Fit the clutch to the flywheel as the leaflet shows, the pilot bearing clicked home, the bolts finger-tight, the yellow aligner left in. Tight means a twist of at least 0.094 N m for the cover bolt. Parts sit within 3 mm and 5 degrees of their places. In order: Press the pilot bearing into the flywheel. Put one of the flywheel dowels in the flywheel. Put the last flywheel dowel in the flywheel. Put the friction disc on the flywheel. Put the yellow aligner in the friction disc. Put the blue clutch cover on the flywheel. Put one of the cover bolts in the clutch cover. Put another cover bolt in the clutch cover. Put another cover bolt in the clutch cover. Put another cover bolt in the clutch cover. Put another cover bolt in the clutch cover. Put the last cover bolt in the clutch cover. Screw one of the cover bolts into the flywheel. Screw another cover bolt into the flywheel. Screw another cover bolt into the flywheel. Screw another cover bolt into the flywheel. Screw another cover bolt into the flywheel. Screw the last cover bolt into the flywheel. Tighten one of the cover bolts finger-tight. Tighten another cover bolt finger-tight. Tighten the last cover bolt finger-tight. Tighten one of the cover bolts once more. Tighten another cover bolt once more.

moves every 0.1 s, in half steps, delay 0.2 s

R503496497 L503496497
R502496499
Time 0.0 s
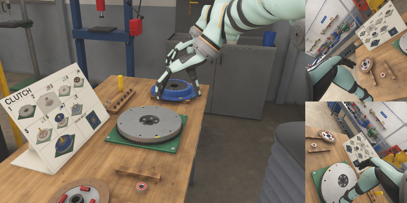C527 R529580475500600500400500492080t513490603i518589604m503590605e608491494 L518571393500600500600500508080t513510603i518411604m503411605e558505324

R500494506499502503500e505508509
R496490514499506504500e512516517 L502498499
R492486521498508507500e517526526
R490488528494510508500e521536533
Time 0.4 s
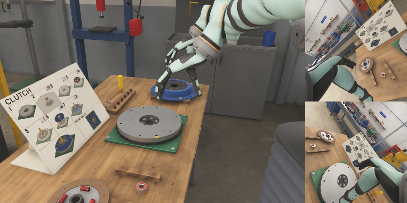C527 R528579476499600499400499493080t513490603i518589604m503590605e609492495 L518571393500600500600500508080t513510603i518411604m503411605e558505324

R486492530492512507500e518548538
R479498521492510507500e511560543
R474504510491508505500e501570542
R469512495490504501500e484574536
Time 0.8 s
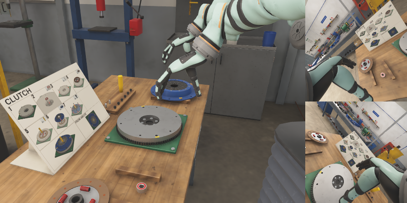C527 R525578482494600495400494500080t513490603i518589604m503590605e613499501 L518571393500600500600500508080t513510603i518411604m503411605e558505324

R462518474489498499500
R456518453493492498500e452570520
R451516438497486497500e435562508
R451510425501482497500e425544495
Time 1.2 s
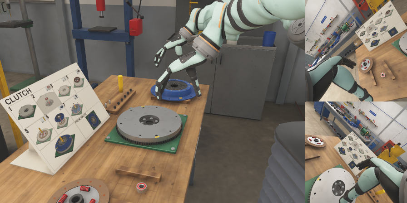C527 R517582480494599487400494503080t513490603i518589604m503590605e610514509 L518571393500600500600500508080t513510603i518411604m503411605e558505324

R454502420508480498500e424530486
R460492420510480499500e423514476
R466488427512480498500e430500472
R474484437515482500500e441498473
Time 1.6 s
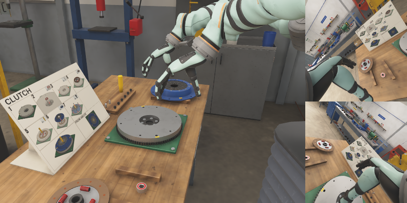C527 R506584464499599489401497488080t513490603i518589604m503590605e594525509 L518571393500600500600500508080t513510603i518411604m503411605e558505324

R480482452513486500500e455496477
R487486464509490501500e469494482
R493490479505494503500e479492486
R499494492503498501500e489498493
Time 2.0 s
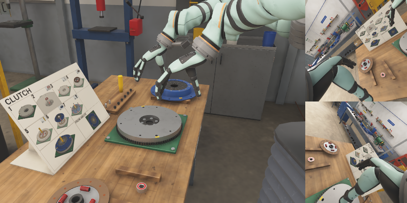C527 R500582452501600498403500476080t513490603i518589604m503590605e581525503 L518571393500600500600500508080t513510603i518411604m503411605e558505324

hold
hold
hold
hold
R505494496
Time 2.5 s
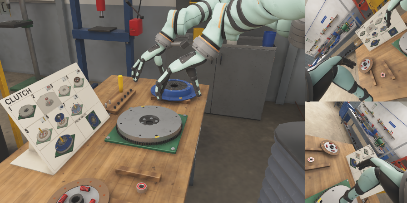C527 R499581450500600500403500474080t513490603i518589604m503590605e579524501 L518571393500600500600500508080t513510603i518411604m503411605e558505324

R505492494
hold
hold
R504496499
B500497499
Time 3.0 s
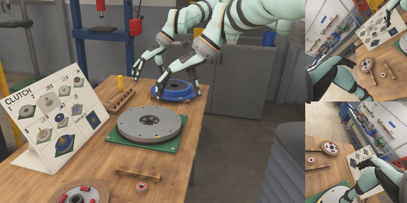C527 R499581450500600500403500474080t513490603i518589604m503590605e579523501 L518571393500600500600500508080t513510603i518411604m503411605e558505324

B501491498
R503498501 B503482496
B505473493
B506464491
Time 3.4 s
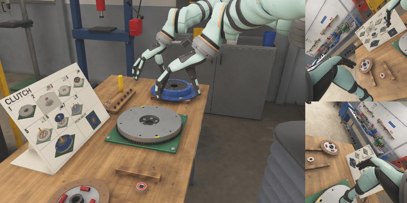C527 R499580452500600500403500475080t513490603i518589604m503590605e579523503 L518571395500600500600500508080t513510603i518411604m503411605e558505326

B506456489
B507450487
B508445486
B509440485
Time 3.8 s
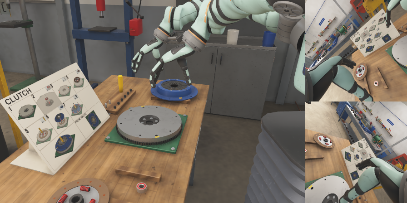C527 R497581470500600500403500477080t513490603i518589604m503590605e579523520 L515571412500600500600500505080t513510603i518411604m503411605e553505344

B509437484
B509436483
B509436483
B509437484
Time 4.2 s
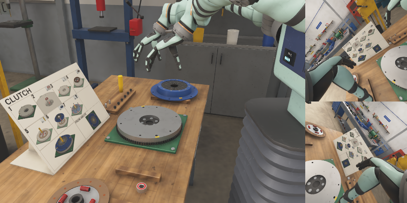C527 R496581502500600500402500482080t513490603i518589604m503590605e580523548 L511571444500600500600500500080t513510603i518411604m503411605e545505373

B509439485
B509443486
B508448487
B507455488
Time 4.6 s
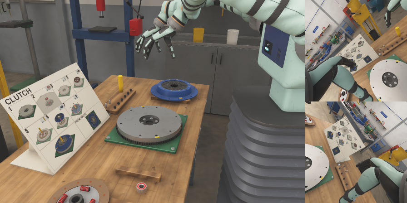C527 R497581541500600500401500487080t513490603i518589604m503590605e582523578 L508571482500600500600500495080t513510603i518411604m503411605e539505405

B506462490
B504470493
B503479495
B502488497
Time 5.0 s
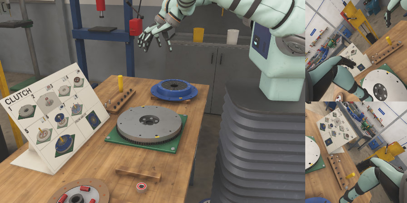C527 R498581565500600500400500491080t513490603i518589604m503590605e585523600 L507571506500600500600500491080t513510603i518411604m503411605e535505428

hold
hold
hold
hold
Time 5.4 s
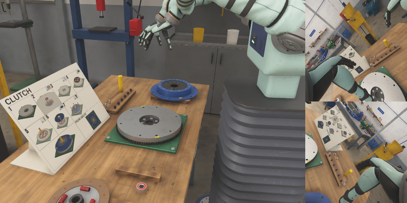C527 R498581570500600500400500491080t513490603i518589604m503590605e586523606 L507571510500600500600500491080t513510603i518411604m503411605e534504435

hold
hold
R502504499e496514500 L502504499
R502516495e496532502 L502516495e498518501
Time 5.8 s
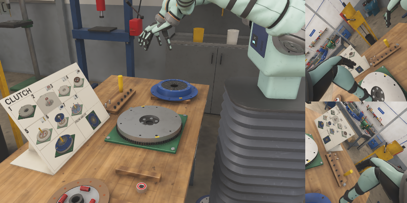C527 R498581569500600500400500491080t513490603i518589604m503590605e586523606 L507571510500600500600500491080t513510603i518411604m503411605e535505436

R501530493e497548504 L501530493e496530502
R500540496e497560506 L500542496e493540504
R502546499e496558505 L499546498e492540506
R502540499e497548504 L502538499e494536505
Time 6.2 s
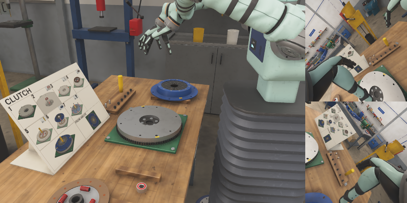C527 R498587569500600500400500492080t513490603i518589604m503590605e585530607 L507577510500600500600500491080t513510603i518411604m503411605e534508436

R504536498500500500500e495546503 L504536498500500500500e493536504
R503530496e495542503 L504530498e495534503
R501530497e495544503 L503530496e495534503
R503538496e496552505 L503538496e490542503
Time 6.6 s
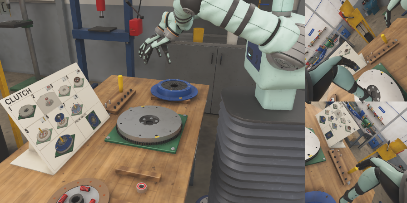C527 R498597569500600500400500491080t513490603i518589604m503590605e585541608 L507587510501600500600499491080t513510603i518411604m503411605e532517436

R504538498e497550504 L501538497e491538505
R502532499e497542504 L501532497e493532504
R502532499e496544505 L504532498e493532504
R503530496e496546505 L504530498e493530504
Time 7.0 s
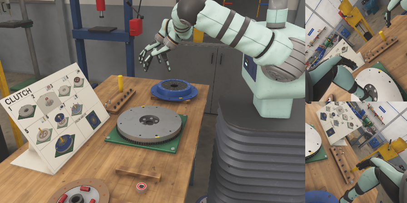C527 R498606569500600500400500492080t513490603i518589604m503590605e585551609 L507595510501600500600499491080t513510603i518411604m503411605e531524437

R504520495e497540504 L503522496e495524503
R504506498e499528503 L503508496e501512502
R504498498e499516503 L505500497
hold
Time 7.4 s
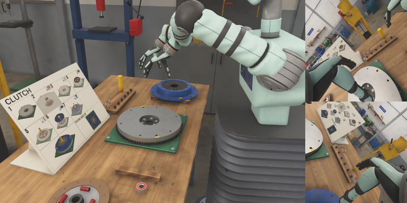C527 R498612569500600500400500492080t513490603i518589604m503590605e585560610 L507602510500600500600500491080t513510603i518411604m503411605e530530437

hold
hold
hold
E510498
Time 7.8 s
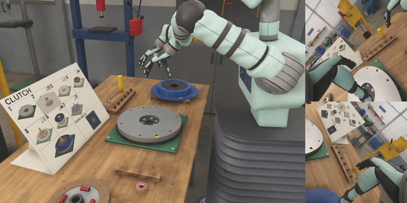C527 R499611569500600500400500492080t513490603i518589604m503590605e585562610 L507601510500600500600500491080t513510603i518411604m503411605e530530437

L501498497 E534494
E562489
E578486
E573487
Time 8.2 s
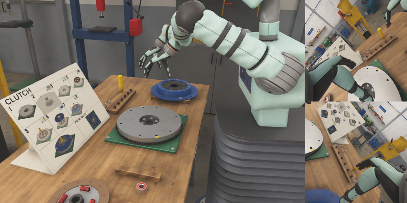C527 R498612569500600500400500492080t513490603i518589604m503590605e585562610 L507601510501600500600499491080t513510603i518411604m503411605e530530437

E549491
hold
hold
hold
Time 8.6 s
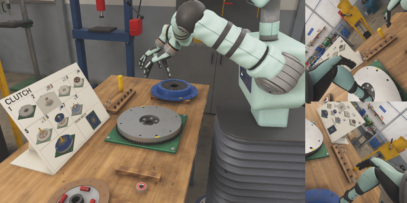C527 R498612569500600500400500492080t513490603i518589604m503590605e585562610 L507601510500600500600499491080t513510603i518411604m503411605e530530437

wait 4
Ri499500500m500494500
Ri498500500m500472495
Ri496500500m501453477
Ri496500500m502456463
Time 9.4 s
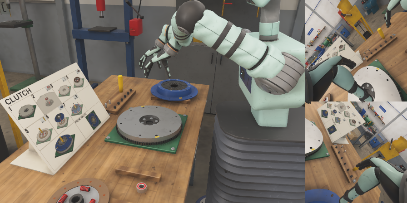C527 R498612569500600500400500492080t513490603i518589604m503589605e585562610 L507601510501600500600499491080t513510603i518411604m503411605e530530437

Rm503475466
hold
Rm500498493
Rm500499495
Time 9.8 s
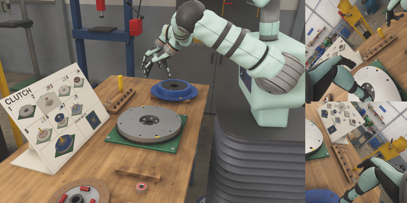C527 R498612569500600500400500492061t513490603i513588604m505538572e585562610 L507601510501600500600499491080t513510603i518411604m503411605e530530437

Rt500502501i500497501 L501498494t500498501i500502501m500503500
Rt500508501i500492499 L500504476t500492501i500508501m500508500
Rt500511498i500488494 L495510450500498500500t500489501i500511501m500512500
Rt500512494i500488489 L492518422500496500500t500488500i500512500m500512500
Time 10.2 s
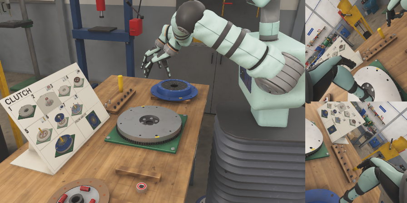C527 R498612569500600500400500492059t513490603i513587605m505537563e585562610 L507602510501600500600499491080t513510603i518411604m503411605e530530437

Ri500490487 L491522404t500488500i500511500m500512500
Ri500491492 L488526397500496500500t500494500i500503500m500502500
Rt497498492i501490496 L488526395t501477498i500515499m500509499
Ri501490499 L490526394498498500500t500498500i500502500m500503500
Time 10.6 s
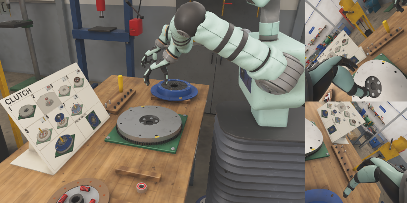C527 R498612569500600500400500491038t513503602i513572597m505536563e585562610 L506605497500600500600500492062t513498604i518424605m503423605e528531424

Rt499499488i501495500 L490526394498496500500t501483498i500511499m500508499
Rt499506492i500496500 L488526395t499508500i500496500m500499500
Rt500510495 L488526393
Rt501510497 L488526393500496500500i500494500
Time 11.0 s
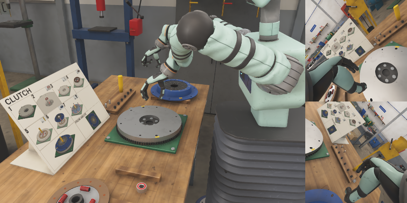C527 R498612569500600500400500492029t513507596i514560592m505536563e585562610 L503612471500600500600500495040t513485604i518434605m504431605e529534402

Rt501506499 L488528395
L490526395498496500500
Rt500502500 L490526395
L488526397500498500500
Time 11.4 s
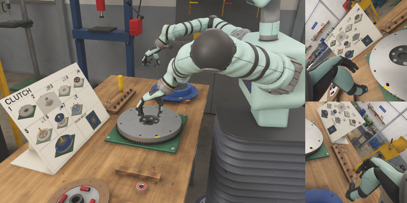C527 R498612569500600500400500492017t514517591i514558592m505536563e585562610 L499619448500600501600500497048t512491604i518430605m503430605e536541380

Rt500504498i501494498m500500499 L488526395500496500500e558520440
Rt500501500i501500500m499500500 L488526395e559512448
Rt500501500i500501500 L488528397500496500500e556512456
L488534401
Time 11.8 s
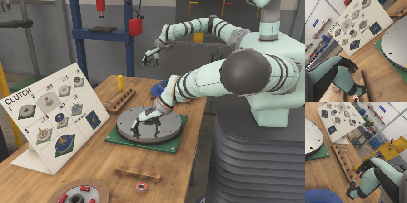C527 R498612569500600500400500492014t514520591i514557591m505536562e585562610 L497625424500600500600500499049t512491604i518430605m503430605e550547364

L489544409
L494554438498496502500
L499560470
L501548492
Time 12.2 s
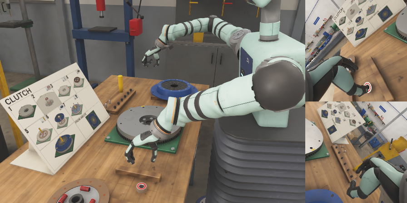C527 R498612569500600500400500492014t514521591i514558591m504536562e585562610 L494634402500600501600500501049t512491604i518430605m503430605e561550356

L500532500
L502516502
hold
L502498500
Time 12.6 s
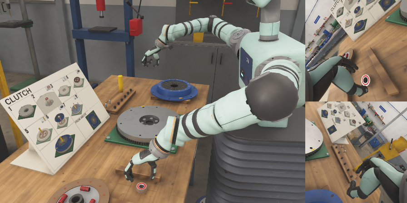C527 R498612569500600500400500492014t514521591i514558591m504536562e585562610 L493645398500600500600500502049t512491604i518430605m503430605e558555356

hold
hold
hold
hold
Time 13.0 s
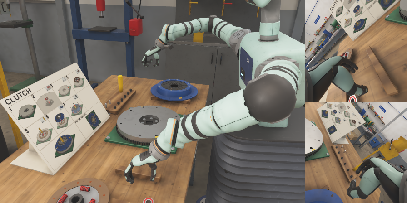C527 R498612569500600500400500492014t514521591i514558591m504536562e585562610 L493646398500600500600500502049t512491604i518430605m503430605e557556356

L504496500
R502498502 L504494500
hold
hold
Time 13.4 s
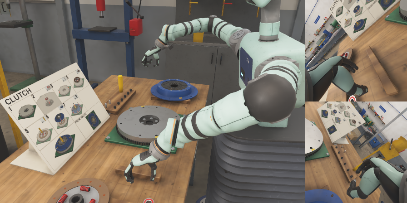C527 R498612569500600500400500492014t514521591i514558591m504536562e585562610 L493646398500600500600500502049t512491604i518430605m503430605e557556356

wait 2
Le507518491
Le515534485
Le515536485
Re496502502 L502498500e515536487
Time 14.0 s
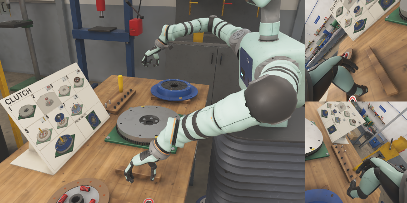C527 R498612569500600500400500492014t514521591i514558591m504536562e585562610 L493645398500600500600500502049t512491604i518430605m503430605e558557355

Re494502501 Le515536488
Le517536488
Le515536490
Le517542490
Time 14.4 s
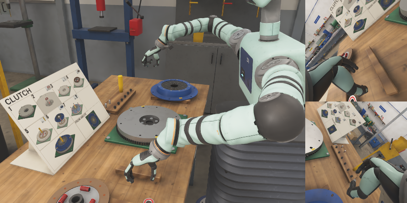C527 R498612569500600500400500492014t514521591i514558591m504536562e585562610 L493646398500600500600500502049t512491604i518430605m503430605e562565352

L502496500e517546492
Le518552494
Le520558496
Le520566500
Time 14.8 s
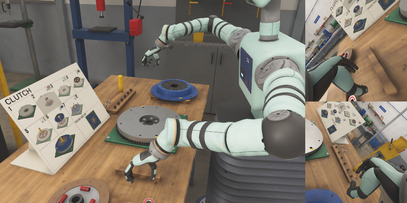C527 R498612569500600500400500492014t514521591i514558591m504536562e585562610 L494645398500600500600500502049t512491604i518430605m503430605e566573350

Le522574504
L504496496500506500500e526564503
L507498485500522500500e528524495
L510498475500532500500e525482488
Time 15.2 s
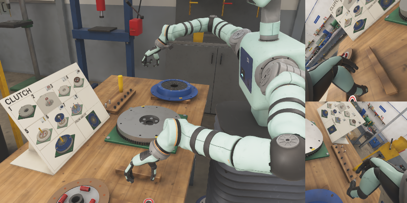C527 R498612569500600500400500492014t514521591i514558591m504536562e585562610 L493645398500600500600500502049t512491604i518430605m503430605e571587349

L513498469500536500500
L517498464500536500500
L516498460500536500500
L514496462500536500500
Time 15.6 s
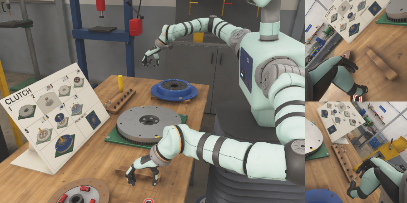C527 R498612569500600500400500492014t514521591i514558591m504536562e585562610 L495646393500600500598500481049t512491604i518430605m503430605e577586347

L513496467500536500500
L511498471500534500500
L508496479500532500500
L507496487500526500500
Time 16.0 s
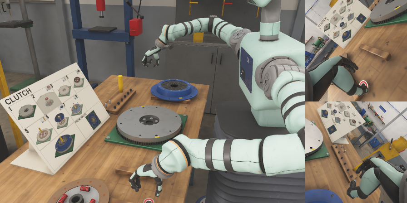C527 R498612569500600500400500492014t514521591i514558591m504536562e585562610 L498646385500600500589500455049t512491604i518430605m503430605e581576345

L503498494500516500500
R502496502 L502498498500508500500
L502496500
hold
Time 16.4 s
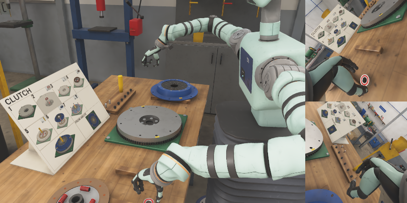C527 R498612569500600500400500492014t514521591i514558591m504536562e585562610 L499646382500600500579500439049t512491604i518430605m503430605e582577345

hold
L502512500t501498500i500503500m500502500
L502528500t501494500m500501500
L502532502t501483498i500510499m500505499
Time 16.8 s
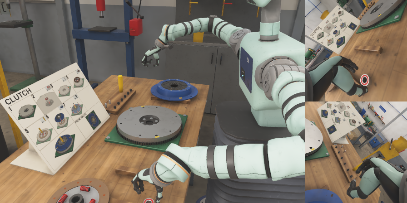C527 R498612569500600500400500492014t514521591i514558591m504536562e585562610 L499646382500600500578500438049t512491604i518430605m503430605e582577345

L502528502t500496500i500502500m500501500
L502516500t500504500i500499500
L502504500m500499501
hold
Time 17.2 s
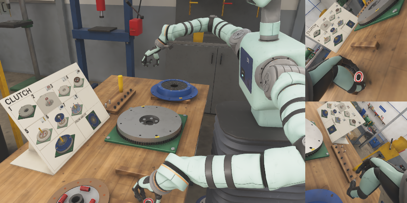C527 R498612569500600500400500492014t514521591i514558591m504536562e585562610 L499653382500600500578500438035t513482604i518436605m504433604e581583346

hold
hold
Lt500494500i500505500m500505500
Lt500489500i500510500m500511500
Lt500493500i500504500m500502500
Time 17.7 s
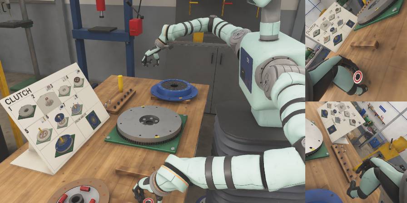C527 R498612569500600500400500492014t514521591i514558591m504536562e585562610 L499654382500600500578500438044t513489604i518433605m503432605e581584346

Lt500500501m500501500
Lt500501500i500503500m500504500
Lt500493499i500506499m500505499
Lt501481495i500512497m500508498
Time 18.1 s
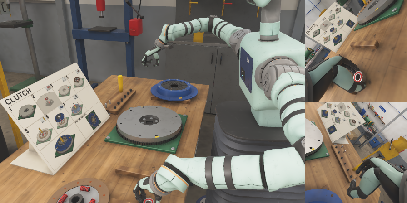C527 R498612569500600500400500492014t514521591i514558591m504536562e585562610 L499653382500600500578500438032t513483605i518438605m503437605e581584346

Lt502473491i499517495m500509497
hold
Li499517495m501510497
Lm501510497
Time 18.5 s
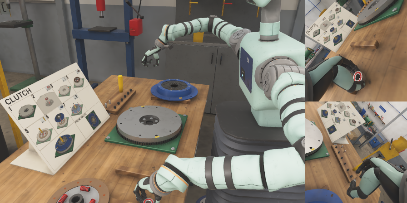C527 R498612569500600500400500492014t514521591i514558591m504536562e585562610 L499654382500600500578500438024t513479604i518442605m503441605e581584346

hold
Lt502477492i499516495
L502484500t502480494i499513496m500508497
L502462502t502483495i499512497m500507498
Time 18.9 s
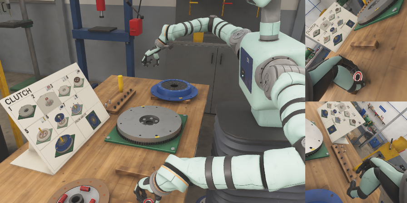C527 R498612569500600500400500492014t514521591i514558591m504536562e585562610 L499654382500600500578500438024t513479604i518443605m503442605e581584346

L502438504500498502500t501485496i499510497m500506498
L503416508500494502500t501487497i499509498
L503414530500492500500t501488497i499508498m501505498
L502434562500492498500
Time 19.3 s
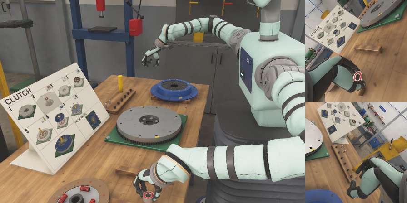C527 R498612569500600500400500492014t514521591i514558591m504536562e585562610 L499644382499600500579501439024t513479604i518443605m503442605e582577345

L500460586502492498500t501484496i500510497m501506498
L502482598502490500500t501478493i500514496m501508498
L502494602500490500500t502475492i499516495m500509497
L500496604500490502500t502474491i499517495m500510497
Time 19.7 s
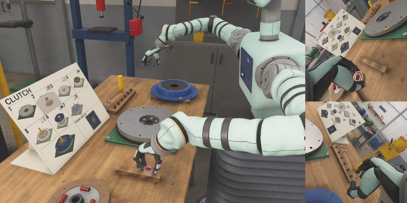C527 R498612569500600500400500492014t514521591i514558591m504536562e585562610 L499632397501600500583499444025t513480604i518443605m503442605e579569346

L500496604502490502500t502475492
L502496604502490500500t502478493i499515496m501509497
L502496604502492500500t501481495i499512497m501507498
L502496604500492500500t501486497i499508498m501505499
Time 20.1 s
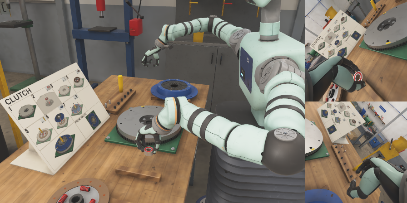C527 R498612569500600500400500492014t514521591i514558591m504536562e585562610 L499632417500600500587500450024t513479604i518444605m503443605e567582350

L502496604500490500500t500490498i500506498m501504499
L502496602502490502500t500492498i500505498m501503499
L502496602502490502500t500494499i500504499
L502496602500490500500t500495499i499503499m500502499
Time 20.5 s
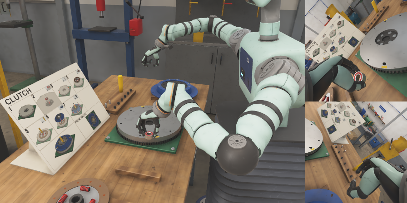C527 R498612569500600500400500492014t514521591i514558591m504536562e585562610 L499632441500600500590499457025t513480605i518443605m503442606e550594363

L502496602500492500500t501491498i499505499m500504499
L502496602500492500500t501486496i499508498m500505498
L504498602500492500500t502481495i499511497m500507498e460520604
L504502602502492502500t502479494i499513496m500508497
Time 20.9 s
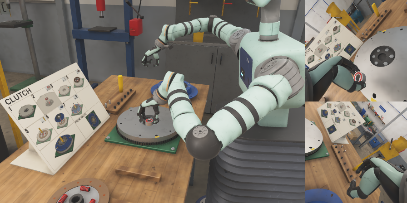C527 R498612570500600500400500492014t514521591i514558591m504536562e585562610 L498632467500600500593500464025t513481605i518443605m503442605e535601383

L502514584502490502500t502478493i499515496m501509497
L501532556502490502500
L503540528502494500500t501479494i500514496m501508497
L503534508t501481494i500512496
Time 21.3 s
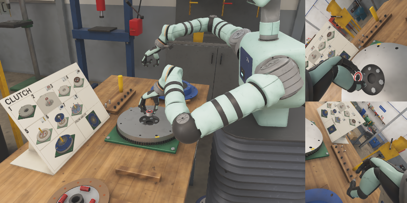C527 R498612570500600500400500492014t514521591i514558591m504536562e585562610 L498635488500600500596500471024t513480604i517443605m503442605e528604406

L502522498t501484496i500510497m500506498
L502510496t501488497i499507498m500504499
Lt501491498i499505499
Lt500492498i499505499m501503499
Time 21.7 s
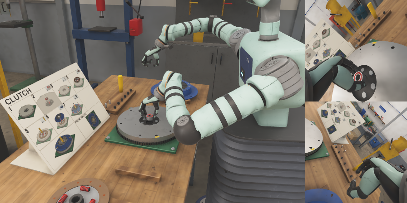C527 R498612569500600500400500491014t514521591i514558591m504536562e585562610 L498641490500600500596500473024t513480604i518443605m503442605e529608410

L502498498t500493499i500504499
Lt500491498i500506498
Lt501486496i500509497m500506498
Lt501482495i499510497
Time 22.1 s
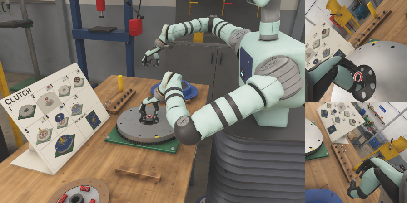C527 R498612570500600500400500492014t514521591i514558591m504536562e585562610 L498642490500600500596500473026t513481605i518443605m504442605e530609409

Lt502479494i499513497m500508498
Lt502475492i499515495m501509497
Li499516495m501510497
L502496496t502478493i499514495m501509497
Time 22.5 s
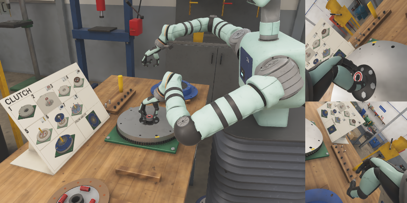C527 R498612570500600500400500492014t514521591i514558591m504536562e585562610 L498642490500600500596500473024t513480604i518443605m503442605e530609409

Lt502481495i499512497m500507498
Lt501486496i499509497m500505498
Lt501489497i499506498m500504498
Lt501492499i499505499m501503499
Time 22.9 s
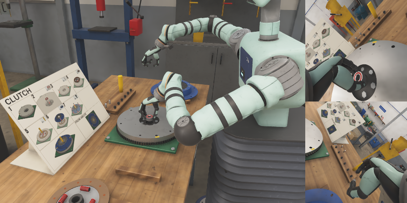C527 R498612570500600500400500492014t514521591i514558591m504536562e585562610 L498642490500600500596500473024t513480604i518444605m503442606e530609409

L504498498t501493499i499504499
L504504498t501488498i499507499m501505499
L502508496t501482495i499511497m500507498
L502508496
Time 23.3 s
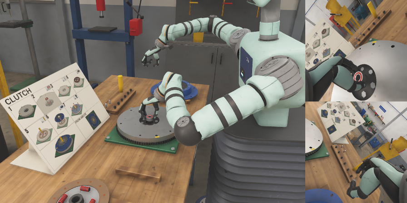C527 R498612570500600500400500492014t514521591i514558591m504536562e585562610 L498642490500600500596500473025t513481605i518443605m503442605e530609409

L502508498t501486496i500509497m500505498
L502506498t500489497i500507498
L502504498t500491498i500505499m501504499
L502504498t500489498i500506499
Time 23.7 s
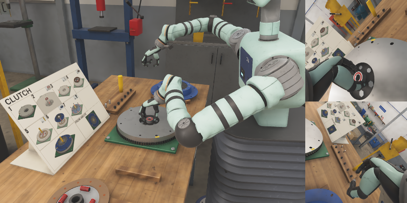C527 R498612570500600500400500492014t514521591i514558591m504536562e585562610 L498645489500600500596500473024t513480604i518443605m503442605e531610409

L502504498t501484496i499510497m501506498
Lt501483496i499511497
Lt501484496
hold
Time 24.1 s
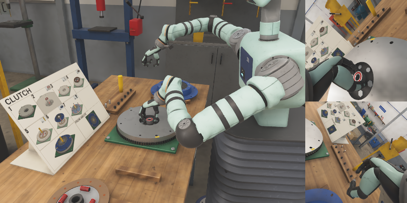C527 R498612570500600500400500492014t514521591i514558591m504536562e585562610 L498646489500600500596500473024t513480604i518443605m503442606e531610409

hold
L502496498
hold
hold
L502498498
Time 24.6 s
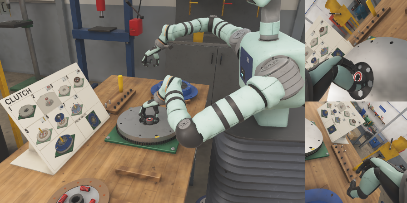C527 R498612570500600500400500492014t514521591i514558591m504536562e585562610 L498645489500600500596500473024t513480604i518443605m503442605e531610409

L502496498
hold
hold
hold
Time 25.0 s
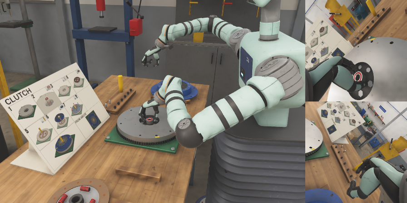C527 R498612570500600500400500492014t514521591i514558591m504536562e585562610 L498645489500600500596500473024t513480604i518443605m503442605e531610409

Lt501488497i500507498m500505498
Lt500497500i500502500m500501500
Lt500501500i500499500m500499500
Lt500501500i500499500m500498500
Lt500502500i500498500m500498500
Lt500502500i500498500m500498500
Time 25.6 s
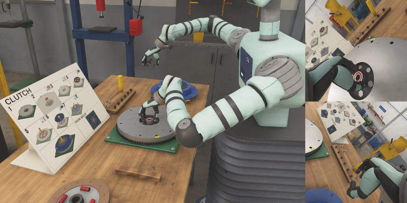C527 R498612570500600500400500492014t514521591i514558591m504536562e585562610 L498645489500600500596500473027t513481605i518442606m503442606e531610409

Lt500504500i500495500m500496500
Lt500503500
hold
hold
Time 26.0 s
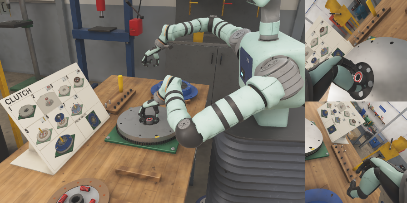C527 R498612570500600500400500492014t514521591i514558591m504536562e585562610 L498645489500600500596500473032t513484605i518439606m503439606e531610409

hold
L502492498
L502484500
L502480500t500499500
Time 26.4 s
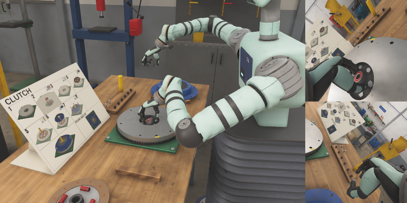C527 R498612570500600500400500492014t514521591i514558591m504536562e585562610 L498645489500600500596500473036t512485605i518436605m503436606e531610409

L502482498
hold
L502494498
L502496498
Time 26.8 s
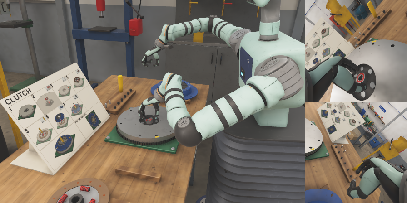C527 R498612570500600500400500492014t514521591i514558591m504536562e585562610 L498642490500600500596500473036t512485605i518436605m503436606e530609409

hold
Lt500496500i500504500m500504500
Lt500491500i500509500m500510500
Lt500490500i500510500m500510500
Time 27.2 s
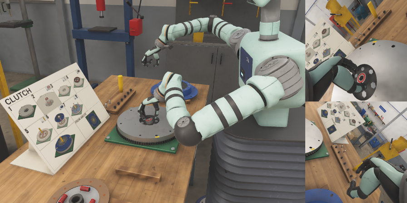C527 R498612570500600500400500492014t514521591i514558591m504536562e585562610 L498642489500600500596500473036t513485605i518436605m503436606e530609409

Lt501492499i500505499m501503499
Lt500499500i500503500m500503500
Lt500497500i500504500m500504500
hold
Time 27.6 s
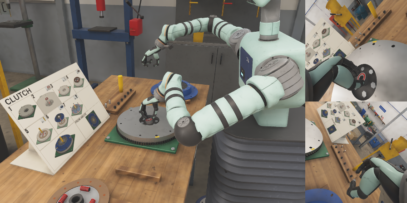C527 R498612570500600500400500492014t514521591i514558591m504536562e585562610 L498642489500600500596500473017t513475604i518446605m503445605e530609409

Lt500492498i499505499m500503499
Lt502482494i499511496m501506497
L502498498t500499500i500499500m500501500
Lt500505502i500497501m500499501
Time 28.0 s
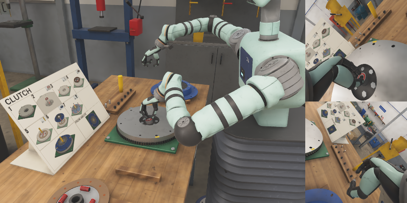C527 R498612570500600500400500492014t514521591i514558591m504536562e585562610 L498642489500600500596500473010t513472604i518449605m503449605e530609409

L502500498t499508503
L502500498
L502502498
L502504498
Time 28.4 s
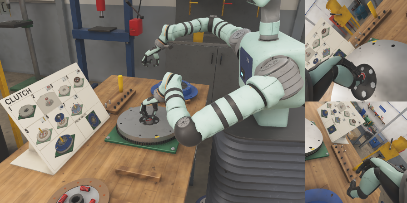C527 R498612570500600500400500492014t514521591i514558591m504536562e585562610 L498642489500600500596500473008t513471604i517450605m503450605e530609409

L502504498
L502502498500498502500
L500502498t500499499
L500504498500500500500
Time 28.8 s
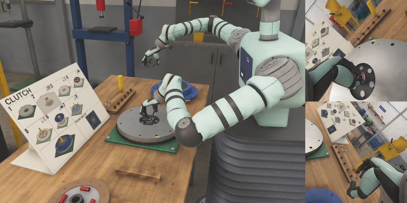C527 R498612570500600500400500492014t514521591i514558591m504536562e585562610 L498644489500600500596500473011t513473605i517449605m503449605e530610409

L502506498
L502508498i501499500
L502512498t500497499
L502514498
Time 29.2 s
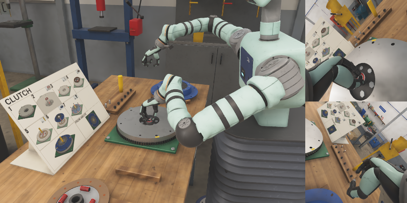C527 R499612570500600500400500492014t514521591i514558591m504536562e585562610 L498644489499600500596501473011t512474605i517450605m503450605e531610409

L502516498t501495499
L502518498t501488497i500505499m500502500
Lt502479492i499510496m500505498
Lt503472488i499515494m500507497
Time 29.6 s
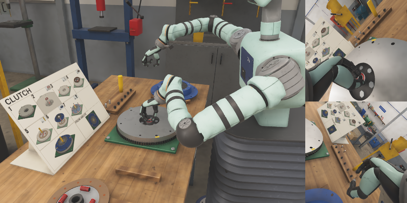C527 R499612570500600500400500492014t514521591i514558591m504536562e585562610 L498645489499600500596501473011t512475605i518450604m504450604e531610409

Lt503473489i499514494
Lt504477491i500508497m500502499
R491500495 L492508499t502506501i501484505m500489503
R474510484 L492486499t502515502i501478506m500483504
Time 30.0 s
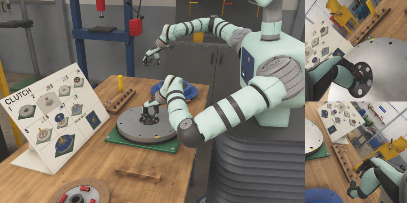C527 R499611569500600500400500492014t514521591i514558591m504536562e585562610 L499645489500600500596500473000t511469603i517462600m504457602e531611409

R455518472 L492458499t502523501i500475504m500480503
R440522458 L498422496500498500500t501523500i500478501m500480501
R430526446 L503400486500494502500t500514500i500485500m500485500
R426528439 L498408458500494502500t499506500m500491500
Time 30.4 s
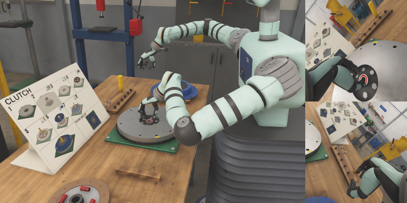C527 R493614567501600500400501491014t514521591i514558591m504536562e579566609 L497641489500600500596500473026t513481605i518442606m503442605e530609409

R422532437 L485428429500494500500
R418534438 L477458408500494498500
R414534438 L472482396500492498500
R416536438 L471492392500492500500
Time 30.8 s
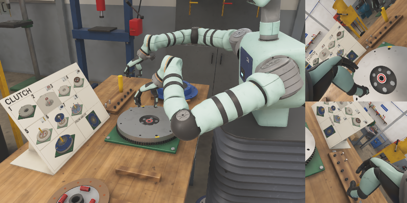C527 R474623553501600500400501491014t514521591i514558591m504536562e560575599 L495622479499600501598501478054t513494605i518428606m503427605e527600404

R418534440500502504500 L473492392498494500500
R418534442 L473492392498494500500
R422536445 L474494394500492500500
R437540454 L474494394500492500500
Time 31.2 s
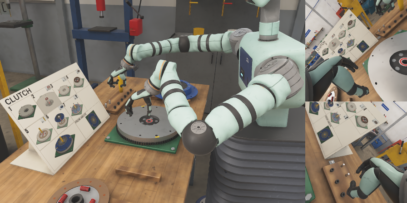C527 R454631540501600500400501492014t514521591i514558591m504536562e544583581 L488620455500600500599500483054t513494605i518428606m503427606e533597384

R457542468 L474494396498494500500
R481536486 L474494402498494500500
R498526498 L477494412500494500500
R502514502 L483494429
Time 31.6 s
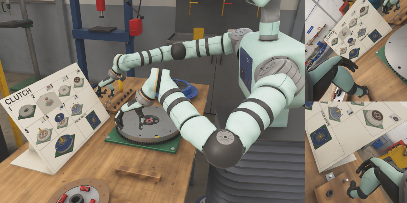C527 R442640531501600500400501492014t514521591i514558591m504536562e535587559 L482620431500600500599500488054t513494605i518428606m503427606e544594369

R504506504 L487494449
R504500502 L493496473
hold
hold
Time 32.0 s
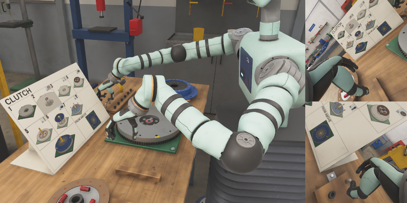C527 R442644531500600500400500492014t514521591i514558591m504536562e534589557 L478619417500600501599500490054t513494605i518428606m503427606e551591361

L502496502
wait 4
L502498504
R506496501
L502496504
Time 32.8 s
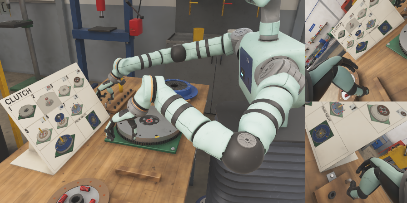C527 R442644531500600500400500492014t514521591i514558591m504536562e534589557 L478619416500600500600500490054t513494605i518428606m503427606e552591361

hold
hold
R502500502
R500512504
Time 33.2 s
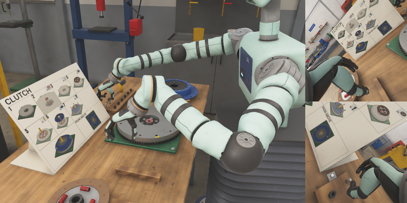C527 R442644531500600500400500492014t514521591i514558591m504536562e535589557 L478619417500600500600500490054t513494605i518428606m503427606e551591361

R499524506
R500526504
R502522502
R504512502
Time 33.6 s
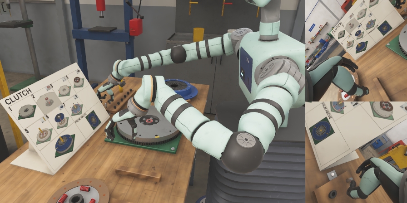C527 R441647531500600500400500492014t514521591i514558591m504536562e534591555 L478619417500600500600500490054t513494605i518428606m503427606e551591361

R504502502
hold
R506496499
hold
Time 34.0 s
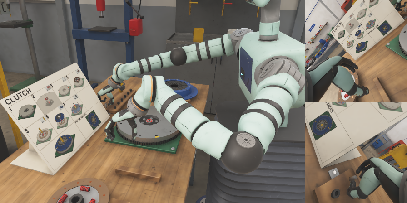C527 R441651532500600500400500492014t514521591i514558591m504536562e534592553 L478619417500600500600500490054t513494605i518428606m503427606e551591361

hold
hold
Rt501505500i500495500m501500500
hold
hold
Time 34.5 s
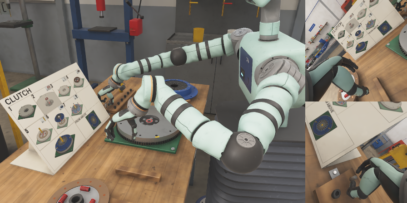C527 R441651531500600500400500492014t514521591i514558591m504536562e534592553 L478619417500600500600500490054t513494605i518428606m503427606e551591361

Ri500495500
Rt500501500i500495500
Rt500501500i501495500
Rt500502500i501495500
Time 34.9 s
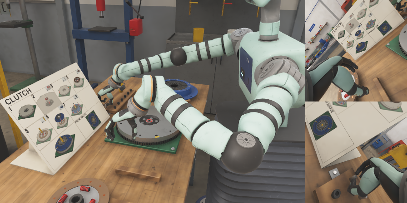C527 R441651531500600500400500492006t515525591i515553591m505536562e534592553 L478619417500600500600500490054t513494605i518428606m503427606e551591361

Rt500503500i501495500
Rt500503500i500495500
Rt500500499i500499499
R504498502t500502498i500498498m500500499
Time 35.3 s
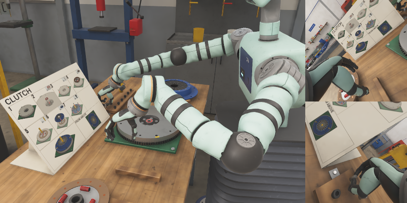C527 R441651531500600500400500492002t515527591i516547592m505536562e534592553 L478619417500600500600500490054t513494605i518428606m503427606e551591361

Rt501505497i501496497m500500497
Rt501506497
Rt501507498i501494498m500500497
Rt501505498i501495498m500500497
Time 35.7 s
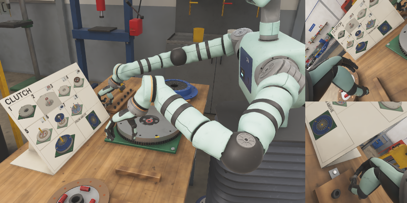C527 R441651531500600500400500492001t515528590i516546591m506536561e534592553 L478619417500600500600500490054t513494605i518428606m503427606e551591361

Rt500503499i500497499
Rt500502499m500500497
R504486502
R504470502
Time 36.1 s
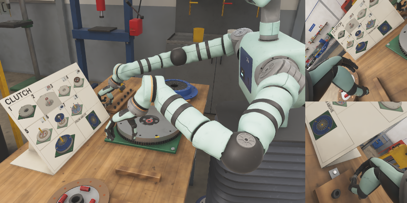C527 R441651531500600500400500492001t515528590i516546592m506537557e534592553 L478619417500600500600500490054t513494605i518428606m503427606e551591361

R508450501
R514428499e499468532
R532428495t500503499e507468552
R563450488t501504499e521482570
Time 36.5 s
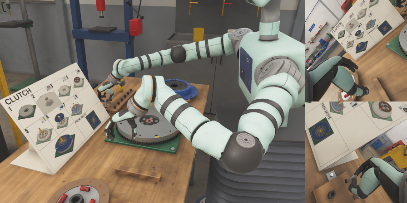C527 R441645531500600500400500492001t515527590i516546592m506537556e534590556 L478619417500600500600500490054t513494605i518428606m503427606e551591361

R587472482t501505499i501496498m500501499
R597488481t501505498m500501498
R599496480t500506498i501495497
R598500478t500506497
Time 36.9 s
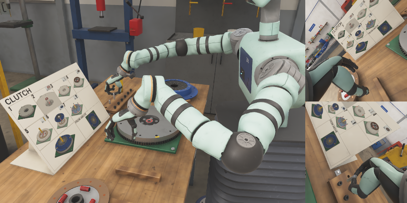C527 R455634528499600500400499492001t515528590i516546592m506537555e539585572 L478619417500600500600500490054t513494605i518428606m503427606e551591361

R598500476i501494497m500500499
R596500477
R587504482t501507498
R567514485
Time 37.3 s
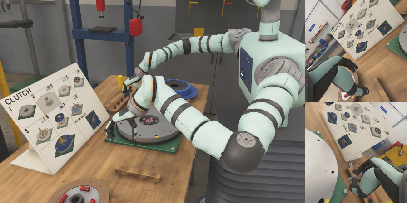C527 R474634524498600500400498492001t514528590i516546591m506538554e546586583 L478619417500600500600500490054t513494605i518428606m503427606e551591361

R543520490
R520522496t501505498
R506516499t501503498i501496498
R502506502m500500501
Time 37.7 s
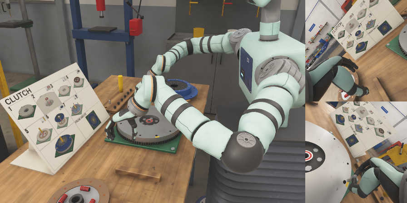C527 R489638520499600500400499492001t514528591i516546592m506537553e550588587 L478619417500600500600500490054t513494605i518428606m503427606e551591361

R502500502m500500502
hold
Rt500503499m500500502
hold
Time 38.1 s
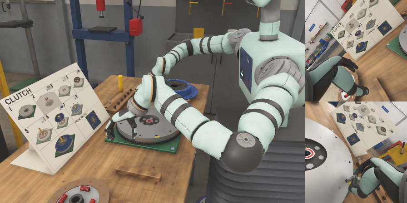C527 R489640520500600500400500492001t515528590i516546592m506537554e551589587 L478619417500600500600500490054t513494605i518428606m503427606e551591361

hold
hold
hold
hold
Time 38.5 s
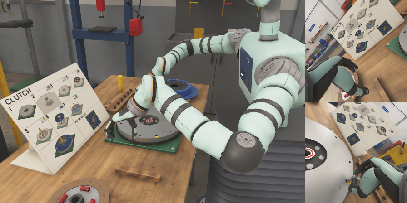C527 R489640520500600500400500492001t514528591i516546592m506537556e551589587 L478619417500600500600500490054t513494605i518428606m503427606e551591361

R500498500
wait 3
R502498500
R502502500
R502506502
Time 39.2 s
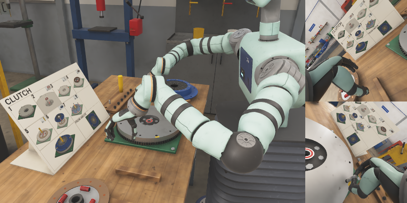C527 R489640520500600500400500492001t514528591i516546592m506537556e550589587 L478619417500600500600500490054t513494605i518428606m503427606e551591361

R500506502
R500502502
R502502500
R502502500
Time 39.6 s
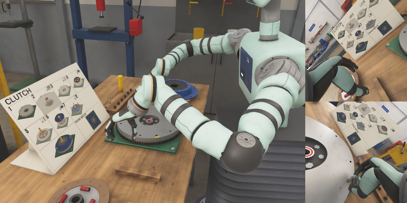C527 R489641520500600500400500492001t514528591i516546592m506537556e551590586 L478619417500600500600500490054t513494605i518428606m503427606e551591361

R502504500
R502504502
R502504502e498498498
R502506502
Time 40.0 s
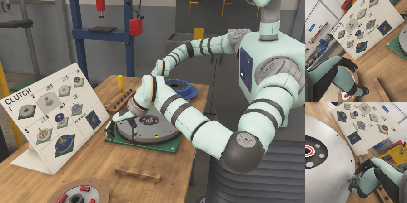C527 R489643520500600500400500492001t514528591i516546592m506537556e551591586 L478619417500600500600500490054t513494605i518428606m503427606e551591361

R502506500
R502506500t502504499
R500506500
R500504500
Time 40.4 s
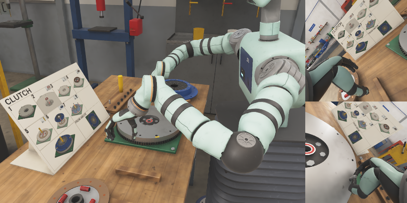C527 R489645520500600500400500492001t514527591i516545592m506537556e551591586 L478619417500600500600500490054t513494605i518428606m503427606e551591361

R502494502t501505498
Ri500498499
hold
hold
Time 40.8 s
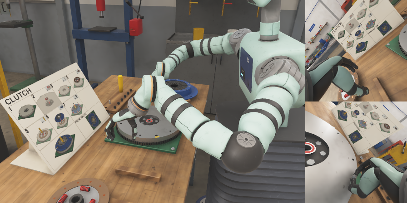C527 R489645520500600500400500492001t515527591i516545592m506537556e551592586 L478619417500600500600500490054t513494605i518428606m503427606e551591361

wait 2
Rt500503499i500498499
Rt500501500i500499500
Rt500499500i500501500
Rt500498500i500502500
Rt500498500i500503500
Rt500497500i500503500
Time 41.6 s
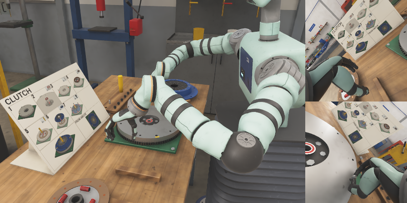C527 R489645520500600500400500492003t515526591i516546592m506537556e551592586 L478619417500600500600500490054t513494605i518428606m503427606e551591361

Rt500493500i499510500m500500502
R502498500t499493500m500499504
Rt499497499m500500504
Rt499501499i499503499m500499504
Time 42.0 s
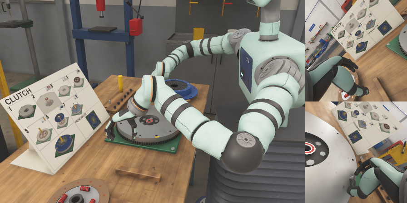C527 R489645520500600500400500492011t515521591i515553592m506537557e551592586 L478619417500600500600500490054t513494605i518428606m503427606e551591361

R500486502
R498464502t500502500
R481454510m500500501
R446464527
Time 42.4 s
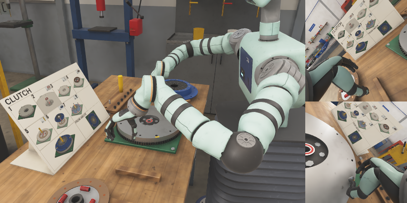C527 R488643520500600500400500492014t514520590i514557591m506536561e551591586 L478619417500600500600500490054t513494605i518428606m503427606e551591361

R420478542
R408490547
R404494550
R402496550
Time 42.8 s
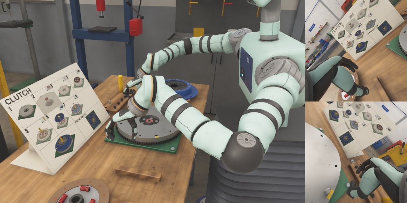C527 R475637527500600500400500492013t514521591i514558591m506536562e548587585 L478619417500600500600500490054t513494605i518428606m503427606e551591361

R404498548
R408502547
R425514539
R458534524
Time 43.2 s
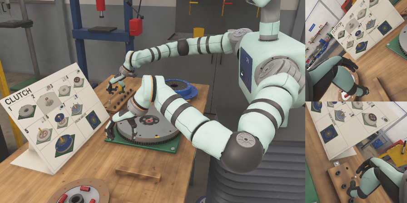C527 R453637537501600500400501492013t514521591i514558591m506536562e542586577 L478619417500600500600500490054t513494605i518428606m503427606e551591361

R485546512
R498544504
R502534500
R502526502
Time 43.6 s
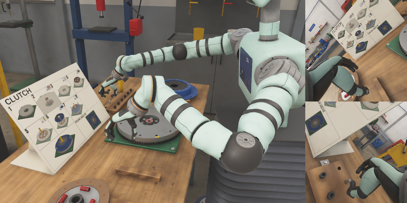C527 R444645542501600500400501492013t514521591i514558591m506536562e537589566 L478619417500600500600500490054t513494605i518428606m503427606e551591361

R504516500
R504506500
hold
R504498502
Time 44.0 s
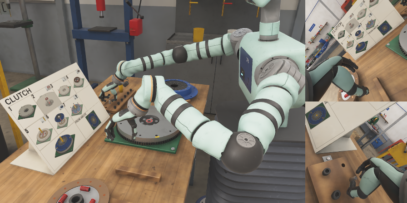C527 R444650542500600500400500492013t514521591i514558591m506536562e537593563 L478619417500600500600500490054t513494605i518428606m503427606e551591361

hold
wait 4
R504494500
hold
hold
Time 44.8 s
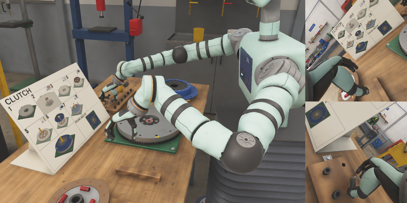C527 R444651542500600500400500492013t514521591i514558591m506536562e537593563 L478619417500600500600500490054t513494605i518428606m503427606e551591361

hold
Rt501505500i501495501
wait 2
Ri500494500
Rt500501500i500494500
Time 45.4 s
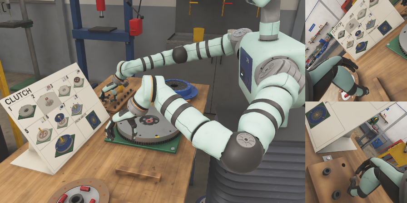C527 R444651542500600500400500492009t515524591i515554592m506536562e537593563 L478619417500600500600500490054t513494605i518428606m503427606e551591361

Rt500502500i501494500
Rt500502500i501494500
Rt500503500i501494499
Rt500500499i500498498
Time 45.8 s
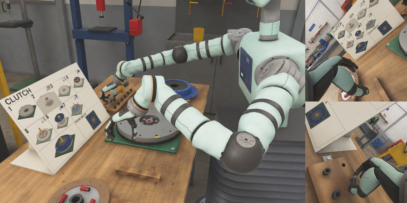C527 R444651542500600500400500492003t515526591i515548592m506536562e537593563 L478619417500600500600500490054t513494605i518428606m503427606e551591361

Rt500502498i500497497m500500499
Rt500505496i501495496m500500497
hold
Rt501507498i501494498m500500497
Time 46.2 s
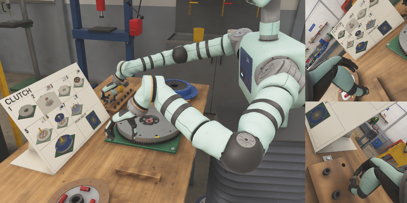C527 R444651542500600500400500492002t515526591i516546592m506536562e537593563 L478619417500600500600500490054t513494605i518428606m503427606e551591361

Rm500500497
hold
Rm500500497
Ri501494496
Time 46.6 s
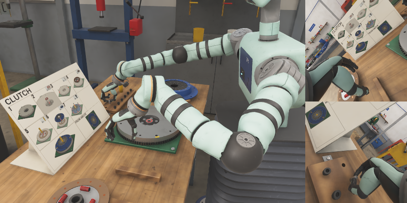C527 R444651542500600500400500492001t515527590i516545592m506536559e537593563 L478619417500600500600500490054t513494605i518428606m503427606e551591361

R504488502
R504470502m500500498
R508448497500498500500
R511428491500494500500e500464522
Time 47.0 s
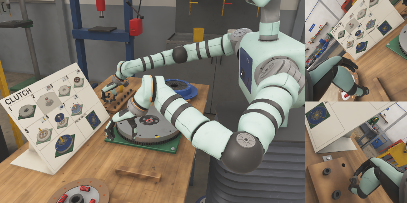C527 R444651542500600500400500492001t515527591i516545592m506536556e537592564 L478619417500600500600500490054t513494605i518428606m503427606e551591361

R524428474500490500500m500501499
R545450443500488500500
R559474424500488498500
R564490417500488498500
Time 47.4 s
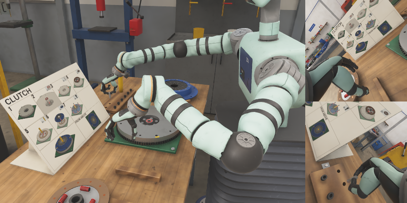C527 R445639540499600500401499489001t515527591i516545592m506537554e538586570 L478619417500600500600500490054t513494605i518428606m503427606e551591361

R566498413498488498500
R566500413498488498500
R566498413500488498500
R566498413500488498500
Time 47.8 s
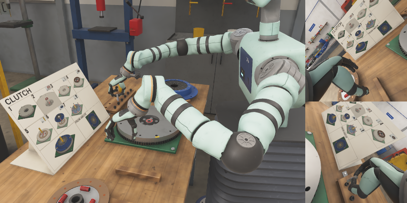C527 R459634521499600500402499479001t515527591i516545592m506537553e540586573 L478619417500600500600500490054t513494605i518428606m503427606e551591361

R566498411498488498500
R564498413498488500500
R564498415500488500500
R564498415500490498500e484500459
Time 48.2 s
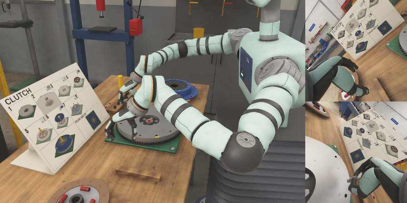C527 R473634501500600500404500471001t515527591i516545592m506537553e539587570 L478619417500600500600500490054t513494605i518428606m503427606e551591361

R564496415500490498500
R564496415500488500500
R564498415500488500500
R564498417500488500500
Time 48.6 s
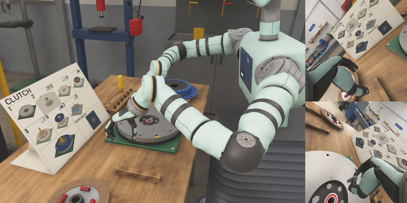C527 R487634482500600500407500463001t515527591i516545592m506537553e535588561 L478619417500600500600500490054t513494605i518428606m503427606e551591361

R557500426498488500500
R547508441498488498500
R532516461500490498500
R517520484
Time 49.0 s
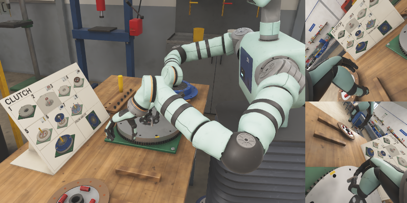C527 R499635466499600501411500455001t515527591i516545592m506537553e533590549 L478619417500600500600500490054t513494605i518428606m503427606e551591361

R504516500
R500508502
hold
hold
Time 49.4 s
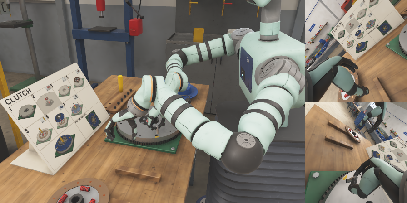C527 R505639458500600501413501451001t515527591i516545592m506537553e533593545 L478619417500600500600500490054t513494605i518428606m503427606e551591361

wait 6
R502498502
hold
hold
hold
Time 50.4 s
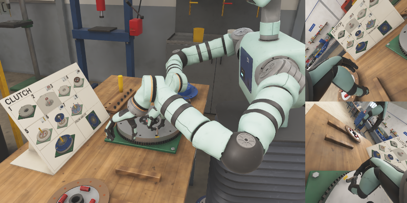C527 R505640458500600500413500451001t515527591i516545592m506537553e533593545 L478619417500600500600500490054t513494605i518428606m503427606e551591361

R500500502
R500504502
R500504502
R500502502
R500502502
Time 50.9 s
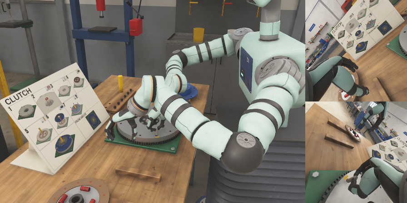C527 R504641458500600500413501451001t515527591i516545592m506537553e534594544 L478619417500600500600500490054t513494605i518428606m503427606e551591361

R502504502
R502504502
R502504502
R502504502
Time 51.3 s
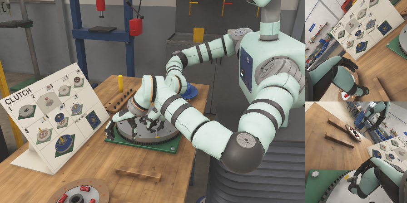C527 R504642458500600500413500451001t515527591i516545592m506537553e534594544 L478619417500600500600500490054t513494605i518428606m503427606e551591361

R502504502
R502504502
R502504502
R502506502
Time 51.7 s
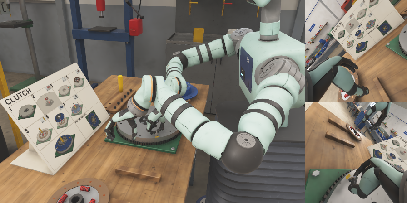C527 R504644458500600500413501451001t515527591i516545592m506537553e534595544 L478619417500600500600500490054t513494605i518428606m503427606e551591361

R502506502
R502504502
hold
hold
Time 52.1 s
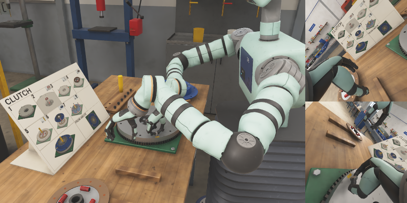C527 R504645458500600500413500451001t515527591i516545592m506537553e534596544 L478619417500600500600500490054t513494605i518428606m503427606e551591361

hold
Rt500504498i500497499 L483500490500502498500
Rt500501500i500499500 L461504476500502496500
Rt500499500i500501500 L440508466501502494500
Rt500498500i500502500 L425512455501504494500
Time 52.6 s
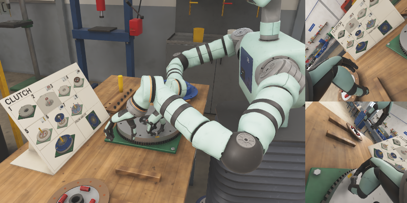C527 R504646458500600500413500451001t515527591i516545592m506537553e535597544 L476620416501600500599499489054t513494605i518428606m503427606e551591361

Rt500498500i500502500 L423514447500504496500
Rt500497500i500503500 L426514439500504496500
R502496502t499492500i499510500m500499503 L437516430500502496500
Ri499510499m500500505 L448518421500502498500
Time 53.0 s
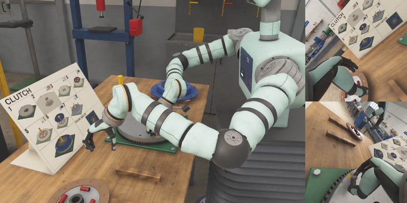C527 R504646458500600500413500451004t515525591i516547592m506537553e535597544 L463622407506600501599494487054t513494605i518428606m503427606e545592367

Rt499497499 L460526416500504498500
Rt500502500m499500505 L470536421500504496500
Rt500503500m499500504 L483546445498502496500
R502494502m500499504 L493554475498502498500
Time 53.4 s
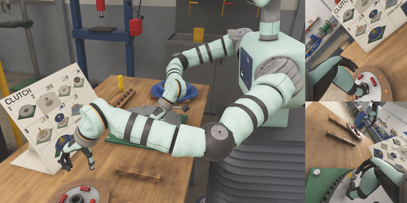C527 R504646458500600500413500451016t514518591i515557591m506537557e535597544 L448628388511599502598490484054t513494605i518428606m503427606e539591373

R502474502m500500502 L501544492
R502448502 L504528500498500500500
R502422502500504502500 L504514502
R503404506500510500500e482440498
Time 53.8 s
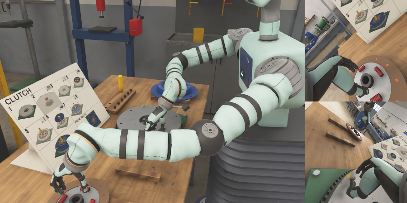C527 R504644458500600500413500451013t514521591i515558591m505536562e534596544 L446640380513599502598487482054t513494605i518428606m503427606e536593378

R498400518500512500500e485432508 L502498502
R492406537500510500500
R484436566500510500500
R477468591500510500500
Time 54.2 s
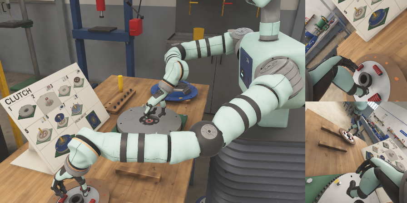C527 R503625460500600500410500456013t514521591i515558591m505537562e531583545 L446642380514599502598487482054t513494605i518428606m503427606e535594379

R472486603500510500500 L504494504
R472496605502510498500
R472500603502512498500
R474500601500512500500
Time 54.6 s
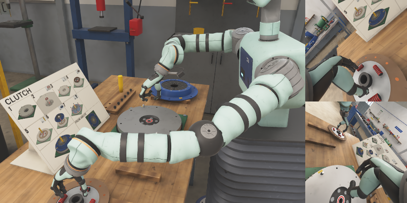C527 R498616478499600499407499463013t514521591i515558591m505537562e533578561 L446642380513599501598487482054t513494605i518428606m503427606e535594379

R474500603500510500500
R472498605502510500500
R472498605502510500500
R472500603500510500500
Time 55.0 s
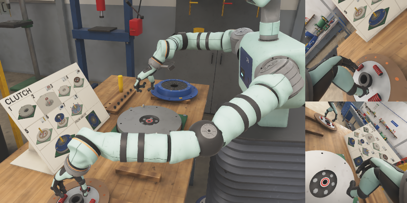C527 R492616500500600499404500470013t514521591i515558591m505537562e541578578 L446642380513599502598487482054t513494605i518428606m503427606e535594379

R470500601500512502500
R466498600502512502500
R461496596500510500500
R457496595500510500500
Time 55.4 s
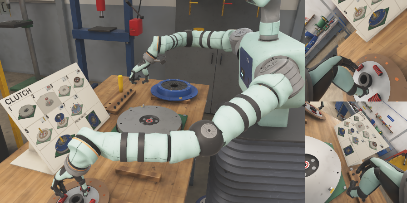C527 R485617521500600500403500477013t514521591i515558591m505537562e551577590 L446642380513599502598487482054t513494605i518428606m503427606e535594379

R453496595500510500500
R451494593500510502500
R449494591502512502500
R449494591502512502500
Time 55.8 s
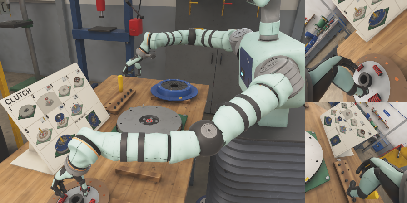C527 R476616542500600500401500485013t514521591i515558591m505537562e556576595 L446642380513599501598487482054t513494605i518428606m503427606e535594379

R451496591500510502500
R452496589500510502500
R459502576502512502500
R468512559502510500500
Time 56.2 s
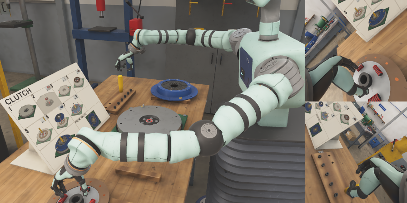C527 R462616566500600499400500494013t514521591i515558591m505537562e555577594 L446642380513599501598487482054t513494605i518428606m503427606e535594379

R481520532502506502500
R495522509
R502514500
hold
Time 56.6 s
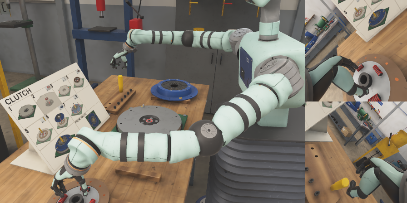C527 R455619579500600500400500500013t514521591i515558591m505537562e551578590 L446642380513599501598487482054t513494605i518428606m503427606e535594379

R502498498500500500500
hold
hold
hold
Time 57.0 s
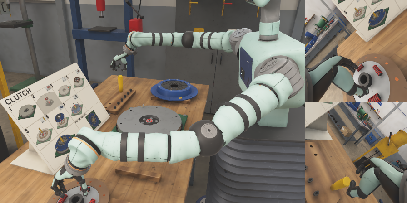C527 R455621579500600500400500501013t514521591i515558591m505537562e551580590 L446642380513599501598487482054t513494605i518428606m503427606e535594379

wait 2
R504496498
hold
L506494501
hold
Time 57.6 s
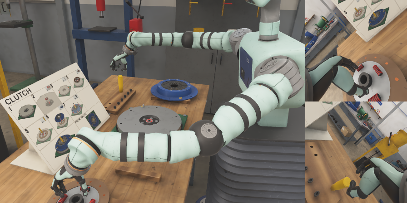C527 R455621579500600500400500501013t514521591i515558591m505537562e551580590 L446642380513599501598487482054t513494605i518428606m503427606e535594379

L504496500
L502500500
L504510502504500502500
R504498500 L506522501506500501500
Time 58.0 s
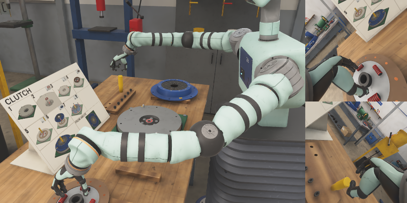C527 R455621579500600500400500501013t514521591i515558591m505537562e551580590 L446642380513599501598487482054t513494605i518428606m503427606e536594379

L508526501
L508522501
L506512501
L504504502
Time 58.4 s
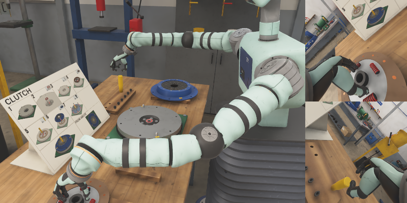C527 R455621579500600500400500501013t514521591i515558591m505537562e551580590 L447647380513599504598488482054t513494605i518428606m503427606e536596379

hold
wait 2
Lt500494500i500505500m500506500
Lt500488500i500511500m500511500
Lt500488500i500511500m500512500
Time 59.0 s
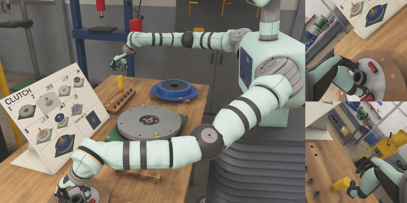C527 R455621579500600500400500501013t514521591i515558591m505537562e551580590 L447649381513599504598488482054t513494605i518428606m503427606e536597380

Lt500489500i500511500m500511500
Lt500501500i500502500m500501500
Lt501492498i499507498m500504498
Lt502481495i499513496m500507497
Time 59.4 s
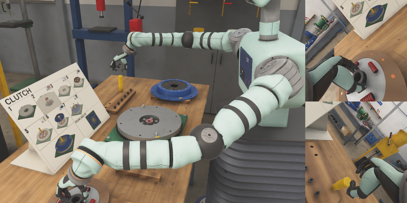C527 R455621579500600500400500501013t514521591i515558591m505537562e551580590 L447649381513599504598488482034t513484605i518437606m503437606e536597380

Lt502473492i499518495m500510497
Lt502475492
Lt502473491i499520494m501512496
Lt502476493i499518495m501511497
Lt501479494i500516496
Lt502477493i500518495
Rt500499501i499501502m500500501 Lt502475492i499519495m500512497
Rt500495507i499508509m500501510
Rt500484513i500519514m499512530
Rt501474512i502525511m498531540
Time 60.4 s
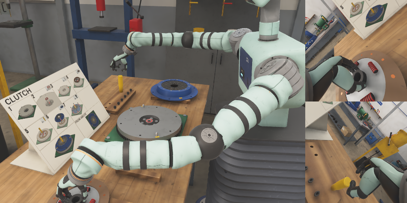C527 R455621579500600500400500501014t514521591i514558592m505537562e551580590 L447649381513599504598488482031t513482604i518439605m503437605e536597380

Rt500475506i504521504m499549532
Rt498483500i503510500m500538515
Ri502505499m500524502
Ri501503499m500511499
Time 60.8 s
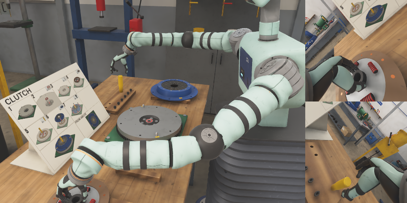C527 R455621579500600500400500501063t515497605i515584606m503563603e551580590 L447649381513599504598488482031t513482604i517439605m503438606e536597380

hold
Rt500505501i501498501m500498500 Lt501473491m501512496
Rt500512501i500493501m500491500 L504488500
Rt500516501i500488501m500488500 L504478500
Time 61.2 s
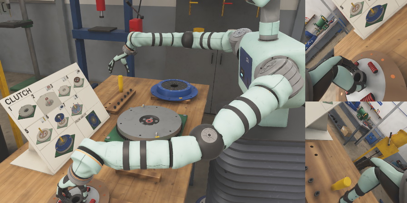C527 R455621579500600500400500501080t513490603i517588605m504588605e551580590 L447649381513599504598488482031t513482604i517439605m503438606e536597380

Rt500513500i500489500m500488500 L504456502
Rt500511500i500491499m500488500 L504430504500498504500
Rt500506500i500491499m500495500 L509406513
R506496503t500504500i500496500m500495500 L517398529
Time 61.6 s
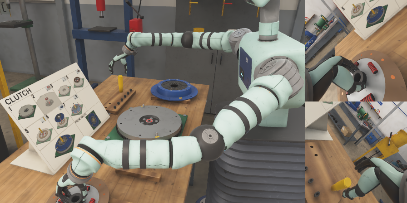C527 R454621578500600500400500501059t513505605i517576606m504577605e551580590 L447646380513599504598488482031t512482604i517439605m503438606e537596378

Rt500502500i500499500m500499500 L527424554500500502500
Rt500506499i500499500m500498499 L540462579498500504500
Rt500499500i501500500m500499500 L547482590
Rt500503500i500496500m500498500 L548488596500500502500
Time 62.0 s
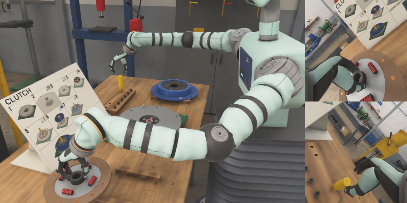C527 R455621579500600500400500501046t513510604i517570605m504570605e552579590 L449630384511599504598490483031t511482604i517439605m503438606e540592372

Rt500498500i500498500 L548492596
L548494596500500502500
Rt500498500 L548492596
L548490596500500502500
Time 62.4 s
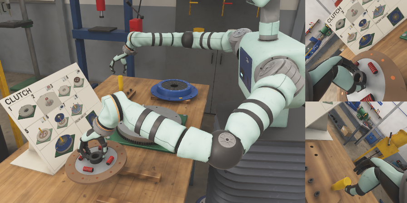C527 R455621579500600500400500501042t513513604i518567605m504568605e552580590 L459628407508600503598492483031t511482604i517439605m503438606e544595369

L547490594500500502500
L547492594500500502500
L547492594500500502500
L547490594500500502500
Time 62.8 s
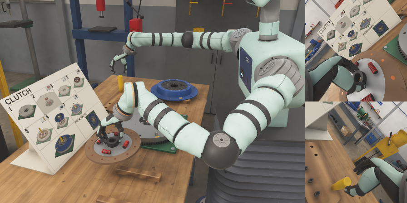C527 R455621579500600500400500501043t513511604i518567605m504568605e551580590 L469628427506600502598494484031t511482604i517439605m503438606e542597372

L547492594500500502500
L547492594500500502500
L547490592500500502500
L549490592500500502500
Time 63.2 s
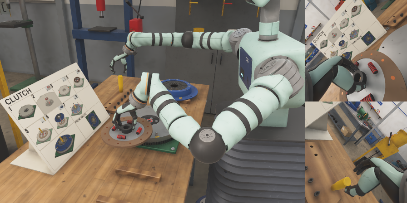C527 R455621579500600500400500501043t513511604i518567605m504568605e551580590 L479628448504600502599496484031t511482604i517439605m503438606e537600380

L549492592498500502500
L547492590498500502500e476512579
L547494590500500502500e480514582
L547498588500500502500e484508582
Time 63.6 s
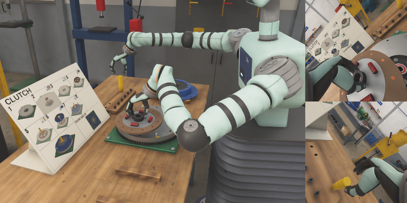C527 R455621579500600500400500501043t513511604i518567605m504568605e551580590 L488628467503600501599497485031t511482604i517439605m503438606e530601395

L534514565500500502500e496512561
L522530536500500504500e505520534
L511532513e509520511
L504522500e506514501
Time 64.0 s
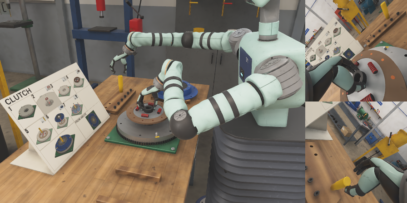C527 R455621579500600500400500501043t513511604i518567605m504568605e551579590 L498630488501600500599499485031t512482604i517439605m503438606e527604411

L502508496e504506500
L504500496e502502500
L504494498e500498500
Le498498500
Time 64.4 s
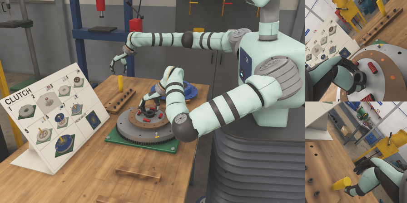C527 R455621579500600500400500501043t513511604i518567605m504568605e551580590 L499637490500600500599500485031t512482604i517439605m503438606e529608412

Lt504473491
hold
hold
hold
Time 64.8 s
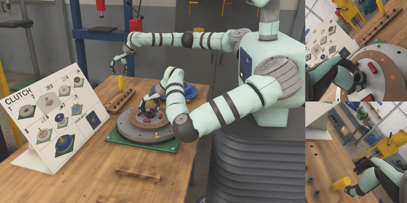C527 R455621579500600500400500501043t513511604i518567605m504568605e551580590 L499637490500600500599500485031t512482604i517439605m503438606e529608412

hold
hold
R504494496 L502492496
hold
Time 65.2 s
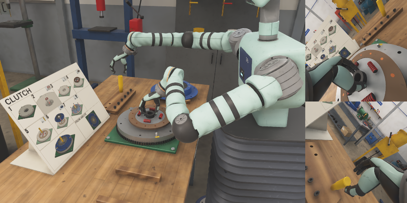C527 R455621579500600500400500501043t513511604i518567605m504568605e551580590 L499637490500600500599500485031t513483605i517439605m503438606e529608412

Lt501472491
hold
hold
L500498500492502501500
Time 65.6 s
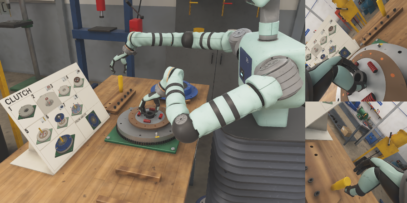C527 R455621579500600500400500501043t513511604i518567605m504568605e551580590 L499637489500600500599500485031t513483605i517439605m503438606e529608412

L496504502486504501500
L498504502490502501500
L502502500
L504500498
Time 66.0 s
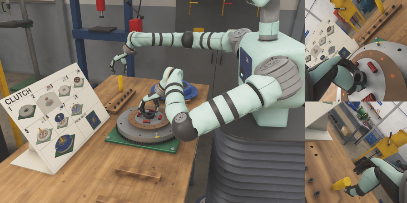C527 R455621579500600500400500501043t513511604i518567605m504568605e551580590 L498639490500600495599499484031t513483605i517439605m503438606e528608414

L504498498
hold
L502494498
hold
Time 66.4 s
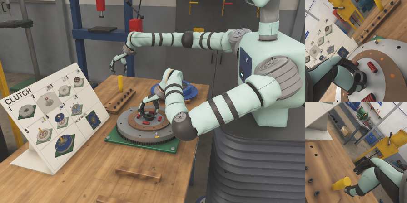C527 R455621579500600500400500501043t513511604i518567605m504568605e551580590 L498641490500600493599499484031t513483605i517439605m503438606e529608415

hold
R506508495t500502500i500499500 L502498498t500486497i500509498m501506499
R508522495t500507500i500496500m500498500 Lt501500500i500501500m500501500
R508526495t500502500i500499500m500499500 Lt500501500i500499500m500499500
R504526498t500505500i500496500m500497500 Lt500501500i500498500m500498500
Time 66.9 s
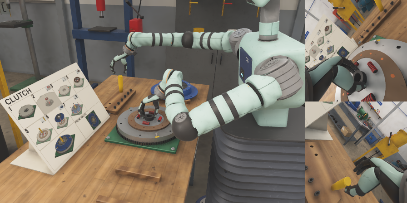C527 R455622579500600500400500501043t513511604i518567605m504568605e552580590 L498641490499600494599500484032t513483605i517439605m503438606e529608415

R502522498t500498500i500501500m500499500 Lt500501500i500498500m500498500
R504516498 Lt500502500i500497500m500497500
R504508498 Lt500508500i500492500m500492500
R502502498 L504494498i500493500m500494500
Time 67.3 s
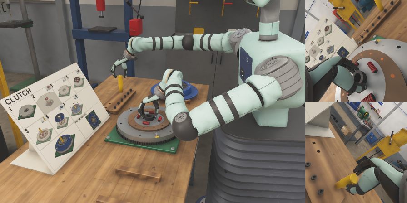C527 R455629579500600500400500501036t513516604i518564605m504565605e552583590 L498641490499600493599499483036t513485605i517437605m503436606e529608415

L504474498t500505500
L502450498
L499426490
L495414474502498500500
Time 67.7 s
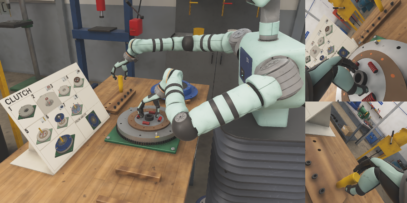C527 R456631579500600500400500501039t513513604i518566605m504565605e552584590 L498639490499600494599499484050t513492605i517430606m503430606e528608415

L487432445
L480456418502498500500
L476476402502496500500
L474490396502496500500
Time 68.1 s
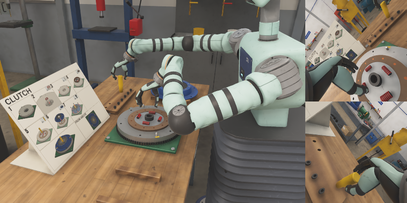C527 R456631579500600500400500501039t513513604i518566605m504565605e552584590 L496624484499600495599500484050t513492605i517429605m503429606e525600410

L474494398502498500500
L474494400502498500500
L474494400502496500500
L474494398502496500500
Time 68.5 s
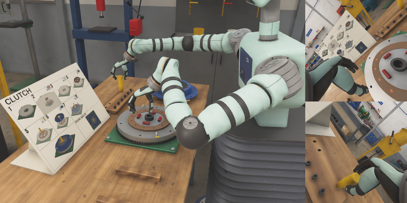C527 R456630578500600500400500501039t513513604i518566605m504565605e552584590 L490621462499600497599500486050t513492605i517429605m503429606e531599390

L474494398502498500500
L474494400502498500500e547496443
L477494404502496500500e544496454
L479494412e538494460
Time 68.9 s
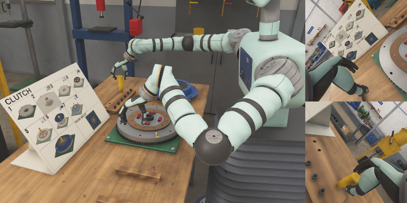C527 R456630578500600500400500501039t513513604i518566605m504565605e552584590 L484620439500600499599500488050t513492605i517429605m503429606e541597373

L483494427
L487496447
L493496473
L499498492
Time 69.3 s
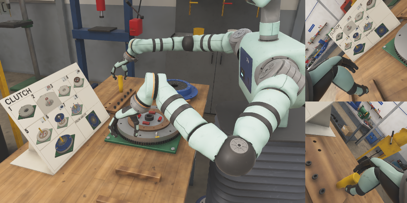C527 R456630578500600500400500501039t513513604i518566605m504565605e552584590 L479619420500600500599500490050t513492605i517429605m503429606e550596364

hold
hold
hold
hold
hold
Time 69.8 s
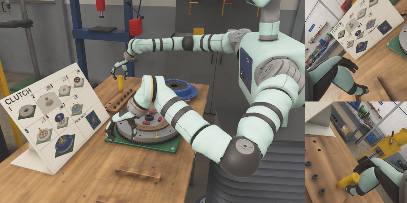C527 R456630578500600500400500501039t513513604i518566605m504565605e552584590 L478619416500600500599500490050t513492605i517429605m503429606e552595362

L502498502
R502498502
hold
R502496500
hold
Rt500505500i500494500m500495500
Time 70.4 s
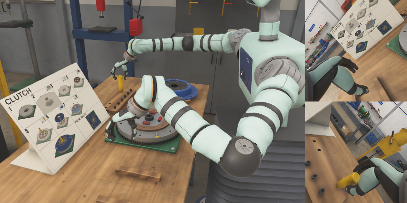C527 R455630579500600500400500501039t513513604i518566605m504565605e552584590 L478619417500600500599500490050t513492605i517429605m503429606e551595362

Rt500511500i500489500m500489500
Rt500504500i500498500m500499500
Rt501513498i500493499m500496499
Rt500502500i500496500m500497500
Rt500503500
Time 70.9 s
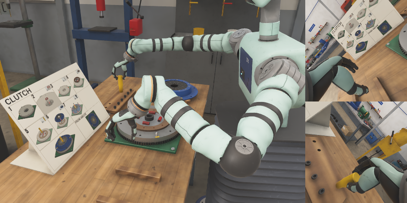C527 R455630579500600500400500501026t513520604i518559605m504560605e552584590 L478619417500600500599500490050t513492605i517429605m503429606e551595362

Rt500496500i500501500m500496500
Rt501510497i500495498m500499499
Rt502520493i499489496m500497498
Ri499488497
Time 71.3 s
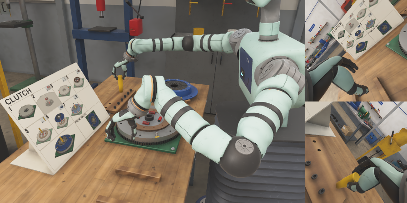C527 R455630579500600500400500501022t513521604i518557605m504556605e552584590 L478619417500600500599500490050t513492605i517429605m503429606e551595362

Rt501517495m500496498
Rm500495498
Ri500487496
Rt502517495
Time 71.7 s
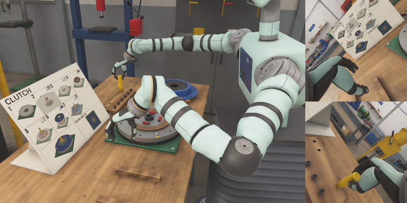C527 R455630579500600500400500501019t513525603i517556605m504556605e552584590 L478619417500600500599500490050t513492605i517429605m503429606e551595362

Rt502517494
R504484500t502518494i499486496
R504464500t502519493i499486495m500494498
R504438498
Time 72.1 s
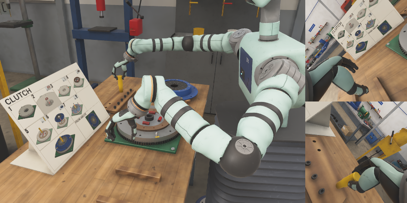C527 R455630579500600500400500501018t513525604i518556605m503556605e552584590 L478619417500600500599500490050t513492605i517429605m503429606e551595362

R505414493t502520493i499485495 L502496500
R514416475
R529442443t503521492
R538470420t503523491i500484494m501494498
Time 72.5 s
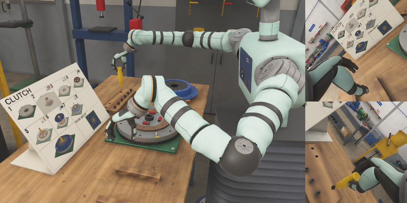C527 R456616577500600500400500501018t513525604i517556605m503556604e552579591 L478619417500600500599500490050t513492605i517429605m503429606e551595362

R544486411i500483494m501493498
R545494407t503523491e498490498
R545498407e491490493
R547500405
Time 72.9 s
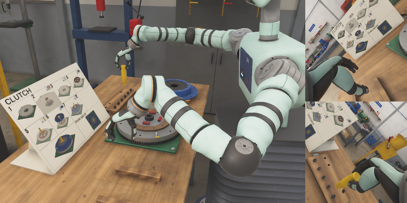C527 R464610560499600501400499501018t513525604i518556605m504556605e554575593 L478619417500600500599500490050t513492605i517429605m503429606e551595363

R547498405
R545498407
R545498405
R545496407
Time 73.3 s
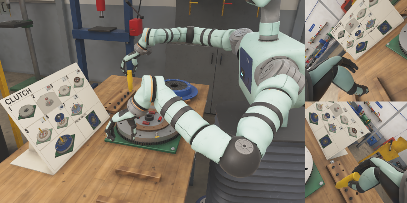C527 R473610542499600500400499501018t513525604i518556605m504556605e552573592 L478619417500600500599500490050t513492605i517429605m503429606e551595363

R545496407
R545498407
R545498409
R545496409
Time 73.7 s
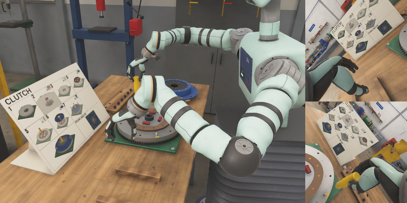C527 R484610518499600500400499501018t513525604i518556605m504556605e546572585 L478619417500600500599500490050t513492605i517429605m503429606e551595363

R545496407
R542498416
R537502430
R527510451
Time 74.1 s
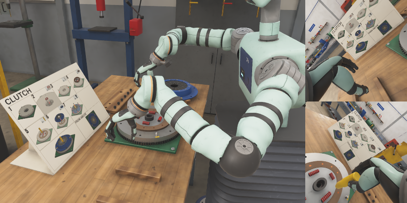C527 R493611498500600500400500501018t513525604i518556605m504556605e537570572 L478619417500600500599500490050t513492605i517429605m503429606e551595363

R514516477
R506516495 L502496504
R504508502
hold
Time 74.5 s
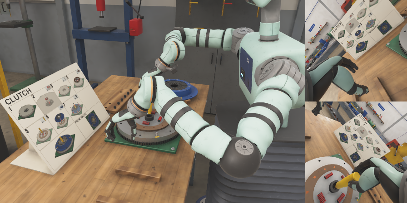C527 R498614488500600500400500501018t513525604i518556605m504556605e533569563 L478619416500600500599500490050t513492605i517429605m503429606e551595363

R502498502t504523490
hold
hold
hold
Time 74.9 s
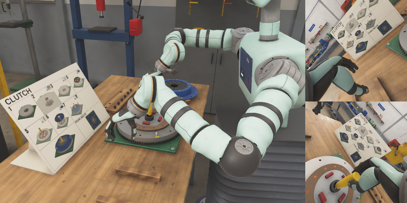C527 R498615488500600500400500501018t513525604i518556605m504556605e533570563 L478619417500600500599500490050t513492605i517429605m503429606e551595363

hold
hold
R502496504
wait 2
R502498502
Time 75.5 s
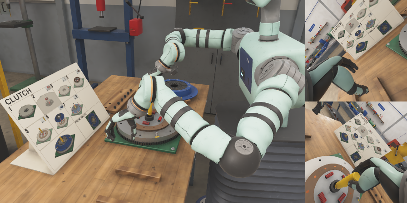C527 R498615489500600500400500501018t513525603i518556605m504556605e534570563 L478619417500600500599500490050t513492605i517429605m503429606e551595363

R502502502
R502506504498500502500
R502508504498500504500
R502508502498500504500
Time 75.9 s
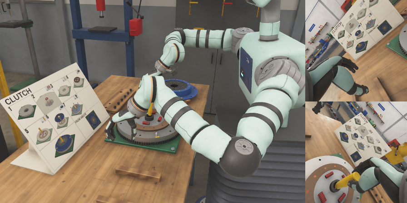C527 R498615489500600500400500501018t513525603i518556605m504556605e534571563 L478619417500600500599500490050t513492605i517429605m503429606e551595363

R504508502
R506508501500500502500
R506508499
R502506500
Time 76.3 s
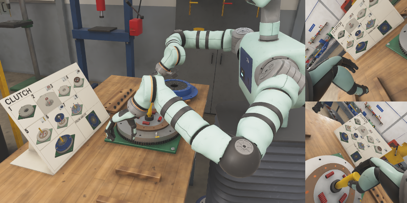C527 R498618489497600499400497501018t513525603i518556605m504556605e534573564 L478619417500600500599500490050t513492605i517429605m503429606e551595363

R500504502
R500504504
R502502504
R502504502
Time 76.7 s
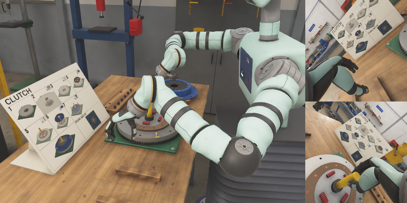C527 R498620489497600499400497501018t513525603i518556605m504556605e534574563 L478619416500600500599500490050t513492605i517429605m503429606e551595363

R504506502
R504508502
R504508502
R504508502
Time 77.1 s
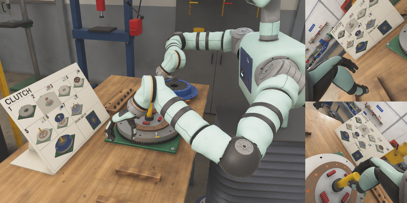C527 R498622489497600499400497501018t513525603i518556605m504556605e534576564 L478619417500600500599500490050t513492605i517429605m503429606e551595363

R504508502
R502508504
R502506504
R504506504
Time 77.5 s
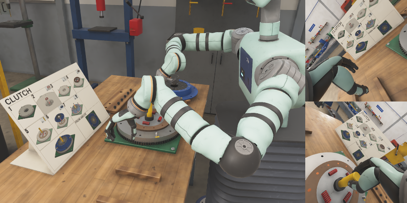C527 R498624489497600499400497501018t514525603i518556605m504556605e534577564 L478619416500600500599500490050t513492605i517429605m503429606e551595363

hold
R502496502
hold
R502498502
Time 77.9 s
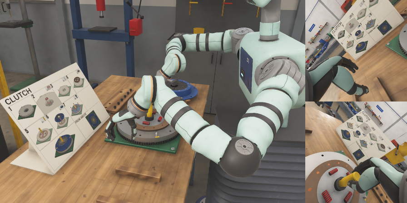C527 R498625489497600499400497501018t514525603i518556605m504556605e534578564 L478619416500600500599500490050t513492605i517429605m503429606e551595363

hold
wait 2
Rt503522492 Li500499500
Rt501511497i499492498m500497499 L502488502t500503500i500497500m501497500
Rt500499500i500501500m500501500 L502480504
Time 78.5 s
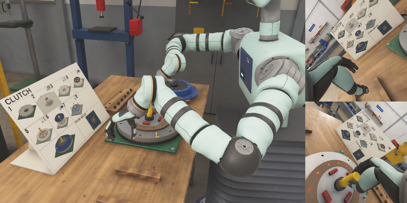C527 R498625489497600499400497501018t514525603i518556605m504556605e534578564 L478619417500600500599500490050t513492605i517429605m503429606e551595363

L505476510
Rt500499500i500502500m500502500 L508474517500498500500
Rt500499500i500502500m500502500 L508478523505486493500
R502496502t500497500i500503500m500503500 L509484529511474489500
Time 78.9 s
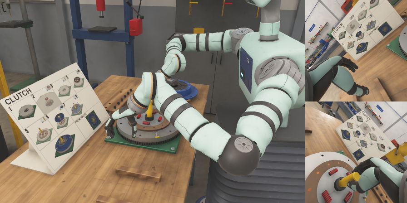C527 R498625489497600499400497501021t514523604i518558605m504557605e534578564 L478616417500600500599500490055t513495605i517427605m504427606e550594363

R502490502t500489500i500509500m500509500 L509488533513470487500
R502480502t500484501i500513500m500514500 L511490533513468487500
R502470502t499485501i500512500 L511490531513468487500
R502464502498502500500 L511490531513468487500
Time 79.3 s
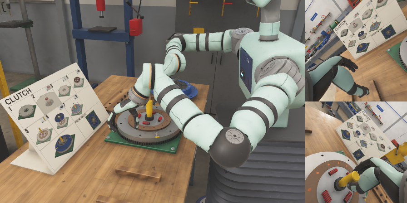C527 R498625489497600499400497501029t513520604i518562605m504561605e534578564 L480613423506600507600493506056t513495605i517427605m504427606e545590366

R501462508493514493500i499503500m500503500 L511490533513468487500
R498464516489526487500 L511492533513468487500
R494470525487530485500 L511492531513470487500
R493478533487530485500 L511490533513470487500
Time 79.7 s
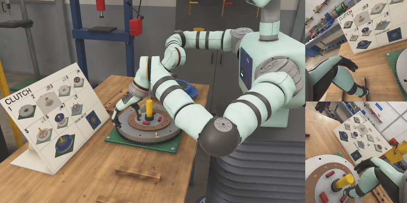C527 R498618490499600497400499506055t513506605i518573605m504573605e534573564 L482612431513597520594481529056t513495605i517427605m504427606e540586370

R494484537487530485500 L511490533513468487500
R494488539487530485500 L511492533513468487500
R492490539487530485500 L511492531513468487500e482490522
R492490537487530485500 L513492531513468487500
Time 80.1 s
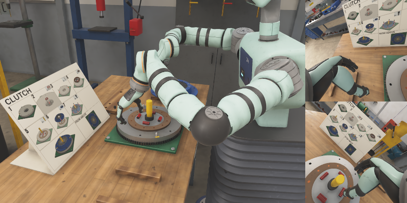C527 R496613496509599486405512528056t512505605i517574605m504573605e536568568 L484611438517593533582468548056t513495605i517427605m504427606e535581374

R494490537487530485500 L513492531513470487500
R494490539487530487500 L513492531513470487500
R492492539487530487500 L513492531513468487500
R494492539487530485500 L513492531513468487500
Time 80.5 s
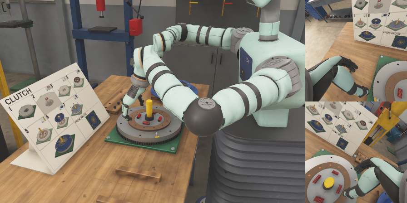C527 R494612504515595472416527547056t512505605i517574605m504573605e538566574 L486610445517587546564455562056t513495605i517427605m504427606e532577378

R494492539487530485500 L513492533513470487500e489474515
R494492539487530485500 L513492533513470487500e493432511
R494492539487530485500 L513492531513468487500e501396508
R494492539487530485500 L513492529515468487500e504386520
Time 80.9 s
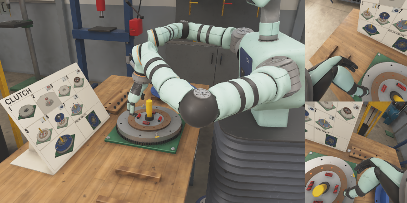C527 R492610512517589458432541561056t512505605i517574605m504573605e542564579 L488609453513581558542443570056t513495605i517427605m504427606e530573381

R496492537487530485500 L512490525515470487500e506400523
R496492537487530485500 L510492519513468487500e511416527
R494490537487530487500 L509494513513468487500e511426529
R494494537487528485500 L507496507511472487500e508448525
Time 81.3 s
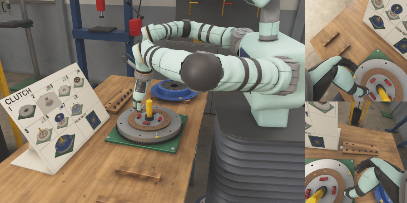C527 R491609520516582445454555569056t512505605i517574605m504573605e545563583 L491608460506573568518432571056t513495605i517427605m504427606e531550384

R495492533487530485500 L502494502507484493500e505472514
R498496524487530485500 L502498500502494498500
R498494518487530485500
R499496512487528487500
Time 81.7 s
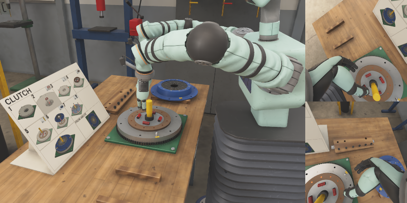C527 R489608528511574433477567571056t512505605i517574605m504573605e548562587 L491607462497567574498426567056t513495605i517427605m504427606e533537388

R503496506493516493500
hold
R502496500500500500500
hold
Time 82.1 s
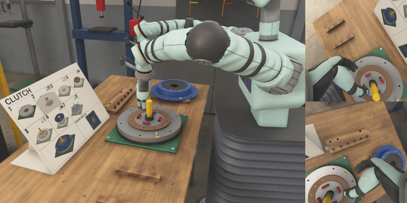C527 R488607530504567426496574567056t512505605i517574605m504573605e549562588 L491607462497567574497426567056t513495605i517427605m504427606e533537389

hold
B498495499
B495485497
B491475494
B487466491
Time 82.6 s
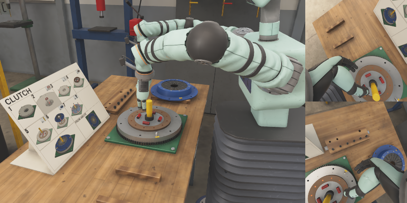C527 R488607531504567426497574567056t512505605i517574605m504573605e550562589 L491607463497567574497426567056t513495605i517427605m504427606e533537390

B484457490
B482450489
B480445487
B478442486
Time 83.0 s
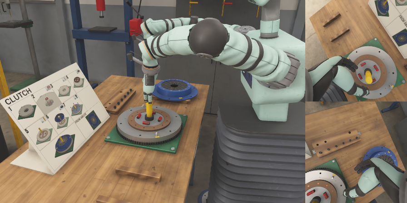C527 R495607545502567426499574567056t512505605i517574605m504573605e560562605 L497607477498567574498426567056t513495605i517427605m504427606e538537406

B478439485
B478439485
B478441486
B480445487
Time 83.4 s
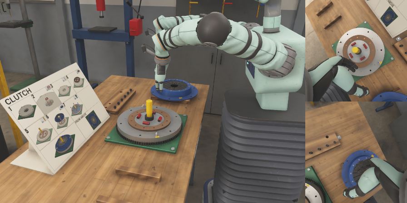C527 R511607578499567426502574567056t512505605i517574605m504573605e577562632 L510607510502567574502426567056t513495605i517427605m504427606e547537433

B482451488
B484458490
B487466492
L500498492 B491475494
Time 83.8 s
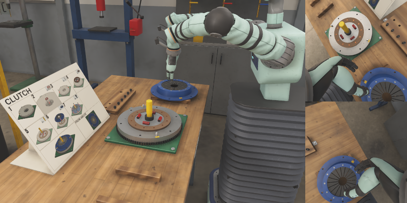C527 R527607607496567426504575567056t512505605i517574605m504573605e595562657 L523607539505568573505426567056t513495605i517427605m504427606e557537460

B495485496
hold
hold
hold
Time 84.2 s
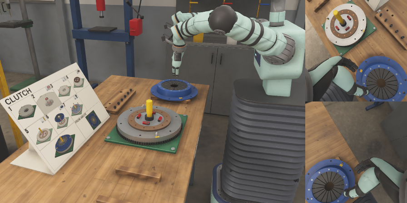C527 R535607619494567426505574567056t512505605i517574605m504573605e603562668 L530607552506568573506426567056t513495605i517427605m504427606e562537472

hold
hold
hold
hold
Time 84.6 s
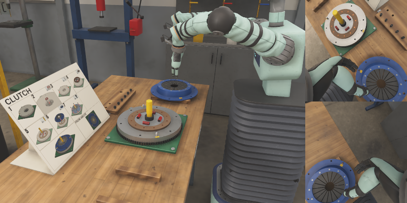C527 R535607618494567426506574567056t512505605i517574605m504573605e603562668 L529607550506567574506426567056t513495605i517427605m504427606e562537472

hold
hold
hold
R502524498 L502524498
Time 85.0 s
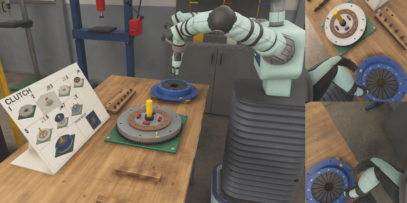C527 R535607619494567426506574567056t512505605i517574605m504573605e604562669 L530607551506567574506426567056t513495605i517427605m504427606e562537472

R502554498 L502554498
R501576494 L501578496
R500590492 L501592494
R501598494 L500598492
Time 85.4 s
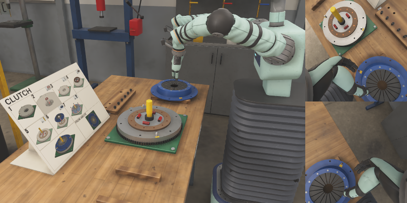C527 R535613618494567426506574567056t512505605i517574605m504573605e603565668 L530613551506567574506426567056t513495605i517427605m504427606e560540473

R500596492 L501596494502498502500
R502580491 L502582498
R503564493 L502564500
R503544495 L502544502
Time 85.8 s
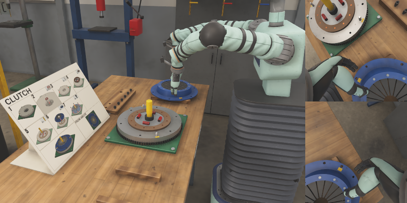C527 R534632617495567426506574567056t512505605i517574605m504573605e602577667 L529632550507567574506426567056t513495605i517427605m504427606e556552475

R503526497500500502500 L502526502
R502512498 L502512502
L502504500
R502498500
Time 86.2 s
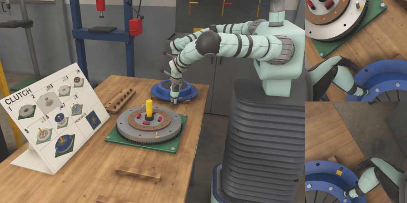C527 R534646616495567426505574567056t512505605i517574605m504573605e601583666 L529646550506567574505425566056t513495605i517427605m504427606e554559477

hold
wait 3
R502496498
hold
hold
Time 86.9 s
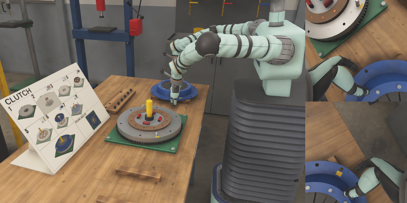C527 R534647616494567426505574567056t512505605i517574605m504573605e601584665 L529647550506567574505425566056t513495605i517427605m504427606e554559477

hold
R504498489 L504494507
R506500480500502500500 L506494517498502498500
R503498479 L504496519
R502498481 L504496518500500500500
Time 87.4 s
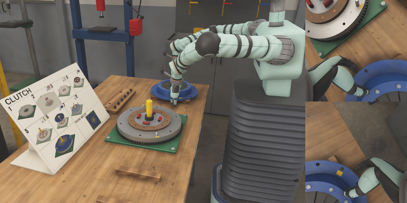C527 R534647615494567426505574567056t512505605i517574605m504573605e601584665 L529647550506567574505425566056t513495605i517427605m504427606e553559478

R500498484 L504496516
R501496487 L503496512e498494517
R501496494
R502496498498500500500
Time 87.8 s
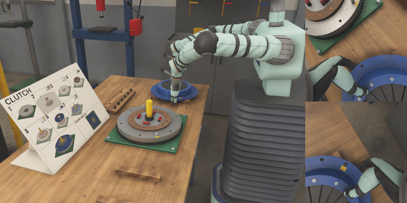C527 R534647611494567426506574567056t512505605i517574605m504573605e599584664 L530647555507567574505426567056t513495605i517427605m504427606e553559482

hold
hold
Rt500502500m500497500 Lt500499500i501500500m500503500
Rt500504500i500501500m500495500 Lt500496500m500505500
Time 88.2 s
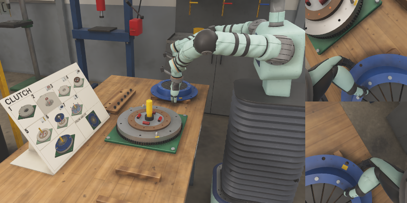C527 R534647610494566426506575566056t512505605i517574605m504573605e599584663 L530647556507567574505426567056t513495605i517426605m504427606e552558483

Rm500495500 Lm500505499
Rt500503500m500495500 Lm500506499
Rt500504500m500495500 Lt500497500i499500500m500501500
Rt500503500i500498500m500499500 Lt500497500
Rt501511499i500492500m500497499 Li499503500m500502500
Rt501519497i500487499m500494498 Lt501489499i500509500m500506499
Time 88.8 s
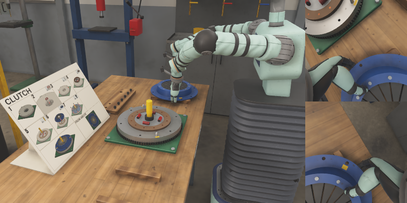C527 R534647610494566425506575566051t512508605i517575605m504568605e599584663 L530647556507567574505426567051t513492605i518425605m504431606e552558483

Rt501521496i500487499m500493498 L502498500t501481497i500514499m500509498
Rt502523496i500486499m500490498 Lt501480497i500514500m500509498
Rm500489498 Lt501478496i500515499m500511498
hold
Rm500490498
hold
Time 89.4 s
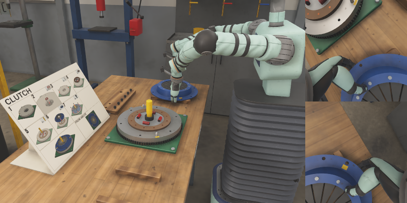C527 R534647610494566425506575565045t513511604i518570605m504567605e600585664 L530647556507567574505425566045t513489605i518429605m504433605e552558483

hold
R502488498 L502488500
R503476497 L502476500
R507452494504502501500 L502450500498502502500
R513426493504504501500t501518497i499484499m500487497 L503426495498506502500t502482496m500513496
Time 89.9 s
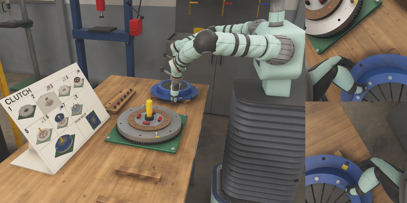C527 R534647610494566425506576565044t513512604i518571605m503567606e600584664 L530647556507566574505425566044t513488604i518429605m504433606e553558482

R522406491504506501500 L510416490496506501500
R525408484504506501500 L512408481496506501500
R524416480504506499500 L514410478496508501500
R524420480504506499500 L512420479496508501500t502484497i499518498
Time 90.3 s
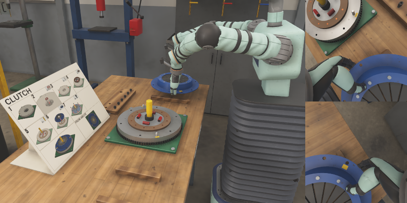C527 R536633609490565425508576565043t512515604i517573605m503569606e601577666 L530633555509566575507425565044t512485604i518427605m504431606e555551479

R524422480506506499500e492446492 L510424479496506501500
R524424480506504499500e495420489 L510424481496506501500
R523434482504504499500e496408482 L511436483496508501500
R520450489506506501500e498424482 L509452488496508501500
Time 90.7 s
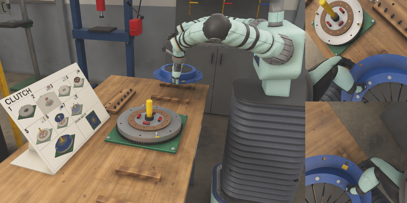C527 R540620604487565425511576564044t512514604i517573605m503569606e602566668 L531619551512566574510425565043t513485604i518427605m504431606e559543472

R513468495e494456483 L505470493
Re493482489 L502482498
hold
hold
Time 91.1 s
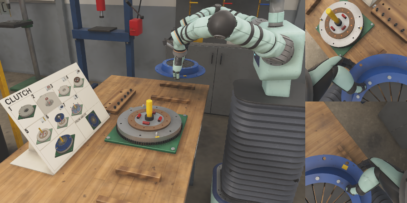C527 R543611602484565426513576564044t512514604i517573605m503569606e603552666 L532611548516565574513424564043t513485604i518427605m504431606e562540469

hold
B502505501
B505515504
R503490495506500499500 L502492491 B509526506
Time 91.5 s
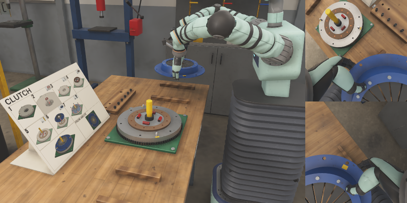C527 R543611602485565426513576564044t512514604i517573605m503569606e603552666 L532611549516566574513424564043t513485604i518427605m504431606e562540469

B512535508
B515544510
B518551512
B519556513
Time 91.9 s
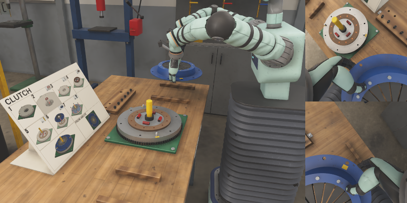C527 R535611588486565425512576564044t512514604i517573605m503569606e595552656 L525611535514566574512425565043t512485604i518427605m504431606e558540457

B520560514
B521561515
B520560515
B519558514
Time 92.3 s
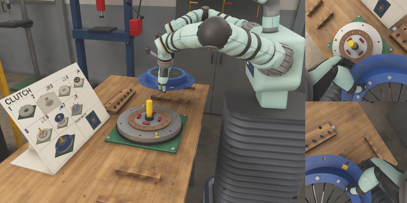C527 R519611560489565425509576565044t512514604i517573605m503569606e578552631 L512611506511565575509424565043t513485604i518427605m504431606e548540432

B518554512
B517548511
B514539509
B510530507
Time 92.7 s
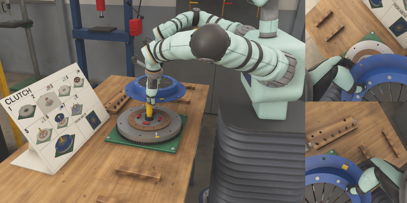C527 R505611531492566425507575565044t512514604i517573605m503569606e561552605 L500611476508565575506424565043t513485604i518427605m504431606e539540404

B507520505
B504510502
Rt503517497m501486496
hold
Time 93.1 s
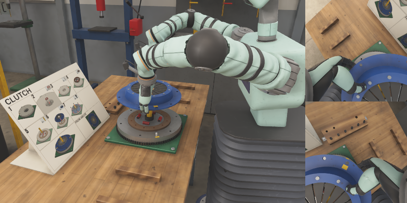C527 R499611517494566425505575565044t512514604i517573605m503569606e552552590 L495611463507565576505424565043t513485604i518427605m504431606e535540389

hold
hold
hold
hold
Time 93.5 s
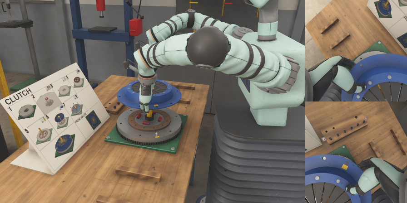C527 R500611518494565424505576565044t513514604i518573605m504568606e552552589 L495611464506566575505424565043t513485604i518427605m504431606e534540388

hold
hold
R508502501500500500500 L508502495500500500500
R508520495 L507518489t502484497i499516499m500514495
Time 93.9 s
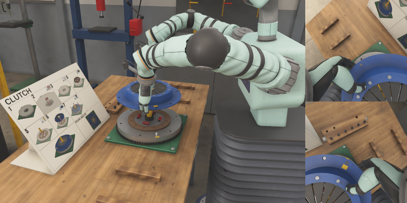C527 R499611517494565425505576565044t513514604i518573605m504568606e551552589 L495611463507565575505424565043t513485604i518427605m504431606e534540388

R505534491 L505534487i499517498
R505542491 L505542487
R506546495 L505546491
R506546499504500502500t500517497 L506546495i500516499
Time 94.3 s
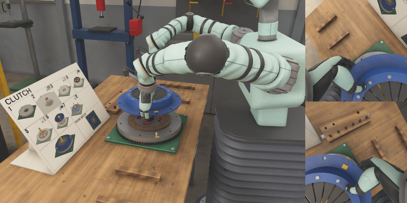C527 R500618516494564423505577564043t514515605i518573605m504568606e550555589 L495618462507564577505423564042t513485604i517428605m503431606e534543386

R508544501 L506542497
R508538503 L508538499
R506524501 L506524499
R506510501 L506508497
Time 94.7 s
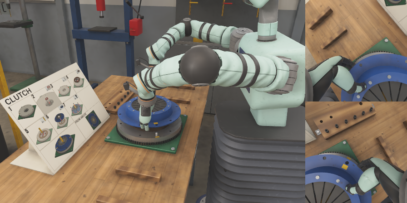C527 R500631516494564423505577563043t513515605i518573605m504568606e548562588 L495631461507564577505423564042t513485604i518428605m504431606e531550387

R506498501t501518496m500489498 L506498497t501483497m500511498
R506494501 L506494497
hold
hold
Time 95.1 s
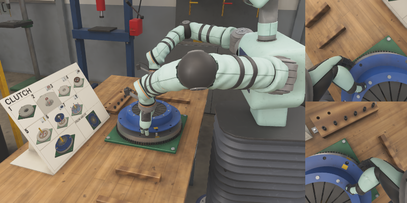C527 R500635516494564423505577564043t513515604i518573605m504569606e548565588 L495635461507564577505423564042t513484604i518427605m504431606e530553388

hold
R504492502t502513497i500486499m500490497 L504492498494500503500t502488497i500514499m500511497
R504496502504500502500t501511498i500488499m500491497 L504496500t502491498i500512499m500510497
R504496504t501509499i500489500m500492498 L506498499496500502500t502493499i500511500m500509498
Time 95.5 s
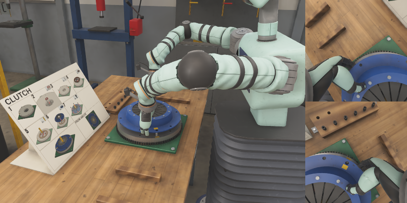C527 R500635516494564423505577563043t513515604i518573605m504569606e548566588 L495635461507564577505423564042t512484604i518427605m504430606e530553388

R506496503t501507499i499490500 L506498497t502494499i499510500
R506496501t501505499 L504496496t501495500m500508498
R506496501i499490500m500492498 L504496496t501496500i499510500
R504496502t501504499 L506496497i500510500
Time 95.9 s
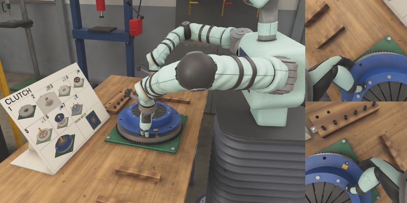C527 R500637516494564423505577563044t513515604i518574605m504570606e548566588 L495637462506564576506423564044t513484604i518426605m504430606e529554388

R504498502t500504500i500491500 L506496497t501496499i500509500
R505498506 L506498495
R505498508i500493500 L503498492
R505496510t501507499i500495500m500495499 L503496490i499506500m500506498
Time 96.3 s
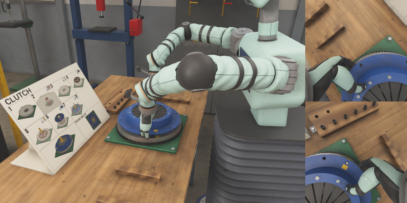C527 R500638516493564423504577564044t513514604i518572605m504568606e547567588 L495638461506564576506424564044t513485604i518427605m504431606e529554388

R505494512 L503494488
R505494512m500497499 Li500503500
hold
Lt499497500i500504500
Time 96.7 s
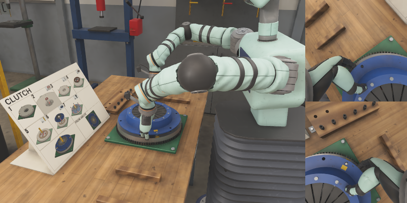C527 R500638517494564423504577564043t513513604i518570605m504566606e548567588 L495638460506564576506424564042t514486604i517430605m504432606e529555388

hold
R505502506t500505500i500498500m500498499 L504500496i500503500m500504499
R505500512t500502500i500499500m500499500 L503500490t500499500i500501500m500501500
R506498519t500499500i500501500m500501500 L502496484t501500500i500498500m500499500
R505496528i500503500m500503500 L502494476t501500500i500497500m500496500
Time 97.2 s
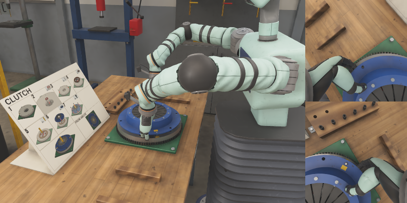C527 R500638517493564424504577564043t514512604i518570605m504566606e548567588 L495638460506564576506423564041t513486604i517431605m504433606e529555388

R505492532t500499500i500504500m500503499 L501490472t500502500i500495500m500496500
R505482534t500497500i500505500m500504499 L501484472t500506500i500495500m500495500
R505474532502498502500t500494500i500506500m500507499 L499476474498504502500t499508500i500495500m500495499
R501476528507488505500i500503500 L500478480497514506500t499507500i500499500
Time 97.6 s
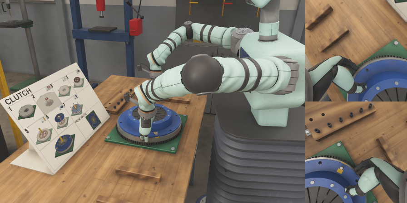C527 R501638522493565424504576565046t514511604i518572605m504568607e550567591 L495638454506565576506424565044t514486604i518428605m504430606e531554385

R497480524511476511500t499496500i500501500m500503499 L502486484493526511500
R495480529513470513500i500498500 L500490480493530515500
R496476535513468513500 L500488478493530515500
R494474537513468513500 L504486477491532515500t500501500m500501500
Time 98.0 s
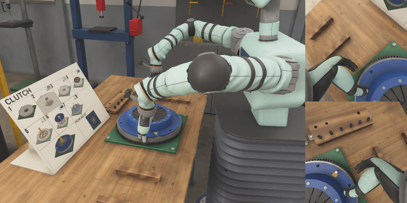C527 R500633529499569427492572569056t513506604i518575605m504574606e553564594 L495634450512568572520427566055t513494604i518426605m504426605e534553381

R494474537513470513500 L504486477491532515500
R490474535512470515500 L502486478493532515500
R483476534512470515500 L504486477493532515500
R477480529513470513500 L503486476493530515500
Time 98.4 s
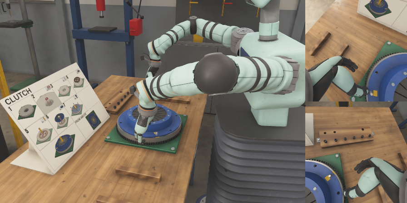C527 R498629537508576436468563570056t513505604i518574605m504574605e557561597 L495632444520574564543435562055t513495604i518426605m504426605e537552378

R470484525513468513500 L502486478493530515500
R464488518511468513500 L502486478493532515500
R461492512512470515500 L502486478493532515500
R461496508514470515500 L504488477493530515500
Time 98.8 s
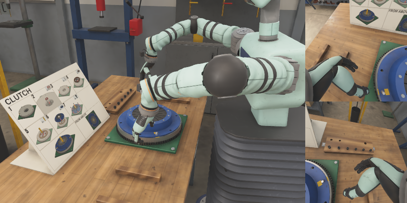C527 R492625544515583446445552565056t513505604i518574605m504574605e558561597 L495630439526580554564444552055t513495604i518426605m504427605e541551373

R460500506514470515500 L504486477493530515500
R458500502512470515500 L504486477493532515500
R458498502512470515500 L504488477493532515500
R458498504512470515500 L504486477494530517500
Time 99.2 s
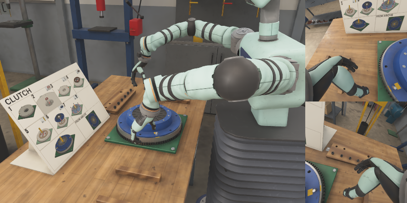C527 R483626546518589458426540554056t513505604i518574605m504574605e554563595 L496628434528586543581455537055t513495604i518426605m504427605e545551369

R458498504512470515500 L504486477492530517500
R460500504514470515500 L504486477491532515500
R460500502514470515500 L506488479493532513500
R458502502512470515500 L506488477493530515500e521494488
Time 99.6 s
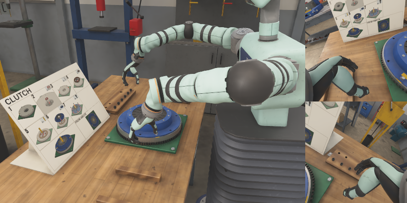C527 R473626547517594471411527537056t513505604i518574605m504574605e551567591 L496626428526591531593467518055t513495604i518426605m504427605e551551365

R460506502512470515500 L504486477493530515500
R464512504512470515500 L504486479493532515500
R470518503512470515500 L504486477493532515500
R482526500512470515500 L506488477493530515500
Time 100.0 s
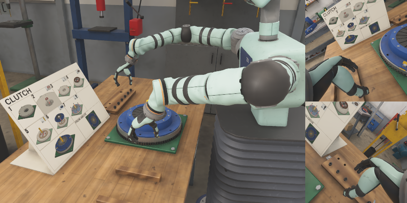C527 R463628548512598484403515517056t513505604i518574605m504574605e547571587 L496624423522595520598478496055t513495604i518426605m504427605e556550361

R496530498512470515500 L506488479493530515500
R502522500511472513500 L506486477491532515500
R504514500509474511500 L506486477491532515500
R504508500507482509500 L504488481493530515500
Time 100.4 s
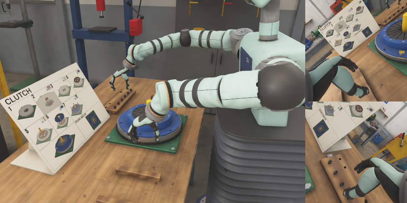C527 R459634549505600495400504495056t513505604i518574605m504574605e546576586 L497622417514598511596489473055t513495604i518426605m504427605e562550358

R504502500 L504490483493530515500
R504498500500498502500 L505492485493530513500
L505494491493526513500
L504494496497516508500
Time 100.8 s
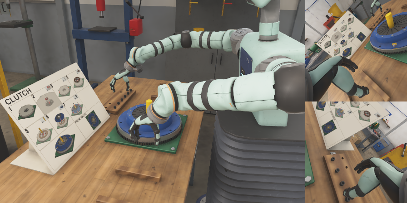C527 R459636549500600500401500484056t513505604i518574605m504574605e547578587 L497620413505600503587497451055t513495604i518426605m504427605e568550355

L502496500498508504500
L502496502
hold
hold
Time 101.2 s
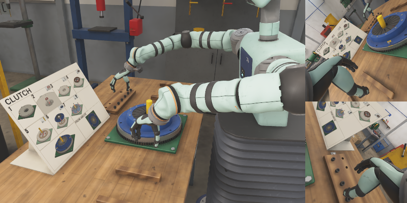C527 R460636549499600500401499484056t513505604i518574605m504574605e547578587 L497619411499600500581501442055t513495604i518426605m504427605e570550354

hold
Rt500498500i499502500m500496499
Rt500494501i498508501m500482492
Rt500488500i496512500m500469477
Rt500487498i496512498m501469466
Rm502481467
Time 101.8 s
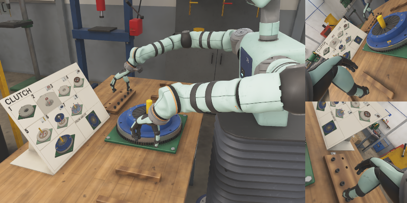C527 R460636549500600500401499484056t513503605i517577606m504568603e547578587 L497619411499600500582501442055t513495604i518426605m504427605e570550354

Rt500495499
Ri499503499
Rm500499496
Rt500502501i499499500m500500498
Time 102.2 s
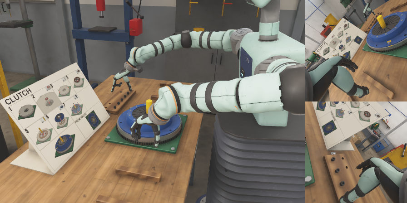C527 R460636549500600500401499484058t513491603i513585605m505537566e547578587 L497619411499600500582501442055t513495604i518426605m504427605e570550354

R499502490500498500500t500509500i500493499
R493508473500496500500t500513495i500489495
R485516453500496500500t500512494i500487488
R481522436500496500500i500489487
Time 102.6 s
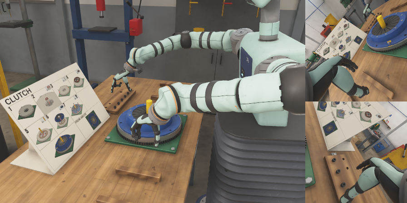C527 R459637547500600500402500483053t512493604i513582605m505537562e547579586 L497619412499600500582501442055t513495604i518426605m504427605e570550354

R481522434500496500500t501501493i501490492 L502498500500502500500
R484520441500496500500i501490497
R489516455 L502496502500500500500
R493510471500498502500t499498488i501495500
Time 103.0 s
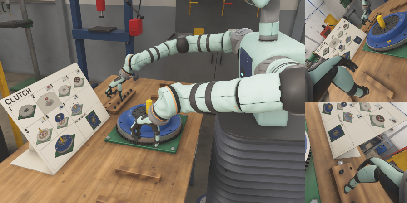C527 R454642534501600500402501479029t513510607i513567592m505537562e541583577 L497619411499600500581500441055t513495604i518426605m504427605e570550354

R496504484t500506492i501496500
Rt500511495
R502498500t501510497
Rt500505499
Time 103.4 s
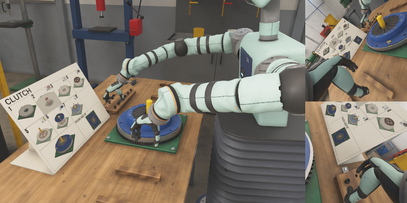C527 R453644528500600500402500478027t513508593i514560592m505537562e538585570 L497619411500600500581500442055t513495604i518426605m504427605e570550354

hold
Rt500501500
Rt501503500
Rt500501499i500497499
Rt500502500i499500500
R504506502
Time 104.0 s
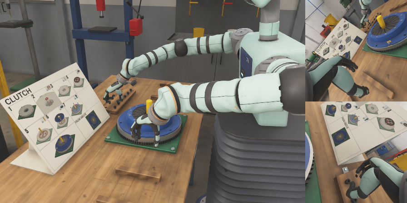C527 R452645527500600500402500478016t514518591i515558592m505537562e538585570 L497619411500600500581500442055t513495604i518426605m504427605e570550354

R506520501i500501500e497506492
R506526501
R504524500
R502516502
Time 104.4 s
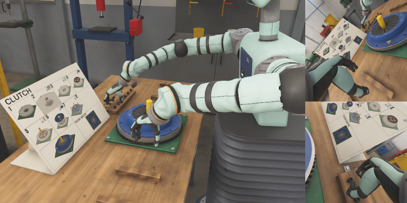C527 R453648527500600500402500478014t514520591i514558592m505537562e538586569 L497619411500600500581500442055t513495604i518426605m504427605e570550354

R502506502
hold
hold
hold
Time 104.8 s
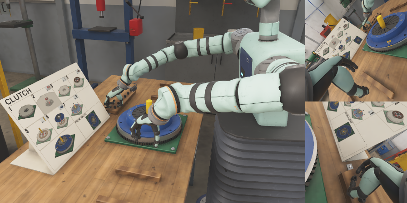C527 R453652527500600500402500478014t514520591i514558591m505537562e538588568 L497619411500600500581500442055t513495604i518426605m504427605e570550354

Rt500503500i500497500
Rt501505500i501495500
hold
Ri501495500
Rt500502500i500495500
Ri500495500
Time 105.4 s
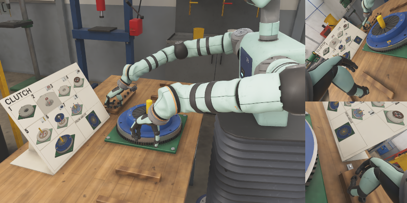C527 R453652527500600500402500478008t514524591i515554591m505537562e538588568 L497619411500600500581500442055t513495604i518426605m504427605e570550354

Rt500502500i500495500
Rt500503500i501495500
Rt500499499i500499499
Rt500502498i500498498m500500499
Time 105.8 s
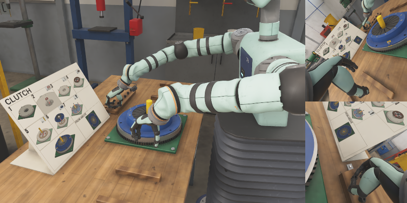C527 R453652527500600500402500478004t515526591i515549592m505537562e538588568 L497619411500600500581500442055t513495604i518426605m504427605e570550354

Rt500503498i500498498m500500497
Rt501505498i501496498
Rt501505498i501495498m500500497
Rt501506498m500500497
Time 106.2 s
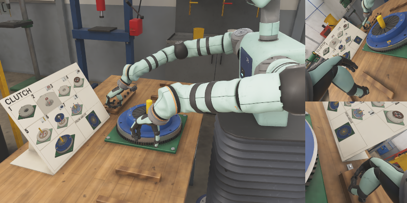C527 R453652527500600500402500478003t515526590i515548591m505537562e538588568 L497619411500600500581500442055t513495604i518426605m504427605e570550354

Ri501494498
R502494502t500504499i500497499m500500497
R502478502t500503499
R502458502
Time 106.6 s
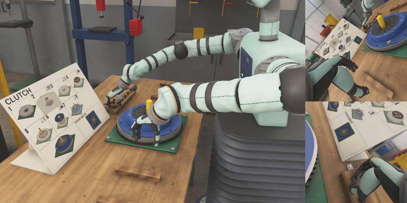C527 R453651527500600500402500478003t515526590i516548591m506537558e538588568 L497619411499600500581500442055t513495604i518426605m504427605e570550354

R504434502500502500500
R506418497
R512414483
R524424461500502500500t501504498i501496498
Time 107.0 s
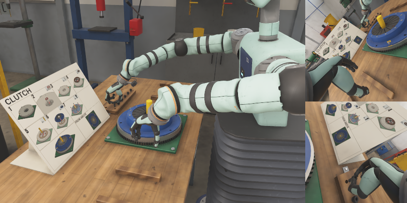C527 R453643527500600500402500479003t515526591i515547592m506537556e538584570 L497619411500600500581500442055t513495604i518426605m504427605e570550354

R534454438t501503499i501497498
R544482419t501504499i501496498
R547494411t500504498m500500499e485488467
R547498411500502498500t500505498i501495498m500501498
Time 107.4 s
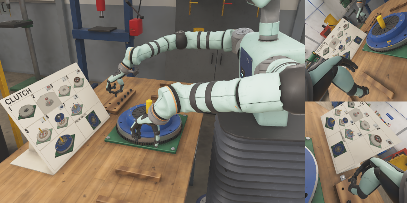C527 R457629519499600500402499480003t515527590i516547592m506537556e537576571 L497619411499600500581500442055t513495604i518426605m504427605e570550354

R547498411t500506497i501494497
R549496410m500501498
R549496412
R547498413500502500500
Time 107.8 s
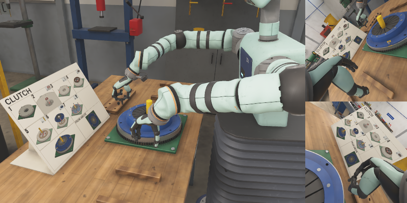C527 R467628499500600500402500481003t515527591i516547592m506538554e534574563 L497619411500600500581500442055t513495604i518426605m504427605e570550354

R547496413i501494496
R549496412i501494497
R547498413i501494496
R544504417498502500500
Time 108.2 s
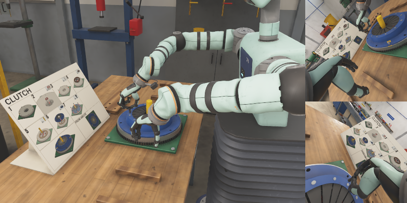C527 R478628479500600500402500482003t514527590i516547592m506538553e531573551 L497619411500600500581500442055t513495604i518426605m504427605e570550354

R534520438e500508442
R522534463
R512534485500500500500t501505498i500495497
R506526499500502500500t501503499i500497498
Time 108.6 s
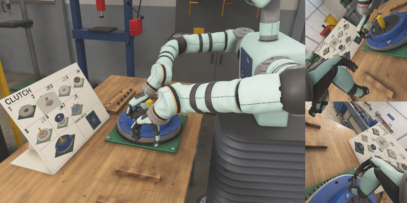C527 R486630462500600500401500483003t514526590i516547592m506538553e530574537 L497619411500600500581500442055t513495604i518426605m504427605e570550354

R502512502i500497499m500499501
R500502502m500499502
R502498502m500499503
hold
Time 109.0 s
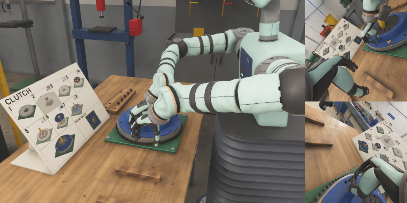C527 R488637459500600500401500484003t515526591i515547592m506538553e531577534 L497619411500600500581500442055t513495604i518426605m504427605e570550354

hold
hold
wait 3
R502500504
R504504504
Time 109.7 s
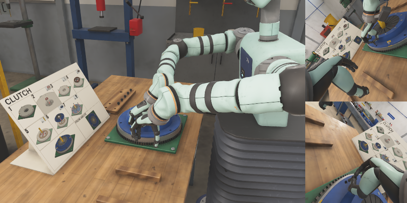C527 R488637459500600500401500484003t515526591i515547592m506537556e531578534 L497619411500600500581500442055t513495604i518426605m504427605e570550354

R504506504
R504508502
R502508502
R502506502
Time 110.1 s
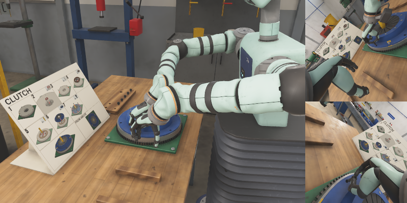C527 R488639459500600500401500484003t515526591i515547592m506537556e531578534 L497619411500600500581500442055t513495604i518426605m504427605e570550354

R502504502
R500502504
R502502504
R502502502
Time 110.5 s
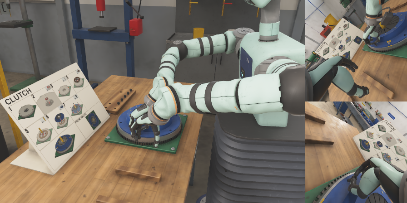C527 R488641459500600500401500484003t515526591i515547592m506537556e531580534 L497619411500600500581500442055t513495604i518426605m504427605e570550354

R502502502
R502504502
R502506502
R504506502
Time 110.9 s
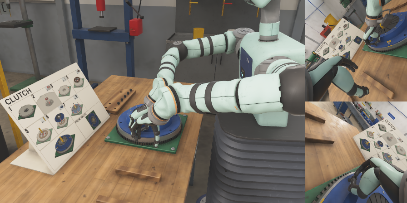C527 R488642459500600500401500484003t515526591i515547592m506537556e531581534 L497619411500600500581500442055t513495604i518426605m504427605e570550354

R502506502
R502506502
R502496502t500504499i500497498
Ri501496498
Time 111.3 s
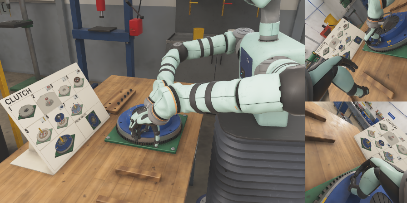C527 R488644459500600500401500484003t515526590i516546592m506537556e531582534 L497619411499600500581500442055t513495604i518426605m504427605e570550354

hold
Rm500500499
hold
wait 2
Rt500502500i500498499
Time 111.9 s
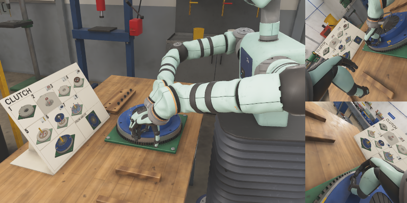C527 R488644459500600500401500484003t515526591i516546592m506537555e532582534 L497619411499600500581500442055t513495604i518426605m504427605e570550354

Rt500499500i500501500
hold
Rt500498500i500502500
Rt500498500i500503500
Rt500496500i500504500
Rt499493500i499509500m500500504
Rt500496500m500500505
Rt499500500m500500505
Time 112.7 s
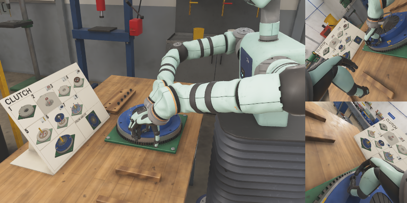C527 R488644459500600500401500484007t515523591i516550592m506537555e532582534 L497619411500600500581500442055t513495604i518426605m504427605e570550354

Rt500502500i499502500m500500504
R502480502
R502456502
R496438517t500501500
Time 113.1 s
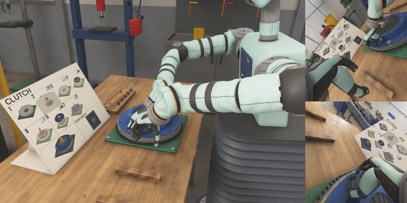C527 R488643459500600500401500484013t514521591i514557592m506537561e532582534 L497619411500600500581500442055t513495604i518426605m504427605e570550354

R486430540
R477448567500498500500
R467478590
R462494602500498500500m500500501
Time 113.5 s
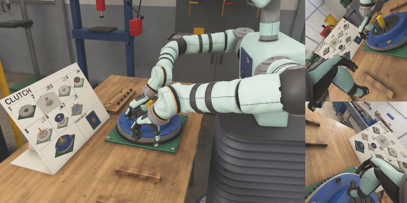C527 R485631465500600500401500484013t514521591i514557592m506537562e530575539 L497619411499600500581501442055t513495604i518426605m504427605e570550354

R462496602
R462496600500498500500e515496569
R462498602
R464498602
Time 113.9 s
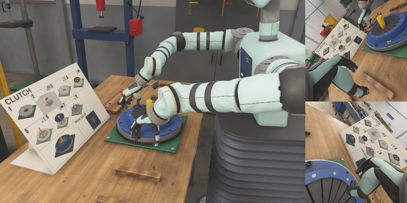C527 R478629484500600500402500482012t514522591i514557592m506537562e532574556 L497619412500600500581500442055t513495604i518426605m504427605e570550354

R464496602
R462498602500498500500
R462498602
R462498602
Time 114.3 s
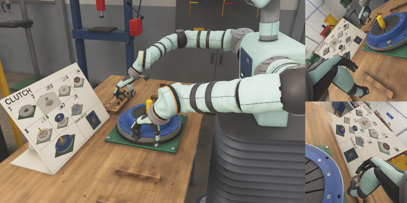C527 R468630509500600500402500481012t514522591i514557592m506537563e537574570 L497619411499600500581501442055t513495604i518426605m504427605e570550354

R462498600500498500500
R469518586
R477548565
R488564537
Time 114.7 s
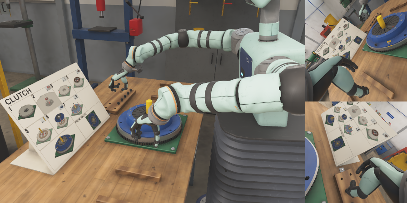C527 R459630531501600499402500479012t514522591i514557592m506537563e541575579 L497619411499600500581500442055t513495604i518426605m504427605e570550354

R497562514502498502500e497532488
R502554502e497526486
R504542500
R504530500
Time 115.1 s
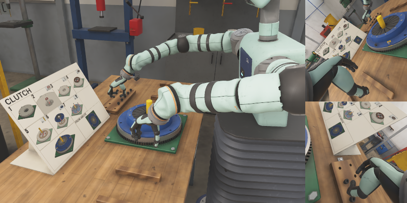C527 R456643538501600500402501479012t514522591i514557592m506537563e542582579 L497619412500600500581500442055t513495604i518426605m504427605e570550354

R504522500
R502512500
R502504500
hold
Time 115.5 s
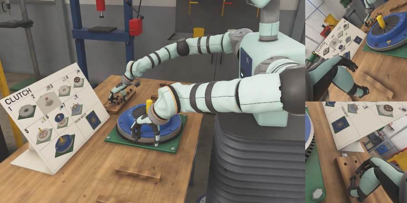C527 R456651538500600500402500478012t514522591i514557592m506537563e542587577 L497619411499600500581500442055t513495604i518426605m504427605e570550354

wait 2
Rt500504500i500496500
Rt501505500i501495500
Ri501495500
Rt500503500i500495500
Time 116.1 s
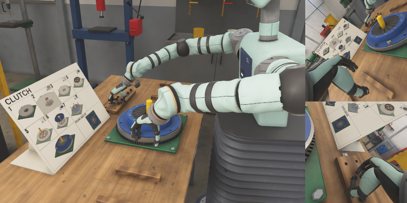C527 R456652538500600500402500478011t514522591i514557592m506537563e542587577 L497619411500600500581500442055t513495604i518426605m504427605e570550354

Ri501495500
Ri501495500
Rt500502500i501495500
Rt500500499i500499499m500500499
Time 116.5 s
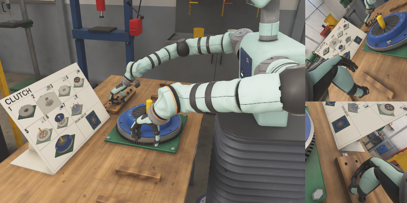C527 R456652538500600500402500478004t515527591i515550592m506537563e542587577 L497619411500600500581500442055t513495604i518426605m504427605e570550354

Rt500502498i500498498m500500498
Rm500500497
Rt501505497i501495498
Rm500500497
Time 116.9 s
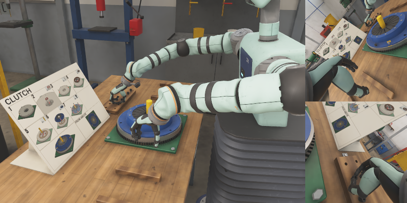C527 R456651538500600500402500478003t514526591i516548592m506537562e542587577 L497619411499600500581500442055t513495604i518426605m504427605e570550354

Rt501506498i501495498
Rm500500497
Rt500504499i500496499
R502494502m500500497
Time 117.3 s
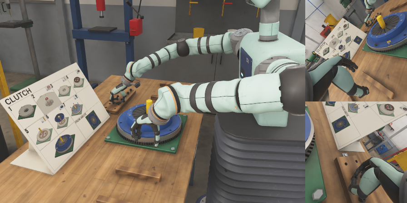C527 R456651538500600500402500478003t515527590i516548592m506537558e542587577 L497619411499600500581500442055t513495604i518426605m504427605e570550354

R502478502
R502454500498496500500
R502430502500482500500i501497498
R506416495500470500500m500500501
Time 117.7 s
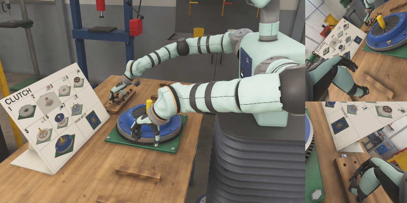C527 R456648538500600500402500478003t514527591i515548592m506537555e542586577 L497619411500600500581500442055t513495604i518426605m504427605e570550354

R508414477500466500500t501504498
R511428455500464500500i500496498
R517458428500464500500t501505498m500501499
R521484407500464498500t501506498i501495497m500501498
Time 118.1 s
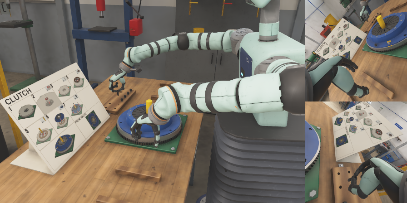C527 R457631534500600500410500457002t515527590i516548592m506537556e542579580 L497619412499600500581500442055t513495604i518426605m504427605e570550354

R520496401500464500500t501504498i501496498e477506454
R520496401498464500500t501503499i501497499e479506450
R522496403498464500500m500499501
R524496403500464500500t500503499i500497498
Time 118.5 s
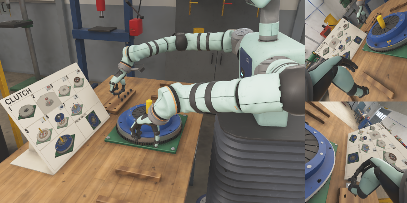C527 R460628517500600501423500436003t515527591i516548592m506538554e538578573 L497619411500600500581500442055t513495604i518426605m504427605e570550354

R524498403500466500500
R521506409498466500500
R515522434498466500500m500500501
R510536463500466500500t501504498i501496498
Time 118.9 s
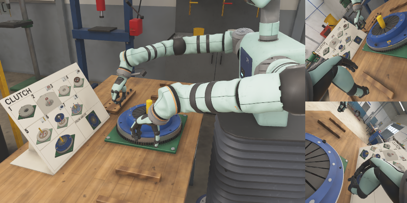C527 R465629492500600500446500416003t515527591i515548592m506537555e534581560 L497619411499600500581500442055t513495604i518426605m504427605e570550354

R505534485500466500500m500501500
R504524498498472502500t501505498i501495498m500501498
R504512502498484502500t500506498i501494497
R504502504500494500500t500507497m500500498
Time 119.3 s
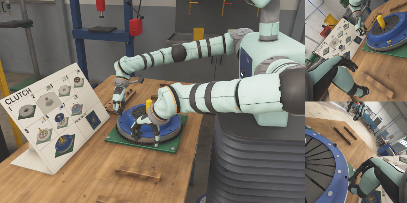C527 R466635484501600500467500406003t515527591i516548592m506537556e532586547 L497619411500600500581500442055t513495604i518426605m504427605e570550354

Rt500505498i501495497
Rt500503498i500497498
Rt500503499m500500501
Rm500500502
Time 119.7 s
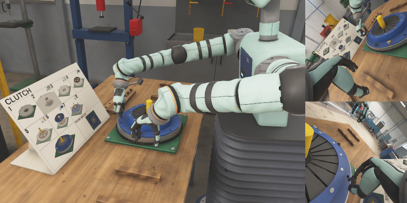C527 R467637484500600500474500403003t515527591i516548592m506538553e533588545 L497619411499600500581500442055t513495604i518426605m504427605e570550354

hold
Rm500500502
hold
hold
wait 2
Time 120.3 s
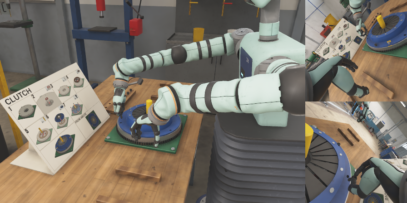C527 R467637484500600500474500403003t515527591i515548592m506537556e533588545 L497619411500600500581500442055t513495604i518426605m504427605e570550354

hold
R504496504
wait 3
R504498500
R503502494
R503502492
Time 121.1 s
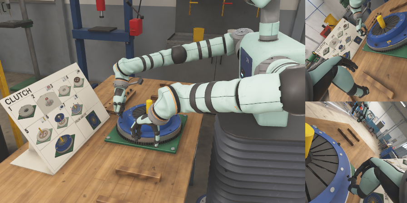C527 R467637485500600500474500403003t515527591i515548592m506537556e533588545 L497619411500600500581500442055t513495604i518426605m504427605e570550354

R503502492
R503502492
R503502494
R503502494
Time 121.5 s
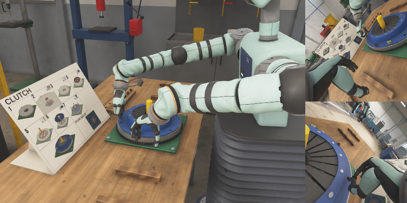C527 R467639482500600500474500403003t515527591i515548592m506537556e533588543 L497619411500600500581500442055t513495604i518426605m504427605e570550354

R504504496
R502504498
R502504500
R502502502
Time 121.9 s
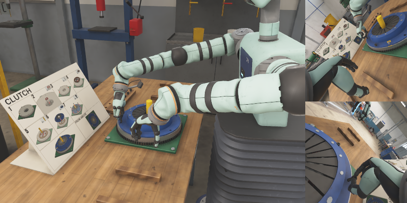C527 R466640481500600500474500403003t515527591i515548592m506537556e533589541 L497619411499600500581500442055t513495604i518426605m504427605e570550354

R502502502
R504502502
R504502502
R504502502
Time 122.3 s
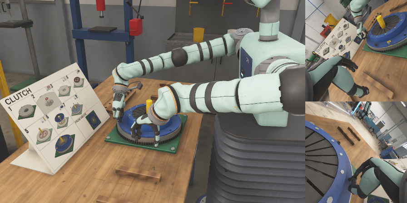C527 R466642481500600500474500403003t515527591i515548592m506537556e533589540 L497619411500600500581500442055t513495604i518426605m504427605e570550354

R504504502
R504506502
R504506502
R504506504
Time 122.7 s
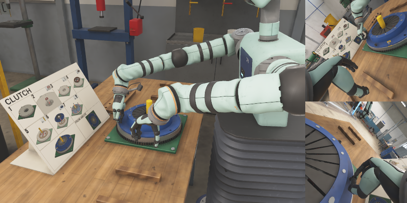C527 R466643481500600500474500403003t515527591i515548592m506537556e533590539 L497619411500600500581500442055t513495604i518426605m504427605e570550354

hold
hold
R502500502
Rt500501500i500499500
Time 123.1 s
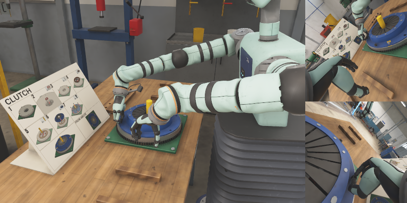C527 R466644481500600500474500403003t515527591i515547591m506537556e533591539 L497619411499600500581500442055t513495604i518426605m504427605e570550354

Rt500499500i500501500
Rt500498500i500502500
Rt500498500i500503500
Rt500497500i500503500
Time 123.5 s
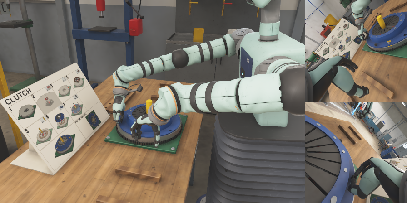C527 R466645481500600500474500403004t515526591i515548591m506537556e533591538 L497619411499600500581500442055t513495604i518426605m504427605e570550354

Rt499494500i499507500m500500501
Ri499507500m500499503
Rt499498500m500499504
Rt500501500m500500504
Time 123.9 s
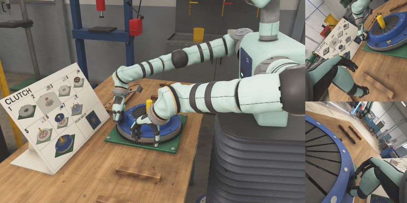C527 R466645481500600500474500403011t515521591i515553591m506537556e533591538 L497619411500600500581500442055t513495604i518426605m504427605e570550354

R504492502m500500503
R504474502m499500502
R505450506
R502432522500514500500m500500501e493464545
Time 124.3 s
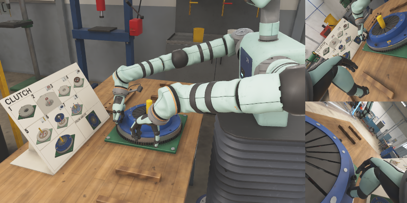C527 R466644481500600500474500403013t514521591i514557591m506537561e533591538 L497619411500600500581500442055t513495604i518426605m504427605e570550354

R500426542500530500500m500500501
R497450571500534500500
R494480595500534500500
R493494605500536498500
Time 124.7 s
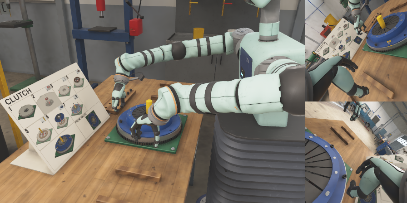C527 R466630487500600500460500408013t514521591i514557591m505536562e532584549 L497619411499600500581501442055t513495604i518426605m504427605e570550354

R491496606498536498500
R493498605500534500500
R493498605500534500500
R493498605500536500500
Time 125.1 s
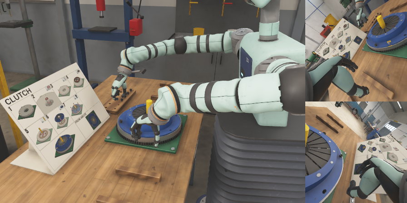C527 R464629507500600500439500420013t514521591i514557591m505536562e537582568 L497619412500600500581500442055t513495604i518426605m504427605e570550354

R491496606500536500500e525484546
R493498605500534500500
R492504601502534500500
R494532581502536500500
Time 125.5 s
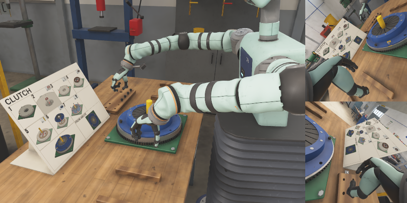C527 R461629533500600499418500443013t514521591i514557591m505536562e543579581 L497619411499600500581501442055t513495604i518426605m504427605e570550354

R496556557500536500500
R499562528500534500500
R503558506500532500500
R504550498500520500500
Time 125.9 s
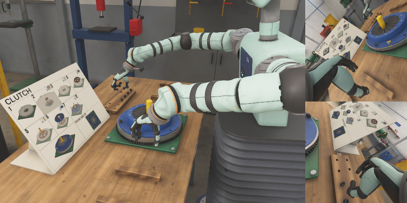C527 R459638549500600500406500467013t514521591i514557591m505536562e547580587 L497619412500600500581500442055t513495604i518426605m504427605e570550354

R502538498
R502528500
R504520502502500502500
R504508502
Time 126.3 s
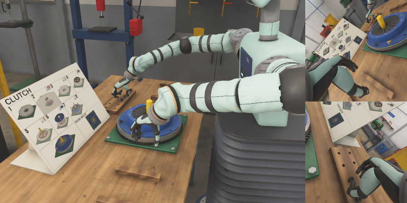C527 R459649549501600499402501478013t514521591i514557591m505536562e547585585 L497619411499600500581500442055t513495604i518426605m504427605e570550354

R502502500
hold
hold
hold
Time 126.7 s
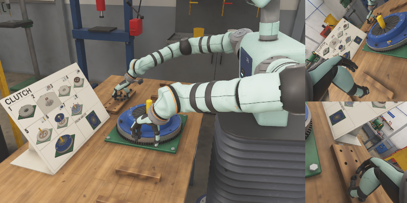C527 R459652549500600500402500478013t514521591i514557591m505536562e547587584 L497619412499600500581500442055t513495604i518426605m504427605e570550354

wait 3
R502496500
hold
hold
Rt500503500i500498500
R504498500t500505500i500495500
hold
Ri500495500
Rt500502500i500495500
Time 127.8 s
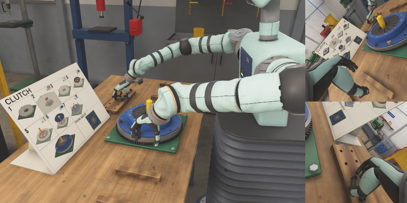C527 R459652549500600500402500478008t514524591i515554591m505536562e547587584 L497619411500600500581500442055t513495604i518426605m504427605e570550354

Ri500495500
Rt500502500i500495500
R502496500t500499500i500499500
Rt500500499i500498499m500500499
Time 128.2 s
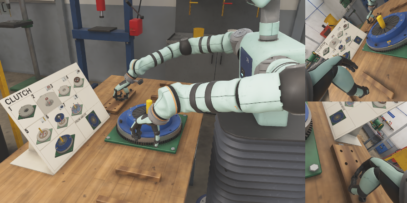C527 R459652549500600500402500478004t514527591i515549592m505536562e547587584 L497619411500600500581500442055t513495604i518426605m504427605e570550354

Rt501503497i501496497m500500498
Rt501505497i501495497m500500497
Ri501496498m500500497
Rt501506498i501495498m500500497
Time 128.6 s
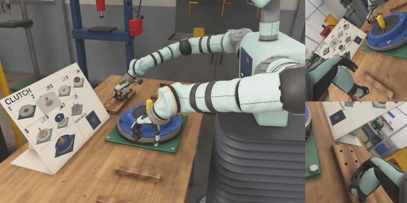C527 R459652549500600500402500478003t514526590i515548591m505536561e547587584 L497619411500600500581500442055t513495604i518426605m504427605e570550354

Rm500500497
Rt500503499i500497499
R502494502i500498499m500500497
R502480502m500501498
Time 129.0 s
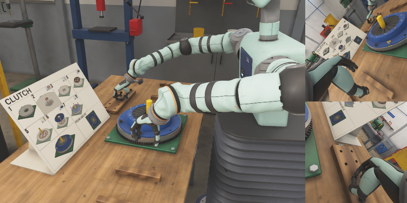C527 R459652549500600500402500478003t515527590i516548591m505537558e547587584 L497619411499600500581500442055t513495604i518426605m504427605e570550354

R502458500m500501499
R504432500498496500500
R506416497500492500500e501454512
R520414484500490500500i500497499m500500501
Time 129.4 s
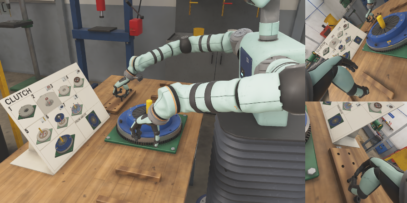C527 R459645549500600500402500478003t515527590i515548591m505537555e547585585 L497619412500600500581500442055t513495604i518426605m504427605e570550354

R539424466500490500500
R557454448500490498500t501504499i501496498m500500499
R572484434500490498500t501505499i501495498m500500498
R579496427500488498500t501505498
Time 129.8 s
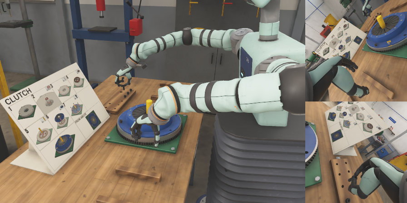C527 R465629543499600500404499471003t515527590i515548592m505537556e549575589 L497619412500600500581500442055t513495604i518426605m504427605e570550354

R581498427498488498500t501506497i501494497m500500498
R579498425498490498500
R579498425500490498500t500507497i501493496
R579498425500490500500i501493497
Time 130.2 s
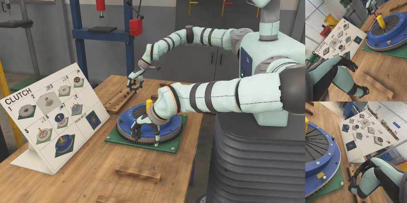C527 R482628528500600500407500463003t515527590i515548592m505537553e551573592 L497619411500600500581500442055t513495604i518426605m504427605e570550354

R579498425500490500500
R581498425500488498500
R579498425498488498500e475502470
R568498421498490498500
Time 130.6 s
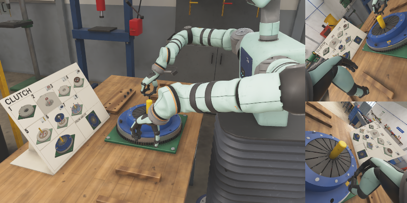C527 R499628511499600501410500456003t514527590i515548592m505537553e549573590 L497619411500600500581500442055t513495604i518426605m504427605e570550354

R555498414500490500500
R543498407500490500500
R530496400500490498500
R524496397500490498500
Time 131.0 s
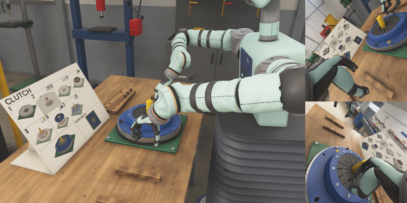C527 R512628493499600500414500449003t514527590i515547592m505537553e542574580 L497619411500600500581500442055t513495604i518426605m504427605e570550354

R522502401498488500500
R518518426498488500500
R513534454498490500500
R506534479498490502500
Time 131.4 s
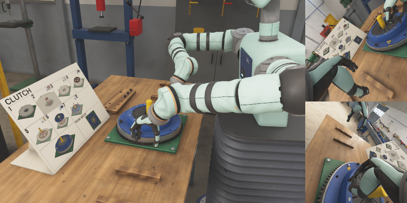C527 R517629470500600500418501442003t514527590i515547592m505537553e533576560 L497619411500600500581500442055t513495604i518426605m504427605e570550354

R502526496498492502500
R502516502498496500500t501506498i501494497
R502506502t501504499i501496498
R502500502500498500500t501503499m500500501
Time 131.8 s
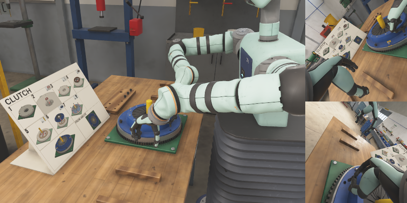C527 R518637466500600500422500437003t514527590i515547592m505537553e533583555 L497619411499600500581500442055t513495604i518426605m504427605e570550354

Rm500500502
hold
Rm500500502
hold
hold
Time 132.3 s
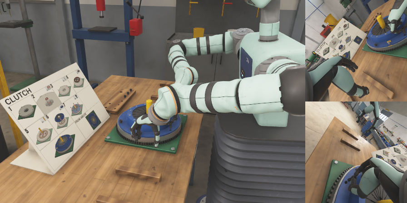C527 R518637466500600500423500436003t515527591i516547592m505537555e533583555 L497619411500600500581500442055t513495604i518426605m504427605e570550354

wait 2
R502502504
R503506506
R503508506
R502508504
R502506502
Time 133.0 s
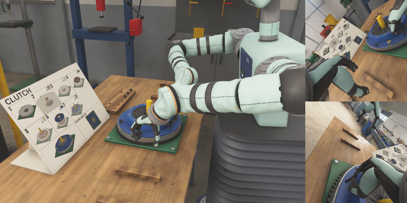C527 R518638466500600500423500436003t515527591i516547592m505537555e533584556 L497619411500600500581500442055t513495604i518426605m504427605e570550354

R502504502
R500502502
R500502500
R502504500
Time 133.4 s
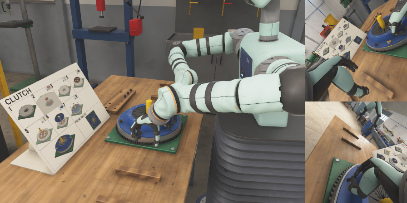C527 R518640467500600500423500436003t515527591i516547592m505537555e534586556 L497619411500600500581500442055t513495604i518426605m504427605e570550354

R502504502
R502502502
R502504502
R502506502
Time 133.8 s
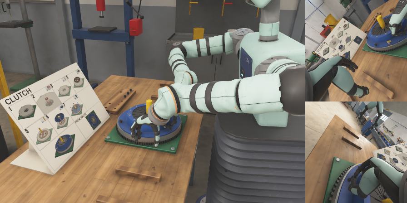C527 R518642466500600500423500436003t515527591i516547592m505537555e534587556 L497619411500600500581500442055t513495604i518426605m504427605e570550354

R502508502
R502508502
R502504502
Rt500504499
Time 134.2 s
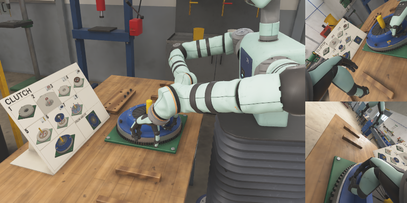C527 R518644466500600500423500436003t515527591i516547592m505537555e534588556 L497619411500600500581500442055t513495604i518426605m504427605e570550354

R502496502i500496498
R500496502t500506498
Rm500500499
hold
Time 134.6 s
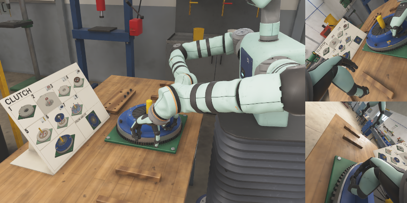C527 R518644466500600500423500436003t515526591i516546592m505537555e534589556 L497619411499600500581500442055t513495604i518426605m504427605e570550354

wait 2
Rt500503499i500499499
Rt501500500i500499500
Rt500499500i500501500
Rt500498500i500502500
Rt500498500i500503500
Rt499497500i499503500
Rt499493500i499509500m500500503
Rt499496499m500500505
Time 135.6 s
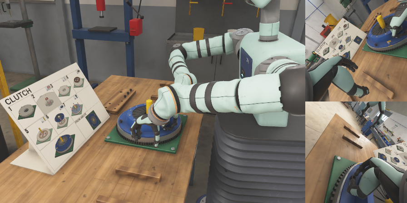C527 R518644466500600500423500436006t515524591i516548592m505537555e534589556 L497619411500600500581500442055t513495604i518426605m504427605e570550354

Rt499500499m500500505
Rm500500504
R502486502m500499503
R502464502t500501500
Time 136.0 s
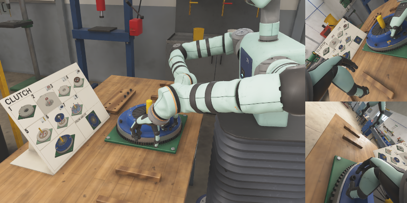C527 R518644466500600500423500436014t514520591i515557592m505537559e534589556 L497619411500600500581500442055t513495604i518426605m504427605e570550354

R501442512500502502500
R497430528500508500500m500500501
R494440555500510500500
R488468582500510500500
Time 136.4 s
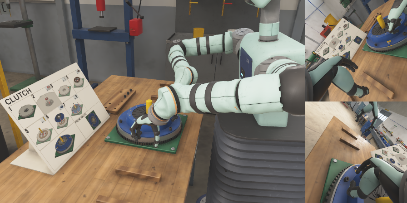C527 R518635468500600500422500438013t514521591i515557592m505536562e533584557 L497619411500600500581500442055t513495604i518426605m504427605e570550354

R484490598500510500500
R482496602500510500500
R476498599502510500500
R466498594502510500500
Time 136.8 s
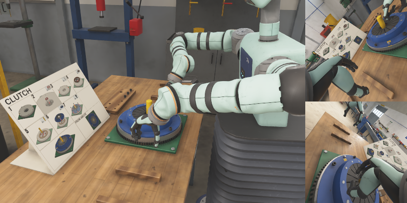C527 R514629486500600499417499444013t514521591i515557592m505536562e538577572 L497619411500600500581500442055t513495604i518426605m504427605e570550354

R455498587500510498500
R444498582500510500500
R440498581502512500500
R438498581500512500500
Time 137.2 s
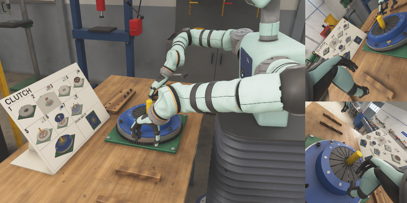C527 R505629506500600499413500450013t514521591i515557592m505536562e547575588 L497619411499600500581501442055t513495604i518426605m504427605e570550354

R438498581500510502500
R440496581500510502500
R440496579500510500500
R440498579500510500500
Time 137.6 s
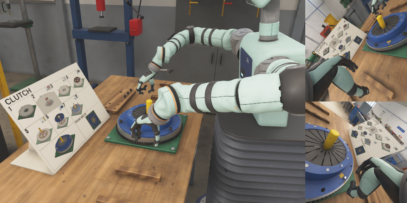C527 R491630524500600500410500457013t514521591i515557592m505536562e553574594 L497619411500600500581500442055t513495604i518426605m504427605e570550354

R438498579502510502500
R438498579502512502500
R440498579500512502500
R440498579500510502500e487504487
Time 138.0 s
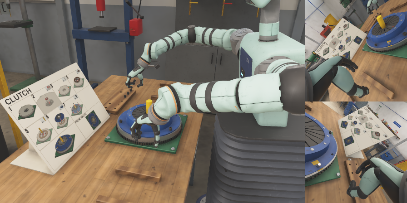C527 R477630542501600500407500464013t514521591i515557592m505536562e555573596 L497619412499600500581500442055t513495604i518426605m504427605e570550354

R449516568500510502500
R463546548500510502500
R479562528502510500500
R493560511502512500500
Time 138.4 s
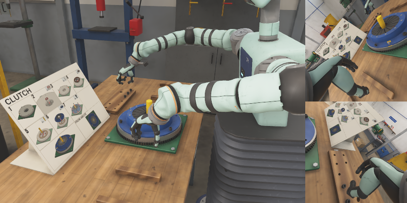C527 R464633558500600499404500472013t514521591i515557592m505536562e553575594 L497619412499600500581500442055t513495604i518426605m504427605e570550354

R502554500500508502500
R504544496
R504534498
R502524500
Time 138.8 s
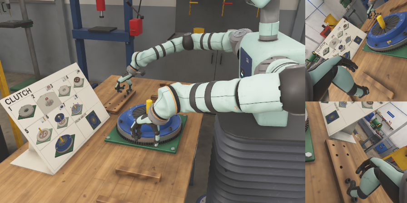C527 R462646560500600499402500478013t514521591i515557592m505536562e551582591 L497619412500600500581500442055t513495604i518426605m504427605e570550354

R502514500
R502506500
hold
hold
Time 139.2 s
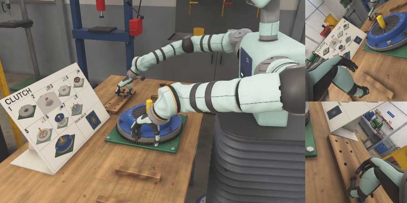C527 R462651560500600500402500478013t514521591i515557592m505536562e551586590 L497619412500600500581500442055t513495604i518426605m504427605e570550354

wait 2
Rt500505500i500495500
hold
Ri500495500
Ri501495500
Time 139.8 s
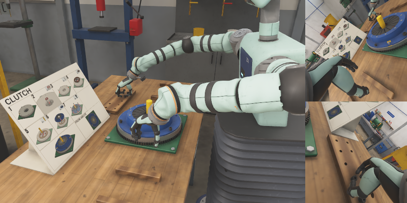C527 R462652560500600500402500478012t514522591i514556592m505536562e551586590 L497619412500600500581500442055t513495604i518426605m504427605e570550354

Rt501502500i501495500
Ri501495500
Rt500502500i500495500
Rt500500499i500499499
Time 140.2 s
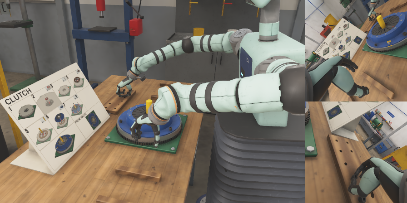C527 R462652560500600500402500478003t514527591i515549592m505536562e551586590 L497619412500600500581500442055t513495604i518426605m504427605e570550354

Rt500502498i500497498m500500498
Rm500500497
Rt501505498i501496498
Rm500500497
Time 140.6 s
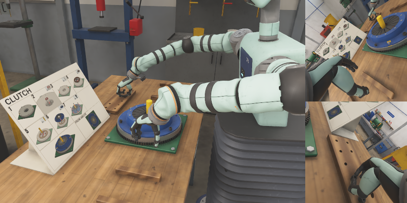C527 R462652560500600500402500478003t514526590i515548591m505536561e551586590 L497619412499600500581500442055t513495604i518426605m504427605e570550354

hold
Rm500500498
Ri500495498m500500498
R502490500
R502472500t501506498i501494498m500500498
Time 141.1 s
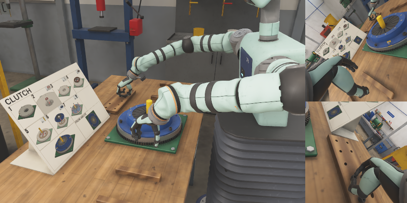C527 R462651560500600500402500478002t515527590i516547591m505536558e551586590 L497619412499600500581500442055t513495604i518426605m504427605e570550354

R504448500500496500500t500507497i501494497m500500498
R504426498500486500500
R508426479500478500500m500500498
R517442448500476500500e494472499
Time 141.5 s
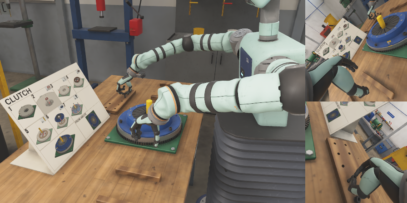C527 R462646560500600500403500477002t515527590i515547592m505536556e552583591 L497619412500600500581500442055t513495604i518426605m504427605e570550354

R522464423500476500500e487480489
R523484409500476500500t501507497m500501499
R524492403500476500500
R526498403500476498500
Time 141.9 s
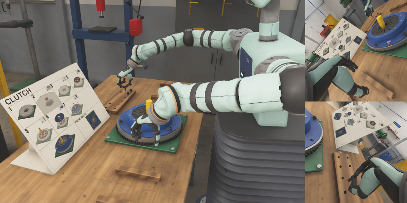C527 R464634552500600500407500462002t514527590i515547592m505536554e551577592 L497619412500600500581500442055t513495604i518426605m504427605e570550354

R526496405498476498500
R526496405498476500500
R525498413500476500500
R522502425500476500500
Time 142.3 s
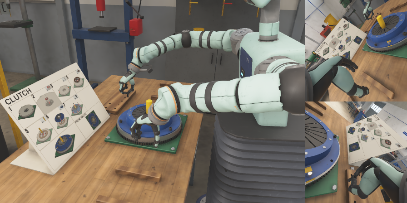C527 R470633528500600500417500444003t514527590i515547592m505537553e546578586 L497619411500600500581500442055t513495604i518426605m504427605e570550354

R517508448498478500500
R509516475498478500500
R503516494500484500500
R502508502500492500500
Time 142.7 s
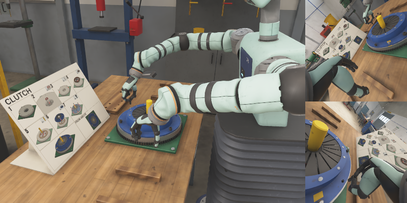C527 R474635511500600500429500430003t514527590i515547592m505537553e542580579 L497619411500600500581500442055t513495604i518426605m504427605e570550354

R504500502498496500500
hold
R502498502
hold
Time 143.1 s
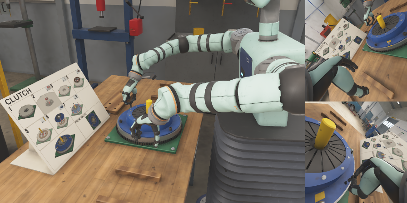C527 R474637510500600500435500424003t514527590i515547592m505537553e542583578 L497619411500600500581500442055t513495604i518426605m504427605e570550354

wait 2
R502498502
R504502504
R505506506
R505508508
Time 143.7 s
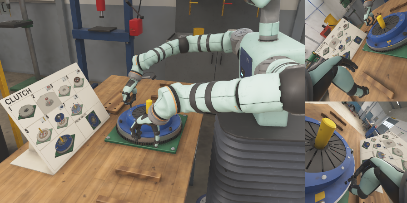C527 R474637510500600500435500424003t514527590i515547592m505537553e542583578 L497619411500600500581500442055t513495604i518426605m504427605e570550354

R503508506
R502506502
R500504500
R500502500
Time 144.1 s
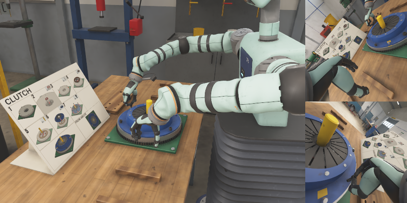C527 R475640511500600500435500424003t514527590i515547592m505537553e542584579 L497619411500600500581500442055t513495604i518426605m504427605e570550354

R502502500
R502502502
R502502502
R504504502
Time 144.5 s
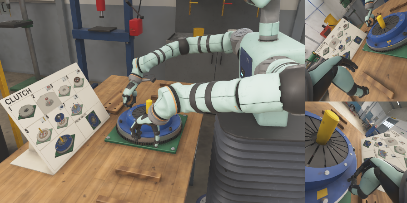C527 R474641511500600500435500424003t514527590i515547592m505537553e542585578 L497619411500600500581500442055t513495604i518426605m504427605e570550354

R504506502
R502506502
R502506502
R502506502
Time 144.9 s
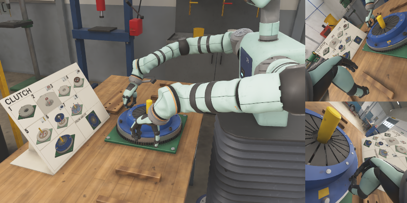C527 R475643511500600500435500424003t514527590i515547592m505537553e542586578 L497619411500600500581500442055t513495604i518426605m504427605e570550354

R502504502
R502500500
hold
hold
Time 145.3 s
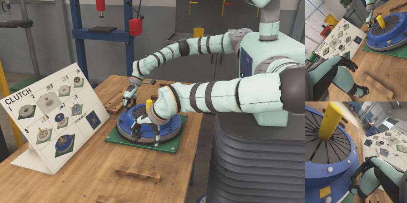C527 R475644511500600499435500424003t514526590i515547592m505537553e543587578 L497619412499600500581500442055t513495604i518426605m504427605e570550354

R502498500
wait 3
Rt501505498i501496498
Rt500501500i500499500
Rt500499500i500501500
Rt500498500i500502500
Rt500498500i500503500
R502496502t500497500i500503500
Rt500493500i499509500m500499502
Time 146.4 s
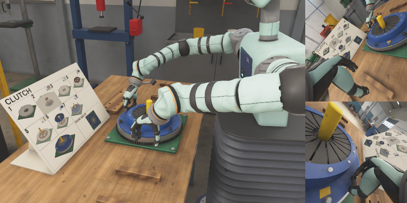C527 R475644511500600500435500424005t514525591i516548591m505537553e543587578 L497619411500600500581500442055t513495604i518426605m504427605e570550354

Rt500495500m500500505
Rt500499500i499506500m500499506
Rt500502500m500499506
R502490502m500500505
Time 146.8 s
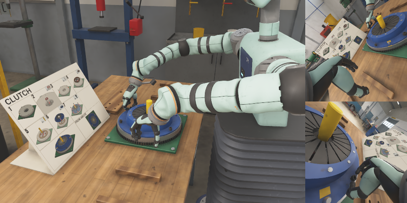C527 R474644511500600500435500424015t514519591i515556592m505537556e543587578 L497619411500600500581500442055t513495604i518426605m504427605e570550354

R502470500
R503448506500502500500
R501432526500512500500
R495432551500520500500
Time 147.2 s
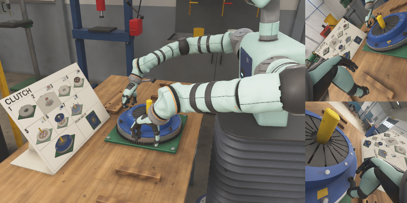C527 R474640511500600500435500424013t514521591i514557592m505537562e542585578 L497619411500600500581500442055t513495604i518426605m504427605e570550354

R490460579500524500500
R486486602500524500500
R485496610500524500500
R485498608500524500500
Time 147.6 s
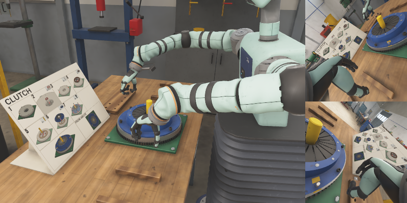C527 R472629525500600500424500435013t514521591i514557592m505537562e546578585 L497619411499600500581501442055t513495604i518426605m504427605e570550354

R487498606500524500500
R487498608502524500500
R487498606502522500500e518492518
R486506598500522500500
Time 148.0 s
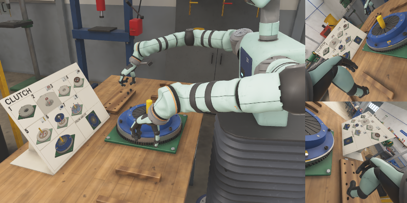C527 R469630549500600499413500451013t514521591i514557592m505537562e553577593 L497619412500600500581500442055t513495604i518426605m504427605e570550354

R488534580500524500500
R494558555502524500500
R499564526502524502500
R503560506500522502500
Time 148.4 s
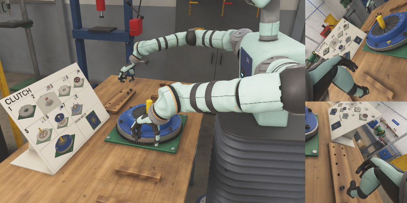C527 R465635569501600499406500467013t514521591i514557592m505537562e556578597 L497619412499600500581500442055t513495604i518426605m504427605e570550354

R502548498
R502538498502504500500
R502526500
R504516498
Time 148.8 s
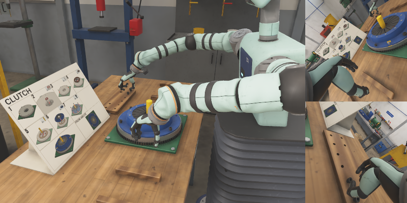C527 R465648571500600500402500478013t514521591i514557592m505537562e556583596 L497619412499600500581500442055t513495604i518426605m504427605e570550354

R504508498
R502502500
hold
hold
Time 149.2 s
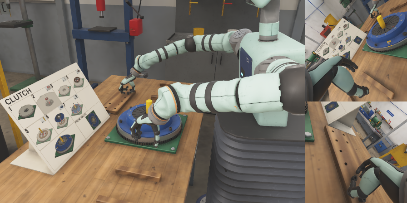C527 R465652571500600500402500479013t514521591i514557592m505537562e556586595 L497619412499600500581500442055t513495604i518426605m504427605e570550354

hold
Rt501504500i501496500
Rt501505500i501495500
hold
Ri500495500
Rt500502500i500495500
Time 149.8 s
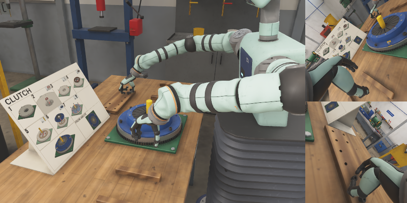C527 R465652571500600500402500479011t514523591i515556592m505537562e556586594 L497619412500600500581500442055t513495604i518426605m504427605e570550354

Ri500495500
Rt500502500i501495500
Rt500499499i500499499
Rt500502498i500498498m500500499
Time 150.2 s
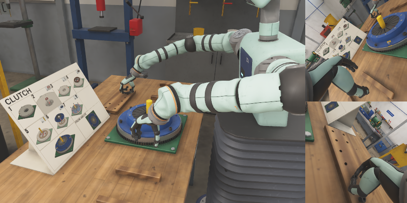C527 R465652571500600500402500479004t515526591i515550592m505537562e556586594 L497619412500600500581500442055t513495604i518426605m504427605e570550354

Rt501505497i501496497m500500497
hold
Rm500500497
Rt500505498i500495498m500500497
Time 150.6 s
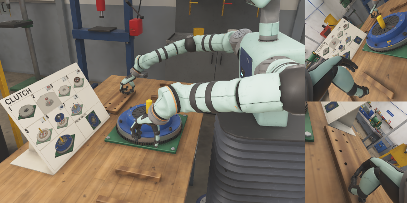C527 R465652571500600500402500479003t515527590i515548591m506537561e556586594 L497619412499600500581500442055t513495604i518426605m504427605e570550354

Rt500506498
Ri501494498m500500497
R502492500
R502476500
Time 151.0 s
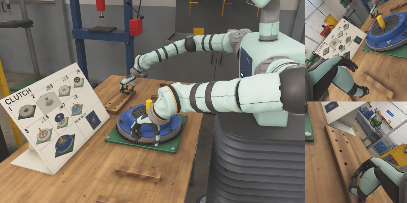C527 R465652571500600500402500479003t515527590i515548591m506537557e556586594 L497619412499600500581500442055t513495604i518426605m504427605e570550354

R502452500500496500500m500500498
R504426500500484500500
R509412493500474500500
R523416473498472500500t502506497m500501498
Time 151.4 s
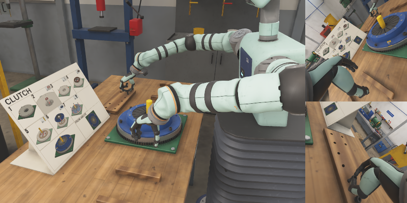C527 R465647571500600500403500478003t514527591i516547592m506537555e556583596 L497619412500600500581500442055t513495604i518426605m504427605e570550354

R539430454498472500500e516464516
R557462434500470500500
R568488421500470500500
R572496416500470498500
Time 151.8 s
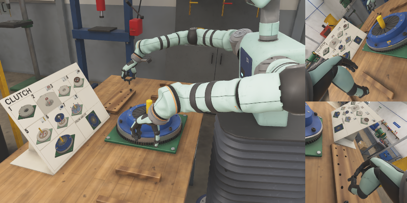C527 R470630565500600500409500459003t515527590i516547592m506538553e559575599 L497619412500600500581500442055t513495604i518426605m504427605e570550354

R572498414498470498500
R572498414498472498500
R574498414500472498500
R574498414500470498500
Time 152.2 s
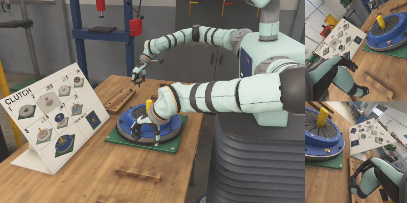C527 R485628547499600501421500439003t515527590i516547592m506538552e563573602 L497619412500600500581500442055t513495604i518426605m504427605e570550354

R574498414498470498500
R574498414498470498500
R572500414498470498500
R572500414500470498500
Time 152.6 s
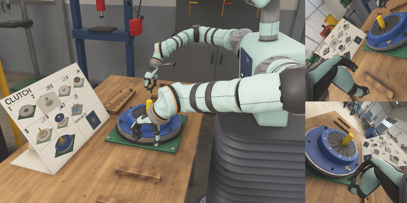C527 R498628531499600501433500425003t515527590i516547592m506538552e562574602 L497619412500600500581500442055t513495604i518426605m504427605e570550354

R572498414500470500500
R574498416498470500500
R568504423498472498500
R550522442500472498500
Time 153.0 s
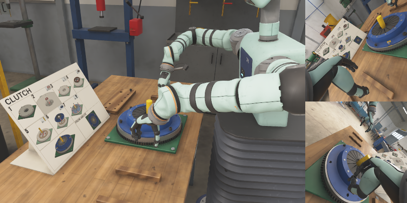C527 R516628509499600501454500411003t515527590i516547592m506538552e556576597 L497619412500600500581500442055t513495604i518426605m504427605e570550354

R532534462500472498500
R516534484498472500500
R506526497498476500500
R502514502500486500500
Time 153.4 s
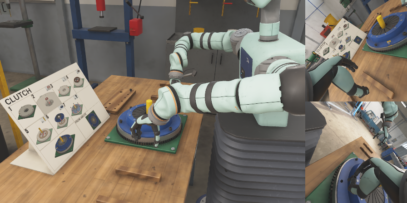C527 R527633496500600501475501403003t515527590i516547592m506538552e549582589 L497619411500600500581500442055t513495604i518426605m504427605e570550354

R502504502
hold
hold
hold
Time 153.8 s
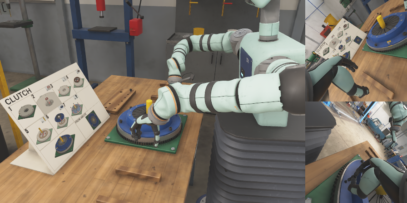C527 R527637496500600500486500401003t515527590i516547592m506538552e549584588 L497619412500600500581500442055t513495604i518426605m504427605e570550354

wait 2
R502498502
R502502504
R500506504
R500508504
R502508504
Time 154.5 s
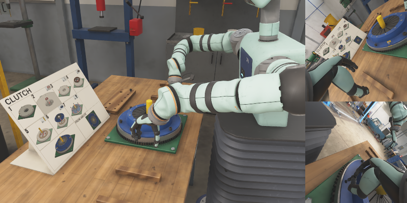C527 R527638496500600500486500401003t515527590i516547592m506538552e549585588 L497619411500600500581500442055t513495604i518426605m504427605e570550354

R502508502
R500506500
R500502500
R502502500
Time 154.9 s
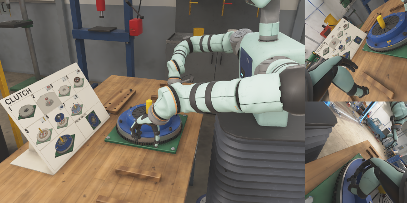C527 R527640496500600500486500401003t515527590i516547592m506538552e550586588 L497619411500600500581500442055t513495604i518426605m504427605e570550354

R502504500
R502504500
R502504502
R502504502
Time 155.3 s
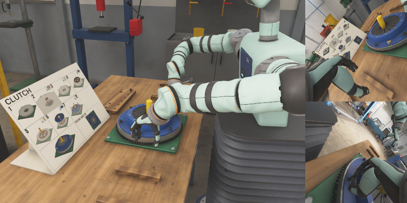C527 R527642496500600500486500401003t515527590i516547592m506538552e550587588 L497619411500600500581500442055t513495604i518426605m504427605e570550354

R504506502
R504508500
R502508500
hold
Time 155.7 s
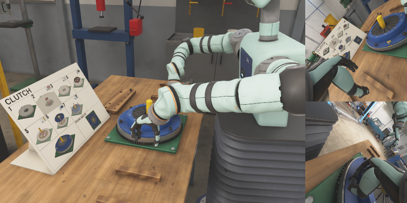C527 R527643496500600500486500401003t515527590i516547592m506538552e550588588 L497619411500600500581500442055t513495604i518426605m504427605e570550354

R502498500
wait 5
Rt500505498i500496498
Rt500502499i500498499
Rt500499500i500501500
hold
Rt500498500i500502500
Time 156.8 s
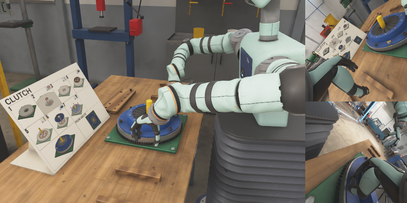C527 R527644496500600500486500401003t515526590i516547591m506538552e550589588 L497619412499600500581500442055t513495604i518426605m504427605e570550354

R500496502t500497500i500503500
Rt500495500i500505500
Rt499495500i499508500m500499504
Rt499498500i499507500m500500505
Rt499501500m500500506
Ri499502500m500500505
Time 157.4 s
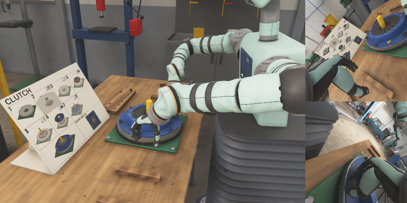C527 R527644496500600500486500401012t515520590i516552591m506538553e550589588 L497619411500600500581500442055t513495604i518426605m504427605e570550354

R504480502m500500504
R502456502m500499504
R493436513500508500500
R483426530500520500500
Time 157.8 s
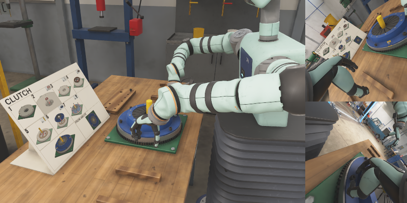C527 R527643496500600500486500401013t514521590i514557591m506537560e550588588 L497619411500600500581500442055t513495604i518426605m504427605e570550354

R467446554498528500500
R452478577500530500500
R445494586500528500500
R443498588500528500500
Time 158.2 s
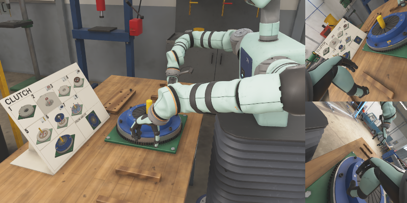C527 R524630500500600500476500403013t514521590i514557591m506536562e553578593 L497619411500600500581500442055t513495604i518426605m504427605e570550354

R443498588500528500500
R443498586500528500500
R443498586502528500500
R443496586502530502500
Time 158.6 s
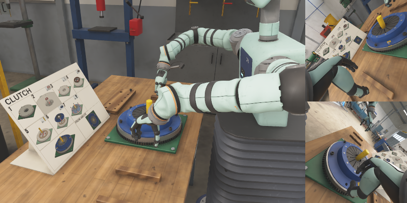C527 R511629519500600500455500411013t514521590i514557591m506536563e562575601 L497619412500600500581500442055t513495604i518426605m504427605e570550354

R445498586500530502500
R444498584500528502500
R443498586502528502500
R443498586502528500500
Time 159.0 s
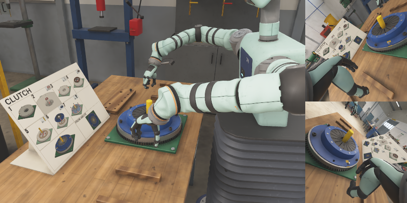C527 R496629541500600499434500424013t514521590i514557591m506536563e567574605 L497619412499600500581500442055t513495604i518426605m504427605e570550354

R445496586500530500500
R442496584500530502500
R442498584502528502500
R444502584502528502500
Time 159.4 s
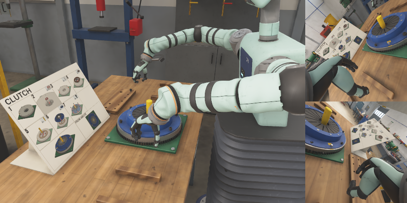C527 R483629560501600499419500441013t514521590i514557591m506536563e567574605 L497619412499600500581500442055t513495604i518426605m504427605e570550354

R455524569502530502500
R467552548502530502500
R482562524502528502500e484522486
R497560506502528502500e489514491
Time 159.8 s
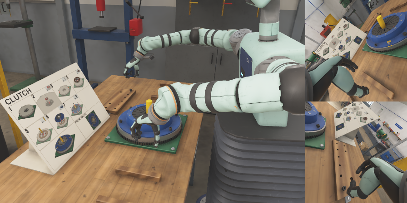C527 R471632578501600499408500460013t514521590i514557591m506536563e562577602 L497619412499600500581500442055t513495604i518426605m504427605e570550354

R502552500502520502500
R502542498
R502530498
R502520498
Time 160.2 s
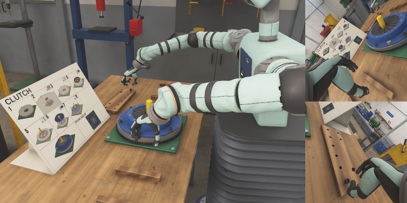C527 R468645582500600500402500478013t514521590i514557591m506536563e560581600 L497619412500600500581500442055t513495604i518426605m504427605e570551354

R502512498
hold
R504500500
hold
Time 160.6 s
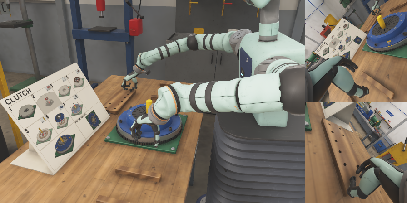C527 R468651582500600500402500479013t514521590i514557591m506536563e560585598 L497619412499600500581500442055t513495604i518426605m504427605e570551354

hold
Rt500502500i500499500
Rt500505500i500495500
hold
Ri500495500
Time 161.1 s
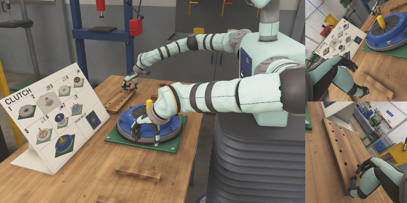C527 R468652582500600500402500479012t514522590i514557591m506536563e560585598 L497619412499600500581500442055t513495604i518426605m504427605e570551354

Rt500502500i500495500
R502496500i500495500
Rt500502500i500495500
Rt500499500
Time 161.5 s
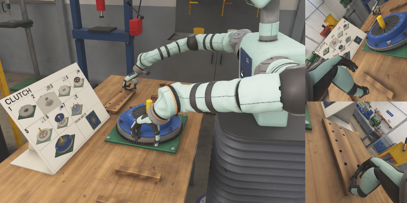C527 R468651582500600500402500478004t514526591i515550592m506536563e560585598 L497619412500600500581500442055t513495604i518426605m504427605e570551354

Rt500500499i500499499m500500499
Rt501503498i501497498m500500498
Rt501506497i501496497m500500497
hold
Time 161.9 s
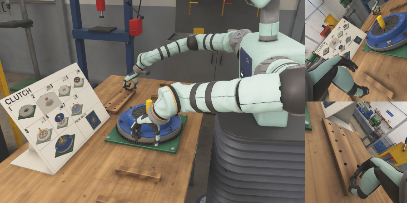C527 R468651582500600500402500478003t514526591i515548592m506536562e560585598 L497619412499600500581500442055t513495604i518426605m504427605e570551354

Rt501507498i501494498m500500497
Rm500500497
hold
Ri501494497m500500497
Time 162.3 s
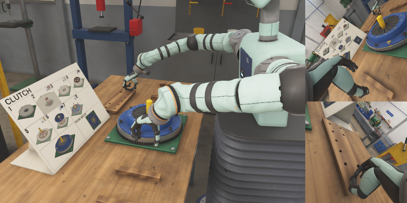C527 R468651582500600500402500478002t515527590i516548592m506536559e560585598 L497619412499600500581500442055t513495604i518426605m504427605e570551354

R502484500
R502466500
R504442498500502500500m500500498
R506424495500504500500
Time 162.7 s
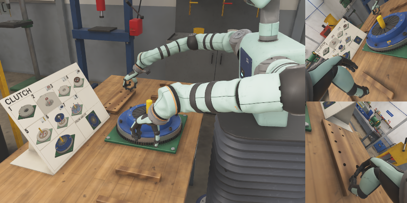C527 R468649582500600500402500479002t515527591i516547592m506536555e560584599 L497619412500600500581500442055t513495604i518426605m504427605e570551354

R517430474500506500500
R533446446500508500500m500501499
R545468427500506500500
R550488418498506498500
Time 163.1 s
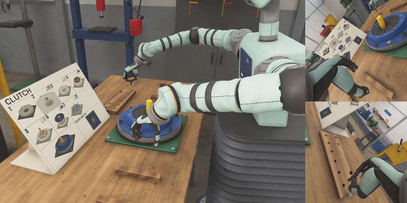C527 R471635577500600501402500482002t515527591i516547592m506537554e562576601 L497619412500600500581500442055t513495604i518426605m504427605e570551354

R552496416498506498500
R551500414500506500500
R551500414500506500500
R552498416498506498500e480498486
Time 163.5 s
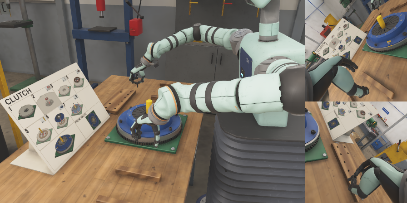C527 R481633560500600500401500487002t515527591i516547592m506537553e565572603 L497619412500600500581500442055t513495604i518426605m504427605e570551354

R552498416498506498500
R552496416500506498500
R552498416500506498500
R552498416500506500500
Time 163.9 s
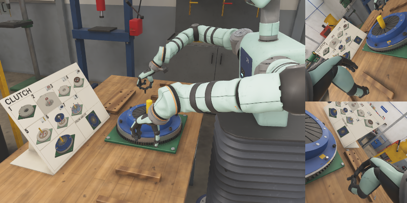C527 R492633541500600500400500492002t515527591i516547592m506537553e561572601 L497619412500600500581500442055t513495604i518426605m504427605e570550354

R545500425500506500500
R538504440500506500500
R526510463500506498500
R512516485498506498500
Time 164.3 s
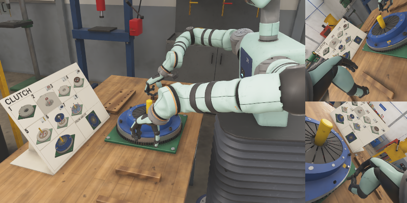C527 R502634523500600500400500497002t515527591i516547592m506537553e553575594 L497619411500600500581500442055t513495604i518426605m504427605e570550354

R504514496
R502506500500502500500
hold
hold
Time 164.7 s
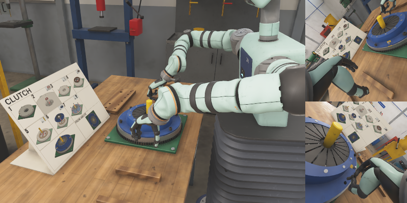C527 R505637520500600500400500501002t515527591i516547592m506537553e550578590 L497619411500600500581500442055t513495604i518426605m504427605e570550354

hold
R502498502
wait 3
R504500504
R507504505
R507506505
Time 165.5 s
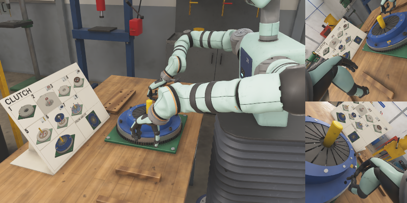C527 R505637520500600500400500501002t515527591i516547592m506537553e550578590 L497619411500600500581500442055t513495604i518426605m504427605e570550354

R507506505
R507506505
R504506504
R500506502
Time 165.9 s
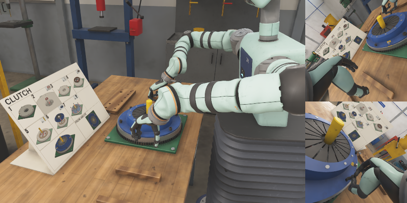C527 R506639521500600500400500501002t515527591i516547592m506537553e551579591 L497619411500600500581500442055t513495604i518426605m504427605e570550354

R500504502
R500502502
R502502502
R502502502
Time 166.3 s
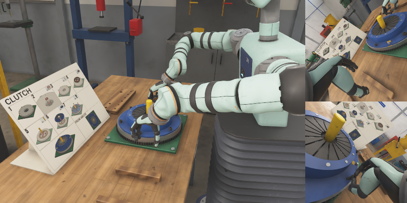C527 R506641521500600500400500501002t515527591i516547592m506537553e551580591 L497619411500600500581500442055t513495604i518426605m504427605e570550354

R502504500
R502504500
R502506500
R502506498
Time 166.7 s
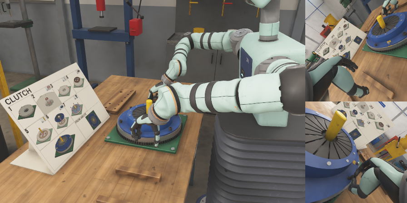C527 R506642521500600500400500501002t515527591i516547592m506537553e551581591 L497619411500600500581500442055t513495604i518426605m504427605e570550354

R502506496
R502506496
hold
hold
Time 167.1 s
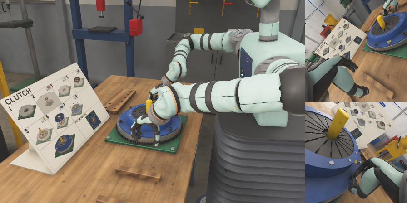C527 R506644520500600500400500501002t515527591i516547592m506537553e551583590 L497619411500600500581500442055t513495604i518426605m504427605e570550354

R502500500t502506498
Rt501503499i500497499
Rt500499500i500500501
Ri500501500
Rt500498500i500502500
Rt500498500i500503499
Rt500496500i500504500
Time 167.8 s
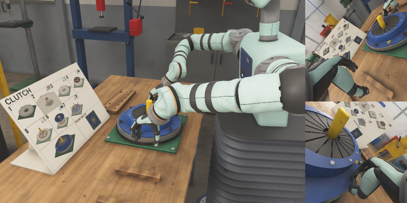C527 R505645520500600500400500501004t514526591i516548592m506537553e551583590 L497619411500600500581500442055t513495604i518426605m504427605e570550354

Rt500494500i499508500m500499504
Rt500497500m500499506
Rm500499506
Rm500500505
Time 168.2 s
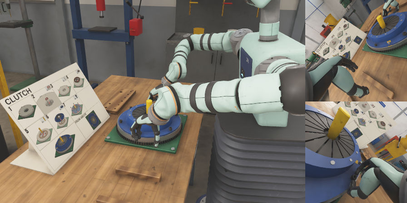C527 R506645520500600500400500501010t514522591i515552592m506537554e551583590 L497619411500600500581500442055t513495604i518426605m504427605e570550354

R502488500t500501500
R502472500m500500502
R502466502
R502468502
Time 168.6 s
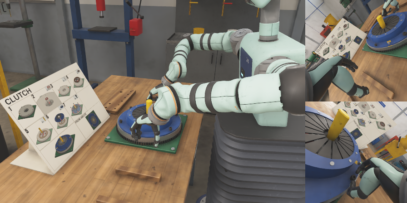C527 R506643520500600500400500501013t514521591i515557592m506536561e551583590 L497619411500600500581500442055t513495604i518426605m504427605e570550354

R502478502m500500501
hold
hold
hold
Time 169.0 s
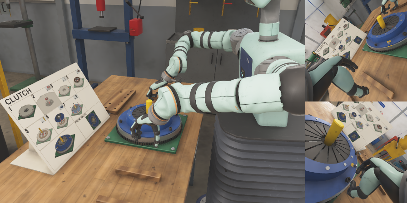C527 R506638520500600500400500501012t514521591i515557592m506536562e550579591 L497619411499600500581500442055t513495604i518426605m504427605e570550354

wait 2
Lt500502501i500497501m500505499
Lt500507501i498492500m500522490
Lt499512500i496488499m501532474
Lt500513499i496488498m501530463
Lt500509498m502516471
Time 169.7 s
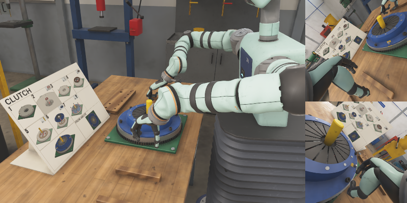C527 R506638520500600500400500501012t514521591i515557592m506536562e550579591 L497619411500600500581500442056t513499605i517421606m504440600e570550354

hold
Lm500502494
Lt500501500m500500495
hold
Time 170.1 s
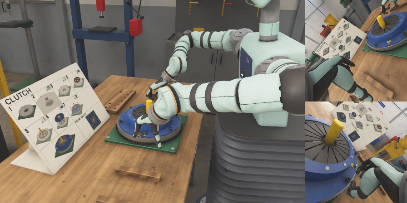C527 R506638520500600500400500501012t514521591i515557592m506536562e550579591 L497619411500600500581500442060t513510603i513411604m505463567e570550354

Rt501497504i499504505
Rt501489511i498515512
Rt501476513i498526512
Rt499473509i499526506
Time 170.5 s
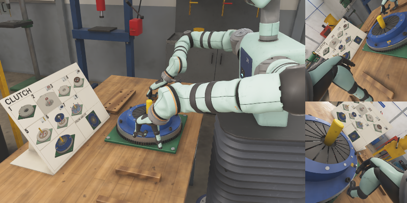C527 R506638520500600500400500501015t514520593i514559595m506536562e550579591 L497619411500600500581500442061t513511603i513411604m505463562e570550354

Rt499479503i501515501
Rt498489499i501507499
hold
hold
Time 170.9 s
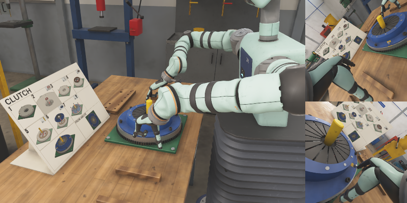C527 R506638520500600500400500501055t514494604i512587604m506536562e550579591 L497619411500600500581500442061t513511603i513411604m505463562e570550354

R502502498500508496500t500507501i500497501 L505498512498516500500t500497501i499503501
R502506498499516490500t500511501i500492501 L510500523498530500500t500491501i499509501
R500502500499512492500t500513501i500489501 L515504533498534500500t500489501i500511501
Rt500512500i500488500 L520508540498536500500t500488500i500511500
Rt500511500i500488500 L523508546498536498500t500489500i500512500
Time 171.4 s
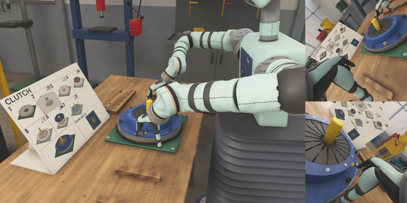C527 R506639520503600500400503505056t513493604i513587604m506536562e549579589 L497619413499600499576500435059t513509604i513412604m505463562e569551355

R504498502t500512500i500487500 L523506550498536498500t500488500i500513500
Rt500513500i500487500 L523506550498536500500t500486500i500513500
Rt500511500i500488500 L521508550498536500500t500488500i500512500
Rt500508500i500490500 L521508550498536500500t500490500i500511500
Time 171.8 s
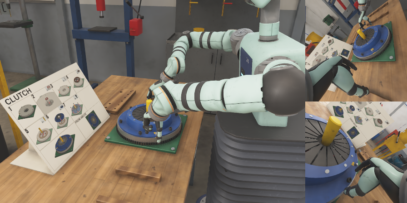C527 R506639520505600499401505509030t513510605i513570605m506536562e549579589 L502622423499600497553498415034t513493605i513430605m505463562e563552357

Rt500502500i500496500 L523508548498534498500t500492500i500504500
Rt500503500i500496500 L523506548498534498500t500498500i500504500
Rt500502499 L523506550498536500500t500497500e459508526
Rt500507498i500493498m500500498 L523508550498536500500t500498499i500504499e457508531
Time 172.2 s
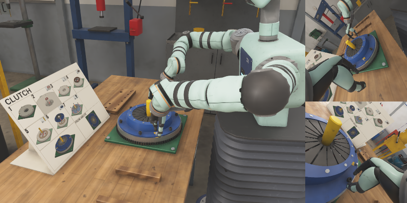C527 R506639520505600499401505509014t513520605i513558605m506536562e549579589 L506624433499600496530497405016t513481605i513442605m505463562e555554360

Rt500501500i500499500m499500500 L523508548498534500500t500498500i500501500
Rt500504499i500497499m500500499 L523508548496534500500t500497499i500503499
Rt500499501i500503501m500500501 L521506548496536500500t500494499i501506499m500500498
L521508548498536500500t500499500i500501500m500501500
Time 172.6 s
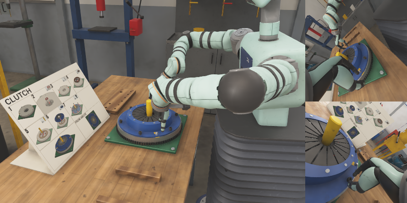C527 R506639520505600499401505509007t513524604i513553604m506536561e549579589 L511627445497600494500494400011t513477604i513445605m505463562e546556366

L523508550498534498500t500497500i500503500m500500499
L523508550498534498500t499503501i499496501m500500501
L523508548498536500500
L523514544498536500500e463516550
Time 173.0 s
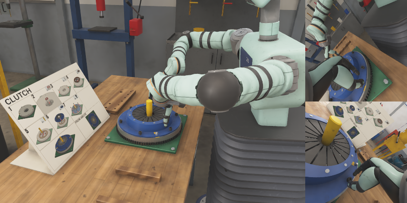C527 R506639520505600499401505509009t513524605i513555605m506536562e549579589 L515629456496600493473492404006t513475604i513448605m505464562e537560375

Re496494498 L518522536498534500500t500501500e467518550
L512530523498534500500
R502496498500502500500 L507532509498534500500
R502500496499508494500 L504528502500520500500
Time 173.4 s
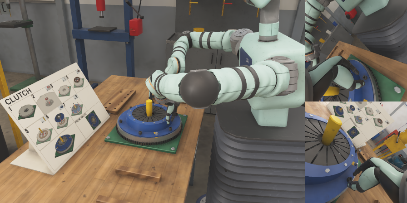C527 R506639520505600499401505509010t513523605i513556605m506536562e548579589 L519632465495600492451491414010t512477605i513445605m505463562e529564385

R500504496499514490500 L502520500500506500500
R502508498499512494500 L502514498
R502510500500504498500 L502512500
R502508500 L502506500
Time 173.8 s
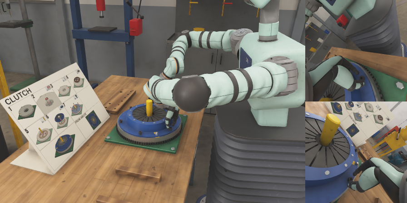C527 R506640520508600499401508513010t513523605i513556605m506536562e547578587 L520639467494600492435490425010t512477604i513445605m505463562e527569390

L502502500
hold
R502500500i499500500
hold
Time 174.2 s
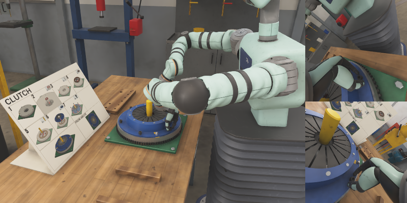C527 R506642519510599498402510516010t513523605i513556605m506536562e547579586 L520642467493599492435490425009t512477604i513445605m505463562e526570390

Li500499500
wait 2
R517498486503500510500 L481496496507500493500i500499500
R526496475504500520500 L467494491515500486500
R519494490504500516500 L484494486513500491500
R512496515 L512498481
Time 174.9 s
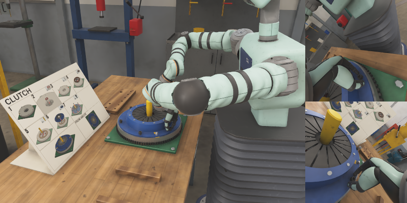C527 R507642518507600499402507516010t513523605i512555605m506536562e546580586 L518642467496600494435493425010t512476604i513445605m505463562e527572389

R509496529 L528498481
R505498534 L535498484i501506500
R484496524i501496500 L537498504i501508499
R463496508 L531498525
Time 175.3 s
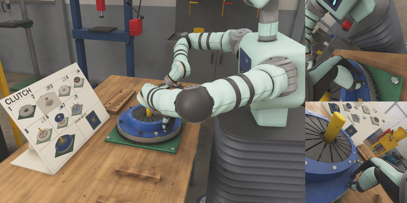C527 R509642520500600500401500517011t513523605i512558606m506536562e548580587 L518641464500600501434500424013t512476604i512438606m505463562e529573385

R469498489i500499500 L507498529i500501500e485498528
R485498475 L487498526i500499500
R495498468 L478498522
R502498466i500501500 L474498519
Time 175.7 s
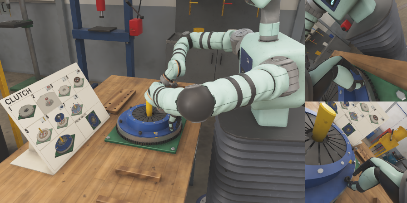C527 R504642522500600500401500516010t512523605i513555606m506536562e548580588 L523641467500600500434500425010t513477604i513446605m505463562e528573387

R521498474t508506500 L469498495t494496499
R539498490t505505499 L471498473t494494499
R535496508t501501500 L493496469t498498500
R519496524 L518496476t499499500
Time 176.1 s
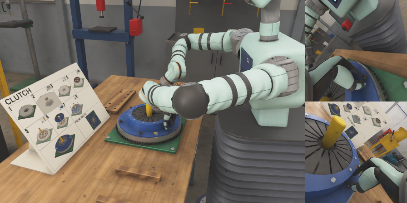C527 R504642516500600500401500516012t511521605i513555606m506536562e545581583 L519641470500600500434500425013t515480605i513445605m505463562e526574390

R509496531t499499500 L530496481t501500500
R504498534i499497499 L532500483i501505500
R482498522i500495499 L532498503i501507499
R463496510i500498500 L531498525i500503500
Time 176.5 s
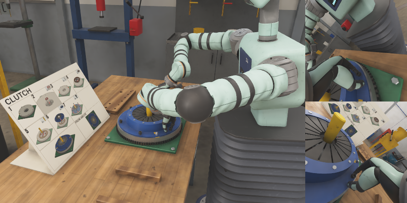C527 R509642520500600500401500516012t513523605i513559606m506536562e548581588 L519641464500600500435500424012t512476604i512439606m505463562e529573385

R471498491 L509498531i500501500
R485498475e481500476 L487498526i500499500e485500528
R495496468e479500472 L478498522
R502496466e481504474 L474496517
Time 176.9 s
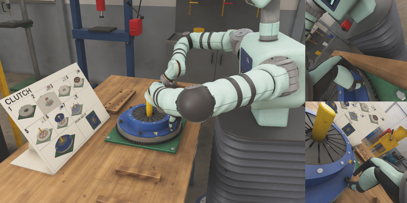C527 R504642522500600500401500516010t512523604i513555606m506536562e548581588 L523641467500600500434500425009t513477604i513445605m505463562e528574386

R519498474t508506500e488506485 L467498495t493497500
R539500492e500502500 L471498475t493494499
R535498510t501501500 L493496471t498498499
R520496522 L518496476t499499500
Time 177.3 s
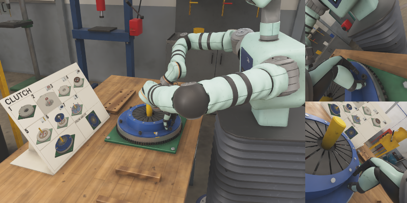C527 R505642516500600500401500516011t512522605i513555606m506536562e545581583 L517642469500600500434500424012t514478605i513445605m505463562e527574390

R509496529 L530498479
R504498534t499500500 L532498483
R484498524i500495499 L533498505i501507499
R463498510i500499499 L529498525i500503500
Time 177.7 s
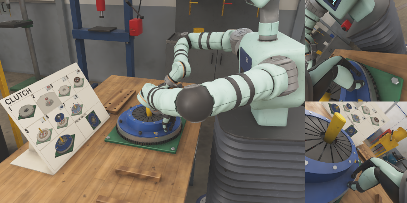C527 R509642520500600500401500516012t513523605i513559606m506536562e548580587 L519641464500600500435500424013t512476604i512439606m505463562e529573385

R469498491 L509498529i500501500
R485496475 L489498525
R495496468 L478498522
R502496466t505502500 L474498519
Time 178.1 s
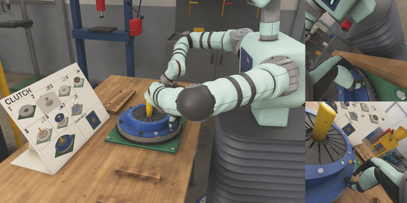C527 R504642523500600500401500516009t513523605i513555605m506536562e548580588 L524641466500600500434500425010t513476605i513445605m505463562e528573387

R520498476t508505500 L467498495t491496499
R539498492t505505499 L471498473t494494498
R535496508t501501500 L495496470t499498499
R518496522 L518496476
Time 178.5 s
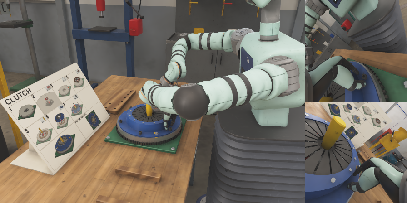C527 R505642516500600501401500516011t512522605i513555605m506536562e545581583 L517642469500600500434500425011t514478605i513445605m505463562e527575390

R509498531 L528496479e510490481
R504498534 L532498483t501501500
R484496524i500495500 L535498504i501507499
R463498510i500498500 L531498525
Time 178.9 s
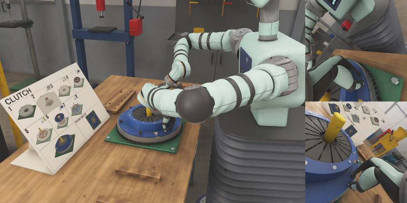C527 R509642520500600500401500516012t513523605i513559606m506536562e548581588 L518641464500600500435500424012t512476604i512439606m505463562e529573385

R469498491 L507498529i500501500
R485498475i500501500e479500476 L487498526
R495498468i500501500e477500472 L478498522i500499500
R502496466 L474496517t495499500
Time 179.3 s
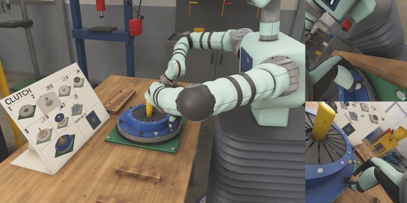C527 R504642522500600500401500516010t513523605i513555605m506536562e548580588 L523641467500600500434500425010t513477604i513445605m505463562e528573387

R521496474t508506500 L469496495t494495500
R539498490t505505499 L473498473t495494500
R535498508t501502499 L495498468t499498500
R518496522 L518496476
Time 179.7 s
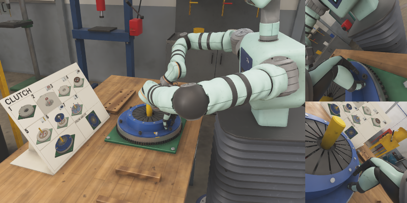C527 R505641516500600500401500516011t512522605i513556605m506536562e545580583 L517641469500600500434500425012t514479605i513445605m505463562e527574390

R509496531t499499500 L528496481
R504498534 L532498483i501505500
R482498524i499495499 L533498505i501507499e500494500
R465498510i500498500 L529498523i500503500
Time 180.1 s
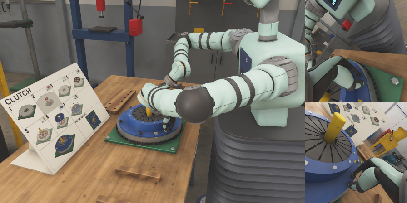C527 R509641519500600500401500516011t513524604i513559606m506536562e548580587 L518641464500600501434500424012t512476605i512439606m505463562e529574385

R483498490 L500498520i500501500
R509498473 L475498509i500499500
R514496478 L478498500
hold
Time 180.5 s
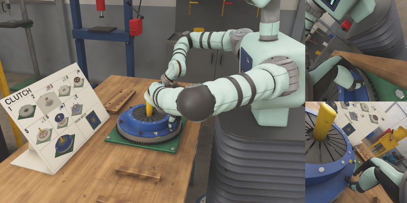C527 R505642522500600500401500516010t513523604i513555605m506536562e548580588 L523641466500600500434500425009t513476605i513445606m505463562e529573386

hold
hold
hold
hold
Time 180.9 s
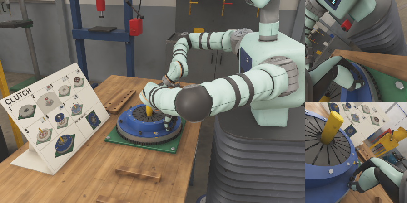C527 R506642519500600500401500516010t513523604i513555605m506536562e547580586 L520642466500600500434500425010t513476605i513445605m505463562e528574387

hold
hold
R512498485 L486496499
R519498474 L472498499
R515498492 L489498491
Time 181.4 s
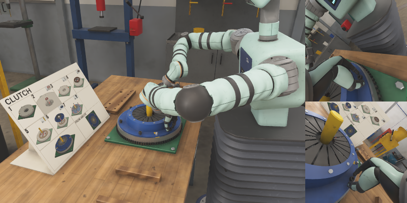C527 R506642519500600500401500516010t513523604i513555605m506536562e547580586 L520642466500600500434500425010t513476605i513444605m505463562e528574387

R510498517 L512498483
R507498529 L526498481
R504498534 L535498484i501505499
R485496526 L537496504i501508499
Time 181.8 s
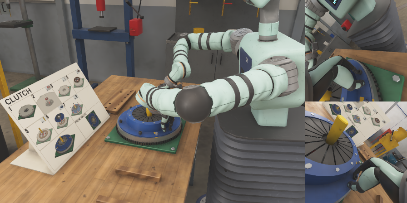C527 R508642518500600500401500516011t513523604i513557606m506536562e547581586 L517642465500600501435501424012t513476605i512440606m505463562e528574386

R465496510 L531498523
R469498491 L507500529i500501500
R485498475 L487498526e485498528
R495498468 L478496522i500499500
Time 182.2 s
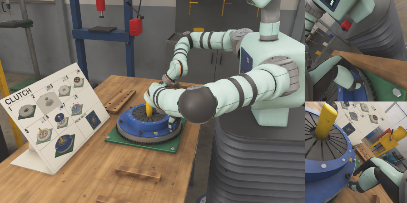C527 R506642523500600500401500516010t513523604i513555606m506536562e549580589 L523641464500600500434500424010t513476605i513445605m505463562e529574385

R502496466e479500472 L474496519
R521496474t508506500 L469496495t491496499
R539498492 L471498473t494494499
R535498510t501502500 L493498469t499498499
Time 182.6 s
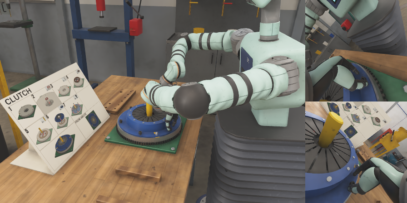C527 R503642518500600500401500516015t508518605i513555606m506536562e545581584 L520642469500600500435500424015t520482605i513445605m505463562e526574390

R518496522 L518496476
R509496529t499499500 L528496481t501501500
R504498534i499497499 L532498483
R484498524 L534498502i501507499
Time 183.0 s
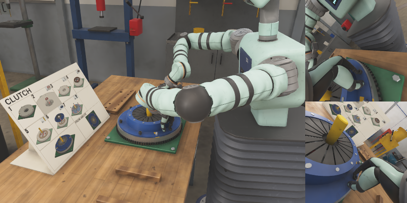C527 R509642517500600500401500516010t513524604i513557606m506536562e546580586 L516642465500600501435500424010t512476604i512443605m505463562e528574386

R465496510 L531498525
R469498491 L507498531i500501500
R483498476 L487498526
R495496468 L478496522
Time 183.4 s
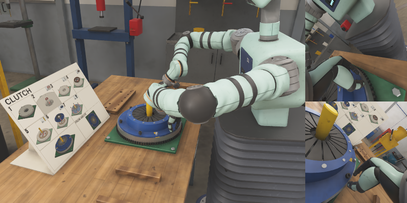C527 R505642523500600500401500516010t513523604i513555605m506536562e549580589 L524642465500600500434500424010t512477604i513445605m505463562e529574385

R502496466t505503500 L476496519t495498500
R522496476t508506500 L471498495t495494499
R539498490 L473498471t497494499
R535498508t501502500 L493496469t500498500e510492479
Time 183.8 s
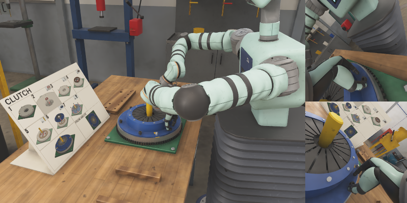C527 R503642517500600500401500516014t510519605i513555605m506536562e545581584 L519642470500600500434500424014t514481605i513445605m505463562e527575390

R518496522t499500500 L516496476
R509496531e516488522 L528496481
R504498534 L532498483t500501500
R482496524i500495499 L534498502i501507499
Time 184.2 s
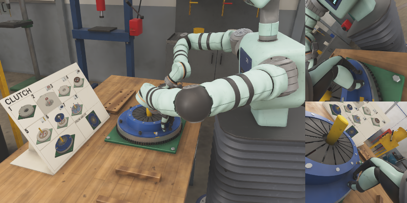C527 R509642518500600500401500516011t513524605i513558606m506536562e547581586 L517641465500600501435500424012t512476605i512440606m505463562e528574386

R463496510i500499500 L531498525
R471498491 L507498531i500501500
R485500475 L487498528
R495498468 L478498522i500499500
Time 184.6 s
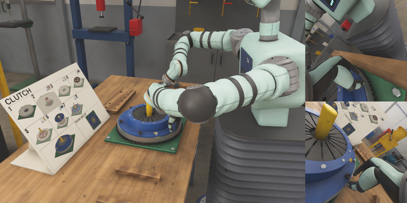C527 R505641523500600500401500516010t513523605i513555605m506536562e549579589 L524642465500600500434500424010t513477605i513445605m505463562e529573385

R502496466t505502500 L474496517
R522496476t508506500 L471496495t495494499
R539498492t505505499 L473498471t497495499
R535498508t501502500 L493498469t499498500
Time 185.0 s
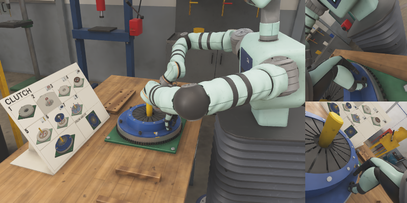C527 R503642517500600500401500516014t510519605i513556605m506536562e545580584 L519641470500600500434500424014t515481605i513445605m505463562e526575390

R518496522 L518496476
R507496531t499499500 L528496481
R502498534i500496499 L532498483i501505499e509490485
R484496522i500495499 L534498502i501507499
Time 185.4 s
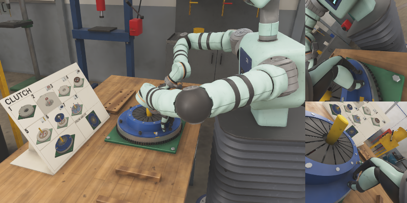C527 R509642518500600500401500516011t513524604i513559606m506536562e547580586 L517641465500600501435500424012t512477605i512440606m505463562e529574386

R465496510i500499500 L531498525
R469498491 L507498531i500501500
R485498475 L487498526
R495496468 L478498522i500499500
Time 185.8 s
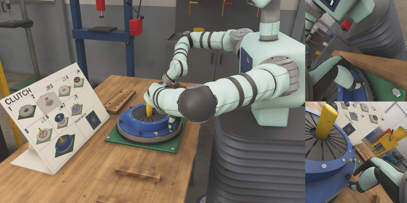C527 R505642523500600500401500516010t513523604i513555605m506536562e549580589 L524642465500600500434500425010t512477605i513445605m505463562e529573385

R502496466t505502500 L474496519t495499499
R522496476t508506500e488498483 L469496495t494495499
R539498490 L473498473t496495498
R535498508t501502500 L495498468t499498500
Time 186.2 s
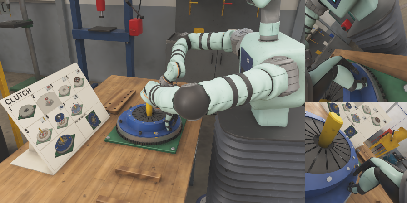C527 R503642517500600501401500516014t510519605i513556605m506536562e545581584 L519641470500600500434500424014t515481605i513445605m505463562e526574390

R518496522t499500500 L517496474
R509496531 L528496481t501501500
R502498534 L533498485i501505499
R482496524i500495499 L533498505i501507499
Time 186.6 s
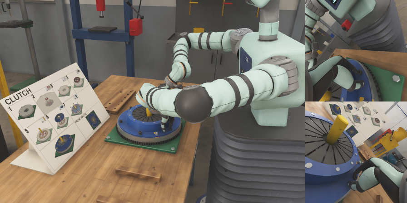C527 R509642517500600500401500516010t514524604i513557606m506536562e546580586 L516642465500600501435500424011t512476604i512442605m505463562e529574386

R467496509 L529498523i500503500
R483498490i500499500 L500498520i500501500
R507498475 L475498507
R514498478 L478496500
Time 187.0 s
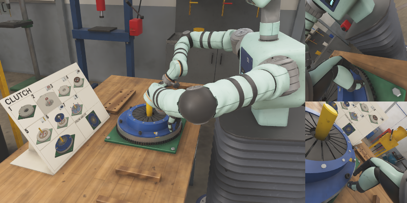C527 R506641523500600500401500516010t513523604i513556605m506536562e549579589 L523642464500600500434500425010t513477604i513445605m505463562e529574385

L494496499
hold
hold
hold
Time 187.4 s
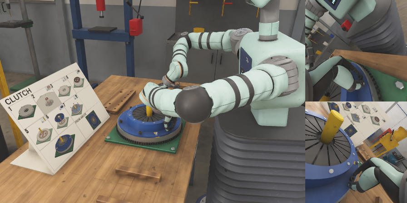C527 R506642519500600500401500516010t512523604i513555605m506536562e547580586 L519642466500600500434500425010t513477604i513445605m505463562e528575387

hold
hold
hold
R509496485 L488498501
R514498476 L476498502e491498515
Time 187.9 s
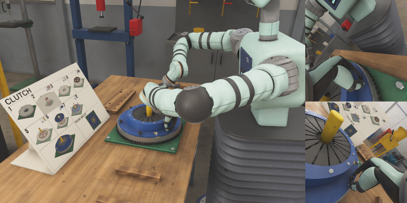C527 R506642519500600500401500516010t512523604i513555605m506536562e547580586 L519642466500600500434500425010t513477604i513445605m505463562e528575387

R513498493 L491498493
R510498517 L512498483
R509496529 L524498479
R507496533 L530498481
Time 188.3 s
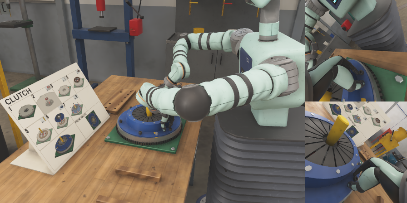C527 R508642517500600500401500516010t512523604i513555605m506536562e546581584 L516642466500600500434500424010t513477604i513444605m505463562e528574388

R488496523 L532496501i501506499
R467498509 L529498523i500503500
R469500491e486498483 L507500529i500501500
R483498476e479500476 L487498528i500499500
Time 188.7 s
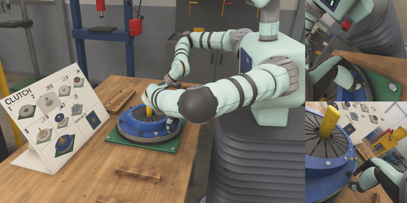C527 R507642523500600500401500516010t512523604i513555606m506536562e549580589 L522642464500600500434500424011t513477604i513444605m505463562e530573384

R495496468e479504474 L478496522
R502496466t505502500e481506474 L476496519t495498500
R519496474t508506500e488504483 L474496497t495494499
R535498490t506506500 L477498474t497495499
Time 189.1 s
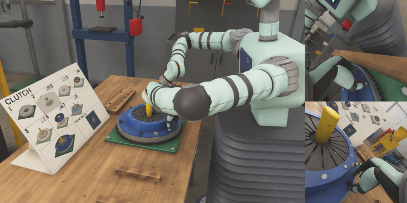C527 R503642519500600501401500516014t505518604i513555606m506536562e546580585 L521642469500600500434500424015t518482605i513445605m505463562e527574389

R533496507t502502500 L497498470t500498500
R518496522t499500500 L515496474
R511498531t499499500 L526496477
R505498534 L528496483t500501500i501504500
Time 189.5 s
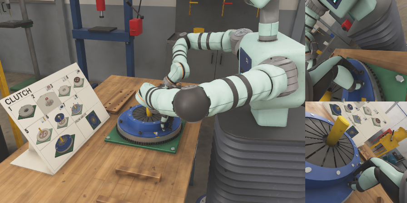C527 R508642517500600500401500516009t514524605i513555606m506536562e545580584 L516642466500600500434500425010t512476604i513444605m505463562e528575388

R484496522 L530498503i501506499
R465496510 L529498523i500502500
R471498491 L509498529
R487498475 L489498525
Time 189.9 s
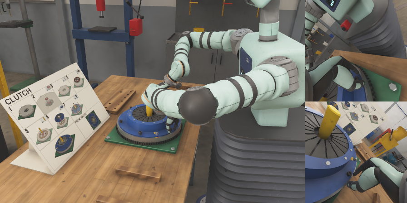C527 R507642523500600500401500516010t513523605i513556606m506536562e549579589 L522642464500600500434500425010t513477604i513444605m505463562e530574384

R495498468 L478498522e487500528
R500496466 L474496519
R518496476t507506500 L472496499t495494499
R535498492 L475498476t497495500
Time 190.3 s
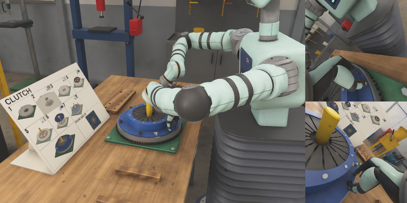C527 R503642519501600500401500516015t507518605i513555606m506536562e546580585 L521642469500600500434500424015t518482605i513445605m505463562e527574389

R533498509t501502500 L495496470t499498500
R518496522t499500500 L517496474
R511496531 L526496477
R505498532 L528498481
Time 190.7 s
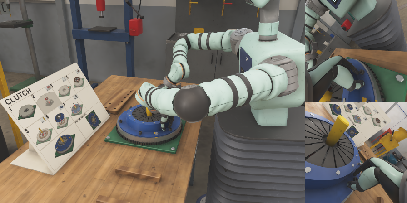C527 R508642517500600500401500516009t514524605i513555606m506536562e546581584 L516642466500600500434500425010t512476605i513445605m505463562e528574388

R484496522 L530498503i501506499
R465496510 L529498525i500502499
R471498491 L509498529
R485498475e479500476 L489498525i500499500
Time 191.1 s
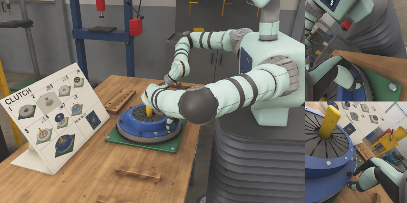C527 R507642523500600500401500516010t513523605i513556606m506536562e549580589 L522642464500600500434500424010t512476604i513444605m505463562e530574384

R495496468e477500472 L478498522
R500496466 L474498519
R518498476t507506499 L470498499t494496499
R536498494 L475496476t496495499e505494489
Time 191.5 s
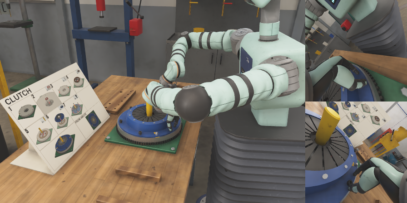C527 R503642519500600501401500516015t507518605i513555606m506536562e546580585 L521642469500600500434500424014t519481605i513445605m505463562e527575389

R533496511t501501500 L497496472t499499500
R520496522 L518496476
R511496529 L526496477
R505498530 L528498481t501500500i501504500
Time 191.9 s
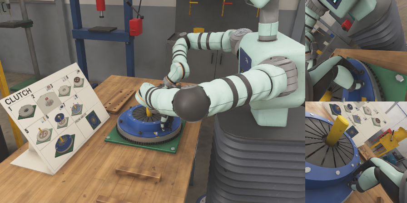C527 R507642516500600500401500516009t514524604i513555606m506536562e545580584 L516642467500600500434500425010t512477604i513444605m505463562e528574388

R484498522i500496499 L530498503
R465498510i500499500 L529498525
R471498493 L509498529
R486496477 L489498525
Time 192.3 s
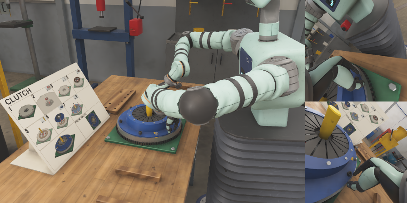C527 R508642522500600500401500516010t513523605i513556606m506536562e549579589 L521642463500600500435500424011t512477605i513444606m505463562e530574384

R495496468 L478496522
R500496466 L476496519t496497500
R517496474t508506499 L472496499t495494499
R535498490t504505499 L475498476t496494499
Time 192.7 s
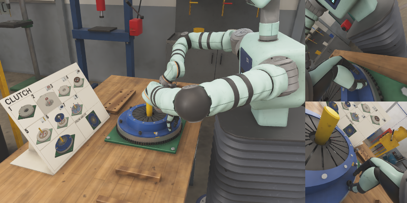C527 R503642519500600501401500516015t507518605i513555606m506536562e546580585 L521642469500600500434500425015t519482605i513445606m505463562e527575389

R533498509t501502500 L495496470t499498500
R521496524t499500500 L515496474t499500500
R511496531e519488524 L526498477e510490481
R505498532i500497499 L530500481
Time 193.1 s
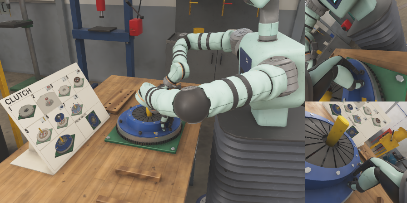C527 R508642517500600500401500516009t514524604i513555606m506536562e546581584 L516642466500600500434500425009t512476605i513445606m505463562e528575387

R484496520i500496499 L530498503i500505499
R467496507i500499500 L526498521i500502499
R483498490 L500498520i500500499
R507498475 L475498509i500499500
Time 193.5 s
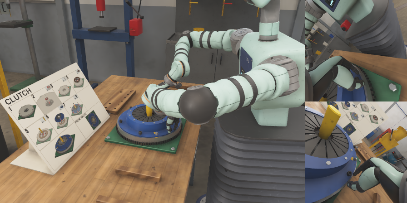C527 R507642523500600500401500516009t513524604i513555605m506536562e549579589 L522642464500600500434500424010t512477605i513445606m505463562e530574384

R512496481 L478496500
R507496491
hold
hold
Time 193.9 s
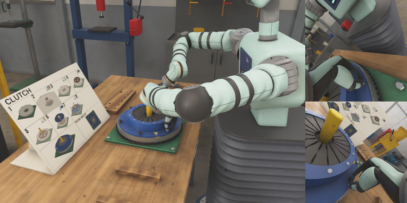C527 R506642520500600500401500516010t513523604i513555606m506536562e547579586 L520642466500600500434500425010t512476605i513445605m505463562e528574387

hold
hold
hold
hold
R502498500
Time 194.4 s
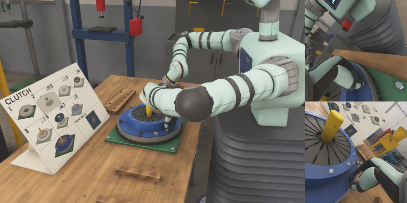C527 R506642519500600500401500516009t513523604i513555606m506536562e547580586 L520642466500600500434500425010t512476605i513444605m505463562e528574387

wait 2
R502486500 L502482500
R502472500500498500500i500500499 L500464502500496500500
R500460498500486500500 L486452505498484500500
R494454497500472498500 L471450511496472500500
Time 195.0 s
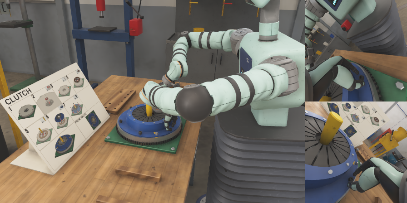C527 R506640519500600500401500516009t513523604i513555606m506536562e547579586 L519639466500600500435500424010t512476605i513444605m505463562e528574387

R477462494502466496500 L448466518496466502500
R461476490501464494500 L430486521496464502500e487488526
R448486487500466496500 L422496524496464500500e482494536
R444494488500466498500 L418498525496464502500e484500536
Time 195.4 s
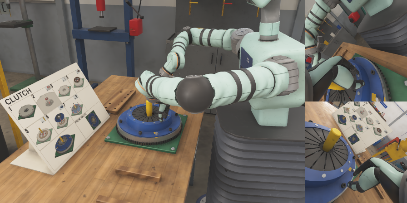C527 R502632518502600501400502495009t513523604i513555605m506536562e548574589 L510631469500600497453498412010t512477605i513444605m505463562e528568387

R446496485500464498500 L420498524496464502500e482500542
R448496485500464498500 L422498524496464502500e483500546
R448496487502466498500 L422496524496464504500e483502548
R448498485502466496500 L422496524496464504500e485506550
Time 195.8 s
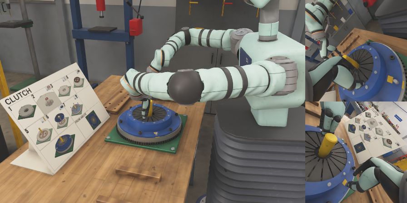C527 R490632515505600503405506468009t513523604i513555605m506536562e546574586 L492631474501600494478495403010t512477605i513444605m505463562e524567395

R448504485500466496500 L422498524496464504500e486506556
R454512487500466498500 L424502524496464504500e486506562
R473524491500466498500 L444518518496464504500e489510551
R489532495500468500500 L465532512496468504500
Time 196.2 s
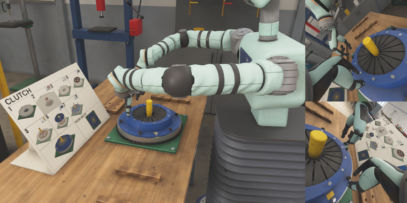C527 R478632512507600505417509445009t513523604i513555605m506536562e542575580 L474631479502600492505491401010t512477605i513444605m505463562e521567406

R500528498502480500500 L484534506498480502500
R502522500 L498532502
R504516500 L502524498
R504512500 L504516498
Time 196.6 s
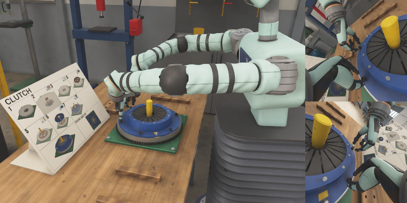C527 R475639511508599507429511430009t513523604i513555605m506536562e540581575 L467638482503599490524489404010t512477605i513444605m505463562e519569414

R502506500 L504508500
R502502500
hold
Ri500501501
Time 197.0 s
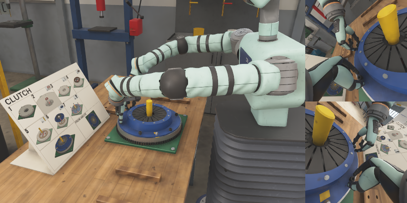C527 R475642511508599507429511430009t513523604i513555605m506536562e540583575 L467642482503599490524490404010t512477605i513445605m505463562e519572415

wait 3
R522498502491500509500 L494496481510500503500
R537496504486500516500i499501500 L488496465521500506500
R521496510489498511500 L506494477515500505500
R496496517 L524494496
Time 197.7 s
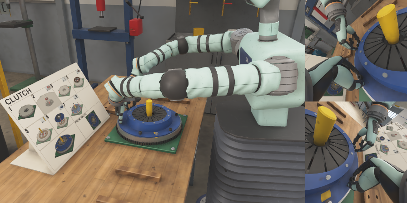C527 R477642511505600505429506430010t513523604i513556606m506536562e542584578 L466642480502600493524493403010t512477605i513444605m505463562e520573412

R480496522 L533498509
R476496521i500496499 L534500517500500500500i501506499
R474496497i501496499 L517498528i501509499e496494521
R473496473 L498496536i500503500
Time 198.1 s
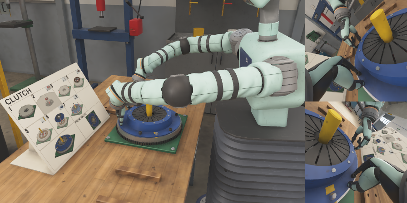C527 R476642514500600500429500430011t513523604i512559606m506536562e545585582 L469642478500600500525500403013t512477605i512438606m505463562e521573406

R491496469i500499500 L482496524
R511496473 L474498503i500499500
R524496475e496492496 L471496493
R530498479 L472496485
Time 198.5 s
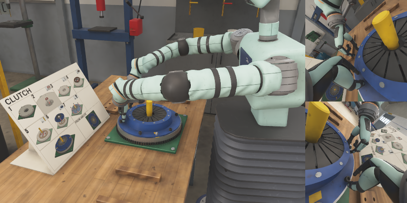C527 R472642511500600500429500430009t512523604i513555605m506536562e541586576 L469642485500600500525500403010t513477605i513445606m505463562e520573411

R534498498t508504500 L487498467t494496499
R533498523t507506499 L508500459t494494498
R515498529t502502500 L521496474t498498499
R495496525t499500500 L532494495t499500500
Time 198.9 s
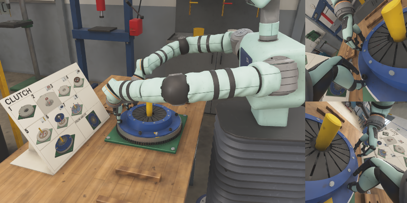C527 R477642509500600500429500430011t512522605i513555605m506536562e542584579 L464642481500600500525500403012t514478605i513445605m505463562e520576412

R480496524 L535496508
R474498521 L536500518i501505499
R474498499 L517498528i501508499
R473496475 L498496536e492504543
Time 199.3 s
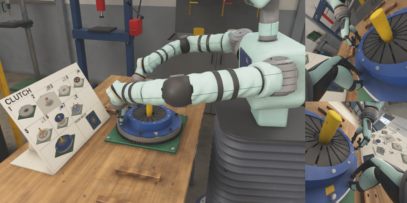C527 R476642514500600500429500429011t513524604i512558606m506536562e544584582 L469641478499600500525500403013t512477604i512438606m505463562e521573406

R491496469 L482498522i500501500
R511496473 L474498503
R526498475 L471496493i500499500
R530498479t504501500 L472496485t495498500
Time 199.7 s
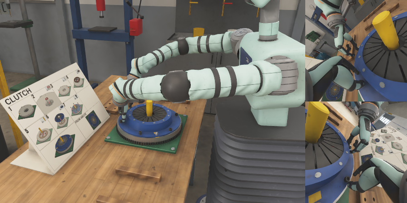C527 R471642511500600500429500430010t512523604i513555605m506536562e541585576 L469642484500600500525500403010t513477604i513445605m505463562e520573411

R534498498t508504500 L487498469t494495499
R533498523t507506500 L508500459t496495499
R515496529t502502500 L523496473t499498500
R493496525 L532494495
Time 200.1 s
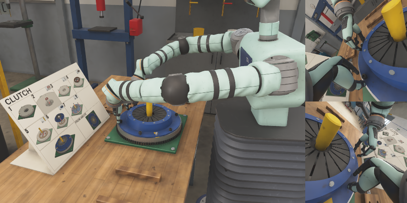C527 R477642509500600500429500430011t512522604i513555605m506536562e542584579 L464642481500600500525500403011t513478605i513445605m505463562e520576412

R480498522t499499500 L533496509t501500500
R476498521t499499500 L536500518
R474496501 L519498528i502508499
R473496477 L498494536i500504500
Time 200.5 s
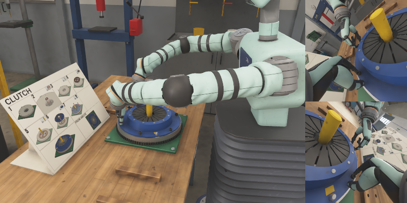C527 R476642514500600500429500429010t514524605i512558606m506536562e544584581 L469642478499600500525500403013t512476605i512438606m505463562e521573406

R491498469 L482496524i500501500
R511496471 L474498503e495514529
R523496473 L471496493e496514523
R530498479t504502500 L472496485t495499500e498516518
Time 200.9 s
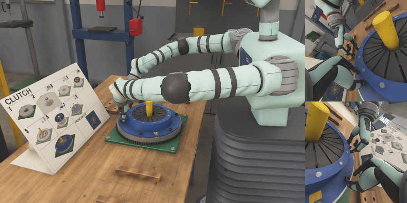C527 R472642511500600500429500430010t513523605i513555605m506536562e541585576 L469642485500600500525500403009t513476604i513445605m505463562e520574411

R534498498t508505500 L487498467
R533498523 L506498459t493494499
R515498529t501502500 L521498474t498498499
R493496525t499500500 L532496495
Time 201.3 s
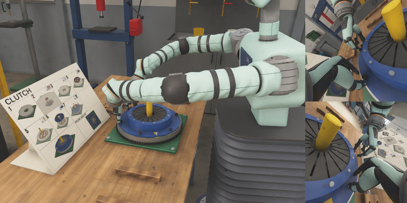C527 R477642509499600500429500430011t512522605i513555605m506536562e542584578 L464641481500600500525500403012t514478605i513445605m505463562e520576412

R480496524 L535496508t501500500
R476496523i500498500 L536498518
R474496499i500497500 L519496528i502508499
R473496475i500499500 L498496538i500503499
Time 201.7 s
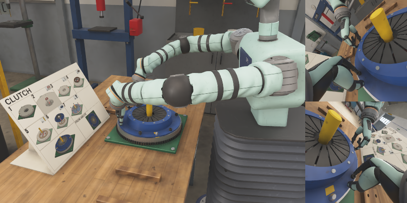C527 R477642513500600500429500429011t513524605i513558606m506536562e544584582 L468641478499600500525500403013t512476604i512438606m505463562e521573406

R491498469 L482498522i500501500
R511498473 L474498501
R523496473 L471496493
R530496477t504501500 L472496487t495499500
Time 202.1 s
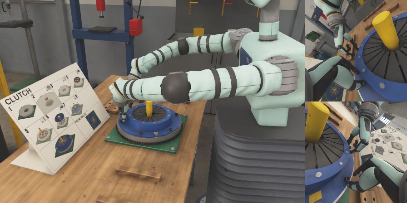C527 R472642511500600500429500430010t513523605i513555605m506536562e541585576 L469642485500600500525500403010t513477604i513445605m505463562e520574411

R536498498t508504500e508492517 L487498469t494496500
R533498523t507506499 L508498457t494494499
R513496529t502502500 L523496471t498498499e505484467
R495496525t500501500 L532496497
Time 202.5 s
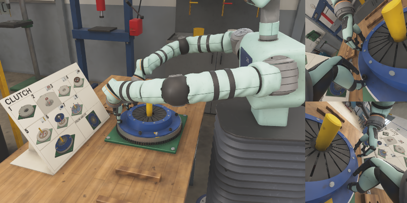C527 R477642509500600500429500430011t512522605i513555605m506536562e542584578 L464642481500600500525500403012t514478605i513445605m505463562e520577412

R482496524t498500500 L533496509t501500500
R474498523 L536498518
R472498499 L519496528i502508498
R475496476 L500496534i500504499
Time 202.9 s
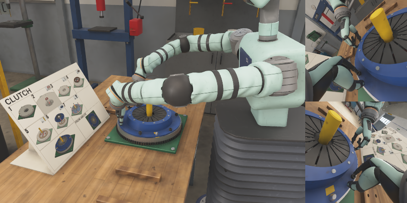C527 R476642514500600500429500429011t513524605i513558606m506536562e544583582 L469642478499600500525500403013t512476604i512438606m505463562e521573406

R502496478 L485498510i500501500
R527498489 L480498482i499499501
R526496497 L490496481
R512496499
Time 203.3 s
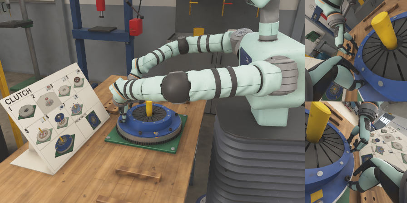C527 R473642512500600500429500430009t513524604i513555605m506536562e542584578 L469642483500600500525500403009t513476605i513446605m505463562e520574410

hold
L502498500
hold
hold
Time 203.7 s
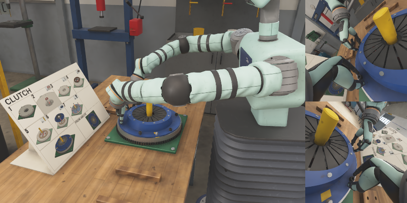C527 R475642511500600500429500430009t512524604i513555605m506536562e543583579 L467641481500600500525500403010t513476605i512444606m505463562e520574409

R520496498 L494498484
R534498498 L487498473
R517498506 L502498484
R492496517 L522496500
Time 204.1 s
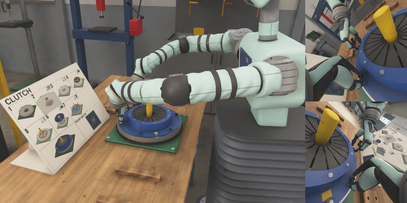C527 R477642511500600500429500430009t512524604i513555605m506536562e543583580 L466642480500600500525500403010t513476605i512444606m505463562e520575408

R480496522 L533496509i501501499
R476498521 L536500516
R474496499 L519498530i502508498e494494523
R473494477 L498494538i500504499
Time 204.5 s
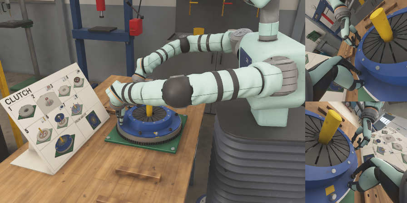C527 R477642513500600500429500429011t512524604i513558606m506536562e544583582 L467641478499600500525500403013t513476605i511438607m505463562e521574406

R491498469 L482496522i500501500
R511498471 L474498501
R524496475 L471496493t499500500
R530496479t504501500 L472496487
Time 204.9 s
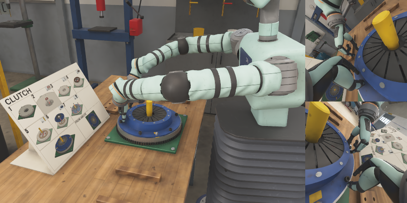C527 R472642512500600500429500430009t512524604i513555605m506536562e541584576 L470642485500600500525500403009t513476605i513445605m505463562e520574411

R534498498t508504500 L487498469t494497499
R531498523t507505500 L508500457t493494498
R515496529t502502500e512492521 L523496471t498498499
R495496525 L532494497
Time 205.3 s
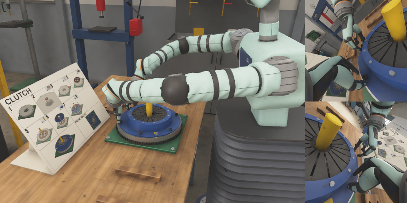C527 R477642509500600500429500430011t512522605i513555605m506536562e542584579 L464642481500600500525500403012t514478605i513445605m505463562e520576412

R480496522t498500500 L533496509
R476498521 L536500518t501501501
R474496499 L519496528i501508499
R473496475 L498496536
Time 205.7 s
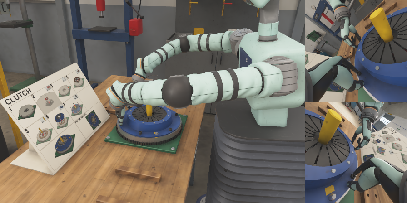C527 R476642514500600500429500429010t514524605i513558606m506536562e544583582 L469642478499600500525500403013t512476604i512438606m505463562e521574406

R491498469 L482498522i500501500
R513498472 L474498503i500499500
R526496475 L471496493e497512524
R530496479t504500500 L472496487t495498499
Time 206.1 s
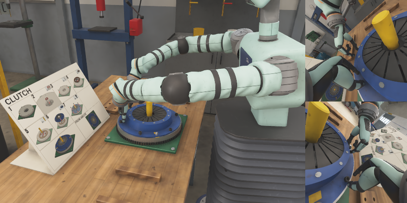C527 R472642511500600500429500430009t512524605i513555605m506536562e541584576 L469642484500600500525500403010t513477605i513446605m505463562e520575411

R534498498t508503500 L489496471t494494499
R533498523t507506499 L510498457t497495498
R515496529t502502500 L523496471t499498499
R492496523t500501500 L532496495
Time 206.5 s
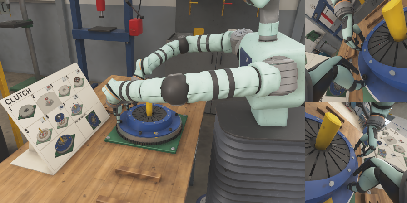C527 R477642509500600500429500430012t511521605i513555605m506536562e542583579 L464642481500600500525500403012t513478605i513445605m505463562e520576412

R480498522 L533498509t501501500
R476498521t499500500 L534498519i501506500
R474496499 L519496528i501509499
R473496477 L498496536t500500501i500504500
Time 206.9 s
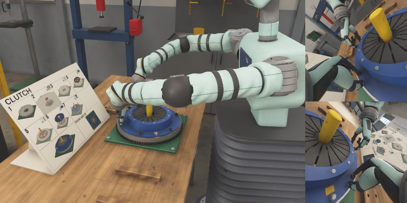C527 R476642514500600500429500429011t513523604i513558606m506536562e544583582 L469642478499600500525500403013t512476604i512438606m505463562e521574406

R491498469 L482498522i500501500
R511498471 L474498503i500499500
R524496475 L471496493
R530496479t504501500 L472496487t495498499
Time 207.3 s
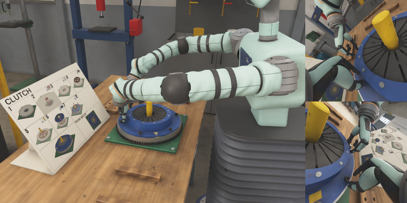C527 R472642511500600500429500430010t513523604i513555605m506536562e541584576 L469642484500600500525500403010t513477605i513446606m505463562e520575411

R536496498t508504500 L487496469t494495499
R535498523t507506499 L510498457t496494499e505494467
R515496529t502502500 L523496473t499498500e505486469
R493496525 L532496497
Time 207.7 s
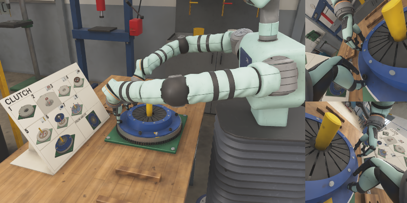C527 R477642509500600500429500430011t512521605i513555605m506536562e542583579 L464642481500600500525500403011t513478605i513445605m505463562e520577411

R480498522t499500500 L533498509t501501500
R474498521 L534498517
R474496499t499500500 L519496528i501508499
R475496474e476500460 L500494538
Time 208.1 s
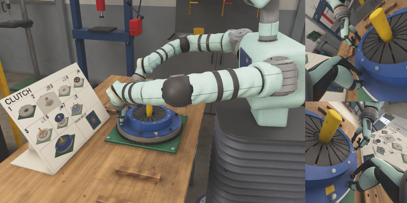C527 R476642514500600500429500429011t514523605i513558606m506536562e544583582 L469642478499600500525500403013t512476605i512438606m505463562e521573406

R491498469 L482498522i500501500
R511496473 L472498501
R526496475 L471498493i500499500
R530496477 L472496487t495498500
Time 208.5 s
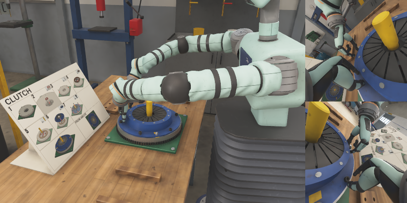C527 R471642511500600500429500430010t513523605i513555605m506536562e541583576 L469642485500600500525500403010t513477605i513445605m505463562e520574411

R534496498t508504500 L489496469t494494499
R533498525t506506499 L510498457t496495499
R515498529t501502500 L523496473t499498499
R493496525 L530496497e503486486
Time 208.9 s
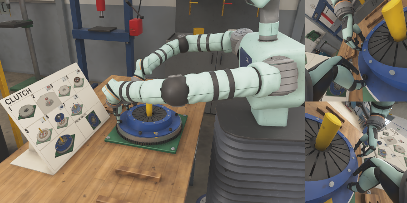C527 R476642508500600500429500429012t511521605i513555605m506536562e542582578 L464642482500600500525500403012t514479605i513445605m505463562e520577411

R480496522t499499500 L533496509t500501500
R476496521 L536498516i501505499
R474496499 L519496528i501508499
R475496476 L498494536
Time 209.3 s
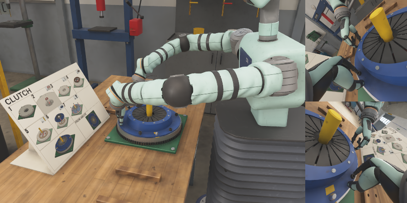C527 R476642514500600500429500429011t513524605i513558606m506536562e544582581 L469642478499600500525500403013t512476604i512438606m505463562e521573406

R500498478 L485498512i500501500
R525498489 L482498482
R526496497 L490496479i500499500
hold
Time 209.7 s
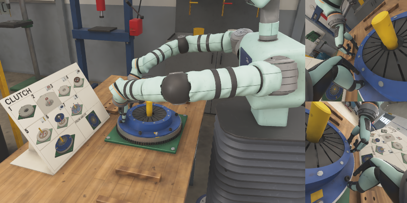C527 R472642512500600500429500429010t513523604i513555605m506536562e541583577 L469642483500600500525500403010t512477604i513445605m505463562e520574410

hold
hold
hold
hold
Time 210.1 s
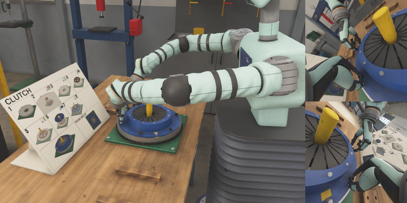C527 R475642512500600500429500430010t513523604i513555605m506536562e542582579 L467642481500600500525500403010t512477604i513445605m505463562e520575409

R519498494 L493498487
R530498495 L486498477
R515496505 L503496488
R494496517 L522496500
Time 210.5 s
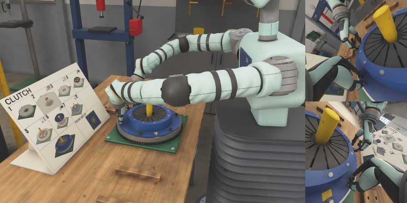C527 R477642511500600500429500430010t513523604i513555605m506536562e543582580 L466642480500600500525500403010t512477604i513445605m505463562e520575408

R482498524 L531498505
R478498520 L533498513
R476496498 L521496526i501506499e496492519
R475496476 L500496536
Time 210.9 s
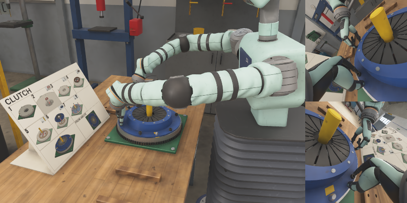C527 R476642514500600500429500430011t513523604i513558606m506536562e544582581 L468642479500600500525500403013t512477604i512440606m505463562e521574406

R491498471 L482496522i500501500
R511498473 L472498503
R524496475 L471496493
R530496477t504502500 L472494487t496497500
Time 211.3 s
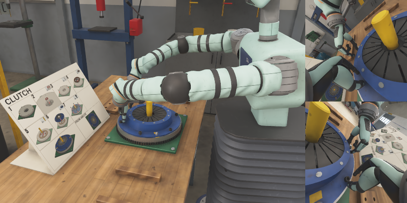C527 R472642511500600500429500430010t513523604i513555605m506536562e541583576 L469642484500600500525500403010t512477604i513445605m505463562e520574411

R532496497t507505500 L487496473
R528498521t504505500e515490527 L508498461t497494499
R513498527t501502500 L524498475t499498500
R495496525t499500500 L532496497t500500499
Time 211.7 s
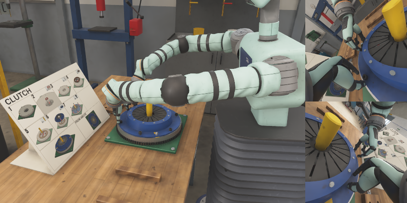C527 R477642508500600500429500430011t512522605i513555605m506536562e542582578 L464642481500600500525500403011t513478605i513445605m505463562e520577412

R482496524 L533496507t501501500
R478498520 L533498511
R476496498 L519496524i501506499
R475496476 L498496536
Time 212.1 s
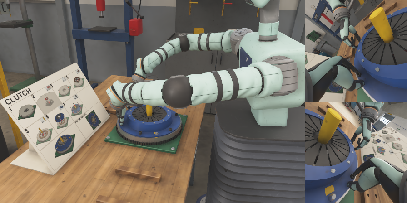C527 R476642514500600500429500430011t513523605i512557606m506536562e543581581 L469642479499600500525500403012t512476604i512440606m505463562e521574406

R491498469 L482498522i500501500e492512541
R511498473 L474498503
R526496475 L471494493i500499500
R530496479t504502500 L472494487t495498500
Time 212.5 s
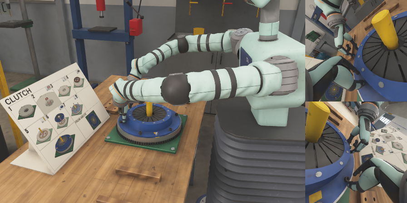C527 R472642511500600500429500430010t512523605i513555605m506536562e541582576 L469642484500600500525500403010t513477604i513445605m505463562e520575411

R532496497t508504500 L487496473t494494499
R528496519t506506499 L508498463t496495499
R513496527t502502500 L524498475t499498499
R495496525t499500500 L532496495
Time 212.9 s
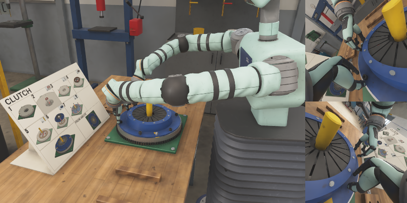C527 R476642508500600500429500429012t511521605i513555605m506536562e542581578 L464642482500600500525500403012t514479605i513445605m505463562e520577412

R482498524 L533496507t501501500
R478498520 L533498513
R476496498 L519496524i501506499
R475496476 L498496534
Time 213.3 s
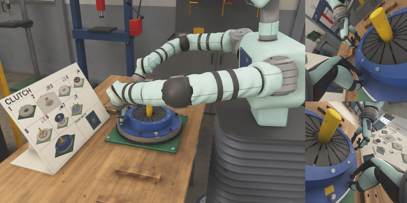C527 R476642514500600500429500430010t513523604i513557606m506536562e543581581 L469642479499600500525500403012t512476604i512440606m505463562e521574406

R491498471 L482498522i500501500
R511498473 L474498503e495512529
R526496475 L471496493
R530496479t504501500 L472494487t495498500
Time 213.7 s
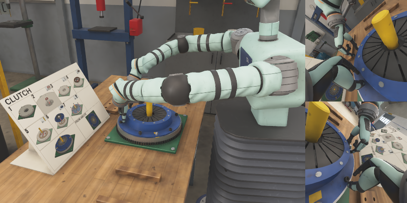C527 R472642511500600500429500430010t512523604i513555605m506536562e541582576 L469642484500600500525500403010t513477604i513445605m505463562e520575411

R532496497t508504500 L489496475t495494499
R530496519t506506500 L508498463t497495499
R513496527t502502500 L521496474t500498500
R493496525t500501500 L532496495
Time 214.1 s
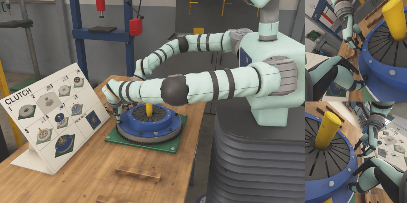C527 R477642509500600500429500430011t512521605i513555605m506536562e542581578 L464642481500600500525500403011t513478605i513445605m505463562e520577412

R482498524t499500500 L535496506t501501500
R480498520 L533498513
R476496498 L519496524i501507499
R475496474e478500462 L498496536i500502500
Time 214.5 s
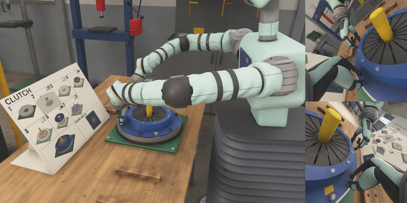C527 R477642513500600500429500430010t514524605i513558606m506536562e543581581 L468642478499600500525500403012t512476605i512439606m505463562e521574406

R491498469 L482498524
R511498473 L474498503
R524496475 L471496493
R530496479 L472496485
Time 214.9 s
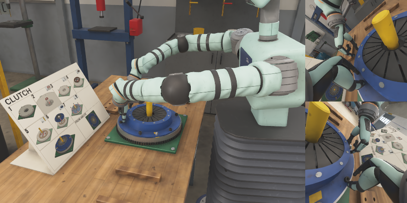C527 R472642511500600500429500430010t513523605i513555605m506536562e540581576 L469642484500600500525500403010t513477604i513445605m505463562e520575411

R534498496t508504500 L487500469t493497500
R528500519t506505499 L506506459t493498500e503498472
R511498525t501501500 L519498474t497499500
R495496525 L532494497t498500500
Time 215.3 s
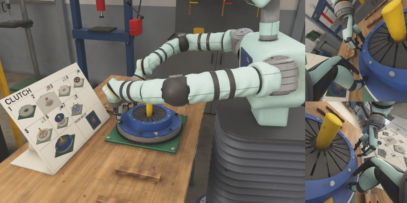C527 R476642508499600500429499429012t511521605i513555605m506536562e541580578 L464641483500600500525500403011t516478604i513445606m505463562e520577412

R485496526 L537494508
R482496522 L544496518t501500500i501504499
R480496502 L540496538i502506498
R484492482 L531494551i503510498
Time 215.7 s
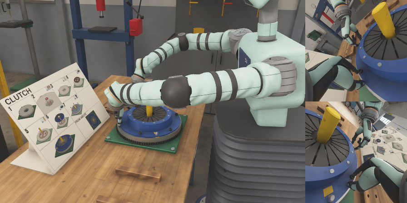C527 R475642513500600500429500429010t513523605i513555605m506536562e543580581 L466642477498600500527500404012t512477604i511440606m505463562e521574405

R512490485 L519492528t502499500i503512498
R536490494 L512494499t505494499i502510498
R530492499 L511494493t505489498i502512497m500500498
R516496496 Lt503488497i503517496m500500497
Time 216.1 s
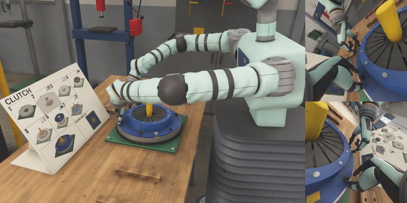C527 R471643512501600500429500429010t513523605i513555605m506536562e541581578 L466642482498600500528500404017t507481605i511438606m505463562e520573409

hold
Li501506499m500500497
Lt500508502i499493502m500500502
Li498491503m500501503
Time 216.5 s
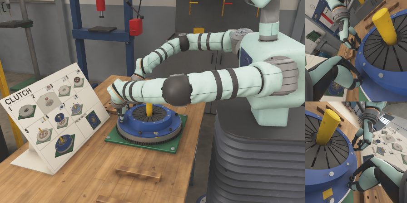C527 R476642512499600500429499430010t513523605i513555605m506536562e542580579 L468641481499600500525500403000t513468602i514452603m505463560e520575408

Lt500510503i498488504
Lt500505501m500500502
L497496492t500502500i500499500
L488496481
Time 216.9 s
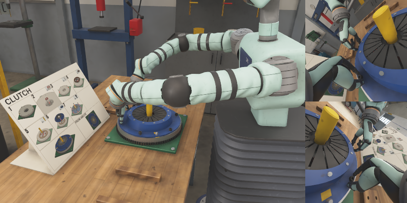C527 R475642512500600500429500430010t513523605i513555605m506536562e542581579 L467642481500600500525500403008t513475604i513445605m505464562e520576409

L494496483i500502499
L514496495
L528496503
L535498506e501484492
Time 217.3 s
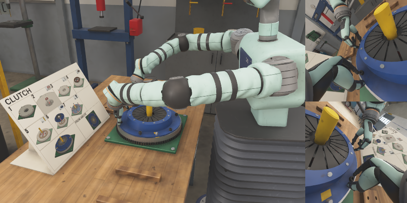C527 R475642512500600500429500430010t513523605i513555605m506536562e542581579 L465642478500600500525500403011t513477604i513444605m505464562e521576408

L528496517i501505499
L507496531
L487496531
L477498514i500500501
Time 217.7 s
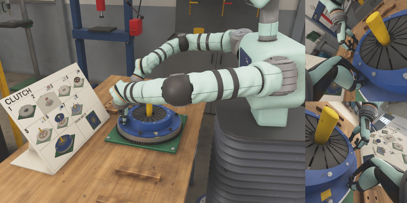C527 R475642512500600500429500430010t513523605i513555605m506536562e542581579 L471642480500600500525500403011t513477604i513443605m505464562e521573406

L474498497
L471496489
L478498478
L494504464t493498500
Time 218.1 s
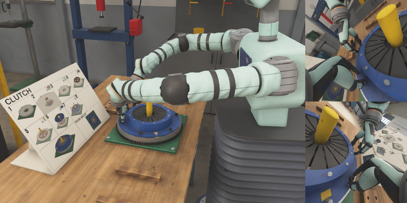C527 R475642512500600500429500430010t513523605i513555605m506536562e542581579 L467642484500600500525500403012t517478604i513445605m505464562e520576412

L513500469t497498500i500500499
L529494487t499499500
L534494500
Rt500501499 L539496508e501486494
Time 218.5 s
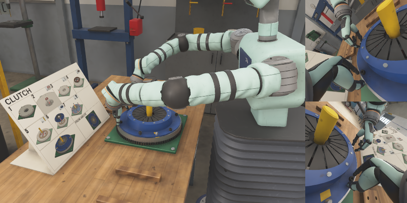C527 R475642512500600500429500430010t513523605i513555605m506536562e542581579 L465642479500600500525500403010t513477604i513445606m505464562e520577408

L528496517i501505499
L507496533i500505500
L489498531i500501500
L475498513
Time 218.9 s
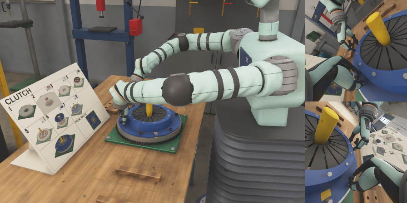C527 R475642512500600500429500430009t513523604i513555605m506536562e542580579 L470642480499600500525500403010t512476604i513443605m505464562e521573406

L472496497
L471496491
L478498478t495498500
L494504464t494498500
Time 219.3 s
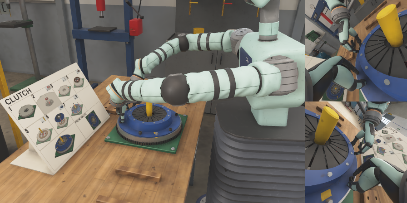C527 R475642512500600500429500430009t513524604i513555605m506536562e542581579 L467642484500600500525500403012t519479605i513445605m505464562e520576412

L513500469t497499500
L529496485
Ri500501500 L534494500t499500500
L537494508e499484492
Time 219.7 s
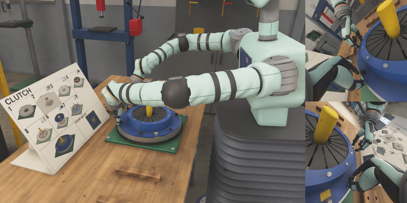C527 R475642512500600500429500430009t513524604i513555605m506536562e542581579 L465642479500600500525500403010t513477604i513445605m505464562e521577408

L528496517t501500500i501505499e497488508
L505496532
L489496525i500501500
L481500494
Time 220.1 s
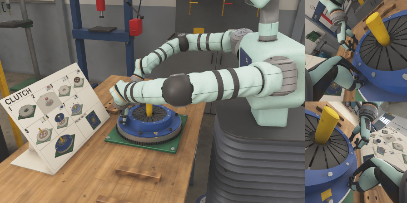C527 R476642512500600500429500430009t513524604i513556605m506536562e542581579 L471642480500600500525500403010t512477604i513444605m505464562e521573406

L486498479
L495496486
hold
L504496500
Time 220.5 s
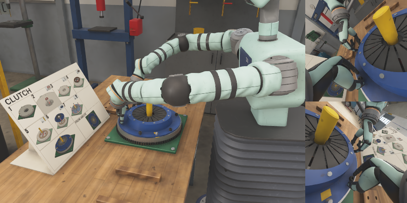C527 R475642512500600500429500430009t513524604i513556605m506536562e542581579 L467642481500600500525500403010t513476604i513444605m505464562e520575409

hold
hold
hold
L493496487
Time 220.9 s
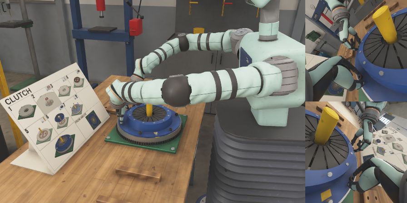C527 R475642512500600500429500430009t513524604i513556605m506536562e542581579 L467642481500600500525500403010t513476604i513444605m505464562e520575409

L486496477
L501496486
L522498500
L533496507
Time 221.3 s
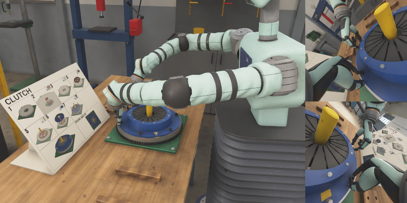C527 R475642512500600500429500430009t513524604i513556605m506536562e542581579 L465642478500600500525500403010t513476604i513444605m505464562e521576408

L535496512
L519496524i501505499
L498496534i500502500
L482498524
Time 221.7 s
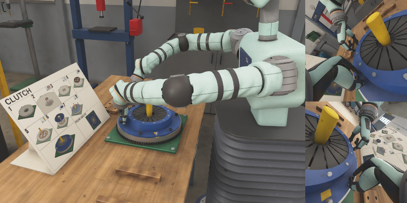C527 R475642512500600500429500430009t513524604i513556605m506536562e542581579 L471642480499600500525500403010t513476604i513444605m505464562e521574405

L474498505
L471498493
L472496485t495499500
L485498471t494498500e500502496
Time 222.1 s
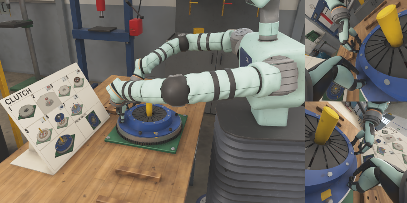C527 R475642512500600500429500430009t513524604i513556605m506536562e542581579 L467642484500600500525500403012t519479605i513445605m505464562e520576412

L504504465t493497500
L520498476t498499500
L531494493
L537494506
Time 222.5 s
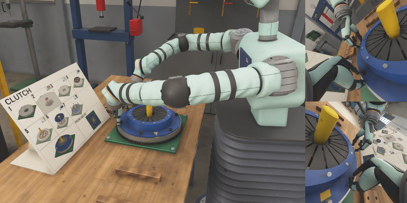C527 R475642512500600500429500430009t513524604i513555605m506536562e542581579 L465642478500600500525500403010t513477605i513445605m505464562e520577410

L544494518
L540494538i502507499
L532494553i502509498
Ri499503501 L516494541t502499500i503512498
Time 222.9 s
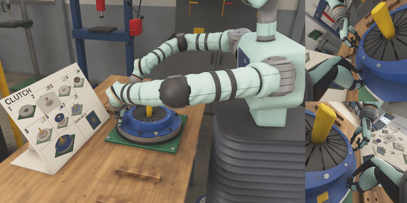C527 R474642511500600500429500430010t513522604i513554605m506536562e542580579 L466642478498600500528500404014t512477605i511437606m505464563e521573405

Rt500501501 L502494520t506496499i503513497
L484494500
Ri500499499 L473500491t503494499i499500500
L483504474i499496501
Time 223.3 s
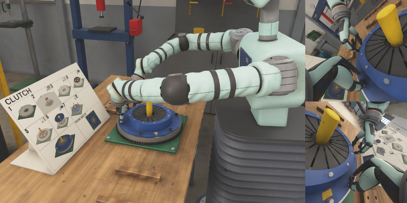C527 R476642512500600500429500430010t513523604i512557606m506536562e542580580 L467642484499600500526500403013t511481605i514447605m505464562e520575411

L504502463t501496500
Rt500500499 L524496475t499500500e503488472
L534494494e502486482
L535494506i500499501e501488490
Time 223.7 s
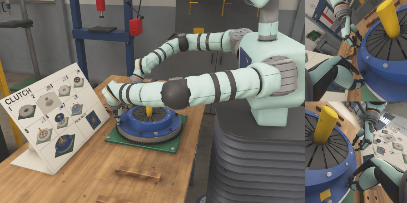C527 R475642512500600500429500430010t513523605i513555605m506536562e542581579 L465642478500600500525500403008t514475604i513446605m505464563e520577409

Ri500500501 L535498512
L517498524i501505499
L497496532
L485496512i500501500
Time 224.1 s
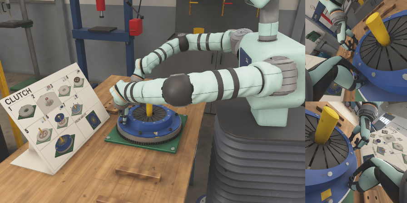C527 R475642512500600500429500430010t513523604i513556605m506536562e542581579 L471642480499600500525500403010t513476604i513444606m505464562e521573405

L480496484
L490498481
L499498490
hold
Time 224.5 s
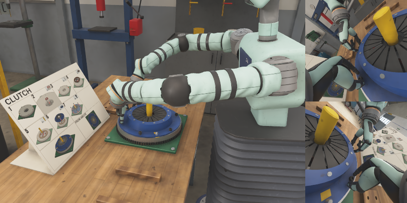C527 R475642512500600500429500430010t513523604i513555606m506536562e542581579 L468642482500600500525500403009t513476604i513445605m505464562e520575409

hold
hold
R502480500 L502486500
R506464497500498500500 L504474500500498500500
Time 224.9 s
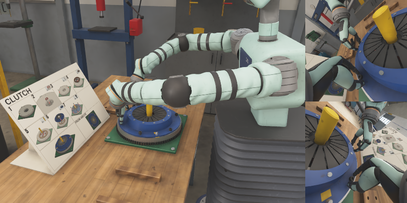C527 R475642512500600500429500430010t513523604i513555606m506536562e542581579 L467642481500600500525500403009t513476604i513445606m505464562e520576409

R517452494502486500500 L506460497498484500500
R535448490504472500500 L507454493498470498500
R559464484504466500500 L520460484498466496500e507430487
R576486478504466498500 L531474471498464496500
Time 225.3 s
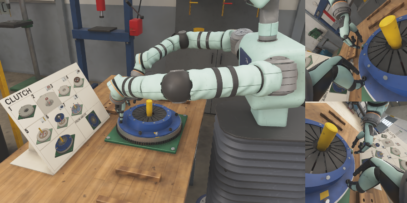C527 R478634511500600501434500424010t513523604i513555606m506536562e542577580 L467636480500600499533499406009t513476604i513445606m505464562e520571407

R582496475504466498500 L536486462496464498500
R582500475504464498500 L540494460496464496500
R584500475504464496500e502496504 L540496460498464496500
R584498475504464496500 L540496462498464496500e517454492
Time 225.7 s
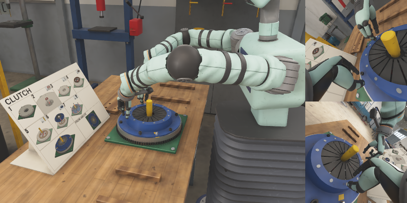C527 R494631506499600504456503410010t513523604i513555606m506536562e545575584 L474632474502600497557496418009t513476604i513445606m505464562e523554403

R584498475504464498500 L542496461496464496500e514478480
R584500475504464498500 L542500459496464496500e514484476
R584498475504466498500 L540506462498464496500
R582504475504466498500 L535514466498462496500
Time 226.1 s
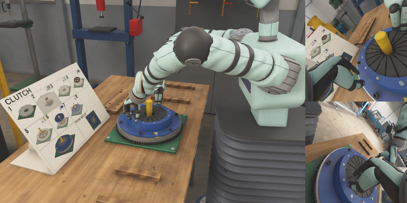C527 R511631501499600507482507402010t513523604i513555606m506536562e546574586 L483631465505600496577493437009t513476604i513445606m505464562e527542401

R562520481504464496500 L522524478496462496500
R541534490504466496500 L509532491496466496500
R520536496504480498500 L504530500498480498500
R506530499 L502520502
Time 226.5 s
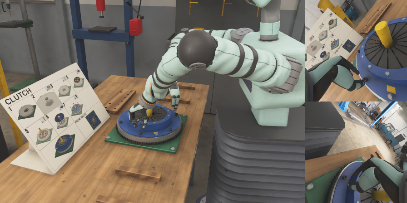C527 R527635497498600509509510401010t513523604i513555606m506536562e545575584 L489636458509600496592490461009t513476604i513445606m505464562e529543396

R504522500 L504514502
R504514500 L504512500
R504506500
R502502500 L502502500
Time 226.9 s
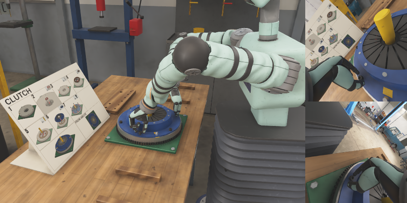C527 R528641497499599511515511402010t513523604i513555606m506536562e544580582 L489641459510599496594490466009t513476604i513445606m505464562e527547398

hold
L502500500i500499500
hold
Ri500501499 Li499499500
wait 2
R512498517488500499500i500501500 L512498481503500510500
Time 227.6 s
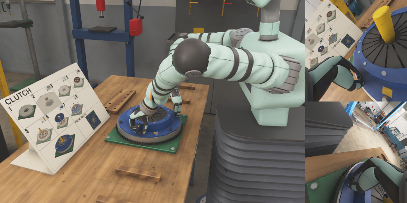C527 R528642496499599510514510402009t513523604i513555605m506536562e544581582 L489642459509599496594490466009t513476604i513445605m505464563e526548398

R519496530480500498500 L523496467506500519500i500498500
R506494519486500497500i500500501 L523496490506500516500
R484496504 L516496516
R469498495i500497500 L509498531i500501500e487498529
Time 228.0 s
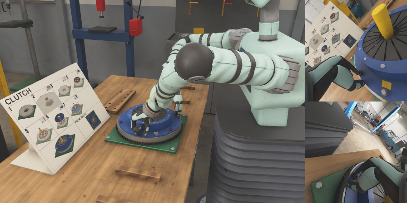C527 R530642500499600502515502401011t513523604i513558605m506536562e549583588 L491642455502600499594498466009t513476604i512444605m505464563e528550392

R467500489i500495499 L506500538
R484498478i500494499 L487498533i502508499
R506496463i500498500 L470494519
R521496472 L473494495i500501500
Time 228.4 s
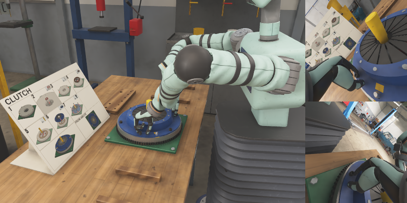C527 R525642499500600500515500401011t513523604i513558606m506536562e548584586 L492642459500600500594500467012t513476604i512439606m505464563e527551395

R531496491i500501500 L483496476
R534496502 L491498469
R533498509 L496498466
R519498524t504505500 L517498468t494498500
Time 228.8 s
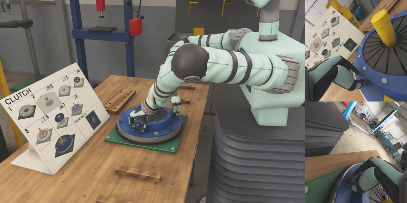C527 R527642494500600500515500401012t509521604i513555605m506536562e546584583 L487642461500600500594500466010t517477605i513445605m505464562e526551397

R498498536 L534498478t493496499
R483498526t500501500 L532498501t498498500
R475498509 L520498520t499499500
R470498497 L513498531t501500500e487498529
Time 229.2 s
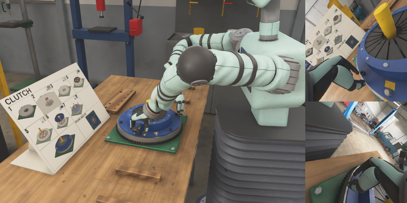C527 R531642499500600500514500401010t513523604i513555605m506536562e549584589 L490641455500600500594500466011t513477605i513444605m505464562e529551391

R467498491i499496499 L508500537
R484500478i500494499 L487500531i501508499
R506498461i500498500 L468496519
R521496472 L471494495i500501500
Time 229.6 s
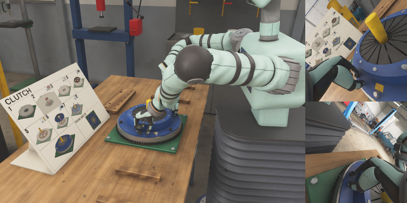C527 R525642498501600500515500401010t513524604i513557605m506536562e548584586 L492642460500600500594500466011t513477604i512441606m505464562e527551395

R531496491 L485496475
R534496502 L491496469
R533498509t504501500 L494498466t495500500
R519498524t507504500 L517498468t494497500
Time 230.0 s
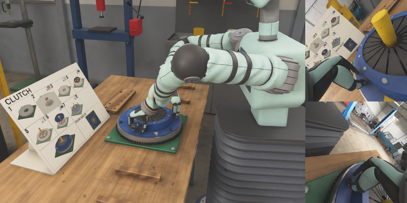C527 R527642494500600500515500401010t511523604i513555605m506536562e546584583 L487642461500600500594500466010t515477605i513445605m505464562e526551396

R498498538500500500500t503503500 L538498478t494494499
R485498528t501501500 L534498500t498498500
R477498506t499500500 L518498522t499499500e492498517
R470498497 L511498533t501500500e485498534
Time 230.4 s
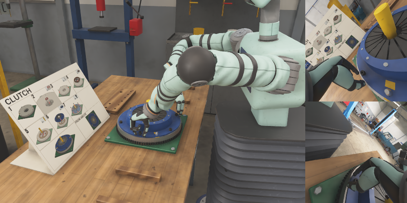C527 R531642499500600500515500401010t513523604i513555605m506536562e550584589 L490642455500600500594500466010t513477605i513445606m505464562e529552390

R465498492 L508500537
R482500478 L487500531i502508499
R504496463 L468494519i501505499
R523496471 L474496497i500501500
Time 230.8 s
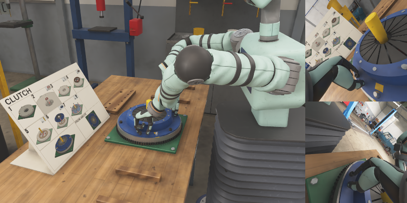C527 R525642498500600500515500401010t513523605i513557606m506536562e548584586 L492642460500600500594500466011t512476605i512441606m505464562e527552395

R533496491e500494502 L485496475
R534496502 L491496467
R533498509t504502500 L494498466
R519498524t506505500 L515498470t494497499
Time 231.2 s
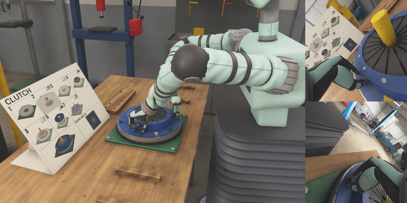C527 R527642494500600500515500401011t511522605i513555606m506536562e545584584 L487642461500600500594500466009t514477605i513445605m505464562e526551396

R496498539t503503500 L536498480t495495499
R483498526t501501500 L534498502t499499500
R477498506t499500500 L520498522
R470498497 L511498531e487498529
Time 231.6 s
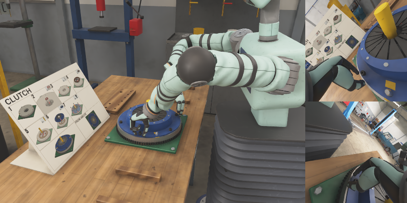C527 R531642498500600500515500401010t513523605i513555606m506536562e549583589 L489642455500600500594500466011t513477605i513445606m505464562e529552390

R467498491 L508500535
R484498478 L487498531i501508499
R506498463 L468496519i501504499
R521496474 L473496495i500501500
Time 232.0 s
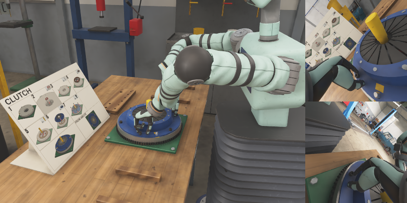C527 R525642498500600500515500401010t513524605i513556606m506536562e548583586 L492642460500600500594500466012t512477605i512442606m505464562e527552395

R531496491 L485496475
R534498500 L491496469i500499500
R533498509 L494498466
R519498526t507505500 L515498470t494496499
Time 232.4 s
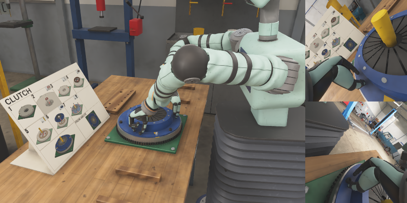C527 R528642494500600500515500401011t509522605i513555606m506536562e545584583 L487642461500600500594500466011t516478605i513445606m505464562e526552396

R498498538t503503499 L538498482t496495499e510498479
R485498526 L534498502t499498499e502500496
R477498506 L520498520e492500517
R470498497t499499500 L511498531t501500500
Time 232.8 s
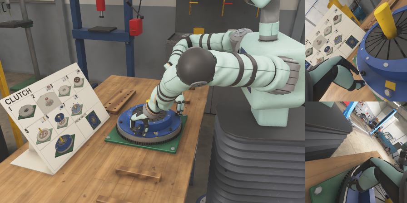C527 R531642499500600500515500401010t513523605i513555606m506536562e549583589 L490642455500600500594500466010t512477605i513445605m505464563e529552391

R465498492 L506498538
R484498478 L487498531i501508499
R506496465 L472496519
R519496486 L485496491i500501500
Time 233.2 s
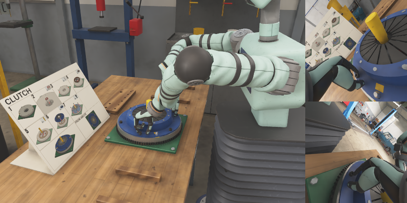C527 R524642498500600500515500401010t513523604i513557606m506536562e547584586 L492642460500600500594500466011t512476604i513442606m505464562e527552395

R526496513 L507496471
R520498516 L512496477
hold
hold
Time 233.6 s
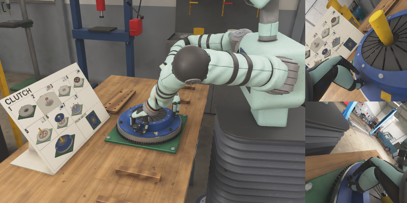C527 R527642496500600500514500401010t513523604i513555606m506536562e547584586 L489642460500600500594500466010t513477604i513445605m505464562e527552395

R500498500
hold
hold
hold
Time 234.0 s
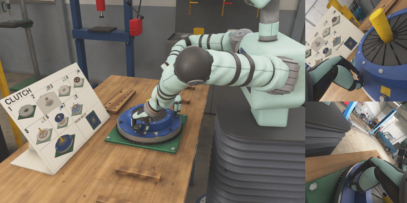C527 R528642497500600500514500401010t513523604i513555606m506536562e547584586 L489642459500600500594500466010t513477604i513445606m505464562e527552394

hold
R513498513 L508498483
R521498524 L513498472
R504498516 L515498490
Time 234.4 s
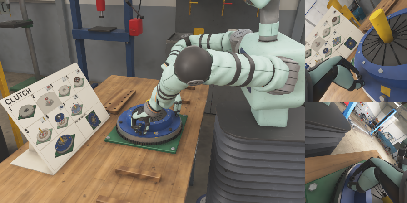C527 R528642497500600500515500401010t513523604i513555606m506536562e547584586 L490642459500600500594500466010t513477604i513445606m505464562e527552394

R482498502 L514498517
R469498495 L511498531e487498530
R467498491 L506500538i501505499
R484498478i500495499 L487498531i501508498
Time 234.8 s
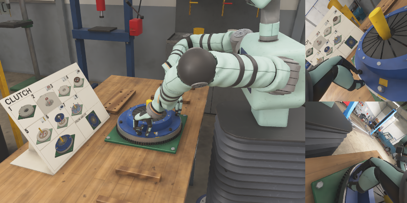C527 R529642499500600500515500401011t513523604i514558606m506536562e549583588 L492641456499600500594501467012t513477604i512440606m505464563e528552391

R506496463i500499499 L470496519
R521496474 L473496495i500501500
R531498491i500501500 L483496476i500499501
R534498502e507494509 L491496469
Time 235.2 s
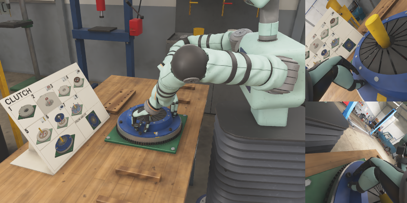C527 R525642495500600500515500401010t513523604i513555605m506536562e545584583 L489642463500600499594500466009t513477604i513446605m505464562e525552397

R533498509t504502500e510494515 L494498466
R519498524t506505500e516496522 L515498468
R498498538t502503500 L538498480t494495499
R483496528 L534498502t498498500
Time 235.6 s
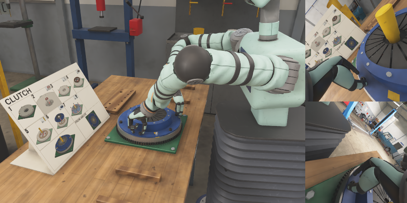C527 R531642495500600500515500401013t511521605i513556605m506536562e547583585 L486642457500600500594500466014t516481605i513444606m505464562e527552393

R475498507t499500500 L520498522t500499500
R469498495 L511498531t501500500
R467498491i499497500 L508498535e485502534
R484498478i499494499 L487498531i502508499e487496531
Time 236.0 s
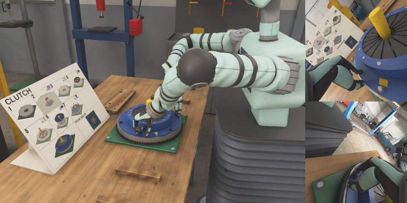C527 R529642500500600500515500401010t513523605i514557605m506536562e549582588 L492642456499600500594501467010t512476605i512443606m505464562e528552391

R506496461i500498500 L468496519
R521496472 L472496497i500501499
R529496491 L483496476
R534498502 L491496467i499499500
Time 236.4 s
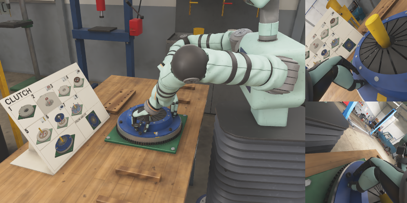C527 R525642495500600500515500401009t513523605i513555605m506536562e545583583 L489642463500600499594500466009t512476604i513445606m505464562e526552397

R535498508 L496498466
R519498524t506504500 L517498468t494497499
R498498538 L538498480t494495499
R485498528t501501500 L534498502t498498500
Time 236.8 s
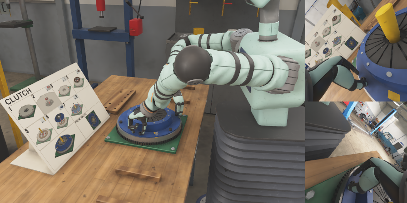C527 R531642495500600500515500401012t511521605i513555606m506536562e546583585 L486642457500600500594500466014t516481605i513445605m505464563e527552393

R475498509 L520498522t499500500
R469498495 L511498531t501500500e487498529
R467498489 L506498538i501505499
R484498478i499495499 L487498531i502509499
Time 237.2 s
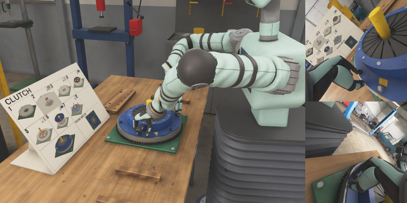C527 R529642500500600500515500401011t513523605i514558606m506536562e549582588 L492642456499600500594501467012t512477605i512440606m505464563e528553391

R504496463 L470496519i501504499
R521496474 L471496495i500501500
R531496491 L483496476
R534496500 L491496469
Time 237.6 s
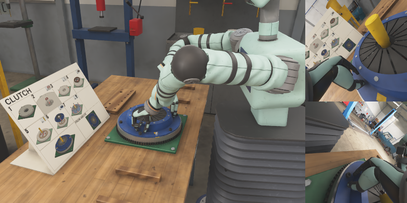C527 R524642496500600500515500401010t513523605i513555605m506536562e545583583 L490642462500600499594500466009t512477604i513445605m505464562e526552397

R533498509 L496496466i500499500
R519498526t505505499 L517496468
R498498538t502503499 L536498480t495495499
R485498526t500501500 L532500503t499498500e500498500
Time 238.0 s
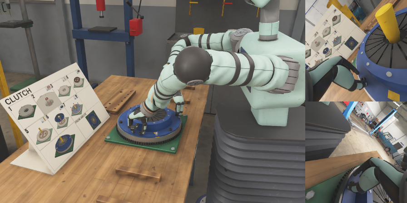C527 R531642495500600500515500401012t511521605i512555605m506536562e546583585 L486641457500600500594500466014t516481605i513445605m505464562e527552393

R475498507 L520498522
R470498497 L511498531t501500500
R467498491 L506498538i501505500
R483498476 L487498529i501508499
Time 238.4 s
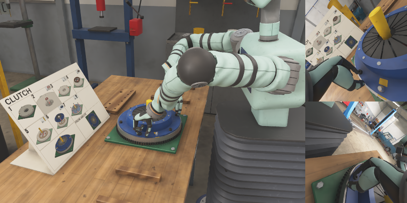C527 R529642499500600500515500401011t513523605i513558606m506536562e549583588 L492642456499600500594501467012t512476605i512440606m505464563e528552391

R504496461 L470496519
R521496474 L474496497i500501500
R531496493e500494502 L483496476i500499500
R534498502e505492510 L491496467
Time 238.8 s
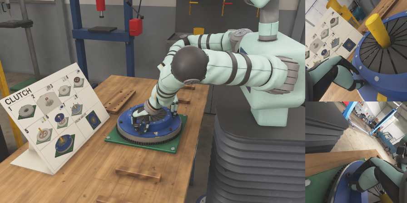C527 R525642495500600500515500401010t513523605i512555605m506536562e545583583 L489642463500600499594500466009t513476604i513445605m505464562e526553397

R533498509 L496496466
R519496524t505504499 L515496470
R498498538 L538498480t495495499
R485498526t501501500 L534500500t499498500e502502496
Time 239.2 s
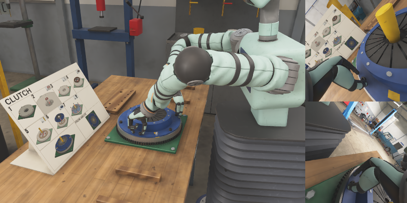C527 R531642495500600500515500401012t511521605i512555605m506536562e546582585 L486641457500600500594500466014t516481605i513445605m505464563e527552393

R475498507 L520498522e492498517
R470498497 L511498533t501500500e487498528
R467498491 L506498538i501505499
R486498477 L487498531i501508499
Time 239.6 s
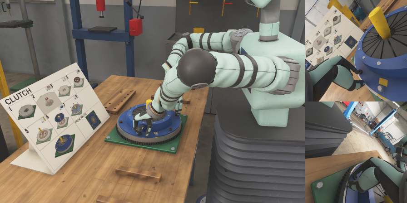C527 R529642499500600500515500401011t513523604i513559606m506536562e549581588 L492642456499600500594501467012t512476605i512440606m505464563e528552391

R504496465 L472496517
R519496486 L485496491i500501500
R525498511 L505496471
R520498516 L512496477i500499500
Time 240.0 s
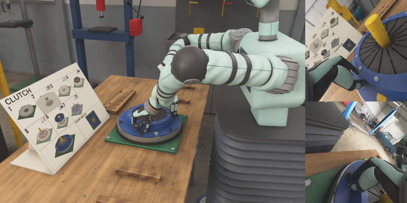C527 R525642495500600500515500401009t513523605i512555605m506536562e545582583 L489642463500600499594500466009t513476604i513445605m505464562e526553397

hold
hold
hold
hold
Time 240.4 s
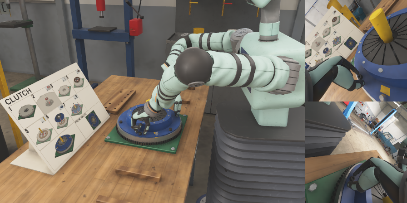C527 R528642497500600500514500401009t513523605i512555605m506536562e547582586 L490642458500600500594500466009t513476604i513445605m505464562e527553393

hold
hold
hold
R513498511 L505498485
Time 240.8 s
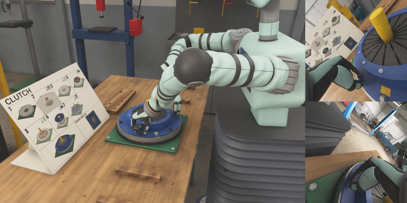C527 R528642497500600500515500401009t513523605i512555605m506536562e547582586 L489642459500600500594500466009t513476604i513444605m505464562e527553393

R520498520 L509498473
R505498514 L513498491
R484498502 L514498517
R470498497 L513498529e487500530
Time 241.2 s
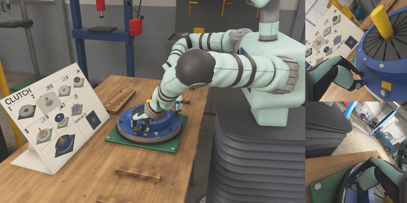C527 R530642499500600500515500401010t513524605i512556606m506536562e549581588 L490642456500600500594500466010t513476604i513444605m505464562e529553390

R467498493 L510498535i501504500
R484498480 L489498529i501507499
R504496465 L470496517
R519498474 L474496497i500501500
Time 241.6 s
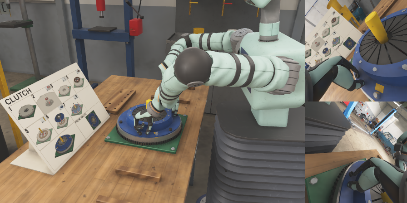C527 R525642498500600500515500401010t513523605i512557606m506536562e547582586 L492642459500600500594500466012t513476604i512440606m505464563e527553394

R531498491 L483496476i500499500
R534498502 L491496467
R535498508 L494496466
R520496520 L513498470
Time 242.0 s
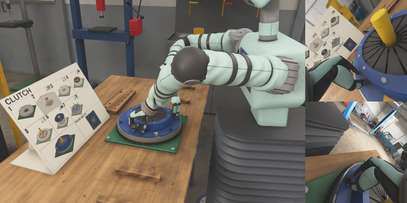C527 R527642494500600500515500401011t510522605i512555605m506536562e545582583 L487642461500600500594500466011t517478605i513445605m505464562e526553395

R497498532 L532498483t496495499
R482498524 L531498505t499499500
R475498509 L520498522e492498517
R470498499 L515498531e487498529
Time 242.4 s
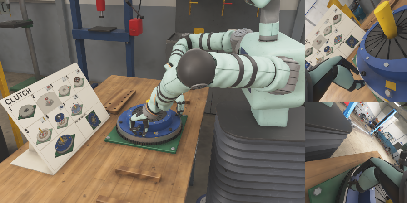C527 R531642498500600500515500401010t513523605i512555605m506536562e548582588 L489642455500600500594500466010t513477604i513445605m505464563e529553390

R471498495 L511498533i501503500
R486498479i501496499 L491496529i501506499
R506496463 L470496517
R519496474i501500500 L471498495i500501500
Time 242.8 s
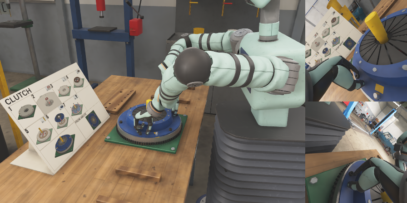C527 R525642498500600500515500401010t513523605i512556605m506536562e547582586 L492642460500600500594500466011t512477605i513442606m505464562e527553394

R529498491i500501500 L483498476
R534498502 L491496469
R535498508 L494496466
R520498522 L513496470
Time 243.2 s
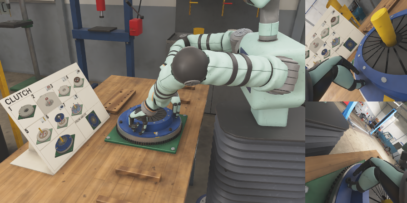C527 R527642494500600500515500401011t510522605i513555605m506536562e545582583 L487642460500600500594500466011t517478605i513445605m505464562e526553395

R498498534 L534498482t497495499
R484496524 L533498505t499498500e500500500
R477498506 L520498522e492498517
R470498499 L513498531t501500500e488498523
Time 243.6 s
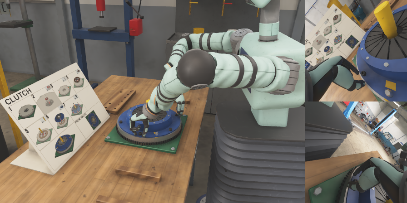C527 R531642498500600500515500401010t513523605i513555605m506536562e549582588 L490642455500600500594500466010t513477605i513445605m505464562e529553390

R469498493i499497500 L510498535
R486498477 L491496529i501506499
R504496463e477498472 L472496517i500504499
R519496474e488496485 L471496495i500501500
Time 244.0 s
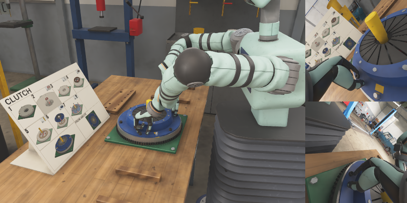C527 R525642498500600500515500401010t513523605i513557605m506536562e547582586 L492642460500600500594500466010t513476605i513443606m505464562e527553394

R529498493e502498502 L481498476
R534498502 L491496469i500499500
R535498508 L496498466t495499500
R520498522 L513496470t494497499
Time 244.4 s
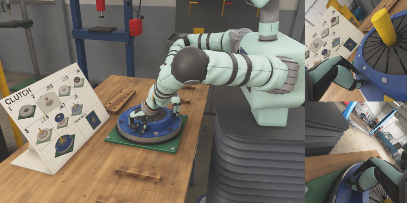C527 R527642494500600500515500401011t510522605i513555605m506536562e545581583 L487642461500600500594500466011t517478605i513445605m505464562e526553395

R500498534 L532498483t495496499
R484498524 L530498503t499498499
R475498507 L520498522
R470498499 L515498531t501500500
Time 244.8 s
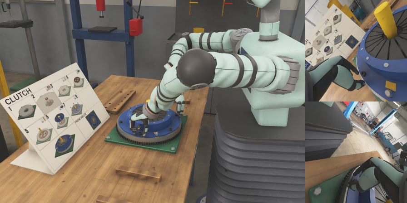C527 R531642498500600500514500401010t513523605i513555605m506536562e548581588 L489642455500600500594500466010t513477605i513445605m505464563e529553390

R467498493 L511500531
R484498478 L491498527i501506499e487498531
R504496463i500498499 L470496517i500502500e489498529
R519498474 L471496495e497502508
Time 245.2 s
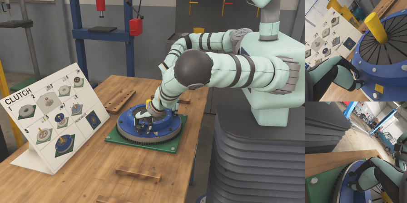C527 R525642499500600500515500401011t513523605i512558606m506536562e547581586 L492642459500600500594500466011t512476604i512442606m505464563e527554394

R531498491i500501500 L483496476e505498489
R536496502i500501501 L491496469
R535496508 L494496466t495498500
R520498522 L513498472t495495499
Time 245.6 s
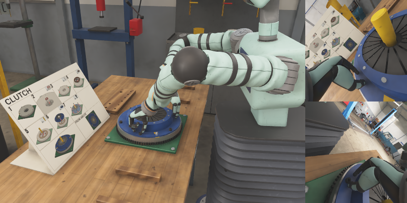C527 R527642494500600500515500401009t512523605i513554605m506536562e545581583 L487642461500600500594500466010t515477605i513445605m505464562e526553395

R498500534 L535500484t497496499
R485498526i500500499 L532498503t500499500
R475496509 L520496520
R470498497 L513498531
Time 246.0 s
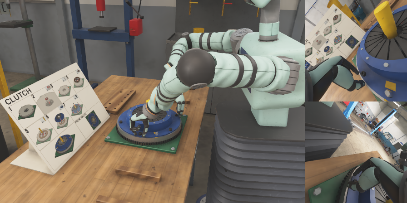C527 R531642497500600500514500401010t513523605i513556606m506536562e548581588 L488642455500600500594500466010t512477605i513445605m505464562e529553390

R469498493i500496500 L510498535
R486498479i500496500 L489498529i501506499
R504496465 L472496519i501504499
R519496486 L485496491i500501500
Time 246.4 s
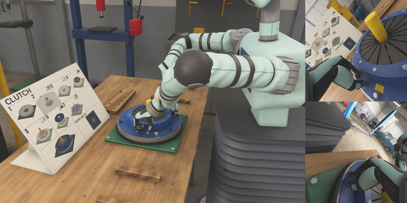C527 R525642498500600500515500401010t513523605i513557605m506536562e547581586 L492642460500600500594500466011t512477605i512442606m505464562e527553394

R525498511 L505496471
R518498514 L512496477i500499500e507498487
hold
hold
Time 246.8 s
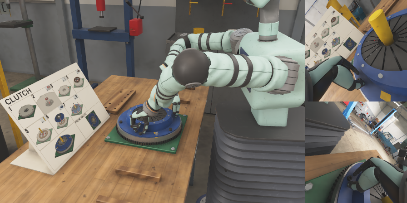C527 R527642496500600500515500401009t513523605i513555606m506536562e546581585 L489642460500600500594500466010t513477605i513445605m505464562e527554393

hold
R502496500
Ri500501500
hold
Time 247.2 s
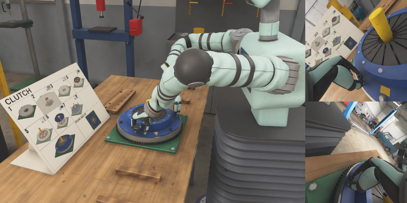C527 R528642497500600500514500401009t513523605i513555606m506536562e547581586 L490642459500600500594500466010t513477605i513445605m505464562e527553393

hold
R502492500t500495500i500505500 L502492500t500505500i499495500
R502486500 L502486500
R502480500 L502480500i500495500
R502476500 L502476500i500498500
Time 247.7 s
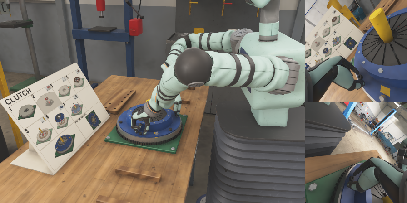C527 R528642497500600500515500401010t513523605i513556606m506536562e547581586 L490642458500600500594500466010t513477605i513445605m505464563e527553393

L502482500
R502494502
hold
hold
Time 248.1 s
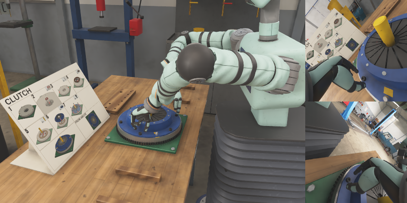C527 R528638497500600500515500401017t513519605i513560606m506536562e547579586 L490638458500600500594500466017t512482605i513440605m505464562e528550392

hold
Lt500503500i500496501
Lt500512501i499486501
Lt500522500i500477500
Lt500525499i500477498
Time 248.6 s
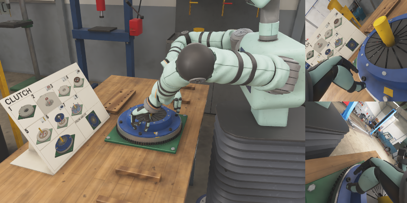C527 R528638497500600500515500401017t513519605i513560606m506536562e547579586 L490638458500600500594500466020t512483605i513437606m505464563e528550392

Lt501519497i501484497
hold
hold
Lt500501500
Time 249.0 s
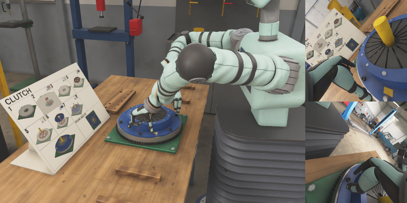C527 R528638497500600500515500401017t513519605i513560606m506536562e547579586 L490638458500600500594500466056t512507604i512413605m505464562e528550392

hold
Rt500498500i500502500
Rt499492501i499509501
Rt500482501i500519501
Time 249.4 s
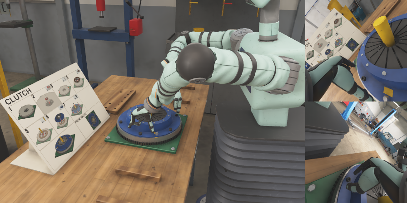C527 R528638497500600500515500401017t513519605i513561606m506536562e547579586 L490638458500600500594500466060t513511603i513413605m505464562e528550392

Rt500476499i500524498
Rt501478498i501519497
Rt500486497
hold
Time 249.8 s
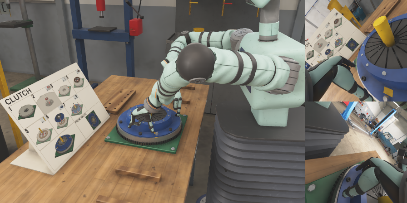C527 R528638497500600500515500401047t513499605i512582606m506536562e547579586 L490638458500600500594500466059t513511603i513413605m505464562e528550392

hold
Rt500499500
R502498500500494500500t500508501i500492501 L502498500500496500500t500497501i500504501
R502498498500482500500t500512498i499486494 L502500500500482500500t500492501i500509497
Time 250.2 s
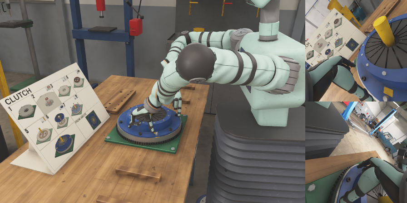C527 R528638497500600500515500401060t513490603i513589604m506536562e547579586 L490638458500600500594500466059t513511603i513413605m505464562e528550392

R502500498498476500500t500515491i500485489e491504487 L502502500500474500500t500489497i500512491
R504500500498484500500t500512488i500489487 Lt500489492i500509489
Rt501510489i501491492 L502498500500496502500t500489487i500509488
Rt501511494i501490497 L502498500t500490489i501510494
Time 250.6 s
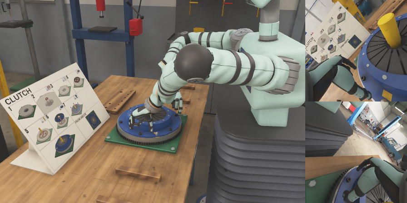C527 R528638497500600499527499404038t513504599i513572597m506536562e546579585 L489639458500600500598500478043t513501604i513426601m505464562e527551394

R502498500502496500500t501511497i501490499 L502498500500500500500t500488493i501510497
R502504498502482500500i500495500 Lt500489497i501509499
R502508498500470500500t500503499i500495499 L502500500500496500500t501491499
R500512498500466500500i500497500 L502506500500482500500t500497499i500505499
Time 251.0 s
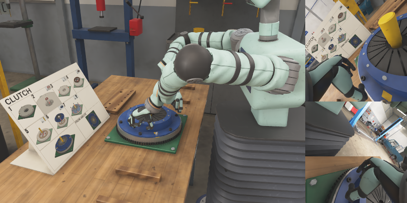C527 R528638497500600500529500404022t514515591i514562592m506536562e545579584 L489639458500600500598500479027t513489592i514436592m505464562e527551394

R500512498500466502500 L500512500500472500500
R502510498500466502500t500502500i500499500 L500514500500468500500
R502506498500466500500t500501500i500499500 L502510500500466500500t500499500e487504533
R502502500500468500500t500502500i500497499m500500499 L504506500500466500500t501497500
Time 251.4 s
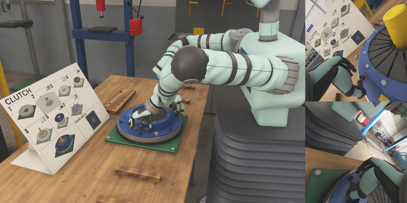C527 R528642496500600500555500416016t514518590i514557592m506536562e543583580 L489641458500600500600500494016t513482590i514443591m505464562e526552397

R502502500500472500500t500502500i500500499m500501500 L502506500500470502500t501496500
R502508500500484500500t500501500i500501500 L502508500498484502500t500499500i500502500m500500499
R502510500t501501500m500500501 L502510500498496500500t500501500i500500501m500499500
R502506500 L502506500t500500501i500499500
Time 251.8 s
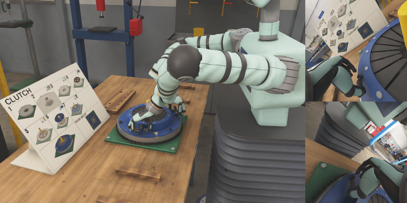C527 R528643496500600499572499431013t514520590i514556591m506537562e540585574 L489643458500600500599500517013t514480590i514443591m505464562e523553404

R502502500 L502500500500500500500t500499500i500499500
hold
Lm500501500
hold
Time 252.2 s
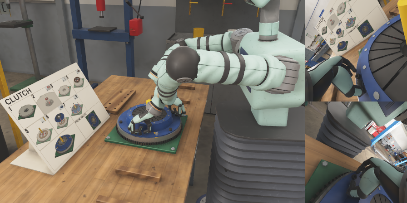C527 R528645496500600500572500431013t515521590i514557591m506536563e540586574 L489645458500600500598500518013t514479590i514443591m505463562e523555405

L502498500
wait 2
Rt500504500i500496500 Lt500496500i500504500
Rt500505500i500495500 Lt500495500i500505500
hold
Ri501495500 Li501505500
Rt500502500i501495500 Li501505500
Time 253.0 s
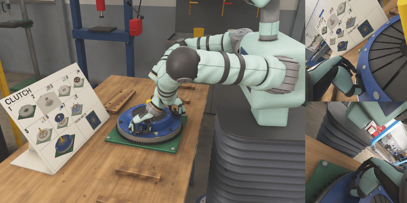C527 R528645496500600500572500431009t515524590i514555592m506536563e540586574 L489645458500600500598500518009t514476590i515445592m505464562e523555405

Ri501495500 Lt501499500i501505500
Rt500502500i499500500 Lt501498500i500501500
Rt500502500i500501500 Lt500497500
Rt500503500 Lt500500499i500502499
Rt500504500 Lt501490494i502513493m500500498
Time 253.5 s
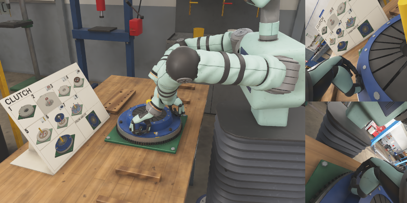C527 R528645496500600500572500431003t515527591i515550592m506536563e540586574 L489645458500600500598500518003t515473591i515450592m505464562e523555405

Rt500504500 Lt503481488i505521485m500500497
Rt501506497i501492496m500500499 Lt504476484i505524480
Rt502515490i503483489m500500497 Li502523481m500500497
Rt504523482i506477481 Lm500500497
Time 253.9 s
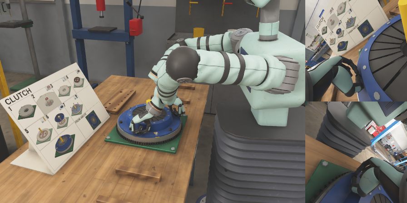C527 R527645496500600500572500431001t515530591i515552592m506536563e540586574 L489645458500600500598500518002t515472590i517451592m505464560e523555405

R504498500500504502500t504523482i505477482m500500497 L504498500500504500500t503475482i506525478
R502496500500518500500t504521485i505479486m500500497 L502498500500518500500m500500497
R502496500500532500500t503517488i504483489 L502498500500532500500
R502498500500536500500t502513491i502487492m500500497 L502498500500538500500m500500497
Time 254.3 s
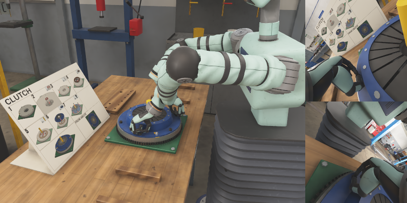C527 R528645496500600500570500429000t514530591i515550592m506536559e540586574 L489645458500600500599500515001t517471590i515451593m505464557e523555404

R502498500500536500500t502514491i503486492 L502498502500538500500
R502498502500538500500t503517489i503484490m500500497 L502498500500536500500e508498479
R502498502500538500500t503519487i502483488 L502498500500536500500
R502498502500538500500t503516490i502486491m500500498 L502498500500538500500t499477483m500499499
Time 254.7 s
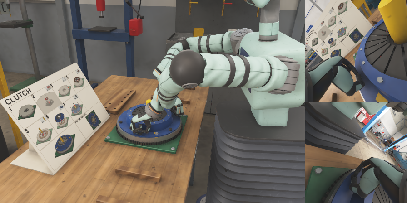C527 R528645496500600500548500412000t514530591i516549592m506537556e543586579 L489645458500600500599500486000t519471590i515452592m506464554e525555398

R502498502500538500500t504518488i503484489m500501498 L502498500500538500500
R502498502500536500500t504520486i503482487e508486515 L502498500500536500500
R502498502500536500500t506522484i504480485 L502498500500536500500
R502498502500538500500t506524482i504478483 L502498500500536500500
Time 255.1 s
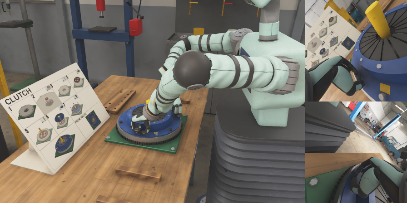C527 R528645496500600500520500402001t513530591i516549592m506537553e546584584 L489645458500600500591500459001t519470590i515452593m505463553e527555393

R500498502500538500500t507525479i505477481 L502498500500536500500e501482508
R500498502500536500500 L502498500500538500500
R500498502500536500500 L502498500500538500500
R502498502500538500500 L502498500500536500500
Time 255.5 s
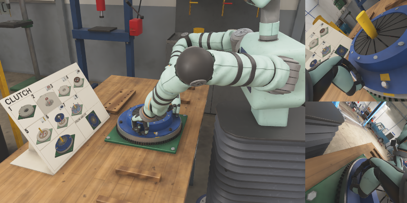C527 R528645496500600500495500400001t513530591i516549592m506538553e547581587 L489645458500600500578500438001t519470590i515452593m505463553e528552392

R500498500500534500500 L502498500500532500500
R500498500498520500500 L502498500500518500500
hold
Lt498478483i507525477
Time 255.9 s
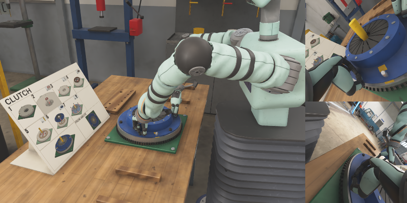C527 R528645497500600500468500405001t512530591i516549592m506538553e549583588 L489645458500600500557500418001t519470590i515452593m505463553e527547397

hold
R502498500500500500500
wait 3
R502498500500500500500t506521486i503481487 L502498500500498502500t497482488i505521483
R500498500502496500500t502508496i501493496 L502498500500494502500t499493497i502508496
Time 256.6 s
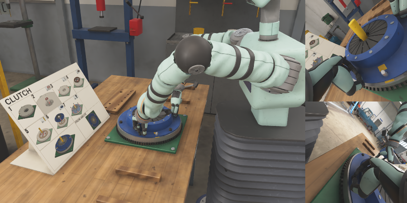C527 R528645497500600499467499406001t512530591i516549592m506538553e549583589 L489645458500600500557500418001t519470590i515452593m505463553e527546397

R500496500502482500500t500499500i500501500 L502498500500484500500t500501500i500499500
R500496500500470500500t500498500 L502498500500472500500
R500498500500466500500t500497500i500502500 L502498498500464500500t500502500i499497500
R502498498500464500500t500497500i500503500 L504498500500462500500t500503500i499497500
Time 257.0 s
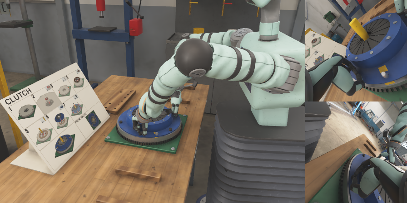C527 R528645497500600500474500403001t512530591i516549592m506538553e549582588 L489645458500600500562500422001t519471591i516452593m505463553e528548395

R504496498500464500500t500493500i499506500m500500501 L502498500500464500500t499506500i499494499m500500501
R502496500500464500500t501492501i499506499m500499505 L502496500500464500500t497507500i499493499m500501505
R502498500500464500500t501495500m500500505 L504496500500464502500t497504500m500501506
R502498500500464500500m500500505 L504498502500464502500t497502500i500498500m500501506e491508515
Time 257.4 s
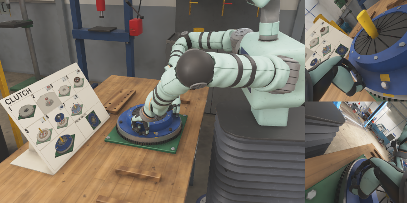C527 R528645496500600500497500400005t512527591i516552592m506538553e547579586 L489645458500600500579500439005t519473590i515449593m505463553e528553391

R502498500500462500500t501500499i499500500m500500505 L502498502500464500500t498500500m500500505
R502498500500462500500 L502496500500464500500
R502498500500464500500t501501500 L504498500500464500500t499500500
R502496500500464500500m500500501 L504498500500464500500
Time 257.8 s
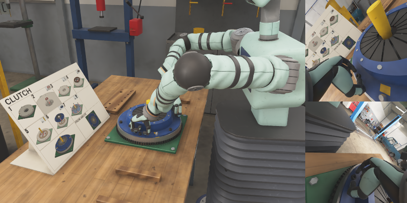C527 R528645496500600500529500404013t513521591i515557591m506537559e545581583 L489645458500600500594500467012t515478590i514443592m505464560e527555393

R502498500500464500500 L502496502498464500500
R502498500500464502500 L502496500498464500500
R502498500502464502500 L502498500500464502500e489500531
R502498500502468500500 L502500502500466502500
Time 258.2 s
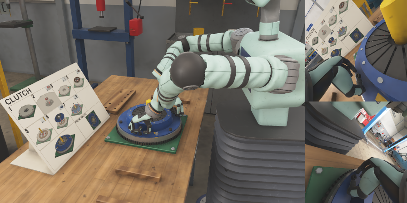C527 R528645496500600499555499416012t514522591i514557592m506537562e542584578 L489645458500600500600500495012t515478590i514443592m505464562e525556398

R502498498500480500500 L502498500498480500500
hold
R504498500
L504498500500500500500
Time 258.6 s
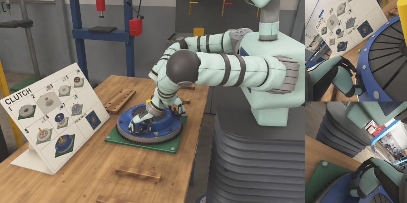C527 R527645496500600500572500431012t514522591i514557592m506537562e540584573 L489645458500600500598500518012t514478590i514443592m505464562e523556403

hold
Rt500502500i500497500 Lt500497500i500503500
Rt500505500i501495500 Lt500495500i500505500
Li500505500
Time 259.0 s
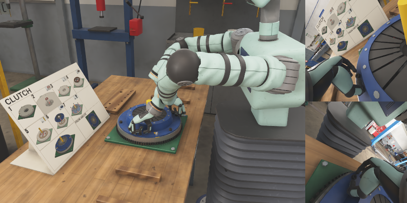C527 R528645496500600500573500431012t515522591i514557592m506537562e540584573 L489645458500600500598500518012t514478590i514443592m505464562e523556403

Ri501495500 Li501505500
Ri500495500 Li501506500
Rt500501500i500495500 Lt500499500i501506500
Rt500502500i500500499 Lt500498500i500501499
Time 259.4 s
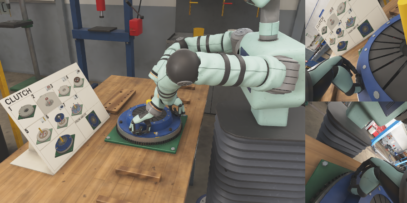C527 R528645496500600500573500431005t515526591i515552592m506537562e540584573 L489645458500600500598500518005t515473590i515448592m506464562e523556403

Rt500502500i500501500 Lt500498500i500500499
Rt500504500 Lt500501500i500502499
Rt500504500 L502496502t501492495i502512494m500500499
Rt501504497i501495497 Lt502482489i504520487m500500498
Rt502513492i503485491m500500498 Lt504476482i506524479m500500497
Rt503521484i505478483m500500497 Lt504476483m500500497
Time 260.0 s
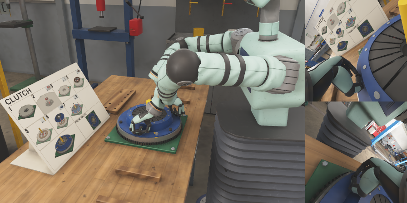C527 R528645496500600500573500431002t515529591i515551592m506537562e540584573 L489645458500600500598500518002t515472590i515451592m506464562e523556403

Rt504524482i506477481 Lt504475482i506525479m500500497
R502496502500502500500i506476481m500500497 L502498502500502500500m500500497
R502498502500516500500 L502498502500516500500i506525478
R502498502500530500500t504524481i506476480m500500497 L502498500500530500500t504475481m500500497
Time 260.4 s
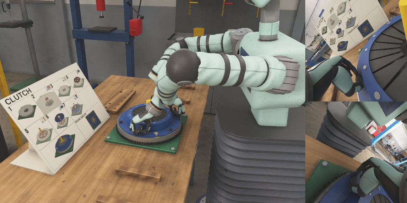C527 R528645496500600500572500431000t515530590i515550592m506537559e540584573 L489645458500600500598500518001t515471590i515452592m506464558e523556403

R502498502500536500500 L502500500500536500500
R502498500500538500500 L502500502500538500500
R500498500500538500500m500500498 L502500502500538500500m500499498e508500479
R500500500500538500500 L502500502500538500500
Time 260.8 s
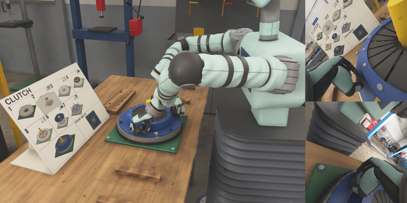C527 R528645496500600500561500421000t513530591i515550592m506537557e542584577 L489645458500600500600500503001t516471591i515452593m506464555e524557399

R500500502498540500500e510488519 L502500502500540500500
R502500502498538500500t507525480m500501498 L502500502500540500500
R502500502500538500500 L504500504500538500500
R502500502500538500500 L504500504500538500500
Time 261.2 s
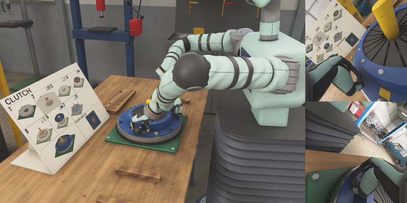C527 R528645496500600501536501407001t512530591i515549592m506537554e544582582 L489645458500600500597500475002t518471591i515452593m506463553e526556393

R504500502498538500500 L504500502500538500500e504488498
R504500502498538500500 L504500502500538500500
R506500501500536500500 L504500500500538500500
R506500501500536500500t508525479i505478481 L504498498500538500500t496478482i506525476
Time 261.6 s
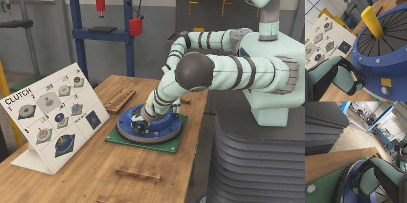C527 R527645496500600500508500400001t512530591i515549592m506538553e546579585 L489645458500600500586500448001t520471591i515452593m506463553e528554391

R506500501500538500500 L505498493500538500500t498489494i506524477
R506500501500536500500 L511494489500534500500t500497505i506523479
R506500499502522500500 L511492489500520502500t500499507
R506500499502508500500 Lt500498505i506523478
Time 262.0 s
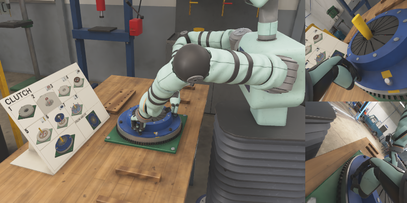C527 R527645497500600499476499403000t511531591i516549592m505538552e548579587 L487646460500600500564500423000t518449575i517459590m506463553e527550395

L509498489t500497503i506524475
L509498489500500500500
Lt500498504i506522478m500499498
Rt511525479i505478481 Lt499502506i505520482
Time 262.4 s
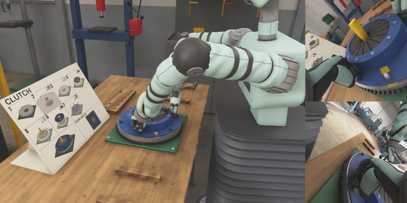C527 R527645497500600500467499406000t510531591i516549592m505537552e548580588 L488645460500600500557500418000t518449577i516458592m506463553e527547396

R504496496500500500500 L506496497t499505508i504517486
Lt498508510i503513490m500499498
Lt498510511i502509494
Lt497513511i501504497
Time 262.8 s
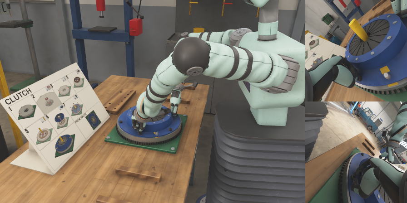C527 R527645497500600499467499405000t510531591i516549592m506537552e548580588 L488645460500600500557500418000t518450578i516459592m506462551e527547397

Li501503497m500501502
Li501504497m500502504
R508498495 Lm500502505
R510500495502502500500t511525478i505478483 Lm500501505
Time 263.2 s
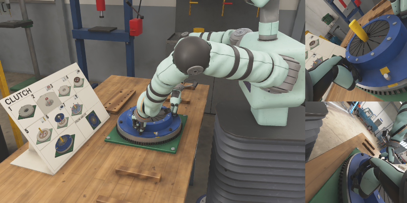C527 R527645497500600499467499405000t510531591i516549592m506537552e548580588 L488644460500600500557500418000t517455582i516458593m506461550e527547397

hold
hold
Lm500500501
R504496498500500500500
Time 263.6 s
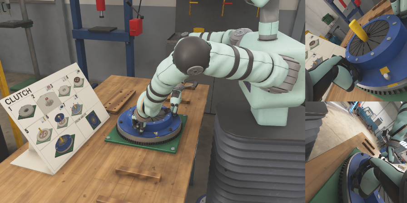C527 R527645497499600500467500406000t510531591i515549592m506537552e548580588 L488645460500600500557500418000t516456582i516458593m506463556e527547397

hold
Rt512525477
hold
R502498498500500500500
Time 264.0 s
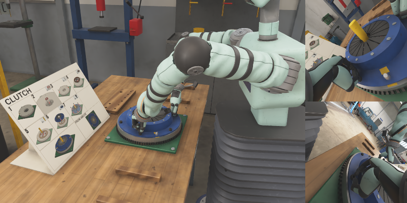C527 R527645497499600500467500406000t511531591i516549592m506537552e548580588 L488644460500600500557500418000t516456582i516458593m506463557e527547397

R504498498
hold
hold
R508500495t507520486i504483488 L505500489500498500500
R510500495502498498500t502506497i501494498 L508502483500496500500t498511508i500499497m500500502
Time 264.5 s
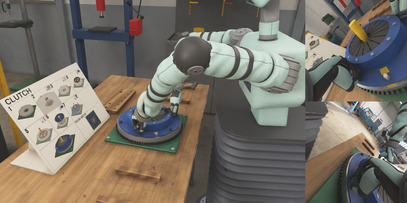C527 R527644497499600500467499405000t514531591i515549592m506537552e548580588 L488644460500600500557500418000t516456582i516458593m506463557e527547397

R510500495502496498500t500499500i500501500m500500499 L508500483500494500500t498518509i499492498m500500504
R510498495502494498500t500498500i500501500m500500499 L507498487500492500500t499519507i499489498m500500505
R508498495500494500500t500498500i500502500m500499500 Lt499516505i498490498
Rt501497500i500503500m500500501 Lt499511503i498492499
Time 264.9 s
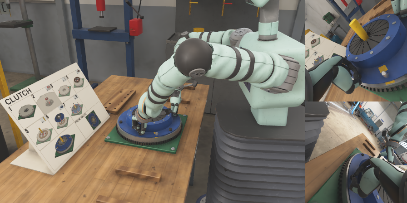C527 R527644497500600500469500405001t513530591i515549592m506538552e548580588 L489645458500600500559500420000t515466589i516450593m506463559e528547395

R502500500500500500500t501493500i499506500m500500503 Lt500504500i499497499
Rt501491500i499507499m500499505 Lt500501499
Rt501494499i499505499m500500505 Li500501500
R502496500t501498500m500500505
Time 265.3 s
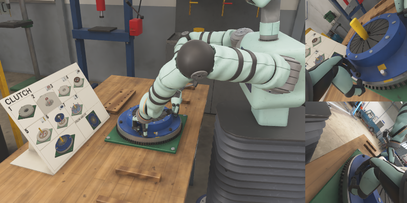C527 R528645496500600500471500404008t514525591i515554592m506537553e548579587 L489645457500600500561500420013t514478591i514442591m506463562e528548394

Rm500500505
Rt500501500m500500505
R502494500 L502494500
R502480500 L502480500
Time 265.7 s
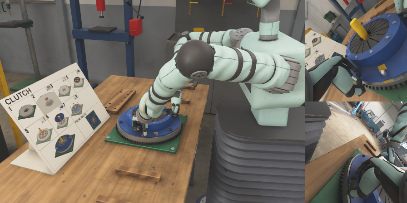C527 R528644496500600500471500404013t515521591i514557591m506537559e548579587 L489645458500600500561500420012t514478590i514443591m506463562e528548394

R498464502 L502468500
R479456508500498500500 L504476500
R453458515500494500500 L504490502
R430474519500492500500
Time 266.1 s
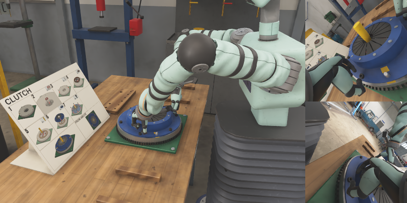C527 R527639497500600500472500404013t514521591i514557591m506537562e548576588 L489640457500600500561500420012t514478590i514443591m506463562e529544395

R414490523500494500500 L498496502500498500500
R410496525500494500500 L484478518500496500500
R410498527500492500500 L469464535500496500500
R411498529500494502500 L455472553500496500500
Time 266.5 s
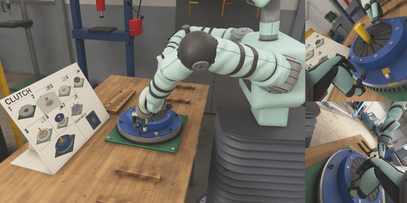C527 R510635501500600500476500403013t514521591i514557591m506537562e547571587 L488639458500600500561500421012t514478590i514443591m506463562e529543395

R412498527500494502500 L444488562500494500500
R412498527500494502500 L439494567500494502500
R414500525500494502500 L440498564500494502500e492514615
R430512519502494502500 L453512553498494502500e490534577
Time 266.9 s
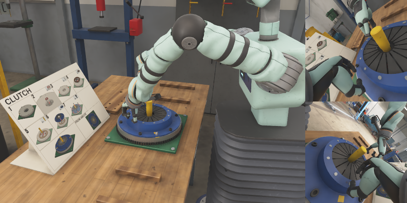C527 R489635507501600500482500402013t514521591i514557591m506537562e543576581 L477635470501600500564500423012t514478590i514443591m506463562e527536415

R451526513502494502500 L468526538500494502500e484548544
R476532504 L484532518e486548518
R496534500 L498532502e486542497
R502524500 L502524498e491528495
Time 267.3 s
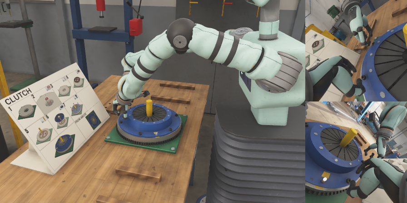C527 R475639511501600499487499401013t514521591i514557591m506537562e538582571 L467639481500600500567500426012t514478590i514443591m506463562e525541434

R504512500 L502512498e494520501
R506510499 L506510499e494518503
Le496512498
L502500498
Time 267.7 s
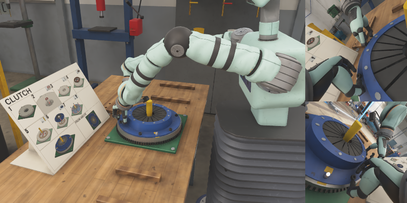C527 R475645511500600500486500401013t514521591i514557591m506537562e538585569 L467644481500600500567500426012t514478590i514443591m506463562e523547433

R502496498
hold
hold
hold
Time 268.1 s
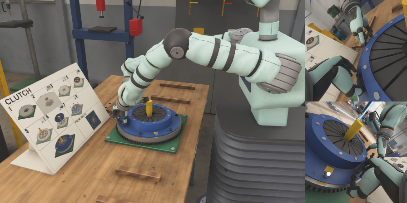C527 R475645511500600500486500401013t514521591i514557591m506537562e538586569 L467645481500600500567500426012t514478590i514443591m506463562e522548432

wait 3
L504496498
hold
hold
Rt500503500i500498501 Lt500498500i500502500
Rt500505500i500495501 Lt500496500i500505500
hold
Ri501494500 Lt500497500i500505500
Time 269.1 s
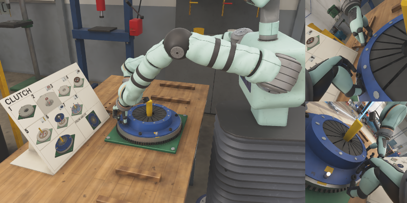C527 R475645511500600500486500401012t514522591i514557591m506537562e538586569 L467645481500600500567500426012t514478590i514443591m506463562e522548432

Rt500502500i501494500 Lt500498500i500505500
Ri501494500 Lt500498500i500505500
Rt500502500i501494500 Lt500498500i500500499
Rt501503498i501495497 Lt500498500i500499500
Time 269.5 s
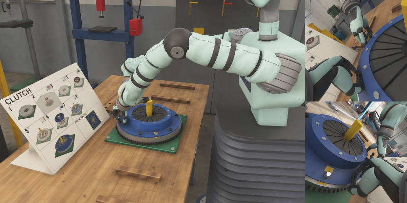C527 R475645511500600500486500401005t514526591i515550592m506537562e538586569 L467645481500600500567500426005t514474591i515449592m506463562e522548432

Rt502513492i503486489m500500498 Lt500497500
Rt503522485i505479481m500500497 Lt500496500
Rt503523484i505478480 Lt500496500
Rt504525483i506476480m500500497 Lt501497498i501505498
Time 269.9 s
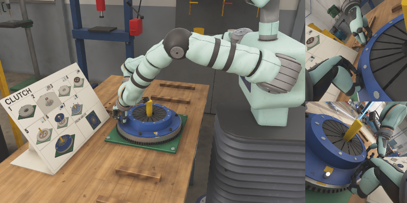C527 R475645511500600500486500401002t515527590i515548592m506537561e538586569 L467645480500600500567500426003t514471591i515448592m506463562e522548432

R504498500500502500500i506476479m500500497 L502498500500502500500t501498498m500500499
R504498500500514500500 L502498500498516500500t501498498i501505498m500500498
R504498500500530500500m500500497 L502500500498530500500
R504498500500536500500 L504498500500536500500e493522495
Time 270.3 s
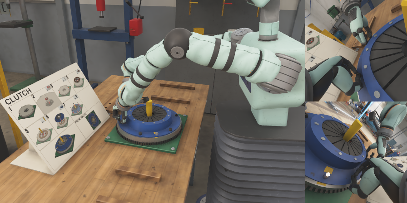C527 R475645511500600500484500401001t514528591i515548593m506537558e538586569 L467645480500600500566500425001t515470590i515450591m506463562e522548432

R504498500500536500500 L504498500500538500500t500496498e491530487
R504498500500538500500t505525482m500500498 L502500500500538500500t500495498i500505498m500500499e490536485
R504498500500538502500 L502498498500536500500i501505498e490538483
R504498500500538500500 L502498498500536500500t501494498i501506498
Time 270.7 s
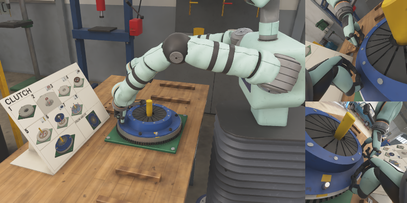C527 R475645512500600500458500409001t514528591i515548593m506537555e540583574 L467645481500600500542500409001t515470590i515450591m506463560e521551431

R504498500500538500500m500501499e496464498 L502500500502536500500i501507497m500500499e493544489
R504498498500536500500 L504500500502536500500t500493497i501508496e493550489
R504498498500536500500 L502500498500536500500e496550498
R504498498500538500500 L502500498500538500500t500491496i502508496
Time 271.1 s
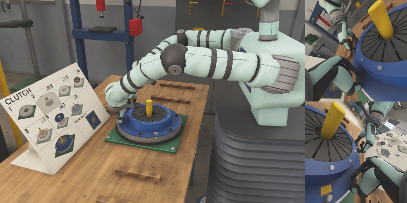C527 R475645512500600500434500425002t514528591i515548593m506537553e540575576 L467645481500600500515500401001t515470590i515450592m506463559e520558427

R504498498500538500500 L502500498500538500500
R504498498500538500500 L504500500500538500500t500490495i502510495m500500499
R504498498500536500500 L504500500500536502500
R504498496500532500500 L504502498500532502500t500489494i502511494
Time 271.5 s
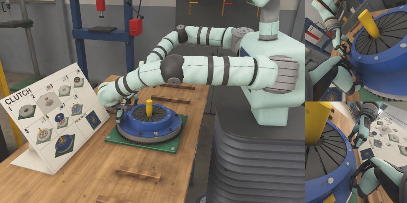C527 R475645512500600500415500447002t514528591i515548593m506538553e539569574 L466645481500600500486500401001t516470591i516450592m506463559e519567429

R504498496500526500500 L504502498500526500500
R504498496500522500500 L506500499500524500500t500488493i502513493m500500499e529598563
R504498496502516500500 L512500497e528586553
Lt501487492i500514491e516542522
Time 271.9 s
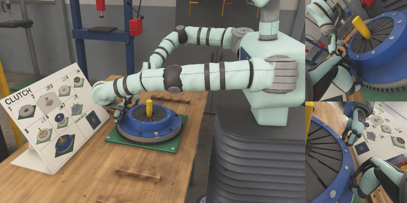C527 R475645512500600499406500465002t514528591i515548593m506538553e538569574 L466644481500600500467500406001t516470591i518449592m506463558e521577437

L512500497500502502500
L510500497
R502496498 L508496495500500500500t503485491i503515491m500500499
hold
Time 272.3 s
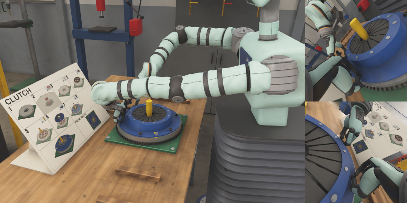C527 R475645512500600500404500472002t514528591i515548593m506538553e538569573 L467644481499600500460499408001t513470590i515450592m506463557e525589445

Lt504484490i504516490
hold
Lt504483489i504517489
hold
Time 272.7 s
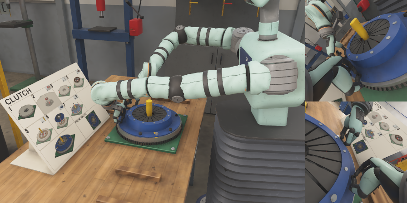C527 R475645512500600500404500472002t514528591i515548593m506538553e538569573 L467644481500600499461499408001t513470591i515449592m506463556e524589444

Lt504482488i504518488m500500499
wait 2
R504498496500498500500t503515491i504484489 L506500495500498500500t502489494i502511494e491482487
R504498496500494500500t500502499i500498499 L504504496500494500500t500499500i500501500m500500501e483460470
R504498496500484500500t500499500i500501500 L504504496502484502500t500501500i500499500e474434442
R501498494500474500500t500498500i500502500 L506500495502474502500t500502500i500498500
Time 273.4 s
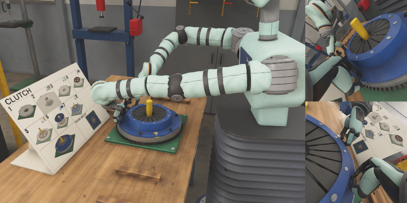C527 R475645512500600500404500471002t514528591i515548593m506538553e538569573 L466645481501600499462499408001t514470590i515449591m506463555e524587444

R502498496500466500500t500497500i500502499 L508494497502468502500t500504501i500498500
R504496498500464500500t501497500i500502500 L506494499502464502500t500504500i500498500
R504496498500464502500t500493500i499508499m500499503 L504492500502462500500t500507501i499495500m500500502
R502498500500464500500i499507499m500500505 L504494500502464500500m500500504
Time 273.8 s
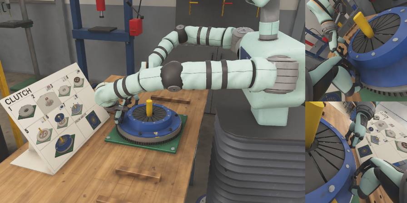C527 R475645512500600500413500451006t514526591i515550593m506538553e539569574 L466645481500600499481499402004t513472590i515447592m506463556e519572430

R502498500500464500500t500498500 L504496500500464500500t501504500i500498500m500500505
R502496500500464500500i500501500m499500505 L502496500500464500500
R502496500500462500500m499499504 L502496500500464502500
R504498500500462500500m500499504 L504496500500464502500m499500501
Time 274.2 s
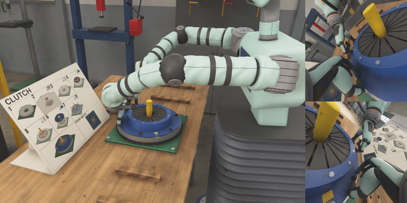C527 R475645511500600500429500429014t514520591i514557592m506538558e539570575 L467645481500600499510499400012t514478591i514443592m506463560e519565424

R504498500500464500500 L504496498500464500500
R502498500500464500500 L504496498500464500500m500500501
R502496500500462502500 L504496500500464500500m500500501
R504496498500462502500 L502498500500464500500
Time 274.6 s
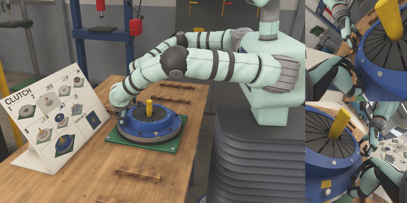C527 R475645511500600500449500414012t514521591i514557592m505536562e540577575 L467645481500600500534500406012t514478590i515443592m505463562e520558422

R502498500500464500500 L502498498500464502500
R502500500500464500500 L504498498500464502500
R504500498500474500500 L504498500500474500500
L502496500
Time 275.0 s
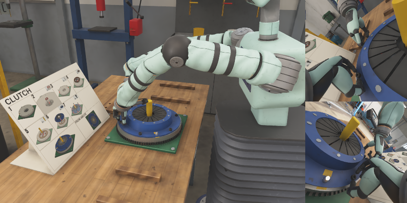C527 R475645512500600500479500402012t514521591i514557592m506537562e539584571 L467645480500600500562500421012t514478590i515443592m505463562e521552426

hold
R502496500
Rt500501500i500498500 Lt500499500i500501500
Rt501505500i501494500 Lt500495500i500505500
hold
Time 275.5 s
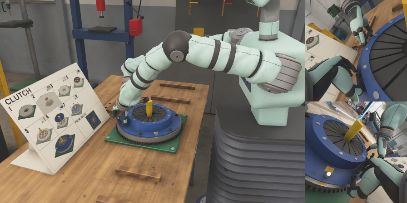C527 R475645511500600500487500401012t514521591i514557592m506537562e538585569 L467645480500600500568500426012t514478590i515443592m505463562e522549429

Ri501494500 Li500505500
Rt500502500i500494500 Li500505500
Rt500502500i500494500 Lt500499500i500505500
Rt499499499i500498498 Lt500499500i500501500
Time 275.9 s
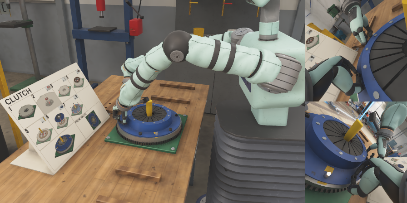C527 R475645511500600500487500401005t515526591i515550592m506537562e538585569 L467645480500600500568500426005t514473591i515448592m505463562e522549429

Rt501510494i503489492m500500499 Lt500498500i500500499
Rt503519488i505481485m500500497 Lt500497500
Rt504524484i506478481 Lt500496500
Rt504523485m500500497 Lt501496497i501507497m500500499
Rt504525483i506476480m500500497 Lt502489493i503514492m500500497
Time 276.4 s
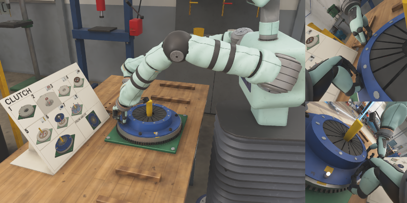C527 R475645511500600500487500401002t515527590i515548591m506537561e538585569 L467645480500600500568500426003t514472591i515449592m505463562e522549429

Rt504524483 Lt503483488i504519487
R504498500500512500500m500500497 L502498500500512500500t503482489m500500497
R502498500500528500500 L504498502500528500500t503480487i505520486m500500497
R502498500500536500500e504480520 L504498502500536500500i505521485
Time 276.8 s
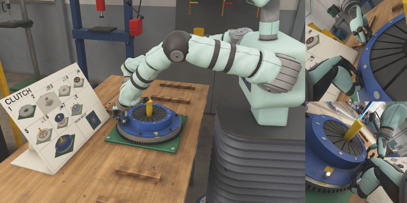C527 R475645511500600500485500401002t514528590i515548592m506537557e538585569 L467645480500600500567500425001t515470590i515450592m505463560e522549429

R504498502500536500500i506476479m500500498 L504498502500538500500t503478484i506523482m500500497
R504498502500536502500 L504498502500538500500t503476482i506524480
R504498500500538502500 L506498501500538500500m500500497
R504498500500538500500m500501498 L506500501500538500500
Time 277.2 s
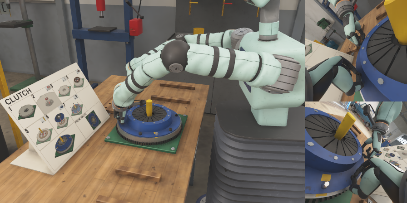C527 R475645511500600500460500408001t513528590i516547592m506537555e539581573 L466645480500600500545500411001t516470590i515450592m505463557e520555424

R506498499500536500500 L506500501500538500500i506524479m500500498
R506498499500536500500 L508500501500538500500
R506498499500538500500 L508500501500538500500
R506498499500538500500 L510500501500538500500m500499499
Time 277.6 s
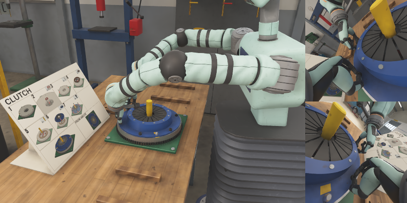C527 R475645512500600500436500423001t513528590i516547592m506538553e539573575 L466645481500600500518500402000t517469590i515450593m505463554e519561422

R506498497500536500500 L510500501500538500500
R506498497500536500500 L510500501500538500500
R506498497500538500500 L510500499498538500500
R506498497500536500500 L508500499498536500500
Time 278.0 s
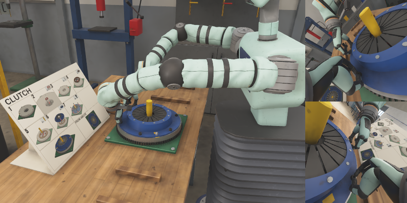C527 R475645512500600500417500445001t513528590i516547592m506538552e538566573 L466645481500600500489500401000t517469590i515450592m505462553e519568425

R506498497502532500500 L508502499500532500500
R504498496502526502500 L510500499500524500500e530590579
R504498496500514502500 L512500499e526568558
Lt500478483i506525478
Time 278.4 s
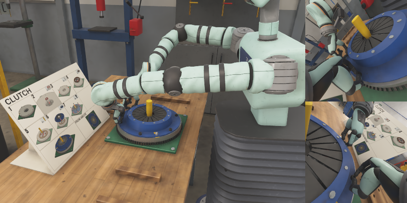C527 R475645512500600500405500468001t513528590i516547592m506538552e538566572 L466645481500600500464500407000t518469590i515450593m505462553e521579436

Rt506524482
hold
R502496498 L510496495500500500500
hold
hold
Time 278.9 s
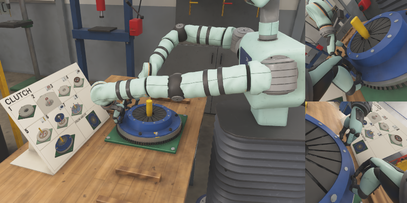C527 R475645512500600500404500472001t513528590i516547592m506538552e538567572 L466645481500600500462500407000t518469590i515450593m505462553e524587443

hold
L510496497500500500500
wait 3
L508496497500500500500
hold
hold
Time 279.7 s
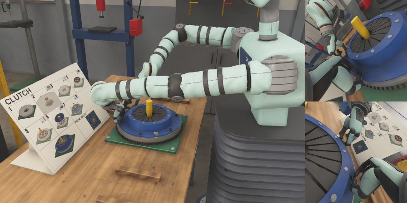C527 R475645512500600500404500472001t513528591i516547592m506538552e538567572 L466645481500600500463500407000t518469590i515450593m505462553e524587443

hold
Lt499478483i506525477
Rt504514492i503487491 Lt498488492i503515490e495492492
R504498496500498500500t500501500i500499500 L510498497t501500500i500501500e489470471
R504498496500488500500t500499500i500501500 L512498497500498500500t500501500i500499500e486458461
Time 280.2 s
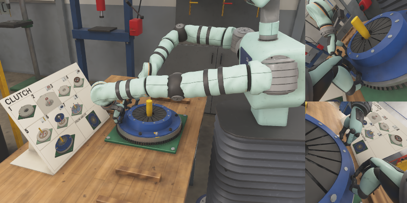C527 R475645512499600500404500472001t513528591i516547592m506538552e538567572 L466645481500600500463500407000t518469590i515450593m505462553e523586443

R504498496500474500500t500498500i500502500 L512496497500494500500t500502500i499498500e489468467
R504498498502466500500t501497500i500503500 L510496497500494500500t500502500i499497500e496484482
R504498498500464500500t501497500i500503500 Lt500503500i499497500e502498496
R502496500500464500500t500492500i499509499m500499504 Lt499507500i499494499m500501503
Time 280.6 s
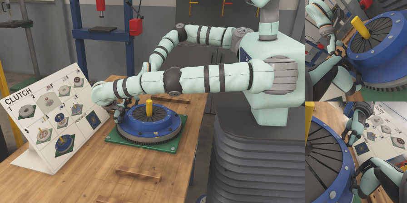C527 R475645512500600500406500465003t513527591i515548593m506538552e538566573 L466645481500600500465500406002t517470590i515450593m505462553e520579436

R502496500500464500500t500495500i499508499m500500505 Lt498506501m500500505
R502498500500464500500t500498500i499505499m500500506 Li500497499m500500505
R502498498500462500500t501501500m500500505 Lt498502500m500500505
R504496498500462500500m499500504 Lm500500504
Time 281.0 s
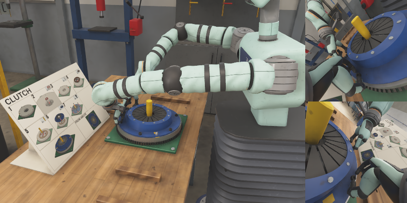C527 R475645512500600500421500438013t513520591i515556592m506537555e538565573 L466645481500600500466500406010t517476590i514444592m505463555e520578435

R504496500500462500500m499499503 Lm500501504
R504498500500462500500m500500502
R504498498500464500500
R502498498500464500500m500500501
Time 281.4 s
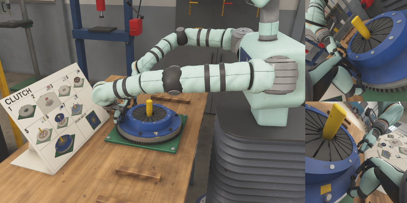C527 R475645512500600500442500418013t514521591i514557591m505537561e539573575 L466645481500600500466500406012t515478590i514443592m505463561e520578435

R502498500500464500500
R504498500500464500500
R502498498500464502500
R502498498500472502500
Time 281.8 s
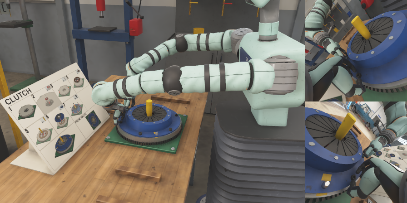C527 R475645512500600500467500406012t514522591i514557591m505537562e539581573 L466645481500600500466500406012t515478590i514443592m505464562e520578435

R504498498500486500500
R502496500
hold
hold
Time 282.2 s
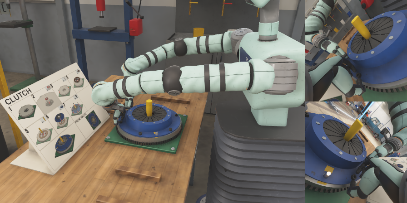C527 R475645511500600500487500401012t514522591i514557591m505536562e538584569 L466645481500600500466500406012t515478590i514443592m505464562e520578435

hold
hold
L510494497
L512494497
hold
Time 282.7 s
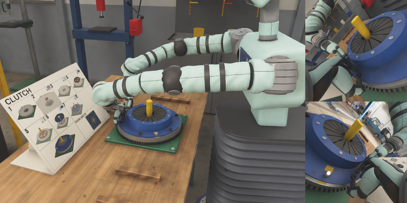C527 R475645511500600500487500401012t514522591i514557591m505536562e538584569 L466645481500600500466500406012t515478590i514443592m505464562e520578435

hold
hold
Rt500505500i500495500
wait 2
Ri500495500
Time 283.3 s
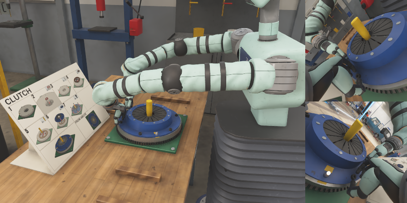C527 R475645512500600500487500401011t514522591i514556591m505536562e538584569 L467644481500600500466500406012t515478590i514443592m505464562e520576433

Ri500495500
Rt500501500i500495500
Rt500502500i500495500
Rt500503500i500500499
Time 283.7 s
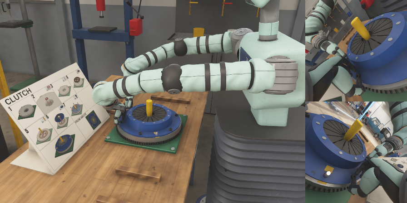C527 R475645511500600500487500401005t514526591i515551592m505536562e538584569 L467644481500600500466500406012t515478590i514443592m505464562e520576433

Rt501503498i501495497
Rt502513492i503486491m500500498 L506496499
Rt503522485i505479484m500500497
Rt504524483i506477481
R504498500500508500500i506476481m500500497
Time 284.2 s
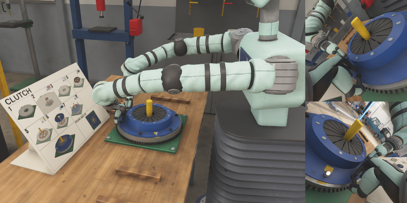C527 R475645511500600500487500401001t514528590i515548591m505536561e538584569 L467644481500600500466500406012t515478590i514443592m505464562e520576433

R504498500500524500500t505525482i506476480
R504498500500534500500m500500497e506480517
R504500500500538500500t505525481
R504500500500538500500
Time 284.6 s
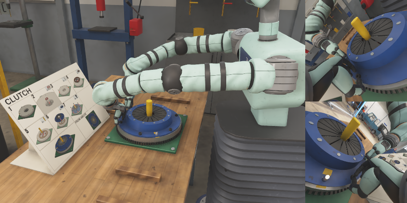C527 R475645511500600500478500402001t514529591i515548592m505537558e538583571 L467644481500600500466500406012t515478590i514443592m505464562e520576433

R504500500500536500500m500500498
R504500500500536500500
R504500500500538500500
R504500498500538500500m500501498
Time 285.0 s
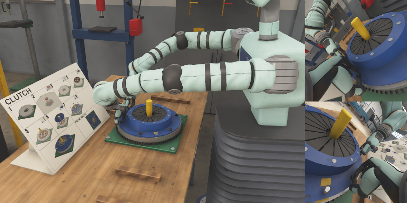C527 R475645512500600500449500414001t514529591i515548592m505537555e539577575 L467645481500600500466500406012t515478590i514443592m505464562e520576434

R504500498502536500500
R504500498500528500500
R504500498500514500500
hold
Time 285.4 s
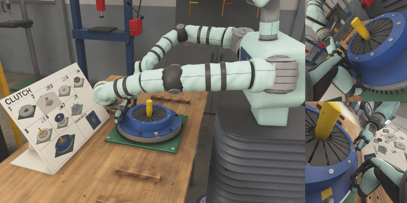C527 R475645512499600500427500431001t514529591i515548592m505537553e538567573 L467644481500600500466500406012t515478590i514443592m505464562e520576434

hold
R504498498
hold
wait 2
R504496498
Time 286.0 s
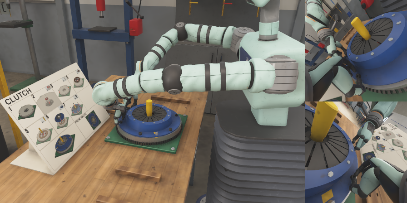C527 R475645512500600500425500434001t514529591i515548593m505538553e538565573 L467645481500600500466500406012t515478590i514443592m505464562e520576434

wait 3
Rt505524482i506477480
R504498498500498500500t503513493i503487492
R504498496500494500500t500499500i500499500
R504498496500482500500i500501500
R504498496502470500500t500498500i500502500
R502500498500466500500t500498500i500503500
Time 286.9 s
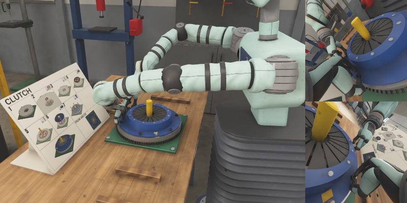C527 R475645512500600500426500432001t514529591i515548593m505538553e538566573 L467644481500600500466500406012t515478590i514443592m505464562e520576434

R502500500500464500500t500496500i499504500
R502498500500464500500t500492500i499508499m500499504
R502496500500464500500m500499506
R502496500500464500500t501497499m500499506
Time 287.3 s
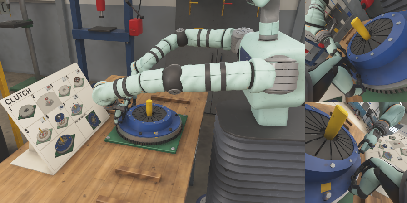C527 R475645512500600501445501416005t514526591i515550593m505538553e539574575 L467644481500600500466500406012t515478590i514443592m505464562e520576434

R504498498500464500500t501501500m500500505
R504498498500464500500
R504498498498466500500m500500502
R504498500498480500500
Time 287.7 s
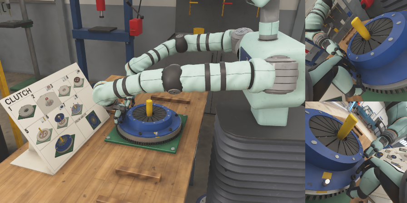C527 R475645512500600501471501404013t514520590i514557592m505536560e539581572 L467644481500600500466500406012t515478590i514443592m505464562e520576434

Rm500500501
hold
hold
Rt500505500i501495500
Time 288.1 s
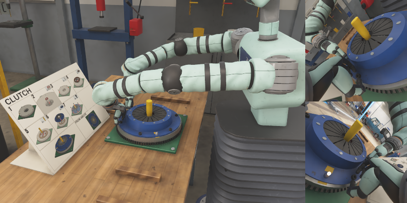C527 R475645511500600499487499401012t515522591i514557592m505536562e538584569 L467644481500600500466500406012t515478590i514443592m505464562e520576434

hold
Ri501495500
Ri500495500
Ri500495500
Rt500501500i500495500
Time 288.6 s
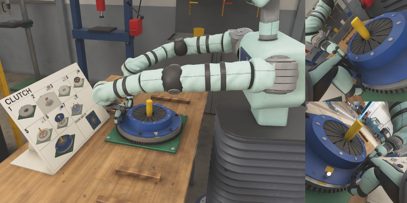C527 R475645511500600499486500401006t515526591i515553592m505536562e538584569 L467644481500600500466500406012t515478590i514443592m505464562e520576434

Rt500502500
R502498500t500503499i500500499
R502498500t500500499i500498499
Rt501509495i502489494m500500499
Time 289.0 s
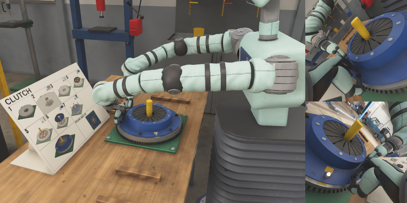C527 R475645511500600500486500401002t515527591i515549592m505536562e538584569 L467644481500600500466500406012t515478590i514443592m505464562e520576434

Rt502518488i504480486m500500497
Rt504524483i506476480
R502498500502508500500t503522485i505478482m500500497
R504498500502524500500t503524483i506477480m500500497e501484510
R504498502500534502500
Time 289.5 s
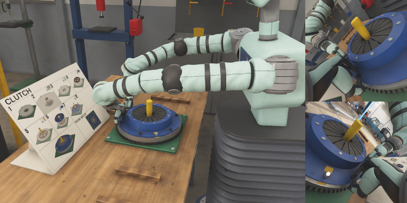C527 R475645511500600500486500401001t515528590i515548592m505536560e538584569 L467645481500600500466500406012t515478590i514443592m505464562e520576434

R504498502500536500500m500500497
R504498500500536500500
R504498500500538500500
R504498500500538500500i506476479m500500498
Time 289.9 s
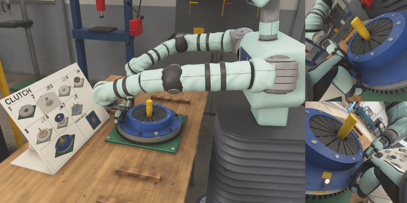C527 R475645512500600500468500405001t516529590i515548592m505536557e539580573 L467644481500600500466500406012t515478590i514443592m505464562e520576434

R504498498500538500500
R504498498500538500500
R504498498500536500500m500501499e490450479
R504498498500536500500
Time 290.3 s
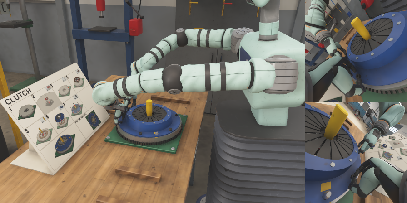C527 R475645512500600500439500421001t516529590i515548592m505536554e539572575 L467644481500600500466500406012t515478590i514443592m505464562e520576434

R504498498502538500500
R504500498502538500500
R504500498500538500500
R504498496500538500500
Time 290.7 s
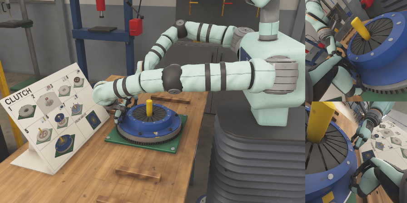C527 R475645512500600500419500441001t516529591i515548593m505537553e537561570 L467644481500600500466500406012t515478590i514443592m505464562e520576434

R504498496500538500500
R504498496500528500500
R504498496500514502500
hold
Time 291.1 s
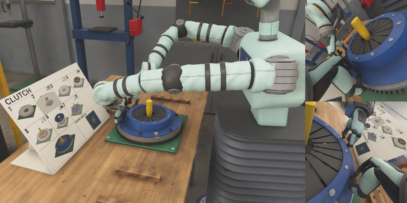C527 R475645512500600500406500466001t516529591i515548593m505537553e537561569 L467644481500600500466500406012t515478590i514443592m505464562e520576434

hold
hold
R502496498
hold
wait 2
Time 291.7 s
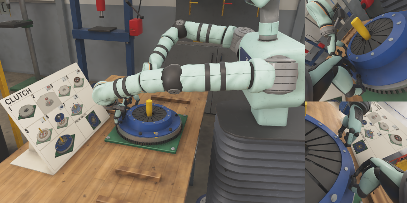C527 R475645512500600500404500472001t515529591i515548593m505537553e537562569 L467645481500600500466500406012t515478590i514443592m505464562e520576433

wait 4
R502498498500498500500t501518489i504481486
R502498496500494500500t500506497i501494496
R502498496502482500500t500499500i500501500
R502498496502468500500t500498500
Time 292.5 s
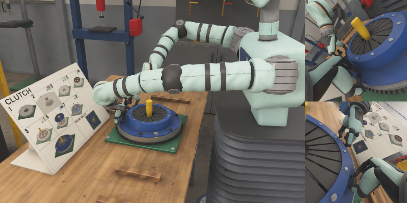C527 R475645512500600500404499471001t515529591i515548593m505537553e537562569 L467644481500600500466500406012t515478590i514443592m505464562e520576433

R502498496500464500500t501498500i500503500
R502498498500464498500t501497500i500503500
R502496500500464500500t500494500i499507499m500500502
R502496500500464502500t499492500i499507499m500500505
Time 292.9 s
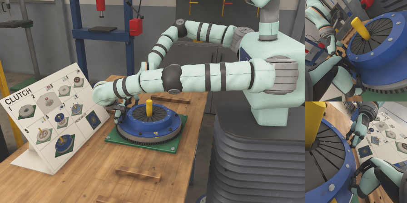C527 R475645512500600500414500450004t516527591i515550593m505537553e537561569 L467645481500600500466500406012t515478590i514443592m505464562e520576434

R504498500500462500500t498495500
R506498499500462500500t499499500m500500505
R504496500500464500500t499502500m500500504
R502496500500462500500m500499504
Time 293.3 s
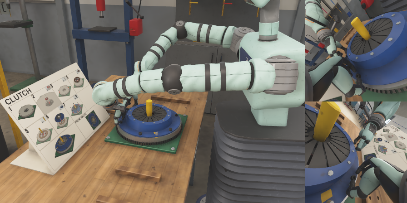C527 R475645511500600501431500428014t515520591i514557592m505537558e537563571 L467644481500600500466500406012t515478590i514443592m505464562e520576433

R504498500500462500500t500501500
R504498498500464500500
R502498498500464500500
R502498498500464500500
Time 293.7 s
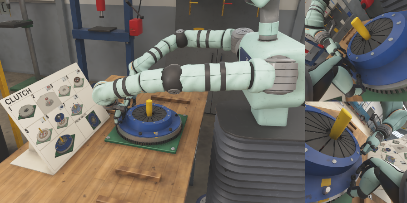C527 R475645512500600501451501413012t514522591i514557592m505536562e539574574 L467644481500600500466500406012t515478590i514443592m505464562e520576433

R502498500500464500500
R504498498500466500500
R504498498500478500500
hold
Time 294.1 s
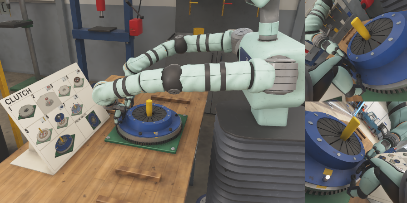C527 R475645512500600500477500403012t514522591i514557592m505536562e538581571 L467644481500600500466500406012t515478590i514443592m505464562e520576433

hold
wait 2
Rt500502500i500497500
Rt500505500i500495500
hold
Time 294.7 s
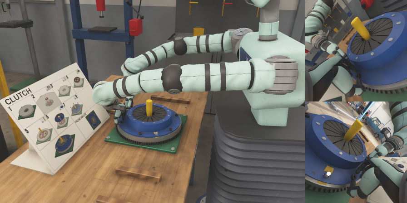C527 R475645511500600500487500401012t514522591i514557592m505536562e537583569 L467644481500600500466500406012t515478590i514443592m505464562e520576433

Ri500495500
Ri500495500
Rt500501500i500495500
Rt500502500i501495500
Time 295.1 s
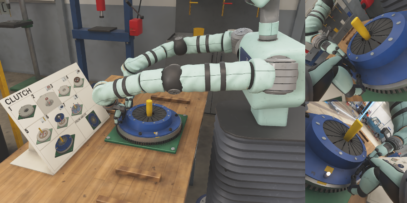C527 R475645511500600500487500401005t514527591i515552592m505536562e537583569 L467644481500600500466500406012t515478590i514443592m505464562e520576433

Rt500502500
Rt500499499i500499499
Rt501509495i502490494m500500499
Rt503519488i504482486m500500497
Rt504524483i506477480
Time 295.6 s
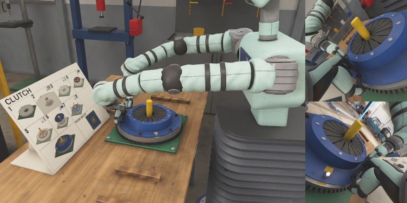C527 R475645511500600500487500401002t514527590i515548592m505536562e537583569 L467644481500600500466500406012t515478590i514443592m505464562e520576433

R504498502500502500500i505477480m500500497
R502498502500516502500t504525483i506476479m500500497
R502498500500530502500e504482516
R502498500500536500500m500500497
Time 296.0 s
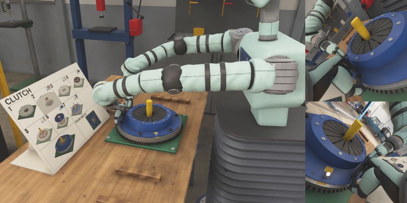C527 R475645511500600500484500401001t515529590i515548592m505536559e537583569 L467644481500600500466500406012t515478590i514443592m505464562e520576433

R502498500500538500500
R502498500500538500500
R502498502498538500500t505525482m500500498
R502500500500538500500
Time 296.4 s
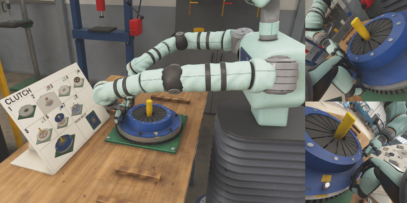C527 R475645511500600501462501408001t514529590i515548593m505536556e538577573 L467644481500600500466500406012t515478590i514443592m505464562e520576434

R502500500500536500500
R502500500500536500500e490448477
R502500500500536500500m500501499
R502500500500522500500
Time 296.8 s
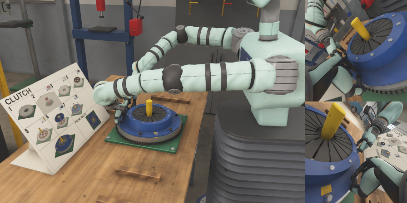C527 R475645512500600500434500425001t513529590i515548593m505536554e538569573 L467644481500600500466500406012t515478590i514443592m505464562e520576434

hold
hold
hold
R502498500
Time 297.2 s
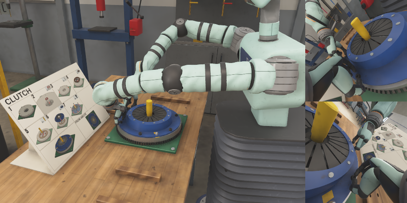C527 R475645512500600500425500434001t513529590i515548593m505537553e537560569 L467644481500600500466500406012t515478590i514443592m505464562e520576433

hold
hold
hold
R504498500
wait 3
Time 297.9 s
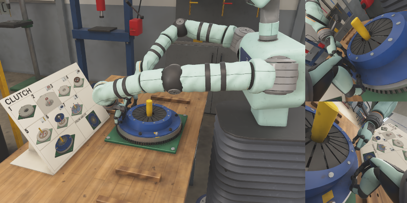C527 R475645512500600500425500434001t513529591i515548593m505537553e537560569 L467644481500600500466500406012t515478590i514443592m505464562e520576433

R502498500500498500500t505519488i505481485
R502498500500496500500t501506497i501493496
R502498498502484500500t500499500i500501500
R502498498502470500500t500498500i500502500
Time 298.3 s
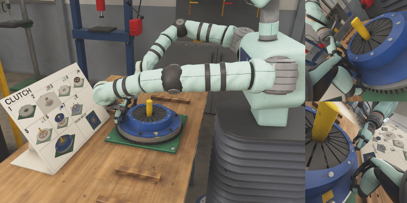C527 R475645512500600500426500432001t513529591i515548593m505537553e537560570 L467644481500600500466500406012t515478590i514443592m505464562e520576433

R502498500500466500500t500498500i500503500
R502498500498464500500t500497500i500503500
R502498498498464500500t500494500i499507500m500500502
R502496498500464500500t501494500i499507499m500500505
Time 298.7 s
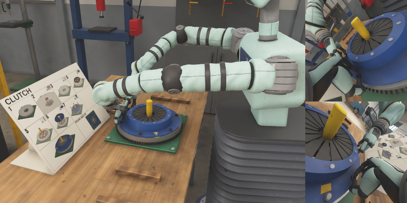C527 R475645512500600501443501418004t513527590i515550593m505537553e538569573 L467644481500600500466500406012t515478590i514443592m505464562e520576433

R502496500500464502500t501496500
R504498498500464502500t501499500m500500505
R504498498500464500500m500500504
R502498498500466500500m500499504
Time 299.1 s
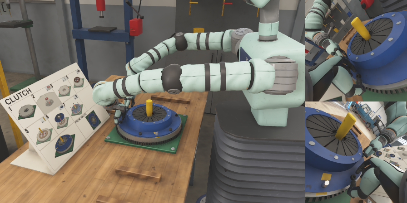C527 R475645512500600500464500407012t513522590i514557592m505537557e538578573 L467644481500600500466500406012t515478590i514443592m505464562e520576433

R502498500500480500500
hold
Rm500500501
Ri500499500
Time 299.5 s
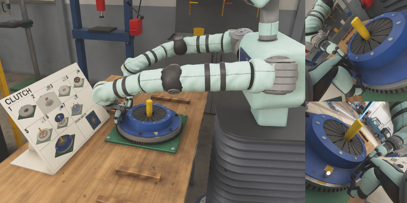C527 R475645512500600500487500401012t514522590i514557592m505536562e537583569 L467645481500600500466500406012t515478590i514443592m505464562e520576433

Rt501503500i501497500
Rt501505500i501495500
Ri501495500
Ri500495500
Ri500495500
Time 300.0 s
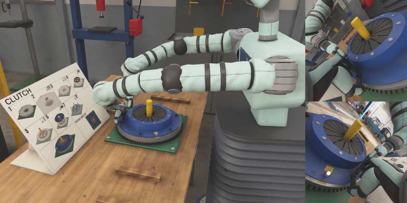C527 R475645512500600500487500401007t515525590i515554592m505536562e537583569 L467644481500600500466500406012t515478590i514443592m505464562e520576433

Rt500501500i500495500
Rt500502500i501495500
R504498500t500503500i500500499
Rt500503498i501495497
Rt502513492i503486490m500500498
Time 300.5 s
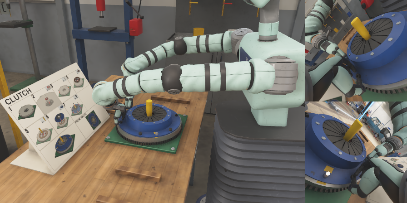C527 R475645511500600500487500401002t515527591i515549593m505536562e537583569 L467644481500600500466500406012t515478590i514443592m505464562e520576433

R504498500500502500500t502515492i503484490m500500497
R504498500500516500500t502515492i503483490e501490506
R504498500500530500500m500500497
R504498500500536500500t502516491i503483489m500500497
R504498500500538500500t503517490i503482488
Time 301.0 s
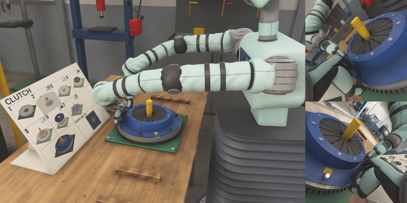C527 R475645511500600500478500402001t514528590i516548592m505536560e537581570 L467645481500600500466500406012t515478590i514443592m505464562e520576433

R504498500500538500500
R504498500500538500500t505518489i504482487m500500498
R504498500500536500500e495458494
R504498500500536500500t506519488m500501498
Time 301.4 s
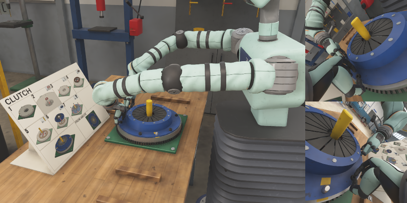C527 R475645512500600500454500411001t512528590i516547592m506536557e539576574 L467644481500600500466500406012t515478590i514443592m505464562e520576433

R504500500500538500500t507520487i505482486
R504500500502538500500
R506500499502538500500t507520486i505481485m500500499e490450461
R506500497500538500500e493476475
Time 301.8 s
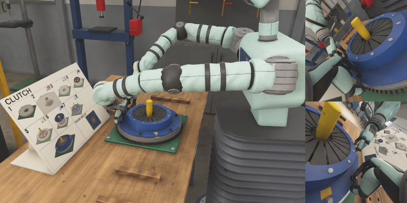C527 R475645512500600500429500430001t511529590i515547592m506537555e537564572 L467644481500600500466500406012t515478590i514443592m505464562e520576433

R508500497500538500500t508521485i505480484
R508500497502538500500
R506500495500538502500t509522484
R508500495500534502500i505479484
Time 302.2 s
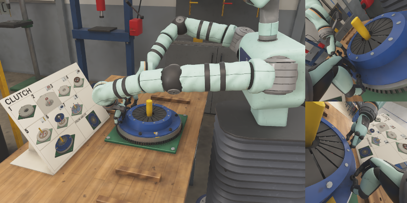C527 R474645512500600500412500453000t511529590i515547592m506537554e536557567 L467645481500600500466500406012t515478590i514443592m505464562e520576433

R507498493500522500500
R507498487t507523484i506477481m500501499
hold
Rt507524482i506476479
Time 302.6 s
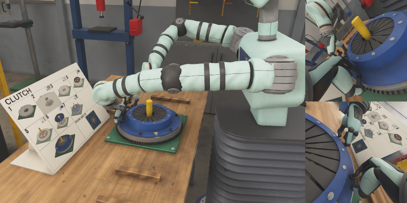C527 R474645513500600500404500472000t512531589i516546591m506537554e536559567 L467645482500600500466500406012t515478590i514443592m505464562e520576433

R504496496500500500500
hold
hold
hold
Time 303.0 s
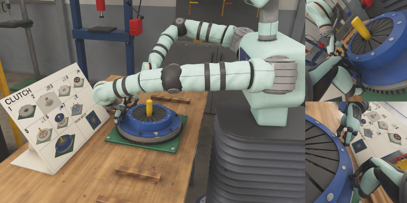C527 R474645513500600499404500473000t512531590i516545592m506538553e536559567 L467645481500600500466500406012t515478590i514443592m505464562e520576433

Rt506521484i506476478
hold
Rt506520483i506478479
R511498493500498500500t506517485i505481482
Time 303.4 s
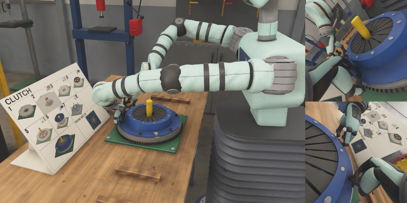C527 R473645513500600500404500473000t512537589i516542591m506538553e536559567 L467645481500600500466500406012t515478590i514443592m505464562e520576433

R515498488500496500500t505506494i503493492m500499503
R517498486502492500500t503489501i500511500m500497505
R517496486500490500500t502480502i499518502m500499508
R513492491500492500500t502480503i499517503
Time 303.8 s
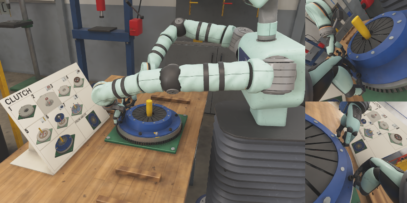C527 R473645513500600500404500472000t510540587i516542590m506537554e536559567 L466645481500600500466500406012t515478590i514443592m505464562e520575433

Rt504485503i499510502m500501504
Rt504494501
Rt503499500i499500500
R500500500
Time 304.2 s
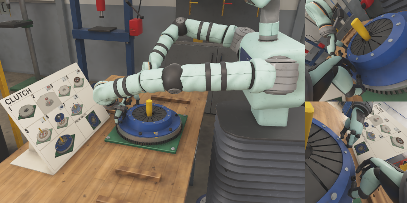C527 R475644511500600500406500467015t512520590i515559592m506537562e536558567 L468644481500600500466500406012t515478590i514443592m505464562e520575433

Rt501501500i500499500
Rt500501500i500499500
hold
Rt500502500i500499499
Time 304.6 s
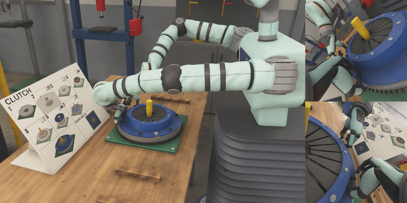C527 R475645512500600500406500467014t514520590i515558592m506537562e536558567 L467645481500600500466500406012t515478590i514443592m505464562e520576433

Ri500499500
hold
R504498502
hold
hold
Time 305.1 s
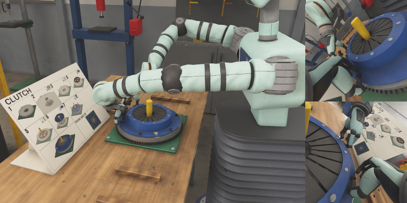C527 R475645512500600500406500467012t514522590i515557592m506537562e536558567 L467645481500600500466500406012t515478590i514443592m505464562e520576433

hold
R502480500t500499500 L506478497
R502464500 L510460495
R504472498 L529454491500498500500
L555456484500496500500
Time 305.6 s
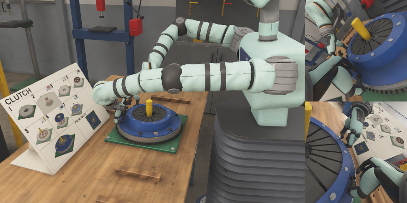C527 R475643512500600500406500467012t514522590i515557592m506537562e536557567 L467643481500600500467500406012t515478590i514443592m505464562e519574432

L576470478500494500500
R506494499 L592488474500494500500
R525478505500496500500 L596496474500496498500
R550464513500494500500 L596496476500496498500
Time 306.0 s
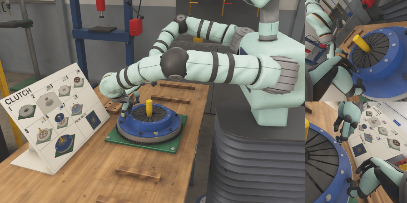C527 R475640512500600500406500467013t514521590i515557592m506537562e537555567 L477635478499600500469499405012t515478590i514443592m505464562e520557418

R570474519500494500500 L596498476500496498500
R587490521500492500500 L596498476500496498500
R591496523500492500500e533490551 L594498476500496498500
R589502523500494500500 L590500477500496498500
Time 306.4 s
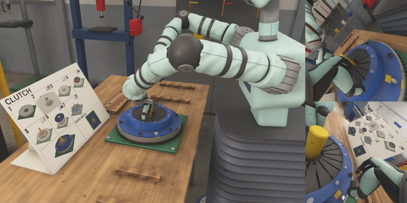C527 R484635514500600500407500464013t514521590i515557592m506537562e541551575 L498635473499600500473500404012t515478590i514443592m505464562e525546405

R572516517500494498500 L574514478500496498500
R551528511500494498500 L555528484500496498500
R527534505500496498500 L529534493
R508532503 L510532497
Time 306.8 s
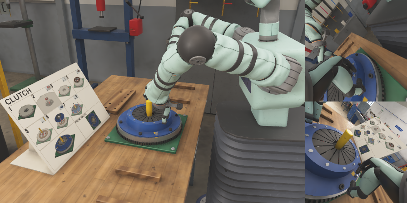C527 R502636519499600500409499459013t514521590i515557592m506537562e548552585 L517636468499600500477500403012t515478590i514443592m505464562e529541398

R502524500 L502524500500500500500
R502514500 L502514500
R504506500 L502506500
R504502500
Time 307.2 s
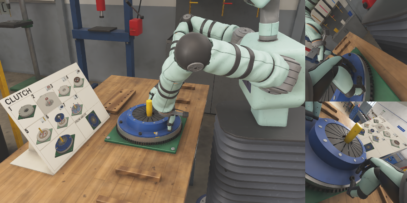C527 R505644519500600500409500457013t514521590i515557592m506537562e548557587 L520644467500600500478500403012t515478590i514443592m505464562e527545398

hold
L502498498
hold
L502498500
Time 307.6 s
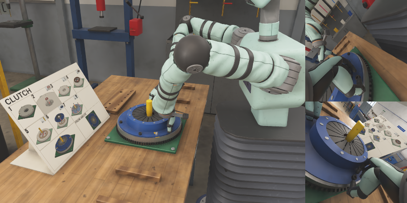C527 R506645520500600500410500457013t514521590i515557592m506537562e548559587 L520645467500600500478500403012t515478590i514443592m505464562e527546399

hold
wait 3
L500498500
L498498502
hold
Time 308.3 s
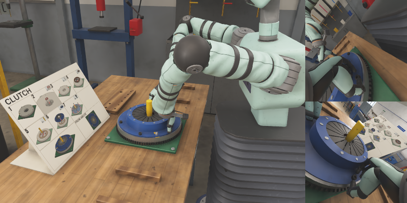C527 R506645520500600500410500457013t514521590i515557592m506537562e548559587 L520645467500600500478500403012t515478590i514443592m505464562e527546399

hold
Rt500503500i500496500 Lt500497500i500503500
Rt500505500i500495500 Lt500495500i501505500
Ri500495500
Ri501495500 Li501505500
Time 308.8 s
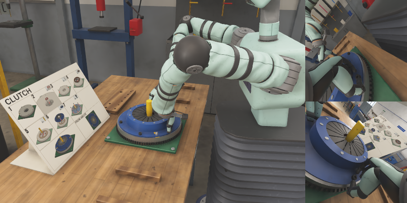C527 R506645519500600500409500457011t514522590i515555592m506537562e548559587 L520645467500600500478500403010t515477590i514444592m505464562e527547399

Ri501495500 Lt499503500i500505500
Rt501502500i501495500 Li500505500
Ri500499499 Li500505500
Rt500499500i500498499 Lt500502500i500505500
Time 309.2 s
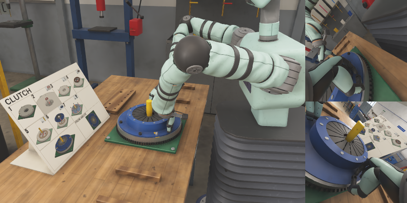C527 R506645519500600500410500457004t514526590i515550592m506537562e548559587 L520645467500600500478500403005t514475590i515450592m505464562e527547399

Rt501510495i502489493m500500499 Li500505500
Rt502519488i504480486m500500497 Lt501496499i501503498
Rt504524484i506477481 Lt501487495i502511492m500499498
Rt503523484m500500497 Lt503479489i505518485m500500497
Rt503521487i505478484m500500497 Lt503476485i505521480
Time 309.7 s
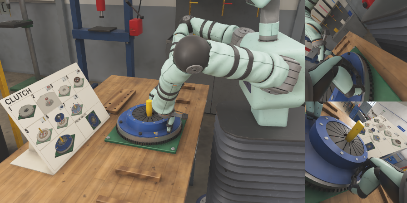C527 R506645520500600500409500457002t515528590i516549592m506537561e548559587 L520645467500600500478500403005t514477590i515454592m505464562e527546399

Rt502517490i504481487 Lt503478487i504520482m500500497
R502498500500502500500t501513493i503484490m500500497 L500498500500502500500t504476485i506523480
R502498500500516500500t501514492 L500498500500518500500t504475483i506524478m500500497
R502498500500532500500t502516490i504482487m500500498 L500500498500532500500
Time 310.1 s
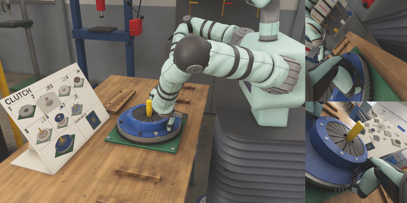C527 R506645519500600500410500457002t515528590i515549592m506537557e548559587 L520645467500600500478500403002t514474590i516454592m505464559e527546399

R502498500500536500500t502519488i504479484m500500498e486508483 L500500500500536500500m500500497
R502498500502538500500t504521486i505478482m500500498 L500500500500538500500
R502498500500538500500t504523483i506476479m500501498 L498500500500538500500
R502498500500536500500t504524482i506475478 L498500500500538500500i506524477m500499498
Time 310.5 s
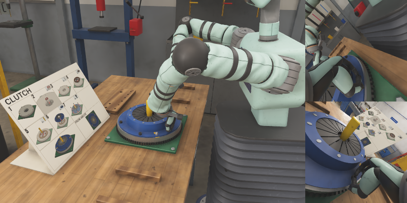C527 R506645520500600500403500476002t514528590i515548592m506537555e546560585 L520645467500600500459500409001t515473591i516454593m505464556e526548399

R502498500500536500500 L498500500500538500500
R502498498500538500500 L498500500500538500500
R502498498500538502500 L498500500500538502500
R502498498500536502500e480498466 L498500502500538502500
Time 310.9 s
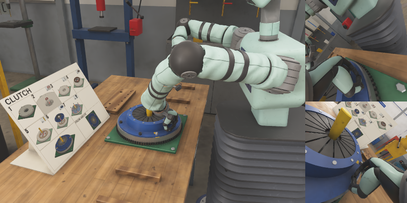C527 R506645520500600500400500504002t515528591i515549593m506538553e543562581 L520645467500600500435500424002t515473591i516454593m505463553e524551403

R502498498500536500500 L498500502500538500500
R502498498500538498500 L498500500500538500500
R500500498500538500500 L498500502500538500500
R500500498502536500500 L498502502500538502500
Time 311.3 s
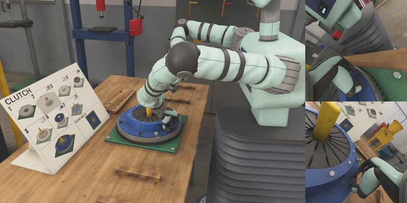C527 R506645520500600500405500533002t515528591i515549593m506538553e539561574 L520645467500600500416500446002t517473591i515454593m505463553e522553408

R502498498502536500500 L498502500500538502500
R500498498500534500500 L498502500500534500500
R500498498500520500500 L498502500500522500500
Lt498476482i507525476
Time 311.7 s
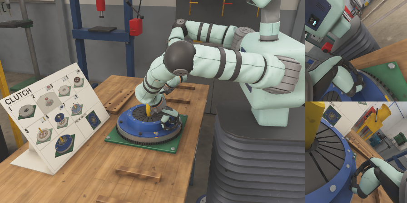C527 R506645520500600501418499558002t515528591i515549593m506538553e536560567 L520645467500600500404500472002t519473591i515453593m505463553e521553414

hold
hold
L500498500500500500500
hold
hold
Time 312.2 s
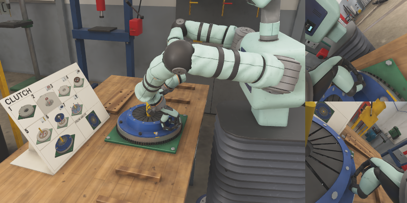C527 R506645520500600501424499565002t515528591i515548593m506538553e535560565 L520645467500600500402500480002t520473591i515454593m505463553e521553416

Lt497476481i507525475
L502498500500500500500
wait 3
Rt503523485i506477480 L500498500500500500500t498477484i506524478
R500498498500494500500t501511494i502488493 L498500500500496500500t497489494i503513492
R500498500500482500500t500499500i500499500 L498500500500482500500t500501500i500501500
R500498500500470500500i500501500 L498500500500470500500i500499500
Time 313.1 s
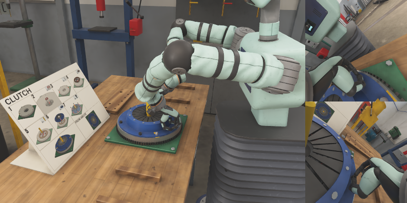C527 R506645520500600501424499565002t514528591i515548593m506538553e535560565 L520644467500600500402500480002t520473591i515454593m505463553e521553416

R500498500500464500500t501497500i497502500 L498500500500464500500t501502500i500498500
R502498500500462500500t501497500i499503500 L498498498500464500500t501503500i500497500
R502498500500462500500t501496500i499504500 L500496498500464500500t500505500i499496500
R502498500498464500500t500492500i499508499m500499504 L502498500500462500500t497507500i499490498m500501504
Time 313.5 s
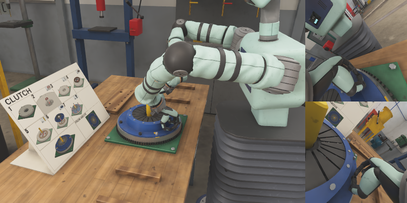C527 R506645520500600501412500548004t514527590i516550593m506538553e537561570 L520645467500600500408500461004t520474591i515452593m505463553e521553412

R502496500498464500500t500496500i499506499m500500505 L504498500502462500500t495503500m500501506
R502496500500464500500m500500505 L502496498502464502500i499495499m500501507
R502498502500464500500t500501500i500501499m500500505 L502498498500464502500t497499500i500499500m500500505
R502498500498464500500t500501500m500500504 L502498500500464500500t498499500i500501500m500500504
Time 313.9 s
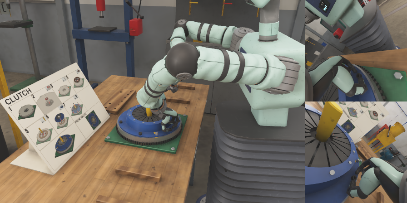C527 R506645520500600500402500521013t514520590i514556592m506537556e541562577 L520645467500600500423500436013t518480591i514444592m505464556e523553405

R502498500498464500500t500501500m500499504e517494524 L500496500500464500500
R502498502500464500500 L502496500500464500500
R502496500500464500500 L502498500502464500500
R500496500500464500500 L502498500502464500500
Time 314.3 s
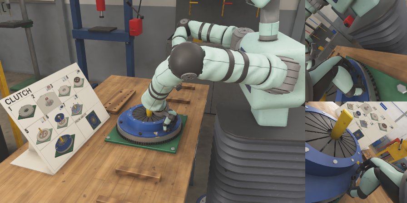C527 R506645520500600500400500497013t514521590i514557591m506537560e544562583 L520645467500600500441500420013t515479591i514443592m505464561e525551401

R500498500500464500500 L502498498500464500500
R502498500498466500500 L502498498500466500500
R502498500498480500500 L502498500500480500500
Lm500499501
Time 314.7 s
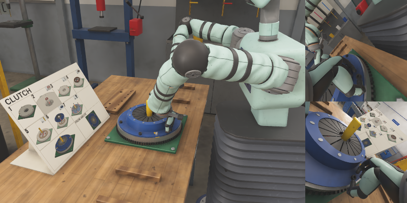C527 R506645520500600501406500466012t514522590i514557591m506536562e548561587 L519645467500600500469500405012t515478591i514443592m505464562e526548398

hold
hold
L500498500
Rt500502500i500497500 Lt500497500i501503500
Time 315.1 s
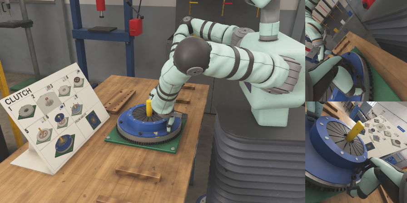C527 R506645520500600500410500457012t514522590i514557591m506536562e548560588 L520645467500600500477500403012t515478591i514443592m505464562e527547398

Rt500505500i500495500 Lt500495500i501505500
Li501505500
Ri500495500 Li500505500
Ri500495500 Lt500501500i500505500
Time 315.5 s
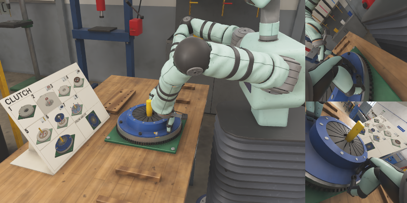C527 R506645520500600500409500458008t514524591i515554591m506536562e548560588 L520645467500600500477500403008t515475591i515446592m505463562e527547398

Rt500501500i500495500 Lt499503500i500505500
Rt500502500i500495500 Li501505500
Rt500503500i500499500 Li501506500
Rt501503498i501495497 Lt501497498i501503498
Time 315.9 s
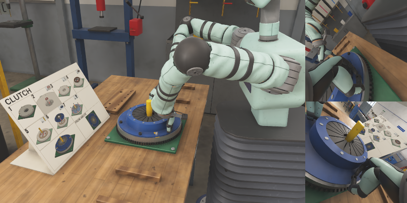C527 R506645519500600500409500458003t514527591i515549592m506536562e548560588 L520645467500600500477500403006t514476591i515451592m505463562e527547398

Rt502513492i503486490m500500498 Lt502488495i502510493m500500498
Rt503521485i505479483m500500497 Lt503479489i504517485m500500497
Rt504523483i506478481 Lt503475484i505522480
R502498500500502500500t504525483i506476481m500500497 L500498500500502500500m500500497
R502498500500514500500t504525482m500500497 L500498500500516500500t504474483i506524479
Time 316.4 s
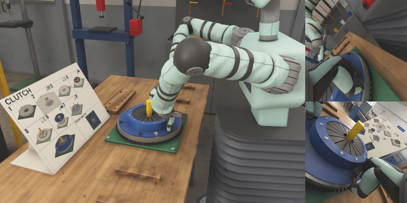C527 R506645520500600500409500458001t515528590i516548591m506536561e548560588 L520645467500600500477500403003t515474590i516453592m505463561e527547398

R502498500500530500500i506476480e489506487 L500498500500530500500m500500497
R502500500500536500500i506476479m500500497 L500500500500536500500i506524477
R502500500500538500500 L500500500500538500500
R502500500500538500500 L502500500500538500500m500500498
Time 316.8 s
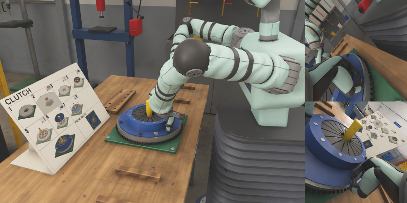C527 R506645520500600500406500465001t514528591i515547592m506536558e547561587 L520645467500600500470500405002t516473591i516453593m505463558e526549398

R502500500500538500500t504525480m500500498 L502500500500538500500
R502500500502538500500 L502500500500538500500
R502500500502538500500e479502470 L502500500500540502500t499476482m500500498
R502500500500538500500m500501499 L502500500500538500500
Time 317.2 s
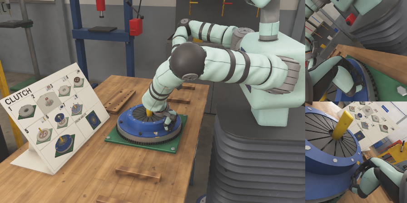C527 R506645520500600500400500496001t514528591i516547592m506536555e544563583 L519645467500600500441500419002t519472590i515453593m505463555e524552401

R502500500500538500500 L504500500500538500500
R502500498500538500500 L504500500500538500500t498477483m500499499
R502500498500538500500 L502500500500538500500
R502500498500536500500 L502500500500540500500
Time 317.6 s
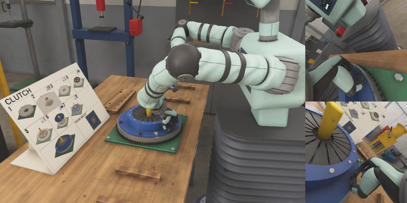C527 R506645520500600500402500522001t514528591i516547592m506537553e540563577 L519645467500600500423500436001t519471590i515453593m505463554e523553405

R502500498502536500500 L502500500500540500500
R502500498502538500500 L502500500500540500500
R502500498500536500500 L502500500500536500500
R502500498500522500500 L500500498500522500500
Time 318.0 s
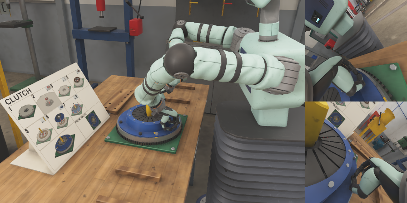C527 R506645520500600500414500551001t514529591i516547592m506537553e537562570 L520645467500600500407500464001t520471590i515453593m505462553e521554412

Lt495477483i506525476
L500500498500504502500
hold
R500498498 L502498498500500500500
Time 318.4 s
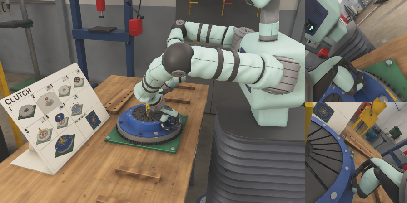C527 R506645520500600500424500565001t514529591i516547592m506537553e535561566 L520645467500600500402501479001t522471590i515453593m505462553e521555415

hold
hold
Lt494477482i507525474
Rt504523484i505479483 Lt495479485i505523479
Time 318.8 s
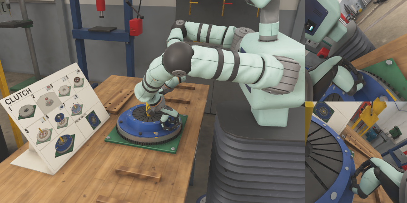C527 R506645520500600500424500565001t514528591i516547592m506537553e535561566 L520645467500600500402500479001t522471590i515453593m505462553e521554415

Rt502510494i502490494 Lt497491495i502511493
R500498498500496500500t500499500i500500501 L500500498500500500500t500501500i500499500
R500498498500484500500i500501500 L500498498500496500500t500501500
R500500498500472500500t500498500i499502500 L500498498500494500500t500502500i497498500
R502500500500466502500t500497500i499503499 L500498498500496500500t501503500i499498500
R502498500500464502500t500495500i499505499 Lt500505500i499495500
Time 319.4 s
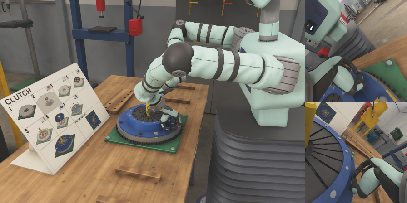C527 R506645520500600500422500562002t514528591i516548593m506537553e536562568 L520645467500600500402500478002t521472590i517452593m505462553e521554415

R502496500500462500500t500492500i498510499m500499504 Lt497507500i499491498m500501504
R502496500500462500500t500495500i499507500m500499506 Lt495504500i499491498m500500505
R502498502500464500500t500498500i499503500m500499506 Lt494502500i499496499m500500505
R502498500500464500500t500501500m499500505 Lm500500505
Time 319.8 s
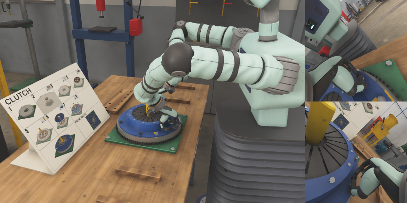C527 R506645520500600500407500536010t514523591i515554592m506537554e539563575 L519645467500600500403500476009t521477590i515446593m505463554e521554414

R502498500500464500500m499500504 Lt497500500i500502500m500500504
R502496500498464500500 Lm500501504
R502496500498464500500e516494522
R502498500500464500500 Lm500500501
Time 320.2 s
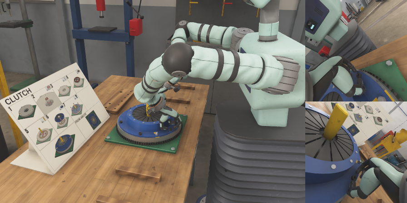C527 R506645520500600501400500509013t514521591i514557592m505536561e543564581 L520645467500600500403500476013t515478590i514442592m505463560e521554414

R500498500500464500500 L502496500
R500496500498464500500
R502496500500464500500
R502498500500466500500
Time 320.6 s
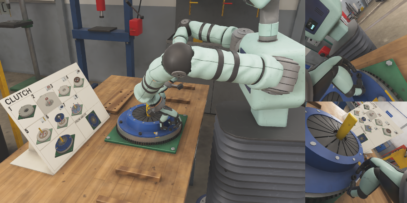C527 R506645520500600501402500480012t514521591i514557592m505536562e546563586 L520645467500600500403500476012t515478590i514443592m505464562e521554414

R502500500498476500500
hold
hold
R502496498
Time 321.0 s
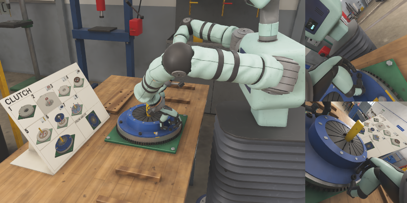C527 R506645520499600500410500457012t514521591i514557592m505536562e549562589 L520644467500600500403500476012t515478590i514443592m505463562e521554414

hold
R502496498
R502496496 L504498498
hold
L502498498
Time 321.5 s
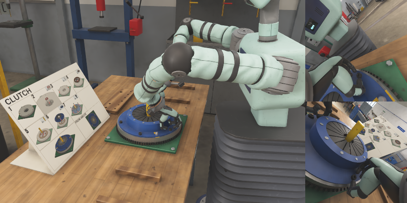C527 R506645520500600500410499457012t514521591i514557592m505536562e549562589 L520644467500600500403500476012t515478590i514443592m505463562e521554414

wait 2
Rt501504500i501495500
Rt501505500
Ri501494500
Ri500494500
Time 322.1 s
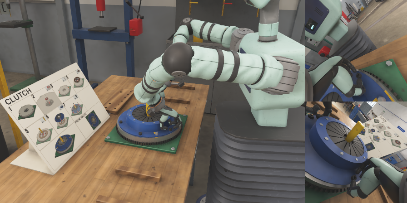C527 R506645519500600500410499457011t514522591i514556592m505536562e549562589 L520645467500600500403500476012t515478590i514443592m505463562e521554414

Ri500494500
Rt500502500i501494500
Rt500502499i501494499
Rt500501499i501496498
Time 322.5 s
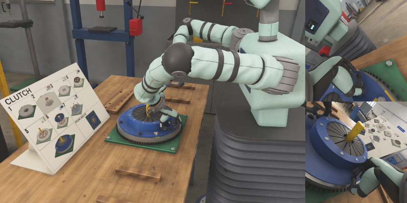C527 R506645519500600500410499457003t515526591i515549593m505536562e549562589 L520645467500600500403500476012t515478590i514443592m505463562e521554414

Rt501511494i502487491m500500498
Rt503521487i505480483m500500497
R504496500502506500500t504525482i506477479
R504496500502520500500i505477479m501500497
R504498500500532500500t505526481i506475478e489506487
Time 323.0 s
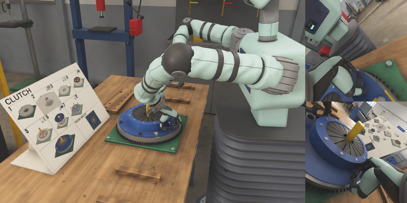C527 R505645519500600500410500457001t514527590i517547592m505536561e549562589 L520645467500600500403500476012t515478590i514443592m505463562e521554414

R504498500500536500500m500500497
R504498500500538500500
R504498500500538500500
R504498500500536500500i506475476m500500497
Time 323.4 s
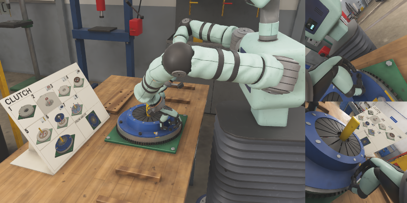C527 R506645519500600500403500477001t514528591i516547593m506536557e547563587 L520644467500600500403500476012t515478590i514443592m505463562e521554414

R504498498500536500500
R504498498500538500500
R504498498500538500500e479500468
R504498498500530502500m500501499
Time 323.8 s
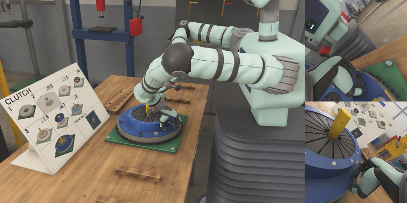C527 R506645520500600500400500506001t514528591i516547593m505536554e544564582 L520645467500600500403500476012t515478590i514443592m505463562e521554414

R502498498502516502500
hold
R502498498500500500500
hold
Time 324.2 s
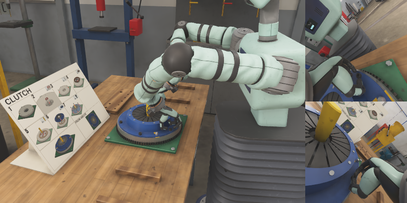C527 R506645520500600500404500527001t514528591i516547593m505537553e540564577 L520645467500600500403500476012t515478590i514443592m505463562e521554414

hold
R502498498500498500500t503517489i504482487
R502498498500494500500t500503499i500496499
R502498498500482500500t500499500i500501500
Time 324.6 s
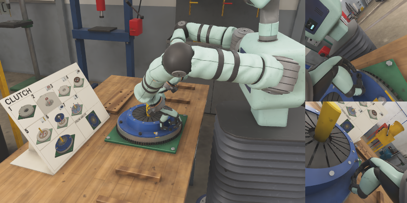C527 R506645520500600500404500527001t514528591i516547593m505537553e540564577 L520645467500600500403500476012t515478590i514443592m505463562e521554414

R502496498500470500500t500498500i500502500
R502496498500464500500t500498500i500503500
R502498500500464500500t500497500i500503500
R502498500500464500500t500494500i499508499m500499503
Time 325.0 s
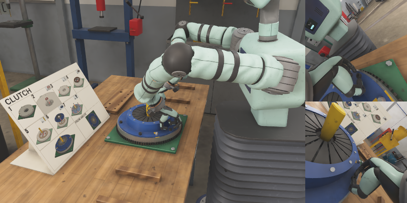C527 R506645519500600500401500514003t514527591i515548593m505537553e542564580 L520645467500600500403500476012t515478590i514443592m505463562e521554414

R502496500500464500500t500494500i499508499m500500505e516494520
R502496500500464500500t500497499m500500506
R502498500500464500500i500502499m500500505
R502498500498464500500i500500499m500500505
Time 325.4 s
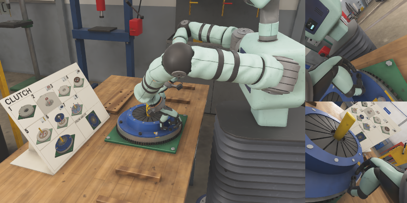C527 R506645519500600501401500486011t514522591i515555593m505536555e546564586 L520645467500600500403500476012t515478590i514443592m505463562e521554414

R502498500498468500500t500501500e509488509
R500498500500480500500
hold
hold
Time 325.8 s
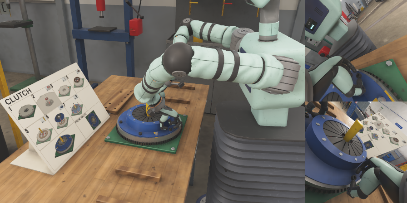C527 R506645519500600500408500460013t514521590i514557592m505537562e549562589 L520645467500600500403500476012t515478590i514443592m505463562e521554414

hold
Rt501504500i501495500
hold
Ri500495500
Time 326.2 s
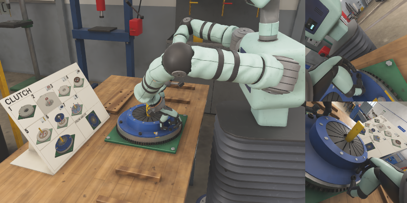C527 R505645519500600500410500457012t514522591i514557591m505537562e549561589 L520645467500600500403500476012t515478590i514443592m505463562e521554414

Rt500503500i500495500
Ri500495500
Rt500502500i501495500
Rt500497500i501495500
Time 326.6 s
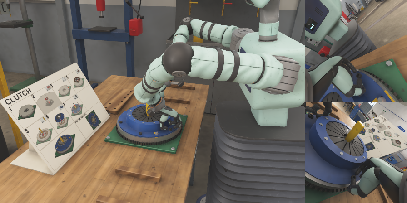C527 R505645520500600500410500457006t515526591i515551592m505537562e549561589 L520645467500600500403500476012t515478590i514443592m505463562e521554414

Rt500502498i501496498
R504498500500508500500m500500499
R504498500500524500500t500505498i500496497m500500498
R504498500500534500500i501495497
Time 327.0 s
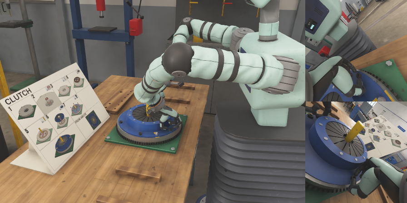C527 R505645519500600500410500457004t515526590i516547592m505537562e549561589 L520645467500600500403500476012t515478590i514443592m505463562e521554414

R504498500500538500500t501505499i501494497m500500498
R504498498500538500500i501493497
R504500498500536500500t501506498
R504500498500536500500t502507497i502492496m500500499
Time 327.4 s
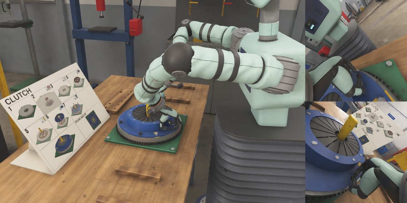C527 R506645520500600500402500483002t514527590i516548592m505537560e547564587 L520645467500600500403500476012t515478590i514443592m505463562e521554414

R504500498500538500500e479502470
R504500498502538500500t502508497i501491495m500500499
R504500496502538500500t502509496i500490494
R504500498500538500500
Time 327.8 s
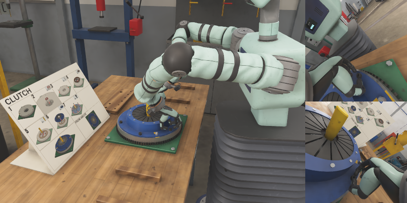C527 R506645520500600500401500511002t513527590i517548592m505537559e544565582 L520645467500600500403500476012t515478590i514443592m505463562e521554414

R504500498500538502500t504510495i502489494m500500499
R504500498502538500500
R504500496502536500500t505512495i502489494
R503500494500536500500t504512494i499488493
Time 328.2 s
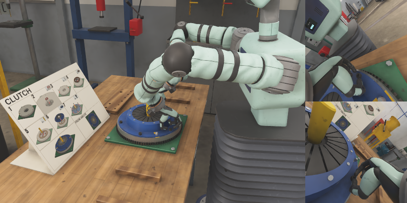C527 R506645520500600500408500539002t512527590i517547592m505537558e540565576 L520645467500600500403500476012t515478590i514443592m505463562e521554414

R503500494500538500500
R504500496502530500500t505513493m500500499
Rt505514493i502487492
hold
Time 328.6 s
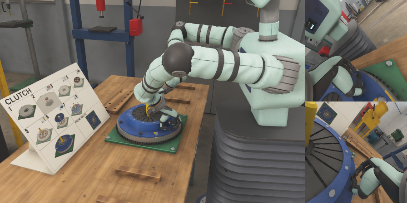C527 R506644520500600500422500563001t513527590i517547591m505537558e536564569 L520645467500600500403500476012t515478590i514443592m505463562e521554414

R502500496500500500500
Rt505515492i503486491
R502496498t505516491i503485490m500500499
hold
Rt505517490
R502498498t505518489i503484488
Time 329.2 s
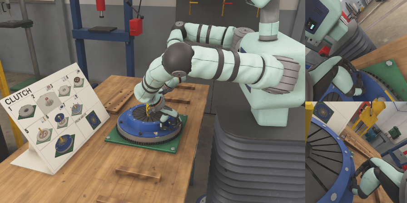C527 R506644520499600500424499565002t513527590i515547592m505537557e536563567 L520645467500600500403500476012t515478590i514443592m505463562e521554414

R502496498
hold
Rt505519488i503483487m500500499
hold
Rt506520487i504482486
hold
Rt505521486i504481485m500501499
Rt506522485
R502498500t505519488i504483488
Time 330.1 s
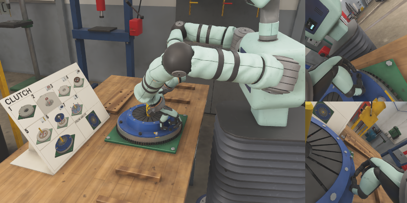C527 R506644520500600500424500565001t513528591i516547592m505537555e536563567 L520645467500600500403500476012t515478590i514443592m505463562e521554414

R502500498500498500500t502508496i501493496m500499500
R502502496500496500500t500499500i500501500m500499501
R504502498500484500500t500498500
R502502498500470500500t500497500i500502500
R502500498500464500500t500496500i500503500
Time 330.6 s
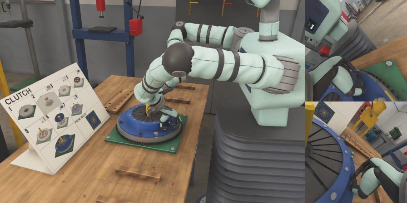C527 R506644520500600500423500564002t513528591i515547592m505537554e536563568 L520645467500600500403500476012t515478590i514443592m505463562e521554414

R504498500500464500500t500495500i499506500m500500501
R502496500500464500500t501495500i499510499m500500504
R502496500500464500500t501498500i499507500m500500505
R502498502500464500500i499503500m500500505
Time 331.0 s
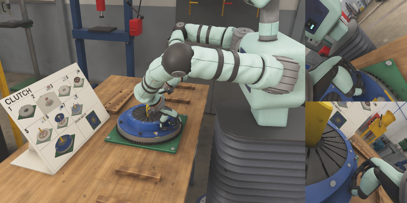C527 R506645519500600500409500542007t513524590i515551592m505537555e538565574 L520645467500600500403500476012t515478590i514443592m505463562e521554414

R502498500498464500500m500500504
R500496500498464500500i500499500
R502496500500464500500
R502498500500464500500
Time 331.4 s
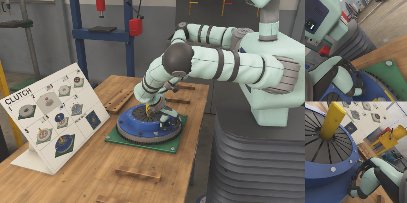C527 R506645519500600500401500516012t514522590i514557592m505536561e542566581 L520645467500600500403500476012t515478590i514443592m505463562e521554414

R502498500500462500500e516492520
R502496500500464500500
R502496500498464500500
R500498500498464500500
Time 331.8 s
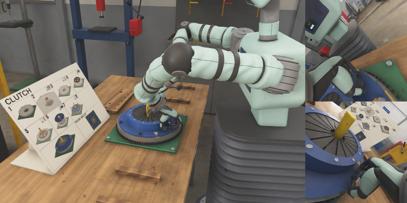C527 R506645520500600501401500487012t514522590i514557592m505536562e546565586 L520645467500600500403500476012t515478590i514443592m505463562e521554414

R500500500500466500500
R502498500500478500500
hold
hold
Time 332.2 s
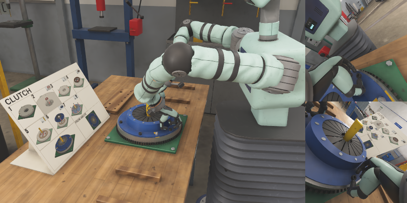C527 R506645520500600501408500460012t514522590i514557592m505536562e549564589 L520645467500600500403500476012t515478590i514443592m505463562e521554414

Rt500502500i500498500
Rt501505500i501495500
hold
Ri501495500
Rt500502500i500495500
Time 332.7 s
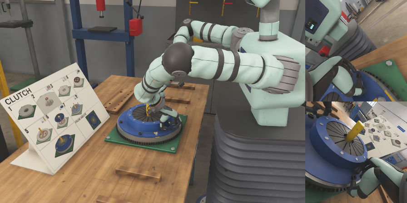C527 R506645520500600500410500457010t514523590i514555592m505536562e550563590 L520645467500600500403500476012t515478590i514443592m505463562e521554414

R502498498i500495500
Rt500502500i501495500
Rt500498500i500499500
Rt501507496i502492495m500500499
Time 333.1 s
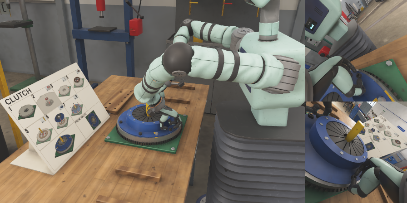C527 R506645519500600500410500457003t515527591i515549592m505536562e550563590 L520645467500600500403500476012t515478590i514443592m505463562e521554414

Rt502517489i503484487m500500497
Rt503524483i505478481
R504498500500514500500m500500497
R504498500500530500500t504525482i505476480m500500497
R502498500500536500500e484508482
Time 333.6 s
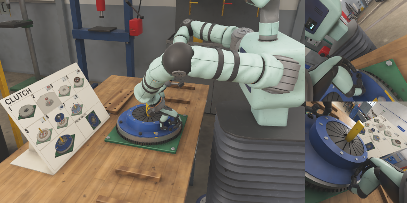C527 R506645520500600500409500458001t515528590i516548591m506537560e549564590 L520645467500600500403500476012t515478590i514443592m505463562e521554414

R502498500500536500500m500500497
R502500500500536500500
R502500500500538500500
R502500500500538500500t506525481i506476478m500500498
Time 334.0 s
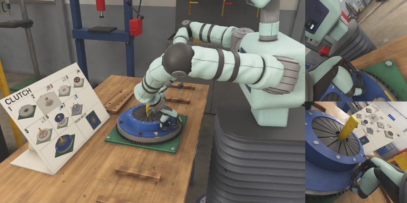C527 R506645519500600500402500481001t513529591i516548592m506537557e547565587 L520645467500600500403500476012t515478590i514443592m505463562e521554414

R504500500500538500500
R504500500500538500500
R502500500502536500500m500501499
R502500500502524500500
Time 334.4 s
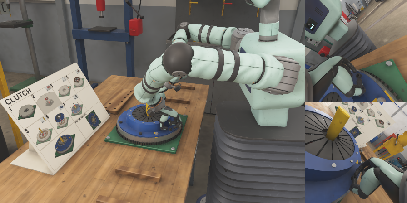C527 R506645519500600500400500510001t512529591i516548593m506537554e544567583 L520645467500600500403500476012t515478590i514443592m505463562e521554414

hold
hold
R502498500500500500500
hold
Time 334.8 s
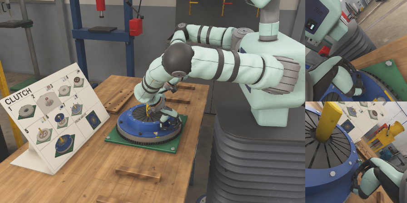C527 R506645519500600500404500526001t511529591i516548593m506537553e541567579 L520645467500600500403500476012t515478590i514443592m505463562e521554414

hold
hold
R502496500500500500500
Rt509525480m500500499
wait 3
R502498500t506515492i503486491
R504500502500500500500t499500500i500499500
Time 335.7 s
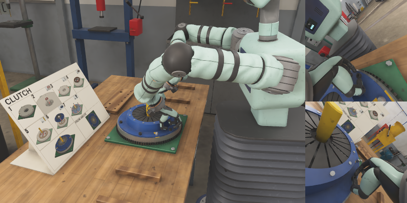C527 R506645519500600500403500525001t511529591i516548593m506538552e541567579 L520645467500600500403500476012t515478590i514443592m505463562e521554414

R504498502500496500500t500499500i500501500
R502498502500494500500t500498500i500502500
R502498502500496500500t500497500i500503500
R502496500500498500500t500496500i500503500
Rt501492500i499508499m500499504
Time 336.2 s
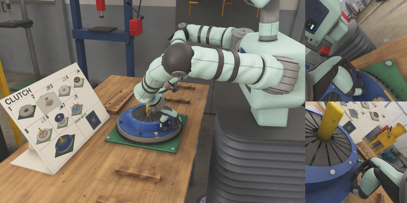C527 R506645519500600500403500522003t511527591i515549593m506538552e542567580 L520645467500600500403500476012t515478590i514443592m505463562e521554414

Rt502495500m500499505
Rt503498500i499505499m500500505
Rm500500505
R504498500m500500505
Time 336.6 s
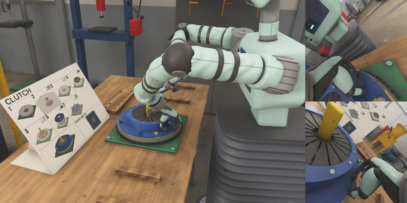C527 R506645519500600500402500522013t512521591i515556592m506537556e542567580 L520645467500600500403500476012t515478590i514443592m505463562e521554414

hold
hold
Rm500500501
hold
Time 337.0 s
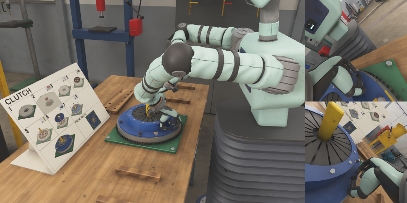C527 R506645519500600500402500522012t514522591i514557592m506537562e542567580 L520645467500600500403500476012t515478590i514443592m505463562e521554414

R502498500
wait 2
R502498500500498500500
R502500500500494500500
R502498500500484500500
R500496500500472502500
R500496500500466502500
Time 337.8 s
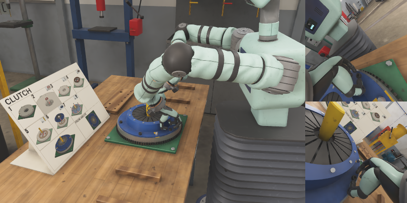C527 R506645520500600500402500521012t514522591i514557592m506536562e542568580 L520645467500600500403500476012t515478590i514443592m505463562e521554414

R502496500500466500500
R502496500500468500500
R502498500498468500500
R502498500498466500500
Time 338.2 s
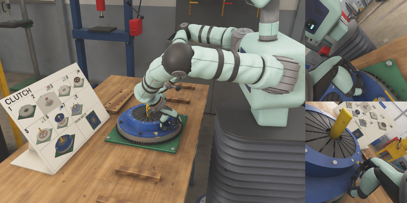C527 R506645520500600501400500496012t514522591i514557592m506536562e545567585 L520645467500600500403500476012t515478590i514443592m505463562e521554414

R502496500500466500500e511486513
R502498500500468500500
R502498500500470500500
R500498500500482500500
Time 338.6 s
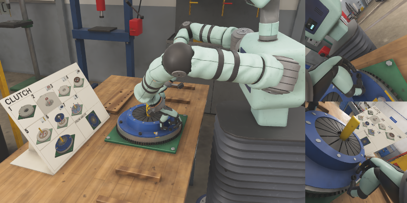C527 R506645520500600500404500471012t514522591i514557592m506536562e549566589 L520645467500600500403500476012t515478590i514443592m505463562e521554414

hold
hold
hold
R504496498t501505500i501495500
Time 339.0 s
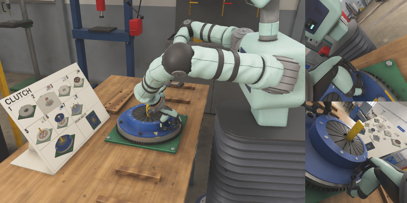C527 R505645520500600500410500457012t514522591i514557592m506536562e550565590 L520645467500600500403500476012t515478590i514443592m505463562e521554414

hold
Ri501495500
Ri500495500
Ri500495500
Rt499497500i500495500
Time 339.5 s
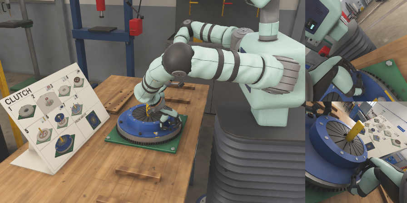C527 R506645520500600500409500458005t515526591i515552592m506536562e550565590 L520645467500600500403500476012t515478590i514443592m505463562e521554414

Rt500498499i500499499
Rt501508495i502491494m500500499
Rt502517491i503485489m500500497
Rt502518491i504484489
R502498500500508500500m500500497
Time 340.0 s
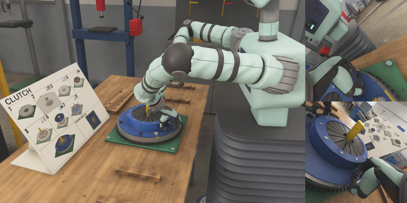C527 R505645520500600500409500458003t515527589i515548591m506536562e550565590 L520645467500600500403500476012t515478590i514443592m505463562e521554414

R504498498500522500500t502519489i504481486m500500497
R502498500500534500500t503520488i505480485
R502498500500536500500t504522485i505479482m500500497
R504500498500536500500t505523484i506478481
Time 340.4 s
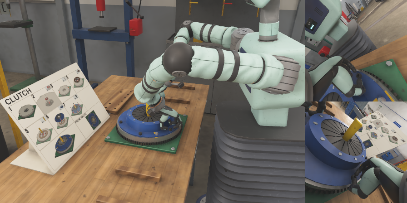C527 R506645520500600500405500468002t514528590i515548591m506537558e549565590 L520645467500600500403500476012t515478590i514443592m505463562e521554414

R504500498500538500500m500500497e479506476
R502500498500538500500
R502500498502538500500
R502500498502538500500
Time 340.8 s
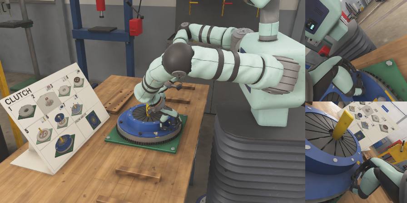C527 R506645520500600500400500493001t512528590i516548591m506537555e546567586 L520645467500600500403500476012t515478590i514443592m505463562e521554414

R504500498500538500500m500501499
R504500500500538500500
R504500500500538500500
R504500500500538500500
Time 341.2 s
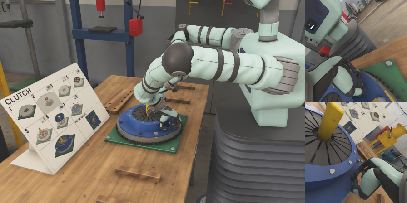C527 R506645520500600500403500525001t510529590i516548591m506537553e542568581 L520645467500600500403500476012t515478590i514443592m505463562e521554414

R504500500500538500500
R504500500500538500500
R504500500500538500500t512523483i505479482
R506500499500530500500
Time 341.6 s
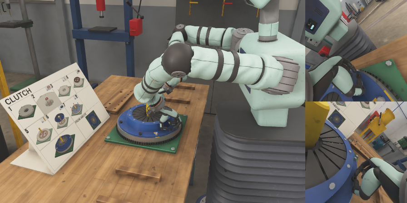C527 R506645519500600500414500551001t507529590i516548591m506538553e538568574 L520645467500600500403500476012t515478590i514443592m505463562e521554414

R506500499502516502500
hold
R506500501500502500500
Rt515523482
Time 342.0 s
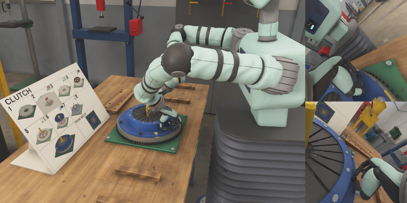C527 R505645519500600500424500565001t506529590i516547591m506538553e536567569 L520645467500600500403500476012t515478590i514443592m505463562e521554414

hold
R502496500500500500500
hold
hold
Rt516523481
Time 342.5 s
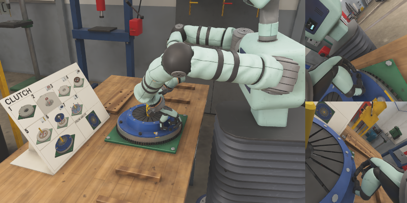C527 R505645519500600500423500564001t506529590i516547592m506538553e536567569 L520645467500600500403500476012t515478590i514443592m505463562e521554414

R502496500500500500500
hold
hold
hold
Rt512524480i505481485
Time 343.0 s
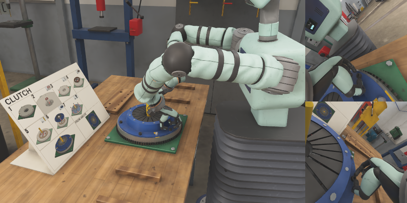C527 R506645520501600500423500564001t508529590i516547591m506538553e536567570 L520645467500600500403500476012t515478590i514443592m505463562e521554414

hold
Rt511524483i505483487
R497498490t506511494i502491495
R499500492t500499500i500499500
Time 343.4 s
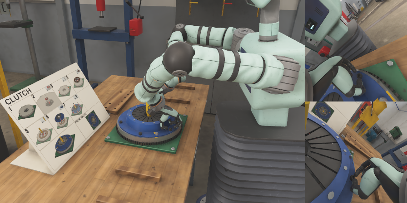C527 R506645521500600500423500564001t511528591i516546591m506538553e536567570 L520644467500600500403500476012t515478590i514443592m505463562e521555414

R499500492500496500500i500501500
R499498492502492500500t501498500i500502500
R501496494t501497500i500502500
R504496498500498500500t501496500i499504500
Rt502493500i499509500m500499504
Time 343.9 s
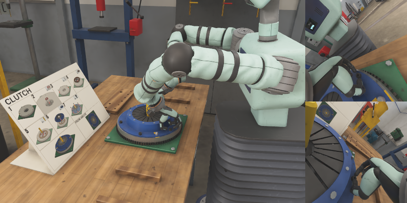C527 R506645520500600500421500562004t510526591i516548591m506538553e536567570 L519645467500600500403500476012t515478590i514443592m505463562e521555414

Rt502496500i499508500m500499506
Rt502499500i499505500m500499506
Rt502501500m500500505
Rm500500504
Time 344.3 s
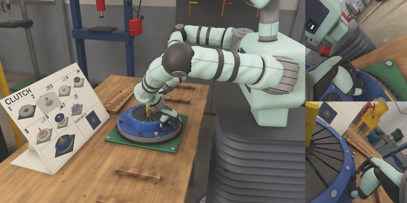C527 R506645520500600500421500561013t513521591i514556591m506536557e536567570 L520645467500600500403500476012t515478590i514443592m505463562e521554414

hold
hold
R502494500 L502492500
R502488500 L502484500
R502482500500488502500 L502474500500488500500
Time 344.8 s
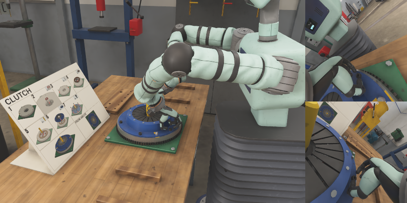C527 R506645520500600500421500561012t514522591i514557591m506536562e537567570 L520645467500600500403500476012t515478590i514443592m505463562e521554414

R502476500500474502500 L502466500500474500500
R502472500500466500500 L494464501500466500500
R500472498500464500500 L484466504500464500500
R494474497500464500500 L475476507500464500500
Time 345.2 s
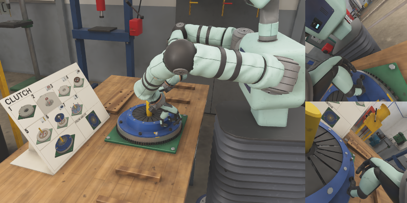C527 R506641520500600500415500553012t514522591i514557591m506536562e538565573 L520640467500600500406500467012t515478590i514443592m505463562e522551411

R488476497500464500500 L469490509500464500500
R483482496500464500500 L465496510500464500500
R479488494498464500500 L463496510500464500500
R477494494498464500500 L463496510502466502500
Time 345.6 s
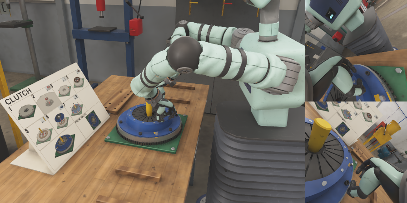C527 R504636519500600501404500528012t514522591i514557591m506536562e542564580 L514635468500600500419500442012t515478590i514443592m505463562e523549406

R475496495500464500500 L465498510502466502500
R475496493500464500500 L465498508500464500500
R477496492498464500500 L465498508500464500500
R477498494498464500500 L465496510500464502500
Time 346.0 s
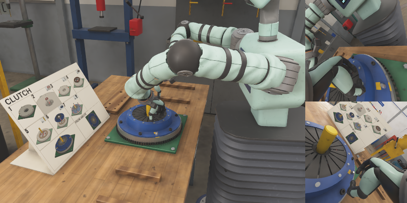C527 R499635518500600501400500500012t514522591i514557591m506536562e545565584 L505635471500600500437500422012t515478590i514443592m505463562e523551405

R477498494500464500500 L465496510500464502500
R477498492500464500500 L465496510500464502500
R477496492498464500500 L465498510500464502500
R477496494498464500500e495494492 L465498510500466500500
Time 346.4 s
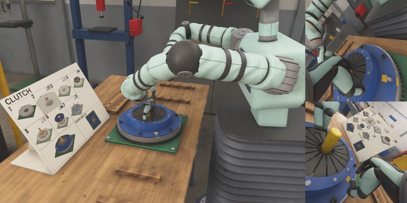C527 R493635516501600501404501472012t514522591i514557591m506536562e546566586 L497635473500600500461500408012t515478590i514443592m505463562e523551405

R475498495500464502500 L463496510502466500500
R475498493500464502500 L465496508502464502500
R477496492500464500500 L465498508500464502500
R477496494500464500500 L465496510500464502500
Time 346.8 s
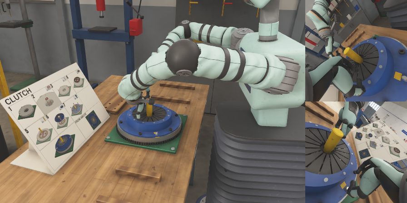C527 R487635515500600500415501447012t514522591i514557591m506536562e545565585 L488635475501600500488500401012t515478590i514443592m505463562e523551407

R477496494500464502500 L465496510500464502500
R477498492500464502500 L465496510500464502500
R477500492500464500500 L465496510500466502500
R479502494500464500500 L465496510500466500500
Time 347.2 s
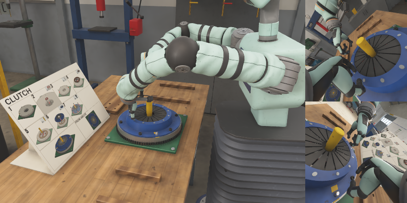C527 R482635513501600500431501428012t514522591i514557591m506536562e543567582 L481635477500600500512500401012t515478590i514443592m505463562e523549411

R481506494500464502500 L465498510500464500500
R485514495500464502500 L469506509500464502500
R494520497500464500500 L475516507498464502500
R500520498500464500500 L484522506498464502500
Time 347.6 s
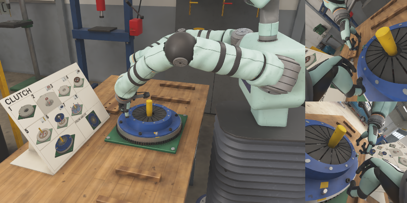C527 R476636512500600501456501410012t514522591i514557591m506536562e540575577 L471635479501600500542500409012t515478590i514443592m505463562e522547418

R502518498498464502500 L496524502500466502500
R504514498500476502500 L504522500500476502500
R504510500 L504516498
R502508500502498500500 L504512498
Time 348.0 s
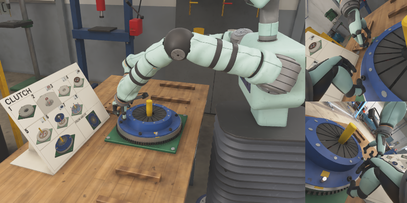C527 R475641512500600500479500402012t514522591i514557591m506536562e538584571 L467640481500600500563500422012t515478590i514443592m505463562e522547427

R502510498 L502512500500500500500
R502508498 L502508500
R502504500 L502504500
hold
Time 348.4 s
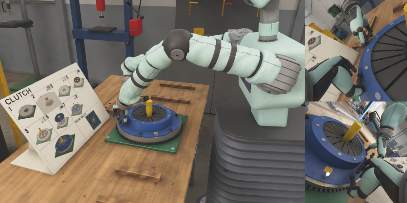C527 R475644512500600500487500401012t514522591i514557591m506536562e538586569 L467644480500600500568500427012t515478590i514443592m505463562e522548429

hold
hold
Rt500504500i500497501 Lt500496500i500504500
Rt500505500i500496501 Lt500495500i501505500
Ri500495500 Li501505500
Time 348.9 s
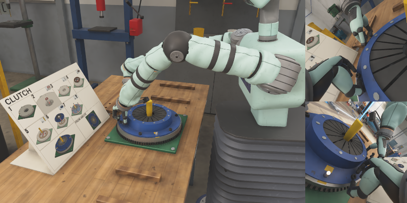C527 R475645512500600500487500401012t514522591i514557591m506536562e538586569 L467645481500600500568500427012t515478590i514443592m505463562e522549429

Ri501495500 Li501505500
Ri501494500 Li500505500
Rt501501500i501495500 Lt500499500i500505500
Rt500502500i500499500 Lt500498500i500501500
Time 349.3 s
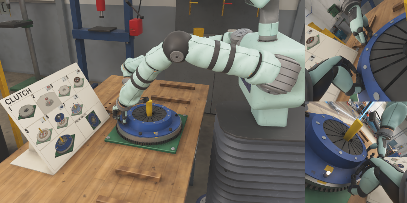C527 R475645512500600500487501401005t514526591i515552592m506536562e538586569 L467645481500600500568500427005t515474590i515448592m505463562e522549429

Rt500503500 Lt500497500
Rt500500499i500497498 Lt500496500
Rt502510494i503487492m500500499 Lt501494497i502508496
Rt503519487i505479485m500500497 Lt502485491i504518489m500500497
Rt504524483i506476480 Lt504478483i506524480
R504496500500506500500t503522485i505478483m500500497 L504498500500506500500t503477482
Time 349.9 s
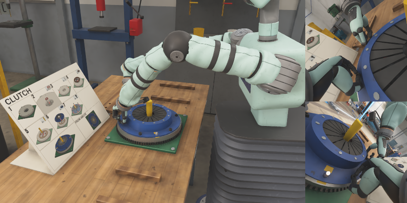C527 R475645511500600501487501401001t514528590i515549592m506536562e538586569 L467645481500600500568500427001t515471590i516451592m505463562e522549429

R504496500500520500500t503520487i505479485m500500497e503490514 L504498500500520500500t504475482i506525480m500500497
R504498500498532500500t504522485i506478482 L504498500500532500500
R504498500500536500500t505524482i506476479m500500497 L504498500500538500500i506525479m500500497
R504498500500536500500 L504498500500538500500t504476480m500500497
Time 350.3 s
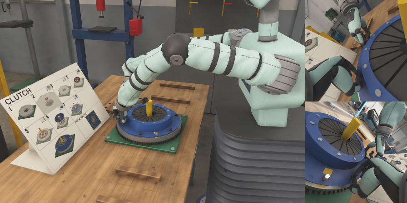C527 R475645511500600500477500403001t513528591i515548592m506536558e538585571 L467645481500600500561500421001t515471591i515451592m505463558e521551427

R504498500500536502500t506525481m500500497 L504500500500538500500
R506498499500538502500e501470508 L506500499500538500500
R506498499500538500500m500501498 L506500499500538500500i507525477m500500498
R506498499500536500500 L506500499500538500500
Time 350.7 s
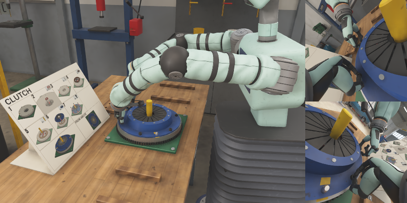C527 R474645512500600500450500413001t512529591i515547592m506537555e540580575 L466645481500600500536500407001t517471591i515451593m505463555e520558420

R504498500500536500500 L508500499500538500500
R504498500500538500500 L508500499500538500500
R506498497500538500500 L510500499500540500500
R506498497500538500500 L510500499500540500500
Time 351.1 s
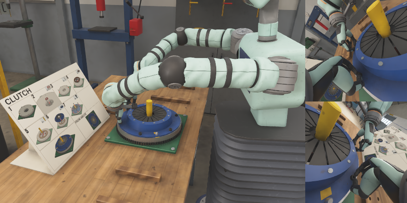C527 R474645512500600500428500431001t511529591i516547592m506537553e539572576 L466645481500600500508500400000t518470591i515451593m505463553e519565420

R506498497500538500500 L510500499498538500500t500477481m500499499
R506498497500538500500 L510500497498536500500
R508500495502538500500 L510502497498538500500
R508498495502532502500e492502485 L510500497500534500500
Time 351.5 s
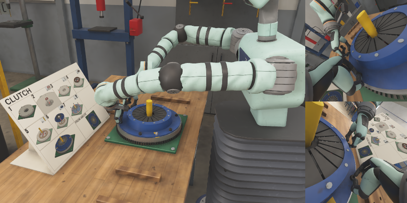C527 R474645512500600499411500454000t510529591i516547592m506537553e538568574 L466645481500600500479500402000t518470590i515451593m505463553e519572427

R505498493500518502500 L510500497500518502500
R507498491t510525480i506476480 L510500495500506502500
hold
Lt498477482i507526476
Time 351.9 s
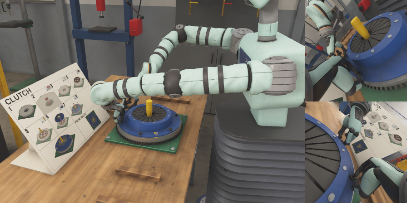C527 R474645513499600500404499472000t510532589i516546591m506537553e538568573 L466645482500600500461500408000t519470590i515451593m505462552e521582438

hold
R502496498500500500500 L510496495500500500500
hold
hold
hold
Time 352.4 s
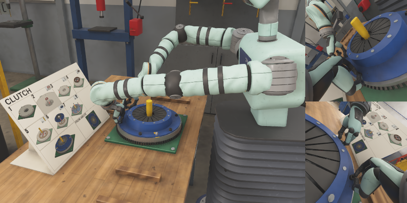C527 R474645513499600499404499472000t510532590i516545592m506537553e538568573 L466645482500600501461501408000t519470590i515451593m505462552e522583440

R502496498t510525479 L510496495500500500500
hold
hold
hold
R509500491500498500500t508518484i505482484 L510498495t498480485i506524479
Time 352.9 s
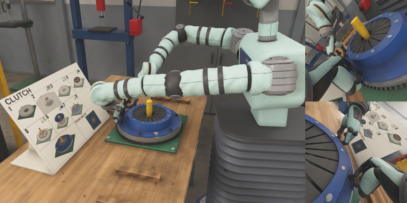C527 R474645513499600499404499472000t512532591i516544592m506537553e538568573 L466645482500600500462501408000t519470590i515451593m505462552e522583440

R513500487502494498500t504506495i502493495m500501503 L510498495498498502500t498491495i503512493
R513498489502492498500t500494501i500504501m500499504 L510498495498496502500t500501500i500500501
R511496491500490500500t500488502i499510501m500499507 L510496495500494500500t500501500i500499500
Rt500484502i499515501 Lt500502500i500498500
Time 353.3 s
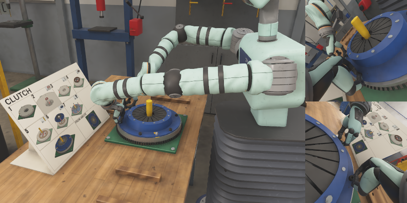C527 R474645512500600500404500470000t514537589i516544591m506538554e537567572 L466645482500600500463500407001t519470590i515451593m505462552e521581438

Rt500486502i499514500m499500505 L510496495500498500500t500503500i499497500
Rt500490501i499507500 Lt500505500i499495499m500500501
Rt500497500i499501500 L506496497t498507500i499492498m500501504
Ri500498500m500500501 Lt497505500m500500505
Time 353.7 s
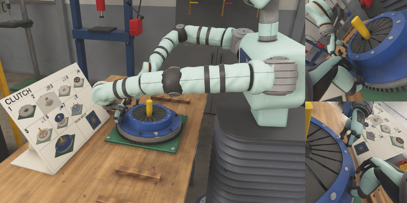C527 R475644512500600500406500467013t514522590i515559592m505537561e538567573 L466645481500600500466500406004t519472590i515448593m505462552e520578434

Rt500502500 Lt497503500i500497499m500500505
Lt497501500m500500505
Rt500502500i500499500 Li500501500m500500504
Li500501500m500501504
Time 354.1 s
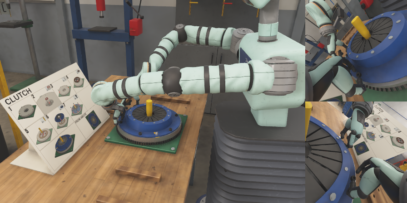C527 R475644512500600500406500467014t514520590i515558592m505537562e538567573 L466645481500600500466500406013t516478590i514442591m505463558e520578434

hold
R502498500
R504500500500496500500
R504500500500488500500
R502498500500476500500
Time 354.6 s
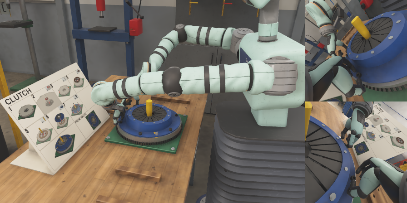C527 R475644512500600500406500467012t514522590i514557592m505537562e538567573 L466645481500600500466500406012t515478590i514443591m505464562e520578434

R502498500500468500500
R502496498500466500500
R502496500500466500500
R502496500500464500500
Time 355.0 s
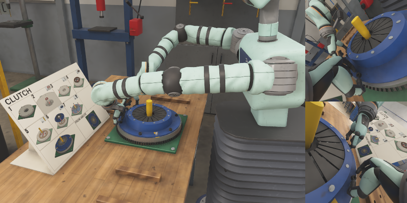C527 R475645512500600500411500455012t514522590i514557592m505537562e538567574 L466645481500600500466500406012t515478590i514443591m505464562e520578434

R502496500500464500500
R502496498500466500500
R504498498500466500500
R504498500500464500500
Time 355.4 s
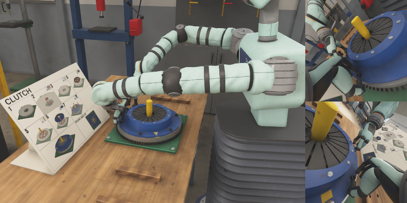C527 R475645512500600500428500430012t514522590i514557592m505537562e539569574 L466645481500600500466500406012t515478590i514443591m505464562e520578434

R502496500500464502500
R502496498500464502500
R504498498500464500500
R504498500500466500500
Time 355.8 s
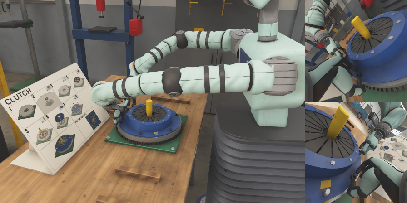C527 R475645512500600500450500414012t514522590i514557592m505537562e539577575 L466645481500600500466500406012t515478590i514443591m505464562e520578434

R504498498500466500500
R502498498500466500500
R502500498500474500500
R504498498500488500500
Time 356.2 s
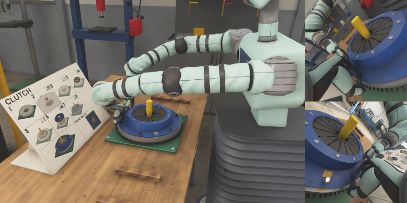C527 R475645512500600500475500403012t514522590i514557592m505537562e538583572 L466645481500600500466500406012t515478590i514443591m505464562e520578434

hold
hold
R502496500
Re495496492
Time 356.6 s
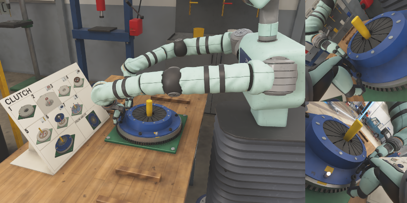C527 R475645511500600500487500401012t514522590i514557592m505537562e538585569 L466645481500600500466500406012t515478590i514443591m505464562e520578434

hold
hold
hold
Rt500504500i500495500
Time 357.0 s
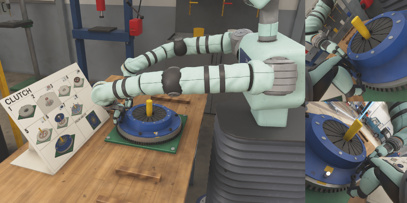C527 R475645511500600500486500401012t514522590i514557592m505537562e537584569 L466645481500600500466500406012t515478590i514443591m505464562e520578434

hold
Rt501503500i501495500
Rt501502500i501495500
Ri501495500
Rt500502500i500495500
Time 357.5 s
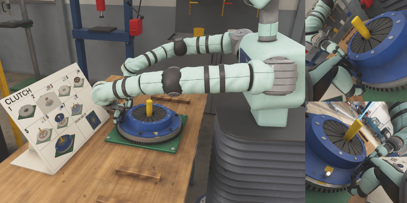C527 R475645511500600500486500401006t514525590i515552592m505537562e537584569 L466645481500600500466500406012t515478590i514443591m505464562e520578434

Rt500503500i500495500
Ri500500499
Rt500503498i501494497
Rt501514492i503485490m500500498
Rt503522485i505478483m500500497
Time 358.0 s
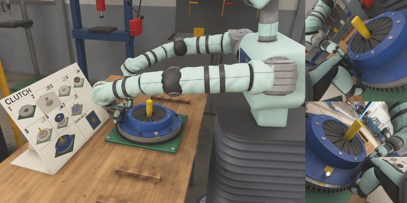C527 R475645511500600500486500401002t515527591i515549592m505537562e537584569 L466645481500600500466500406012t515478590i514443591m505464562e520578434

Rt504524483i506477480
R502498502500508500500t505525482i506476479m500500497
R502498502500522500500m500500497
R502498502500534502500
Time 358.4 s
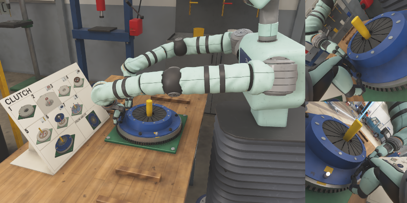C527 R475645511500600500486500401001t514528590i516548592m505537560e537584569 L466645481500600500466500406012t515478590i514443591m505464562e520578434

R502498500500538502500m500500497
R502498500500538500500
R502498500500536500500
R502498500500536500500m500500498e498464502
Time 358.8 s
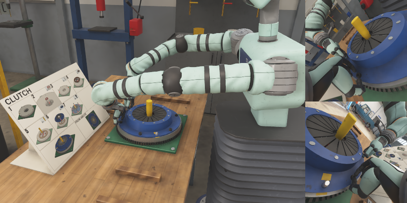C527 R475645511500600500465500407001t514529591i515548592m505537557e539581574 L466645481500600500466500406012t515478590i514443591m505464562e520578434

R502500500500538500500
R504500500500538500500
R504500500500538500500m500501499
R504500500500538500500
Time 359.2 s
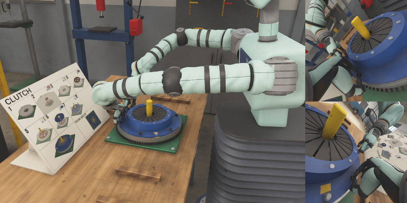C527 R475645512500600500437500423001t512529591i516547592m505537554e539573575 L466645481500600500466500406012t515478590i514443591m505464562e520579434

R504500500500538500500
R504500500502538498500
R504500500502538498500
R504500500500538500500
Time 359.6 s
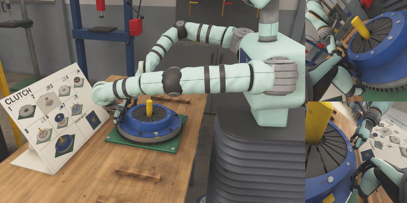C527 R475645512500600500417500444001t511529591i516548592m505538553e537563572 L466645481500600500466500406012t515478590i514443591m505464562e520579434

R504500500500538502500t509525480m500500499
R504500500500530502500
R504500498
hold
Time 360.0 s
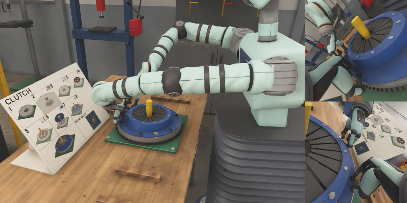C527 R475645512500600500405500469001t511529591i515547592m505538553e537563570 L466645481500600500466500406012t515478590i514443591m505464562e520578434

hold
R502496498
hold
hold
hold
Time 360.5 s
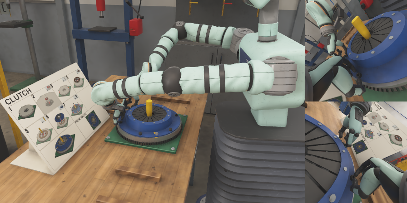C527 R475645512500600500404500472001t511529591i515547592m505538552e537563570 L466645481500600500466500406012t515478590i514443591m505464562e520578434

R502496498
hold
Ri506477480
hold
R504498498t507520487i504482487
R506498495500498500500t502506497i501494497
R505500493500496500500t500499500i500501500
R505498493500494500500t500498500
R505496493500492500500t501497500i500503500
Rt501497500i500503500
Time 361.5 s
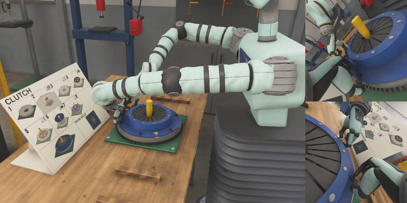C527 R475645512500600500405500470001t512528591i515547592m505538552e537563570 L466645481500600500466500406012t515478590i514443591m505464562e520578434

Rt501494499i499507499m500499502
Ri499508499m500500505
Rt501496500m500500505
Rt501499500m500500505
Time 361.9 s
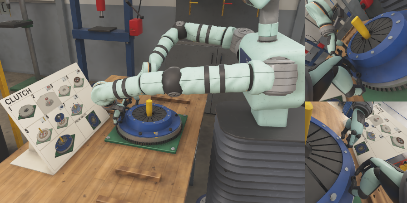C527 R475644512500600500406500467007t512525591i515551592m505537553e537563570 L466645481500600500466500406012t515478590i514443591m505464562e520578434

Ri500501500m500500505
Rt501501500
Rm500500503
R502496500t501500500
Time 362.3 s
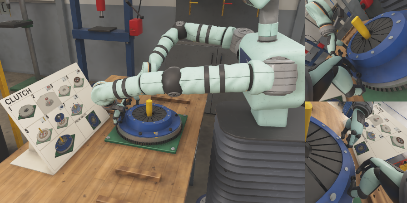C527 R475644512500600500406500467013t513522590i514557591m505537559e537563570 L466645481500600500466500406012t515478590i514443591m505464562e520578434

R502488500 L506490499
R504482500 L506484497500496500500
R504488500 L508478497500484500500
R504490500502496500500 L508474497500470502500
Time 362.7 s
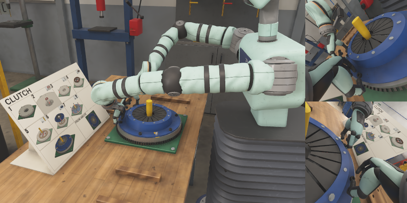C527 R475643512500600500406500467012t514522591i514557591m505537562e537563571 L466644481500600500466500406012t515478590i514443591m505464562e520578434

R504478498502482500500 L508470497502464502500
R506466497500468500500 L508470495502464500500
R517466494498462500500 L511474491500464500500
R529472493498462500500 L515478488500464500500
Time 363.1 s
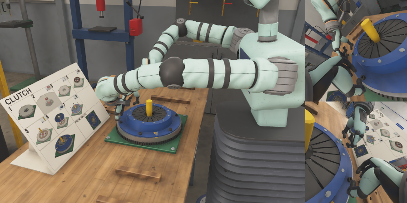C527 R475640512500600501409500458012t514522591i514557591m505537562e538560571 L467639481499600500488500401012t515478590i514443591m505464562e519567424

R537482490500462500500 L518484484502464500500
R541492488500462500500 L520490482502464500500
R543496486500464500500 L520492480500464500500
R545498487500464498500 L520496480500464500500
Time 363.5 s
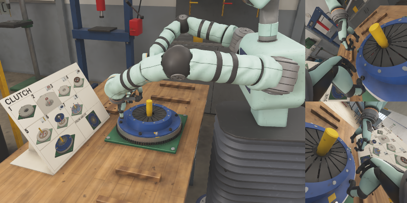C527 R481635510500600500425500433012t514522591i514557591m505537562e540556575 L470635478499600500516500401012t515478590i514443591m505464562e520557415

R545498487500462498500 L522498482500464500500
R545498487500462500500 L522496482500464498500
R543498488500462500500 L520496482500464498500
R543498488500462500500 L520496482500466500500
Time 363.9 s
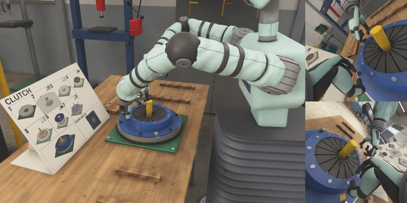C527 R490635507500600500447500415012t514522591i514557591m505537562e542559579 L474635474500600500543501410012t515478590i514443591m505464562e523547412

R543498488500462500500 L522496482498466500500
R543498488500462498500e500522504 L522498482498464500500
R543498488500462498500 L520498482500464500500
R543498488500462500500 L520496480500464500500e510478521
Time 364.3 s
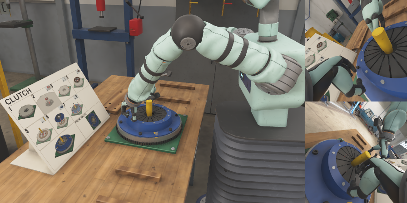C527 R500635504500600500474500403012t514522591i514557591m505537562e544564583 L478635470500600500566500425012t515478590i514443591m505464562e526537416

R543498488500462500500 L520496480498464500500e507486507
R543496486500462500500 L522498480498464500500e504492504
R543498486500464498500 L522498480500464500500e505492506
R543498488500464498500 L520498480500464500500e502498498
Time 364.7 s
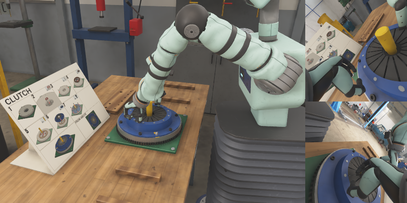C527 R509635502499600500503500400012t514522591i514557591m505537562e544568583 L482635465499600500585501447012t515478590i514443591m505464562e529531420

R543496488500462500500 L520498482500464500500e499504490
R543498488500462500500 L520502482500464500500e495512486
R543498488500464500500 L518506482500464500500e490520485
R541500488500462500500 L516510484500464500500e488524481
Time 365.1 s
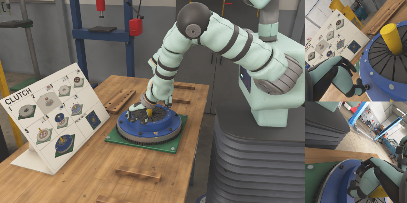C527 R518635499500600500532500405012t514522591i514557591m505537562e543571582 L487635461499600501596501472012t515478590i514443591m505464562e530530418

R537510488502462500500 L513518491500464498500e483536488
R529520491502464498500 L508522495500464498500e479546494
R517526494500464498500 L504520498498464500500e480546498
R508526497500466500500 L502516500498468502500e482544500
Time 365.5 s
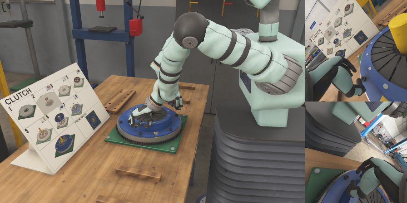C527 R526637497499600500558500418012t514522591i514557591m505537562e540573578 L489639458500600500600500500012t515478590i514443591m505464562e527535414

R504520500500480500500 L502512500500482502500e487536493
R502514502 L502510500e491528491
R502512500 L502510500500500500500e495524490
R502512500 L502508500e495520490
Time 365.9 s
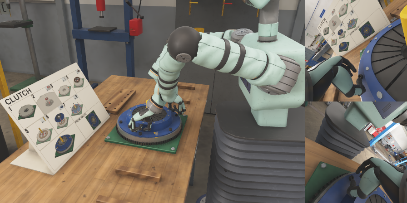C527 R528643496500600500573500431012t514522591i514557591m505537562e538578573 L489643458500600500598500519012t515478590i514443591m505464562e524544413

L502506500e495522490
R502500500 L502502500e497516490
Le498512496
hold
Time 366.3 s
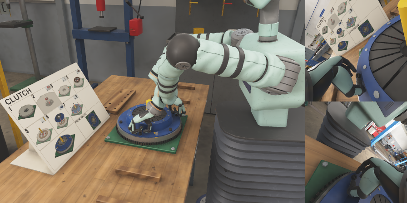C527 R528645496500600500572500431012t514522591i514557591m505537562e538580573 L489645458500600500598500519012t515478590i514443591m505464562e523548411

hold
hold
R502498500
hold
Rt500503500i500497500 Lt500497500i500503500
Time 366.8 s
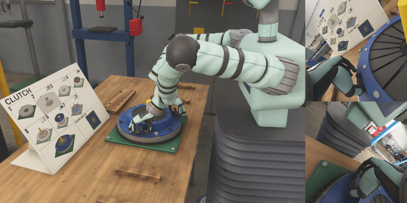C527 R528645496500600500572500431012t514522591i514557591m505537562e538580573 L489645458500600500598500519012t515478590i514443591m505464562e523549410

Rt500505500i500495500 Lt500495500i501505500
hold
Ri500495500 Li501505500
Ri500495500 Li500505500
Rt500501500i501495500 Lt500499500i500505500
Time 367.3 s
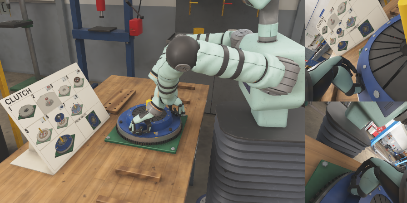C527 R528645496500600500572500431007t514525591i515553592m505537562e538580573 L489645458500600500598500519006t515474590i515447592m505464562e523549410

Rt500502500i500497500 Lt500498500i500501500
Rt500502500i500501500 Li500499500
Rt500503500 Lt500497500
Rt500504500 Lt500496500
Rt500502500
Rt501509495i502489494m500500499 Lt500496498i501506497
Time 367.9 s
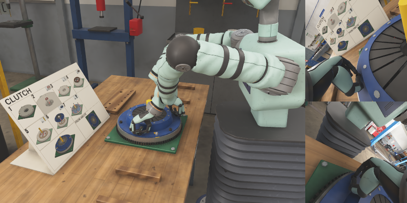C527 R528645496500600500572500431003t515528591i515550592m505537562e538580573 L489645458500600500598500519002t515472590i515449592m505464562e523549410

Rt503518487i504480486m500500497 Lt501495497i502508496m500500498
Rt504524482i506476481
R502498500500504500500m500500497 L502498500500504500500t501493496i501508496m500500498
R502498502500518500500t504524481m500500497 L502498502500518500500m500500498
R502498502500530500500i506476480 L502498502500530500500t501492496i501508496m500500498
R502498500500536502500m500500497 L502498500500536500500t501491495i502509495
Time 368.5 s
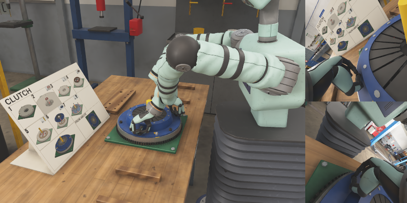C527 R528645496500600500572500431000t515530591i515550592m505537559e538580573 L489645458500600500598500518001t515470590i516450591m505464561e523549410

R500500500500538500500 L502498500500538500500
R500500500500538500500 L502498502500538500500t500490494i502510494m500500499
R500500500500538500500t506525480m500500498e510486517 L502498502500538500500e508500479
R502500502500538500500 L502498500500538500500t500488494i502512494
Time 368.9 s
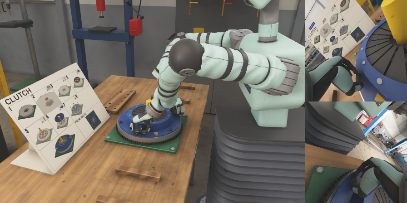C527 R528645496500600500552500414001t513530591i515550592m505537556e541579578 L489645458500600500600500492001t516470590i515450592m505464559e524550403

R502500502500538500500 L502498500500536500500
R502500502500538500500m500501498 L502498500500536500500t500487493i502513493m500499499
R502500500500538500500 L502500500500538500500t500487492i502514492
R502500502498538500500 L500500500500538500500
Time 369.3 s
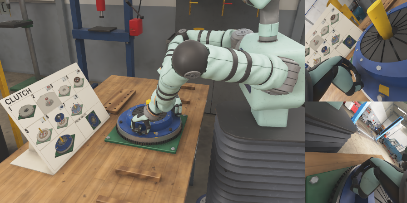C527 R528645496500600500525500403001t511530591i515549592m505537554e543575582 L489645458500600500593500464001t516470591i515449592m505464558e526549398

R504500502498536500500 L500498498500536500500t500486492i502515491m500500499e500492502
R504500502500536500500t508525479i506478481 L500498498500536500500
R504500502502538500500 L500498498500536500500t501484491i499515490
R504500502502538500500 L498498496500536500500
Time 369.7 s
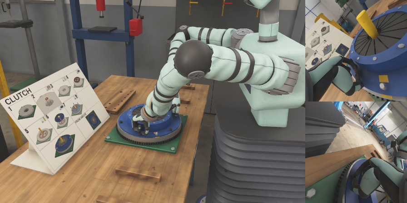C527 R527645496500600500496500400001t511530591i515548592m505538552e544570584 L489645458500600500579500438000t516470590i519451592m505463557e527548396

R504500502500534500500 L498498496500532500500t502483490i502517489
R504500502500520500500 L498498496500518500500
Lt501482489i503518488m500500499
R504500500
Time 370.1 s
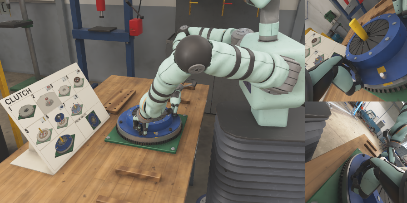C527 R527645497500600500472501404000t510530591i515549592m505538552e545572585 L490645459500600500561500421000t516470590i516450592m505463556e527546398

Rt511525478i506478482 Lt501481488i504519486
R502498500 L502498500500500500500
hold
Lt502480487i505520485m500500499
hold
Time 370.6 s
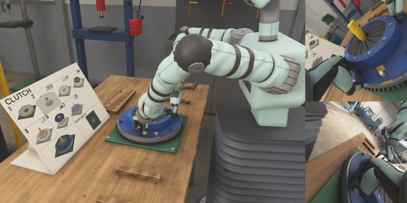C527 R527645497500600500467500406000t510531591i515548592m505538552e545573585 L490645459500600500557500418000t516470590i515450593m505463555e527545398

R502498500500500500500 L502496500t502479486i505521484
hold
Lt502478484i506522482
hold
Rt510524481i505480485m500500501 Lt502479485i505521483m500500499
R504498500500500500500t505512493i502490495 L500498498t500490495i502511494
R506500499t500499500i500499500m500501500 L498498496500496500500t500501500i500500501m500500501
R506500499500496500500i500501500m500501500 L498498496500484502500i500499500m500500501
R506498499500492500500t500498500i500502500m500500499 L498498496500470502500t500502500i500498500
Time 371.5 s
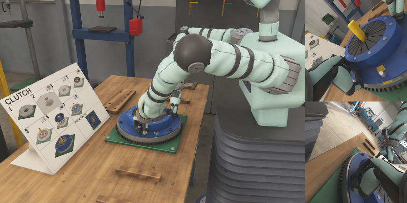C527 R527645497500600500468500405000t510531591i515548592m505537552e545573585 L490645459500600500557500418000t516470591i515450593m505463554e527545398

Rt501497500i500502500m500499500 L500498496500464500500t500503500i500497500
R502498500t500495500i499504500 L504498500500464500500t500505500i500496500
Rt502490501i499508500m500499505 L504498500500464500500t498507500i499493499m500500503
Rt503493500i499506500 L502498500500464500500t498505500i499495499m500500505
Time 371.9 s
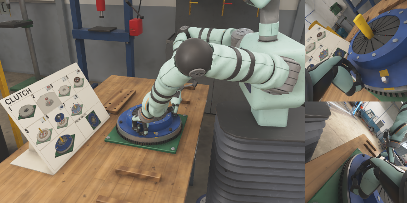C527 R528645497500600500471500404003t510528591i515551592m505538552e545572585 L489645458500600500574500433004t517472591i515448593m505463555e528547396

R502496500t503497500m500500505 L502496502500464500500m500500505e493508511
Rt502500499m500500505 L504496500500464500500i500500499m500500505
Rm500500505 L504498500498464500500
Rm500501505 L502498502498464502500e490500523
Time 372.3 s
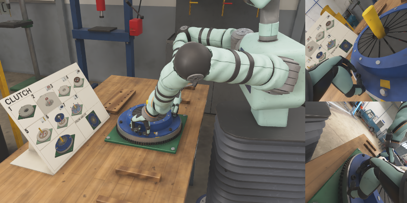C527 R527645497500600500471500404013t513521591i514557592m505537556e545572585 L489645458500600500588500453012t515477591i514443592m505463559e527550395

Rm500500504 L502498500500464502500
Rt501500500m500500504 L502498500500464500500
Rm500500504 L502498500500464500500
L502496500500464500500
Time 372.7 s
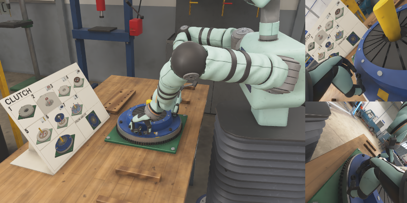C527 R528644497499600500471500404012t514522590i514557592m505536562e545572585 L489645458500600500598500483012t515478591i514443591m505463562e525551399

L502498500500464500500e492496535
L502498502498464500500
L502498502498474500500
hold
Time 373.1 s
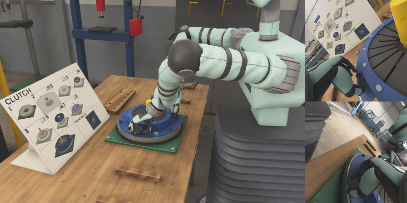C527 R528644497499600500471500404012t514522590i514557592m505536565e546572585 L489645458500600501599500511012t515478591i514443591m505463562e523550405

L502498498
Rm500500499
hold
hold
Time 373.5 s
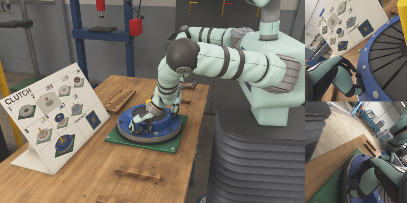C527 R528644497499600500471500404012t514522590i514557592m505536565e546571585 L489645458500600500598500519012t515478591i514443591m505463562e523550409

Rm501501499 Lt500496500i500503500
Lt500495500i500505500
Rm501501499
Rm500501499 Li501505500
Li501505500
Lt500499500i501505500
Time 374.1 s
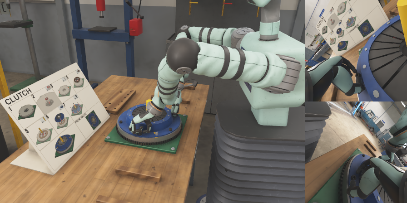C527 R528644497499600500471500404013t514522590i514557592m506537563e546571585 L490645458500600500598500519006t515474591i515447591m505463562e523550409

Lt500498500i500499500
Lt500498500
Rm500499500 Lt500497500
Lt500496500
Lt500496500
Lt501495497i501506497
Lt502485490i503516491m500500498
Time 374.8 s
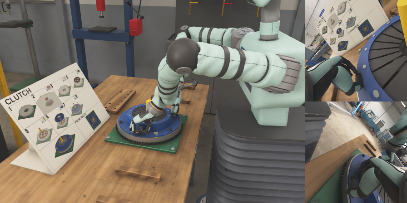C527 R528644497499600500471500404013t514522590i514557592m505537562e546571585 L490645458500600500598500519001t515469591i515448592m505463562e523550409

Rm500500501 Lt504477482i505522484m500500497
L500498500500504500500t504476481i505522483
L500498500500518500500t505475480i506523482m500500497
L500500500500532500500
L500500500500538500500m500500497
L500500500500538500500
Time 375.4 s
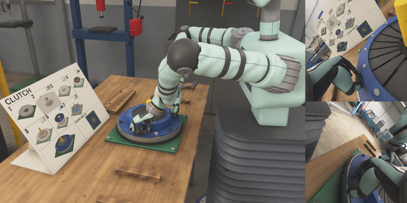C527 R528644497499600500471500404012t514522590i514557592m505536563e545571585 L490645458500600500599500513000t515469591i515450591m505463559e523550407

L498500502500538500500
L500500502500538500500t502475479m500500498
L500500504500540500500e506496483
L500500504500540500500
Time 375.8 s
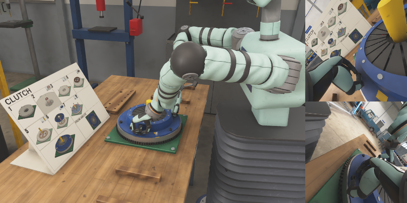C527 R528644496499600500471500404012t514522590i514557592m505536563e545571585 L489645458500600500599500488001t518469591i515449592m505463556e525551400

Rm500501500 L500500504500538500500t500475479i506524481m500500498
L500500504500538500500
L503500506500540500500
L502500504500538500500
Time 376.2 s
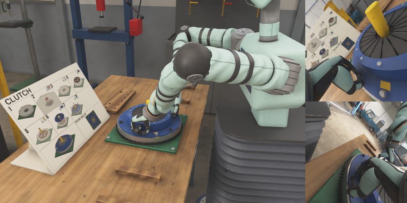C527 R528644496499600500471500404012t514522590i514557592m505536563e545572585 L489645457500600500590500457001t519469591i515449592m505463554e527550396

L502500504500538500500
L502500504500538500500
L502500504500538500500
L502500502500534500500
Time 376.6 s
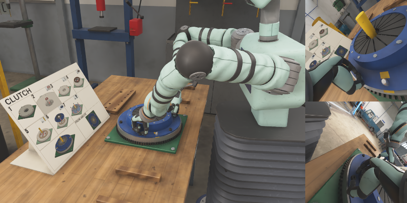C527 R528645496499600500471500404013t514522590i514557592m505537562e545572585 L489645458500600500574500433000t519469591i515450592m506463553e528548395

L502500502500518500500
Rm500499500 Lt498476480m500499499
hold
hold
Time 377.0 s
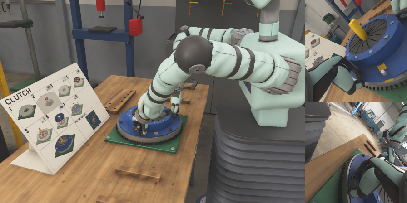C527 R528645497499600500471500404013t514522590i514557592m505537563e545572585 L489645458500600500557501418000t520469591i515450592m506463553e527546397

Lt499483488i504517488
L502500502500498500500t499495498i501505498
L502498502500494500500t500501500i500499500
L502496502500492500500t500502500i500498500
Rm500501500 Lt500502500i499497500
Lt500503500i499497500
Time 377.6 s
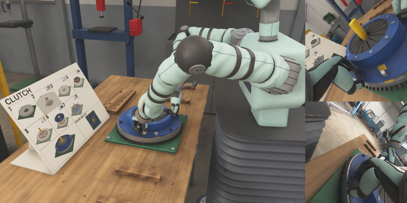C527 R528644497499600500471500404012t514522590i514557592m505536562e545572585 L489645458500600500559501419001t519469591i515450592m505462552e527546397

Rm501501500 L502498500t499508500i499494500m500501503
Lt497508500m500501505
Lt496505500i500497500
Lm500500505
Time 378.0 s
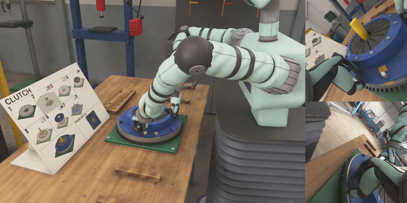C527 R528644497499600500471500404013t514522590i514557592m505537562e545572585 L489645458500600500561500421006t519473591i515446592m505462553e527546397

Lt497500500m500500505
Lm500500505
hold
hold
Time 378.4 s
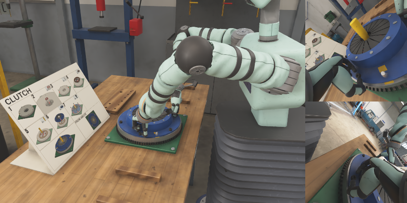C527 R528645497499600500471500404013t514522590i514557592m506537562e545572585 L489645458500600500561501421012t516478591i514443592m505463558e527546397

Rm500499500
Rm499499500 L502498502
hold
hold
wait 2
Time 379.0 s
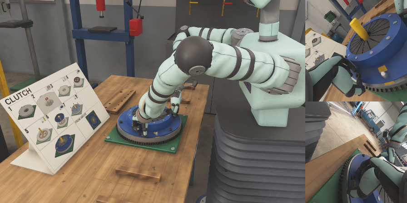C527 R527645497499600500471500404012t514522590i514557592m505536562e545572585 L489645458500600500561500421012t514478591i515443592m505463562e527546397

R502476500t499495500i499505499m500501500 L502476500t499506500i499495500
R502452502t499491501i499508499 L502452500500498500500t499509500i499491500
R501430506500510500500 L504430496500492500500
R496418517500522498500t499495500 L509418487500486500500
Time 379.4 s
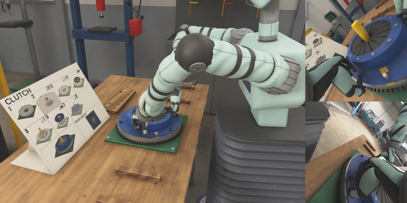C527 R527641497500600500471500404016t514519591i514560592m505536562e545570585 L489641458500600501561501421016t514480591i514441592m505463562e528545397

R482434544500526500500 L522428464498484500500
R469458570500526500500 L534446438498484500500
R462474582500528500500 L536462422500482498500e556472438
R459482587500528500500 L538474418500482498500e560496417
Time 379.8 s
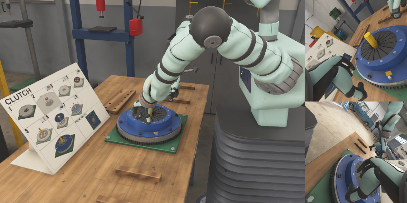C527 R524627504500600500456500410025t513513591i513565591m505537562e551559590 L492626452499600500569501427025t513487591i513434592m505463562e536530396

R459484587502526500500 L535480428500484498500e558512418
R459484587502526500500 L532484440498486498500e551516432
R459486589500526500500 L526488455498490498500e541514453
R461486589500526500500 L517490470e529512469
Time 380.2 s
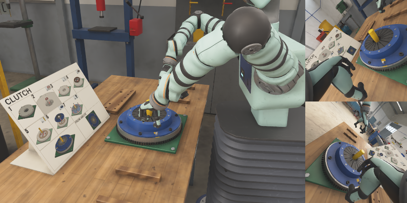C527 R515623523500600500439500421025t513513591i513565591m505537562e563555600 L499621436499600501578501437025t513487591i513434592m505463562e549529378

R466488578502526500500 L509496487e512506485
R470488563502526500500 L504496498
R478490544
R487492530500506502500
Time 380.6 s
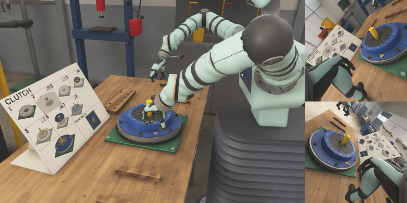C527 R506620541500600500424500435025t513513591i513565591m505537562e572553605 L502619431500600500579500439025t513487591i513434592m505463562e557531370

R495494515
hold
hold
hold
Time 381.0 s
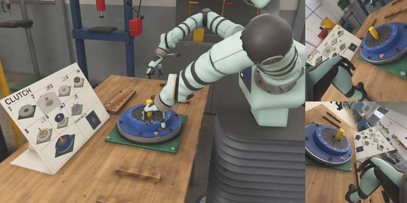C527 R503620547500600500421500439025t513513591i513565591m505537562e575553607 L502619431500600500579500439025t513487591i513434592m505463562e557531370

hold
L502498500
hold
hold
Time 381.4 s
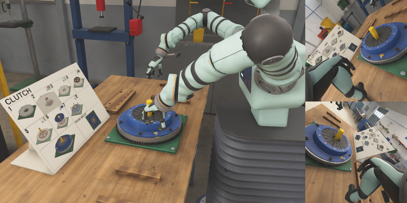C527 R503620547500600500421500439025t513513591i513565591m505537562e575553607 L502620431500600500579500439025t513487591i513434592m505463562e557531370

hold
hold
hold
hold
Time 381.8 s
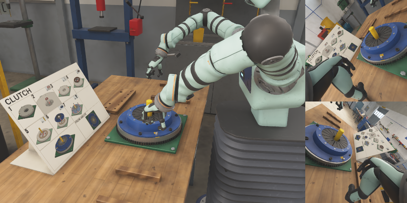C527 R503620547500600500421500439025t513513591i513565591m505537562e575553607 L502620431500600500579500439025t513487591i513434592m505463562e557531370

done
